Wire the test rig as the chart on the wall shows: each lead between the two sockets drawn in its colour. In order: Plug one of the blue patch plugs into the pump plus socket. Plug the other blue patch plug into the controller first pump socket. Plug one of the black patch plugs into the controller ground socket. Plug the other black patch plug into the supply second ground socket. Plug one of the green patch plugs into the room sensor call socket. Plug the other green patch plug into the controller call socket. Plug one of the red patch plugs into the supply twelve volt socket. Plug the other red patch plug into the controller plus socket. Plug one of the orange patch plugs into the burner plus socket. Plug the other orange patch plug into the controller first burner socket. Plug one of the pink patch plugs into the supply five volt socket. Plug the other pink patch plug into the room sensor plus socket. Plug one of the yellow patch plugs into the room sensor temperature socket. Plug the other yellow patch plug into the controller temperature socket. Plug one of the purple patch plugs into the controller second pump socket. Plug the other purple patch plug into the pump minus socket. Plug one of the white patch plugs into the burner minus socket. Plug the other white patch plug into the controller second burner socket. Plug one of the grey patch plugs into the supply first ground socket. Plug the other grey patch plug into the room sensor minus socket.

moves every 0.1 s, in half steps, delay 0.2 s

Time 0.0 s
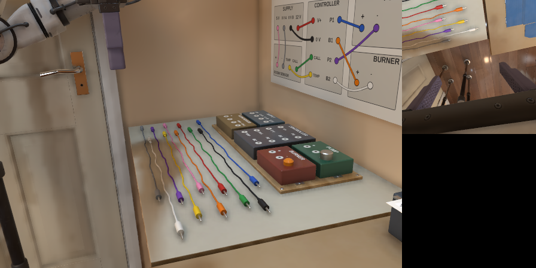C519 R469517378500600500527500404110e465475467

hold
B501497502
B502489505
B503479510
B504472513
B505471514
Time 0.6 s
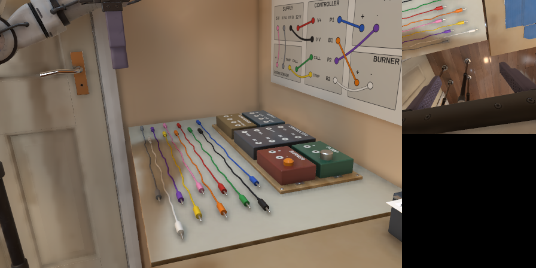C519 R472517377500600499528500404110e466475465

B505475512
B503484508
hold
hold
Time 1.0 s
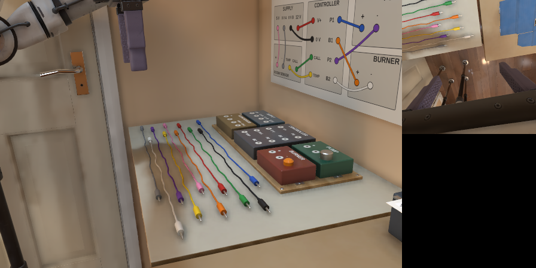C519 R478517372500600500531500405110e469475460

hold
hold
hold
hold
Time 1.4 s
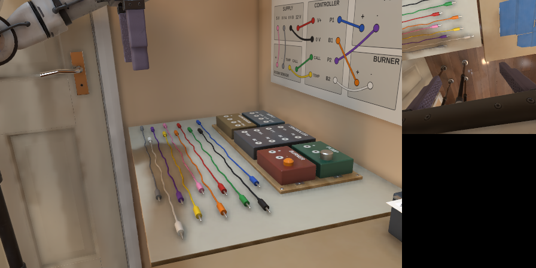C519 R478517372500600500531500405110e469475460

hold
R518504523496490502460
R537506547490480505460
R548510563486474508460
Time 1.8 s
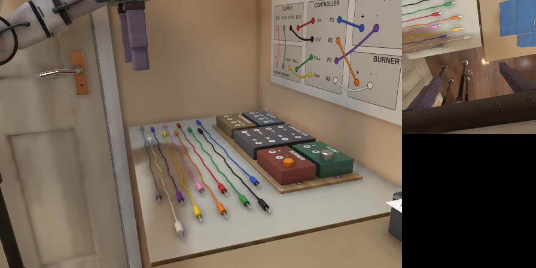C519 R479517374499600499534499406110e468476462

R551514565483470508460
R552518564482468510460
R549522561482466510460e466536566
R545526559483466508463e465536559
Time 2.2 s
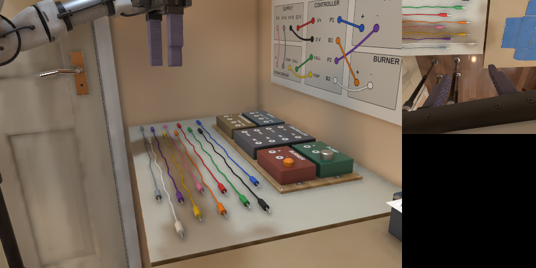C519 R490520387494599486554491416057e463485478

R542528557483466508500
R540532553482468510500
R539534551482468510500
R536536548485466509500
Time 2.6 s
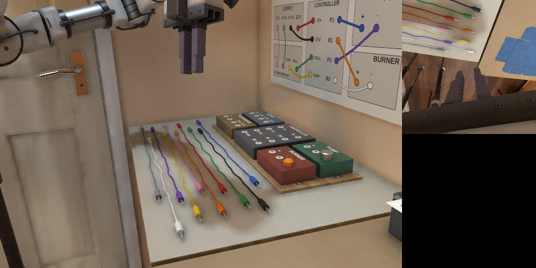C519 R499526400493595471573485434020e456494490

R534540547485466509500
R533542545482468510500
R532546544482468510500e464548531
R528548541483466508500e463542529
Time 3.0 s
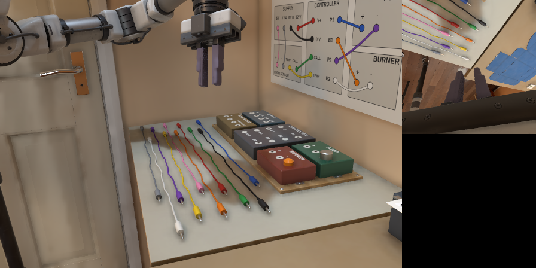C519 R506535410495590458588484456020e449505497

R527550540483466508500
R528554541482466510500
R531556541482466510500
R529558540483466508500
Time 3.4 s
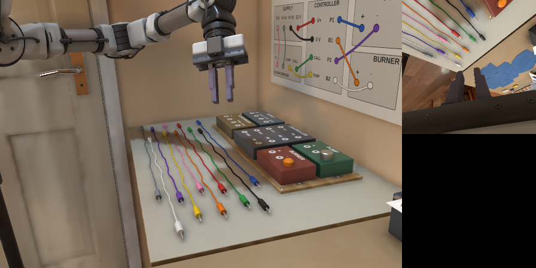C519 R512546419501584445597487481020e441516503

R528560539483468508500
R529568537483468508500e465552506
R527574531485468509500e467550503
R522576518485470509500e471552498
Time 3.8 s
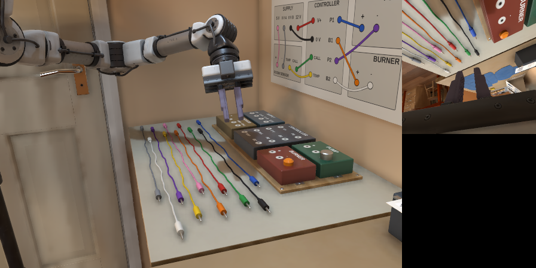C519 R519559428510576436599493507020e433528505

R516574505486474508500
R509562496492484505500
R504546493497492501500
R502524494
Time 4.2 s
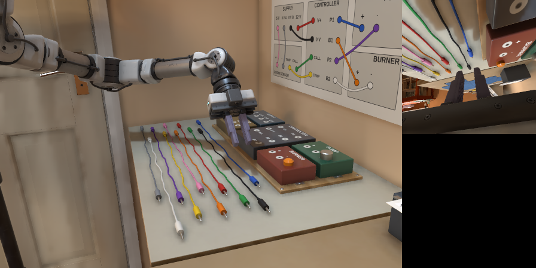C519 R522575430518571432597500526020e428539504

R499508497
hold
hold
R506510487
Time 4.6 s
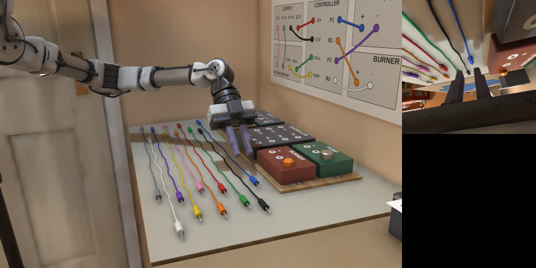C519 R522578429519570432596500527020e428541503

R511522471
R516532460
R516534460e526508481
R512534470
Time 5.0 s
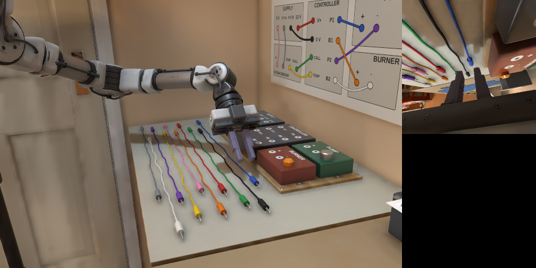C519 R524582424519571432596500527020e431543500

R509530482
R504526490
R500518496
R500510500
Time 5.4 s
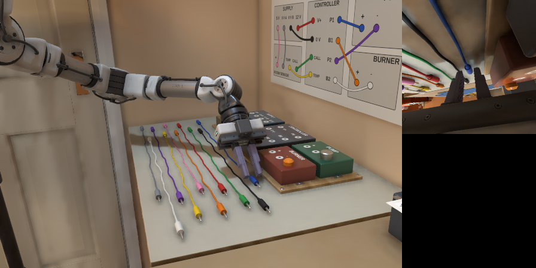C519 R526589419519571432596500527020e434545497

R500504500
hold
R500504500502500501480
hold
hold
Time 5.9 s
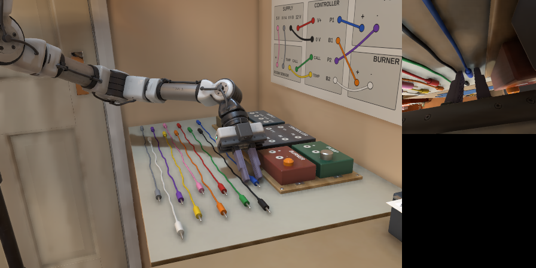C519 R526589419519570432596500527020e434545497

hold
hold
hold
R502482501
R503460502504502498500
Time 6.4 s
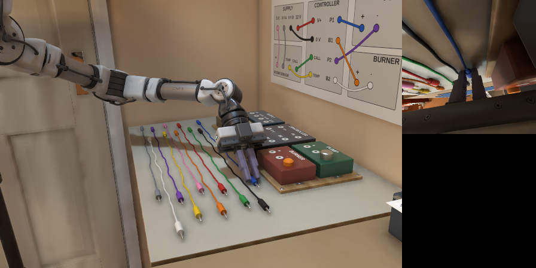C519 R526589419519571432596500527011e434545497

R500450507515508495500
R500452512524514492500e525438513
R503456518528518489500e526434512
R506462525530520490500e524438508
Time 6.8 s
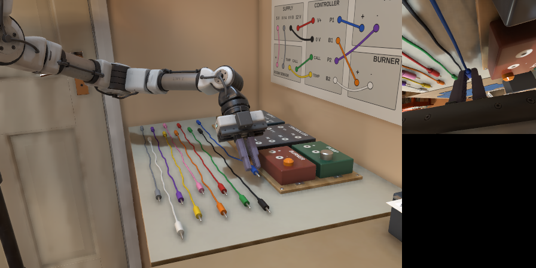C519 R526580420518577438598494521011e437537499

R505468529530520490500e520442506
R505474529531520489500
R506478532531518489500
R506478532531518489500
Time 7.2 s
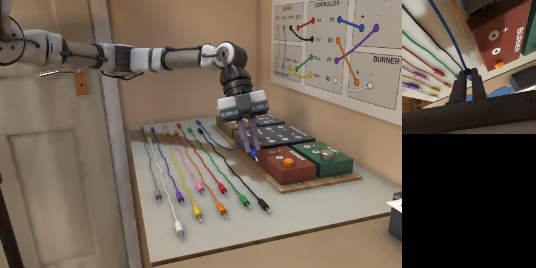C519 R527573426516587454599484504011e441524501

R507478530531518489500
R506478528531518489500
R506478528531520489500
R508478529531520489500e509452496
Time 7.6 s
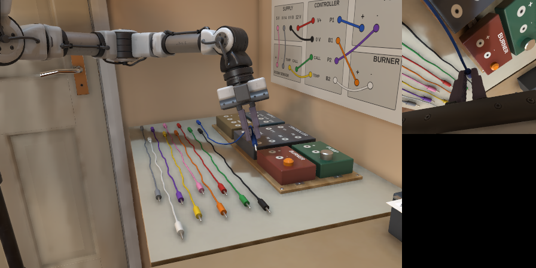C519 R529569433519594473596476486011e444514501

R511480528530518490500e510450495
R513480527530518490500
R517480525531518489500
R519480522531518489500
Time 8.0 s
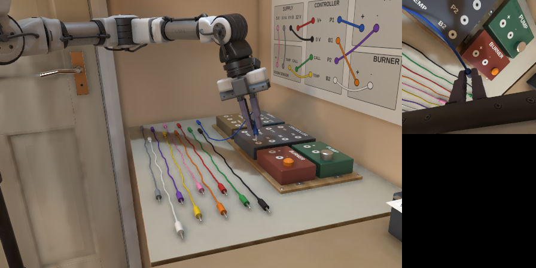C519 R531564439524597491591474467011e446505499

R522482521531518489500
R526482519531520489500
R531482515531518489500
R534486510531518489500e519466477
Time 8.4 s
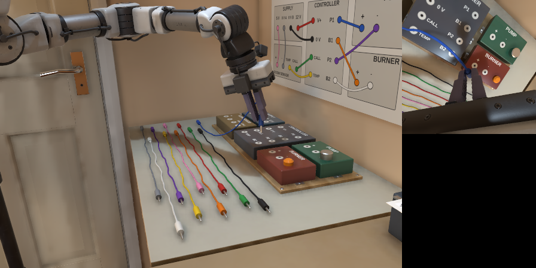C519 R536560443532594509583477449011e449497497

R536488506531518489500
R538488503531520489500
R539490498531520489500
R542492498531518489500
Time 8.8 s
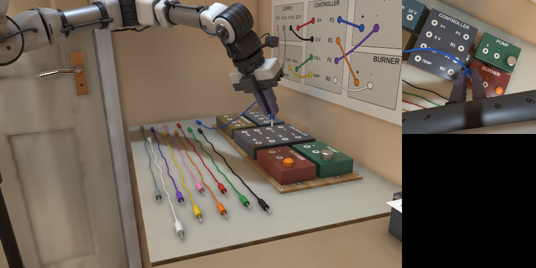C519 R543557445542587525573484434011e454492491

R545492495529518488500e526484467
R546494494529518488500e528488463
R554502494525516490500e528498463
R558516494519512493500e531514463
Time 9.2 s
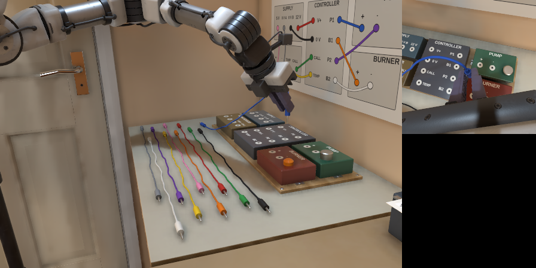C519 R553556444553576537562495422011e460489484

R545538495512508496500e525526471
R524556496e518536483
R508552498e510530492
R503536499
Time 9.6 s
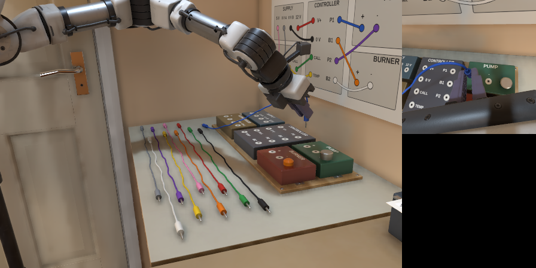C519 R562563443558571541557501418011e465494477

R500518500
hold
hold
hold
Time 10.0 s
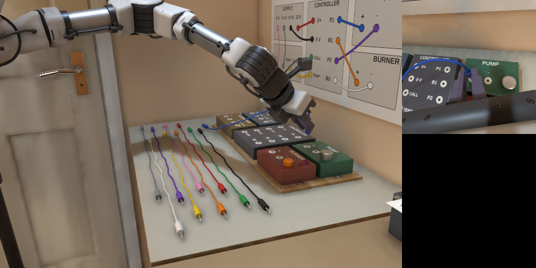C519 R563568443558571541557501418011e466496477

R500510500
R500520500
R502520501
R502514501
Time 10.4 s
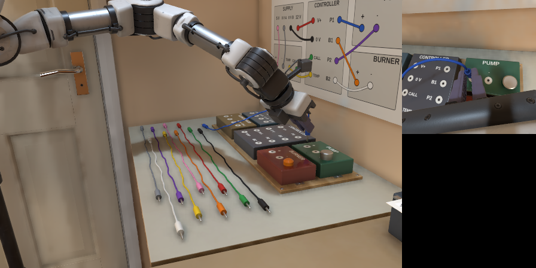C519 R563570443558571541557501418011e466498477

R500512500
R498510499
R500510500
R500508500
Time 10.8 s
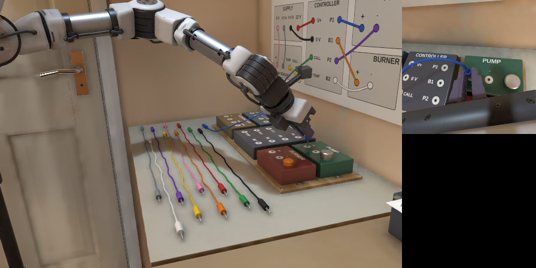C519 R563573443558571541557501418011e466500476

hold
R500504500
hold
hold
R500514500
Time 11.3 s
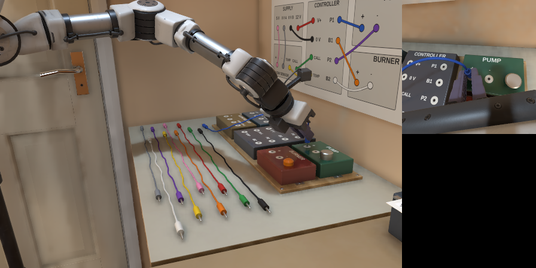C519 R563574443558570541557501418011e466500476

R500524500e502506497
R500530500
R500530500
R500528500
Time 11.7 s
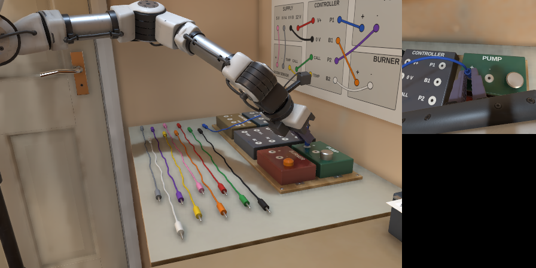C519 R563576443559570541557500418011e467501476

R500524500498500503500
R500516500
R500506500
R500500500
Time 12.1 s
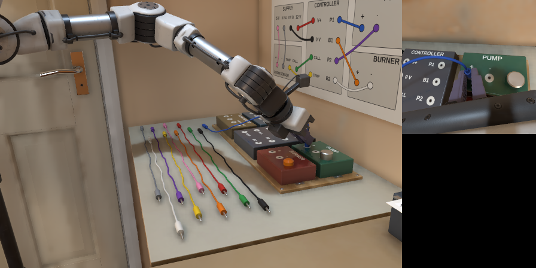C519 R563576443559569541557500418011e467502476

R500496500
hold
hold
R500494500500500500510
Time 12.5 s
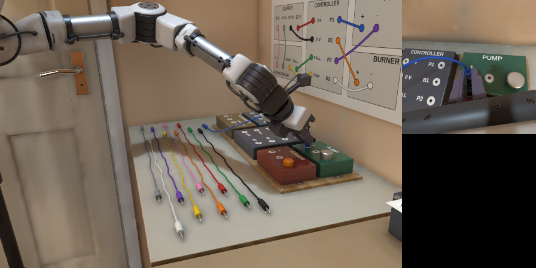C519 R563576443558571541557500418011e467502476

R498494499500500500509
hold
R497500501
R492492495
R473470483e494472506
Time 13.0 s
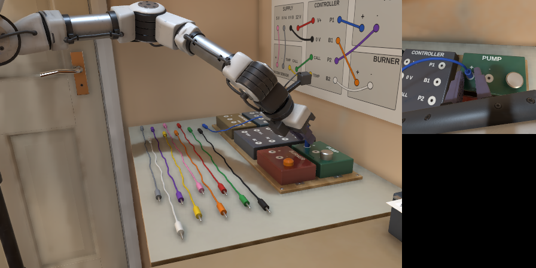C519 R563575443558571541557500418021e467501476

R459444472e490456508
R454426468501502503500e487448509
R453422473503508511500e486444508
R457426482506516520500e480440509
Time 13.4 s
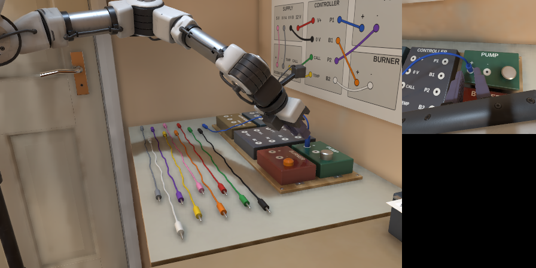C519 R556567439558571540557500418020e465493478

R455438500509520527500
R451458521511522528500
R449476539510524530500
R453492548508524529500e462474535
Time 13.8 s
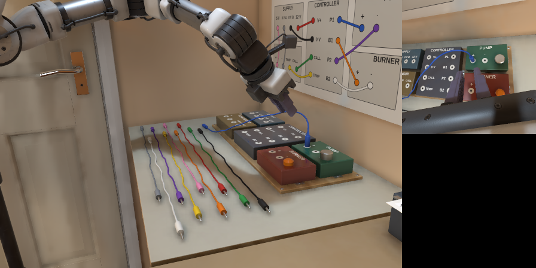C519 R547552437552577537546512412020e459482482

R456502551508522529500e462490538
R457504549510522530500e467514541
R459504550510524530500
R462506549509524527500
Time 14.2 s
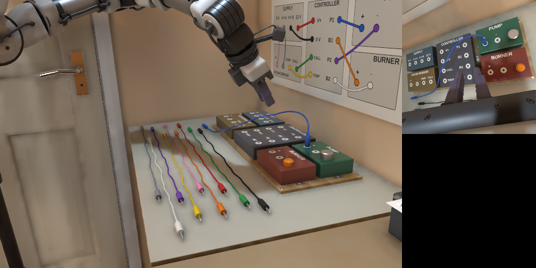C519 R536551446541585534525526407020e451480490

R463504548509522527500
R464504546510522530500
R466506547510522530500
R467506548511524528500e479486511
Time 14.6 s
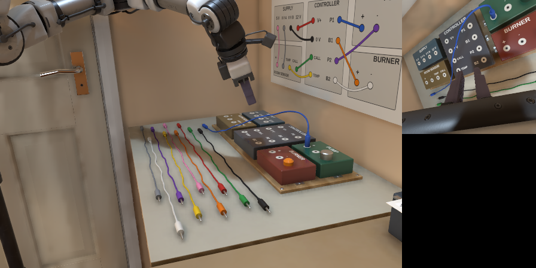C519 R528552457529590534502535406020e445480496

R466506550511524528500e480484509
R469506549508522529500
R472506548508522529500e487510513
R474508550511522528500e489524517
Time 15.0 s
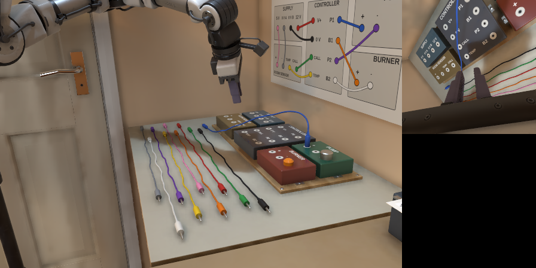C519 R521553467515592537478539411020e441478498

R475508551511524528500e491520514
R476508553509524527500e493506507
R478508554509522527500e493496503
R480508554511522528500
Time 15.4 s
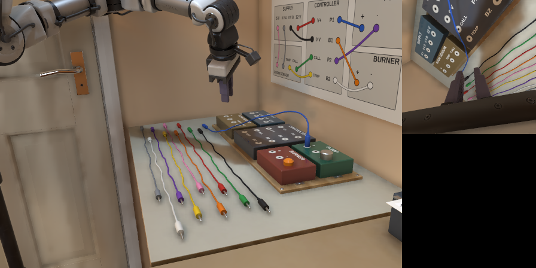C519 R515555478503591541455538419020e438481501

R482510555510524530500
R484512556510524530500
R484512559509522527500
R484514559509522527500e501498498
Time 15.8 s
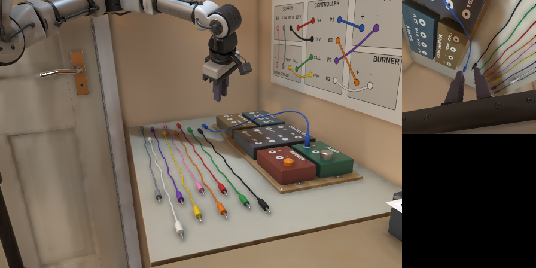C519 R511557490491588547434531431020e438481501

R486518560509524527500
R486520560511524528500
R485526561511524528500
R486534560509522527500
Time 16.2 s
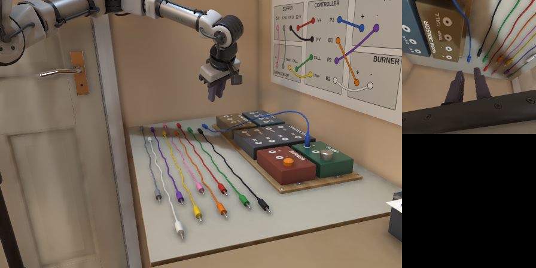C519 R507560503483582555418519446020e438482501

R487544551507522526500e514518497
R490550539508520524500
R494550525507514516500
R496546514505508508500
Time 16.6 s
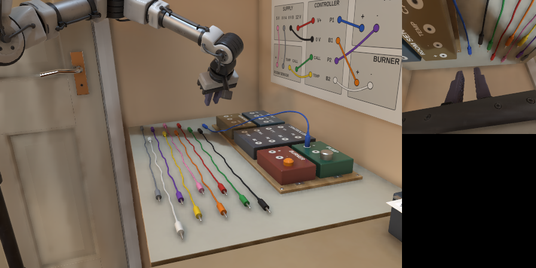C519 R504568514477574564408504461020e441486501

R497532508
R498516503
hold
hold
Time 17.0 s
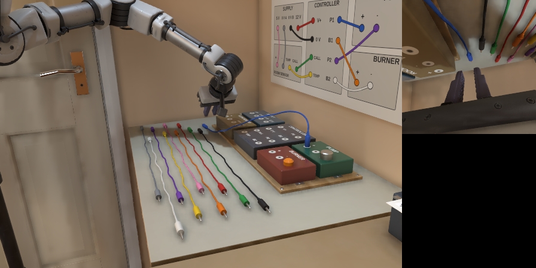C519 R503577517476570567406500466020e442491501

R493512512
R486526526
R482534536
R484536537497500501500e492516509
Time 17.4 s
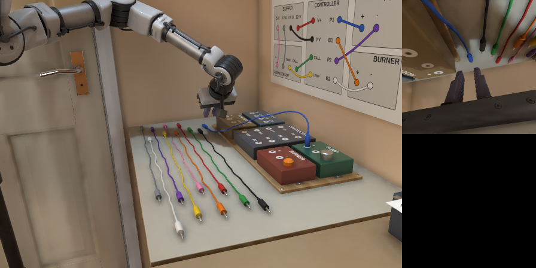C519 R502579519476570567406500466020e441492502

R486536529
R491534518500498500500
R495528508
R500518504
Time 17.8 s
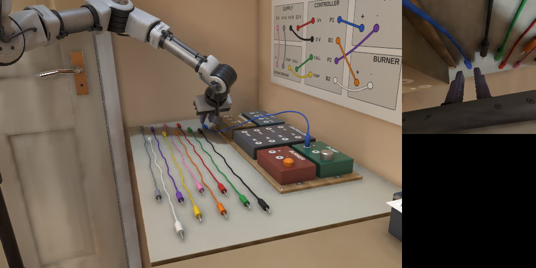C519 R499586526475571566406500466020e439496503

R500508500
hold
hold
R500500500500500500480
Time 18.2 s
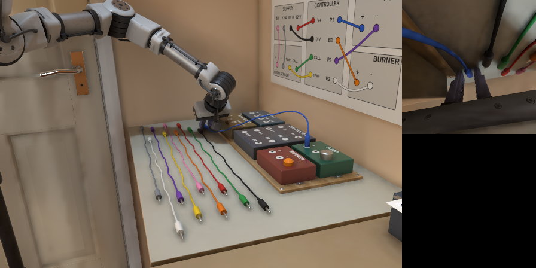C519 R499590527475571566406500465020e440498503

hold
hold
hold
hold
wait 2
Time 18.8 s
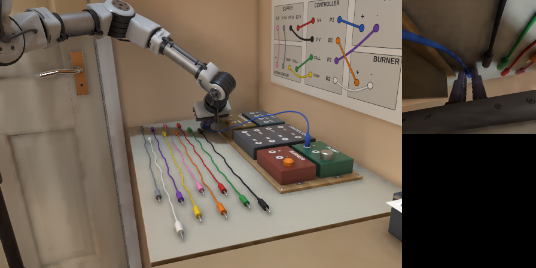C519 R499590526475571566406500465011e440498504

hold
R500478500
R500456496499498497500
R504444486499490487500
R509446478497480479500e487462501
R514454466495476473500e490470501
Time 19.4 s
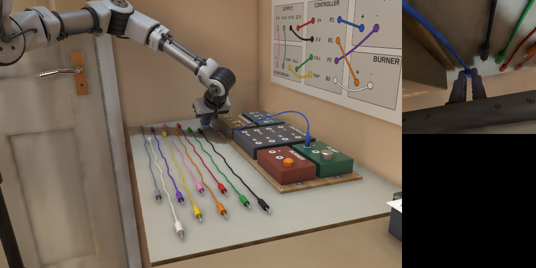C519 R499584526476571566407502464011e438493504

R518464457496476472500
R517472454496474472500
R517476454495474473500
R517478454495476473500
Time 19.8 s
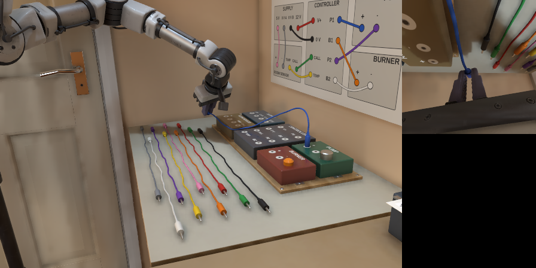C519 R502574518480577560416518448011e436489505

R517480454495476473500
R516480456496474472500e498490499
R515482457496474472500e499488497
R517482459495476473500
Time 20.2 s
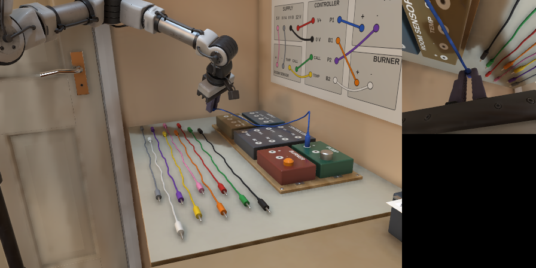C519 R506570508485583554433532433011e435488505

R517482459495476473500
R518482460496476472500
R520484461496476472500
R520484461495476473500
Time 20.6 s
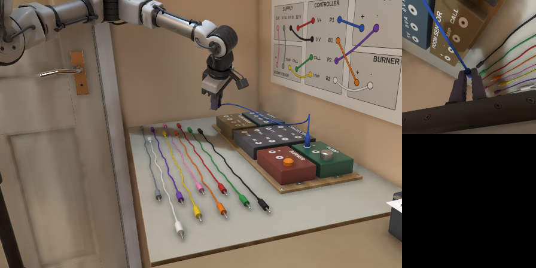C519 R509565499493586550454542421011e435487505

R523484463495476473500
R525484464496476472500e508498495
R527486465496476472500e509496494
R529488466496476472500
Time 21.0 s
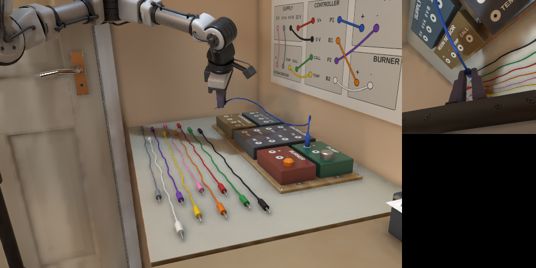C519 R514562491502588547479546414011e436487504

R530488467495476473500
R532488468495476473500
R534490469496474472500
R535492470496474472500
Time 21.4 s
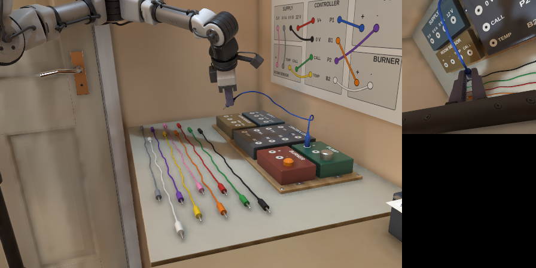C519 R520559484512588546504546411011e439488502

R538492470496476472500
R540492473496476472500e521504485
R542492474496476472500
R542492474496476472500
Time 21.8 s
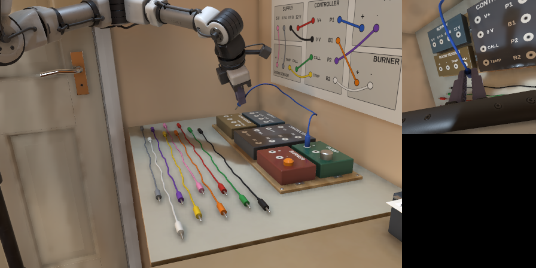C519 R528557477521586547530540414011e444490500

R544494476496476472500
R547496478496476472500
R548496476496476472500
R549494474496476472500e533510471
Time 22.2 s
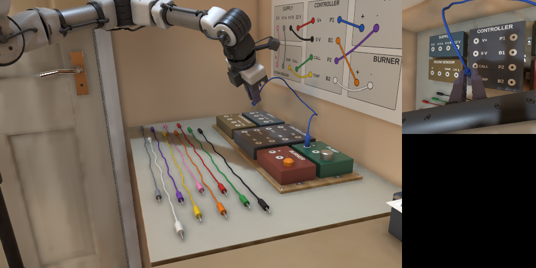C519 R538556472530582550553529421011e450493495

R552494474496476472500
R556492474496476472500
R558498472496478472500
R559512471496480476500
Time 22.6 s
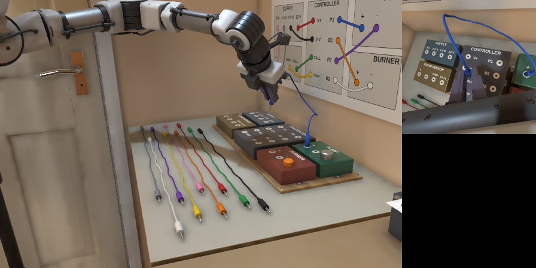C519 R549555467536576554572514432011e457497488

R556528474497484482500e542528448
R539548482499492490500e528532463
R519560493e514532481
R504554500e506526494
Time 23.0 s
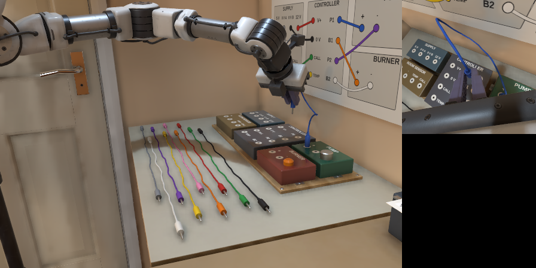C519 R561559461540571558582501442011e465503478

R500536500
R498518499
hold
hold
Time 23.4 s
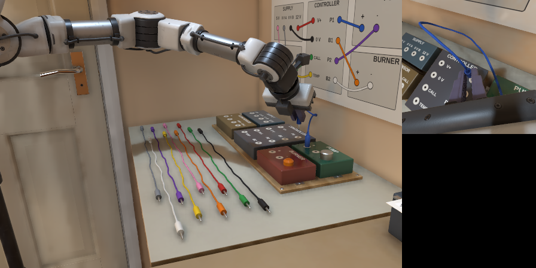C519 R562569461540571558582500442011e466507477

R500500500
hold
R500506500
R498514499499500497500
R498516499
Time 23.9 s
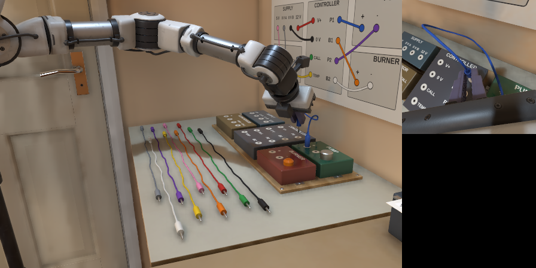C519 R562569461540571558582500442011e466508477

R500514500
R500512500
R500510500
R500510500
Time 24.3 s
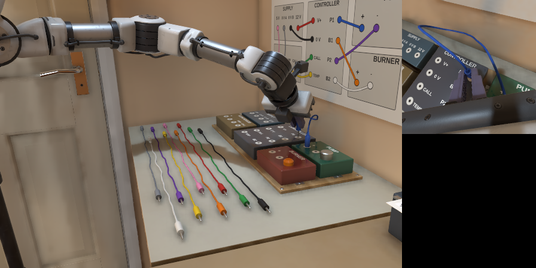C519 R562572461541571557582499442011e466510478

R500510500
hold
hold
R502506501
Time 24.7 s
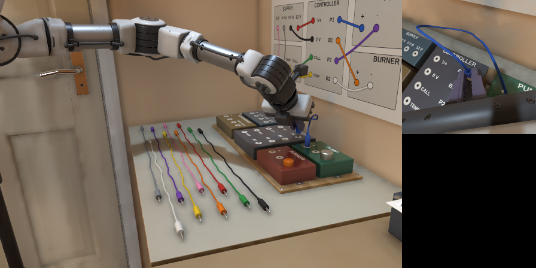C519 R562574461541571558582499442011e466510477

R502516501
R502526501
R502532501
R502534501e499510497
R502532501
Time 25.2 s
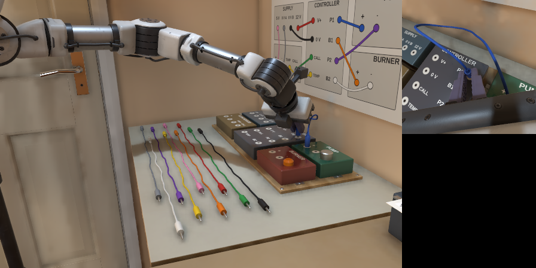C519 R562576461541570558582499442011e466512477

hold
R502516501
R502508501
R502502501
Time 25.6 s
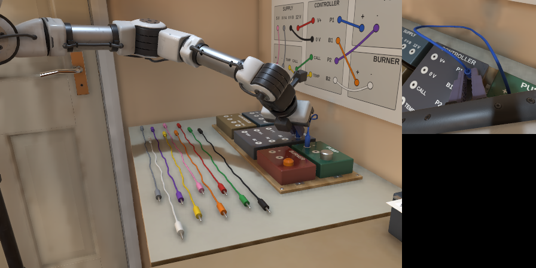C519 R562577461542569559582499443011e466512477

R502496501
R502496501497500501500
hold
R501496498
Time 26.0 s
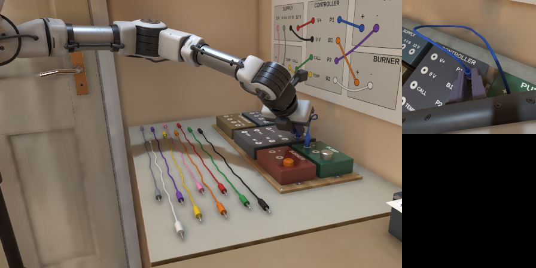C519 R562577461541571558582500442011e466512477

hold
R501496498500500500510
R501496498500500500509
hold
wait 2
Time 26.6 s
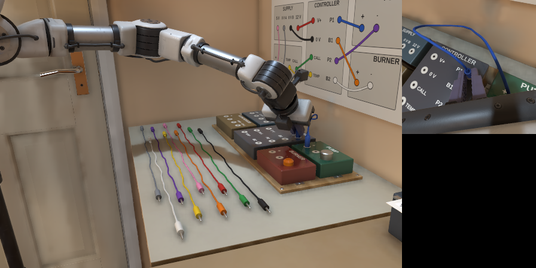C519 R562577461540571557582500443011e466512477

hold
R498498499
R486480484
R475458468e496472507
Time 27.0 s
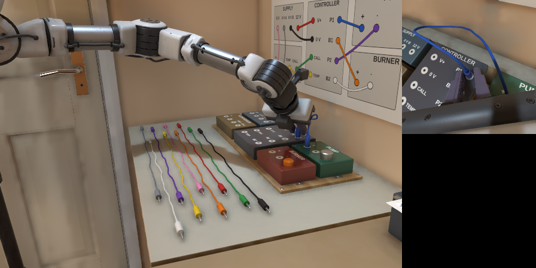C519 R562576461541571557582499443020e466512477

R468438456498500499500e498462506
R468426456494498501500
R471430463483494504500
R477436469472490506500e490474512
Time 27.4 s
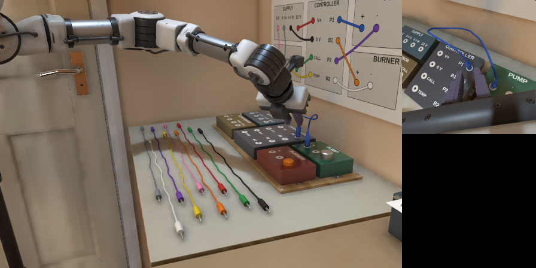C519 R556564452541572556582498443020e465505478

R474452470467488508500
R472462466465488506500
R467476465465488506500
R465488466464488508500
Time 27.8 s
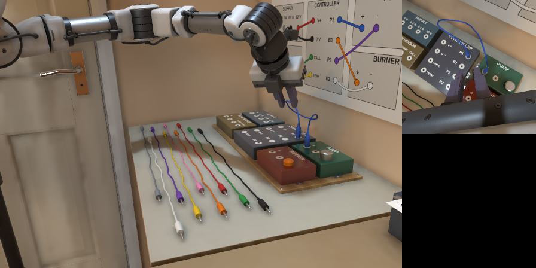C519 R550552445534585541586489451020e463502481

R464496463464488508500
R463500465467488508500e488520519
R465502466467488508500e487520518
R466504467465488506500
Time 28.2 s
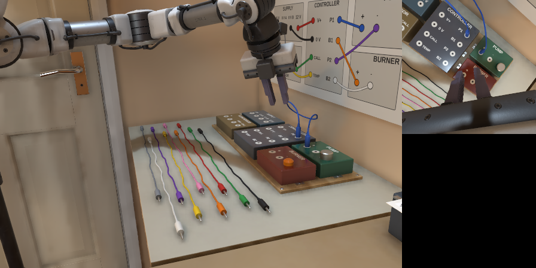C519 R543551438526594520591483462020e460506485

R466506467465488506500
R466504467465488506500
R466504467465488506500
R469506466465488506500
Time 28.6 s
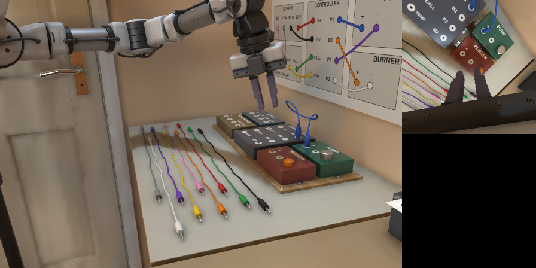C519 R535551430521598498595479476020e456514489

R470506465467488508500
R470506465465488506500
R473506464465488506500e475546510
R476508463464488508500e475546506
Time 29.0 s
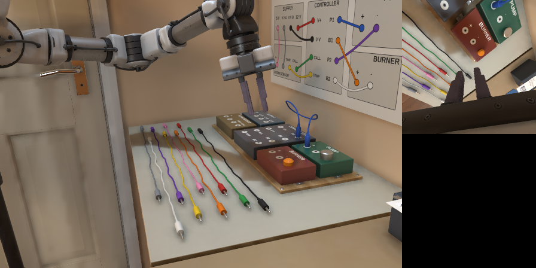C519 R529553423518595475597479490020e452524492

R478510460464490508500
R481514459465490506500
R486522463465488506500
R490530468465488506500
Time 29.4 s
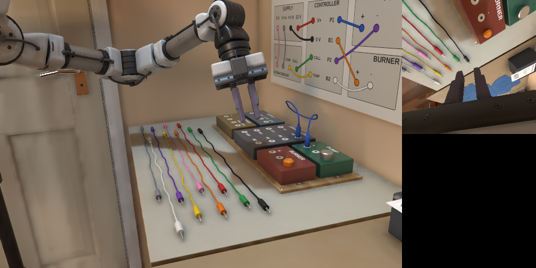C519 R524555415517586452599483504020e446535493

R494540472465488506500
R495546478465488506500
R499550483467488508500
R501552487468488506500e456568477
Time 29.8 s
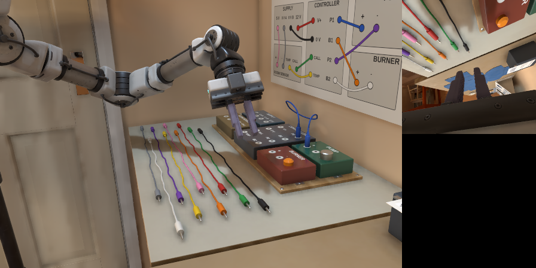C519 R522563409518572433598491516020e438552490

R502554489471490505500e458562476
R503550492473492505500e462554474
R503544492485496502500
R502538494494498501500
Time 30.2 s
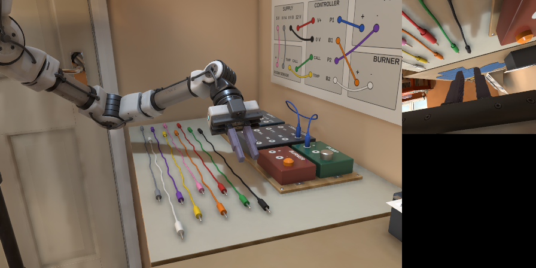C519 R523574406521556420597499525020e430565484

R500524496
hold
hold
hold
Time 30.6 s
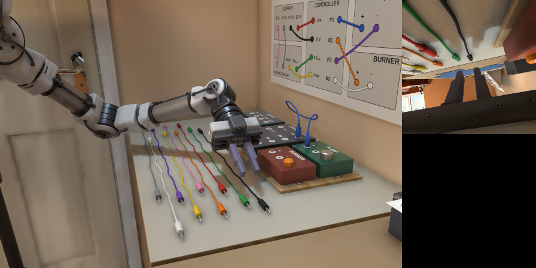C519 R523579405521554419597500526020e428568482

R506506483
R512516465
R517522454
R517526454
R513528464
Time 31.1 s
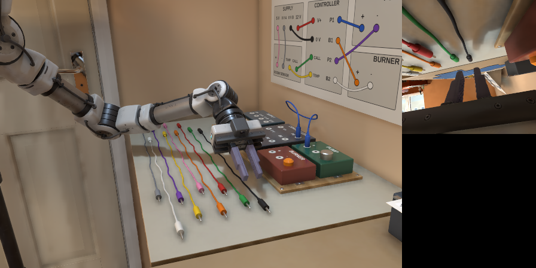C519 R525581400521554419597501526020e431569479

R507528474
R504524486e502504494
R502518494e498502499
R502510501
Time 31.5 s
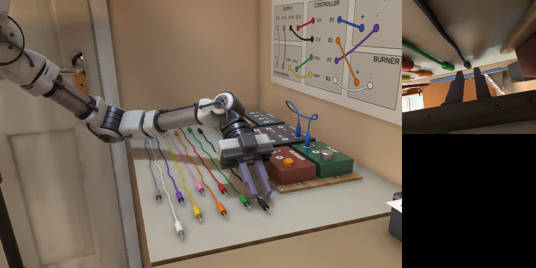C519 R527587393521555419597501526020e433570476

R500504500
hold
R500500500501500498480
hold
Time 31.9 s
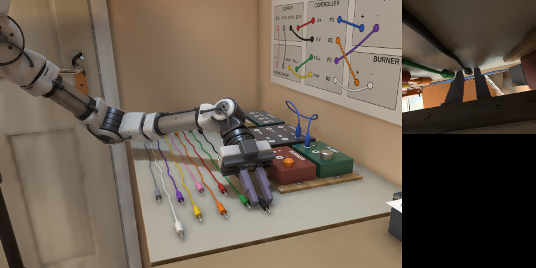C519 R527589393521555419597501526020e433570475

hold
hold
hold
hold
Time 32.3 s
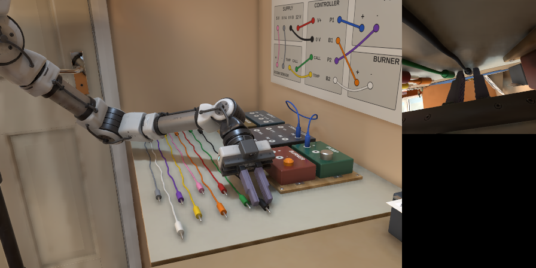C519 R527589393522555419597500526011e433570475

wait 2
R500476500
R500452504503500502500
R501434522515500502500
R502428539526502504500e539430543
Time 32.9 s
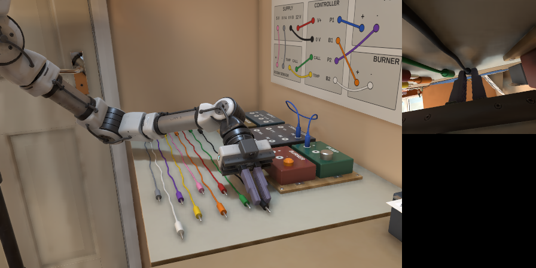C519 R527586393522555419597500526011e434568477

R501434558532504506500e543416548
R503446570536504506500e537416542
R504452573536504506500e531418536
R503454570536504506500e531418529
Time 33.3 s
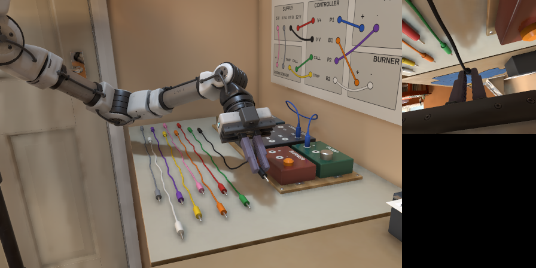C519 R528572403518570431597498524011e442553486

R504458569536504506500e530418524
R504462569536502506500
R507464568536502506500
R508468566536504506500
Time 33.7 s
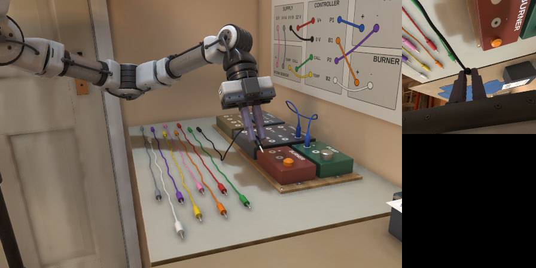C519 R528562418513587452598497521011e448535491

R511472569536504506500
R513474570536502506500
R515476571536502506500e518432497
R517478570538504507500
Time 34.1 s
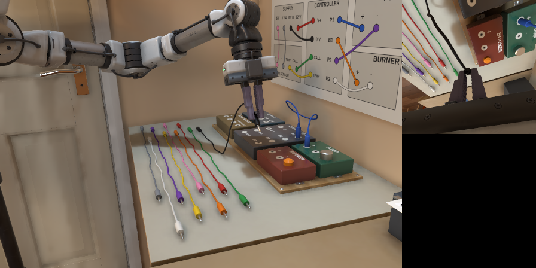C519 R530555433508597477598496518011e453521492

R521482572539504506500
R522486573537502505500e516436489
R524490574536502506500e514428485
R526490578536504506500e514440481
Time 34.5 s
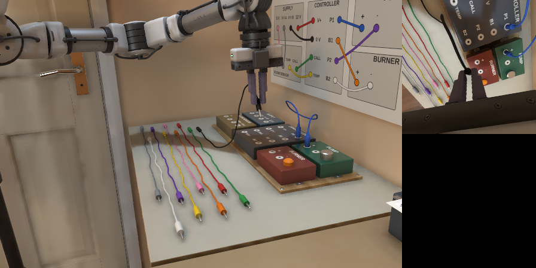C519 R534551448502600504599497514011e456508490

R530492580537504505500
R532492581537502505500
R533496587536502506500
R531506586535504505500
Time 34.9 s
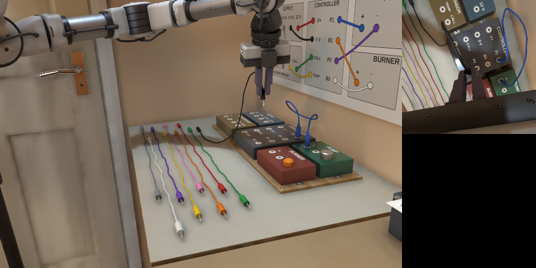C519 R540549465498595530599498511011e460498485

R525538565530504505500e516506479
R518568542522502502500
R510580518512502500500
R501574506
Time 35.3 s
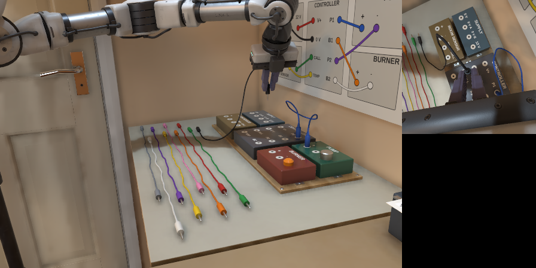C519 R545554481495585552600500509011e464500480

R500554500
R501536498
R499520497
hold
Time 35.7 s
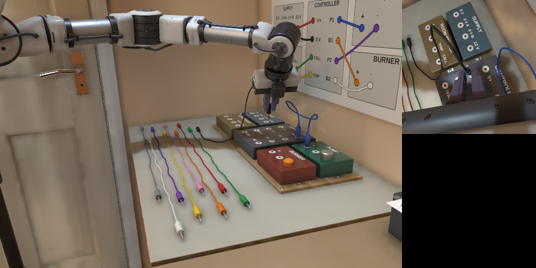C519 R546568482495584554600500509011e464507480

hold
hold
R500508500e504494498
R500516500e502500497
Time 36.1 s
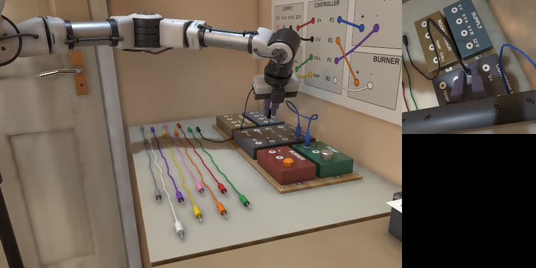C519 R546569482495584554600500509011e464507480

R501516498
R501512498
R498510499
R500510500
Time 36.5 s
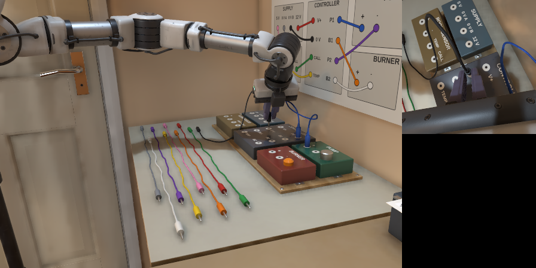C519 R546572482495584554600500509011e465508479

R500510500
R500510500
hold
hold
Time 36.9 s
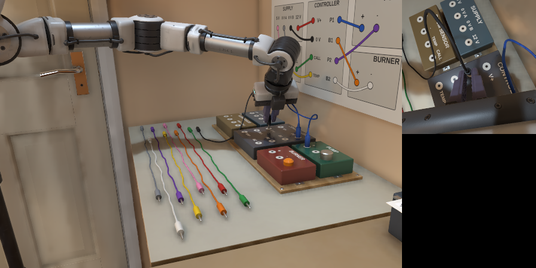C519 R546574482495584554600500509011e465509479

hold
R500516500
R500526500
R500532500
R500534500
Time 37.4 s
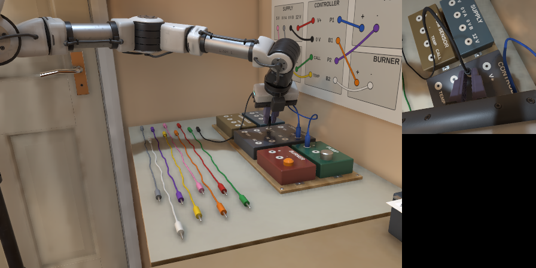C519 R546576482495584555600500509011e465510479

R499534502
R499524502
R499514502
R499506502
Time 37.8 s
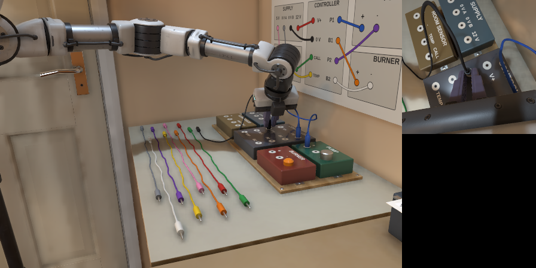C519 R546577482496583556600499509011e465511478

R499500502
R499496502
R500494500
hold
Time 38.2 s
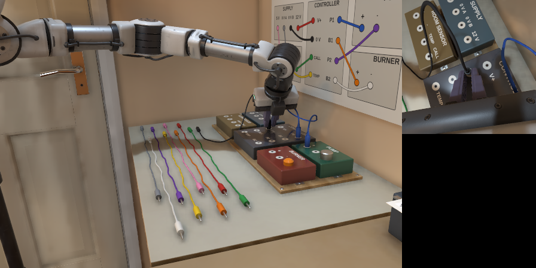C519 R546577482495584555600500509011e465511479

hold
R500494500502500501510
R500494500502500501509
hold
hold
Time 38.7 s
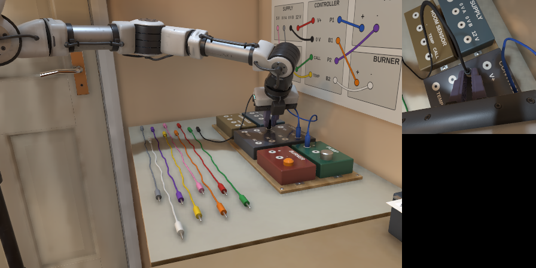C519 R546577482495584554600501509011e465511479

R499488490
R502464475e504474493
R502438459
R504422453501504503500
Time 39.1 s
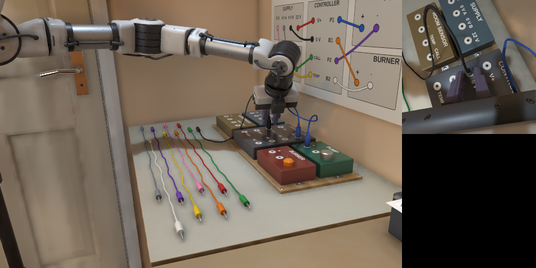C519 R546574481495584555600501509020e466508478

R502428456498510511500
R500442467497520519500
R492456479497526527500
R482464487496526528500e501468491
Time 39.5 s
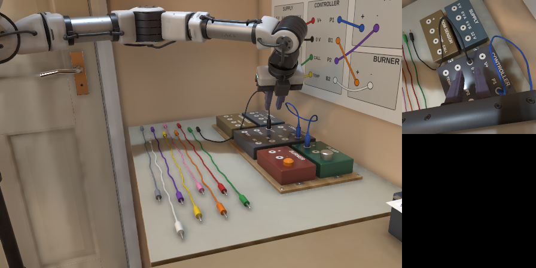C519 R547559471494584554600505503020e468501474

R472472496496526528500e496456500
R465482506496528528500e487450509
R462490512496526528500e483454513
R461498513496526528500
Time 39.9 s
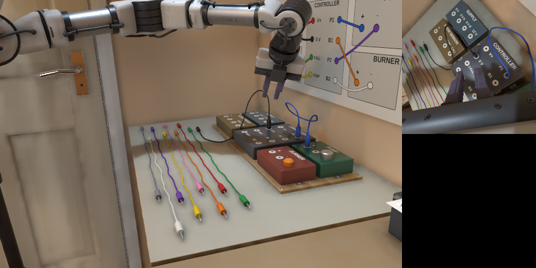C519 R542552469488583554595525482020e467493474

R463502514497526527500e485480516
R463504517497526527500e484474514
R466502516496528528500e485478512
R466502516496528528500e490488512
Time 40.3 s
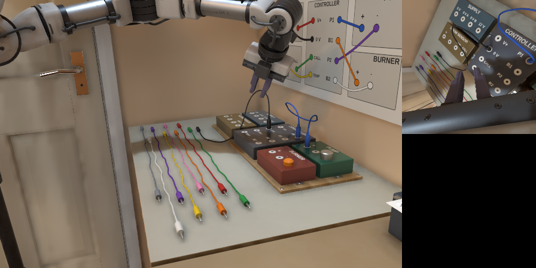C519 R534551472482582555583543464020e464487477

R466504516496526528500
R469502516496526528500
R469502516496526528500
R469502516497526527500
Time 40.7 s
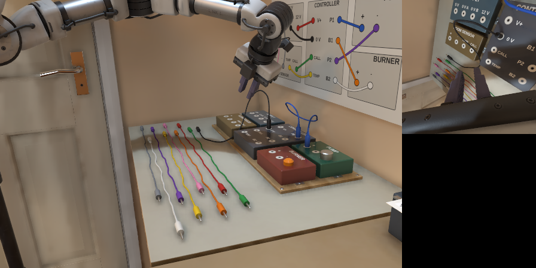C519 R527552475477579557563557447020e461485480

R469502516496528526500
R470502517496528528500
R470502517496526528500e490490508
R470504517496526528500e490490508
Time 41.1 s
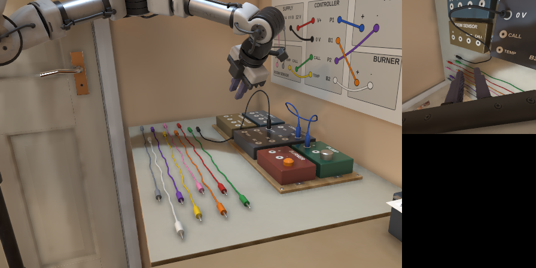C519 R520552479473576560538565434020e458484484

R471502520497526527500e488492511
R472502518497528527500e488492511
R474502519496528528500e486490510
R473502521496526528500
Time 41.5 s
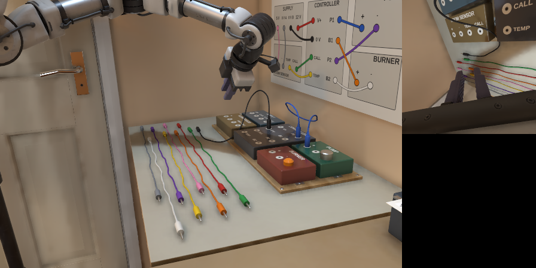C519 R514553483471571564510569428020e455482486

R474504522497526527500
R474504522497526527500
R476502523496526528500
R476502523495528527500
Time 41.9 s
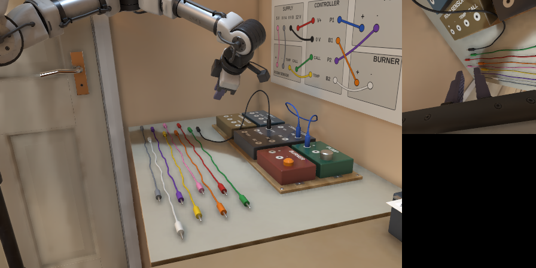C519 R508554487470567568481566427020e452480489

R477504526496528526500
R478506527497526527500e486486508
R478508527496526528500
R481510526496528528500
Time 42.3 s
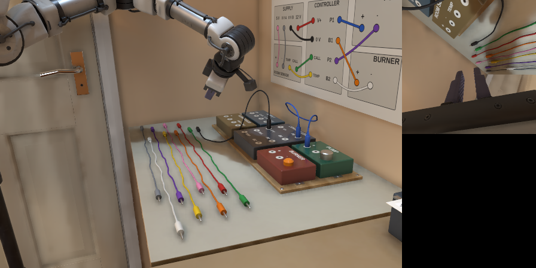C519 R503554492471563572454557432020e449478491

R481514526497528527500
R482520524497526527500
R485526524497526527500e490514515
R490530520496528528500
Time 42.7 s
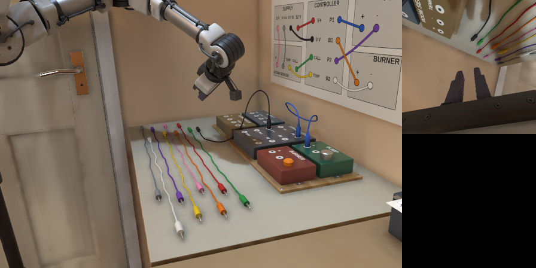C519 R499557498474559576430543443020e446478493

R492532516495528527500
R493536515496528526500
R494538513497526527500
R497542512497526527500
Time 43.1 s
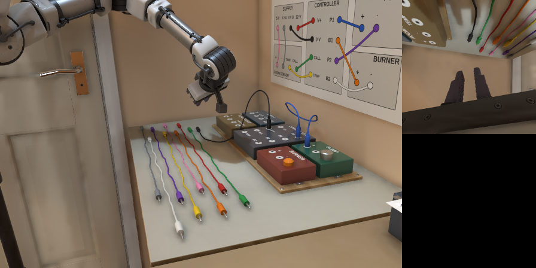C519 R497563502478557579413525458020e445481495

R499542509496526526500
R498540506497524524500
R500538504498518518500
R501538506499510509500e509516496
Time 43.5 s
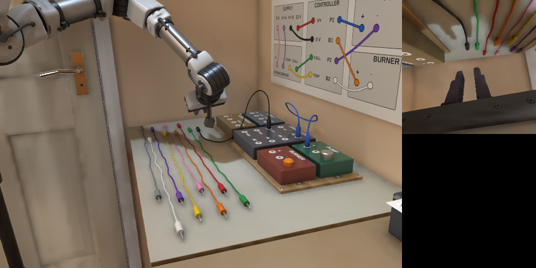C519 R496572504483555582403506475020e447485495

R500530507
R501514503
hold
hold
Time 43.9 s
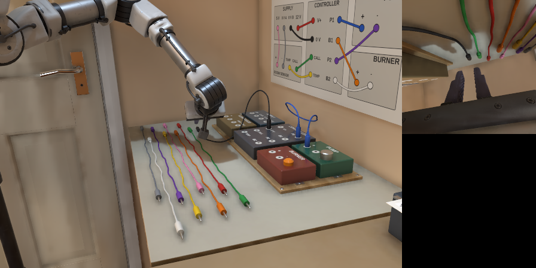C519 R496579506484554583402500482020e449488495

hold
R495508518
R490516539
R488522549
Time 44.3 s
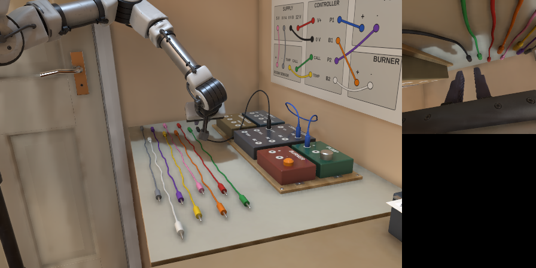C519 R496580507485554583402500482020e448488495

R488524549e476516523
R490528539e473534528
R493528526
R498524515
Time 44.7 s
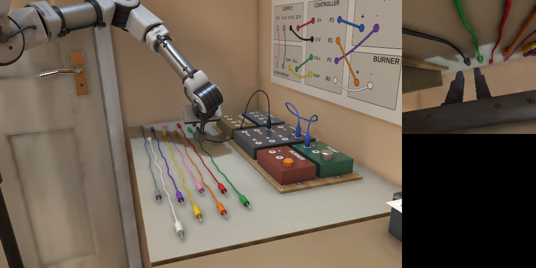C519 R493585517484554583402500481020e443493500

R500518507500502500500
hold
R500504500
hold
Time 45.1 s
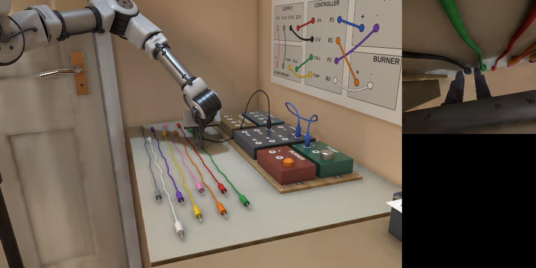C519 R493589519485554583402500482020e443496501

R500500500500500500480
R500500500
hold
hold
hold
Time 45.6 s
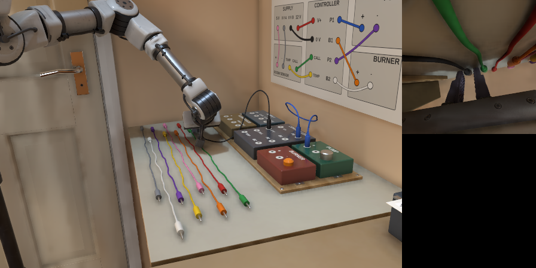C519 R493589519485554583402500482011e443496501

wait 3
R500478500498500499500
R501454498494498498500
R500436496484496495500
R501432491476494490500
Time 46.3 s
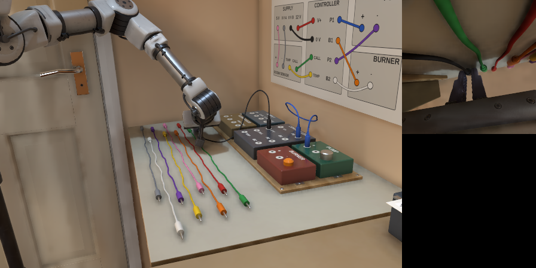C519 R493586519485555582402500482011e441492502

R501432487470492488500
R503434483466492486500e432472528
R506438483466492486500e435486528
R508444484466492486500
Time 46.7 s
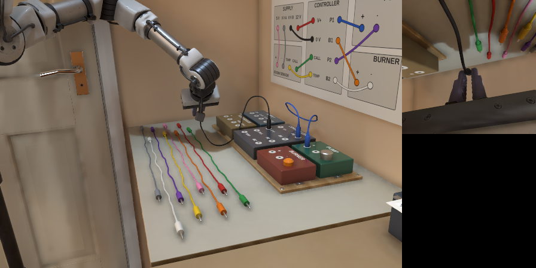C519 R493572516486571570403504477011e428483507

R516448482466492486500
R525452483466492486500
R535458486466492486500
R541466491466492486500
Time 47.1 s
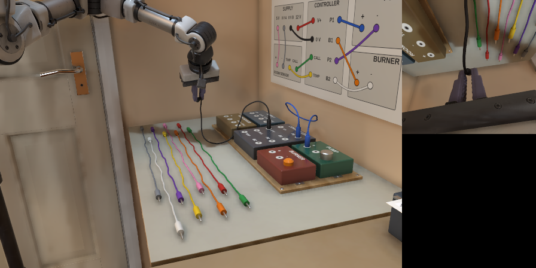C519 R496559512492587549405508470011e419481511

R548474495468492487500e502516504
R553480495466492486500e511520502
R555486495466494486500
R554490496466494486500
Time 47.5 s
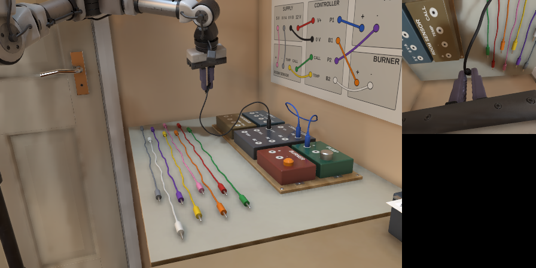C519 R505552511499597525408509462011e418484512

R558492499466492486500
R559494500466492486500
R559494500467492484500
R561494501469492485500e532532490
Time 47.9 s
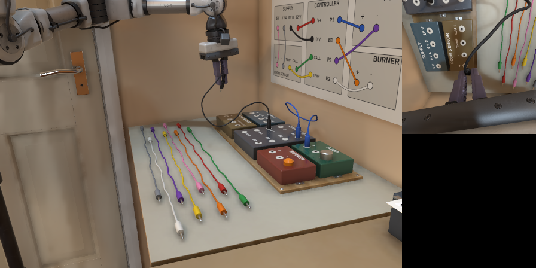C519 R517550510508600500411507455011e423493512

R563494502468492487500e541530483
R567496499466492486500e549534479
R569502499467492484500e554536475
R567510499469492485500e557538470
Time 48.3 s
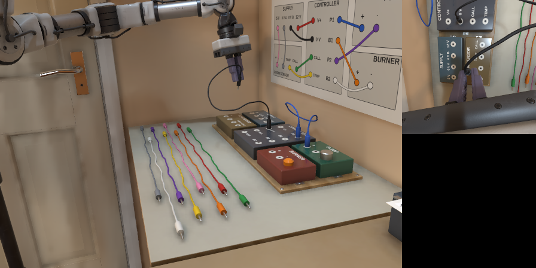C519 R531549510519595476414504449011e432500508

R552538500472492487500e543548473
R533570500479494492500e526552478
R516578501489498495500e511548490
R504568500e502536494
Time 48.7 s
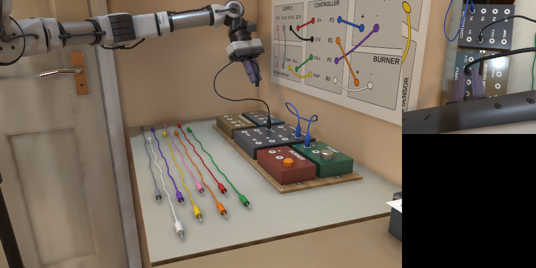C519 R543555510529586458418500443011e442510502

R500552500e498526496
R500534500501500498500e501512498
Re498510499
R499506502
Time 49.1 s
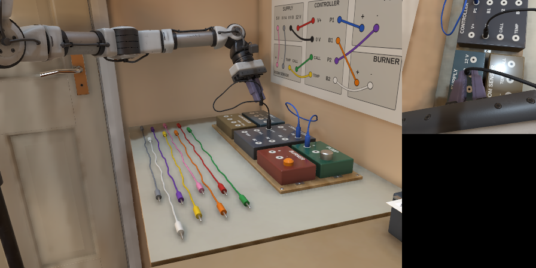C519 R544568510531584455418500443011e443516501

hold
R500500500
hold
hold
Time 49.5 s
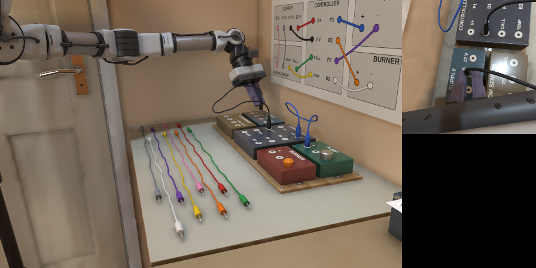C519 R544570510531584455418500443011e443517501

hold
R500508500
R500514500499500502500
R500516500
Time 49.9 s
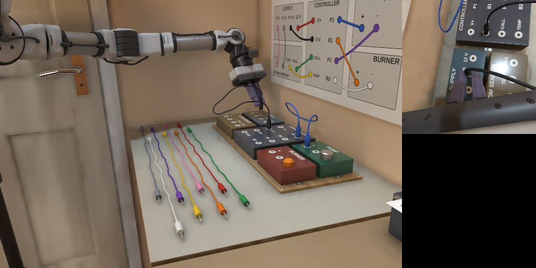C519 R544570510531584455418500443011e443517501

R502512501
R502510501
R500510500
R499510502
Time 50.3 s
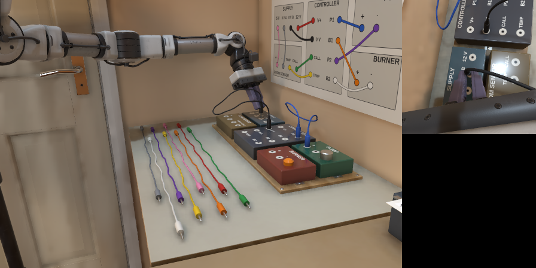C519 R544573510530584455418499443011e444518500

R500510500
hold
hold
hold
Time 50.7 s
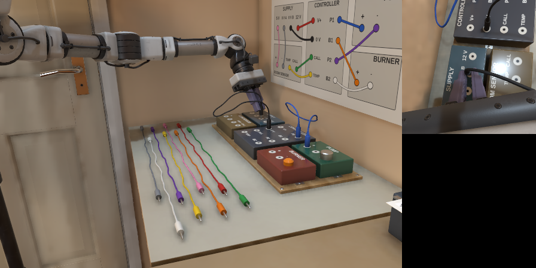C519 R544574510531584455418499443011e444519500

R500514500
R500526500
R500532500
R498532499500500500500
R500530500
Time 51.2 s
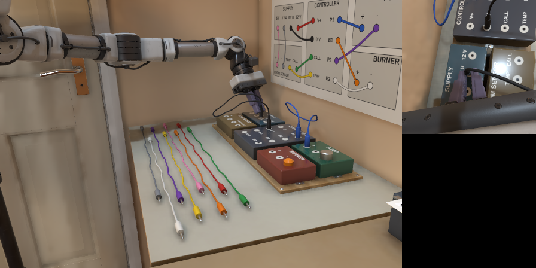C519 R544576510531583454418499443011e444520499

R500524500
R500516500
R498506499
R498500499
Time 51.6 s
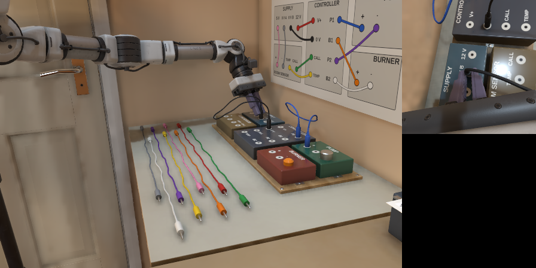C519 R544577510532583454418500443011e444521499

R500496500
R500494500
hold
hold
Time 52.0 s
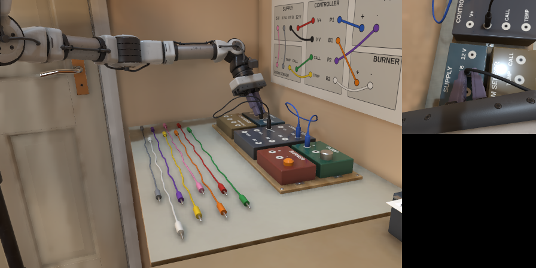C519 R544577510531583454418499443011e444521499

R498494499500500500510
R498494499500500500509
hold
hold
R498496503
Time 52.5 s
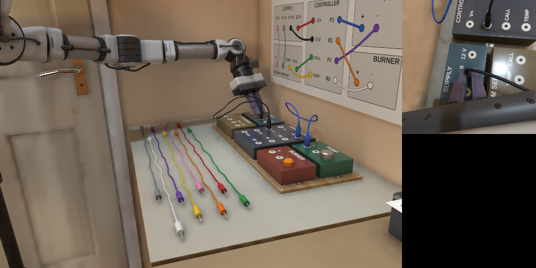C519 R544577510531584455418499443021e444520500

R489474517
R481446530e483468515
R473424540503500502500e481454519
R470416540510502504500e481450519
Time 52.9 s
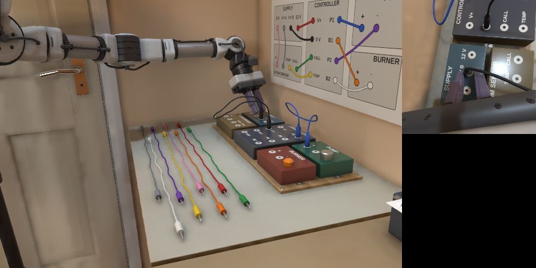C519 R543573512531584455418499443020e442517502

R466424535521504508500e480444520
R461438525529506514500e474438519
R451460510534506517500e459448524
R443478497534506517500e445456527
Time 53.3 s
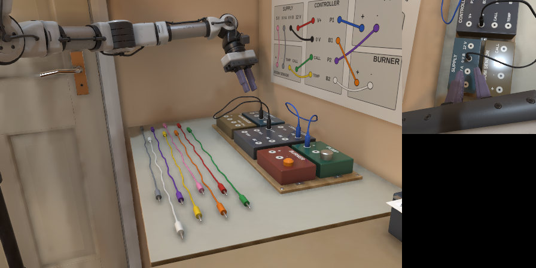C519 R536556520526589464417502445020e437505506

R439494488534506517500e452460524
R441502484534508517500e459462517
R443506481534508517500e465462511
R446506480533506516500e472460506
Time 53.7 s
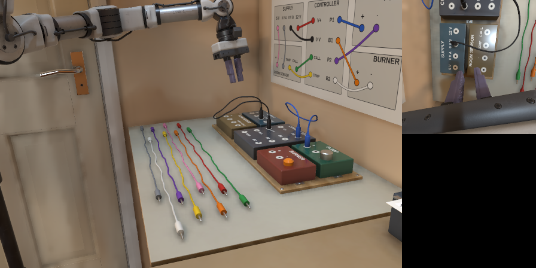C519 R524552519514598488414505449020e426496511

R447506479533506516500e480460502
R450506478534508517500e488460497
R450506478534508517500e494464494
R451506476534506517500e502462489
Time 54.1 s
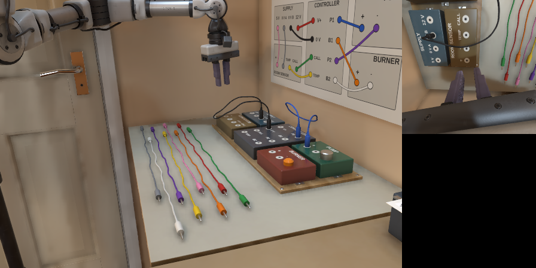C519 R512553515502599513411507455020e421488511

R452506475534506517500
R453506473534506517500
R454512471534506517500
R456518472534506517500
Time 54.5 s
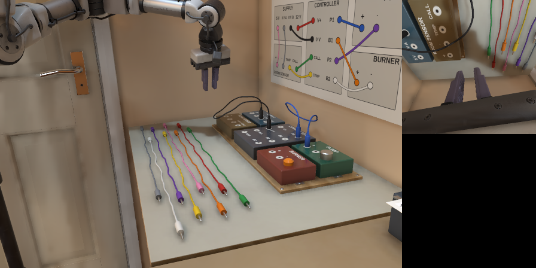C519 R502554510492592538408507462020e422480509

R462532478534506517500e539492480
R469544485534506517500e550504477
R478556493534506517500e557522477
R486562500533506516500e563538476
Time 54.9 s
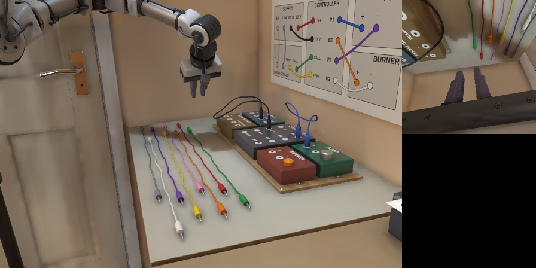C519 R493559504484578561405505468020e430479505

R494562506529506514500e561544475
R497558508525506513500
R497550508516504508500
R497540508
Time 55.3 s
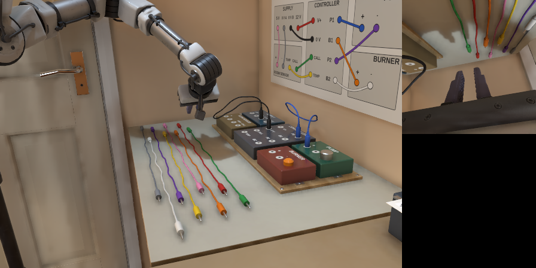C519 R491572505479559578404501473020e442487500

R498522503
hold
hold
R500500500
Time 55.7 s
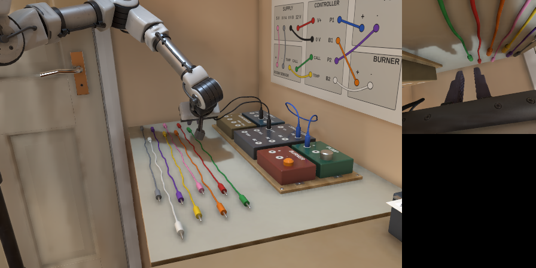C519 R490579506479555581403500474020e444492499

hold
hold
R496506514
R488514530500498500500
R482520543500496500500
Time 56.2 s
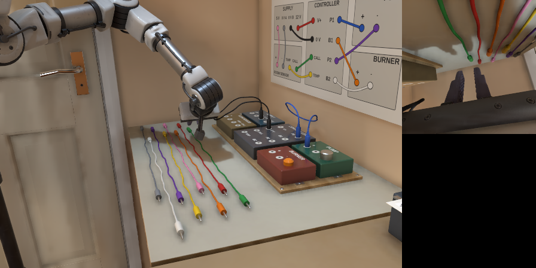C519 R490579506479555581403500474020e444492500

R482524548500496500500
R485526543
R490528531500498500500e494510506
R494526517
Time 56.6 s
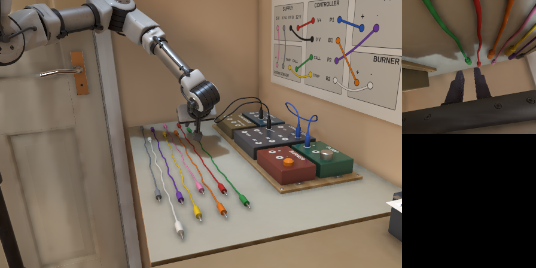C519 R486584515476555580404500472020e440494503

R497520508
R499512502
hold
hold
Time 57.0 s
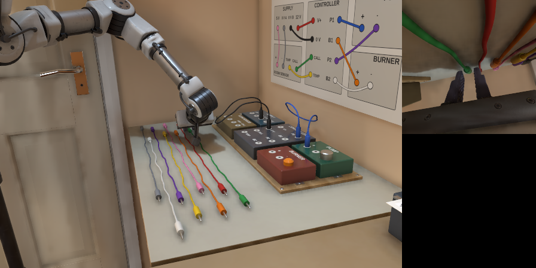C519 R485589519476555580404500471020e440497503

R500500500500500500480
hold
hold
hold
hold
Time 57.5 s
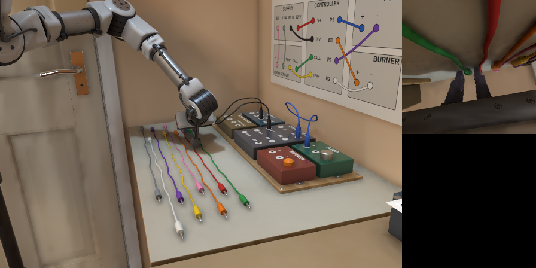C519 R485589519476555580404500471011e440497503

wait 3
R501478498
R502456497498496496500
R504446493491490487500
R508450491487484480500
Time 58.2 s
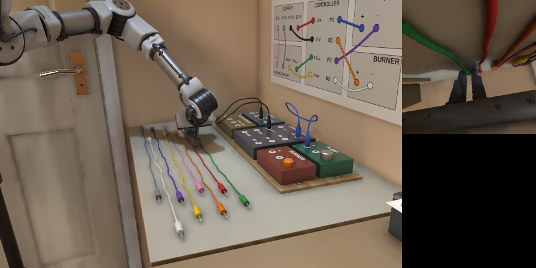C519 R486586518476555580404500471011e439494504

R511456486483480475500
R513460482481480474500e470470510
R516466479481480474500e473478509
R519470477481480474500
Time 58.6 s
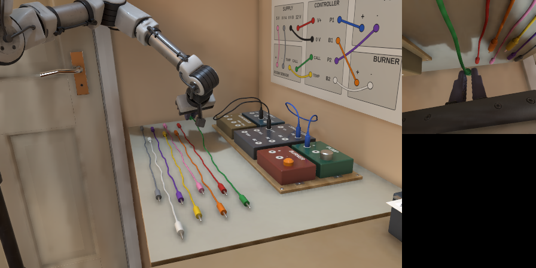C519 R487576516476567571410511459011e431487507

R519472477481478474500
R519472477482478472500
R519474477482480472500
R519476477481480474500
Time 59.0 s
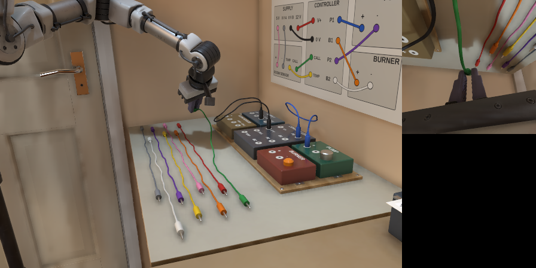C519 R491569511481580557421521443011e425485509

R518476478481480474500
R518476478481480474500
R520476480482480472500e473500509
R522476481482480472500
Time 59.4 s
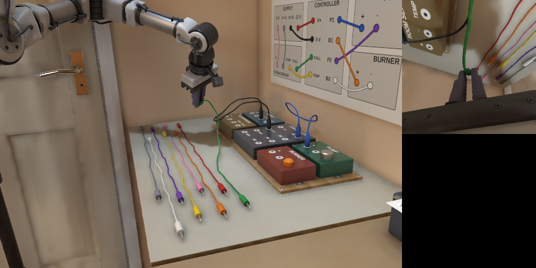C519 R495563506490590543435528429011e419486512

R523476479481480474500
R523478479481480474500
R524478480482480472500
R526478481482480472500
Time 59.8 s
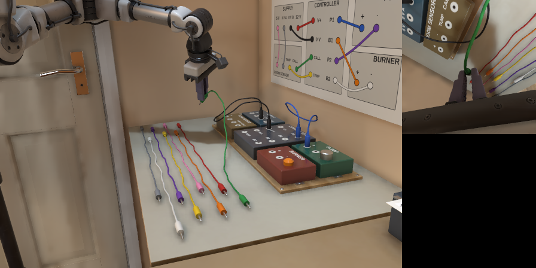C519 R500558502503595530453528416011e414487514

R530480483481480474500
R531482484481480474500e481514507
R533482485481480474500
R537484486482480472500
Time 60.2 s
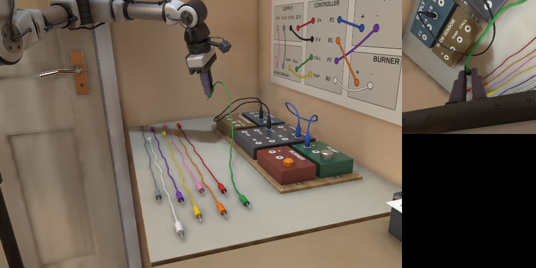C519 R506553498519596519472524407011e409491516

R541486491482480472500
R543492492482480472500
R546498494482480472500
R546512494481480474500
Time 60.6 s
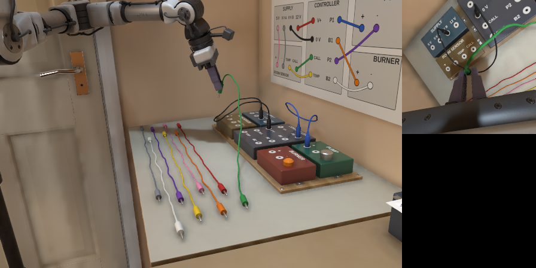C519 R514550496536593510491515402011e407497517

R536536495482482477500
R522558495487486480500
R511568497493492489500e493544500
R503570499e496528500
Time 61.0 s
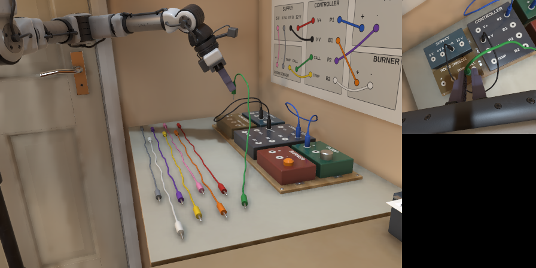C519 R523555494552586505506502400011e406509518

R500556500
R498540499
R500520500
hold
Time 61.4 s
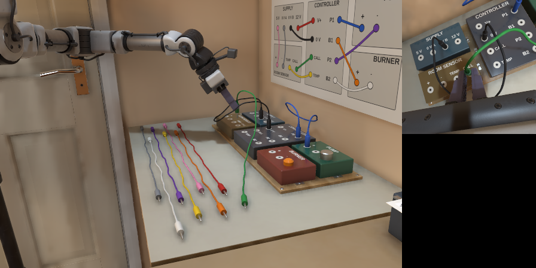C519 R524568494554584504509500400011e406514517

hold
hold
R501502503
R502506504
R502510501
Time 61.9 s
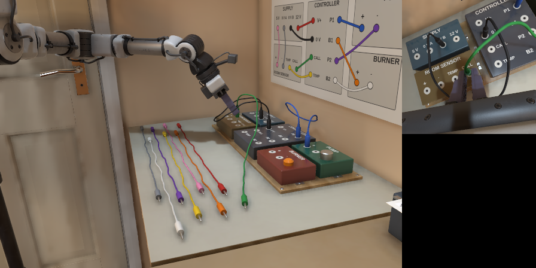C519 R524570494554584505509500400011e406515517

R500512500
R500512500
R500510500
R500510500
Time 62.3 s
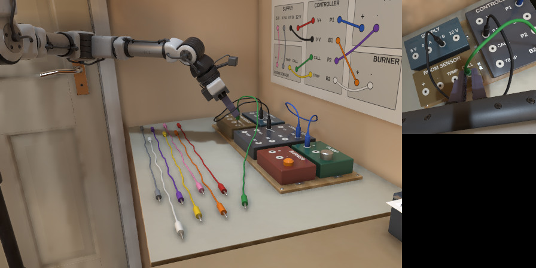C519 R524573495554584505509500400011e406516517

R500508500
R500506500
hold
R500504500500500500500
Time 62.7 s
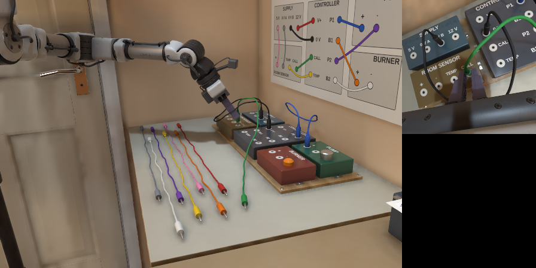C519 R524574495554584505509500400011e406517517

hold
hold
R500510500
R500520500
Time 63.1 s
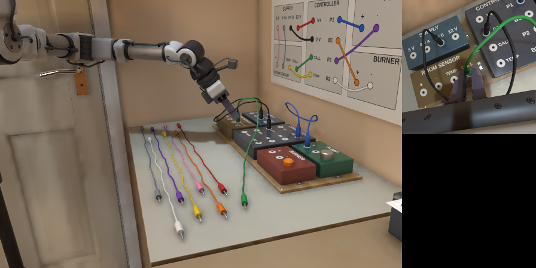C519 R524574495555584505509500400011e406517517

R500528500
R500532500
R500532500
hold
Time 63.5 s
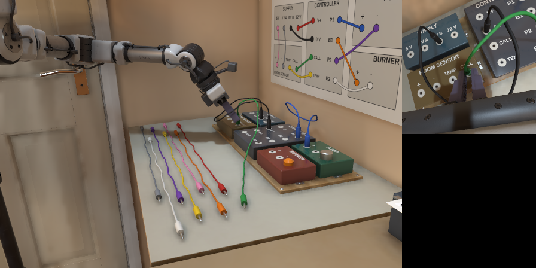C519 R524577495555583505508500400011e405520517

R500518500
R500508500e507492500
R500502500e506486502
R500496500
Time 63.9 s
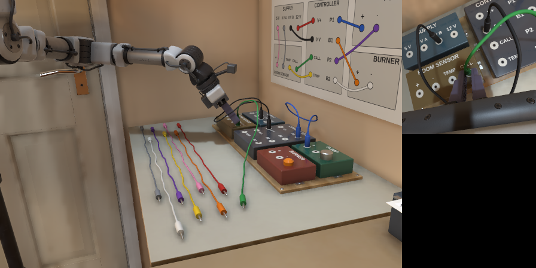C519 R524577495556583505508500400011e405520517

R500494500
hold
hold
R498494499500500500510
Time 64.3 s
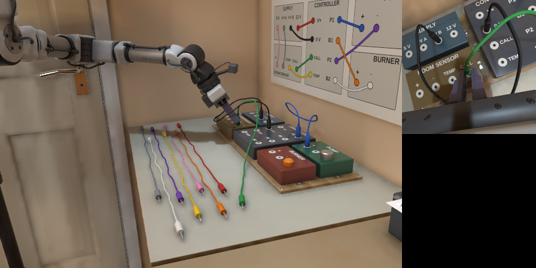C519 R524577495554584504509500400011e406518517

R498494499500500500509
hold
hold
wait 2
R497496501
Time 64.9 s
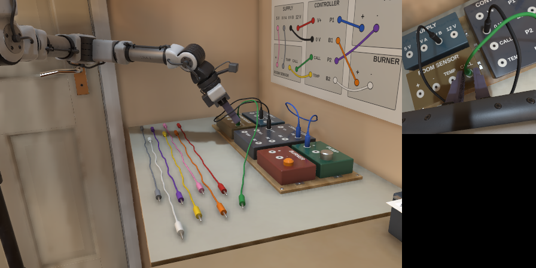C519 R524576495554584504509500400020e406518517

R482472498
R464446496
R452426498499498502500e456456510
R449418494494494506500e462448507
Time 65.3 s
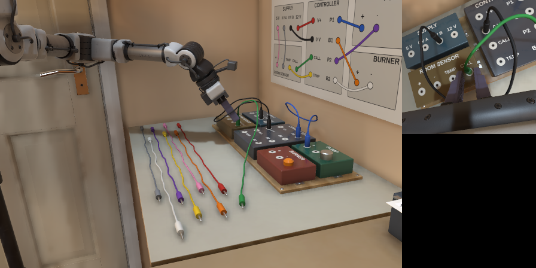C519 R522572494554584504509500400020e402515518

R451422484487488513500e478448505
R460436470480482520500
R472460451476478523500
R482478434476478523500
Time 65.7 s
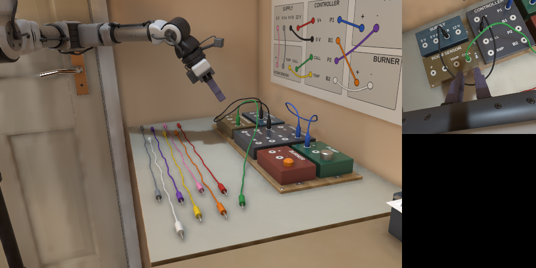C519 R511555492549587502515494401020e397505519

R491494428476480523500e544484494
R494502430476480523500
R495506433476478523500
R496506436476478523500
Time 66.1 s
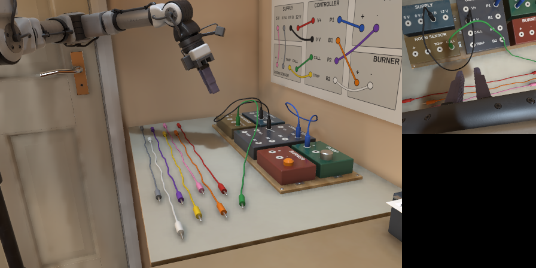C519 R508551478534594493532481407020e406501517

R499504438476480523500
R500504436476480523500e546502487
R502504437476478523500
R502504440478478524500
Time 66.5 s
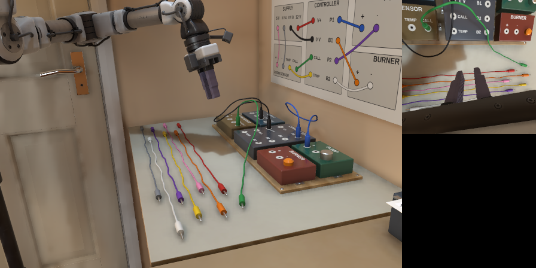C519 R507552464520596480550472418020e416503515

R504504441476480523500
R507506440477480521500
R507504440477478521500
R510504440477478521500e533516485
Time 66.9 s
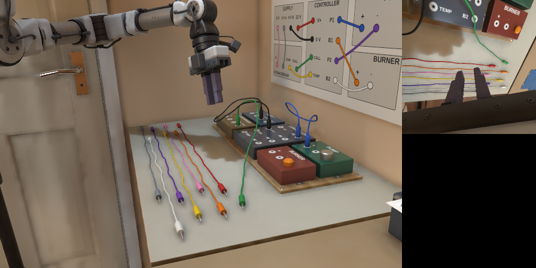C519 R508553451508594466567470433020e425506512

R511504441477480521500
R514506440476480523500
R516506441476478523500
R518506441477478521500
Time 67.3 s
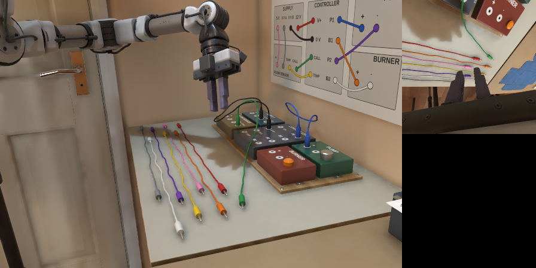C519 R510554438500587451581472449020e432511508

R518510441477480521500e526530481
R518518441477480521500e524532480
R516528444477478521500e519540481
R514538447476478523500
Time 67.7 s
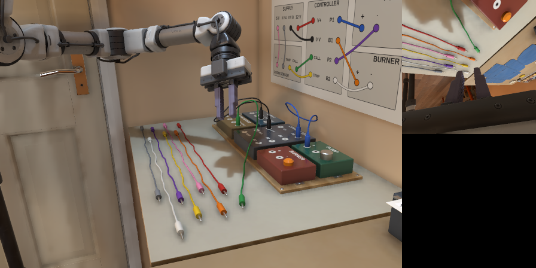C519 R514556425495577436592479467020e438518504

R512550455476478523500
R509560463477480521500
R505566477479480518500
R501564487483484515500e486554489
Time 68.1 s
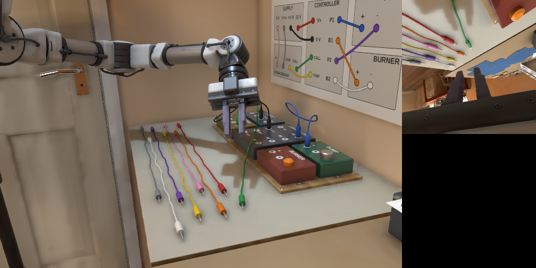C519 R517565415494564423599492485020e440530500

R501554491490490508500
R500540493496496502500
R500522496
hold
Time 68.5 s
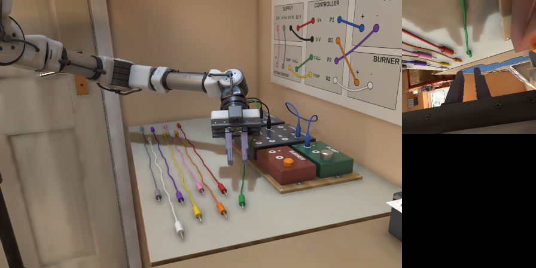C519 R517578411496555416600500495020e437540498

R500500500500500500500
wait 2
R499502497
R500508481
R500514462
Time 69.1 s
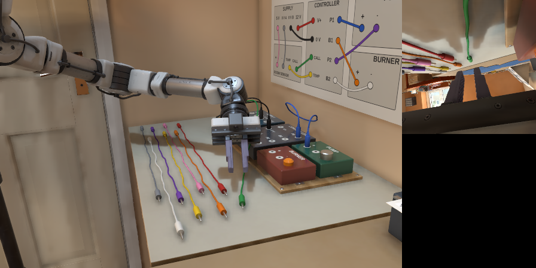C519 R517579411497554416600500496020e437540497

R500518451
R500522451e519508481
R501526458e516508482
R501528472e511510486
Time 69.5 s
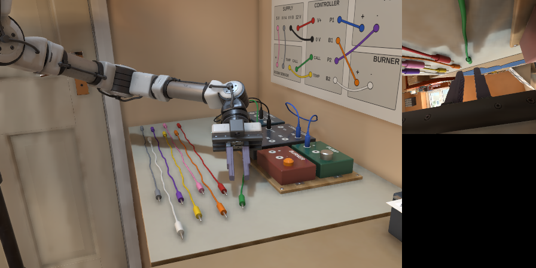C519 R517583403496554416600500496020e441543494

R500524486
R500518496
hold
hold
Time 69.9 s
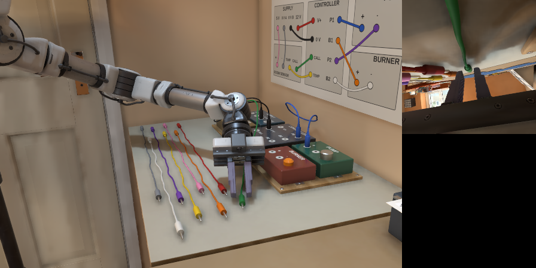C519 R517588398496554416600500496020e442545492

R500500500500500500480
hold
hold
hold
hold
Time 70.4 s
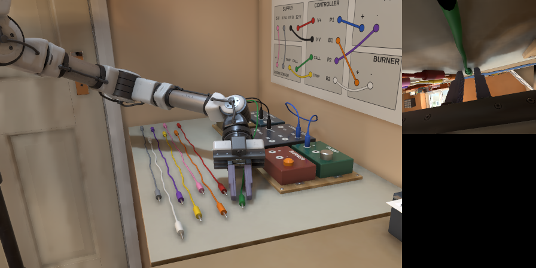C519 R517589398496554416600500496014e442545491

hold
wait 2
R500478500501502498500
R498454503502504497500
R496442514506510490500
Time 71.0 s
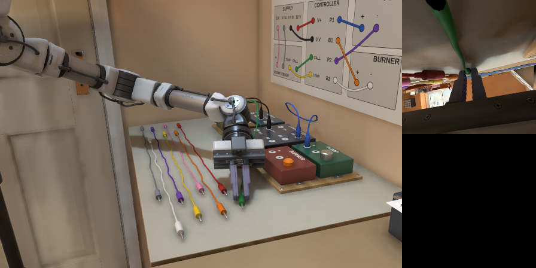C519 R518587398496555416600500495011e442544492

R493442526511518483500
R491448537514524478500
R488456545515524476500e497452524
R488464549513524475500e491454525
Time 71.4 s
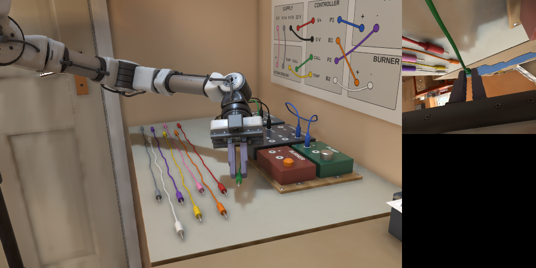C519 R516575403493561421598489483011e443536496

R487468551513524475500e488460523
R488470549515524476500e487464520
R489472547515524476500
R489472547516524475500
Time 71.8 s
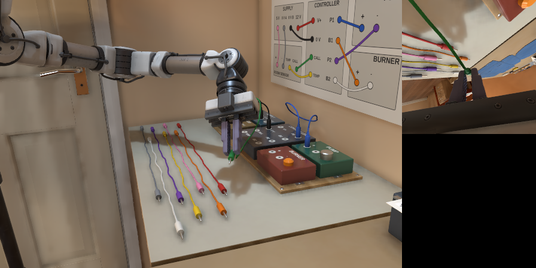C519 R513568413493571429590474465011e440527501

R490472546515524476500
R490474546515524476500
R493474545515524476500
R495476546515524476500
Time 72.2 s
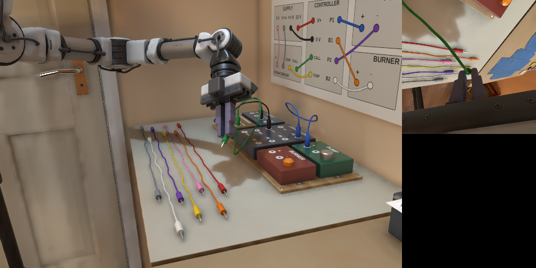C519 R511562423495579439576464446011e437521505

R497478546515524476500e484468514
R502480546516524475500
R505480545516524475500
R506482546515524476500
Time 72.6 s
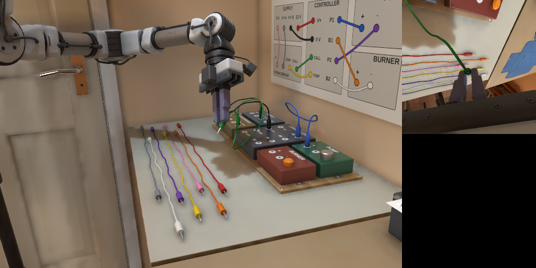C519 R511557433500586449558458430011e433515508

R508482548515524476500
R513484546515524476500
R516486546515524476500
R520488548515524476500
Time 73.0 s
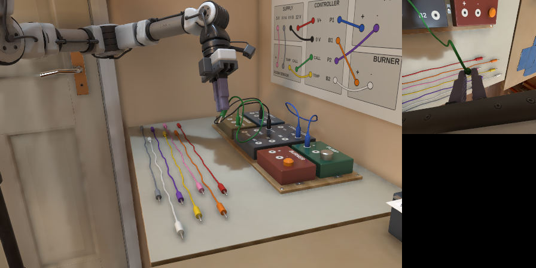C519 R512553443508591459536459416011e429512510

R522490547516524475500e483490508
R526492545516524475500e483488508
R528492546513524475500e487496506
R531494545513524475500e487500506
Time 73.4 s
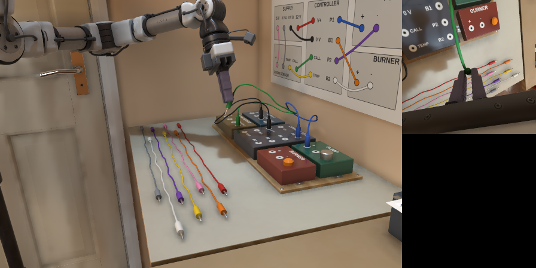C519 R517551454518593467513464407011e426510511

R532494546516524475500
R535494546516524475500
R537494547513522475500
R536496548515522476500
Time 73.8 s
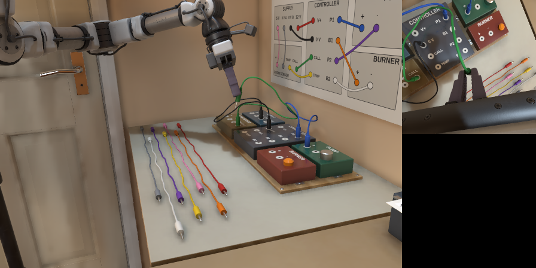C519 R524549463529592472489475404011e424510512

R536496551516524475500
R540500553516524475500e492512502
R539512551513522475500e492516502
R529540540511520479500e490530501
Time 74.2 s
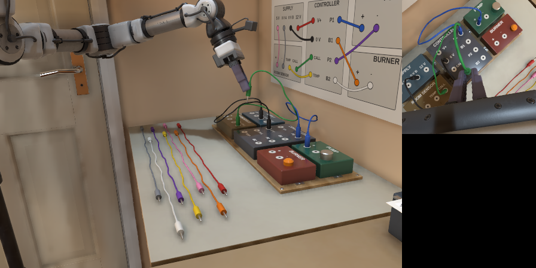C519 R532549475541588476469489406011e422513513

R519564526511516483500e486544500
R509572513506508490500e489542498
R502570504
R500554500
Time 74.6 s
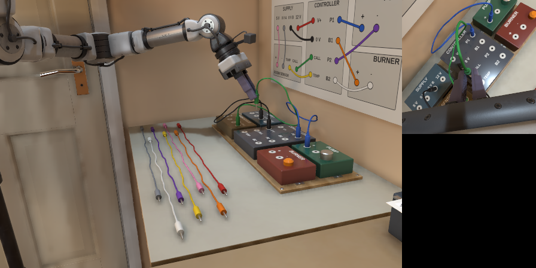C519 R536561481549584477458500409011e420521513

R501538498
R500518500
R498506499
hold
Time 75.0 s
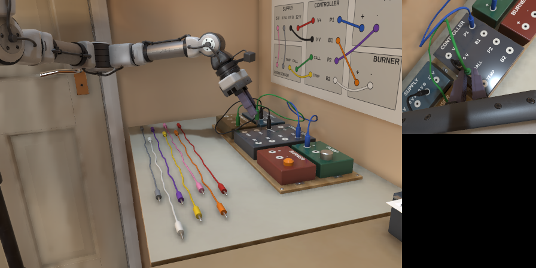C519 R536569481549584477458500409011e419526512

hold
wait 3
R504504490
R507506481
R507508474
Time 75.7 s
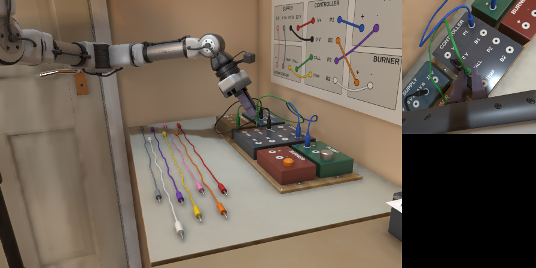C519 R536569481549584477458500409011e420526512

R507508474
R505506484
hold
R498500511
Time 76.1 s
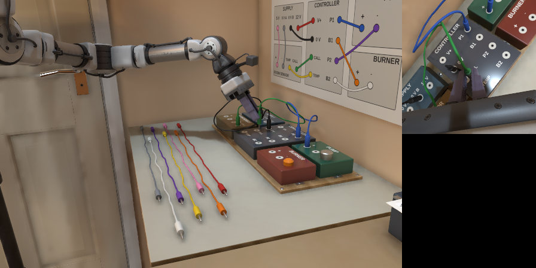C519 R538571475549584477458500409011e422527511

R493500522e490494505
R492500528
R493500526
R498500515
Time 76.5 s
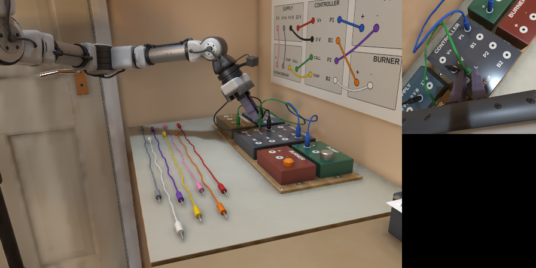C519 R537571478549584477458500409011e420526511

R500500504
hold
hold
hold
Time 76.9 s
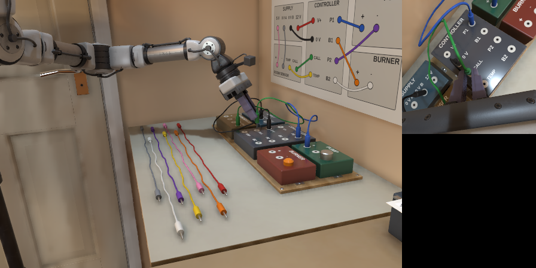C519 R536571481549584477458500409011e419526512

hold
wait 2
R500502500
R500504500
R500506500
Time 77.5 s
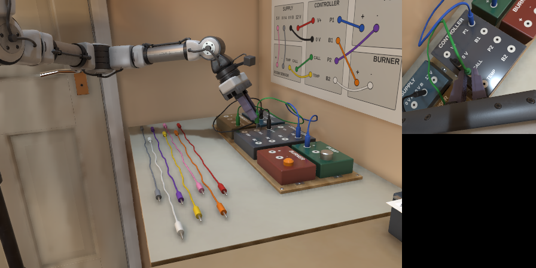C519 R536571481549584477458500409011e419526512

R502508501
R500508500
R500510500
R500510500
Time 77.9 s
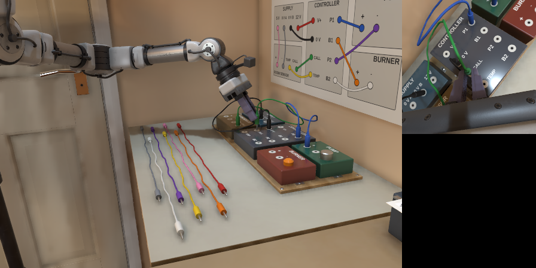C519 R537572481549584477458500409011e419527511

R500510500
hold
hold
hold
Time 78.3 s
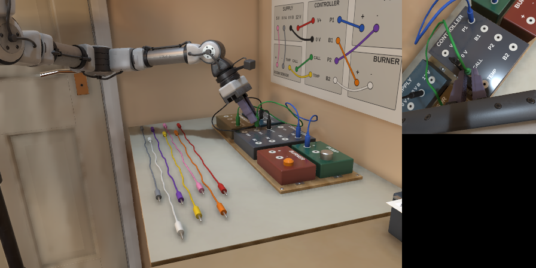C519 R536574481549584477458500409011e419528511

R500516500
R500526500
R500532500
R500534500
R501530498
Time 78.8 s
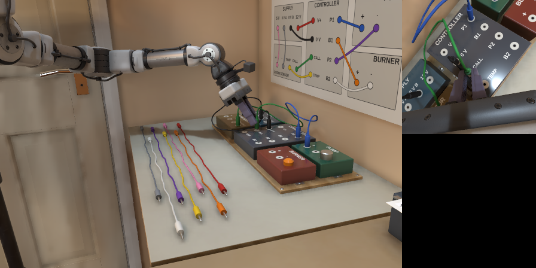C519 R536576481550584477458500409011e419530511

hold
R502516501
R502508501e506488502
R503502499
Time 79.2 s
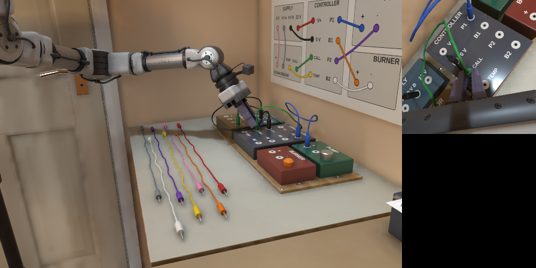C519 R536577481551583477458500409011e418531511

R501496498501500503500
hold
hold
R500496500500500500510
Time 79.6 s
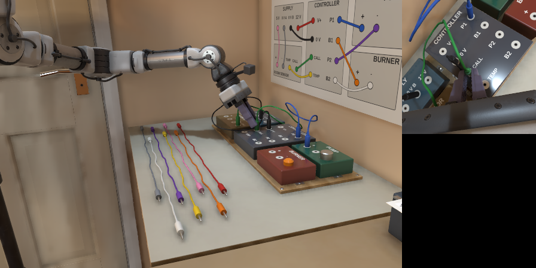C519 R536577481549584477458500409011e419529511

R500496500500500500509
hold
hold
hold
hold
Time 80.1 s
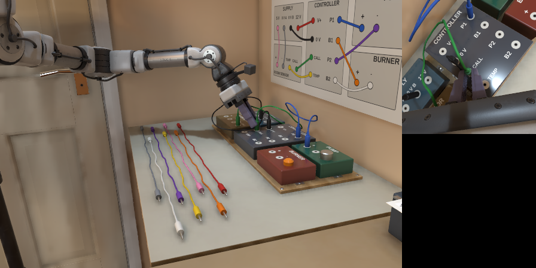C519 R537576481549584477458500409020e419529511

R492488505
R476462511
R463436517
R456420522503502502500e464458520
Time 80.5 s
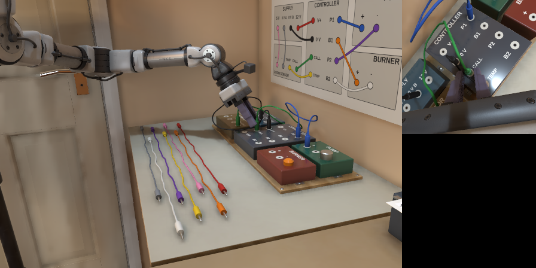C519 R535574481549584477458500409020e417527512

R452420524511506509500e477438518
R453432522520512517500e491422514
R451448521524514522500e503428507
R448466522527516524500
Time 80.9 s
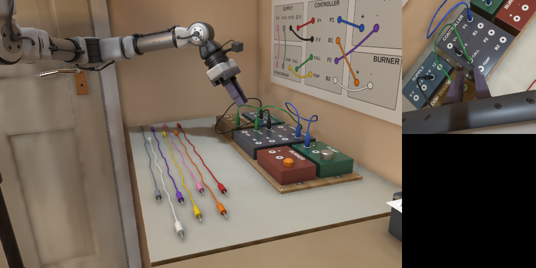C519 R526558486545587481455503411020e412515516

R445482524527516524500
R443494523528516523500
R443502523528514523500e493452500
R444504521527514524500e497452498
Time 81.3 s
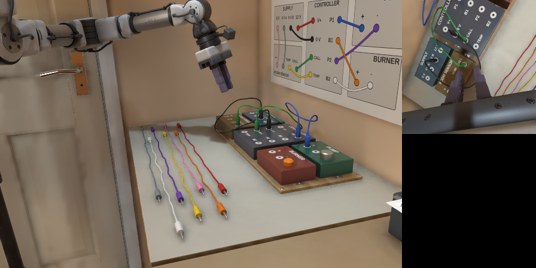C519 R514551491528596495444512418020e411504516

R446504522527514524500e500454496
R448504522527516524500
R450506523527516524500
R452506524528516523500
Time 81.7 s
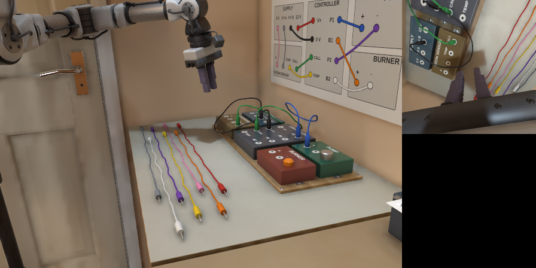C519 R502552495511599513433517428020e410494516

R452504527528514523500
R453506530527514524500
R458506533527516524500
R462506538528514523500e505468492
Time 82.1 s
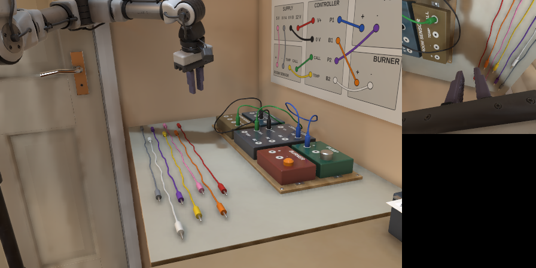C519 R492553501497595532422518440020e410488515

R467510541527514522500e508472491
R472516544527514524500
R479526544527516524500
R485538538528516523500
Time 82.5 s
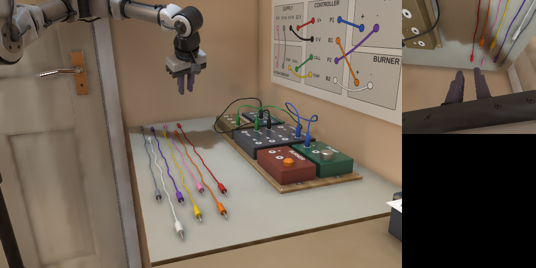C519 R484555509487585552413515453020e412483513

R487550532527514522500
R491558522527514522500
R494560517527514522500
R499560513523514519500e556528483
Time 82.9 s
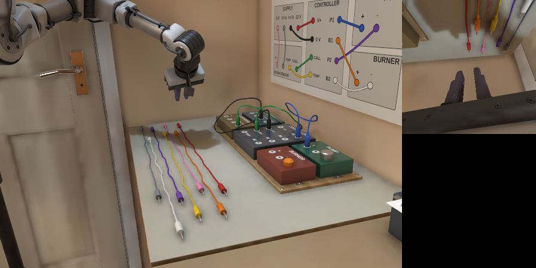C519 R481564517480569569407508465020e420486511

R499554509518510513500e544532487
R497546508509506508500e525532494
R497534505e510522499
R499516502
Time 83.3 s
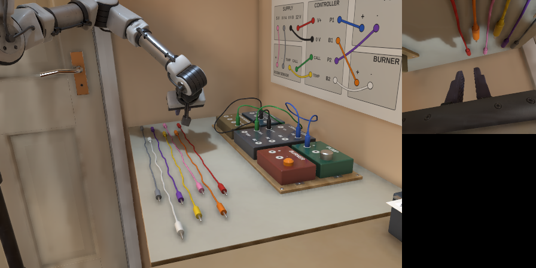C519 R480576519478555581403500474020e429493509

hold
hold
R494508517
R488516537
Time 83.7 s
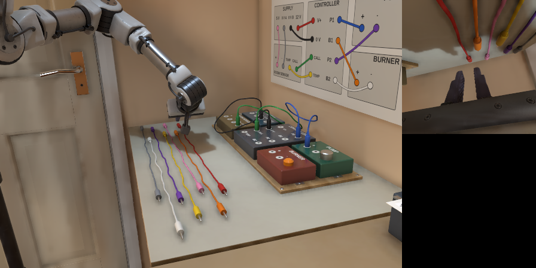C519 R480579520478555581403499474020e429494509

R486522548501500498500
R485524547
R487526539
R492526528
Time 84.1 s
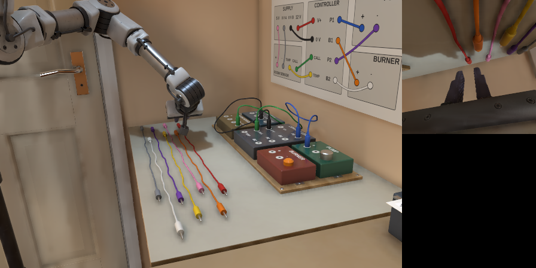C519 R477583528479554581403500474020e425496511

R496524514
R498518506
R500510500
hold
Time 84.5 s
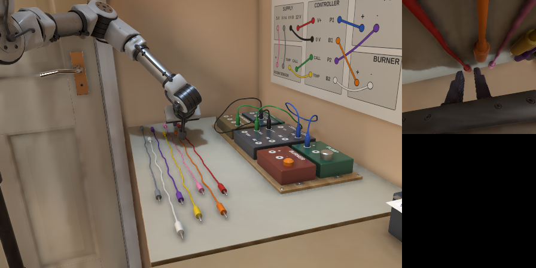C519 R476588533478554581403500474020e424499512

hold
R500500500500500500480
hold
hold
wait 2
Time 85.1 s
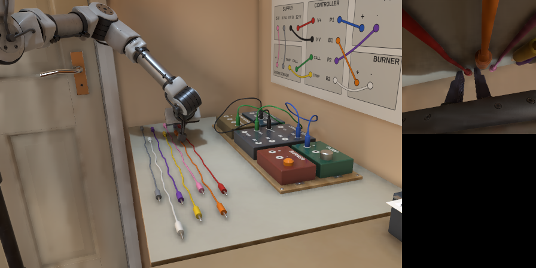C519 R476589533479554581403500474020e424499512

hold
hold
hold
R501476498
R504450498497498498500e488460500
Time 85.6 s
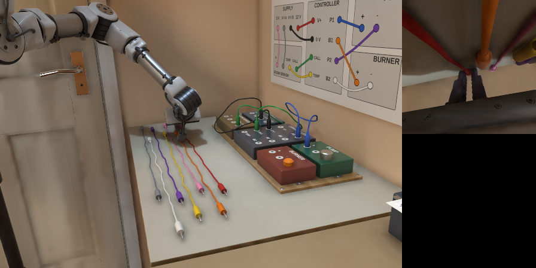C519 R476589533479554581403500474011e424499512

R508434491489492488500e475450503
R516430482481486481500e466454505
R526432474476482478500e469462504
R532440468476482478500
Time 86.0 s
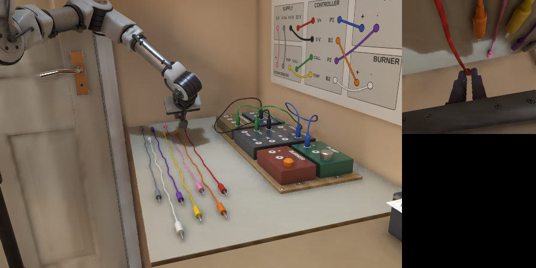C519 R478576531479562576405506469011e419490512

R536446466477484476500
R535450467475484475500
R536454469475482475500
R538458470475482475500
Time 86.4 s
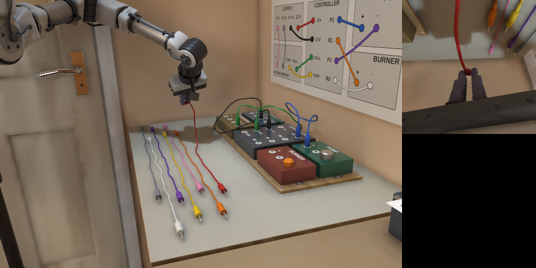C519 R485564523483578560412515456011e415486513

R544464471474484477500
R546468472474484477500e500502500
R549474474477482476500e504508500
R553476476477482476500e506516502
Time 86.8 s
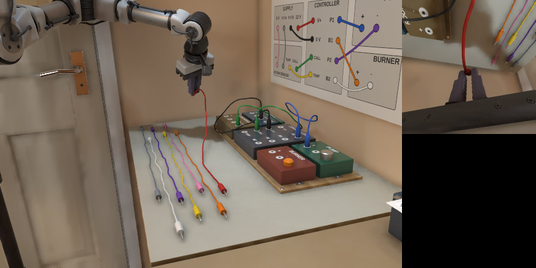C519 R494556517491590543422520441011e413486514

R554480478475484475500e508522503
R557484477475484475500e508524503
R558488480475484475500e511526502
R559492481475484475500e513530501
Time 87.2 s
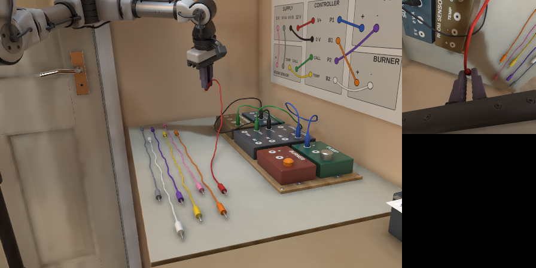C519 R505551512504597526434522428011e415490514

R561494482475482475500e512528500
R563494483475482475500
R564494481475484475500
R566496482475484475500
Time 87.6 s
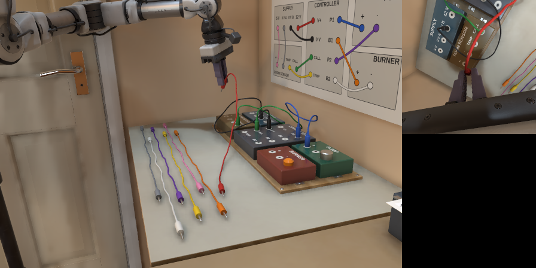C519 R519550508519598509448518416011e418496514

R567496483475484475500
R571494481477482473500e518530495
R575498479477482473500e523530493
R574506480477484476500e528534489
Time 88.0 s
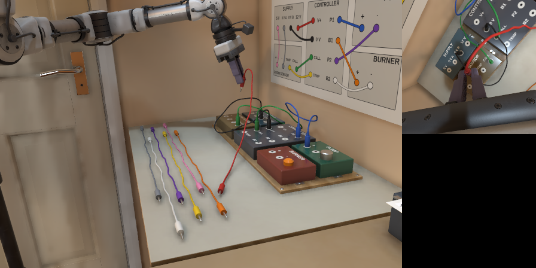C519 R533549505536593495462510408011e422504513

R560536483480486480500
R541566488483488482500
R520578494
R506574499498498496500
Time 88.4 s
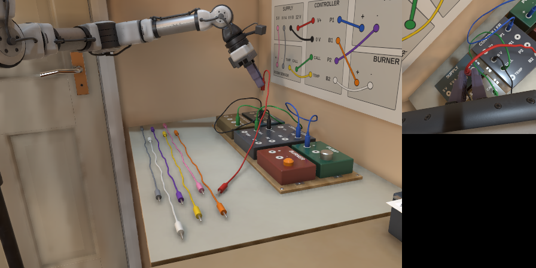C519 R546556501551585486473501404011e426514511

R500556500e498524496
R500538500
R498518499
R500508500
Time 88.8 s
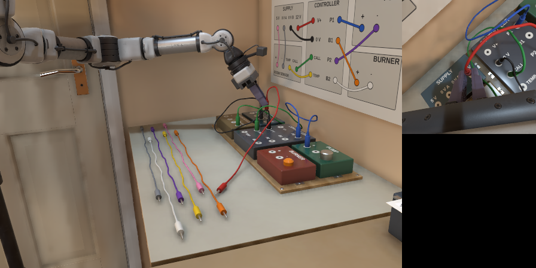C519 R547569501553584486474500403011e426521510

hold
R500498500
hold
hold
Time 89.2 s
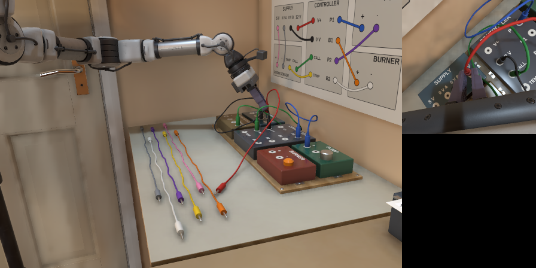C519 R547570501552584486474500403011e426521510

hold
R497508501498500499500
R497514501
R499516502
R500512500
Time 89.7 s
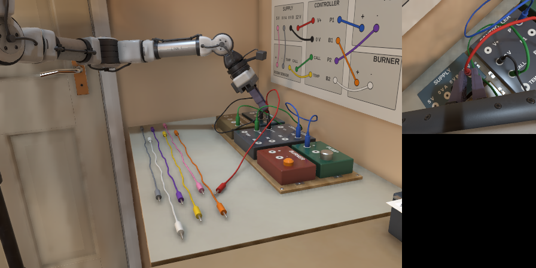C519 R547571501553584486474500403011e425523510

R501510498
R500510500
R500510500
R500508500
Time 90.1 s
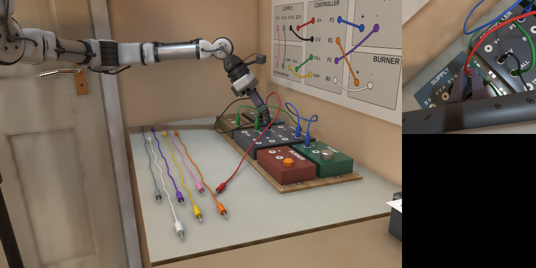C519 R547573501553584485474500403011e426524510

R500506500
hold
hold
R500516500
R500526500
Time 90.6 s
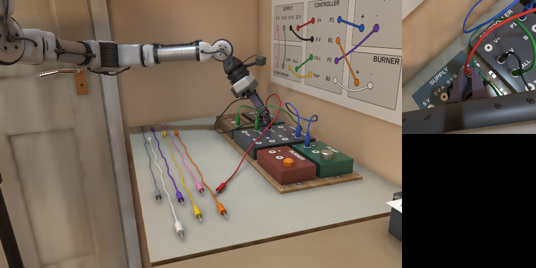C519 R547574501553583485474500403011e425525510

R500534500
R500534500
R500534500
R500524500
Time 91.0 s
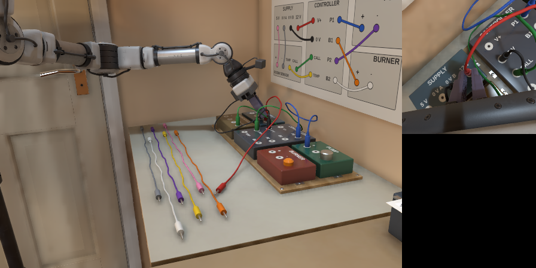C519 R547577501554583485474500403011e425527509

R500516500e507490500
R500506500e504488500
R500500500
R500496500
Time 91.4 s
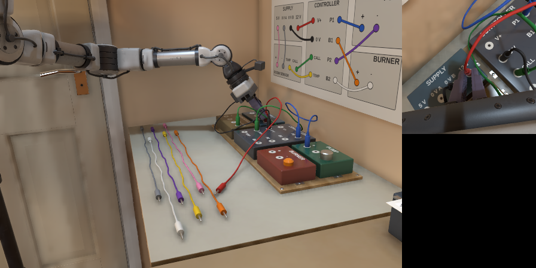C519 R547577501554583485474500403011e425526509

R500494500
hold
hold
R497494501500500500510
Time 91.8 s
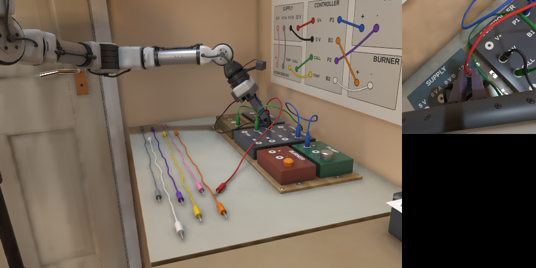C519 R547577501553584485474499403011e426526509

R497494501500500500509
hold
hold
R500502500
hold
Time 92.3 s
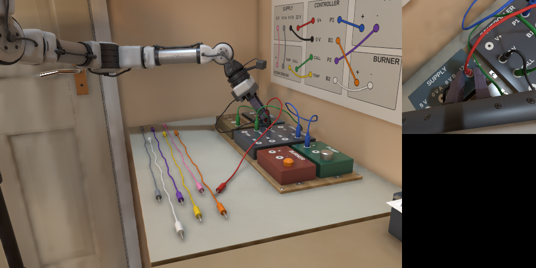C519 R546576501553584485474500403020e425525509

R492488502
R475462506
R460438510
R452420512498498503500e457460523
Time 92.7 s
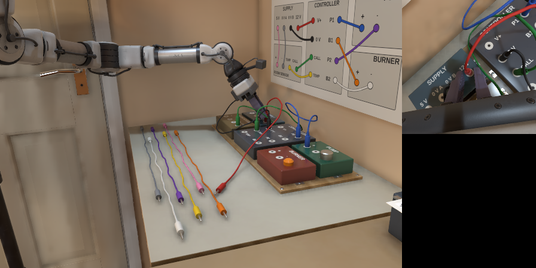C519 R545574501553584485474499403020e423524511

R450416509495492511500e467448519
R450424497492486521500e485440512
R453442477487482528500e497444505
R456466458485480531500
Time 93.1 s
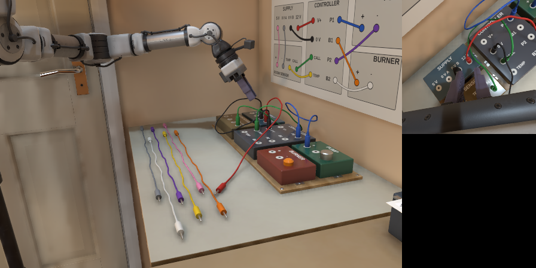C519 R535558503549586486478496402020e417514515

R461486442485480531500
R467498436488480530500
R468502438488480530500
R470504439486480529500
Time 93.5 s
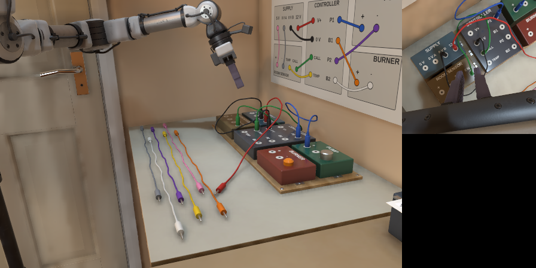C519 R526551493532593482495483402020e419507514

R474506441486480529500
R474506441486480529500
R476504440486480529500
R478504441486480529500
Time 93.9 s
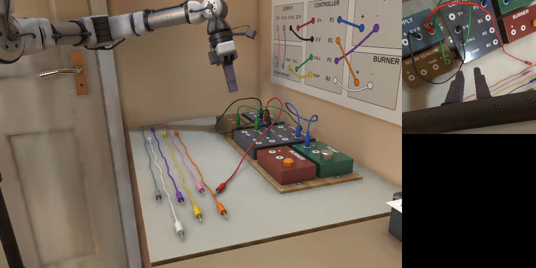C519 R520552480514596477514475404020e425506512

R481504441486480529500
R482504442486480529500
R485504441486480529500
R488504440486480529500e531490484
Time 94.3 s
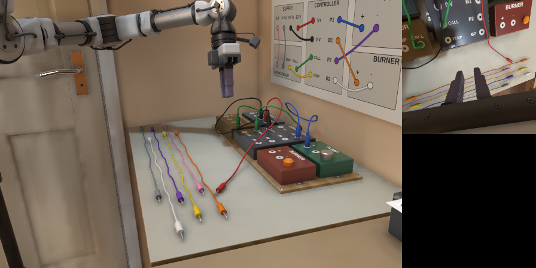C519 R515553467498595468535471411020e431507509

R491504440486480529500e532490483
R493502439486480529500e533502481
R496504439486480529500
R499504438486480529500
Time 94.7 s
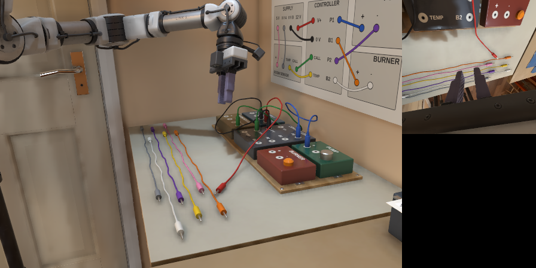C519 R513554454483589458554472420020e438506505

R503508436486480529500
R506512435486480529500
R504520437486480529500e527526477
R502530440486480529500
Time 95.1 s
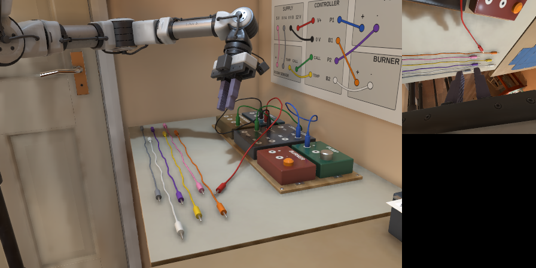C519 R513555441472579446570479432020e445511500

R500544448486480529500
R501558458487480528500
R500566469488480526500
R497566479490482524500e501548487
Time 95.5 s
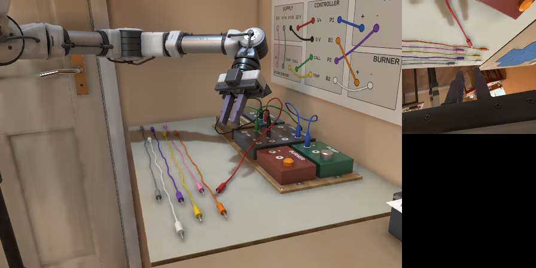C519 R514563429464566434583489445020e449521495

R496560488491488518500
R497550493495494508500
R498534496
R498516499
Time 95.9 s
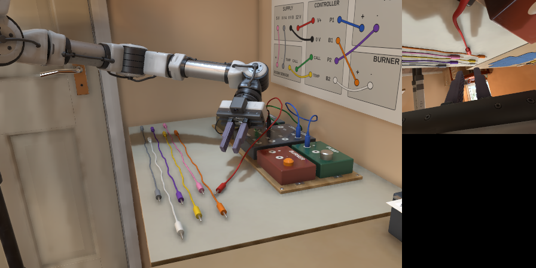C519 R513576425463555425589499455020e449530492

hold
hold
R493506481
R485514464
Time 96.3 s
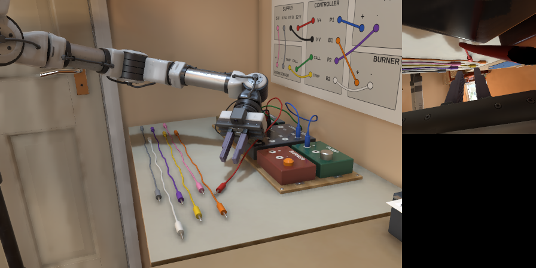C519 R513579424463555425589499455020e449531492

R479520454
R481524455
R486528463e502512494
R488528474
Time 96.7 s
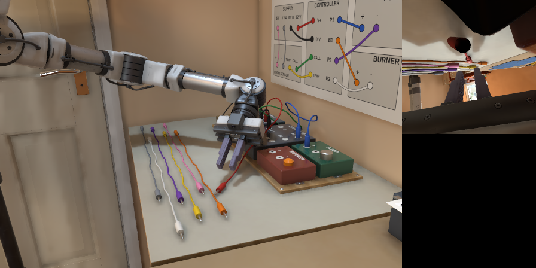C519 R510583417463555425589499455020e448534492

R492524486501500503500
R497518493
R498510499500500500500
hold
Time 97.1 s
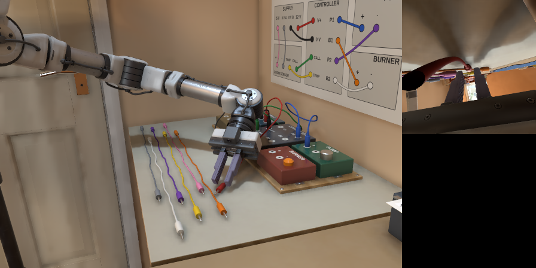C519 R507588412462554425589501455020e449537490

hold
R502500501500500500480
hold
hold
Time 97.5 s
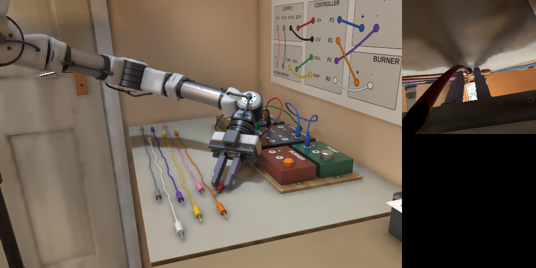C519 R507589412462554425589500455020e449537490

hold
hold
hold
R500476500501500498500
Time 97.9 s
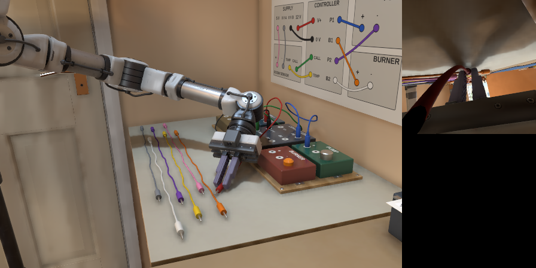C519 R508589412462554425589500455011e449537490

R500452504500504496500
R501438517501512487500
R502438530502518478500e500452519
R506446544505522473500
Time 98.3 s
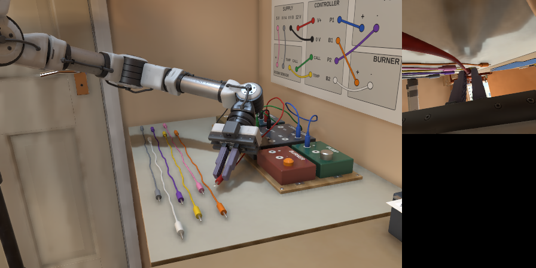C519 R508581413462557427588496452011e448533492

R506456554506524471500
R505464555505526470500
R505466555505526470500
R506468554504524472500
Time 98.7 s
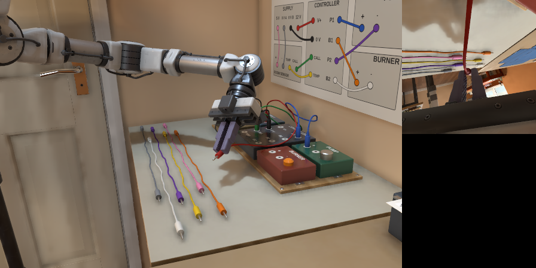C519 R509570424464568436575480437011e447524496

R507470552504524472500
R507472552506526471500e485468516
R507472549506526471500e485466516
R510472549505524470500e482470517
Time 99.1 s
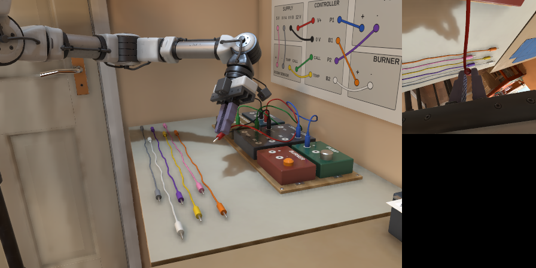C519 R510564435469577445557468424011e444518500

R511474550504524472500
R514476549504524472500
R518478547506524471500
R521480546506526471500
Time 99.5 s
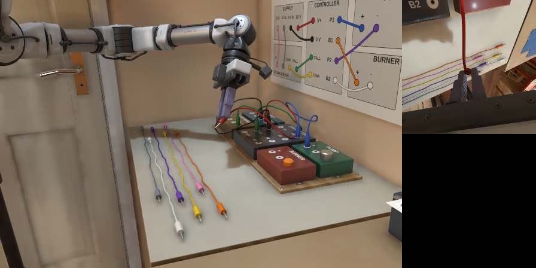C519 R512558446477585452534461415011e441513503

R522480544505526470500
R527482543505524470500
R530484543505524470500e494488506
R534486540505524470500e491486506
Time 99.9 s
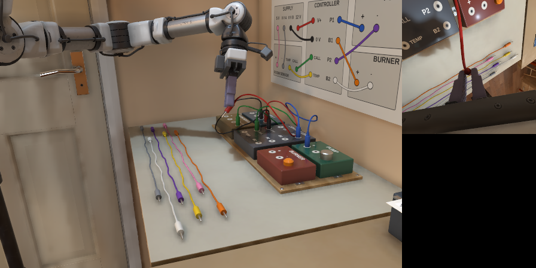C519 R517554456489590459508460409011e438510505

R538486541505524470500
R541488540505524470500
R542492538505524470500
R546494536505524470500
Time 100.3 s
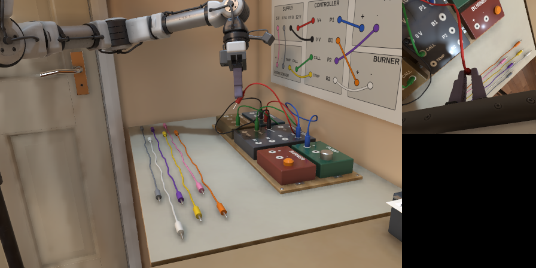C519 R525551465502593463483464408011e437509506

R547494534505524470500
R550494534506524471500e502502497
R551494535506524471500e509504494
R556494535505524470500e513508491
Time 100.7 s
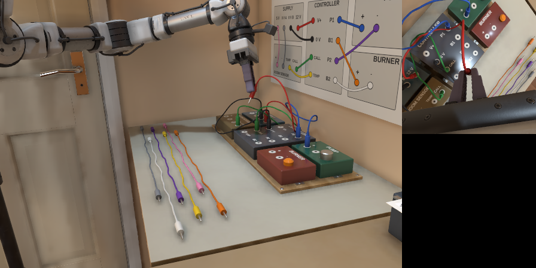C519 R535550472516592465460474412011e438510505

R556496538505524470500e513508491
R557498541505524470500e516508489
R558504539505524470500e518512486
R549534531505522473500
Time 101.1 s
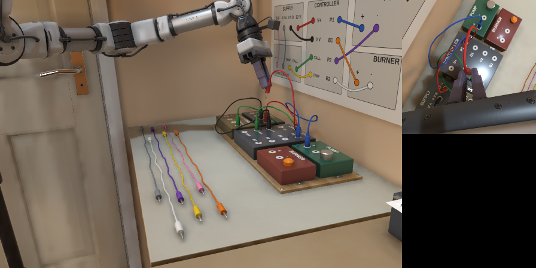C519 R547549481529589464440487421011e441512503

R534564521505516477500
R517576511501510487500
R504572505
R500558500
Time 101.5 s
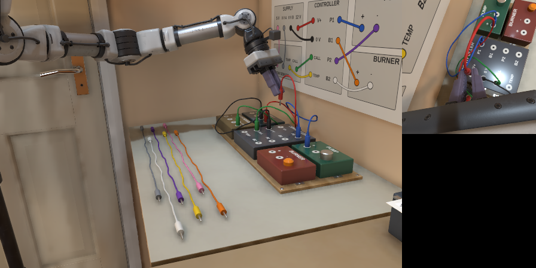C519 R555560486538584462429500429011e443520500

R500540500
R500520500
R500506500
hold
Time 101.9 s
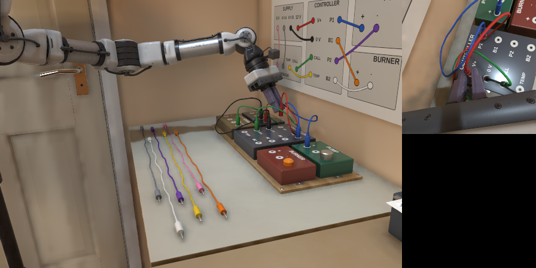C519 R555569486538584462429500429011e443525499

hold
R500508500e496498502
R500514500e497502501
R499514502e496506500
R500512500e497506498
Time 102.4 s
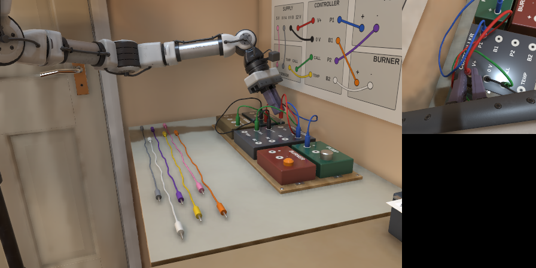C519 R555571486538584462429500429011e443525500

R500512500e498504499
R500512500
R500510500
R500510500
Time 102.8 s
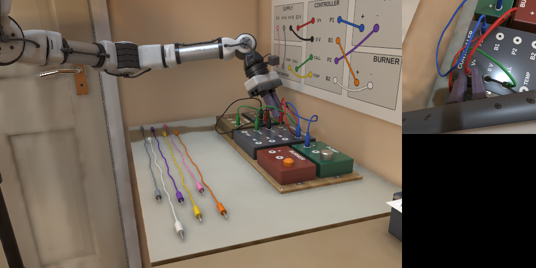C519 R555573486538584462429500429011e442526499

R500506500500500500500
hold
R500504500500500500500
hold
R500506500
R500516500
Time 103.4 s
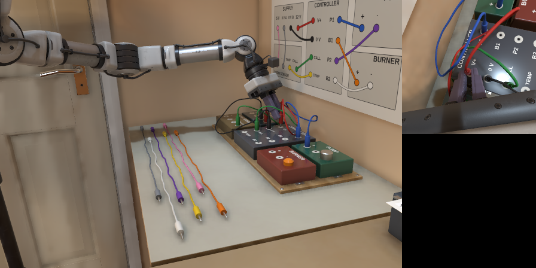C519 R555574486539584461429500429011e442527499

R500526500
R500534500
R500534500
R500534500
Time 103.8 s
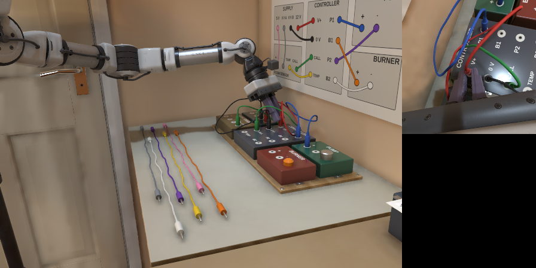C519 R555576486539583461429500429011e442529499

hold
R500516500
R500506500
R500500500
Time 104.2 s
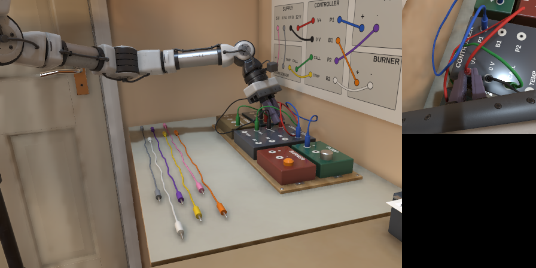C519 R554577486540583461429501429011e442529499

R500496500
hold
R500494500
hold
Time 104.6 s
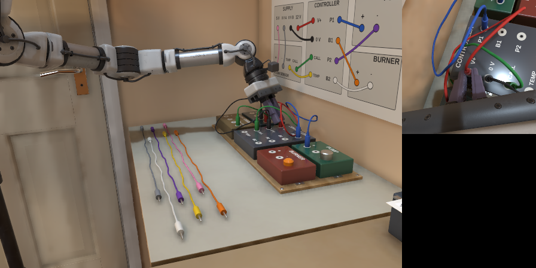C519 R555577486538584461429500429011e442529499

hold
R500494500500500500510
R500494500500500500509
hold
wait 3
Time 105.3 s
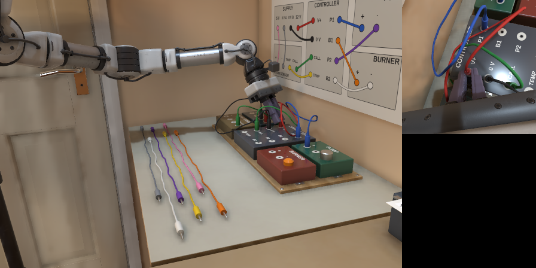C519 R555576486538584462429500429020e443528499

R493490507
R481464519e478480519
R470436529500498500500e470470529
R464420534498496503500e469466527
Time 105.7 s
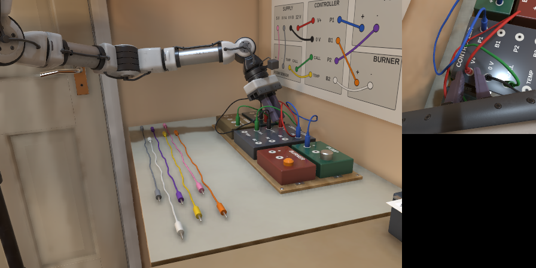C519 R553573487538584462429500429020e441527501

R463420529494490510500e476460523
R465430518489482517500e484456518
R466446498488476523500e488466511
R465466473487474525500e485484509
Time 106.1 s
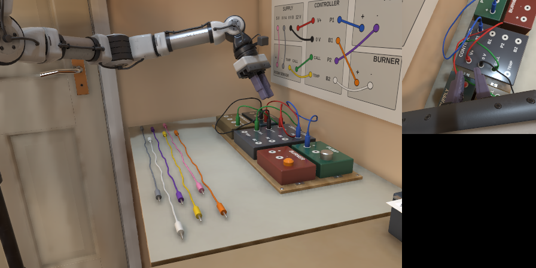C519 R545556493536585461435493424020e435518506

R466482453485472524500e489490510
R469494448484472525500
R472502447486474526500
R475506446487474525500
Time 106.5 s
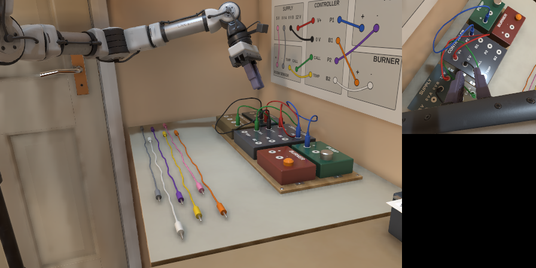C519 R538551485529586459455474414020e433515508

R476504447485474524500
R477504450485472524500
R476504452485472524500e499500502
R477504450485474524500e499496502
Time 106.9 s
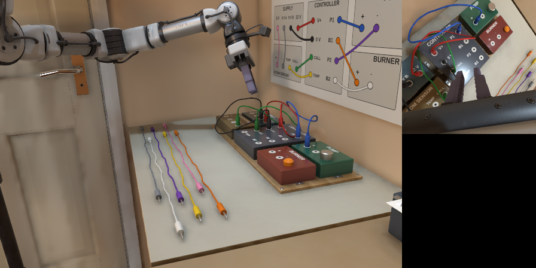C519 R533552474522587455479459411020e432517508

R478504453487474525500
R478504453487474525500
R479504454485472524500
R479506454485472524500
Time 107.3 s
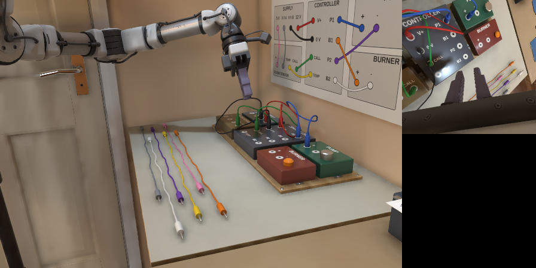C519 R528553464516585450505449414020e431516508

R478506456485474524500
R478506456485474524500
R479506454485474524500
R479506454486474526500e494506501
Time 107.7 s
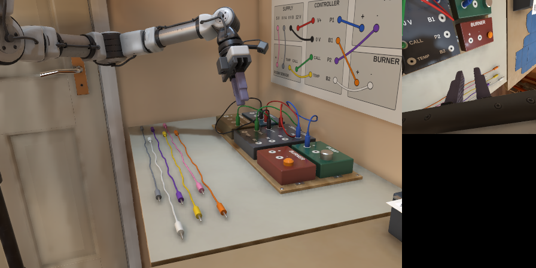C519 R524554454512582444531443424020e430519508

R478508456486474526500e493502503
R480508457485472524500e491508504
R480508457485472524500e489516503
R480508457487474525500
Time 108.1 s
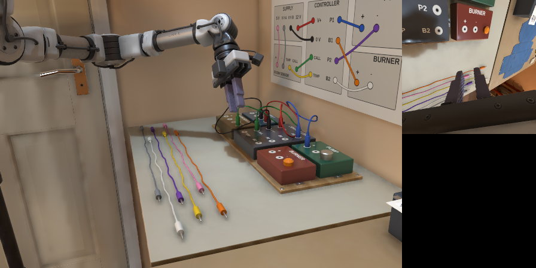C519 R519555444509577437556444439020e429521509

R478510456487474525500
R478510456485474524500
R477510457485472524500
R478512456485472524500
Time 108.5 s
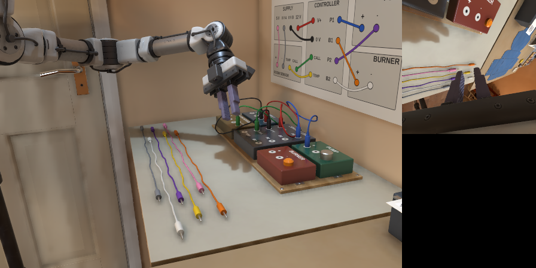C519 R515557434509572431576450458020e427524509

R478514456485474524500
R477514455487474525500e489508503
R477514455487474525500e488504504
R478514453486474522500
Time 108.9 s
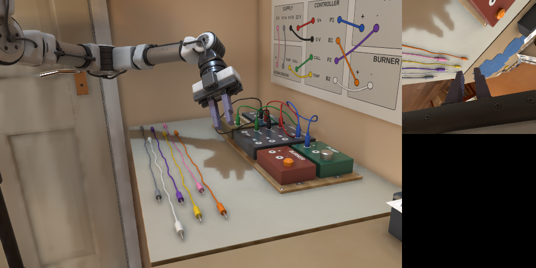C519 R510560425511566426590462479020e424527510

R476518452485472524500
R476522452487472525500
R479528451487474525500
R480534452485474524500
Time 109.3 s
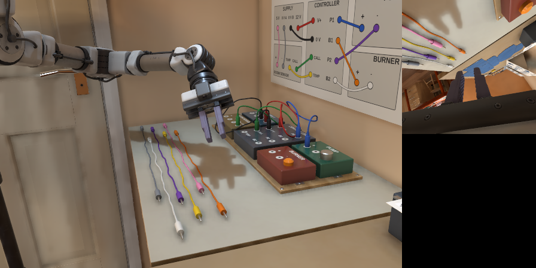C519 R505564414515561422598478502020e421530510

R486540458486474522500
R491546469490476520500
R498546477490484515500e500518493
R502544485495492508500e503518492
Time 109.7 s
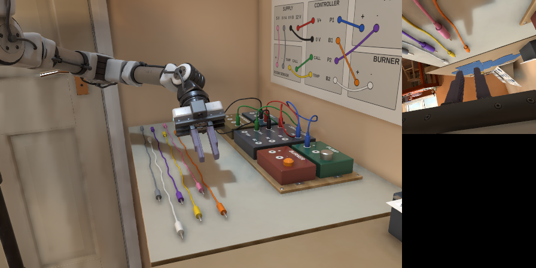C519 R502573405520556420598496522020e420535509

R503532492
R502516497500498500500
hold
hold
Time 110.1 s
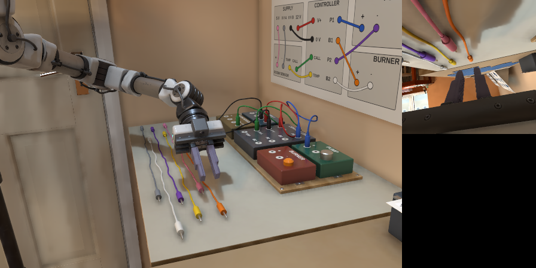C519 R503579403521555419597500526020e421538507

hold
R506506483
R512514463
R516522451
R516524451
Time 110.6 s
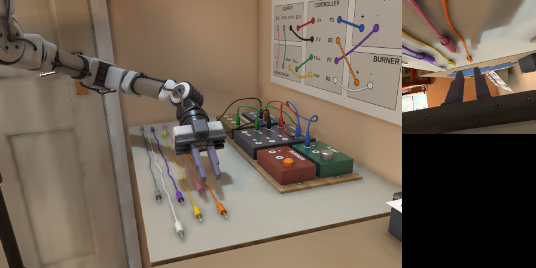C519 R504580400522555419597500526020e424538506

R513528461
R507528474
R506524487
R502518494e506504494
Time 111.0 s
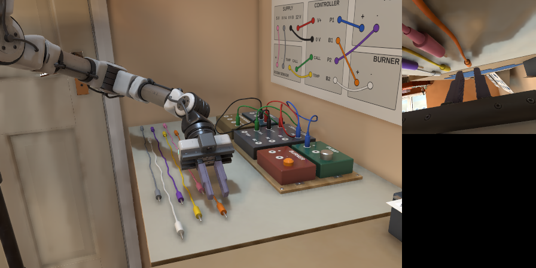C519 R507586391521555419597500526020e431541501

hold
hold
hold
R500500500500500500480
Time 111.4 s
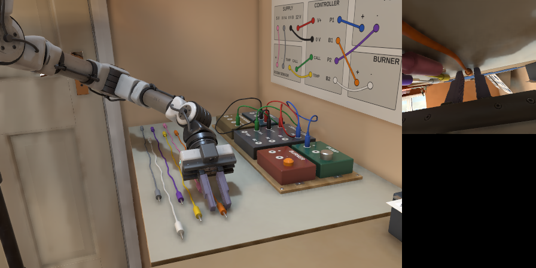C519 R507589390522555419597500526020e431542500

hold
hold
hold
hold
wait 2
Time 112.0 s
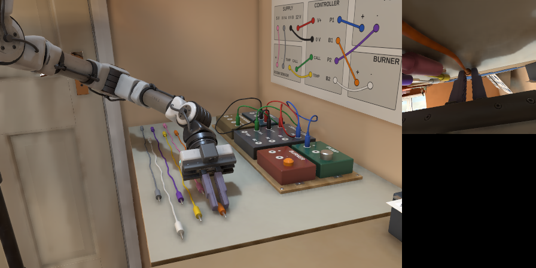C519 R507589390522555419597500526011e431542500

hold
R502478501503502499500
R501456503504504498500
R500444507513508494500
R502444515521514492500
R504448524530518490500e532416509
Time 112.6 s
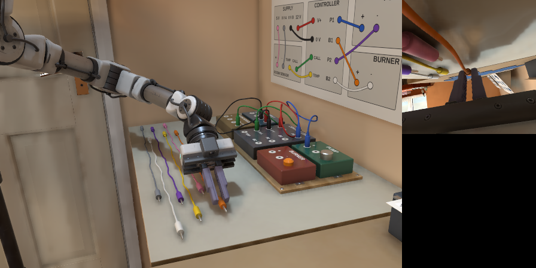C519 R507583391521556420597498524011e433536502

R507454530531518489500e531414503
R508458533531520489500e526420500
R506462535530520490500
R505466536530518490500
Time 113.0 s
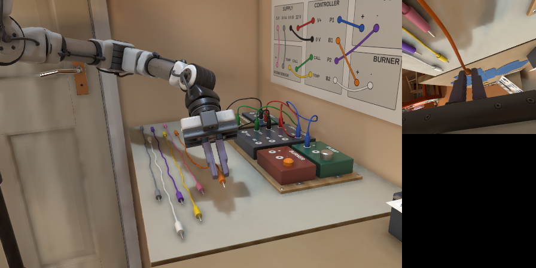C519 R508572396516571432599487510011e440518503

R508468536531518489500
R508470536531518489500
R509470534531518489500
R510472532531520489500
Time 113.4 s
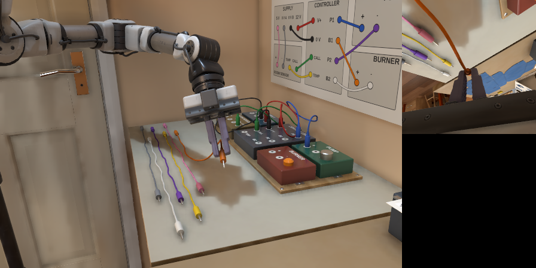C519 R510565404514584447597479492011e443505502

R512472534531520489500e513440482
R516474534531518489500e512440481
R518476535531518489500e509444482
R519478533531518489500
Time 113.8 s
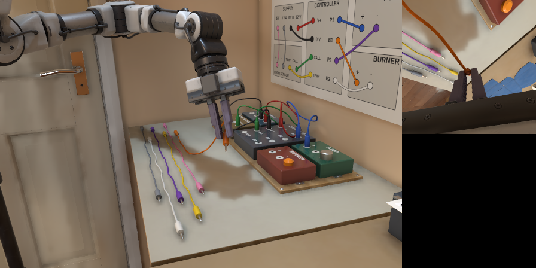C519 R512558411515593465593475473011e445492499

R522478533531518489500
R526480533531518489500
R529482533531518489500
R532486532531518489500
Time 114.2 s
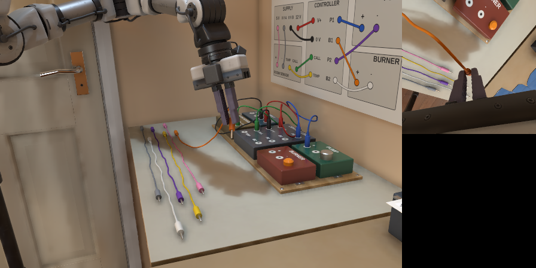C519 R516554418520597485586476455011e447483494

R535488531531520489500e514486481
R537490531531520489500e517502485
R540492530529518488500
R542492531529518488500
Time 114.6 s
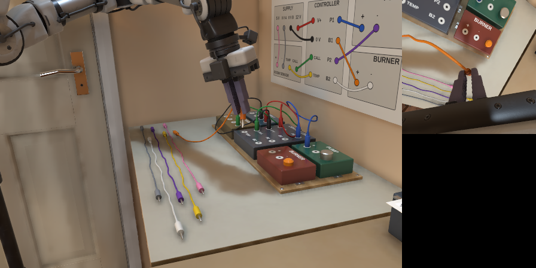C519 R523551425527596504576481438011e450479490

R545494530531518489500e518510486
R546500532531518489500e521518485
R546514532531518489500e517508485
R533538526525516490500e517508485
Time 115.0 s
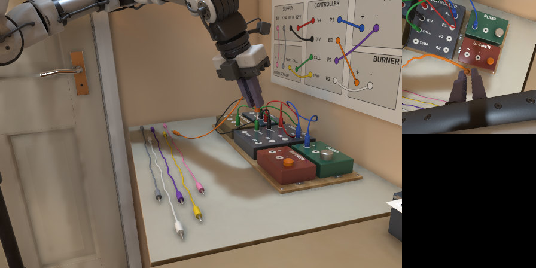C519 R533549432536591520566491426011e454480487

R521560516520512491500e519524488
R510572506e517530492
R503570502
R500554500500500500500
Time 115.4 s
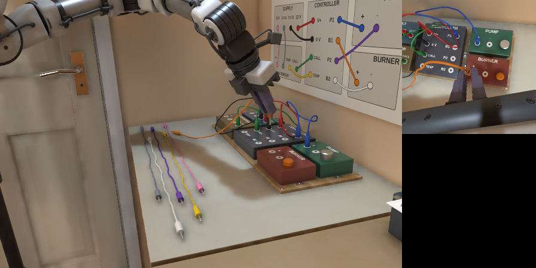C519 R539559437544584532558500418011e458484484

R498538499
R500518500
hold
hold
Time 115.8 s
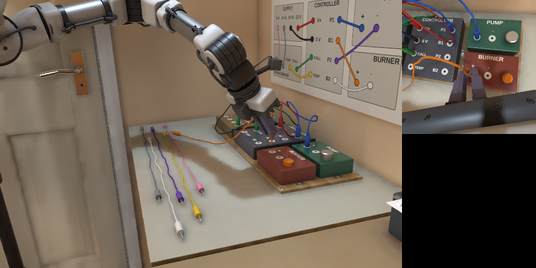C519 R539569437545584532557500418011e460490484

hold
R501504498
R502510497
R501512498
R500512500
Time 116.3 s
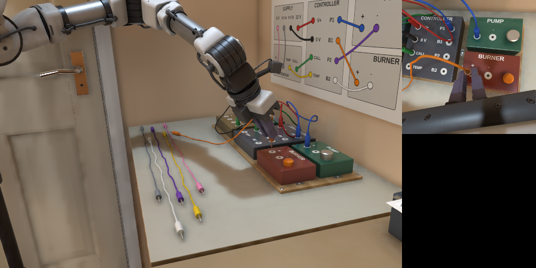C519 R540570437545584532558500418011e460491484

R500510500
R500510500
R500510500e501498498
R500510500
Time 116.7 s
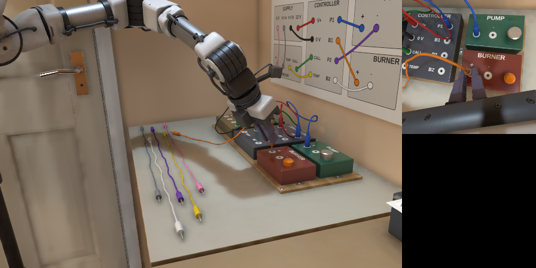C519 R540573436545584532558500418011e460492484

hold
hold
R500514500
R500524500
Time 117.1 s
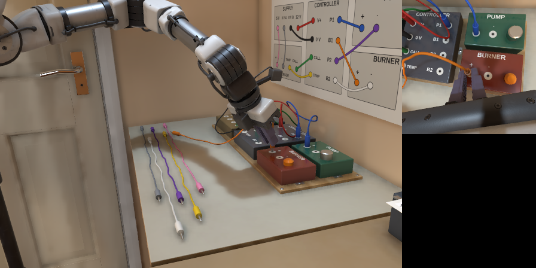C519 R540574436545583532557500418011e461492483

R500532500
R500532500
R500528500
hold
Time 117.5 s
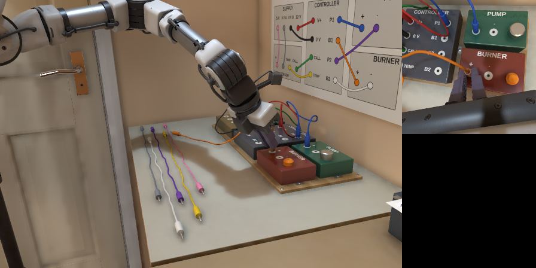C519 R540577436545583532558500418011e461494483

R500516500
R500506500
R500500500
R500496500e496488502
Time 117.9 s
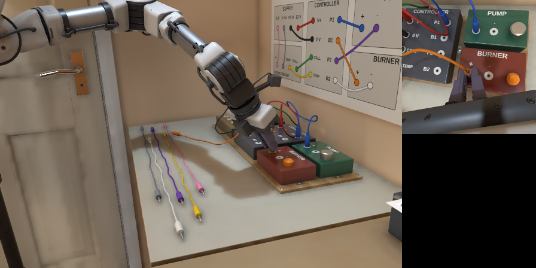C519 R540577437546583533558500418011e461494483

R500494500
hold
R498494499
hold
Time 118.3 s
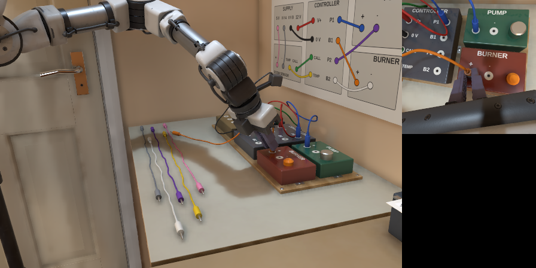C519 R540577437545584532557500418011e461493483

R498494499501500498510
R498494499501500498509
hold
hold
hold
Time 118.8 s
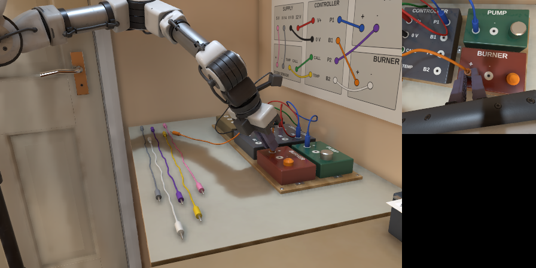C519 R540577437545583532557500418011e461493483

hold
R498500499
R486476491
R471448482499500502500
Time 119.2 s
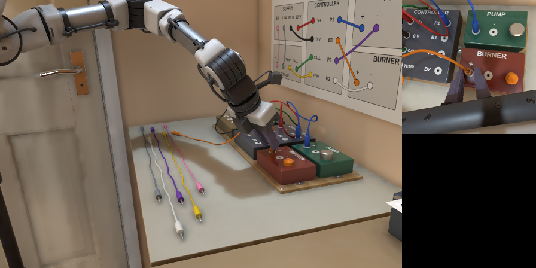C519 R540576436545583532557500418020e461493483

R461426475501502503500e486452503
R456416472500504507500e483442501
R452420479501512517500e479446503
R448434496504518528500e475472517
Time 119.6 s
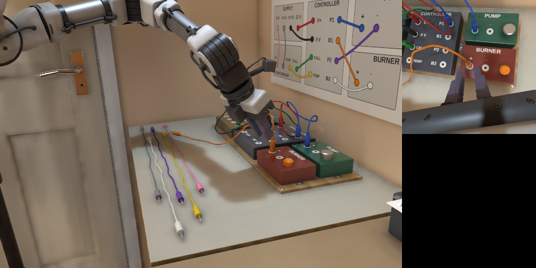C519 R533564432544584531556501417020e458483484

R445456520503520533500e471498531
R444478540503520533500e463502540
R446494551503520533500
R449500551505520534500
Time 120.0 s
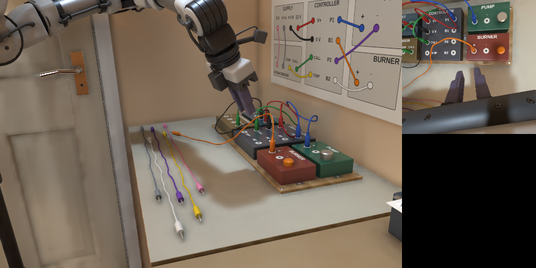C519 R522551433531591528544512411020e451480490

R452506550505520534500
R454506551503520533500
R456504551503520533500e477498518
R459502550503520533500e480494513
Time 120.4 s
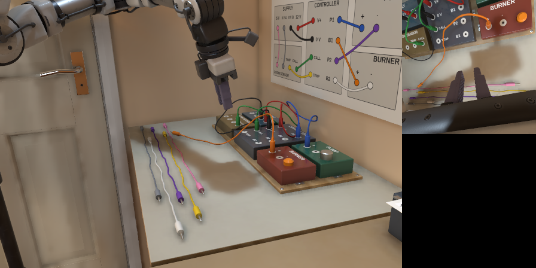C519 R511551444513595527526523406020e444480496

R463504552506520532500e484496511
R464504553504520531500e486500510
R466504554503520533500e489504510
R467504552503520533500e491502506
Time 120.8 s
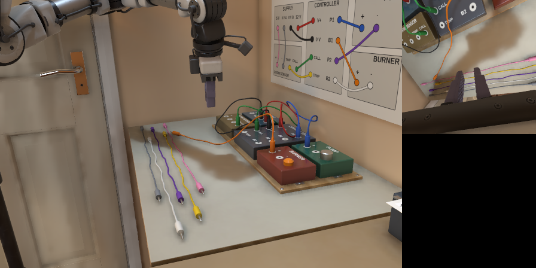C519 R502552455494596529505529404020e440480499

R470504555505522534500e496492500
R474504557506520532500e498486496
R477504559504520531500e499492497
R479504560503520533500
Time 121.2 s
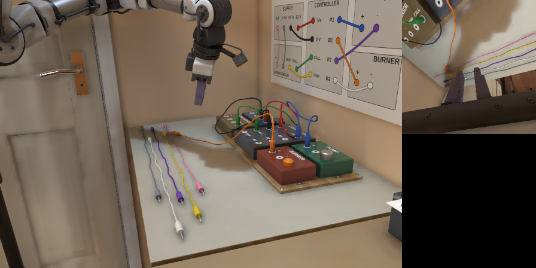C519 R496553467476591534482530406020e439479499

R483504560503520533500
R487506562504522531500
R488508564504522531500
R486514564504520531500e511502493
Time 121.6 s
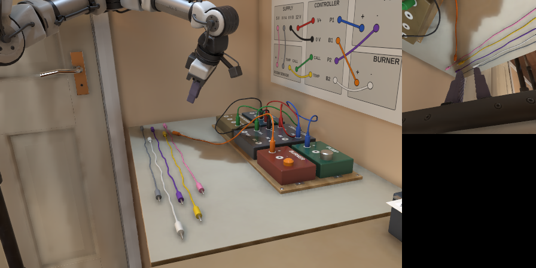C519 R491554480461583540462525411020e440480500

R485526561506520532500e517500487
R487534558506522532500e521512489
R488548549503522533500e524530492
R487562539502520530500e534532484
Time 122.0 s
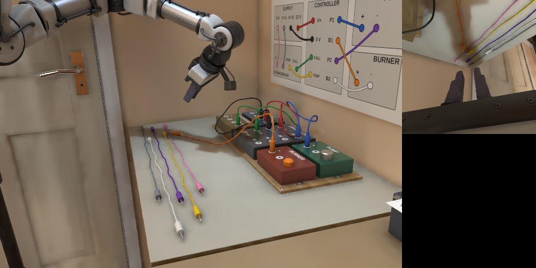C519 R488558493449571549443516419020e443482498

R490568527504518528500e539528475
R493564515504516524500e539534475
R496556507502510515500
R494544506
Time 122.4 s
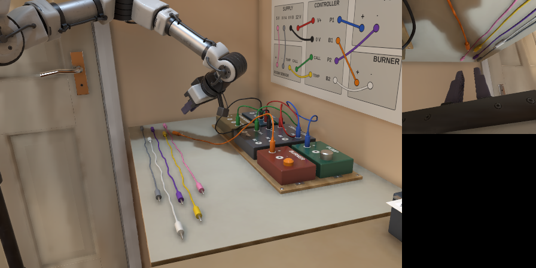C519 R486571501442557558430503428020e450489494

R496524502500502500500
hold
hold
hold
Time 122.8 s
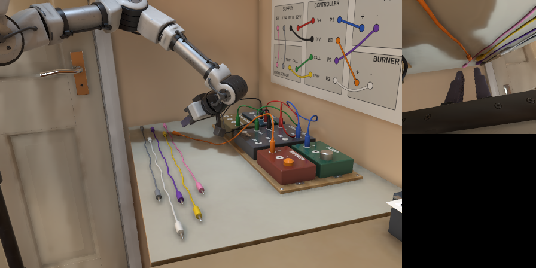C519 R485579501442554561428500431020e452493493

R486508515
R471516527
R463522533
R464524534
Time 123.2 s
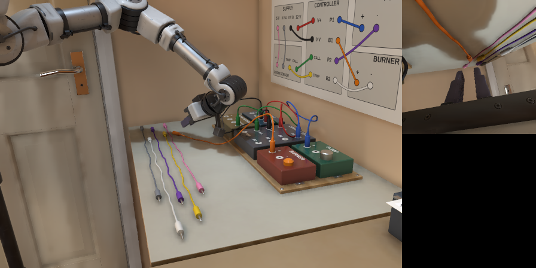C519 R483580503442554561428500431020e449494495

R470526529e483508515
R478528519e493508507
R489524510
R495518504
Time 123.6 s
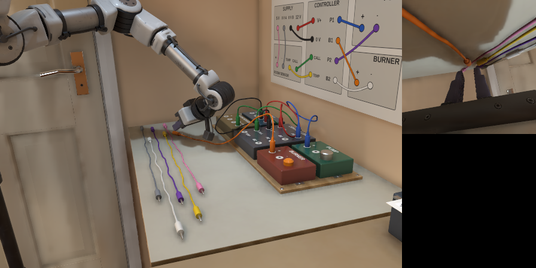C519 R476585510442554561428500431020e446495499

R499510502
hold
R500500500
R501500498500500500480
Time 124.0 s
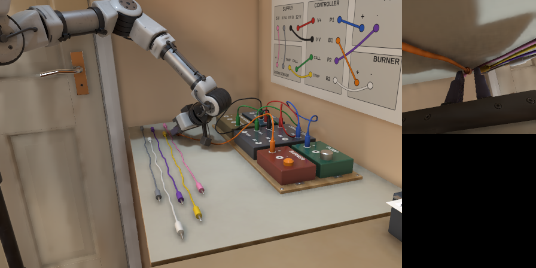C519 R475589511442554561428500431020e446497499

hold
R500500500
hold
hold
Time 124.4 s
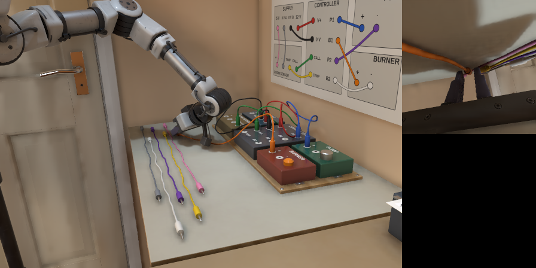C519 R475589511442554561428500431014e446497499

hold
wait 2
R501476498500498500500
R503452495500496496500
R507440485503488488500
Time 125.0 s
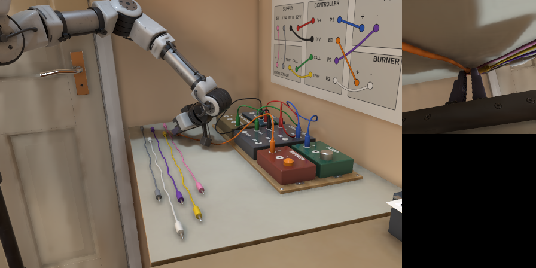C519 R475587511442554561428500431011e445496499

R510440473507480481500e489456498
R516448460509476475500
R521458452510474473500
R523464448509472475500
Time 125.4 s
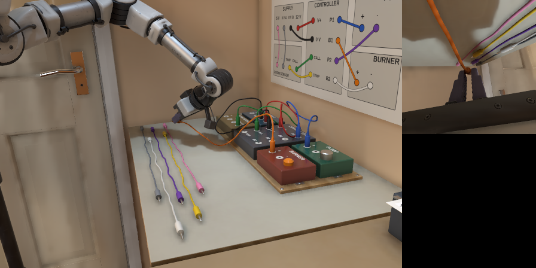C519 R477575505442560556438513423011e443487499

R523468448509474475500
R522470450510474473500e505478489
R521472452510474473500e505478489
R522472454508474472500e505478489
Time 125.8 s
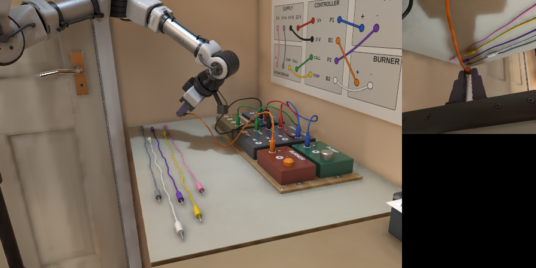C519 R482567494445567549458529414011e443483497

R522474454508474472500
R522474454509474475500
R523474456509474475500
R526476459508474472500
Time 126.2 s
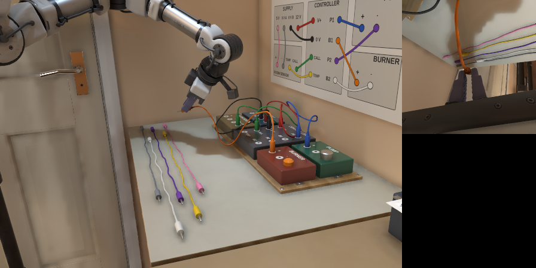C519 R487561484450574544483541411011e444478495

R527478460508474472500
R531478463509474475500e508480484
R534480465509474475500e510480480
R539482468510476473500
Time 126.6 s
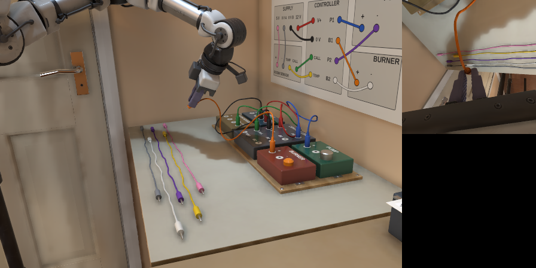C519 R493556476457581540509548413011e445474493

R541484469510476473500
R543484473508474472500
R545486474508474472500
R547488478510476473500e515510491
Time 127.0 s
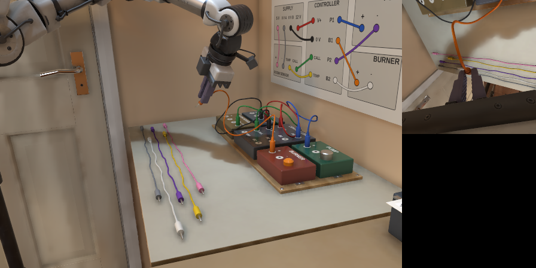C519 R502553469466586539535550421011e448472489

R549490482510476473500e519518493
R553494484508474472500
R553494486508474472500
R555494487510474473500
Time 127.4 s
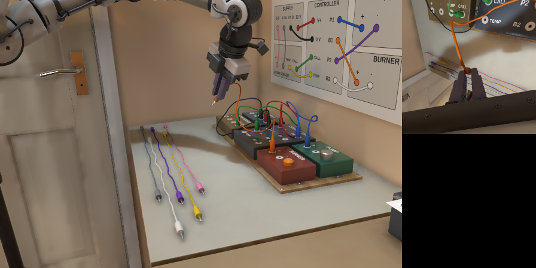C519 R512550465476589539559545433011e452474487

R554496489510476473500
R556496490510476473500
R557496491508474472500e524500470
R560496491508474472500e526500467
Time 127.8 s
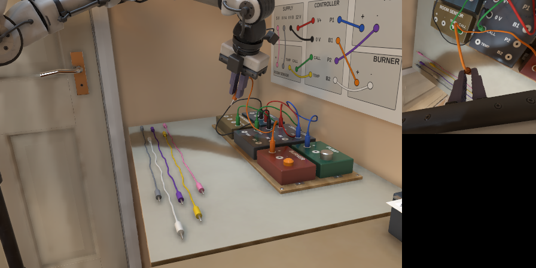C519 R524549463486590542578536449011e456475482

R561494489510476473500
R564494488510476473500
R567496488508476472500
R569500489508474472500
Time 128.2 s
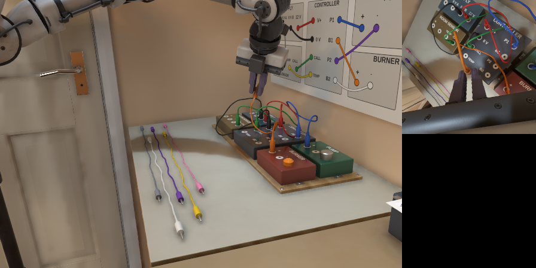C519 R537548460495588547592522468011e462476474

R567510490510476473500e533522452
R553538491510480476500e531530458
R535564494508484479500e526542474
R518578497503490488500e517544487
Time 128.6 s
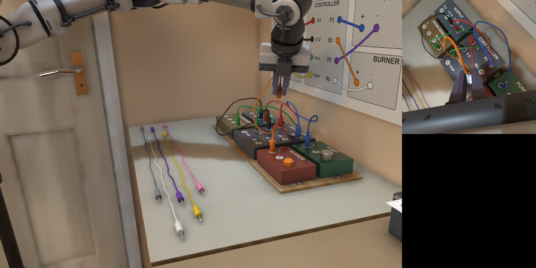C519 R551552458503585553599505487011e469482465

R506574499e511536493
R500556500
R498538499
R500518500
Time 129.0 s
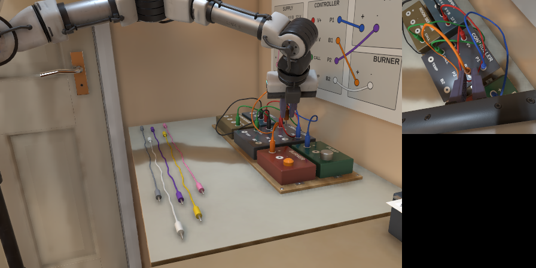C519 R553567458505584554600500491011e472490463

hold
R500500500
hold
R500502500
R498510499
R497518498
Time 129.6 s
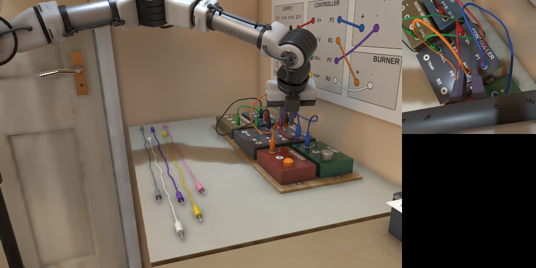C519 R553569458505584554600500491011e472492463

R497518498
R498514499
R500510500
R500510500
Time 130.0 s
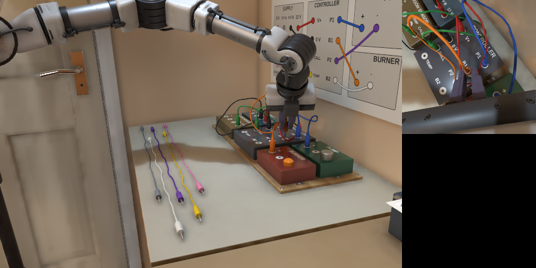C519 R552572458505584554600500491011e473493463

R500512500
R500510500
R500506500
hold
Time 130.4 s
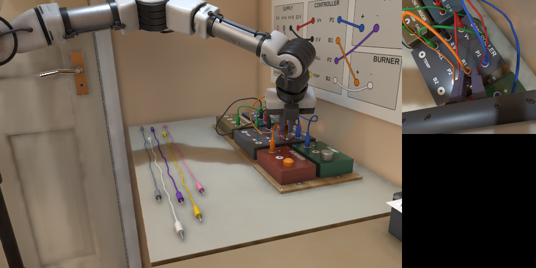C519 R552574457505584554600500491011e473495463

hold
hold
R502514501
R502524501
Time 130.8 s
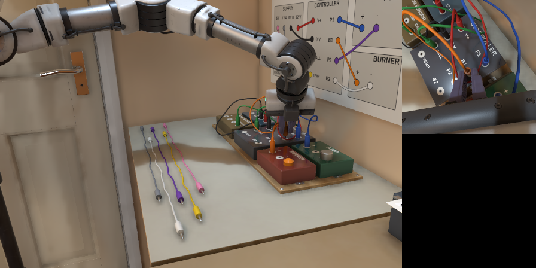C519 R552574457505584554600500491011e473495463

R500530500
R500534500
R502532501
R501526503e500504500
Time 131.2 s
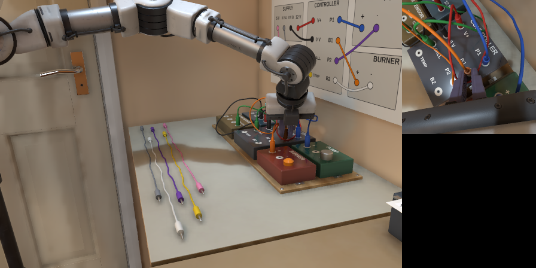C519 R552577457505583555600500491011e474497462

R501518503
R501508503
R502502501
R502498501
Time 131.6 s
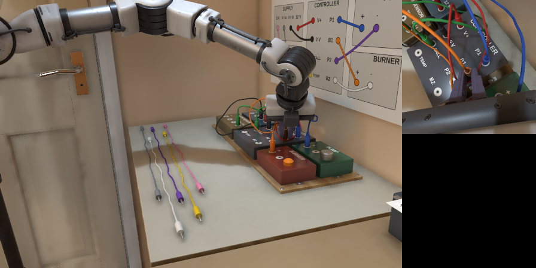C519 R552577457505583555600500491011e474496461

R502496501
hold
hold
R500496500501500498510
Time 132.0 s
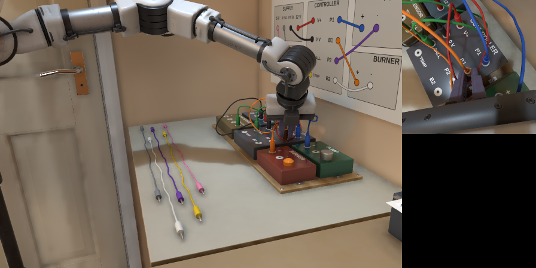C519 R552577457505584554600500491011e473496462

R500496500501500498509
R500496500500500500500
hold
hold
hold
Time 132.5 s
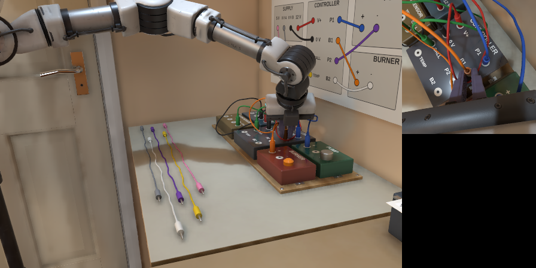C519 R553577457505584554600500491015e473496462

R499488490
R497462475
R497436460498500499500
R495418452496498500500e497454486
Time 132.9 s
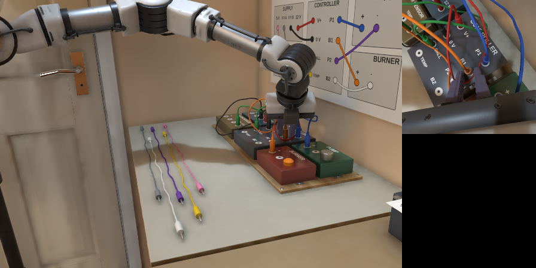C519 R552575456505584554600500491020e473494462

R490416449487498499500e490446496
R483424452473496497500
R468446461463494498500
R452468467461492499500
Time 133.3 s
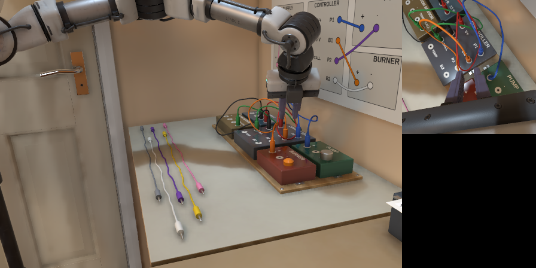C519 R551558445505588548600498492020e471484462

R442488473462492497500
R436500478462492497500e448490578
R436508481461494499500
R439510485461494499500
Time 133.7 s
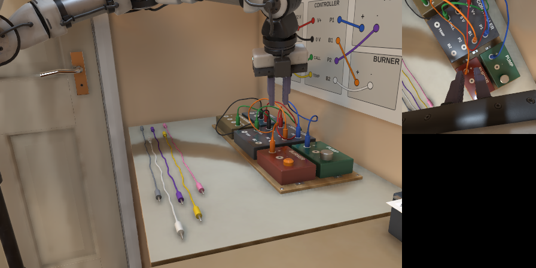C519 R541551439506597522600494498020e461480477

R440512486461492499500
R440514486461492499500
R440516486462494497500e435538570
R442516487460494496500e433542564
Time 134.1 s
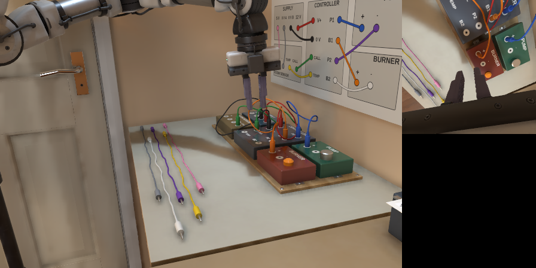C519 R528553435508600494600493505020e449485494

R443516490461494499500
R444518491461494499500
R444520491462492497500
R443520493462492497500
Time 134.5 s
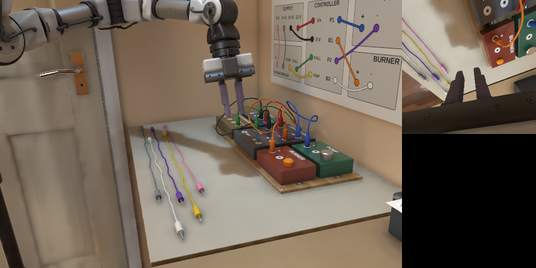C519 R515556433511594467599493512020e434496507

R440524493462494497500
R442528492462494497500e411582529
R443534490461494499500
R445540489462494497500
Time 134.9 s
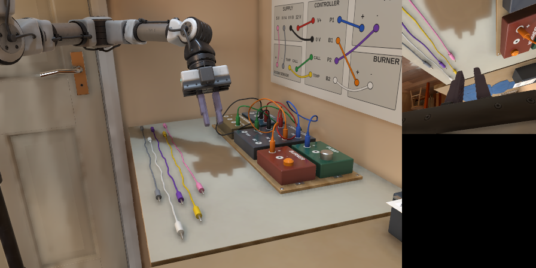C519 R503561431516580443598494519020e416513515

R457548485464494496500
R475556484468494499500
R489556484477496499500
R497502501500500500500
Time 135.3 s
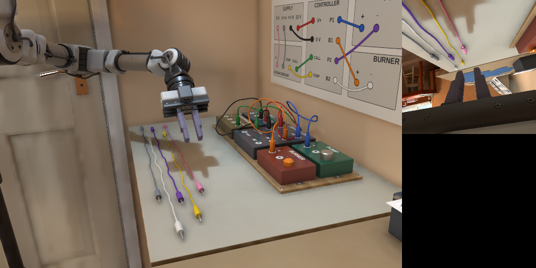C519 R493570428521563425597498525020e401530515

R498502499
hold
hold
hold
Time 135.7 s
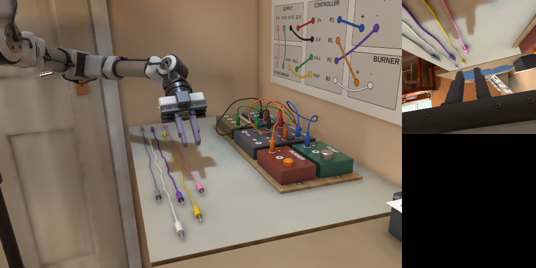C519 R493570428521563425597497525020e401531515

B500498500
B500493500
B500484500
B500474499
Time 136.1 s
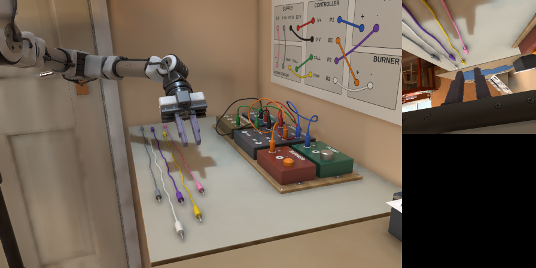C519 R493569428521563425597497525020e401531514

B500468499
B500466500
B500467501
B500472500
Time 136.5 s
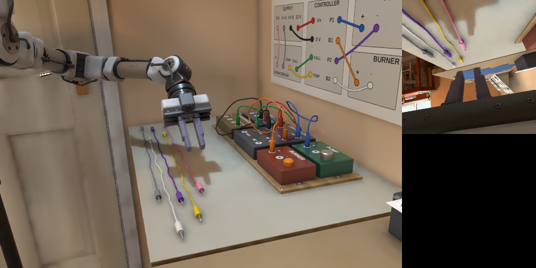C519 R497569417521563425597497525020e405531502

B500480500
B500490500
hold
hold
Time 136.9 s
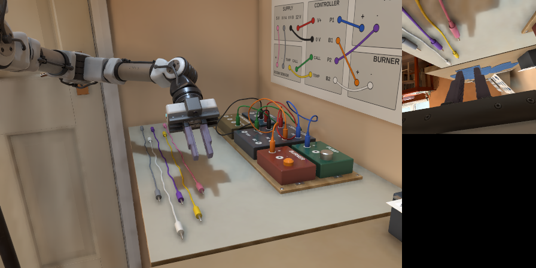C519 R500570407521563425597497525020e408530493

hold
hold
hold
hold
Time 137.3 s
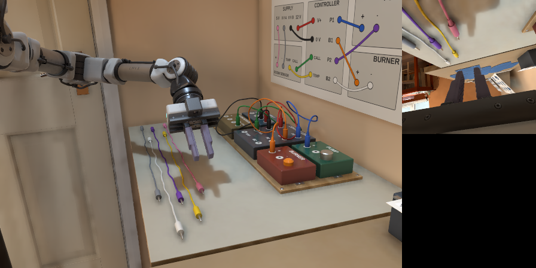C519 R500569407521563425597497525020e408530493

R492506521497500501500
R483514541496500500500
R478520554491498499500
R475526558490498501500
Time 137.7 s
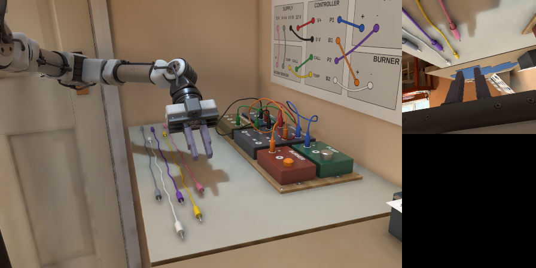C519 R498571411521562424597498525020e404533493

R476530553490498501500
R481530545493500500500
R486524534496500500500e475514494
R491518525497500501500e483506497
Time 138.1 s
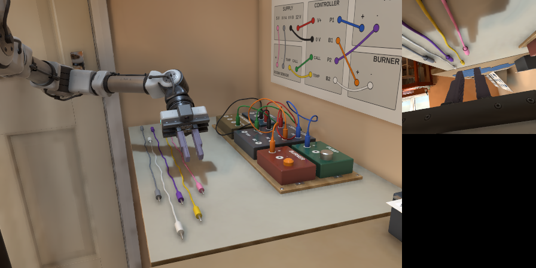C519 R493577422522556420597499526020e393540491

R494510513497500501500e492504497
hold
hold
R500500500
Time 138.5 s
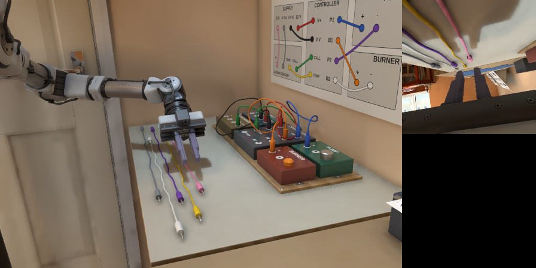C519 R492579426522554419596500526020e390541490

R501502498
R506506483
R512514465
R515520453
R515524453
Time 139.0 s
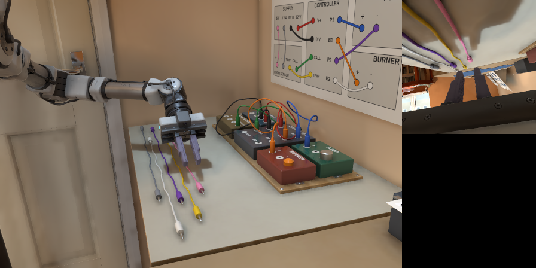C519 R493581422522554419597500526020e392542490

R512526463
R509526475
R504524486
R502518494
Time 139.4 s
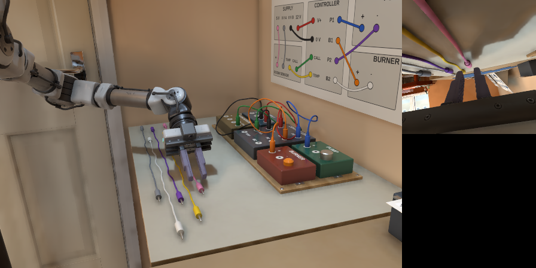C519 R496586414522554419596500526020e397545488

R501510498
R500502500502500501500
R500500500
R500500500500500500480
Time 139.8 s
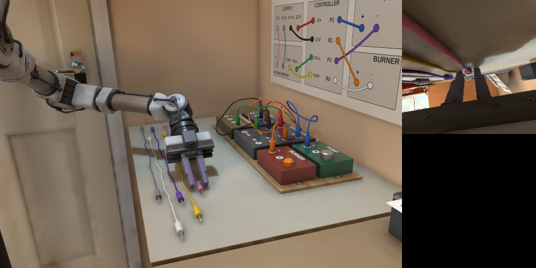C519 R496589413522555419596500526020e398547488

hold
hold
hold
hold
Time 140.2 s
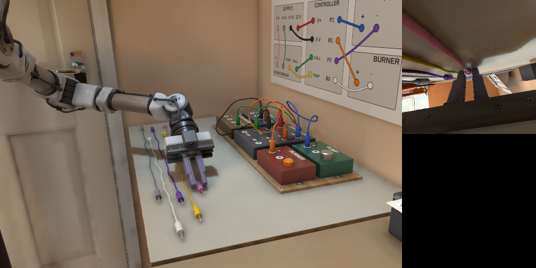C519 R496589413522555419596500526011e398547488

hold
R499476502503500499500e501480510
R501450506504500500500e505462518
R507432526513502501500e515438526
R512428548522504502500e522420528
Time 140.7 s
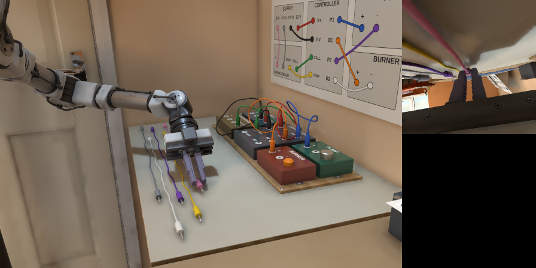C519 R496583414522556420596500526011e398542490

R518434573529506502500e525408528
R522442589532506501500
R525448596536506504500
R523452595537508505500
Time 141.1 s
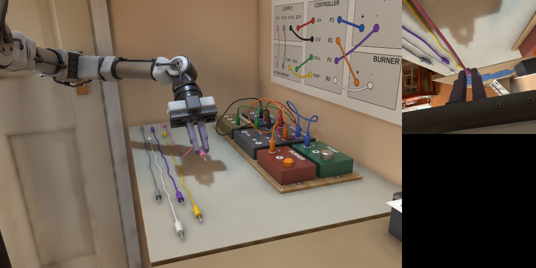C519 R500569428518571432597496523011e403524495

R522454592538508503500
R523456590538506503500
R526460590538506503500e534418495
R529466589538506503500e534422491
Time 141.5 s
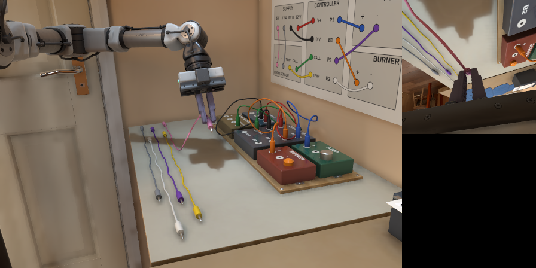C519 R504559448513588454598494516011e409507497

R532474589538506503500e536436487
R533478590538506503500e537450486
R536480589538508503500e541452483
R539484588538508503500e542460482
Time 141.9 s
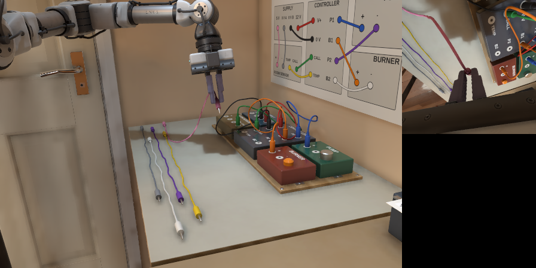C519 R511553467509597479599493509011e417493494

R543490589538506503500e546468479
R545494590538506503500e547472478
R546494593539506501500e547478478
R546494595539508501500e547486478
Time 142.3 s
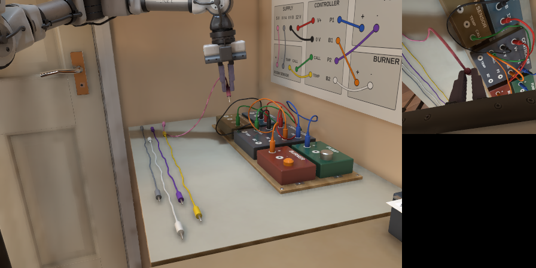C519 R520550487506600506600494502011e427486490

R549494599538508503500e551494475
R552494601538506503500e555500473
R553494604538506503500e556506471
R552502601537506502500e556516471
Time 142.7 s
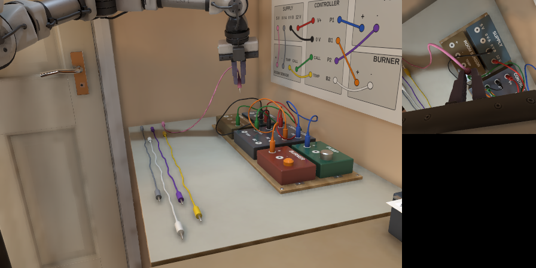C519 R530549508504594533600497496011e438484485

R543530586531506500500
R533560564523506501500
R518578535
R507576511
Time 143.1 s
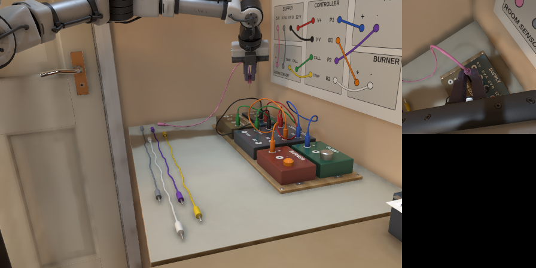C519 R539554526504585553600500492011e448490480

R500562500501500498500e506530502
R501542498e506516499
R501522498
R500508500
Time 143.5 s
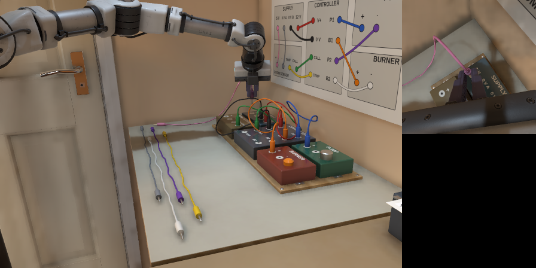C519 R540567527505583555600500491011e450497479

hold
hold
hold
hold
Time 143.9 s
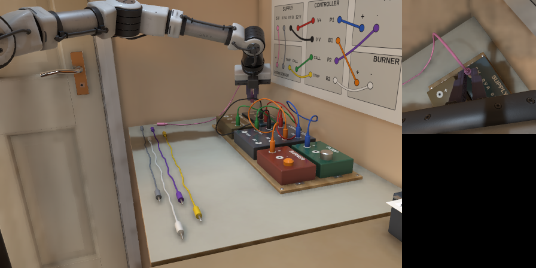C519 R540568527505584555600500491011e450498479

hold
hold
hold
hold
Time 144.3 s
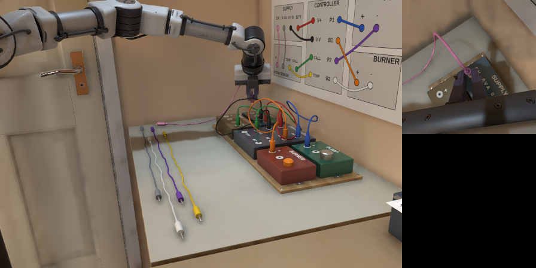C519 R540568527505584555600500491011e450498479

hold
R498514499
R498528499
R498526499
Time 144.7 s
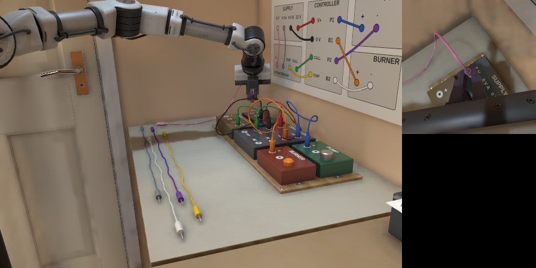C519 R540569527505584555600500491011e450498479

R500516500
R500510500
R500510500
R501510498
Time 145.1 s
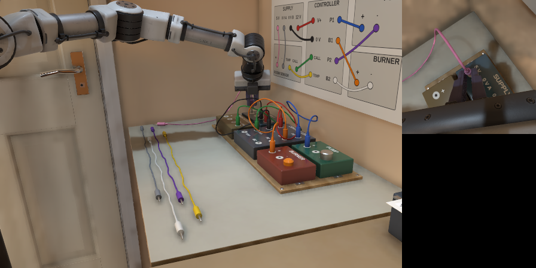C519 R539573527505584555600500491011e451501479

R500510500
hold
hold
hold
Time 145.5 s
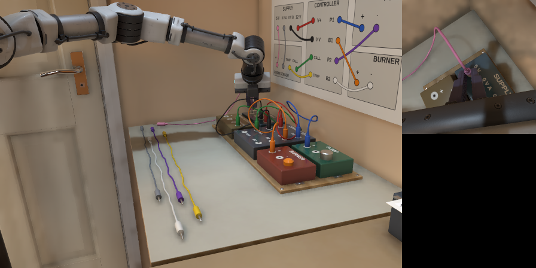C519 R539574527505583555600500491011e451501479

R500516500
R500526500
R500532500
R500534500
hold
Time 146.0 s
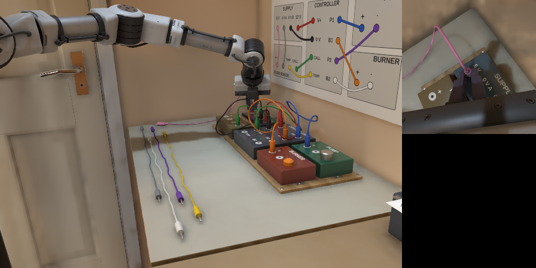C519 R539577527505583555600500491011e451503479

hold
R500518500
R500508500e503498499
R500502500e501490498
R500498500e500494500
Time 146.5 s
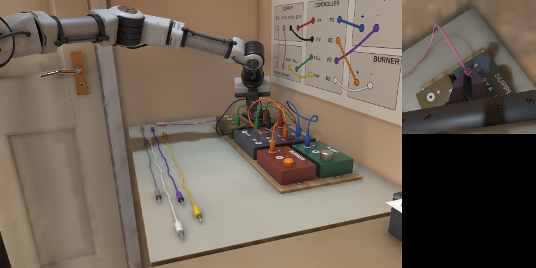C519 R540577527505583556600499491011e451503479

R500496500
hold
hold
R500496500500500500510
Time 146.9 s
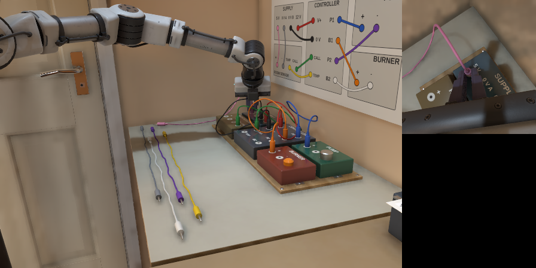C519 R540577527505584555600500491011e451503479

R500496500500500500509
hold
hold
R499496494
R497474482
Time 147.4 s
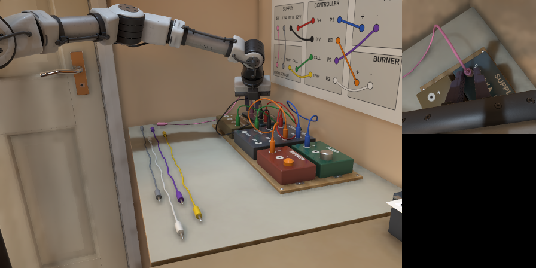C519 R540576527505584555600500491020e451502479

R496446465499500502500
R494424454498502503500
R493418451496506507500e486442500
R488426459489514514500e489448498
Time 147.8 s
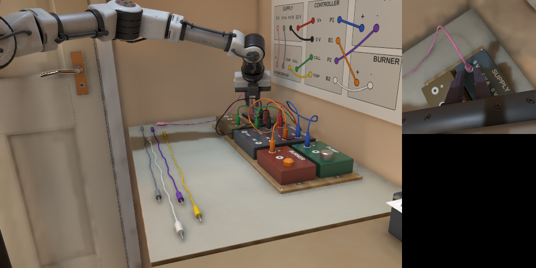C519 R539569522505584554600500491020e449495480

R479438470482520522500
R463458488481524526500
R450476501482524524500
R443492511481524523500
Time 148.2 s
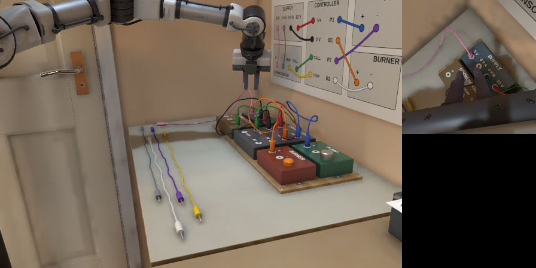C519 R536553514501589546597510479020e445487481

R444500517480524525500
R448504519481524526500e485500509
R451506518482524524500
R449504520482524524500
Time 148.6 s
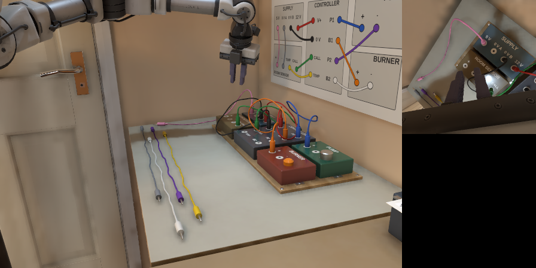C519 R524552516492594533588522459020e440486484

R452506520480524525500
R452506520480524525500
R452508520482524524500
R452508520482524524500
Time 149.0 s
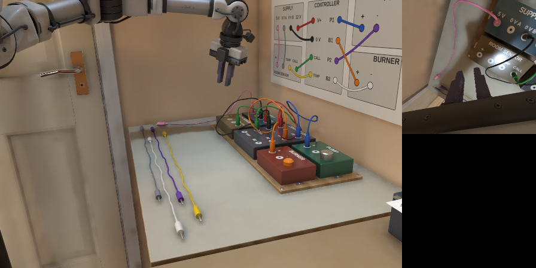C519 R513553520480595522574530440020e438488486

R455508519481524526500
R457510520481524526500
R457510520482524524500e510508495
R454512521482524524500
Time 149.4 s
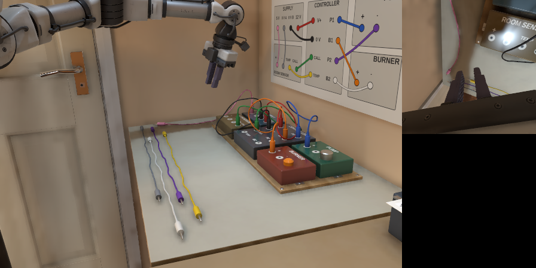C519 R503554525466593514556532424020e439492486

R455510519482526524500
R456514522482526524500
R456516522482524524500
R455516523482524524500
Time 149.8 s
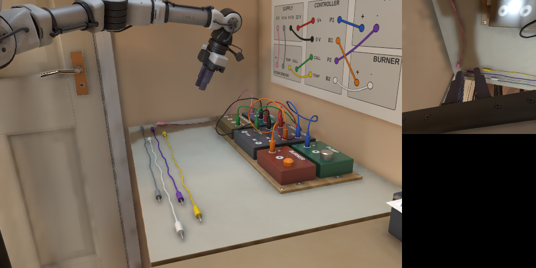C519 R493557529452587509535529411020e441494485

R455518523481524526500
R456522522481524526500
R456528522482524524500
R456534522482524524500
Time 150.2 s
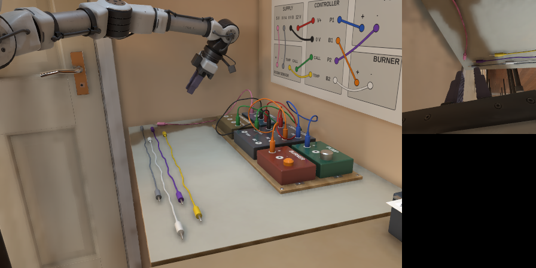C519 R484561534438578507514520403020e443500484

R459542519482524524500
R470546514484522521500
R479548508487520518500
R485546505491512511500
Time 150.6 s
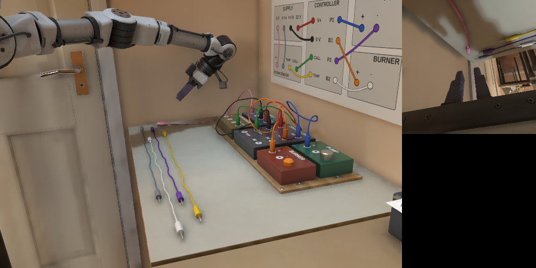C519 R474569538427567509494507400020e445508483

R488538504497506505500
R494522501
R497508501500500500500
hold
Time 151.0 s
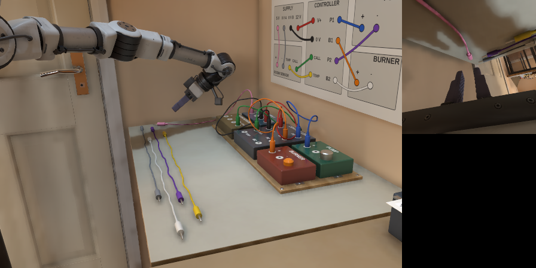C519 R471578539423563511486500401020e446514483

hold
R484510499e484486511
R464520501500498500500
R450528504
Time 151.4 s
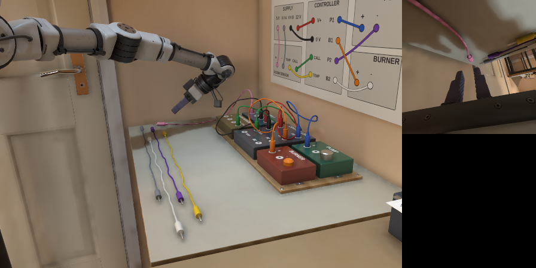C519 R471578539423563511486500401020e445513483

R451530502
R461532502500498500500
R475532503
R487526501
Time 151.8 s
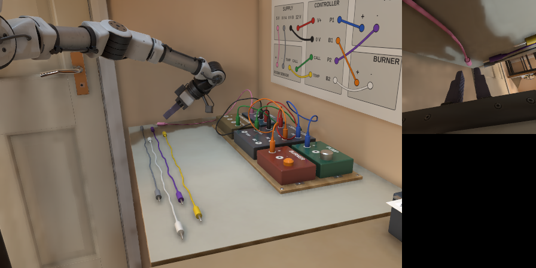C519 R461584539423563510487500401020e436512488

R494518501
R497510501
hold
hold
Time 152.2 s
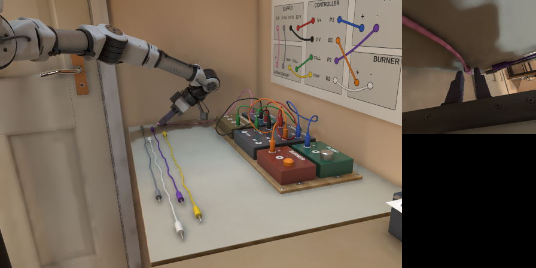C519 R459589539423563510488500401020e435515488

R501500498498500499480
hold
R500500500
hold
hold
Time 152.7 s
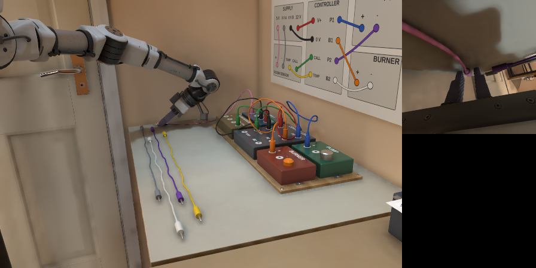C519 R459589539423563509487500401020e435515489

hold
hold
hold
R500476500501500498500
R504454498503498495500
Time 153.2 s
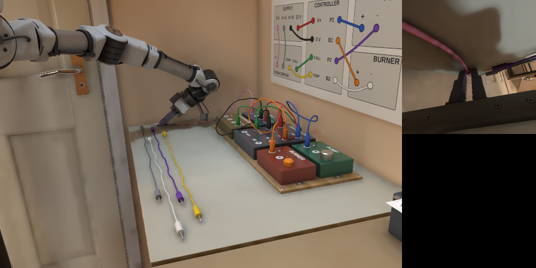C519 R459589539423563509487500401011e435515488

R511442493507490485500
R522444488510486476500
R531452484512484470500e465444514
R538462481512482470500
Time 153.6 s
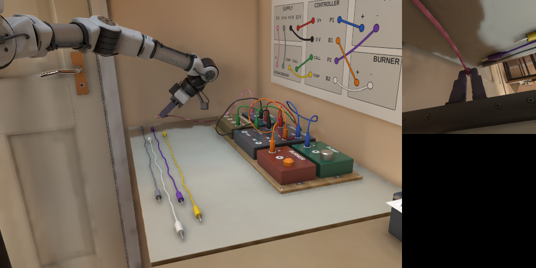C519 R461579538429570509493506400011e429506492

R542468479512480470500
R543472480513482468500
R541474481513482468500
R541476481513482468500
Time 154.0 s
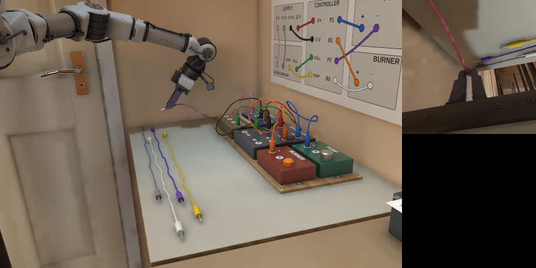C519 R470571534446584508509516402011e422497493

R541478481513482468500e469472504
R541478481513482468500
R539476482513482468500
R538478481513484468500
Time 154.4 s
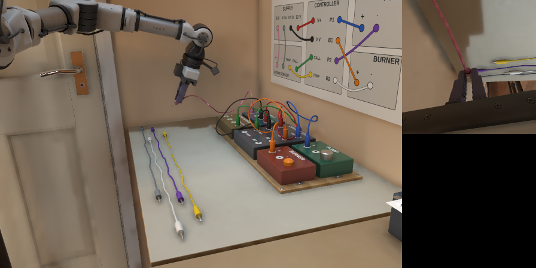C519 R479566530466593512527522406011e415492494

R538478481513484468500
R539476482513482468500
R541478483513482468500
R540478485512484470500e477484499
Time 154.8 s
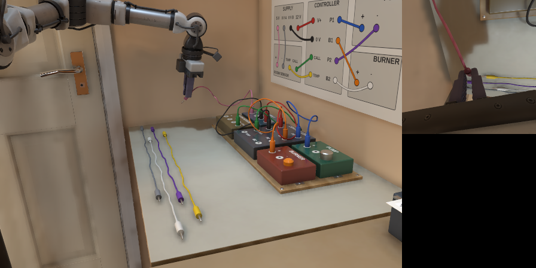C519 R487561526487597519544523413011e408489495

R541478483512484470500
R540478485513482468500
R543478484513482468500
R546476487515482469500
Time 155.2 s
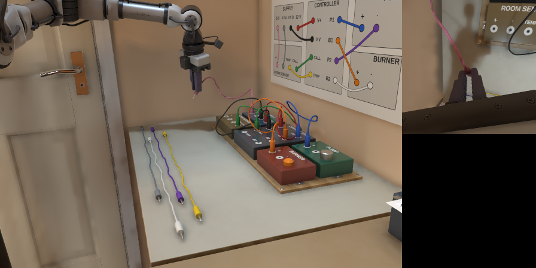C519 R496556523506596528560519422011e404486495

R549478490515482469500e499492497
R552478493513484468500e504494498
R556486497513484468500e512504500
R557498500513484468500e519518503
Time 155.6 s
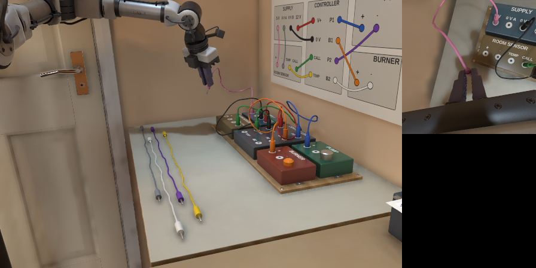C519 R506551521523589540573511433011e404485495

R547530501513486472500e518532505
R531560503509488478500e515546507
R515574502506492487500e510546506
R504572500e507538504
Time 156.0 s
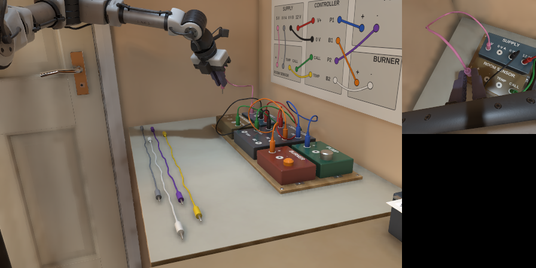C519 R516557521535579550581501442011e408491496

R500556500
R500538500
R500518500
R500506500
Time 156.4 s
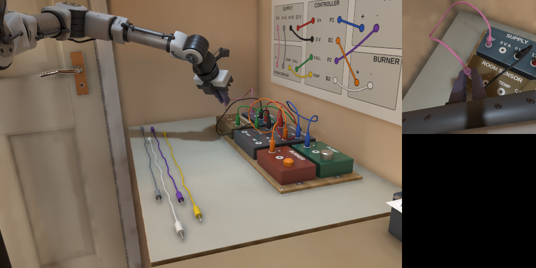C519 R517569521536578552582500443011e409498496

hold
hold
hold
hold
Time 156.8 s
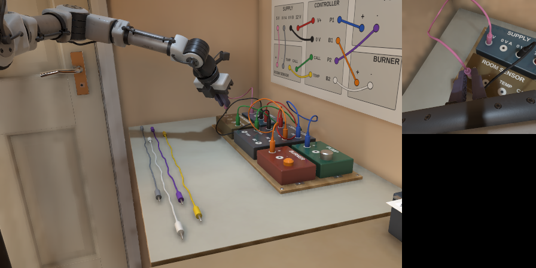C519 R517570521536578552582500443011e409499496

hold
hold
hold
hold
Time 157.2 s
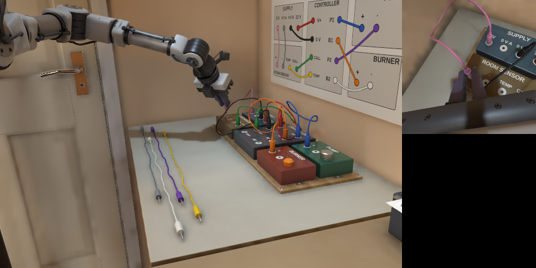C519 R517570521536578552582500443011e409499496

R499504502
R501510503
R501512503
R502512501
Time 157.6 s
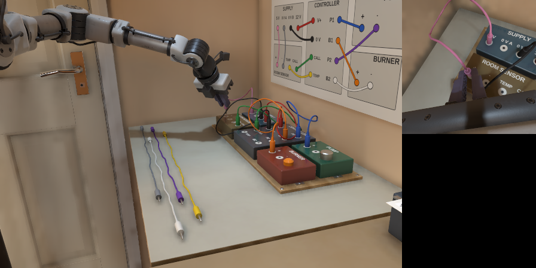C519 R517571522536578552582500443011e409500496

R500510500
R500510500
R500510500
R500512500
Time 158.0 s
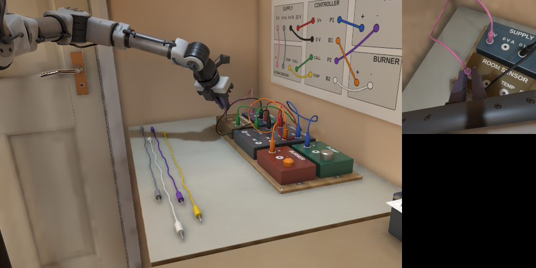C519 R517573522536578552582500443011e410501496

hold
hold
R500516500
R500526500
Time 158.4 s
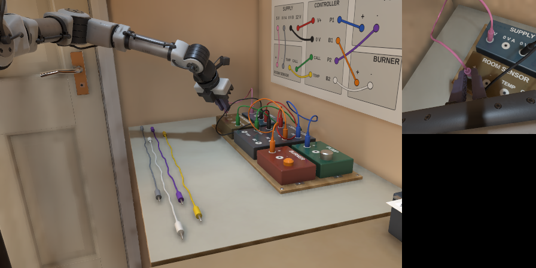C519 R517574522536578552582500443011e410502496

R499534502e505514503
R499534502e503514502
R500534500e503514499
R500530500496500502500e503508499
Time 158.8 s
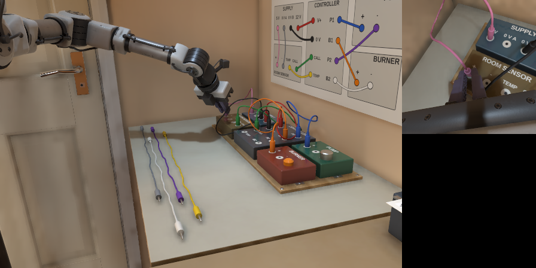C519 R517576522537576553582500443011e410504496

R500516500
R502506501
R501500503
R502496501
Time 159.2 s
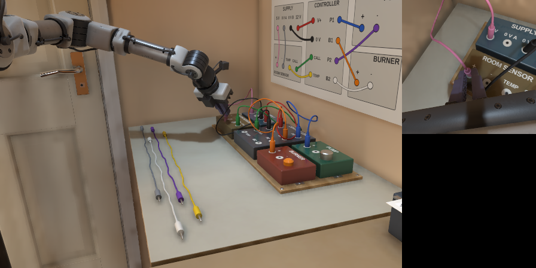C519 R517577522537577553582500443011e410503496

R500494500
hold
hold
R500494500500500500510
R500494500500500500509
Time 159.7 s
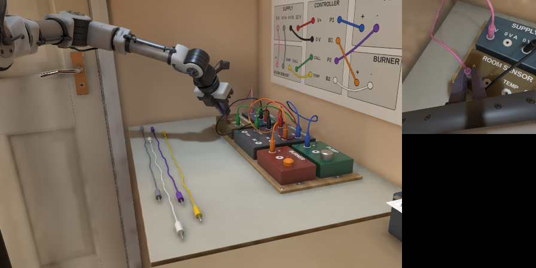C519 R517577522536578551582500443011e410503496

hold
hold
hold
hold
R498498496
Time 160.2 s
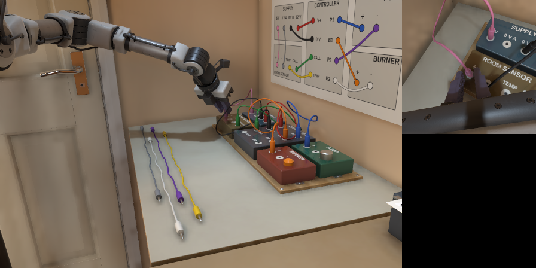C519 R517576522536578552582500443020e410503496

R487476483
R477450469
R470432462501502503500e472448499
R471428460502506508500e477436495
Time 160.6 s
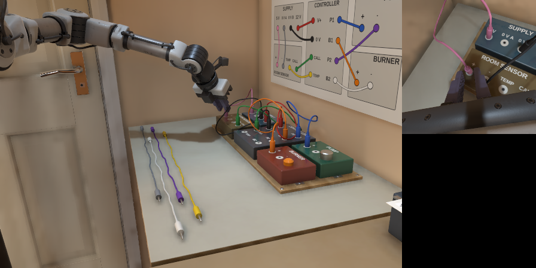C519 R515570518536578552582500443020e407500497

R477440469504514517500
R483456478505520527500
R482466484505524529500
R479470484505524529500
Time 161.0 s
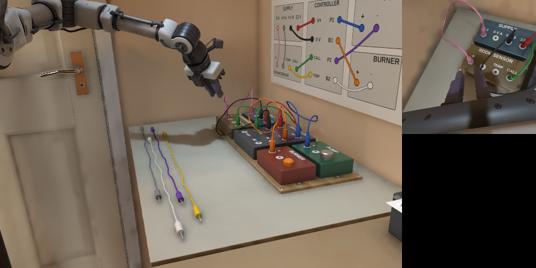C519 R509557512532580550576510435020e404487495

R475476487505524529500
R474482486505524529500e499480494
R470488488505524529500e496496500
R467492489505524529500e497494498
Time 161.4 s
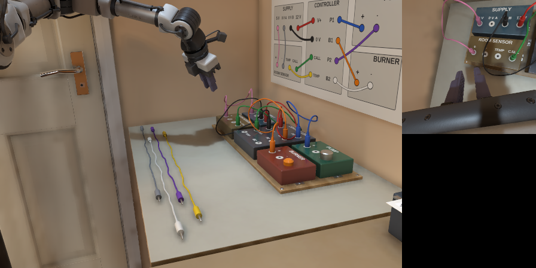C519 R504552508523584549558528424020e404480493

R467496489505524529500e498496499
R469498490505524529500e499506502
R469500492505524529500e499504502
R469502492505524529500
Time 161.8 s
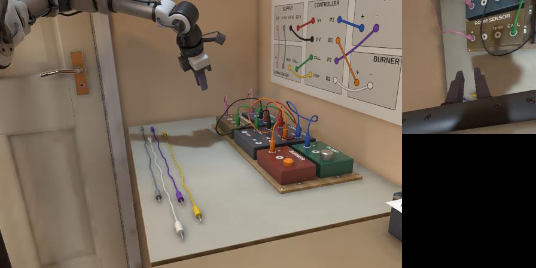C519 R497551506513586548536541416020e403480493

R469502492507524530500e504496498
R470504491507524530500e502514504
R472504492506522528500
R471504494506522528500
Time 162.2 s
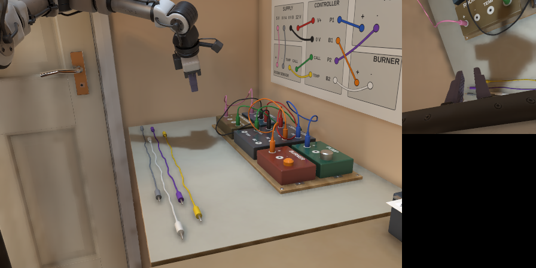C519 R491551504503586551510550414020e403480493

R470504491505524529500
R472506492505524529500
R474508493505524529500e508496498
R473508490505524529500e508514503
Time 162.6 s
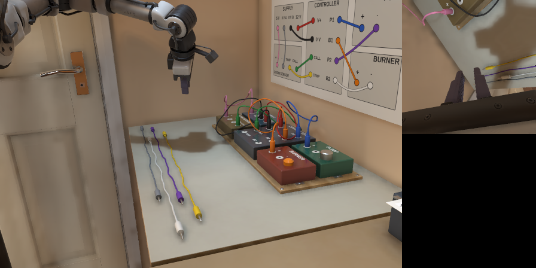C519 R485552502494584554484553417020e404478493

R474510488505524529500e508512503
R476512490505524529500
R476512490507524530500
R476514490507524530500
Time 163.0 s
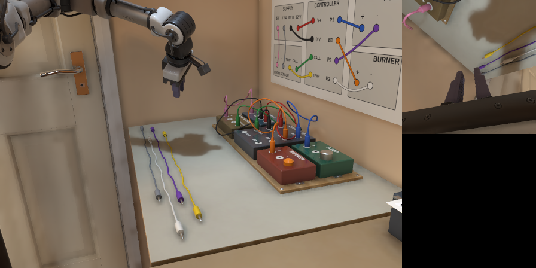C519 R479554500487579559458550424020e406479493

R479516489506524528500
R481520488506524528500
R482522487505524529500
R485524486505524529500
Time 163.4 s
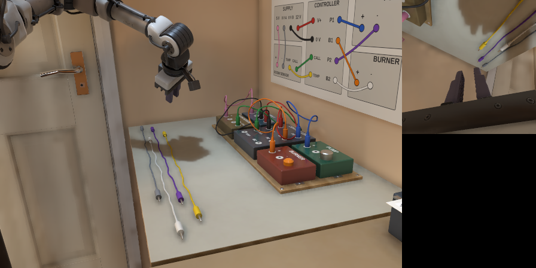C519 R475558498482573566435541437020e410478492

R486526489505524529500
R488528493505524529500
R489530495505522529500
R490534496505522529500e538506493
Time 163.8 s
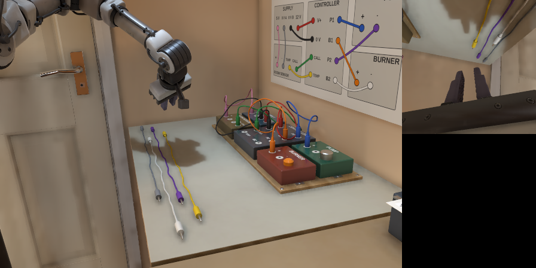C519 R472563495479566572417527452020e416478491

R491536499505524529500
R493536503506524528500
R496536507506522525500
R497534508503518521500
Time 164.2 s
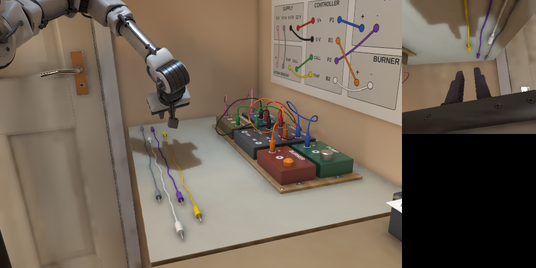C519 R470571495479558579406509468020e424481489

R499534509501510513500
R499532509500504504500
R498520506
R499506502500500500500
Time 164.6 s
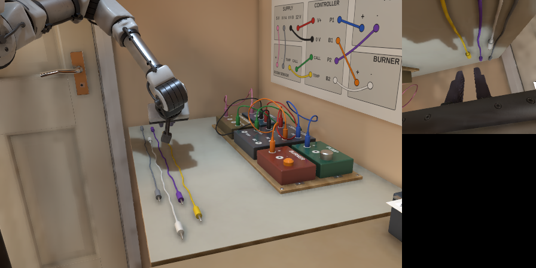C519 R469578497480554581403500476020e428485489

hold
hold
R495508518
R488516537
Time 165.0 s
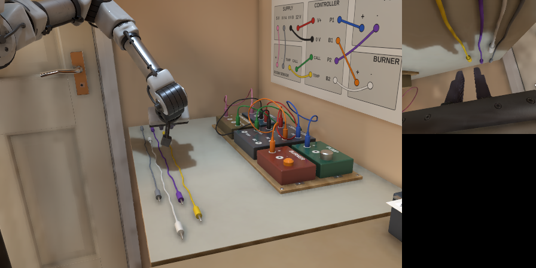C519 R469579497480554582403500477020e428486490

R485522550
R486524548
R489526540e479520511
R493528526e474534515
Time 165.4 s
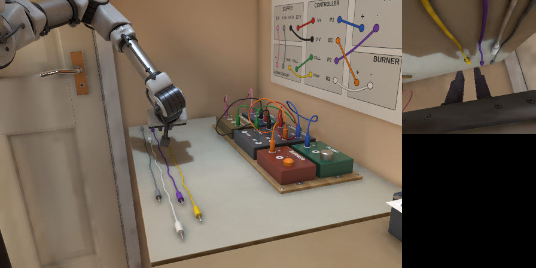C519 R467584506480554581403500476020e424488491

R495524516e485532509
R498518506e495520504
R502510501
hold
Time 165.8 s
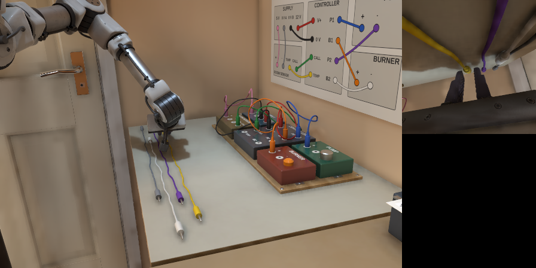C519 R465589510480554581403500476020e420493493

R500500500
R500500500500500500480
hold
hold
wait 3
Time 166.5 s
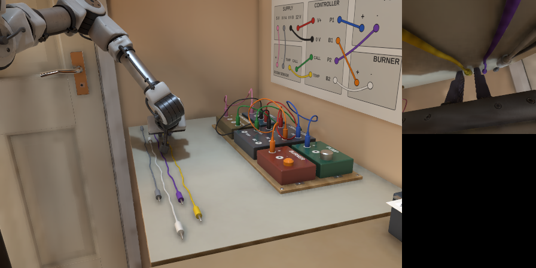C519 R466589510480554581403500476012e421494493

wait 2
R500478500499500497500
R503454499498498496500
R508444495490492489500
R514446490483484482500
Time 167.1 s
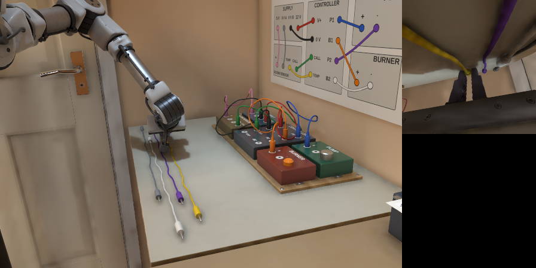C519 R466586510480555581403501476011e419490493

R524450484481482478500
R531456481480482476500
R532462480480480476500
R534466479478480474500e478488501
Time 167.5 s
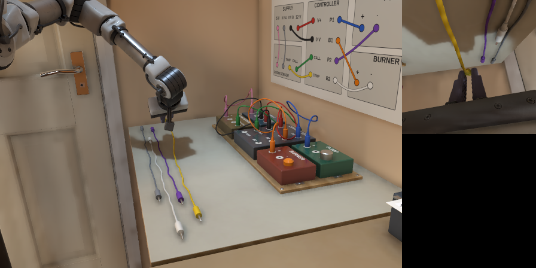C519 R470575508480567572407510465011e411484493

R534470479478482474500
R533470481480482476500
R532472480479482477500
R533472481477482476500
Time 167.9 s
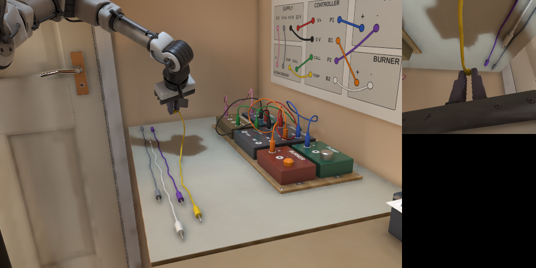C519 R477567503485580558416520450011e406483494

R532474483478480474500
R532474483480480476500
R535474486480482476500
R536476487478482474500
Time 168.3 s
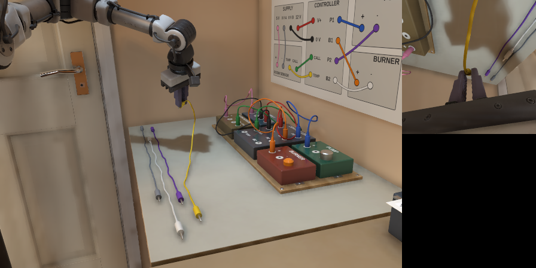C519 R484561499493590542428525435011e402485495

R537476490478482474500e486512503
R539476491478482474500e491516504
R539478494480482476500e492522505
R542482498479482477500e492524505
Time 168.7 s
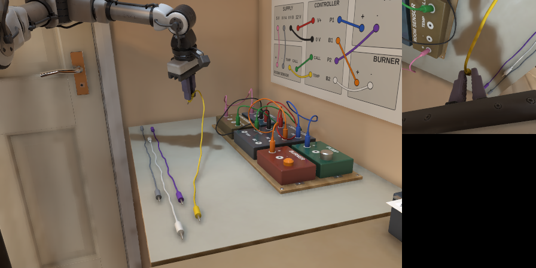C519 R491556497506596528443526422011e399488496

R544482502478480474500
R546484503478480474500
R547486508478482474500
R548488514480482476500
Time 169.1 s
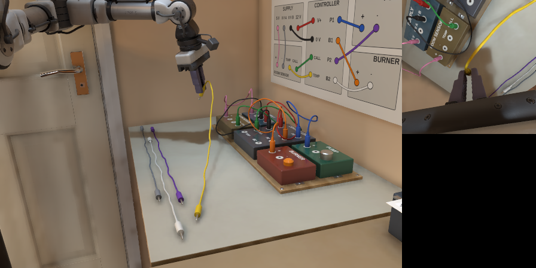C519 R500551497521597514460521411011e399494497

R549490516480482476500
R550494518478482474500e503532502
R554500520478480474500e507536504
R553510521480482476500e512544500
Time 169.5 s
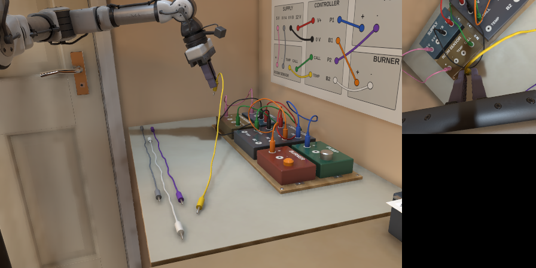C519 R511549500537593503475513404011e399502497

R540538516482484479500
R525562509487488483500
R512572503493492489500
R503570502e498538496
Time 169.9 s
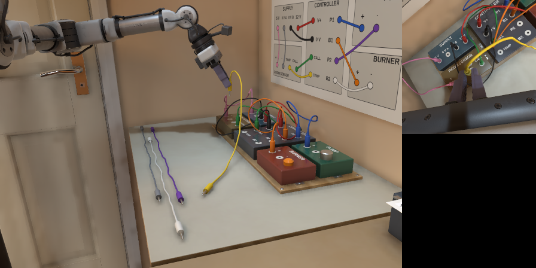C519 R520555503552586496489501401011e401513497

R500554500500500500500
R498536499
R498518499
hold
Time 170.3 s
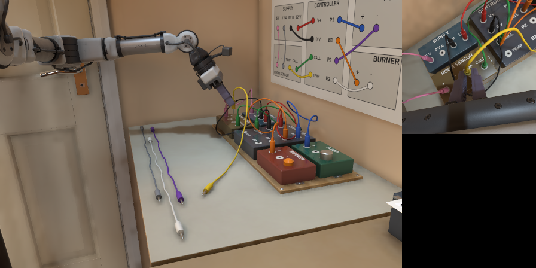C519 R522568504555584495491500400011e400520496

hold
R500500500
hold
R500508500
R501514503
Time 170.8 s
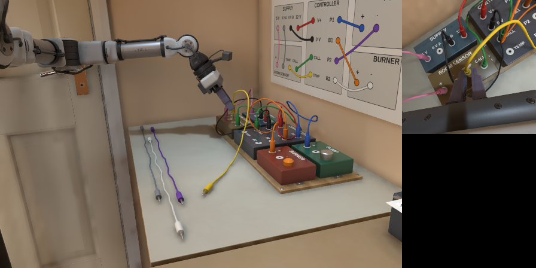C519 R521569504554584495491500400011e400520496

R501514503
R500512500
R500510500
R500510500
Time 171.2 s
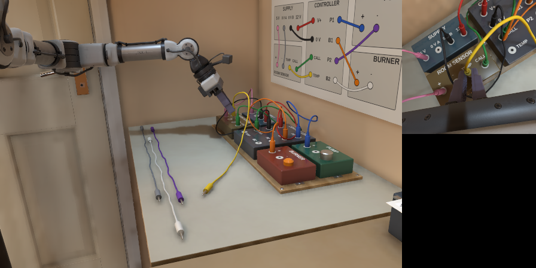C519 R521572504554584495491500400011e400522496

R500510500
R500510500
hold
hold
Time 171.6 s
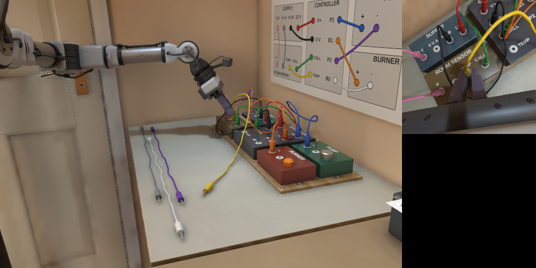C519 R521574504555584495491500400011e400523496

hold
R500514500
R500526500
R500534500
R500534500
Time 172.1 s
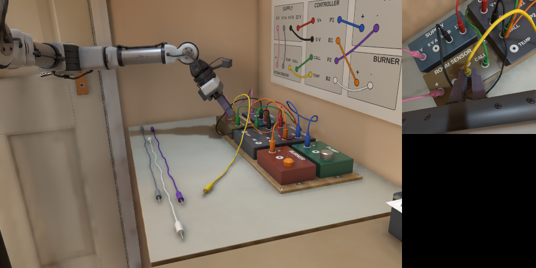C519 R521576504555583495491500400011e400525495

R500534500e503504499
R500524500e504498500
R500516500
R500506500
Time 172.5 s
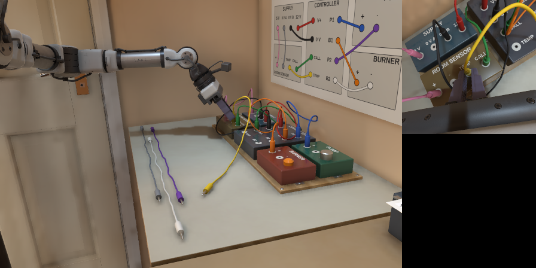C519 R521577504556583495491500400011e399525495

R500500500
R500496500
R500494500
hold
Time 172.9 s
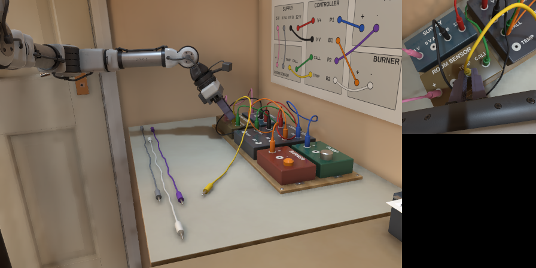C519 R522577504555583495491500400011e400525495

hold
R498494499500500500510
R498494499500500500509
hold
hold
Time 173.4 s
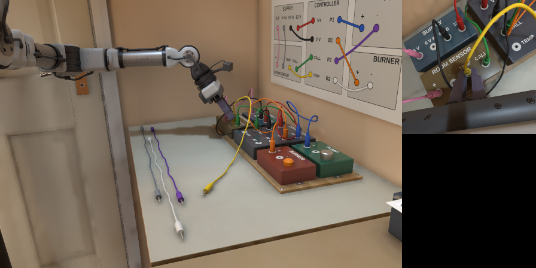C519 R522577504554584495491500400011e400524496

hold
hold
R490488501
R475462503
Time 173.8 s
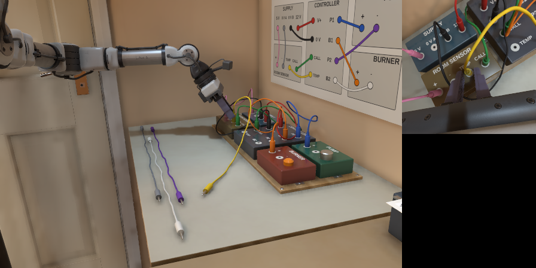C519 R521576504554584495491500400020e400524496

R459436505e462462507
R449418506498498503500
R446414496493492512500
R450424482486486522500
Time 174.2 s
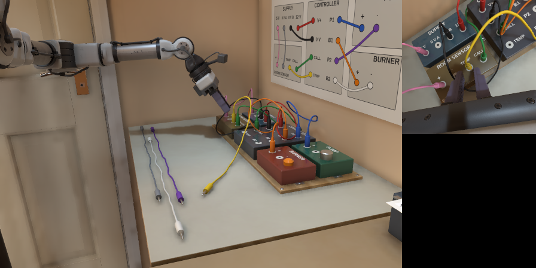C519 R515566504554584495491500400020e393517497

R457446463485482528500
R465470443484480530500
R473490431481480530500
R478500430481480530500e531464500
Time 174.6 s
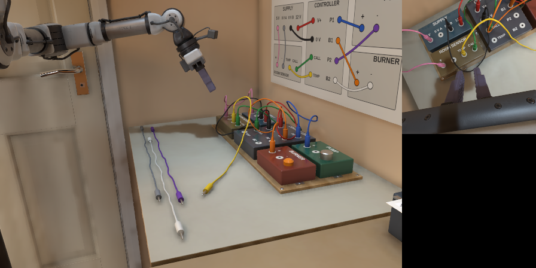C519 R505552499541591492503490401020e392507497

R480504431484480530500e536464499
R482504432484480530500e539474498
R485506434482480529500e542486498
R487504435482480529500e540486497
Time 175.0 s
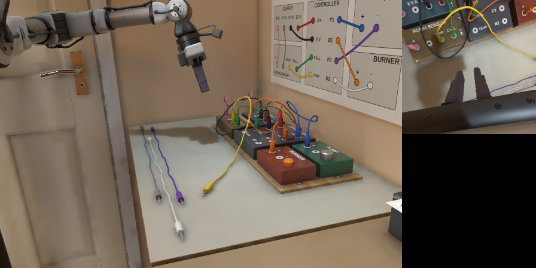C519 R500552484522596485522480404020e398500497

R489504434482480529500
R493504436482480529500
R497504437482480529500
R500506436482482529500
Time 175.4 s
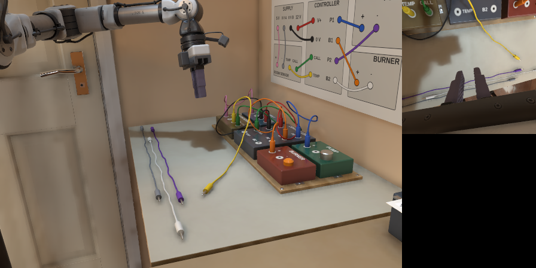C519 R498552470504596474541474412020e407498497

R503506436484482530500e550504491
R506504435484480530500e551504490
R512504436482480529500e552510488
R516506437482480529500e551516487
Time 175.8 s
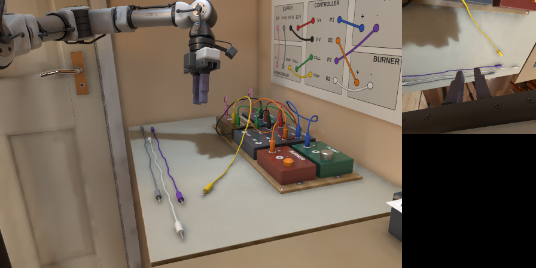C519 R498553456488591461558475423020e418499495

R519508436482480529500e553516484
R520510435482480529500
R521516437482480529500
R520524439482480529500
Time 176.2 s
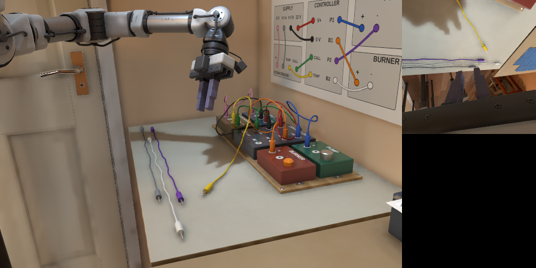C519 R501555442476581447574480436020e429503491

R514542445482480529500
R511558453483480527500
R505566465486482526500e520556484
R499570478487482525500e510550488
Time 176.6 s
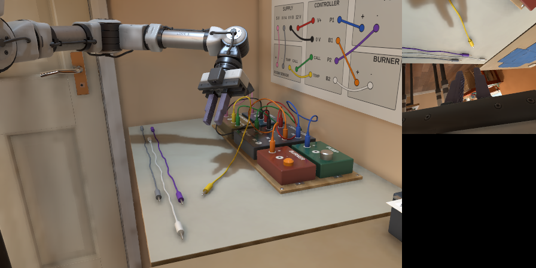C519 R505562430469567433586489450020e437514488

R497564486489486517500
R498554492494492510500
R499534494
hold
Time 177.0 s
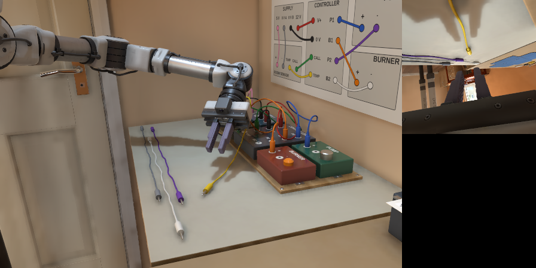C519 R505576425467555423592499460020e438524485

hold
hold
hold
R495508482
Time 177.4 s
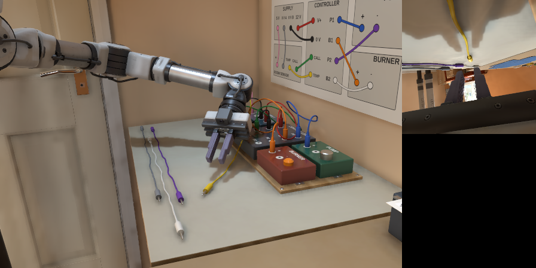C519 R505579424467554423592500461020e438525485

R487516464
R482522453500502500500
R482524453e499510497
R486526463e500512496
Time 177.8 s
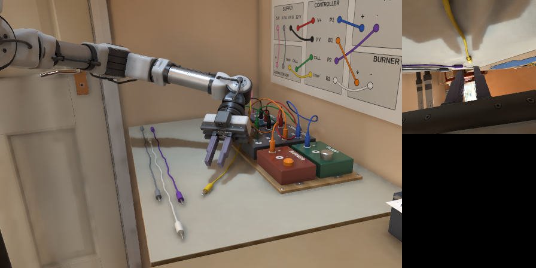C519 R503581419467555423592500460020e438527485

R490528475e500514496
R495524485e500512496
R497518493e502508497
R499510497
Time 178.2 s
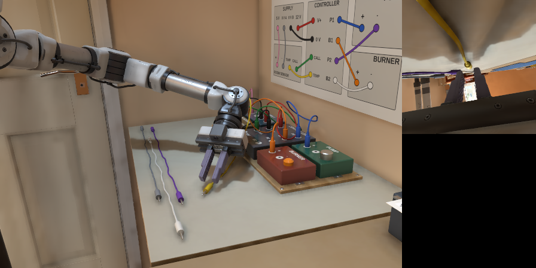C519 R500587412466555423592500460020e438530484

hold
hold
R500500500500500500480
hold
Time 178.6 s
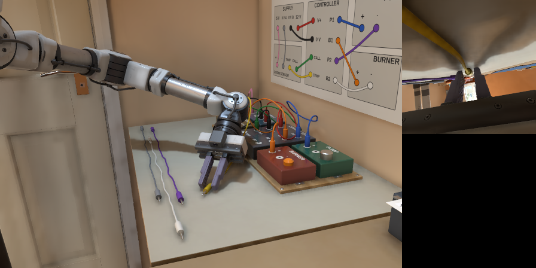C519 R500589411466555423592500460020e438530484

hold
hold
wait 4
R499476502501502498500
R500454504500504496500
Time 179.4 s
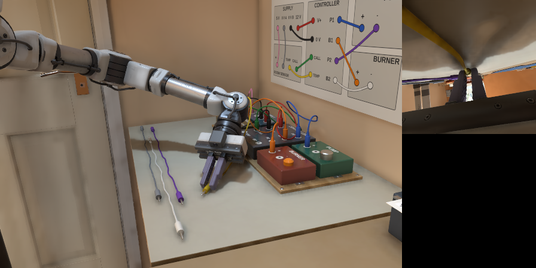C519 R500589411466555423592500460011e438530484

R499442513504510486500
R497440524507516478500e489452517
R494446536510520473500e489446517
R493454545511522471500
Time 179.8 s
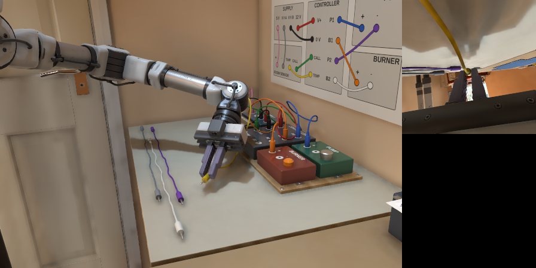C519 R500579413466559426589494455011e436523486

R492460547511524471500
R493464548511524471500
R495468546511522471500
R495470546511522471500
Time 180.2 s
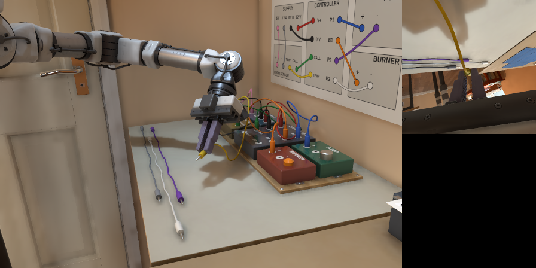C519 R499569423469571437578481440011e432514490

R495470546511522471500e474466512
R496472545511522471500e473464513
R499472542511522471500
R501474543511522471500
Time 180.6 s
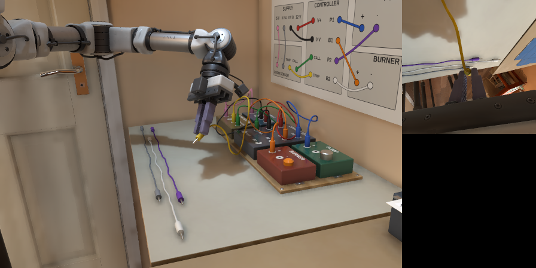C519 R497563433476582448561471427011e425507493

R506474544511522471500
R510476544511522471500
R513478544511524471500
R516480543511522471500
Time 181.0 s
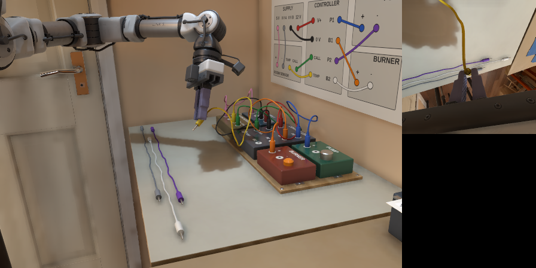C519 R498557442488590458541466415011e419504495

R520482543511522471500
R523484543511522471500e475496506
R526486542511522471500e479496503
R530488543512522470500e482500503
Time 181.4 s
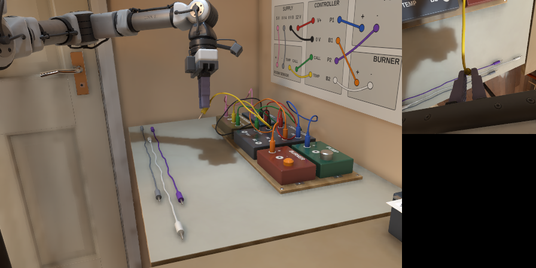C519 R502553452501594467519467407011e414503496

R534490540512522470500e486510503
R538488541509522470500e486512503
R539494539509522470500e492518502
R542496538511522471500e492520502
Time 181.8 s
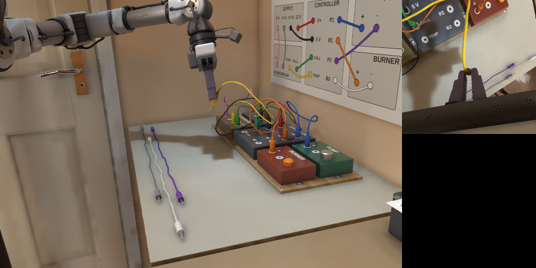C519 R508550461517595473497473404011e411504496

R545492540512522470500
R544494542512522470500
R546500543512522470500
R547512542511520471500e501532498
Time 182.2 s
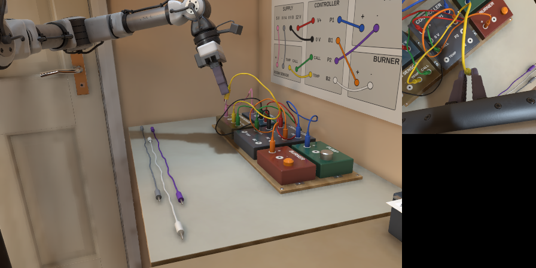C519 R517549470533591476476484404011e410509496

R539538532509518475500e492540497
R525564520507514478500e490550496
R511576509503508488500
R502572504
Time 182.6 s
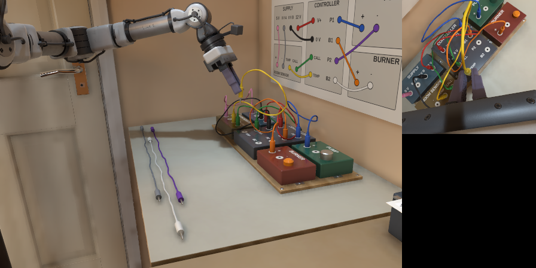C519 R526554477547585477460497408011e409517496

R500554500
R498538499
R500518500
R500506500
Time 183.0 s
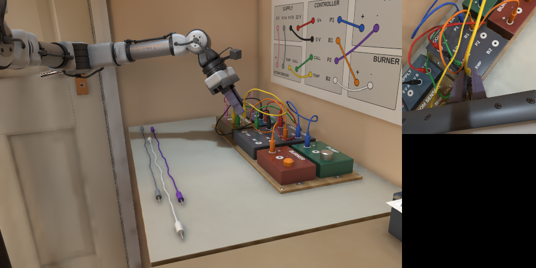C519 R527568478550584477458500409011e408525495

hold
hold
R501508498
R503514499
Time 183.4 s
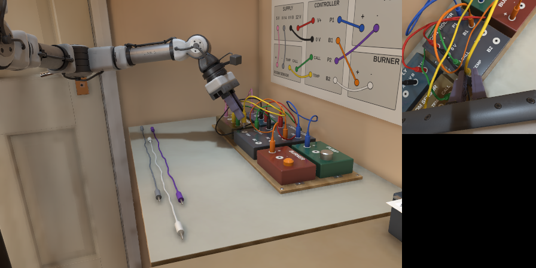C519 R527570478550584477458500409011e408526495

R503514499
R500512500
R500510500
R499510502
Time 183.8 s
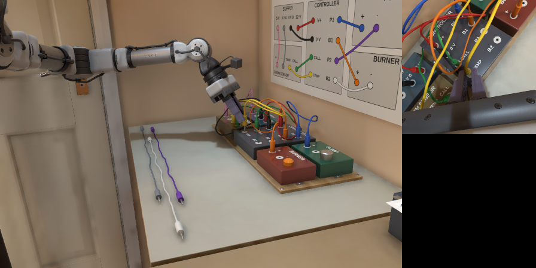C519 R527572478549584477458500409011e408527494

R500510500
R500510500
hold
hold
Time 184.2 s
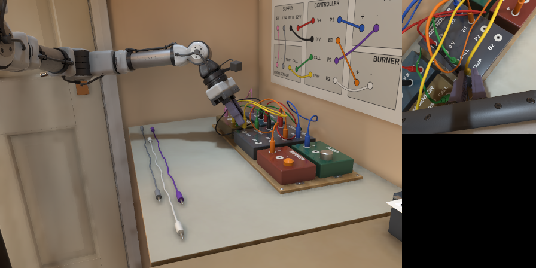C519 R527574478550584477458500409011e408528494

R501506498
Re502494501
hold
hold
R501516498
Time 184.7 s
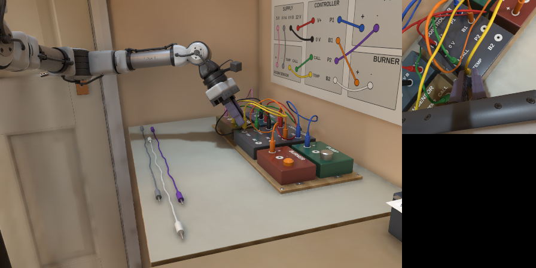C519 R527574478550583477458500409011e408528494

R501526498
R501534498
R501536498
R501536498
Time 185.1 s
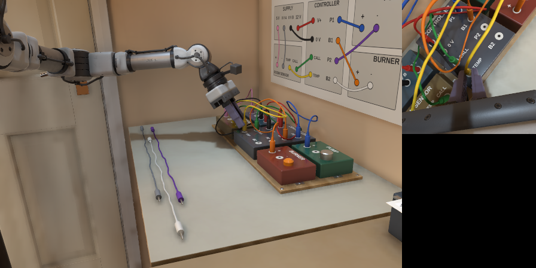C519 R527576478551583477458500409011e408529494

R501526498
R501516498
R501508498
R501502498
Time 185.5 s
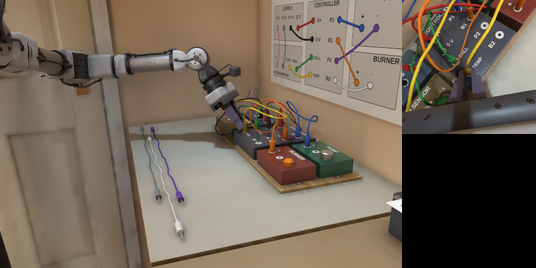C519 R527577478551583476458500409011e407531493

R501496498
hold
hold
R500496500500502500510
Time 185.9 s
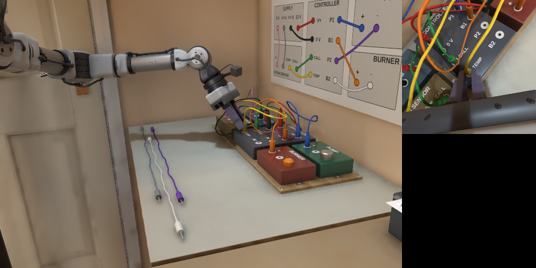C519 R527577478549584477458500409011e408530494

R500496500501502498509
hold
hold
hold
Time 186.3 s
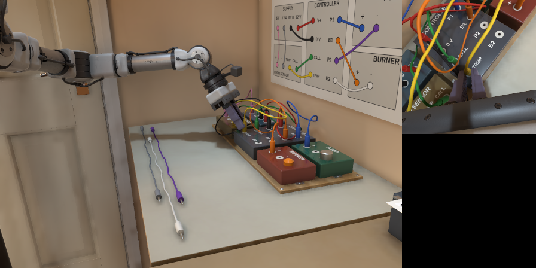C519 R527577478549584477457500410011e408530494

hold
R491488504e492486505
R476462511
R463436517501500503500
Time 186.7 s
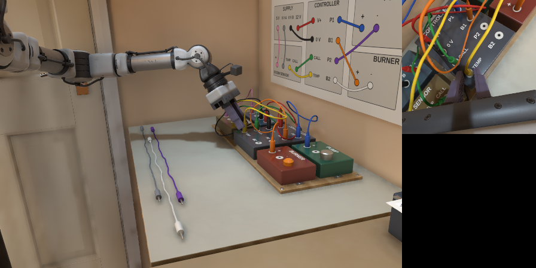C519 R527576478550584477457500410020e407528494

R454420521502502504500
R453420522511506509500e474440512
R453430522520510517500e488420511
R451446521524514522500
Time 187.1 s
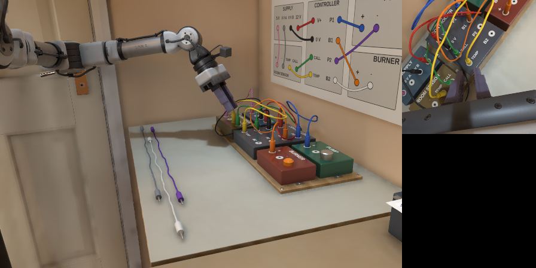C519 R518560483547586479456502410020e401519496

R445466524526514523500
R442482525528516523500
R440494524528516523500
R441500522527514524500
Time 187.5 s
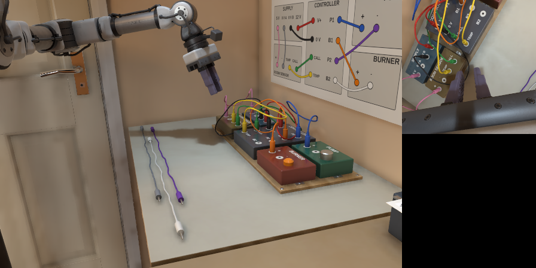C519 R506552487530595493445511417020e399505497

R444504521527514524500e488452497
R447506521527516524500e493452496
R447506521527516524500e493460496
R447508521528514523500e494462494
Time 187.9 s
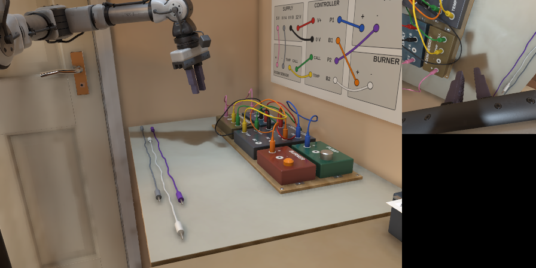C519 R494552492514599510434517427020e396495497

R449510520528514523500
R449510520527516524500
R449512520527516524500
R450516523527514522500
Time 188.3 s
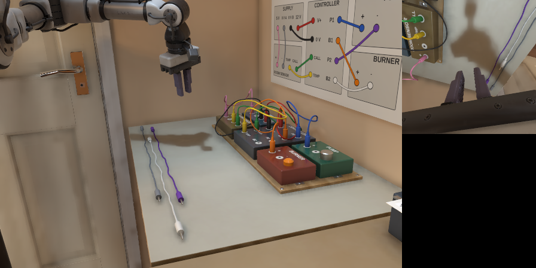C519 R483554496499595530423518439020e395488496

R450518523527514522500
R453520522527514524500
R455522523527514524500e510476495
R455526523528516523500e513480494
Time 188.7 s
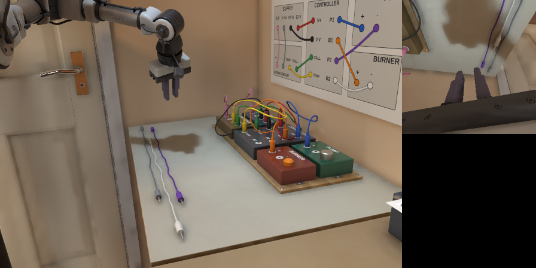C519 R472558501488586549414516451020e395483495

R453530525528516523500
R458538526526514523500
R462546526526514523500
R468550525527514522500
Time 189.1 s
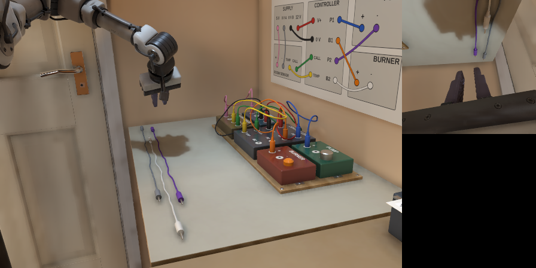C519 R462564506481572567407509464020e398481494

R479552522523514519500
R488552519518510513500
R493546515509504508500
R497532508
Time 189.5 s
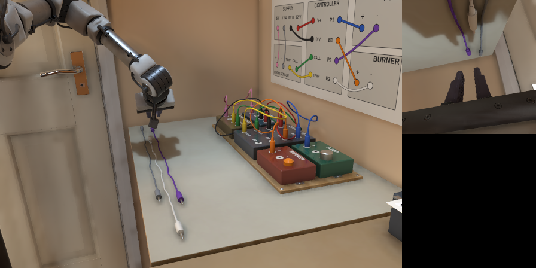C519 R458575511479556580404501474020e405487495

R498514503
R500504500
hold
hold
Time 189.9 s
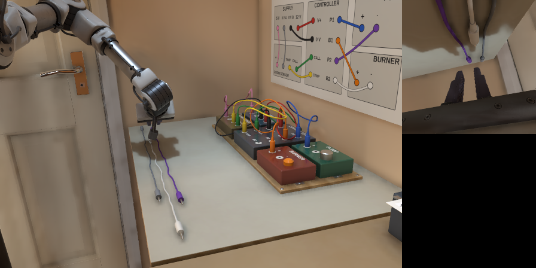C519 R457580512478555581403500474020e407490496

R495506518e496494500
R488512537
R486518548
R486524548
R489526540503502499500
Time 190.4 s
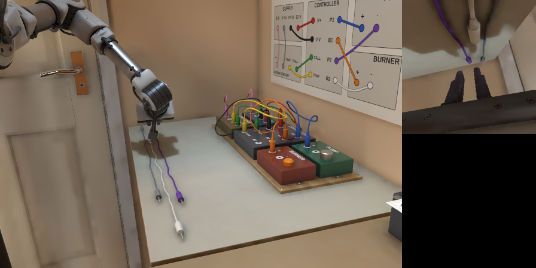C519 R456582518478555581404500474020e405490496

R490526527
R496524514500500500500
R498518506
R501510503
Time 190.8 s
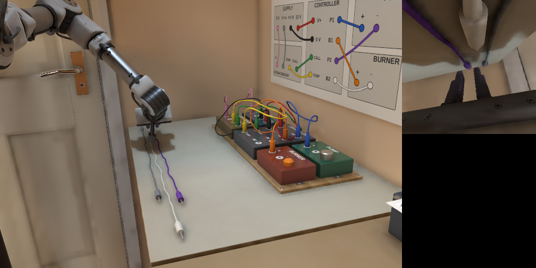C519 R453587525479554581403500474020e403494496

hold
hold
R501500498500500500480
hold
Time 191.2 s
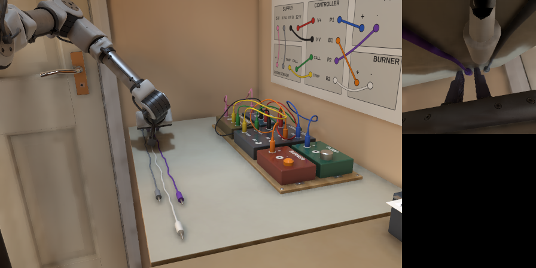C519 R453589526478554581403500474020e403495496

hold
hold
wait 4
R500474500498500499500
R505448496495498497500
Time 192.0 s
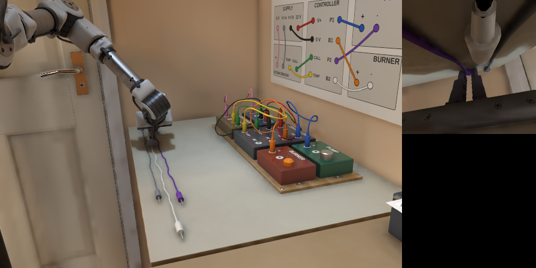C519 R453589525478554581403500474011e403495496

R521432482488494493500e484448492
R540428466481492486500e488448490
R560434453474490481500e496460491
R572446446471488479500
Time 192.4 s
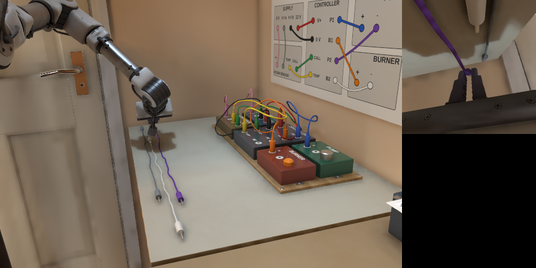C519 R456578523479560577404503471011e400485495

R573452444471486479500
R571456448471488479500
R568458448468488480500
R568460448468488480500
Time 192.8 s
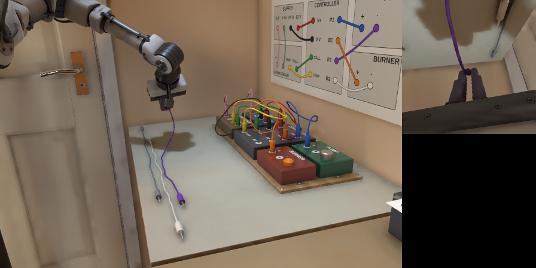C519 R471566511483578560408510461011e401482494

R566462447469488478500e514506500
R565468449471488479500e516508501
R565472449471488479500e519518503
R568474448469486478500e521524504
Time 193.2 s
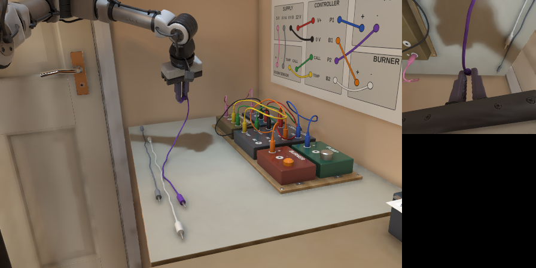C519 R486557500492592539414514451011e405484494

R568478448469486478500e524528503
R569482447471488479500e525526502
R570488445471488479500e528530501
R571490443469488478500e528534501
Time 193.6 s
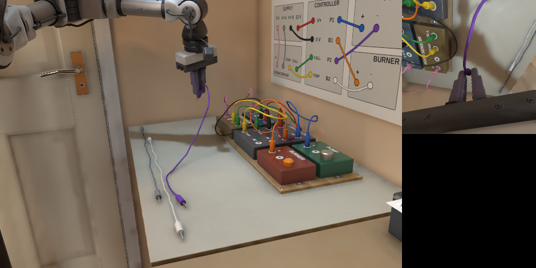C519 R500552489504598517422514439011e410489495

R574492443469488478500
R575494441469488478500
R578494440469488478500
R580494437470488476500e535538494
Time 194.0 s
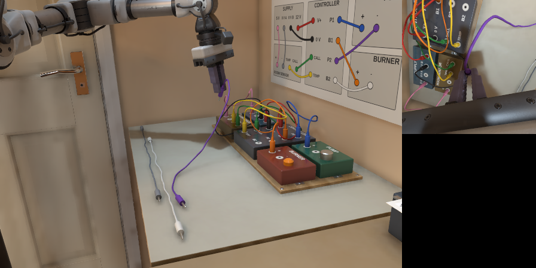C519 R516550477519598496430511430011e417497495

R585494433472488477500
R587500434471488479500
R571530443474490481500
R549566460481492486500e515564491
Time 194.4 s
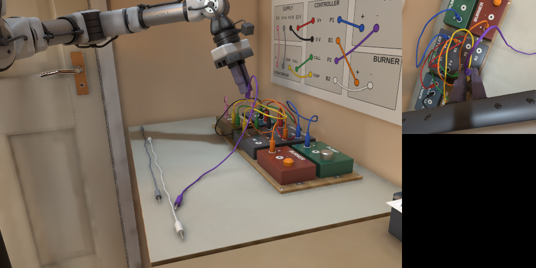C519 R534549463535591478438505422011e426507493

R524580480489494491500e504556493
R508576495e498540496
R499560502
R499540502
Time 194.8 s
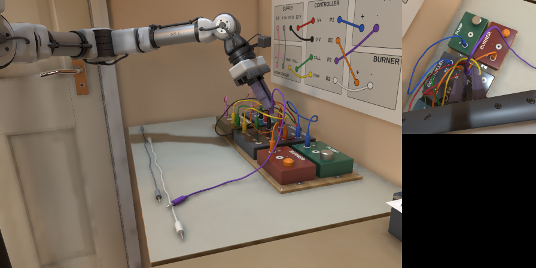C519 R543562456544584469442500418011e428518491

R500520500
hold
hold
hold
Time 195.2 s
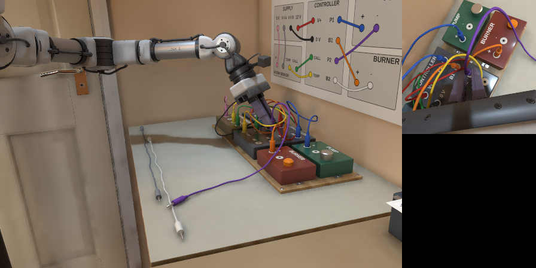C519 R543569456545584469442500418011e428521491

R499508502
R498514503499500502500
R501514503
R502512501
R500510500
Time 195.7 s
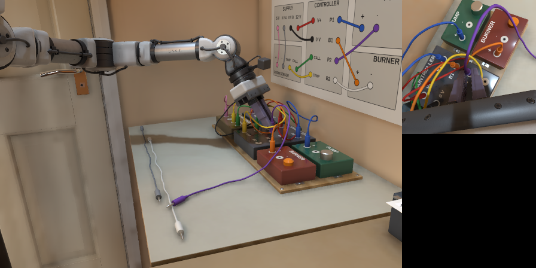C519 R543571456544584469442500418011e428522490

R500510500
R500510500
R500510500
hold
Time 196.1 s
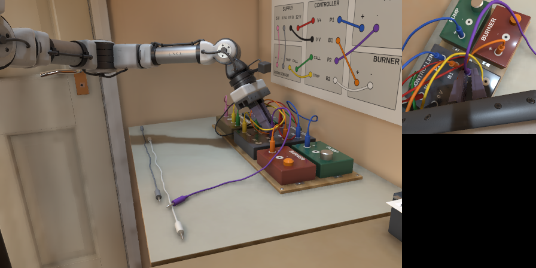C519 R543573456544584469442500418011e428524490

R497506501
hold
hold
R500516500
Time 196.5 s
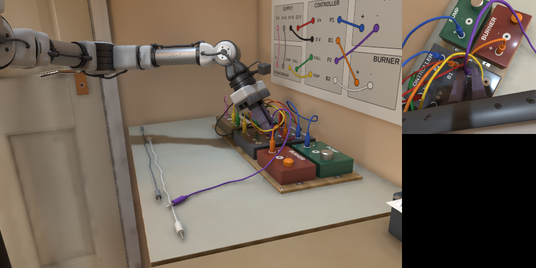C519 R543574456545584469442500418011e428524490

R500526500
R498534499
R497534501e501506498
R498534499
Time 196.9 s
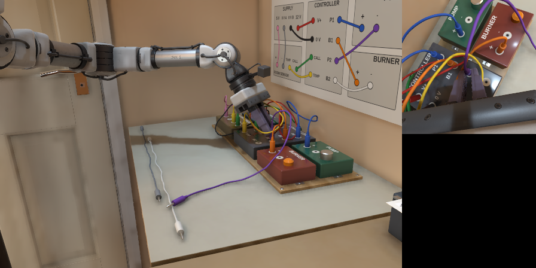C519 R543576456545583468442500418011e428526490

hold
R498516499
R498508499
R498502499
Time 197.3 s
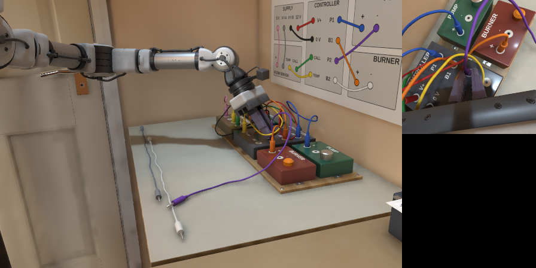C519 R543577457546583468443500418011e427526490

R498496499
hold
hold
R497496501500500500510
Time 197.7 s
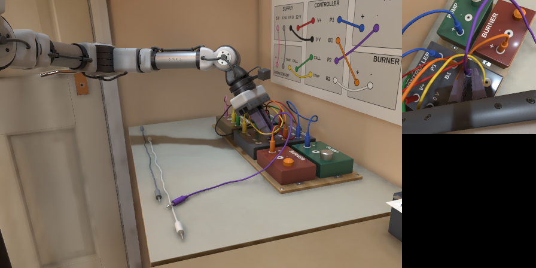C519 R543577456545584469443500418011e428525490

R497496501500500500509
hold
hold
R499496502
R490480508
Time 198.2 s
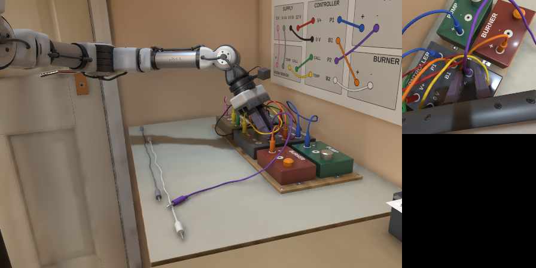C519 R543576457545584469443500418020e428525490

R478454517
R465430525499500502500e468464517
R459418528498498506500e468452517
R460422522499490516500e483442513
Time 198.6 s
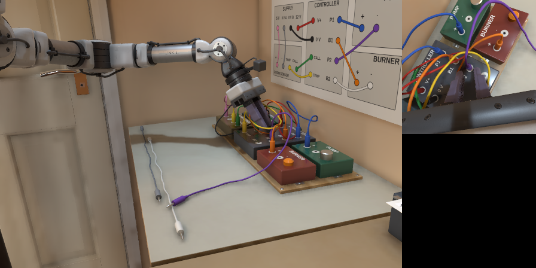C519 R538568460544584469443500418020e423521492

R462436512498484525500e496438507
R462454497497480531500
R458468481496480533500
R458484466498480534500
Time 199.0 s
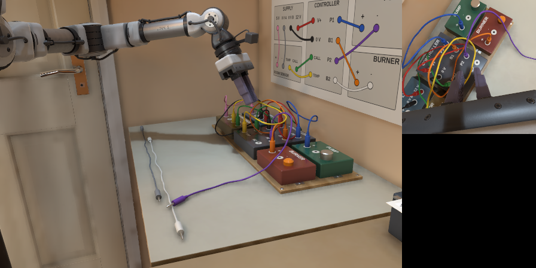C519 R530553463533590472453490413020e421508494

R461494461499480532500
R463502460497480531500e519470493
R465504462497478531500e525472490
R466504460497478531500e525480490
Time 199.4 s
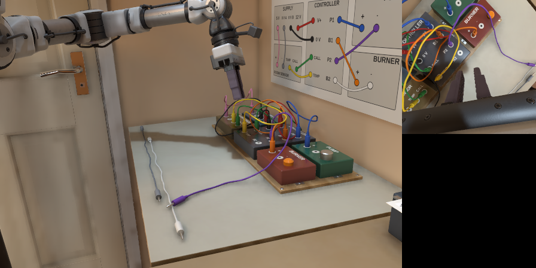C519 R521551455515595473470479407020e425501493

R466506460496480533500e529484488
R470506462496480533500
R471506463499480532500
R471508460499480532500
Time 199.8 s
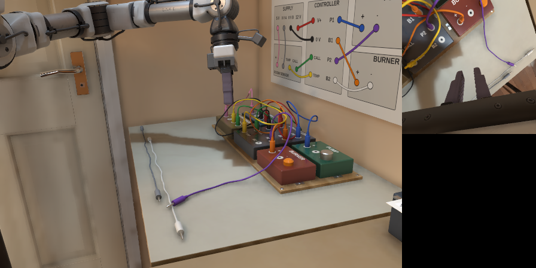C519 R514552446497596472491472404020e430497491

R471508460497480531500
R473510460496480533500
R475510461496478533500e527500487
R478512460497478531500
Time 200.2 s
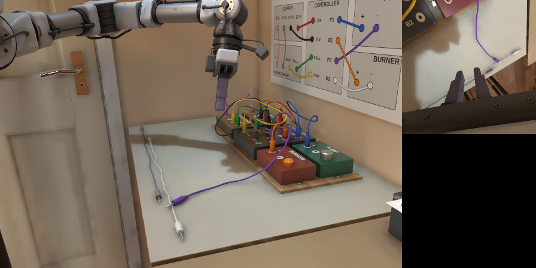C519 R508554438478592468513470405020e436497488

R477514462497480531500
R478518460497480531500
R479520458497480531500
R480520457497480531500
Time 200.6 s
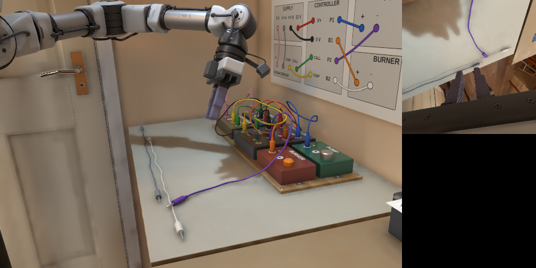C519 R503557429463585462534474410020e442499485

R482522458497478531500e522518488
R483528459497478531500
R483532459496480533500
R482536461496480533500
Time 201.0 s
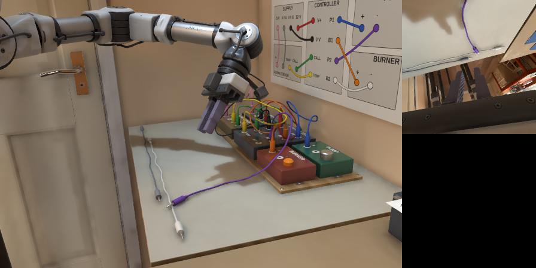C519 R499562420451574453553482417020e446503483

R483542463497478531500
R485546472499480528500
R487548480498484525500e508536491
R490544486498490518500e508528491
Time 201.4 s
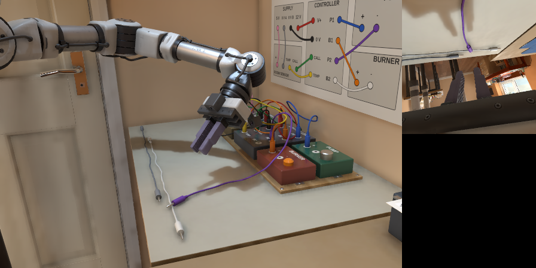C519 R495571412443560444567495426020e449513480

R490540489
R494526494499498502500
R498510499500498500500
hold
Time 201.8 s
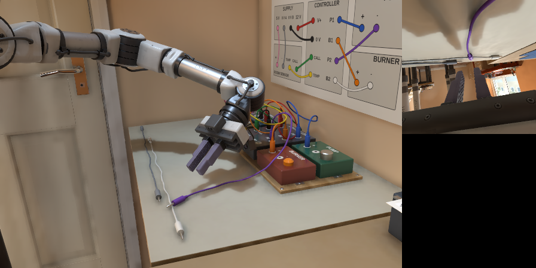C519 R493579410441554440571500430020e450518479

R500500500
hold
R490506489
R478512474
R470520465
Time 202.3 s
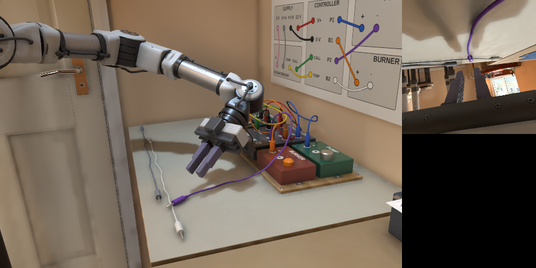C519 R493579409441555440572500430020e450518479

R468522461
R472526466
R480528476e498510499
R489524488
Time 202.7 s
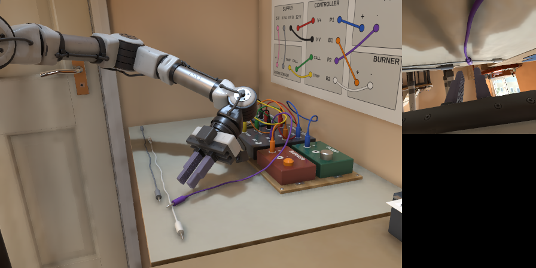C519 R487584402441555440571500430020e448522480

R496518495
R498510499
R500504500
hold
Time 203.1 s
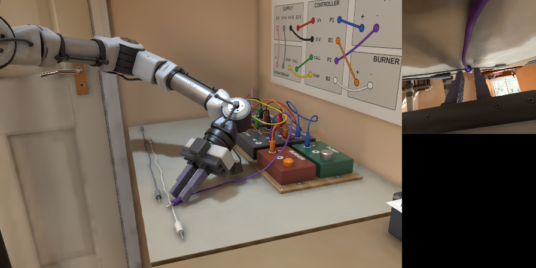C519 R485588399441555440571500430020e448523479

R500500500500500500480
R500500500
hold
hold
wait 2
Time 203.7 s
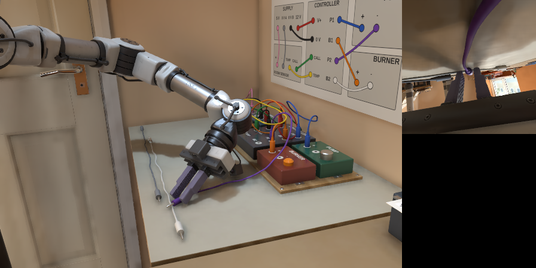C519 R485589400441555440572500430011e448523479

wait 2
R500478500501500498500
R504454500504498498500
R517436506513494494500
R532430513524490492500e506420506
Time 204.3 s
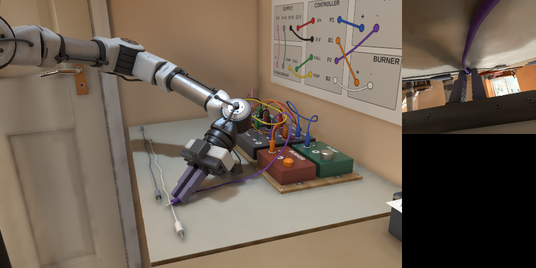C519 R485586399442555440572500430011e448520480

R545436519530486490500e513410499
R555446521531486489500e516414489
R557454522531486489500
R557458522532486487500
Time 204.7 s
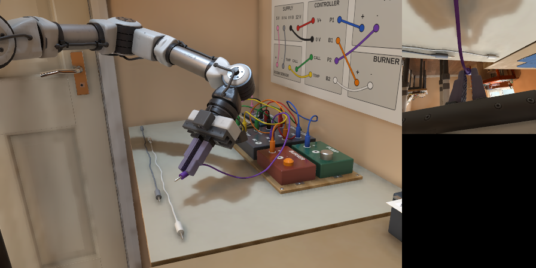C519 R493572403450569447577508437011e450503480

R556460524532486487500
R554462522534486488500
R554466522532486490500
R554468522532486487500e517436466
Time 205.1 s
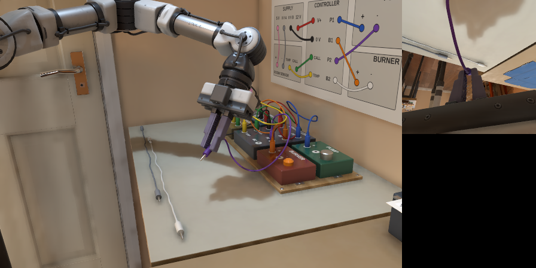C519 R505563408462584461584514448011e453489475

R556472524532486487500e519450467
R556474524532486487500e520476472
R556478524532486487500e522490473
R558480525532486487500e525494471
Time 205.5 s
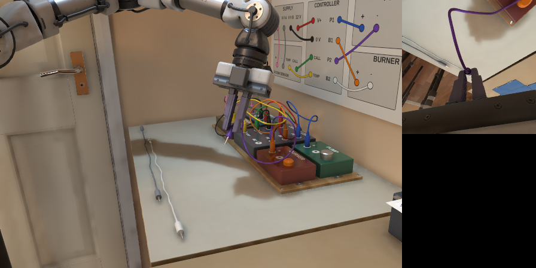C519 R517556412473594479591518461011e458480468

R559480526534486488500e528488463
R561484524534486488500e531498463
R561488524532486487500e530504464
R562490525532486487500
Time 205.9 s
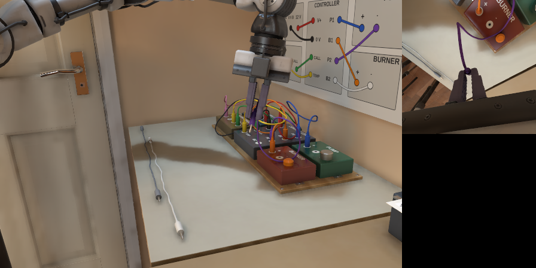C519 R529552418482598500595517476011e464478461

R566490527532486487500
R566492527532486487500
R569494529534486488500
R571494530534486488500e539508430
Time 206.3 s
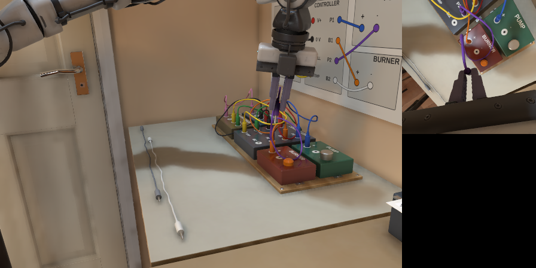C519 R543550424490597522599513490011e471478451

R575498531532486487500e541518424
R575508531532488487500e539534423
R559540526528490489500e534550434
R539570517521492492500e525558452
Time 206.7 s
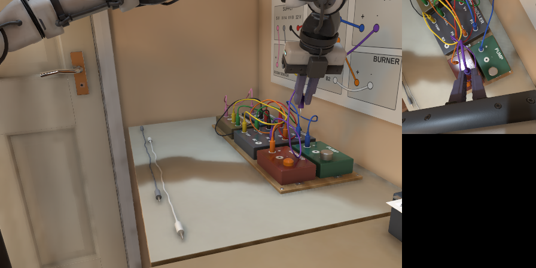C519 R558549430494590543600505503011e480483435

R518580509512496496500e516554475
R505574503e508542491
R500556500
R501538498
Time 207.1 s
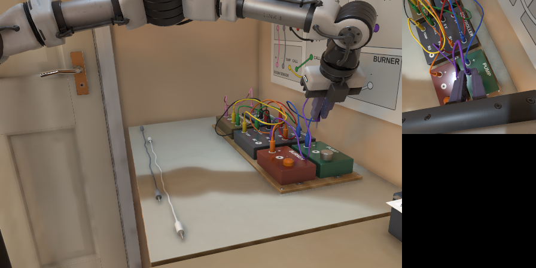C519 R565563433495584555600500509011e484494428

R500520500
hold
hold
hold
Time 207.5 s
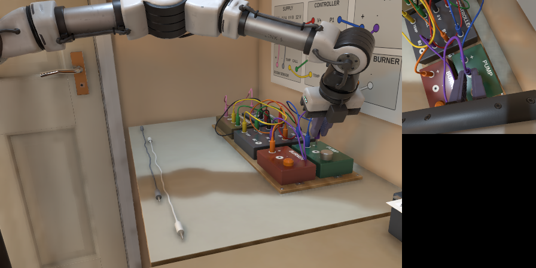C519 R565570433496584555600500508011e484497428

hold
hold
R499508497
R499516497
R499518497
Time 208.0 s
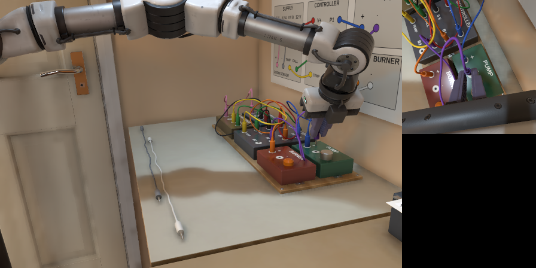C519 R565570433495584554600500508011e484498428

R500514500
R500510500
R500510500
R500510500
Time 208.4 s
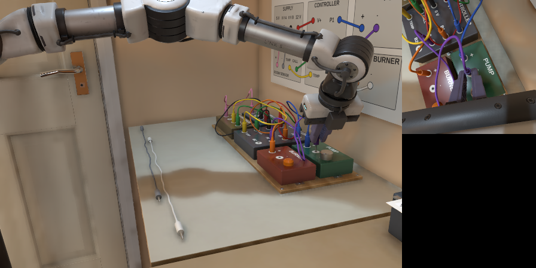C519 R565573433495584555600500508011e485499427

R500510500
hold
hold
hold
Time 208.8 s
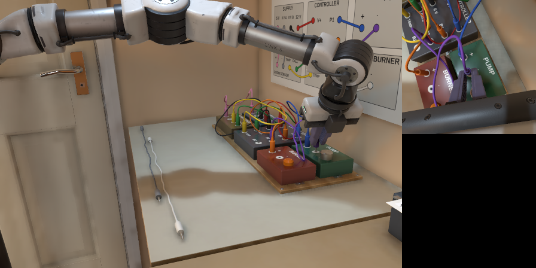C519 R565574433496584555600500508011e485500427

R500516500
R500526500
R502534501
R502534501
R502534501
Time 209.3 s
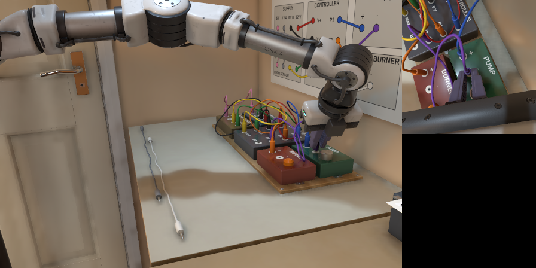C519 R565577433495583555600500509011e485502426

R500524500
R500516500
R500506500
R500500500e496488507
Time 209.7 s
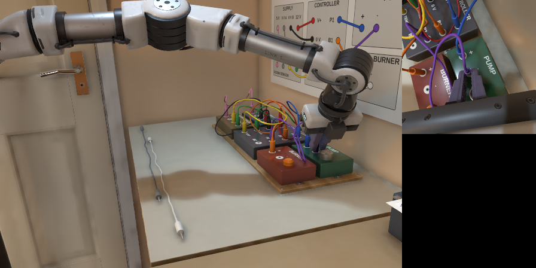C519 R565578433495583556600500509011e485503426

R502496501e495488504
R502494501498500499500
hold
hold
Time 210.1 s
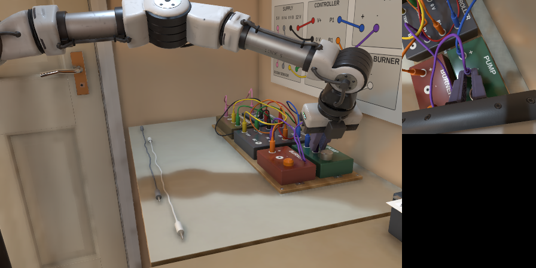C519 R565578433495584554600500508011e485502427

R500494500500500500510
R500494500500500500509
hold
R500496500501500498500
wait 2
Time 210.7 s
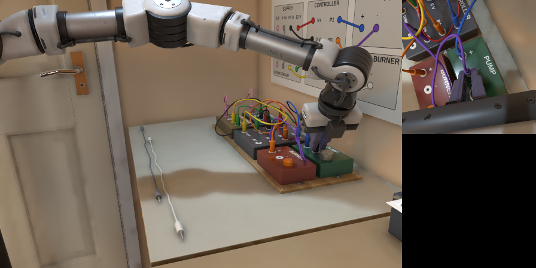C519 R565577433495584554600500509013e485502427

R501488491
R502462475
R502434459
R503418447496500500500
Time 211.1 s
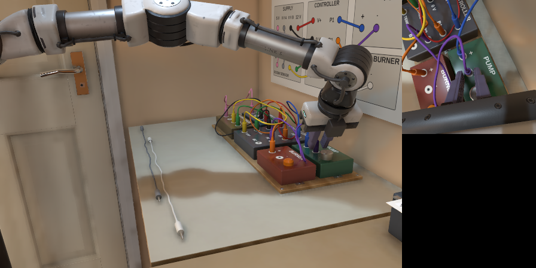C519 R565575432496584554600500509020e485500426

R496414443487498499500e492446495
R479420444474498496500e482430529
R455442451465496495500
R434472458461496494500
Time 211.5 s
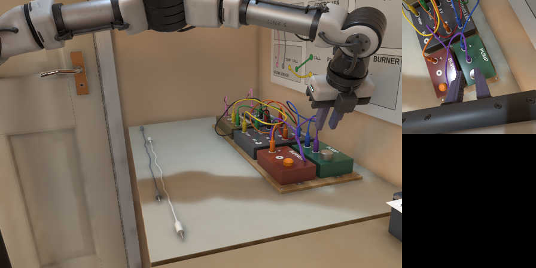C519 R565558420497587548600499509020e483488426

R423494465461496494500
R418504469461496494500e444472604
R418510472461496494500e441484598
R420510473461494494500e439496594
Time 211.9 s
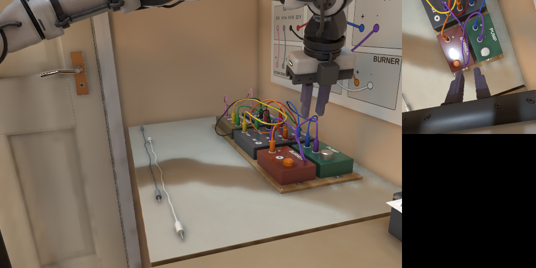C519 R551551412501597523599496512020e473479447

R423512475458494495500e438510591
R425514476458496495500e436520587
R425514476461496494500e432528582
R425514476461496494500e430536577
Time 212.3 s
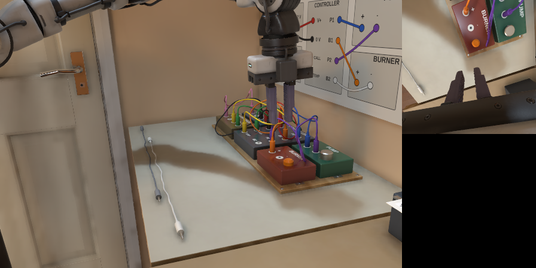C519 R535553406506600495599495516020e460480466

R427516477461496494500e427546575
R427518480459496493500e423554570
R426518482461496494500
R425520481461496494500
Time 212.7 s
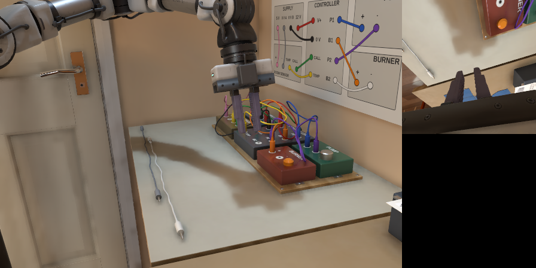C519 R519556401511594468598495520020e444488482

R423522480461498494500
R422524481461498494500e404584544
R423530480461496494500e399586533
R422538477461496494500
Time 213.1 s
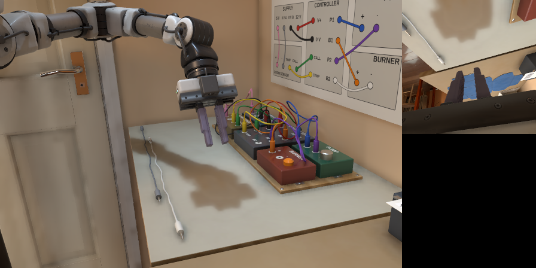C519 R503560397517580443597496524020e425505493

R435548476464496494500
R457560475468498494500
R476560478478498498500
R492552483488500500500
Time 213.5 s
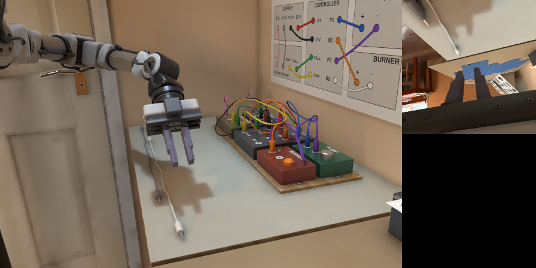C519 R488569392523561424596498528020e405527495

R501536491
R502516497500500500500
hold
hold
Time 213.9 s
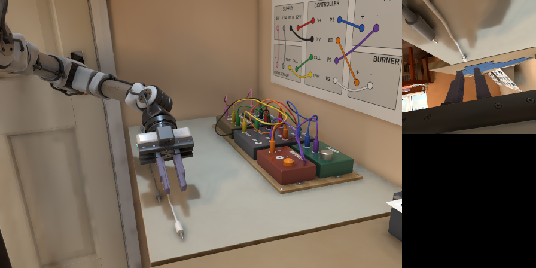C519 R486579389524554419596500528020e403535492

hold
R502508482
R503516462500502500500
R504522448500504500500e550506491
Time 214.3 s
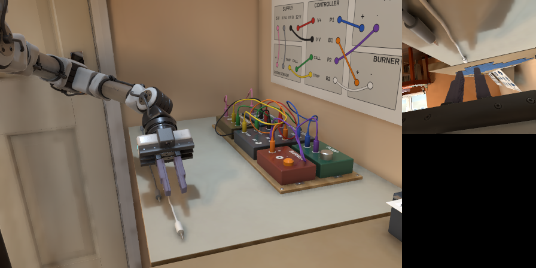C519 R486579389524555420596500528020e404535492

R506524449e551506490
R504526460500502500500e540512490
R503528473e525516490
R501524484
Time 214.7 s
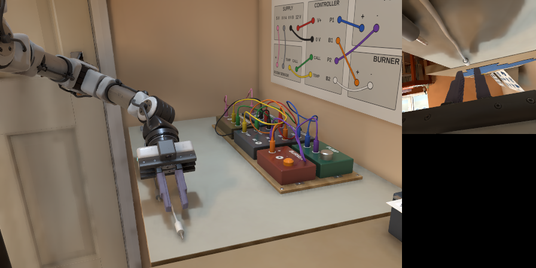C519 R487584378522555419596500526020e414537490

R500518493
R501510498
hold
hold
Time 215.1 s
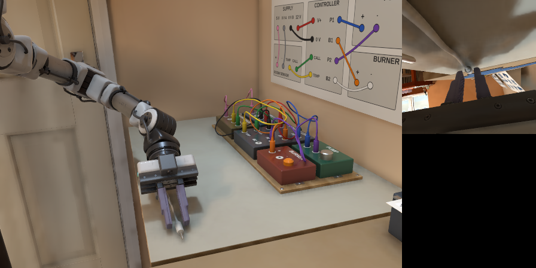C519 R488589375522554419597500526020e416540489

R499500502500500500480
hold
R500500500
hold
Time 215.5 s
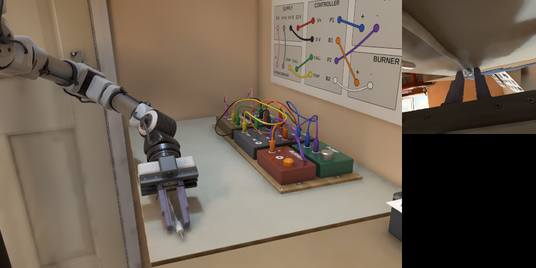C519 R488589376522554419597500526020e415540489

hold
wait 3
R500476500503502499500
R502452504504502500500
R510438518516504501500
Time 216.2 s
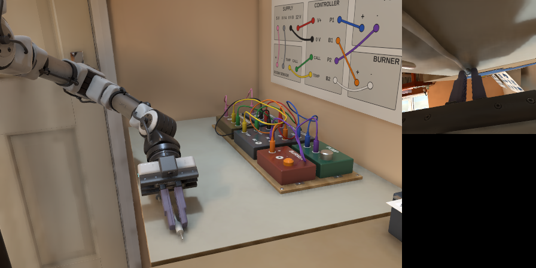C519 R488589375522555419597500526011e416539489

R516434531528508501500
R524442541533510500500e547394511
R528454549536510499500
R531460555536508499500
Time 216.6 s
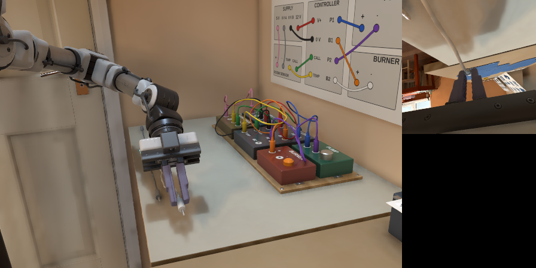C519 R490575380518566427598497521011e424521492

R530464554536508499500
R529466551536510499500
R530466550538510500500
R530468550538510500500
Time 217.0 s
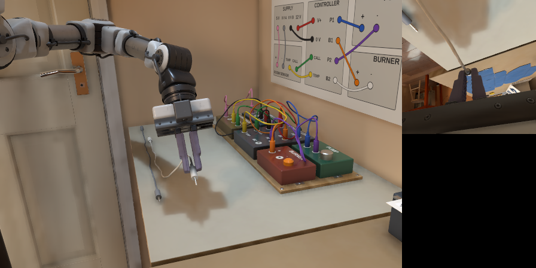C519 R497567392515583446599491513011e431503491

R531468548536510499500
R532470546536508499500e531428470
R536472544536508499500e534430465
R539474543538510500500
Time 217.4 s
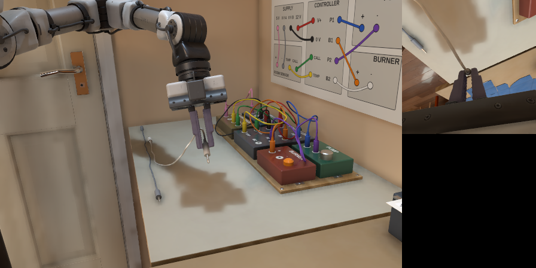C519 R503560402511595469599489503011e438487485

R542476543538510500500
R547478539536510499500e541480465
R549480538536508499500e545496467
R555484537536508499500e551510464
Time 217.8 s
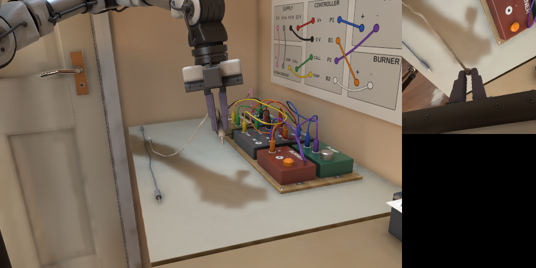C519 R511554411510599496599490493011e446478477

R560486533539510498500e552504459
R562488529539510498500e551492449
R566488530537510497500e551498449
R571492530536510499500e553516450
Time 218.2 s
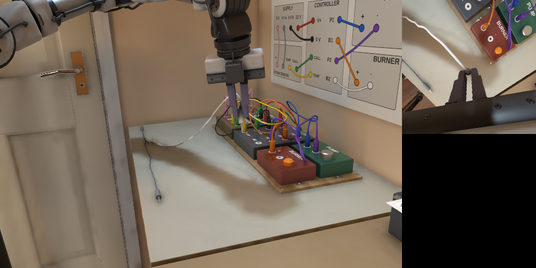C519 R523551419511597522598493484011e457478469

R573504530536510499500
R561536524532508499500
R541566517524506499500
R520578510514504500500e528540478
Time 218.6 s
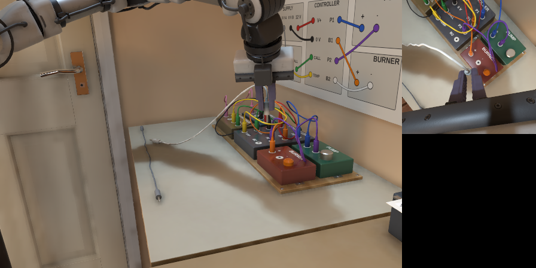C519 R538550425513588546597498476011e467482458

R505574503e515532491
R500556500
R500538500
R500520500
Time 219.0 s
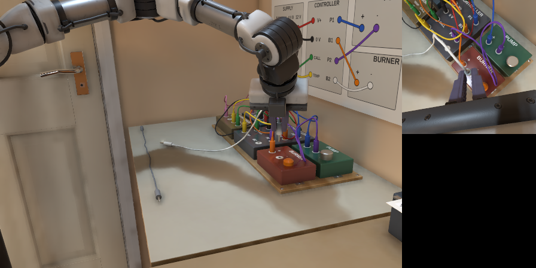C519 R542566427514583553597500474011e472489455

hold
hold
hold
R501504498
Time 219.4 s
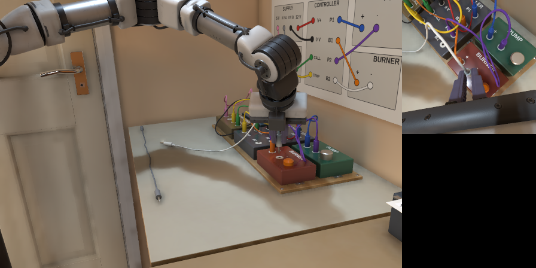C519 R542569427514584553597500474011e472491455

R503508499
R503512499
R500510500
R500510500
R500510500
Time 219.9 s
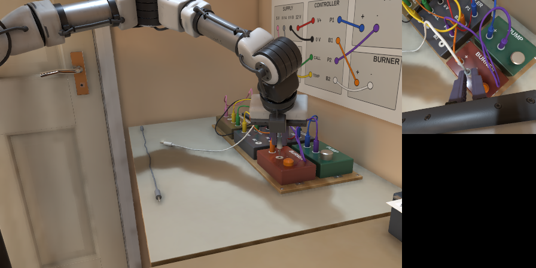C519 R542571427514584553597500474011e472492455

R500510500
R500510500
hold
hold
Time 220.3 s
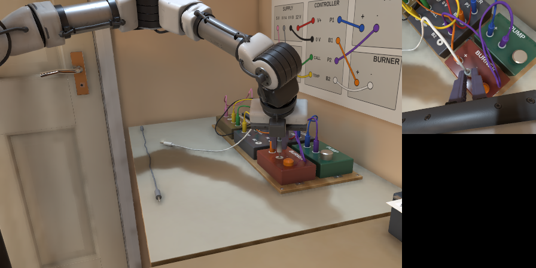C519 R542573427514584553597500474011e473493455

hold
R500514500
R500524500
R500532500e505514496
R500532500e502508497
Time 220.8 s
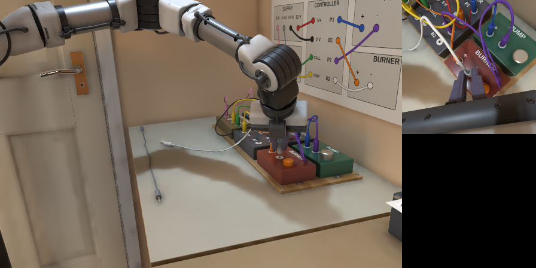C519 R542575427514583553597500474011e473495454

R499532502e503514499
Re501514503
R500514500
R500504500
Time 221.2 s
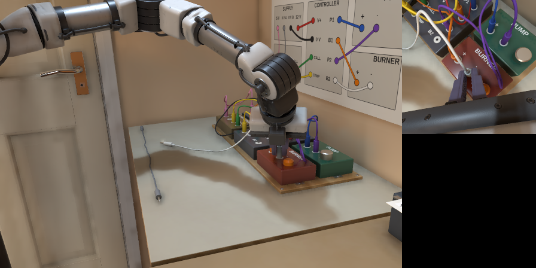C519 R542577427515583554597500474011e474495453

R500498500
R500494500
hold
hold
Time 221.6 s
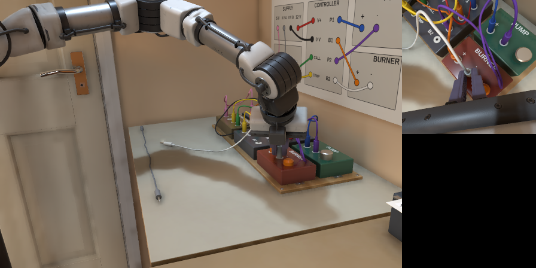C519 R542577427514583553597500474011e473495454

R498492499500500500510
R498492499500500500509
hold
hold
hold
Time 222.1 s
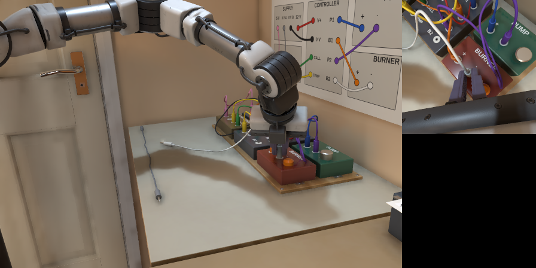C519 R542576427514584553597500474016e473494454

hold
R498490492
R493464477
R488438462e501464487
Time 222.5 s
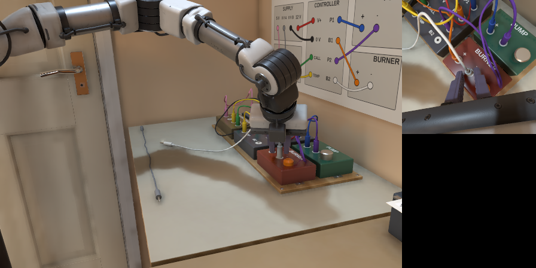C519 R542575427514584553597500474020e473494454

R487422454499502502500e499450483
R484420454496508510500
R477426465493516519500
R466444486490522527500
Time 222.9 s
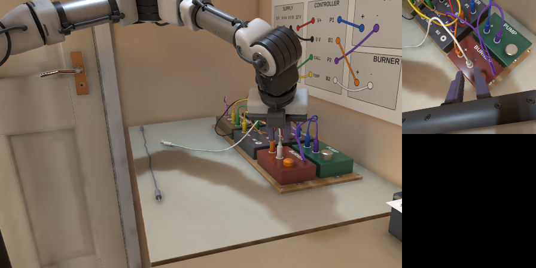C519 R540562418514584552596501473020e473485451

R454466509489524529500
R448484526489522529500
R447496535490522527500e465490544
R449502536490524527500
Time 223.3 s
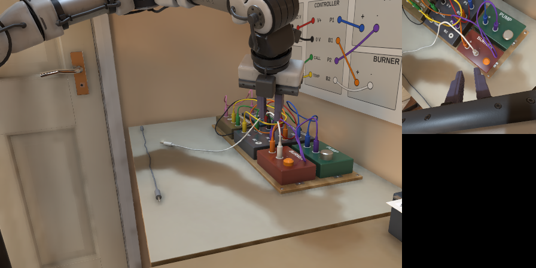C519 R532551417505590544589516457020e468482458

R452504536489524529500
R454504535489522529500
R457504534489522529500
R457504534489522529500
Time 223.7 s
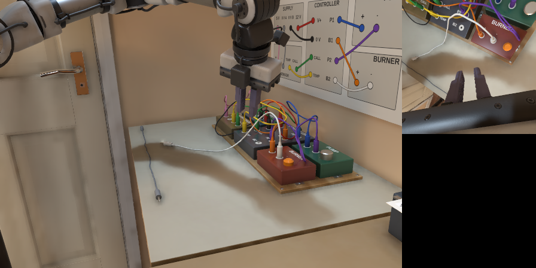C519 R521551425494593536575528440020e460482466

R456506536489522529500e477508526
R459506535490524527500e475504525
R460506537490524527500e480506520
R462506538489522529500e480498516
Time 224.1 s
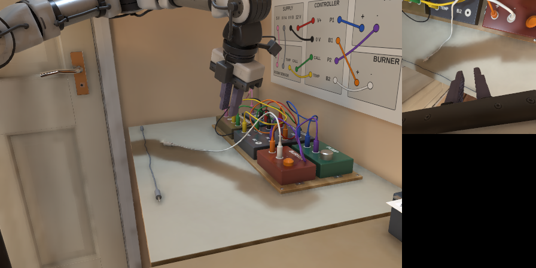C519 R512552432480593531557536426020e455484473

R464506539489522529500e484482507
R467506538490524527500e486488508
R468508539490524527500e488504511
R469510542489522529500e490502508
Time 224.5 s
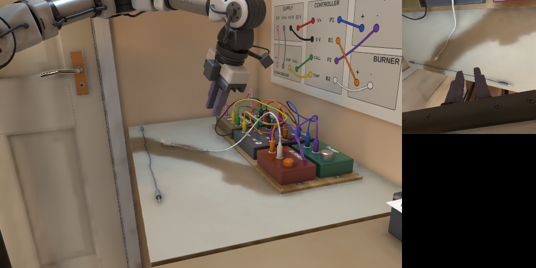C519 R504553440467590528535539415020e451482475

R471512543489522529500e493488500
R474512545490524527500e494492501
R476512546490524527500e498502503
R477516547489524529500e502496497
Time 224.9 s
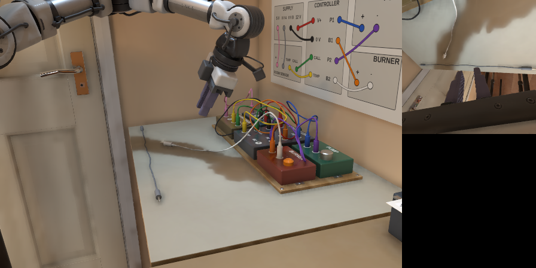C519 R497556449454584528511537408020e449481476

R481516549490524527500e506496494
R482516550490524527500e504510500
R482518550490524527500e506516502
R482524550489524529500e510502492
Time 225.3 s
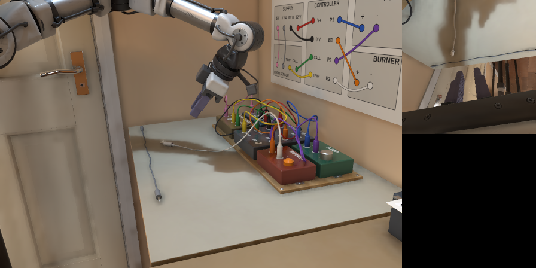C519 R492559459443576531488529405020e450482476

R481526552490524527500e513504491
R481530552490522527500e510522499
R481538549490522527500e510536504
R483544541491522525500e512536500
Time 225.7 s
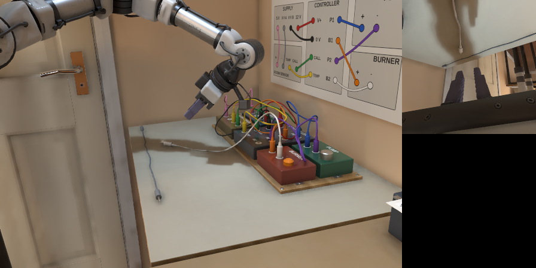C519 R488564470434566536466516407020e452485476

R484548530491522522500e513536499
R486548519494516517500e510534499
R488544511497508508500e507528500
R492532505499502502500
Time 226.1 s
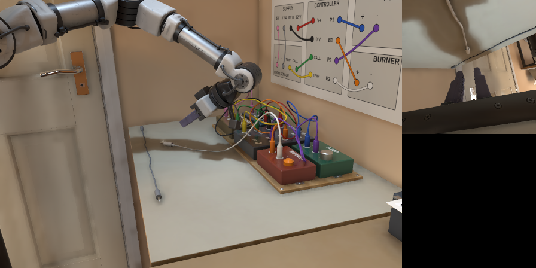C519 R484574478428556542451502413020e454493476

R497514501
hold
hold
R483508508
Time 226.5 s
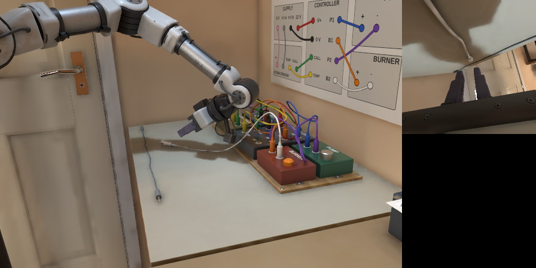C519 R483579479428555543449500414020e454495476

R465516518
R455520523
R455522523
R464526520
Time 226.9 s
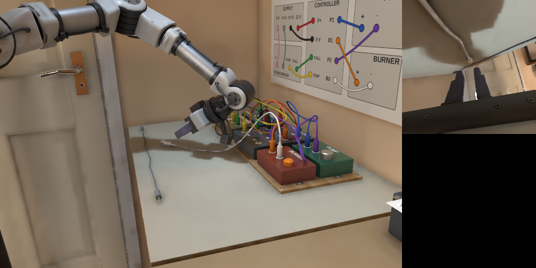C519 R478582482428555543449500414020e450495479

R475528513
R487524506
R495518504
R499510502
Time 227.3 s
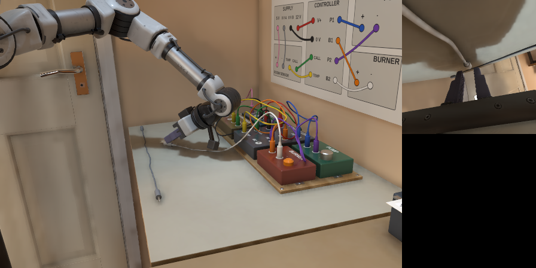C519 R471587485428555543449500414020e447498482

hold
hold
R500498500500500500480
hold
R500500500
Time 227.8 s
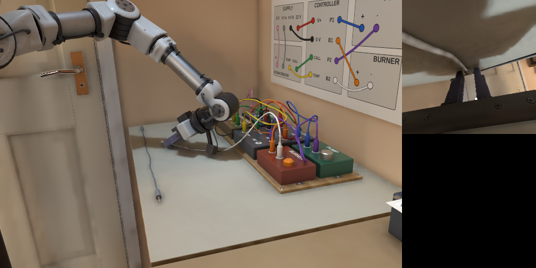C519 R471589486428555543449500414020e447499482

hold
hold
hold
hold
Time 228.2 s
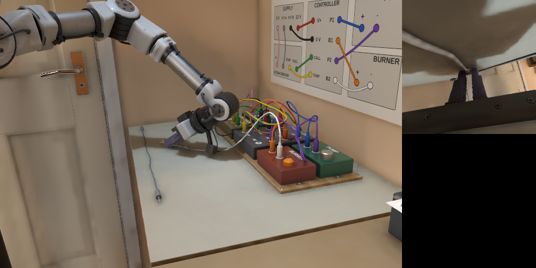C519 R471589486428555543449500414011e447499482

hold
R501478498e499476497
R502454497502496497500
R506442487506488487500
R508442479508480479500
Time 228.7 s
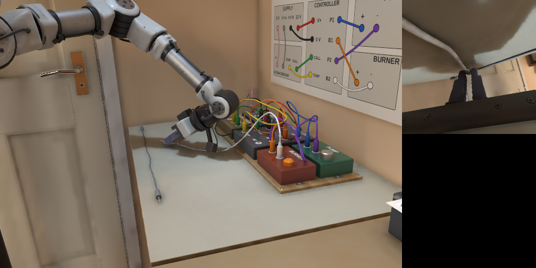C519 R471584485428555543450501414011e447494482

R515448472509478475500
R520456465510476473500
R521462459511476471500e488462497
R521466459511476471500e489462495
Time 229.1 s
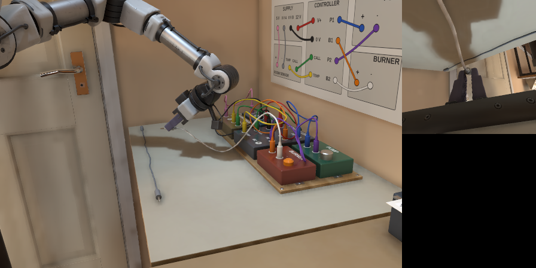C519 R474573480433565536465515408011e442486483

R522468462510476473500
R522472462510476473500
R522472462511476471500
R522472464511476471500
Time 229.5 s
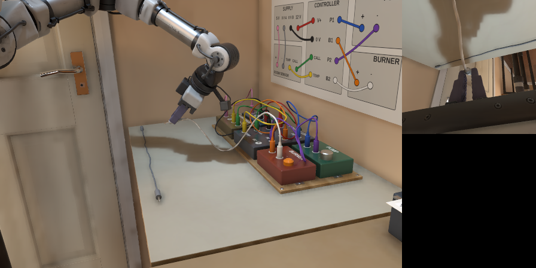C519 R479566471442575531487528405011e439478482

R524472466510476473500
R526474467510476473500e488496504
R529476469510476473500e490500505
R530478471510476473500e496494500
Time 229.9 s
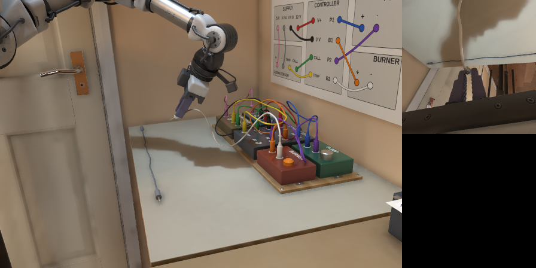C519 R484560463453584528510537407011e437474482

R533478474513476472500e495502504
R537480476513476472500e498510506
R539482480511476471500
R541484481511478471500e504506500
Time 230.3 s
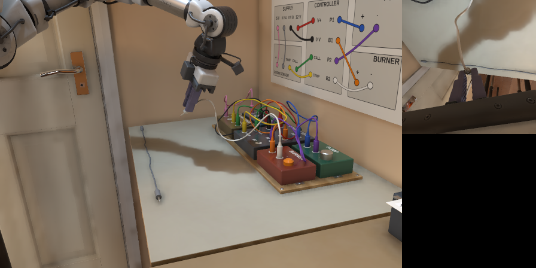C519 R491555458466590528535540415011e436475482

R542486482511478471500e508518503
R545486486510476473500
R549488490510476473500
R549490493511476471500
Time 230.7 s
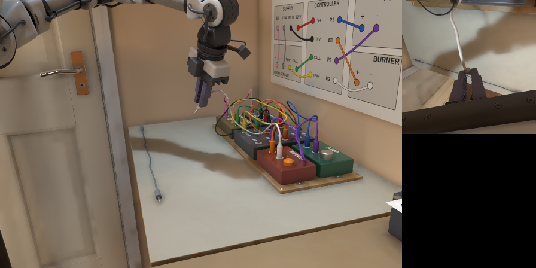C519 R500552454480593531557537426011e437476482

R551492494511478471500
R553492495511478471500e520510491
R553494498511476471500e525526494
R555496499511476471500
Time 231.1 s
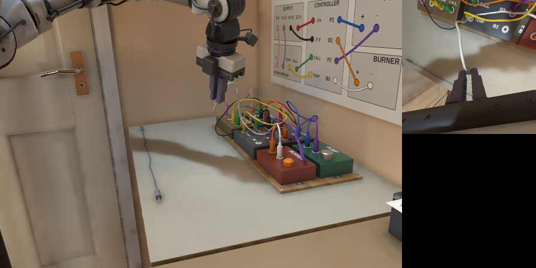C519 R511550453493593536575528441011e441476480

R558494499511478471500
R558494499513478472500
R560502498513476472500
R559514500511476471500
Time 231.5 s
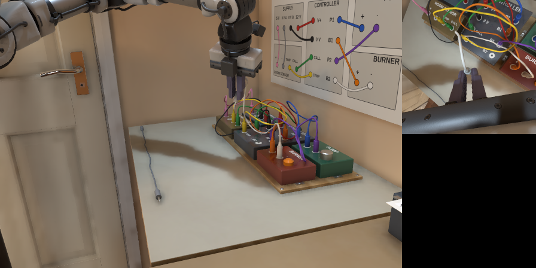C519 R524549453505590544589516457011e447479477

R547540501509480475500e533522481
R531564500507486481500e527528487
R513574501505492489500
R503572499
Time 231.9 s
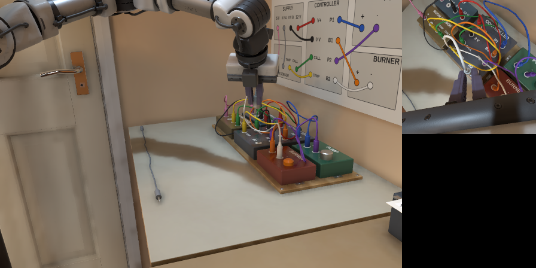C519 R534557453513585552596502473011e455484473

R500556500
R500538500
R500518500
hold
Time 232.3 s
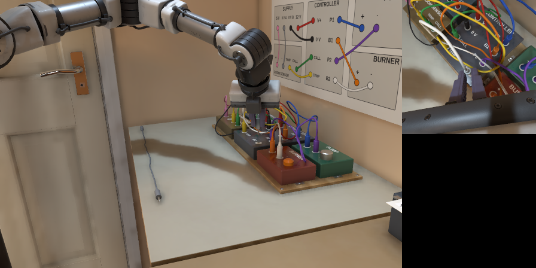C519 R534569453514584552596500474011e457491473

hold
R500508500e501498498
R500514500
R500514500
R500512500
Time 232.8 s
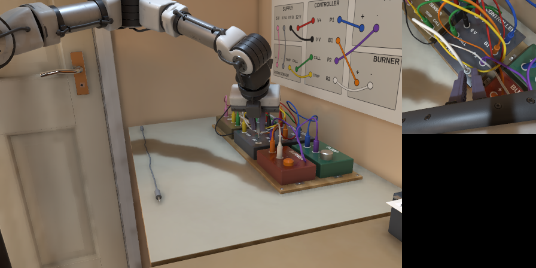C519 R534571453514584552596500474011e457492473

R500512500
R500510500
R500510500
R500510500
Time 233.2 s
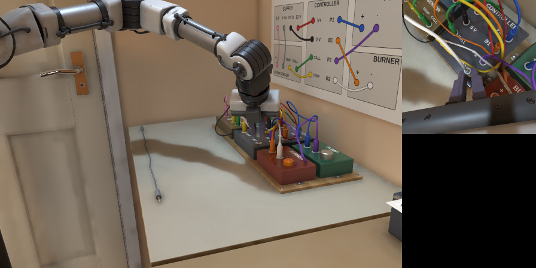C519 R534573453514584552596500474011e458493473

hold
hold
hold
R499514502
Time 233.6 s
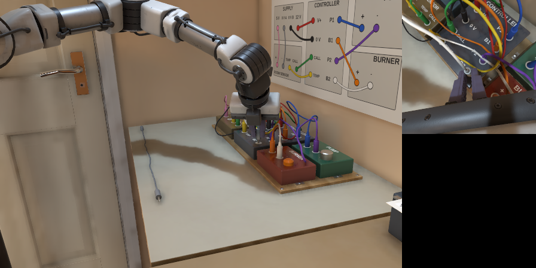C519 R534574453514584553596500474011e458494472

R499524502
R499532502
R499534502e503512499
R501530503
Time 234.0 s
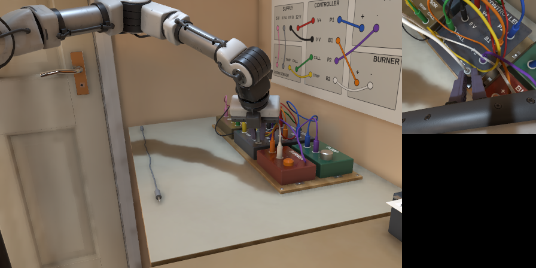C519 R534577453515583553596500474011e458496472

hold
R501518503
R501508503
R501502503
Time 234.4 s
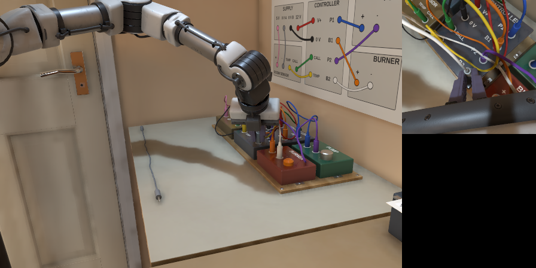C519 R534577452515583554597500474011e459496472

R501498503497500501500
R499496502
hold
hold
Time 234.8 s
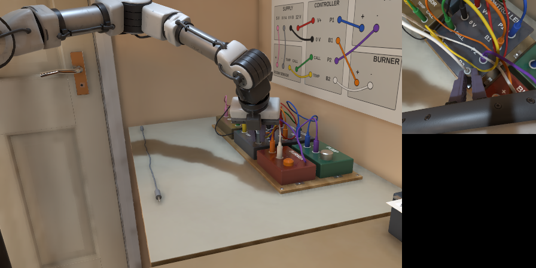C519 R534577453514584552596500474011e458495473

R500496500500500500510
R500496500500500500509
hold
R500498500
R498488492
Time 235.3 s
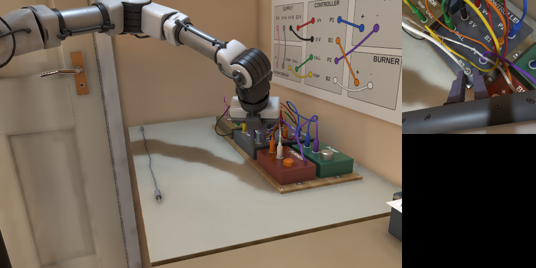C519 R534576453515584552596500474020e458495473

R493466477
R488440462e502462489
R487422454498500499500e500452488
R485418453490496501500e493460496
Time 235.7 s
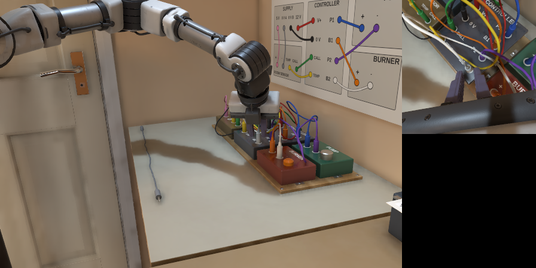C519 R533569448515584552596500474020e458491472

R480426457476492501500e479472511
R470444462467492500500
R455462467464492501500
R445480470464490501500
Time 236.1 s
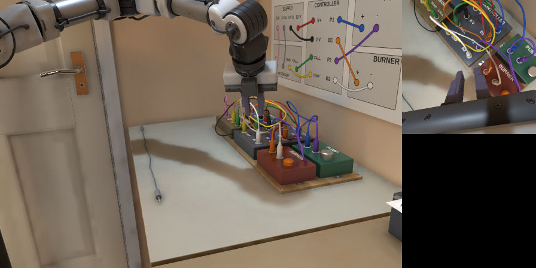C519 R528554439513591540597496478020e454485474

R441496477464490501500e446522544
R441506482464490501500e442526544
R440508483463490503500e436534545
R441508484463490503500e433542543
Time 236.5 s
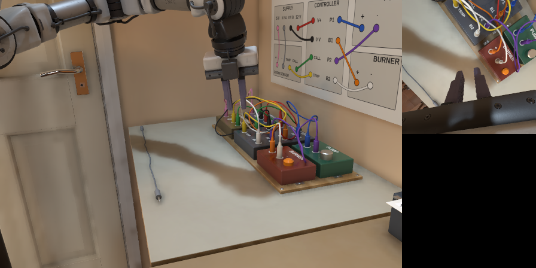C519 R516551434511598515599491486020e442488483

R444510484464492501500e429550541
R446512485464492501500e428550535
R445512486464490501500e427556530
R446512488464490501500e425564526
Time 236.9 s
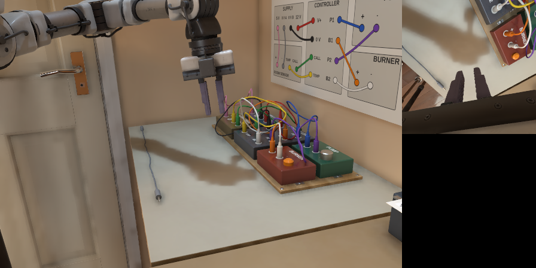C519 R504553430510599489599489496020e427498492

R445514489464492501500e419564520
R447516490464492501500
R447518490464490501500
R446520492464490501500
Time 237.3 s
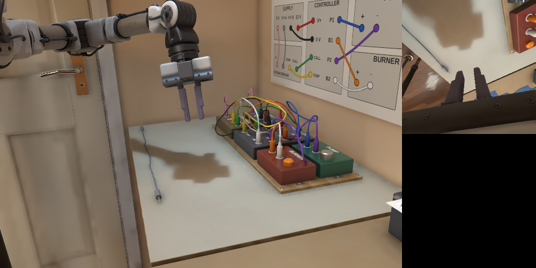C519 R492556428512593464599489506020e409512496

R444520491466492502500
R444524491466492502500
R444528491464492501500
R447534490464492501500e406574465
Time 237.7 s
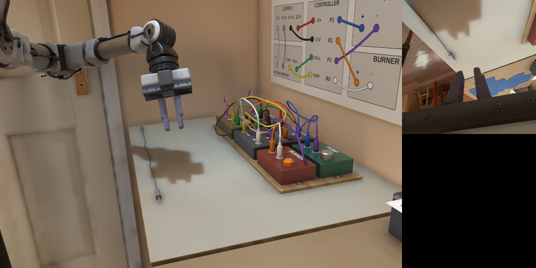C519 R481561426515580442599492515020e390528494

R451542488464490501500
R462548485466492502500
R477552483471494501500
R491552485480494502500
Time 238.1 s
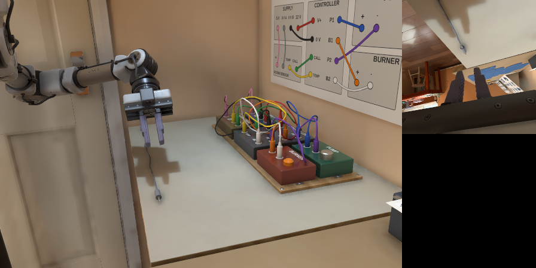C519 R470569423520562424597497523020e371545485

R499546487490496501500
R501532491
hold
hold
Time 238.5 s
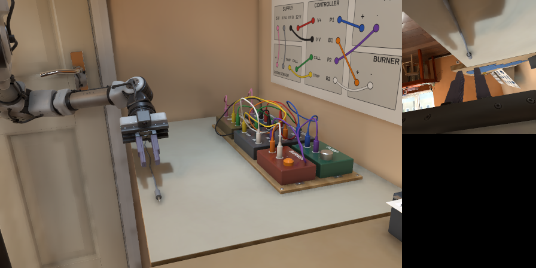C519 R469579420522554419597500526020e367552479

hold
hold
R506508483
R511516464500502500500
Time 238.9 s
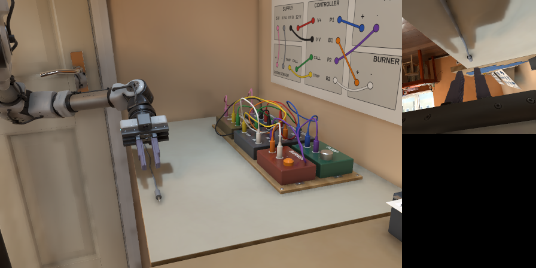C519 R469579420522555419597500526020e367552479

R514522455
R515524453
R512526463
R509528475
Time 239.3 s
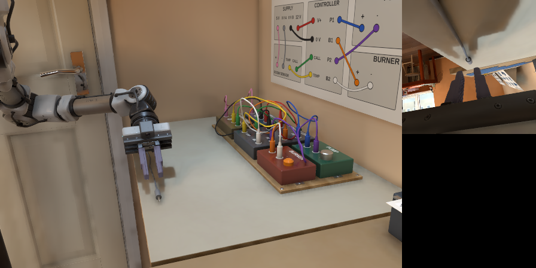C519 R472583411521555419597500525020e372556479

R504524486
R502518494500502500500
hold
R500504500
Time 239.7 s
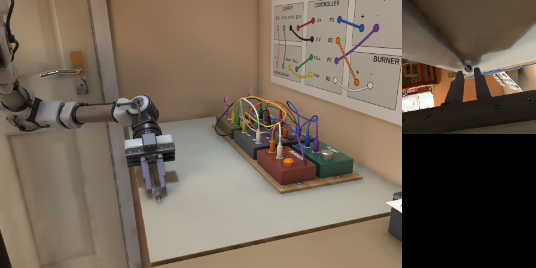C519 R474588408520555419597500524020e374558477

hold
R500500500500498500480
hold
R500500500500500500500
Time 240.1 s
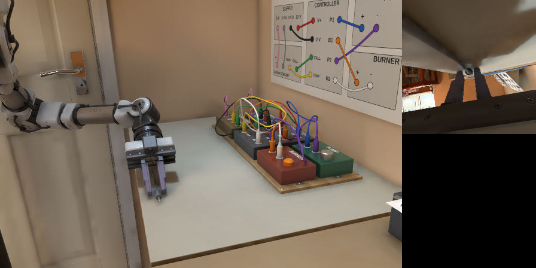C519 R474589408520555419597500524020e374558477

hold
hold
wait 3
R501474503
R505448508506502499500
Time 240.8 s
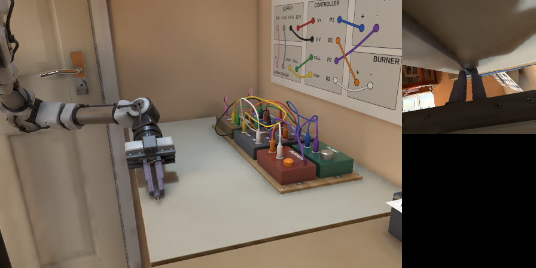C519 R474589408520555419597500524011e374558477

R516434524514508497500
R531430545520512494500
R544438565527514491500e565432550
R551448580531516491500
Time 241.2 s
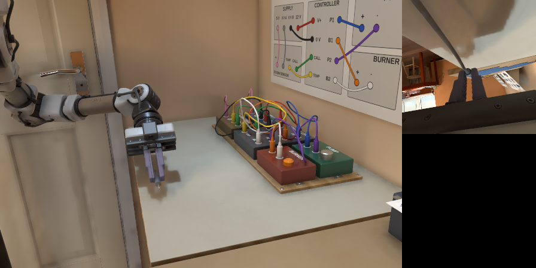C519 R476578412518560422598497521011e381551484

R554454584532518490500
R553456581532518490500
R551458580534516491500
R551460577535516489500e551424520
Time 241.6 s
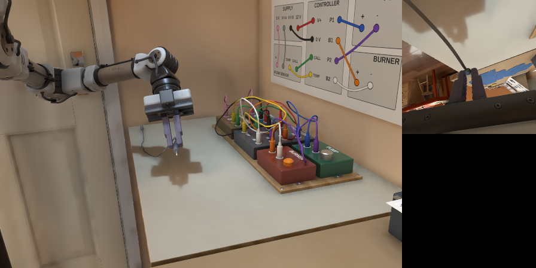C519 R486566428514575435599487506011e395535493

R549464576535518489500e545430514
R547468575534518491500e541436509
R547470575534516491500e539440506
R547474575535516489500e537446502
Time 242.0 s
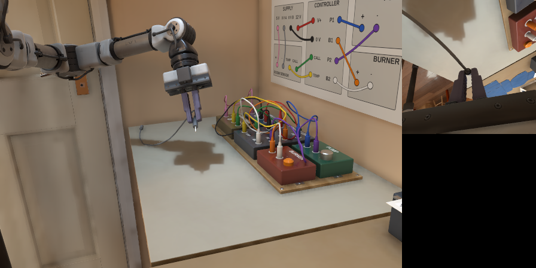C519 R497558445513588455598481489011e405520496

R548476578535518489500e533450500
R548482578534518491500e530456498
R548486578532516490500e528460496
R550490579535516489500
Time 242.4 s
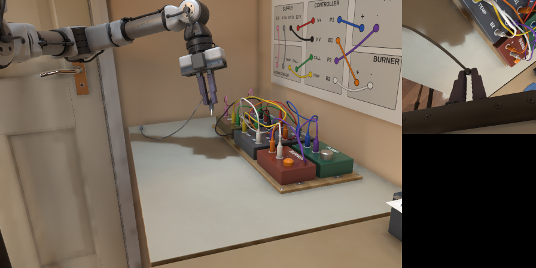C519 R507552462515596477594479472011e413509496

R550492581535518489500
R552490582535518489500
R553494585534518491500e526476493
R554494586535516489500e526478493
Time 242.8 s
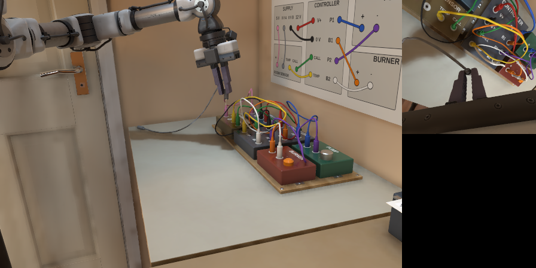C519 R518550479520598499587481455011e419503495

R558496588534516488500e521482492
R558494591534518488500
R561494598534518491500
R561500598534516491500
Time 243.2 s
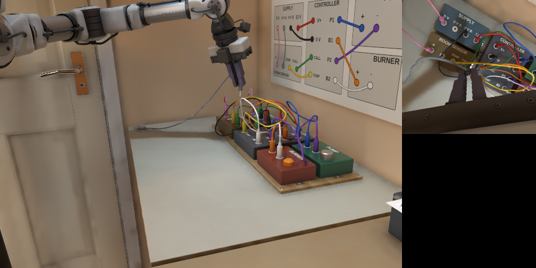C519 R530549497528594520579489440011e424500493

R550534579528514489500e525520494
R534566555521512492500e511532497
R518582528512506496500e506540499
R506580509
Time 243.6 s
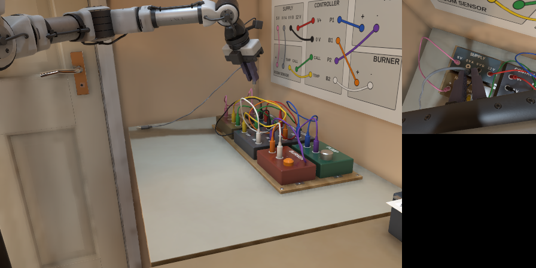C519 R541553516537586536572498430011e430503491

R501562498501500498500
R499542497
R498522499
R500510500
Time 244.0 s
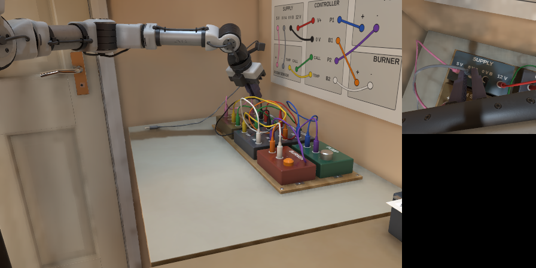C519 R543567518539584539570500429011e430510491

R500502500
hold
hold
R496506502
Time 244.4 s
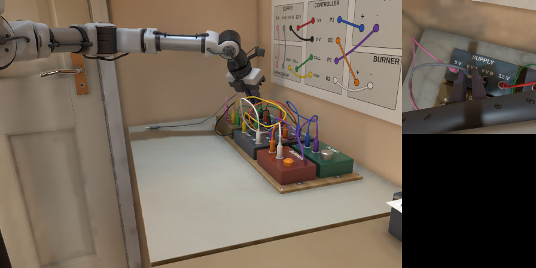C519 R542569518539584539570500429011e430511491

R493514503
R496516502
R500512500
R500512500e503498499
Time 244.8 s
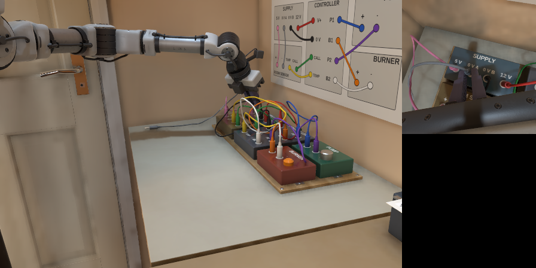C519 R542571519539584539570500429011e429512491

R500512500
R500510500
R500508500
R500506500
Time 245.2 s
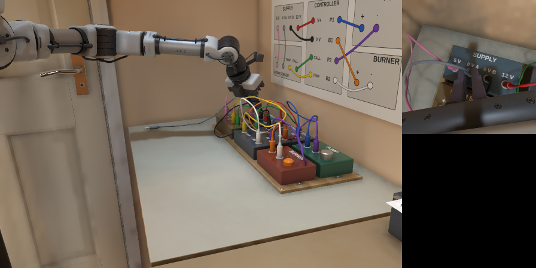C519 R542574518539584539570500429011e430513491

hold
hold
R500516500
R500526500
R500534500
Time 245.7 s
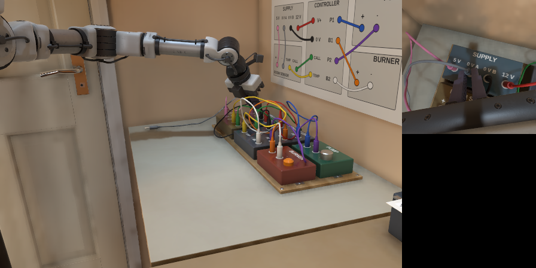C519 R542574518539584539570500429011e430513491

R500534500
R500534500
hold
R500516500
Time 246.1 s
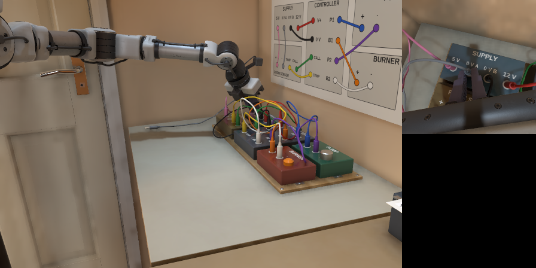C519 R542577518540583540570500429011e429515491

R500506500
R500500500
R500496500
R500494500
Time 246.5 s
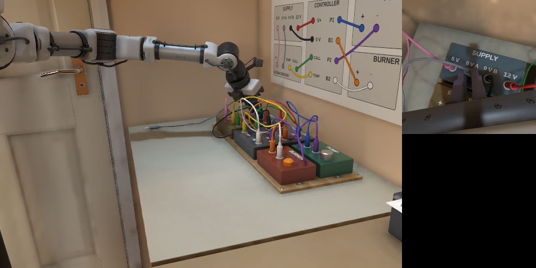C519 R542577519539583539570500429011e429515491

hold
hold
R500494500500500500510
R500494500500500500509
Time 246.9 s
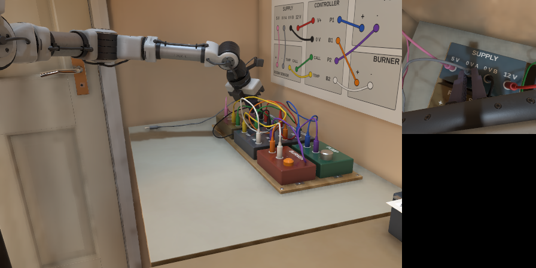C519 R542577519538584538570500429011e430515491

hold
hold
hold
hold
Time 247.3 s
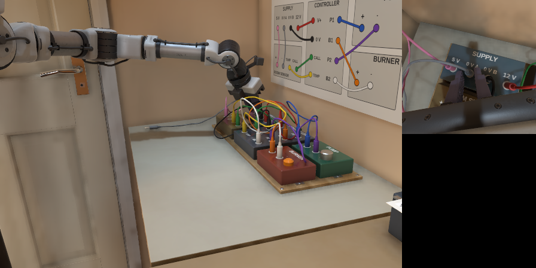C519 R542576519539584538570500429020e430515491

R493490493
R483466482e477474509
R472440473e473458513
R464422468498500503500e468454513
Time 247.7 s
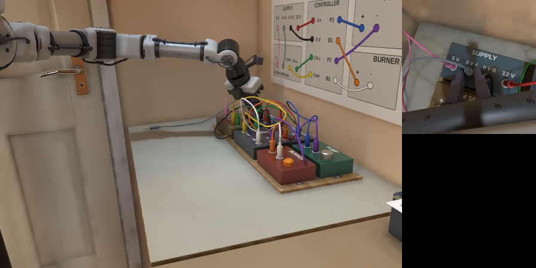C519 R540573517539584538570500429020e428512492

R459418467494504510500
R453424473490510520500
R443444485486512529500e485454502
R432466502484514533500e485462502
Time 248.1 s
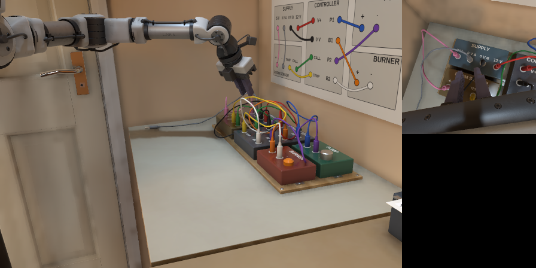C519 R532556510534588534568502427020e422503494

R428486516484514533500e482476503
R428498523485514531500e486488503
R434504522485514531500e494494501
R436506523484512533500e498496499
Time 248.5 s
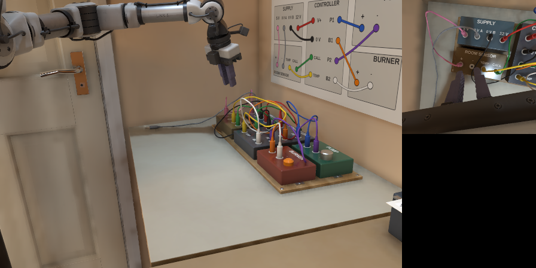C519 R517552512516596521558508419020e418497494

R437508524486512534500e507494497
R439508525487514532500e507494497
R439510525485514531500
R441510526485512531500
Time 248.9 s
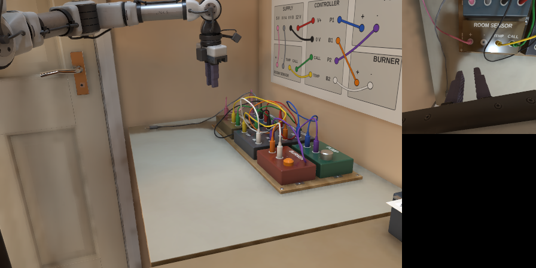C519 R503553517494599510547512413020e418496494

R442512525487512532500
R444512526487514532500
R442514528485514531500e523498493
R441516529485514531500e525484490
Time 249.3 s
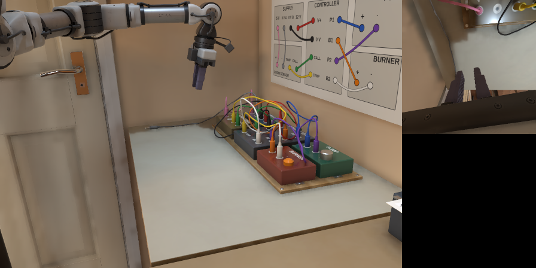C519 R490556523472596501536511407020e422497494

R440518531487514532500e529482488
R439522530487514532500e532496490
R441530529485512531500e532508487
R442540528486512529500e531524491
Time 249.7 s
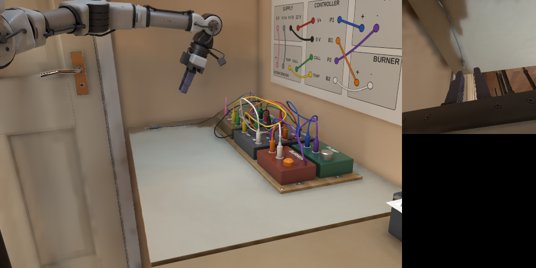C519 R478560529450587495523507403020e427495491

R450548523487512528500
R461556513488512526500
R475556506493510519500
R486548500496506510500
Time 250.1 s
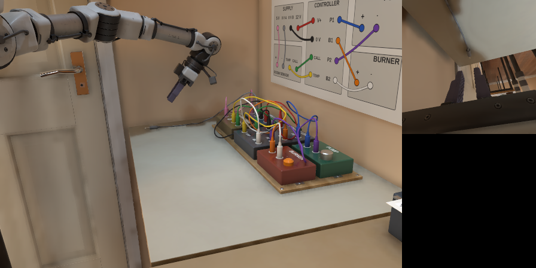C519 R467570533433574491514501401020e434503489

R491532499
hold
hold
hold
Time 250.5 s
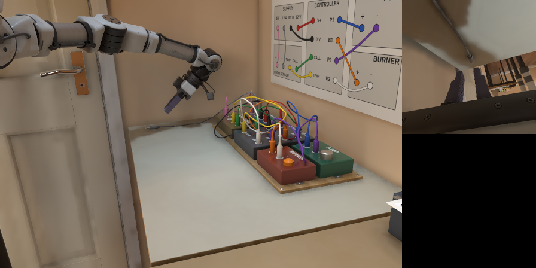C519 R465577533430571492511500401020e435508489

R483512497
R467526493
R457534489500498500500e458496518
R457536489
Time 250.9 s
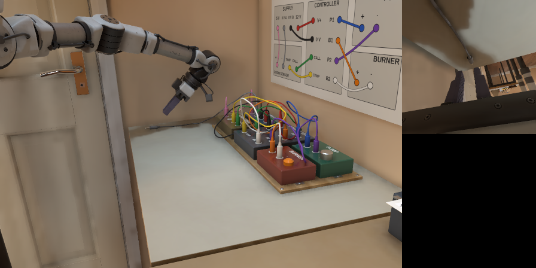C519 R461580533430571492511500401020e431508491

R465536492
R477534495
R489528495
R494520498
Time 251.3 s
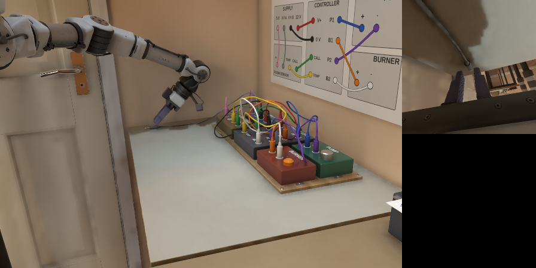C519 R454587531430571492512500401020e424509493

hold
hold
R502500501502500501480
hold
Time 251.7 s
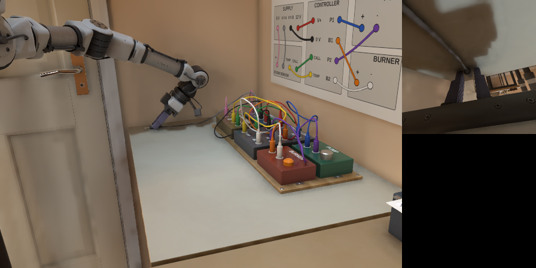C519 R453590531430571491512500401020e424510493

hold
hold
hold
hold
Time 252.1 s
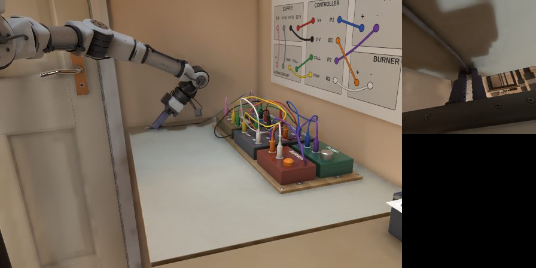C519 R453590531430571492512501401011e424511493

R500478500
R504454498500498496500
R512436496505496484500e468444510
R523432491509494475500e451434510
R536436487510492469500e455440507
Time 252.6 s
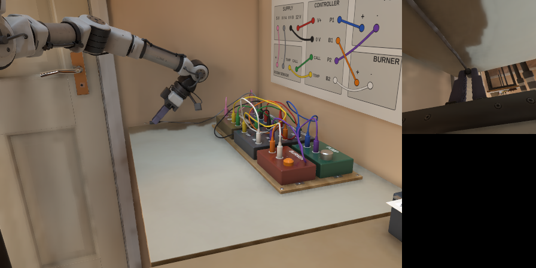C519 R455582530433574492513502401011e421504494

R545446486511490467500e456450503
R549454486512490465500e461456502
R549458486512492465500
R546460487512492465500
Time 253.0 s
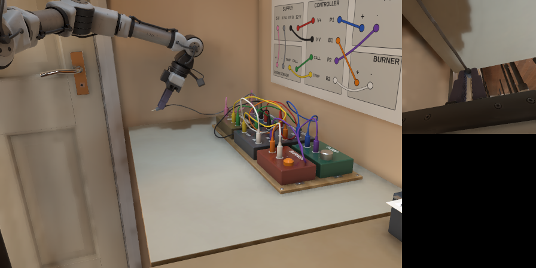C519 R463569528454588496521507402011e411492495

R546462487512492465500
R546464487512490465500
R549466486511492467500
R549470486511492467500e469482497
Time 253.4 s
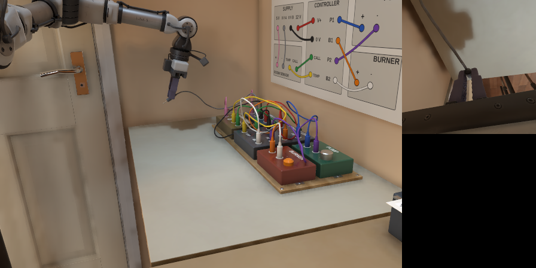C519 R474561525478597504529510405011e403487495

R550472484512492465500e469484497
R552474485512492465500e469490497
R552478485512492465500e475494498
R555482485512492465500
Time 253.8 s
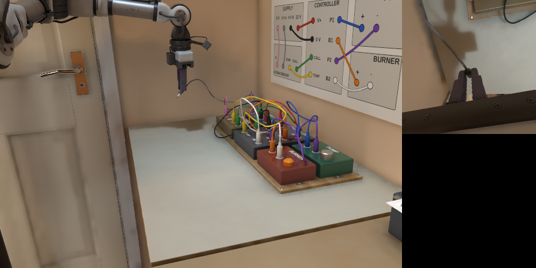C519 R484554522502599512538511408011e396484495

R557482484512492465500
R558486482512492465500
R560488483512492465500
R563490483512492465500e502504501
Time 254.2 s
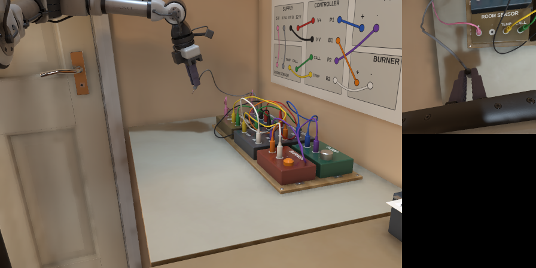C519 R497551519525594523546509412011e393484495

R566494482512492465500
R569498480512492465500
R569508480511492467500
R555538485511492471500
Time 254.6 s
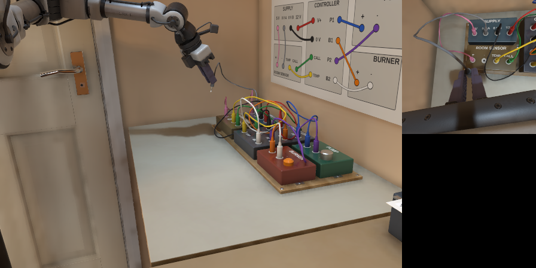C519 R511549515546582533553504415011e395487495

R536568492508494476500e515566510
R518576495504498486500e507562507
R506570499e510550504
R500554500
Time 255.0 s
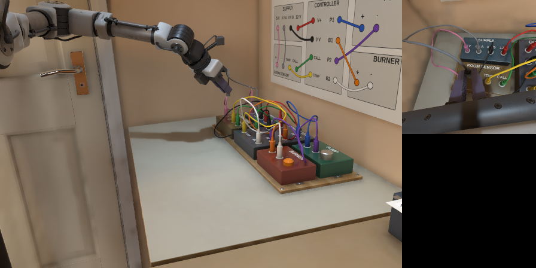C519 R520561513558571540557500418011e398499497

R499536502
R499518502
hold
hold
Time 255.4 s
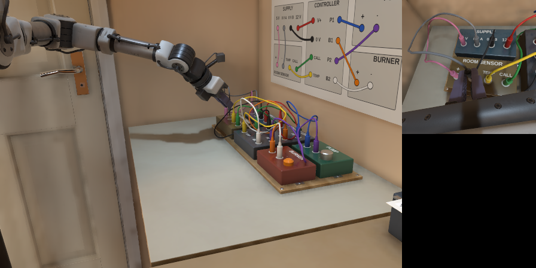C519 R520569513558571540557500418011e399505497

hold
hold
hold
R500504500
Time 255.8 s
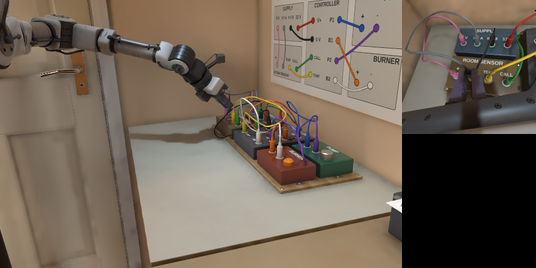C519 R520569513558571540557500418011e399505497

R502508501501500498500
R502512501
R500512500
R500510500
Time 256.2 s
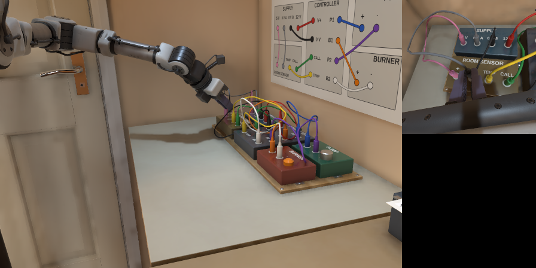C519 R520571513558571541557500418011e399506497

R500510500
R500510500
R500510500
hold
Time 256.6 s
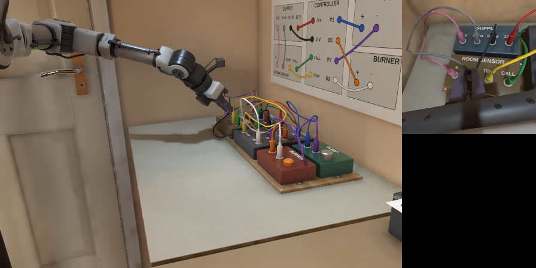C519 R520573513558571541557500418011e399508497

hold
R500516500
R500526500e503510499
R500534500e503514499
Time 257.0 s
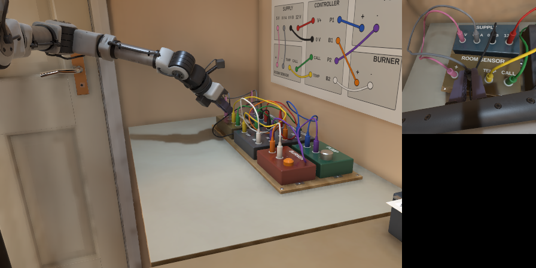C519 R520574513558570541557500418011e399509497

R500534500e503516499
R502534501
R502526501
R502516501
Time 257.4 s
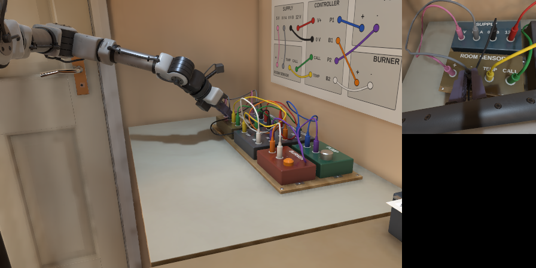C519 R520576513560569541557500418011e399511497

R502506501
R502500501
R502496501
hold
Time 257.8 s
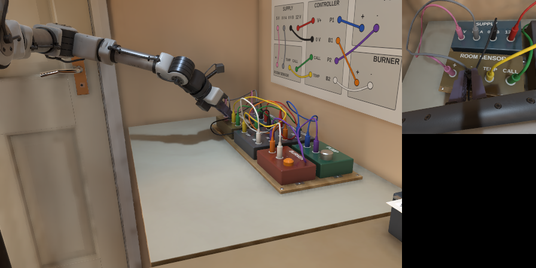C519 R520576513559570541557500418011e399510497

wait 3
R500496500500500500510
R500496500500500500509
hold
hold
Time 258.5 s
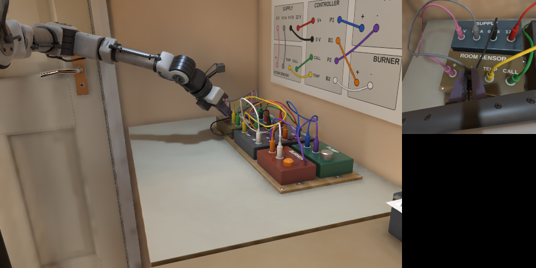C519 R520576513558571540557500418011e399510497

R498496496
R484482488
R469462478e468470501
R458442473
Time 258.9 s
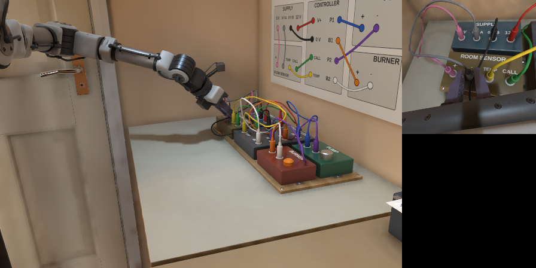C519 R519575512558571540557500418020e398509497

R455428470499502502500
R458422469496510510500e460420492
R462422467494518517500e472398485
R465428462491524522500e481408481
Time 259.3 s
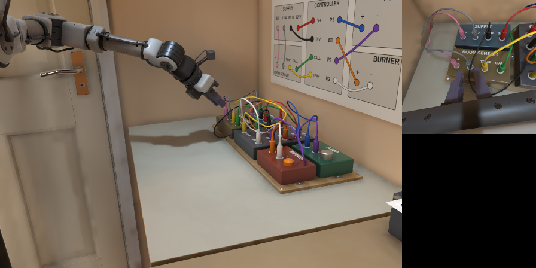C519 R510562506558571539556500417020e389496497

R470438453491526522520e487422480
R475446446491526522500e492440483
R478452441489524521500e495476492
R478458441489522521500e497502501
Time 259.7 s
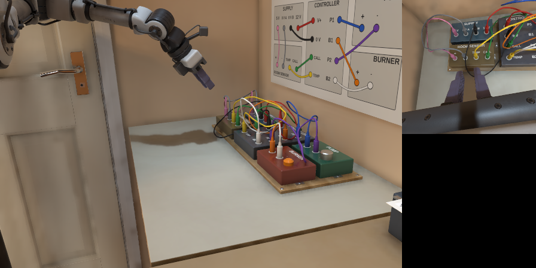C519 R503547497552582525541503409020e385479493

R479464444491522518500
R482470451493518515500
R487476461495512511500
R493488477
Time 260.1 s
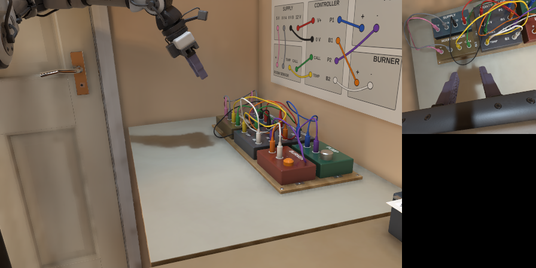C519 R499538485543590512525501403040e385478492

R500496493499502502500
R500500500
hold
hold
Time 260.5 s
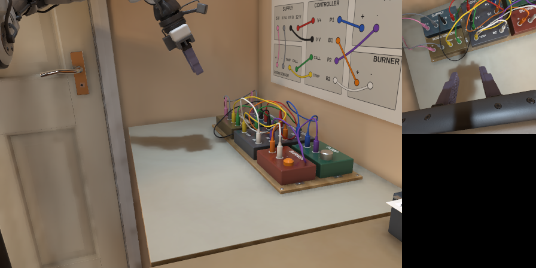C519 R497536481540591509521500402040e385477492

hold
hold
hold
hold
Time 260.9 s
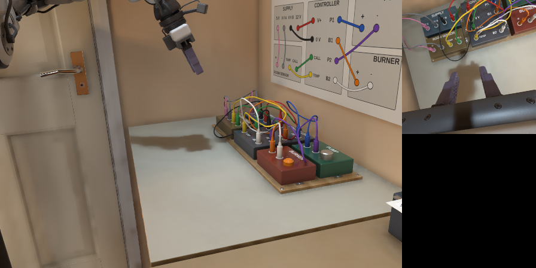C519 R497536481540591509521500402040e385477492

hold
hold
hold
hold
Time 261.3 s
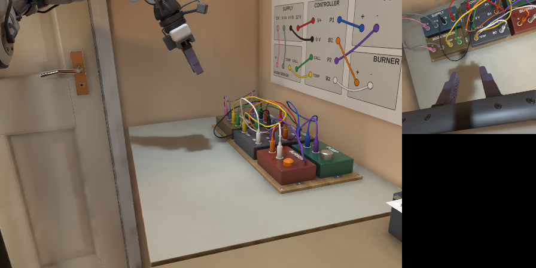C519 R497536481540591509521500402040e385477492

done
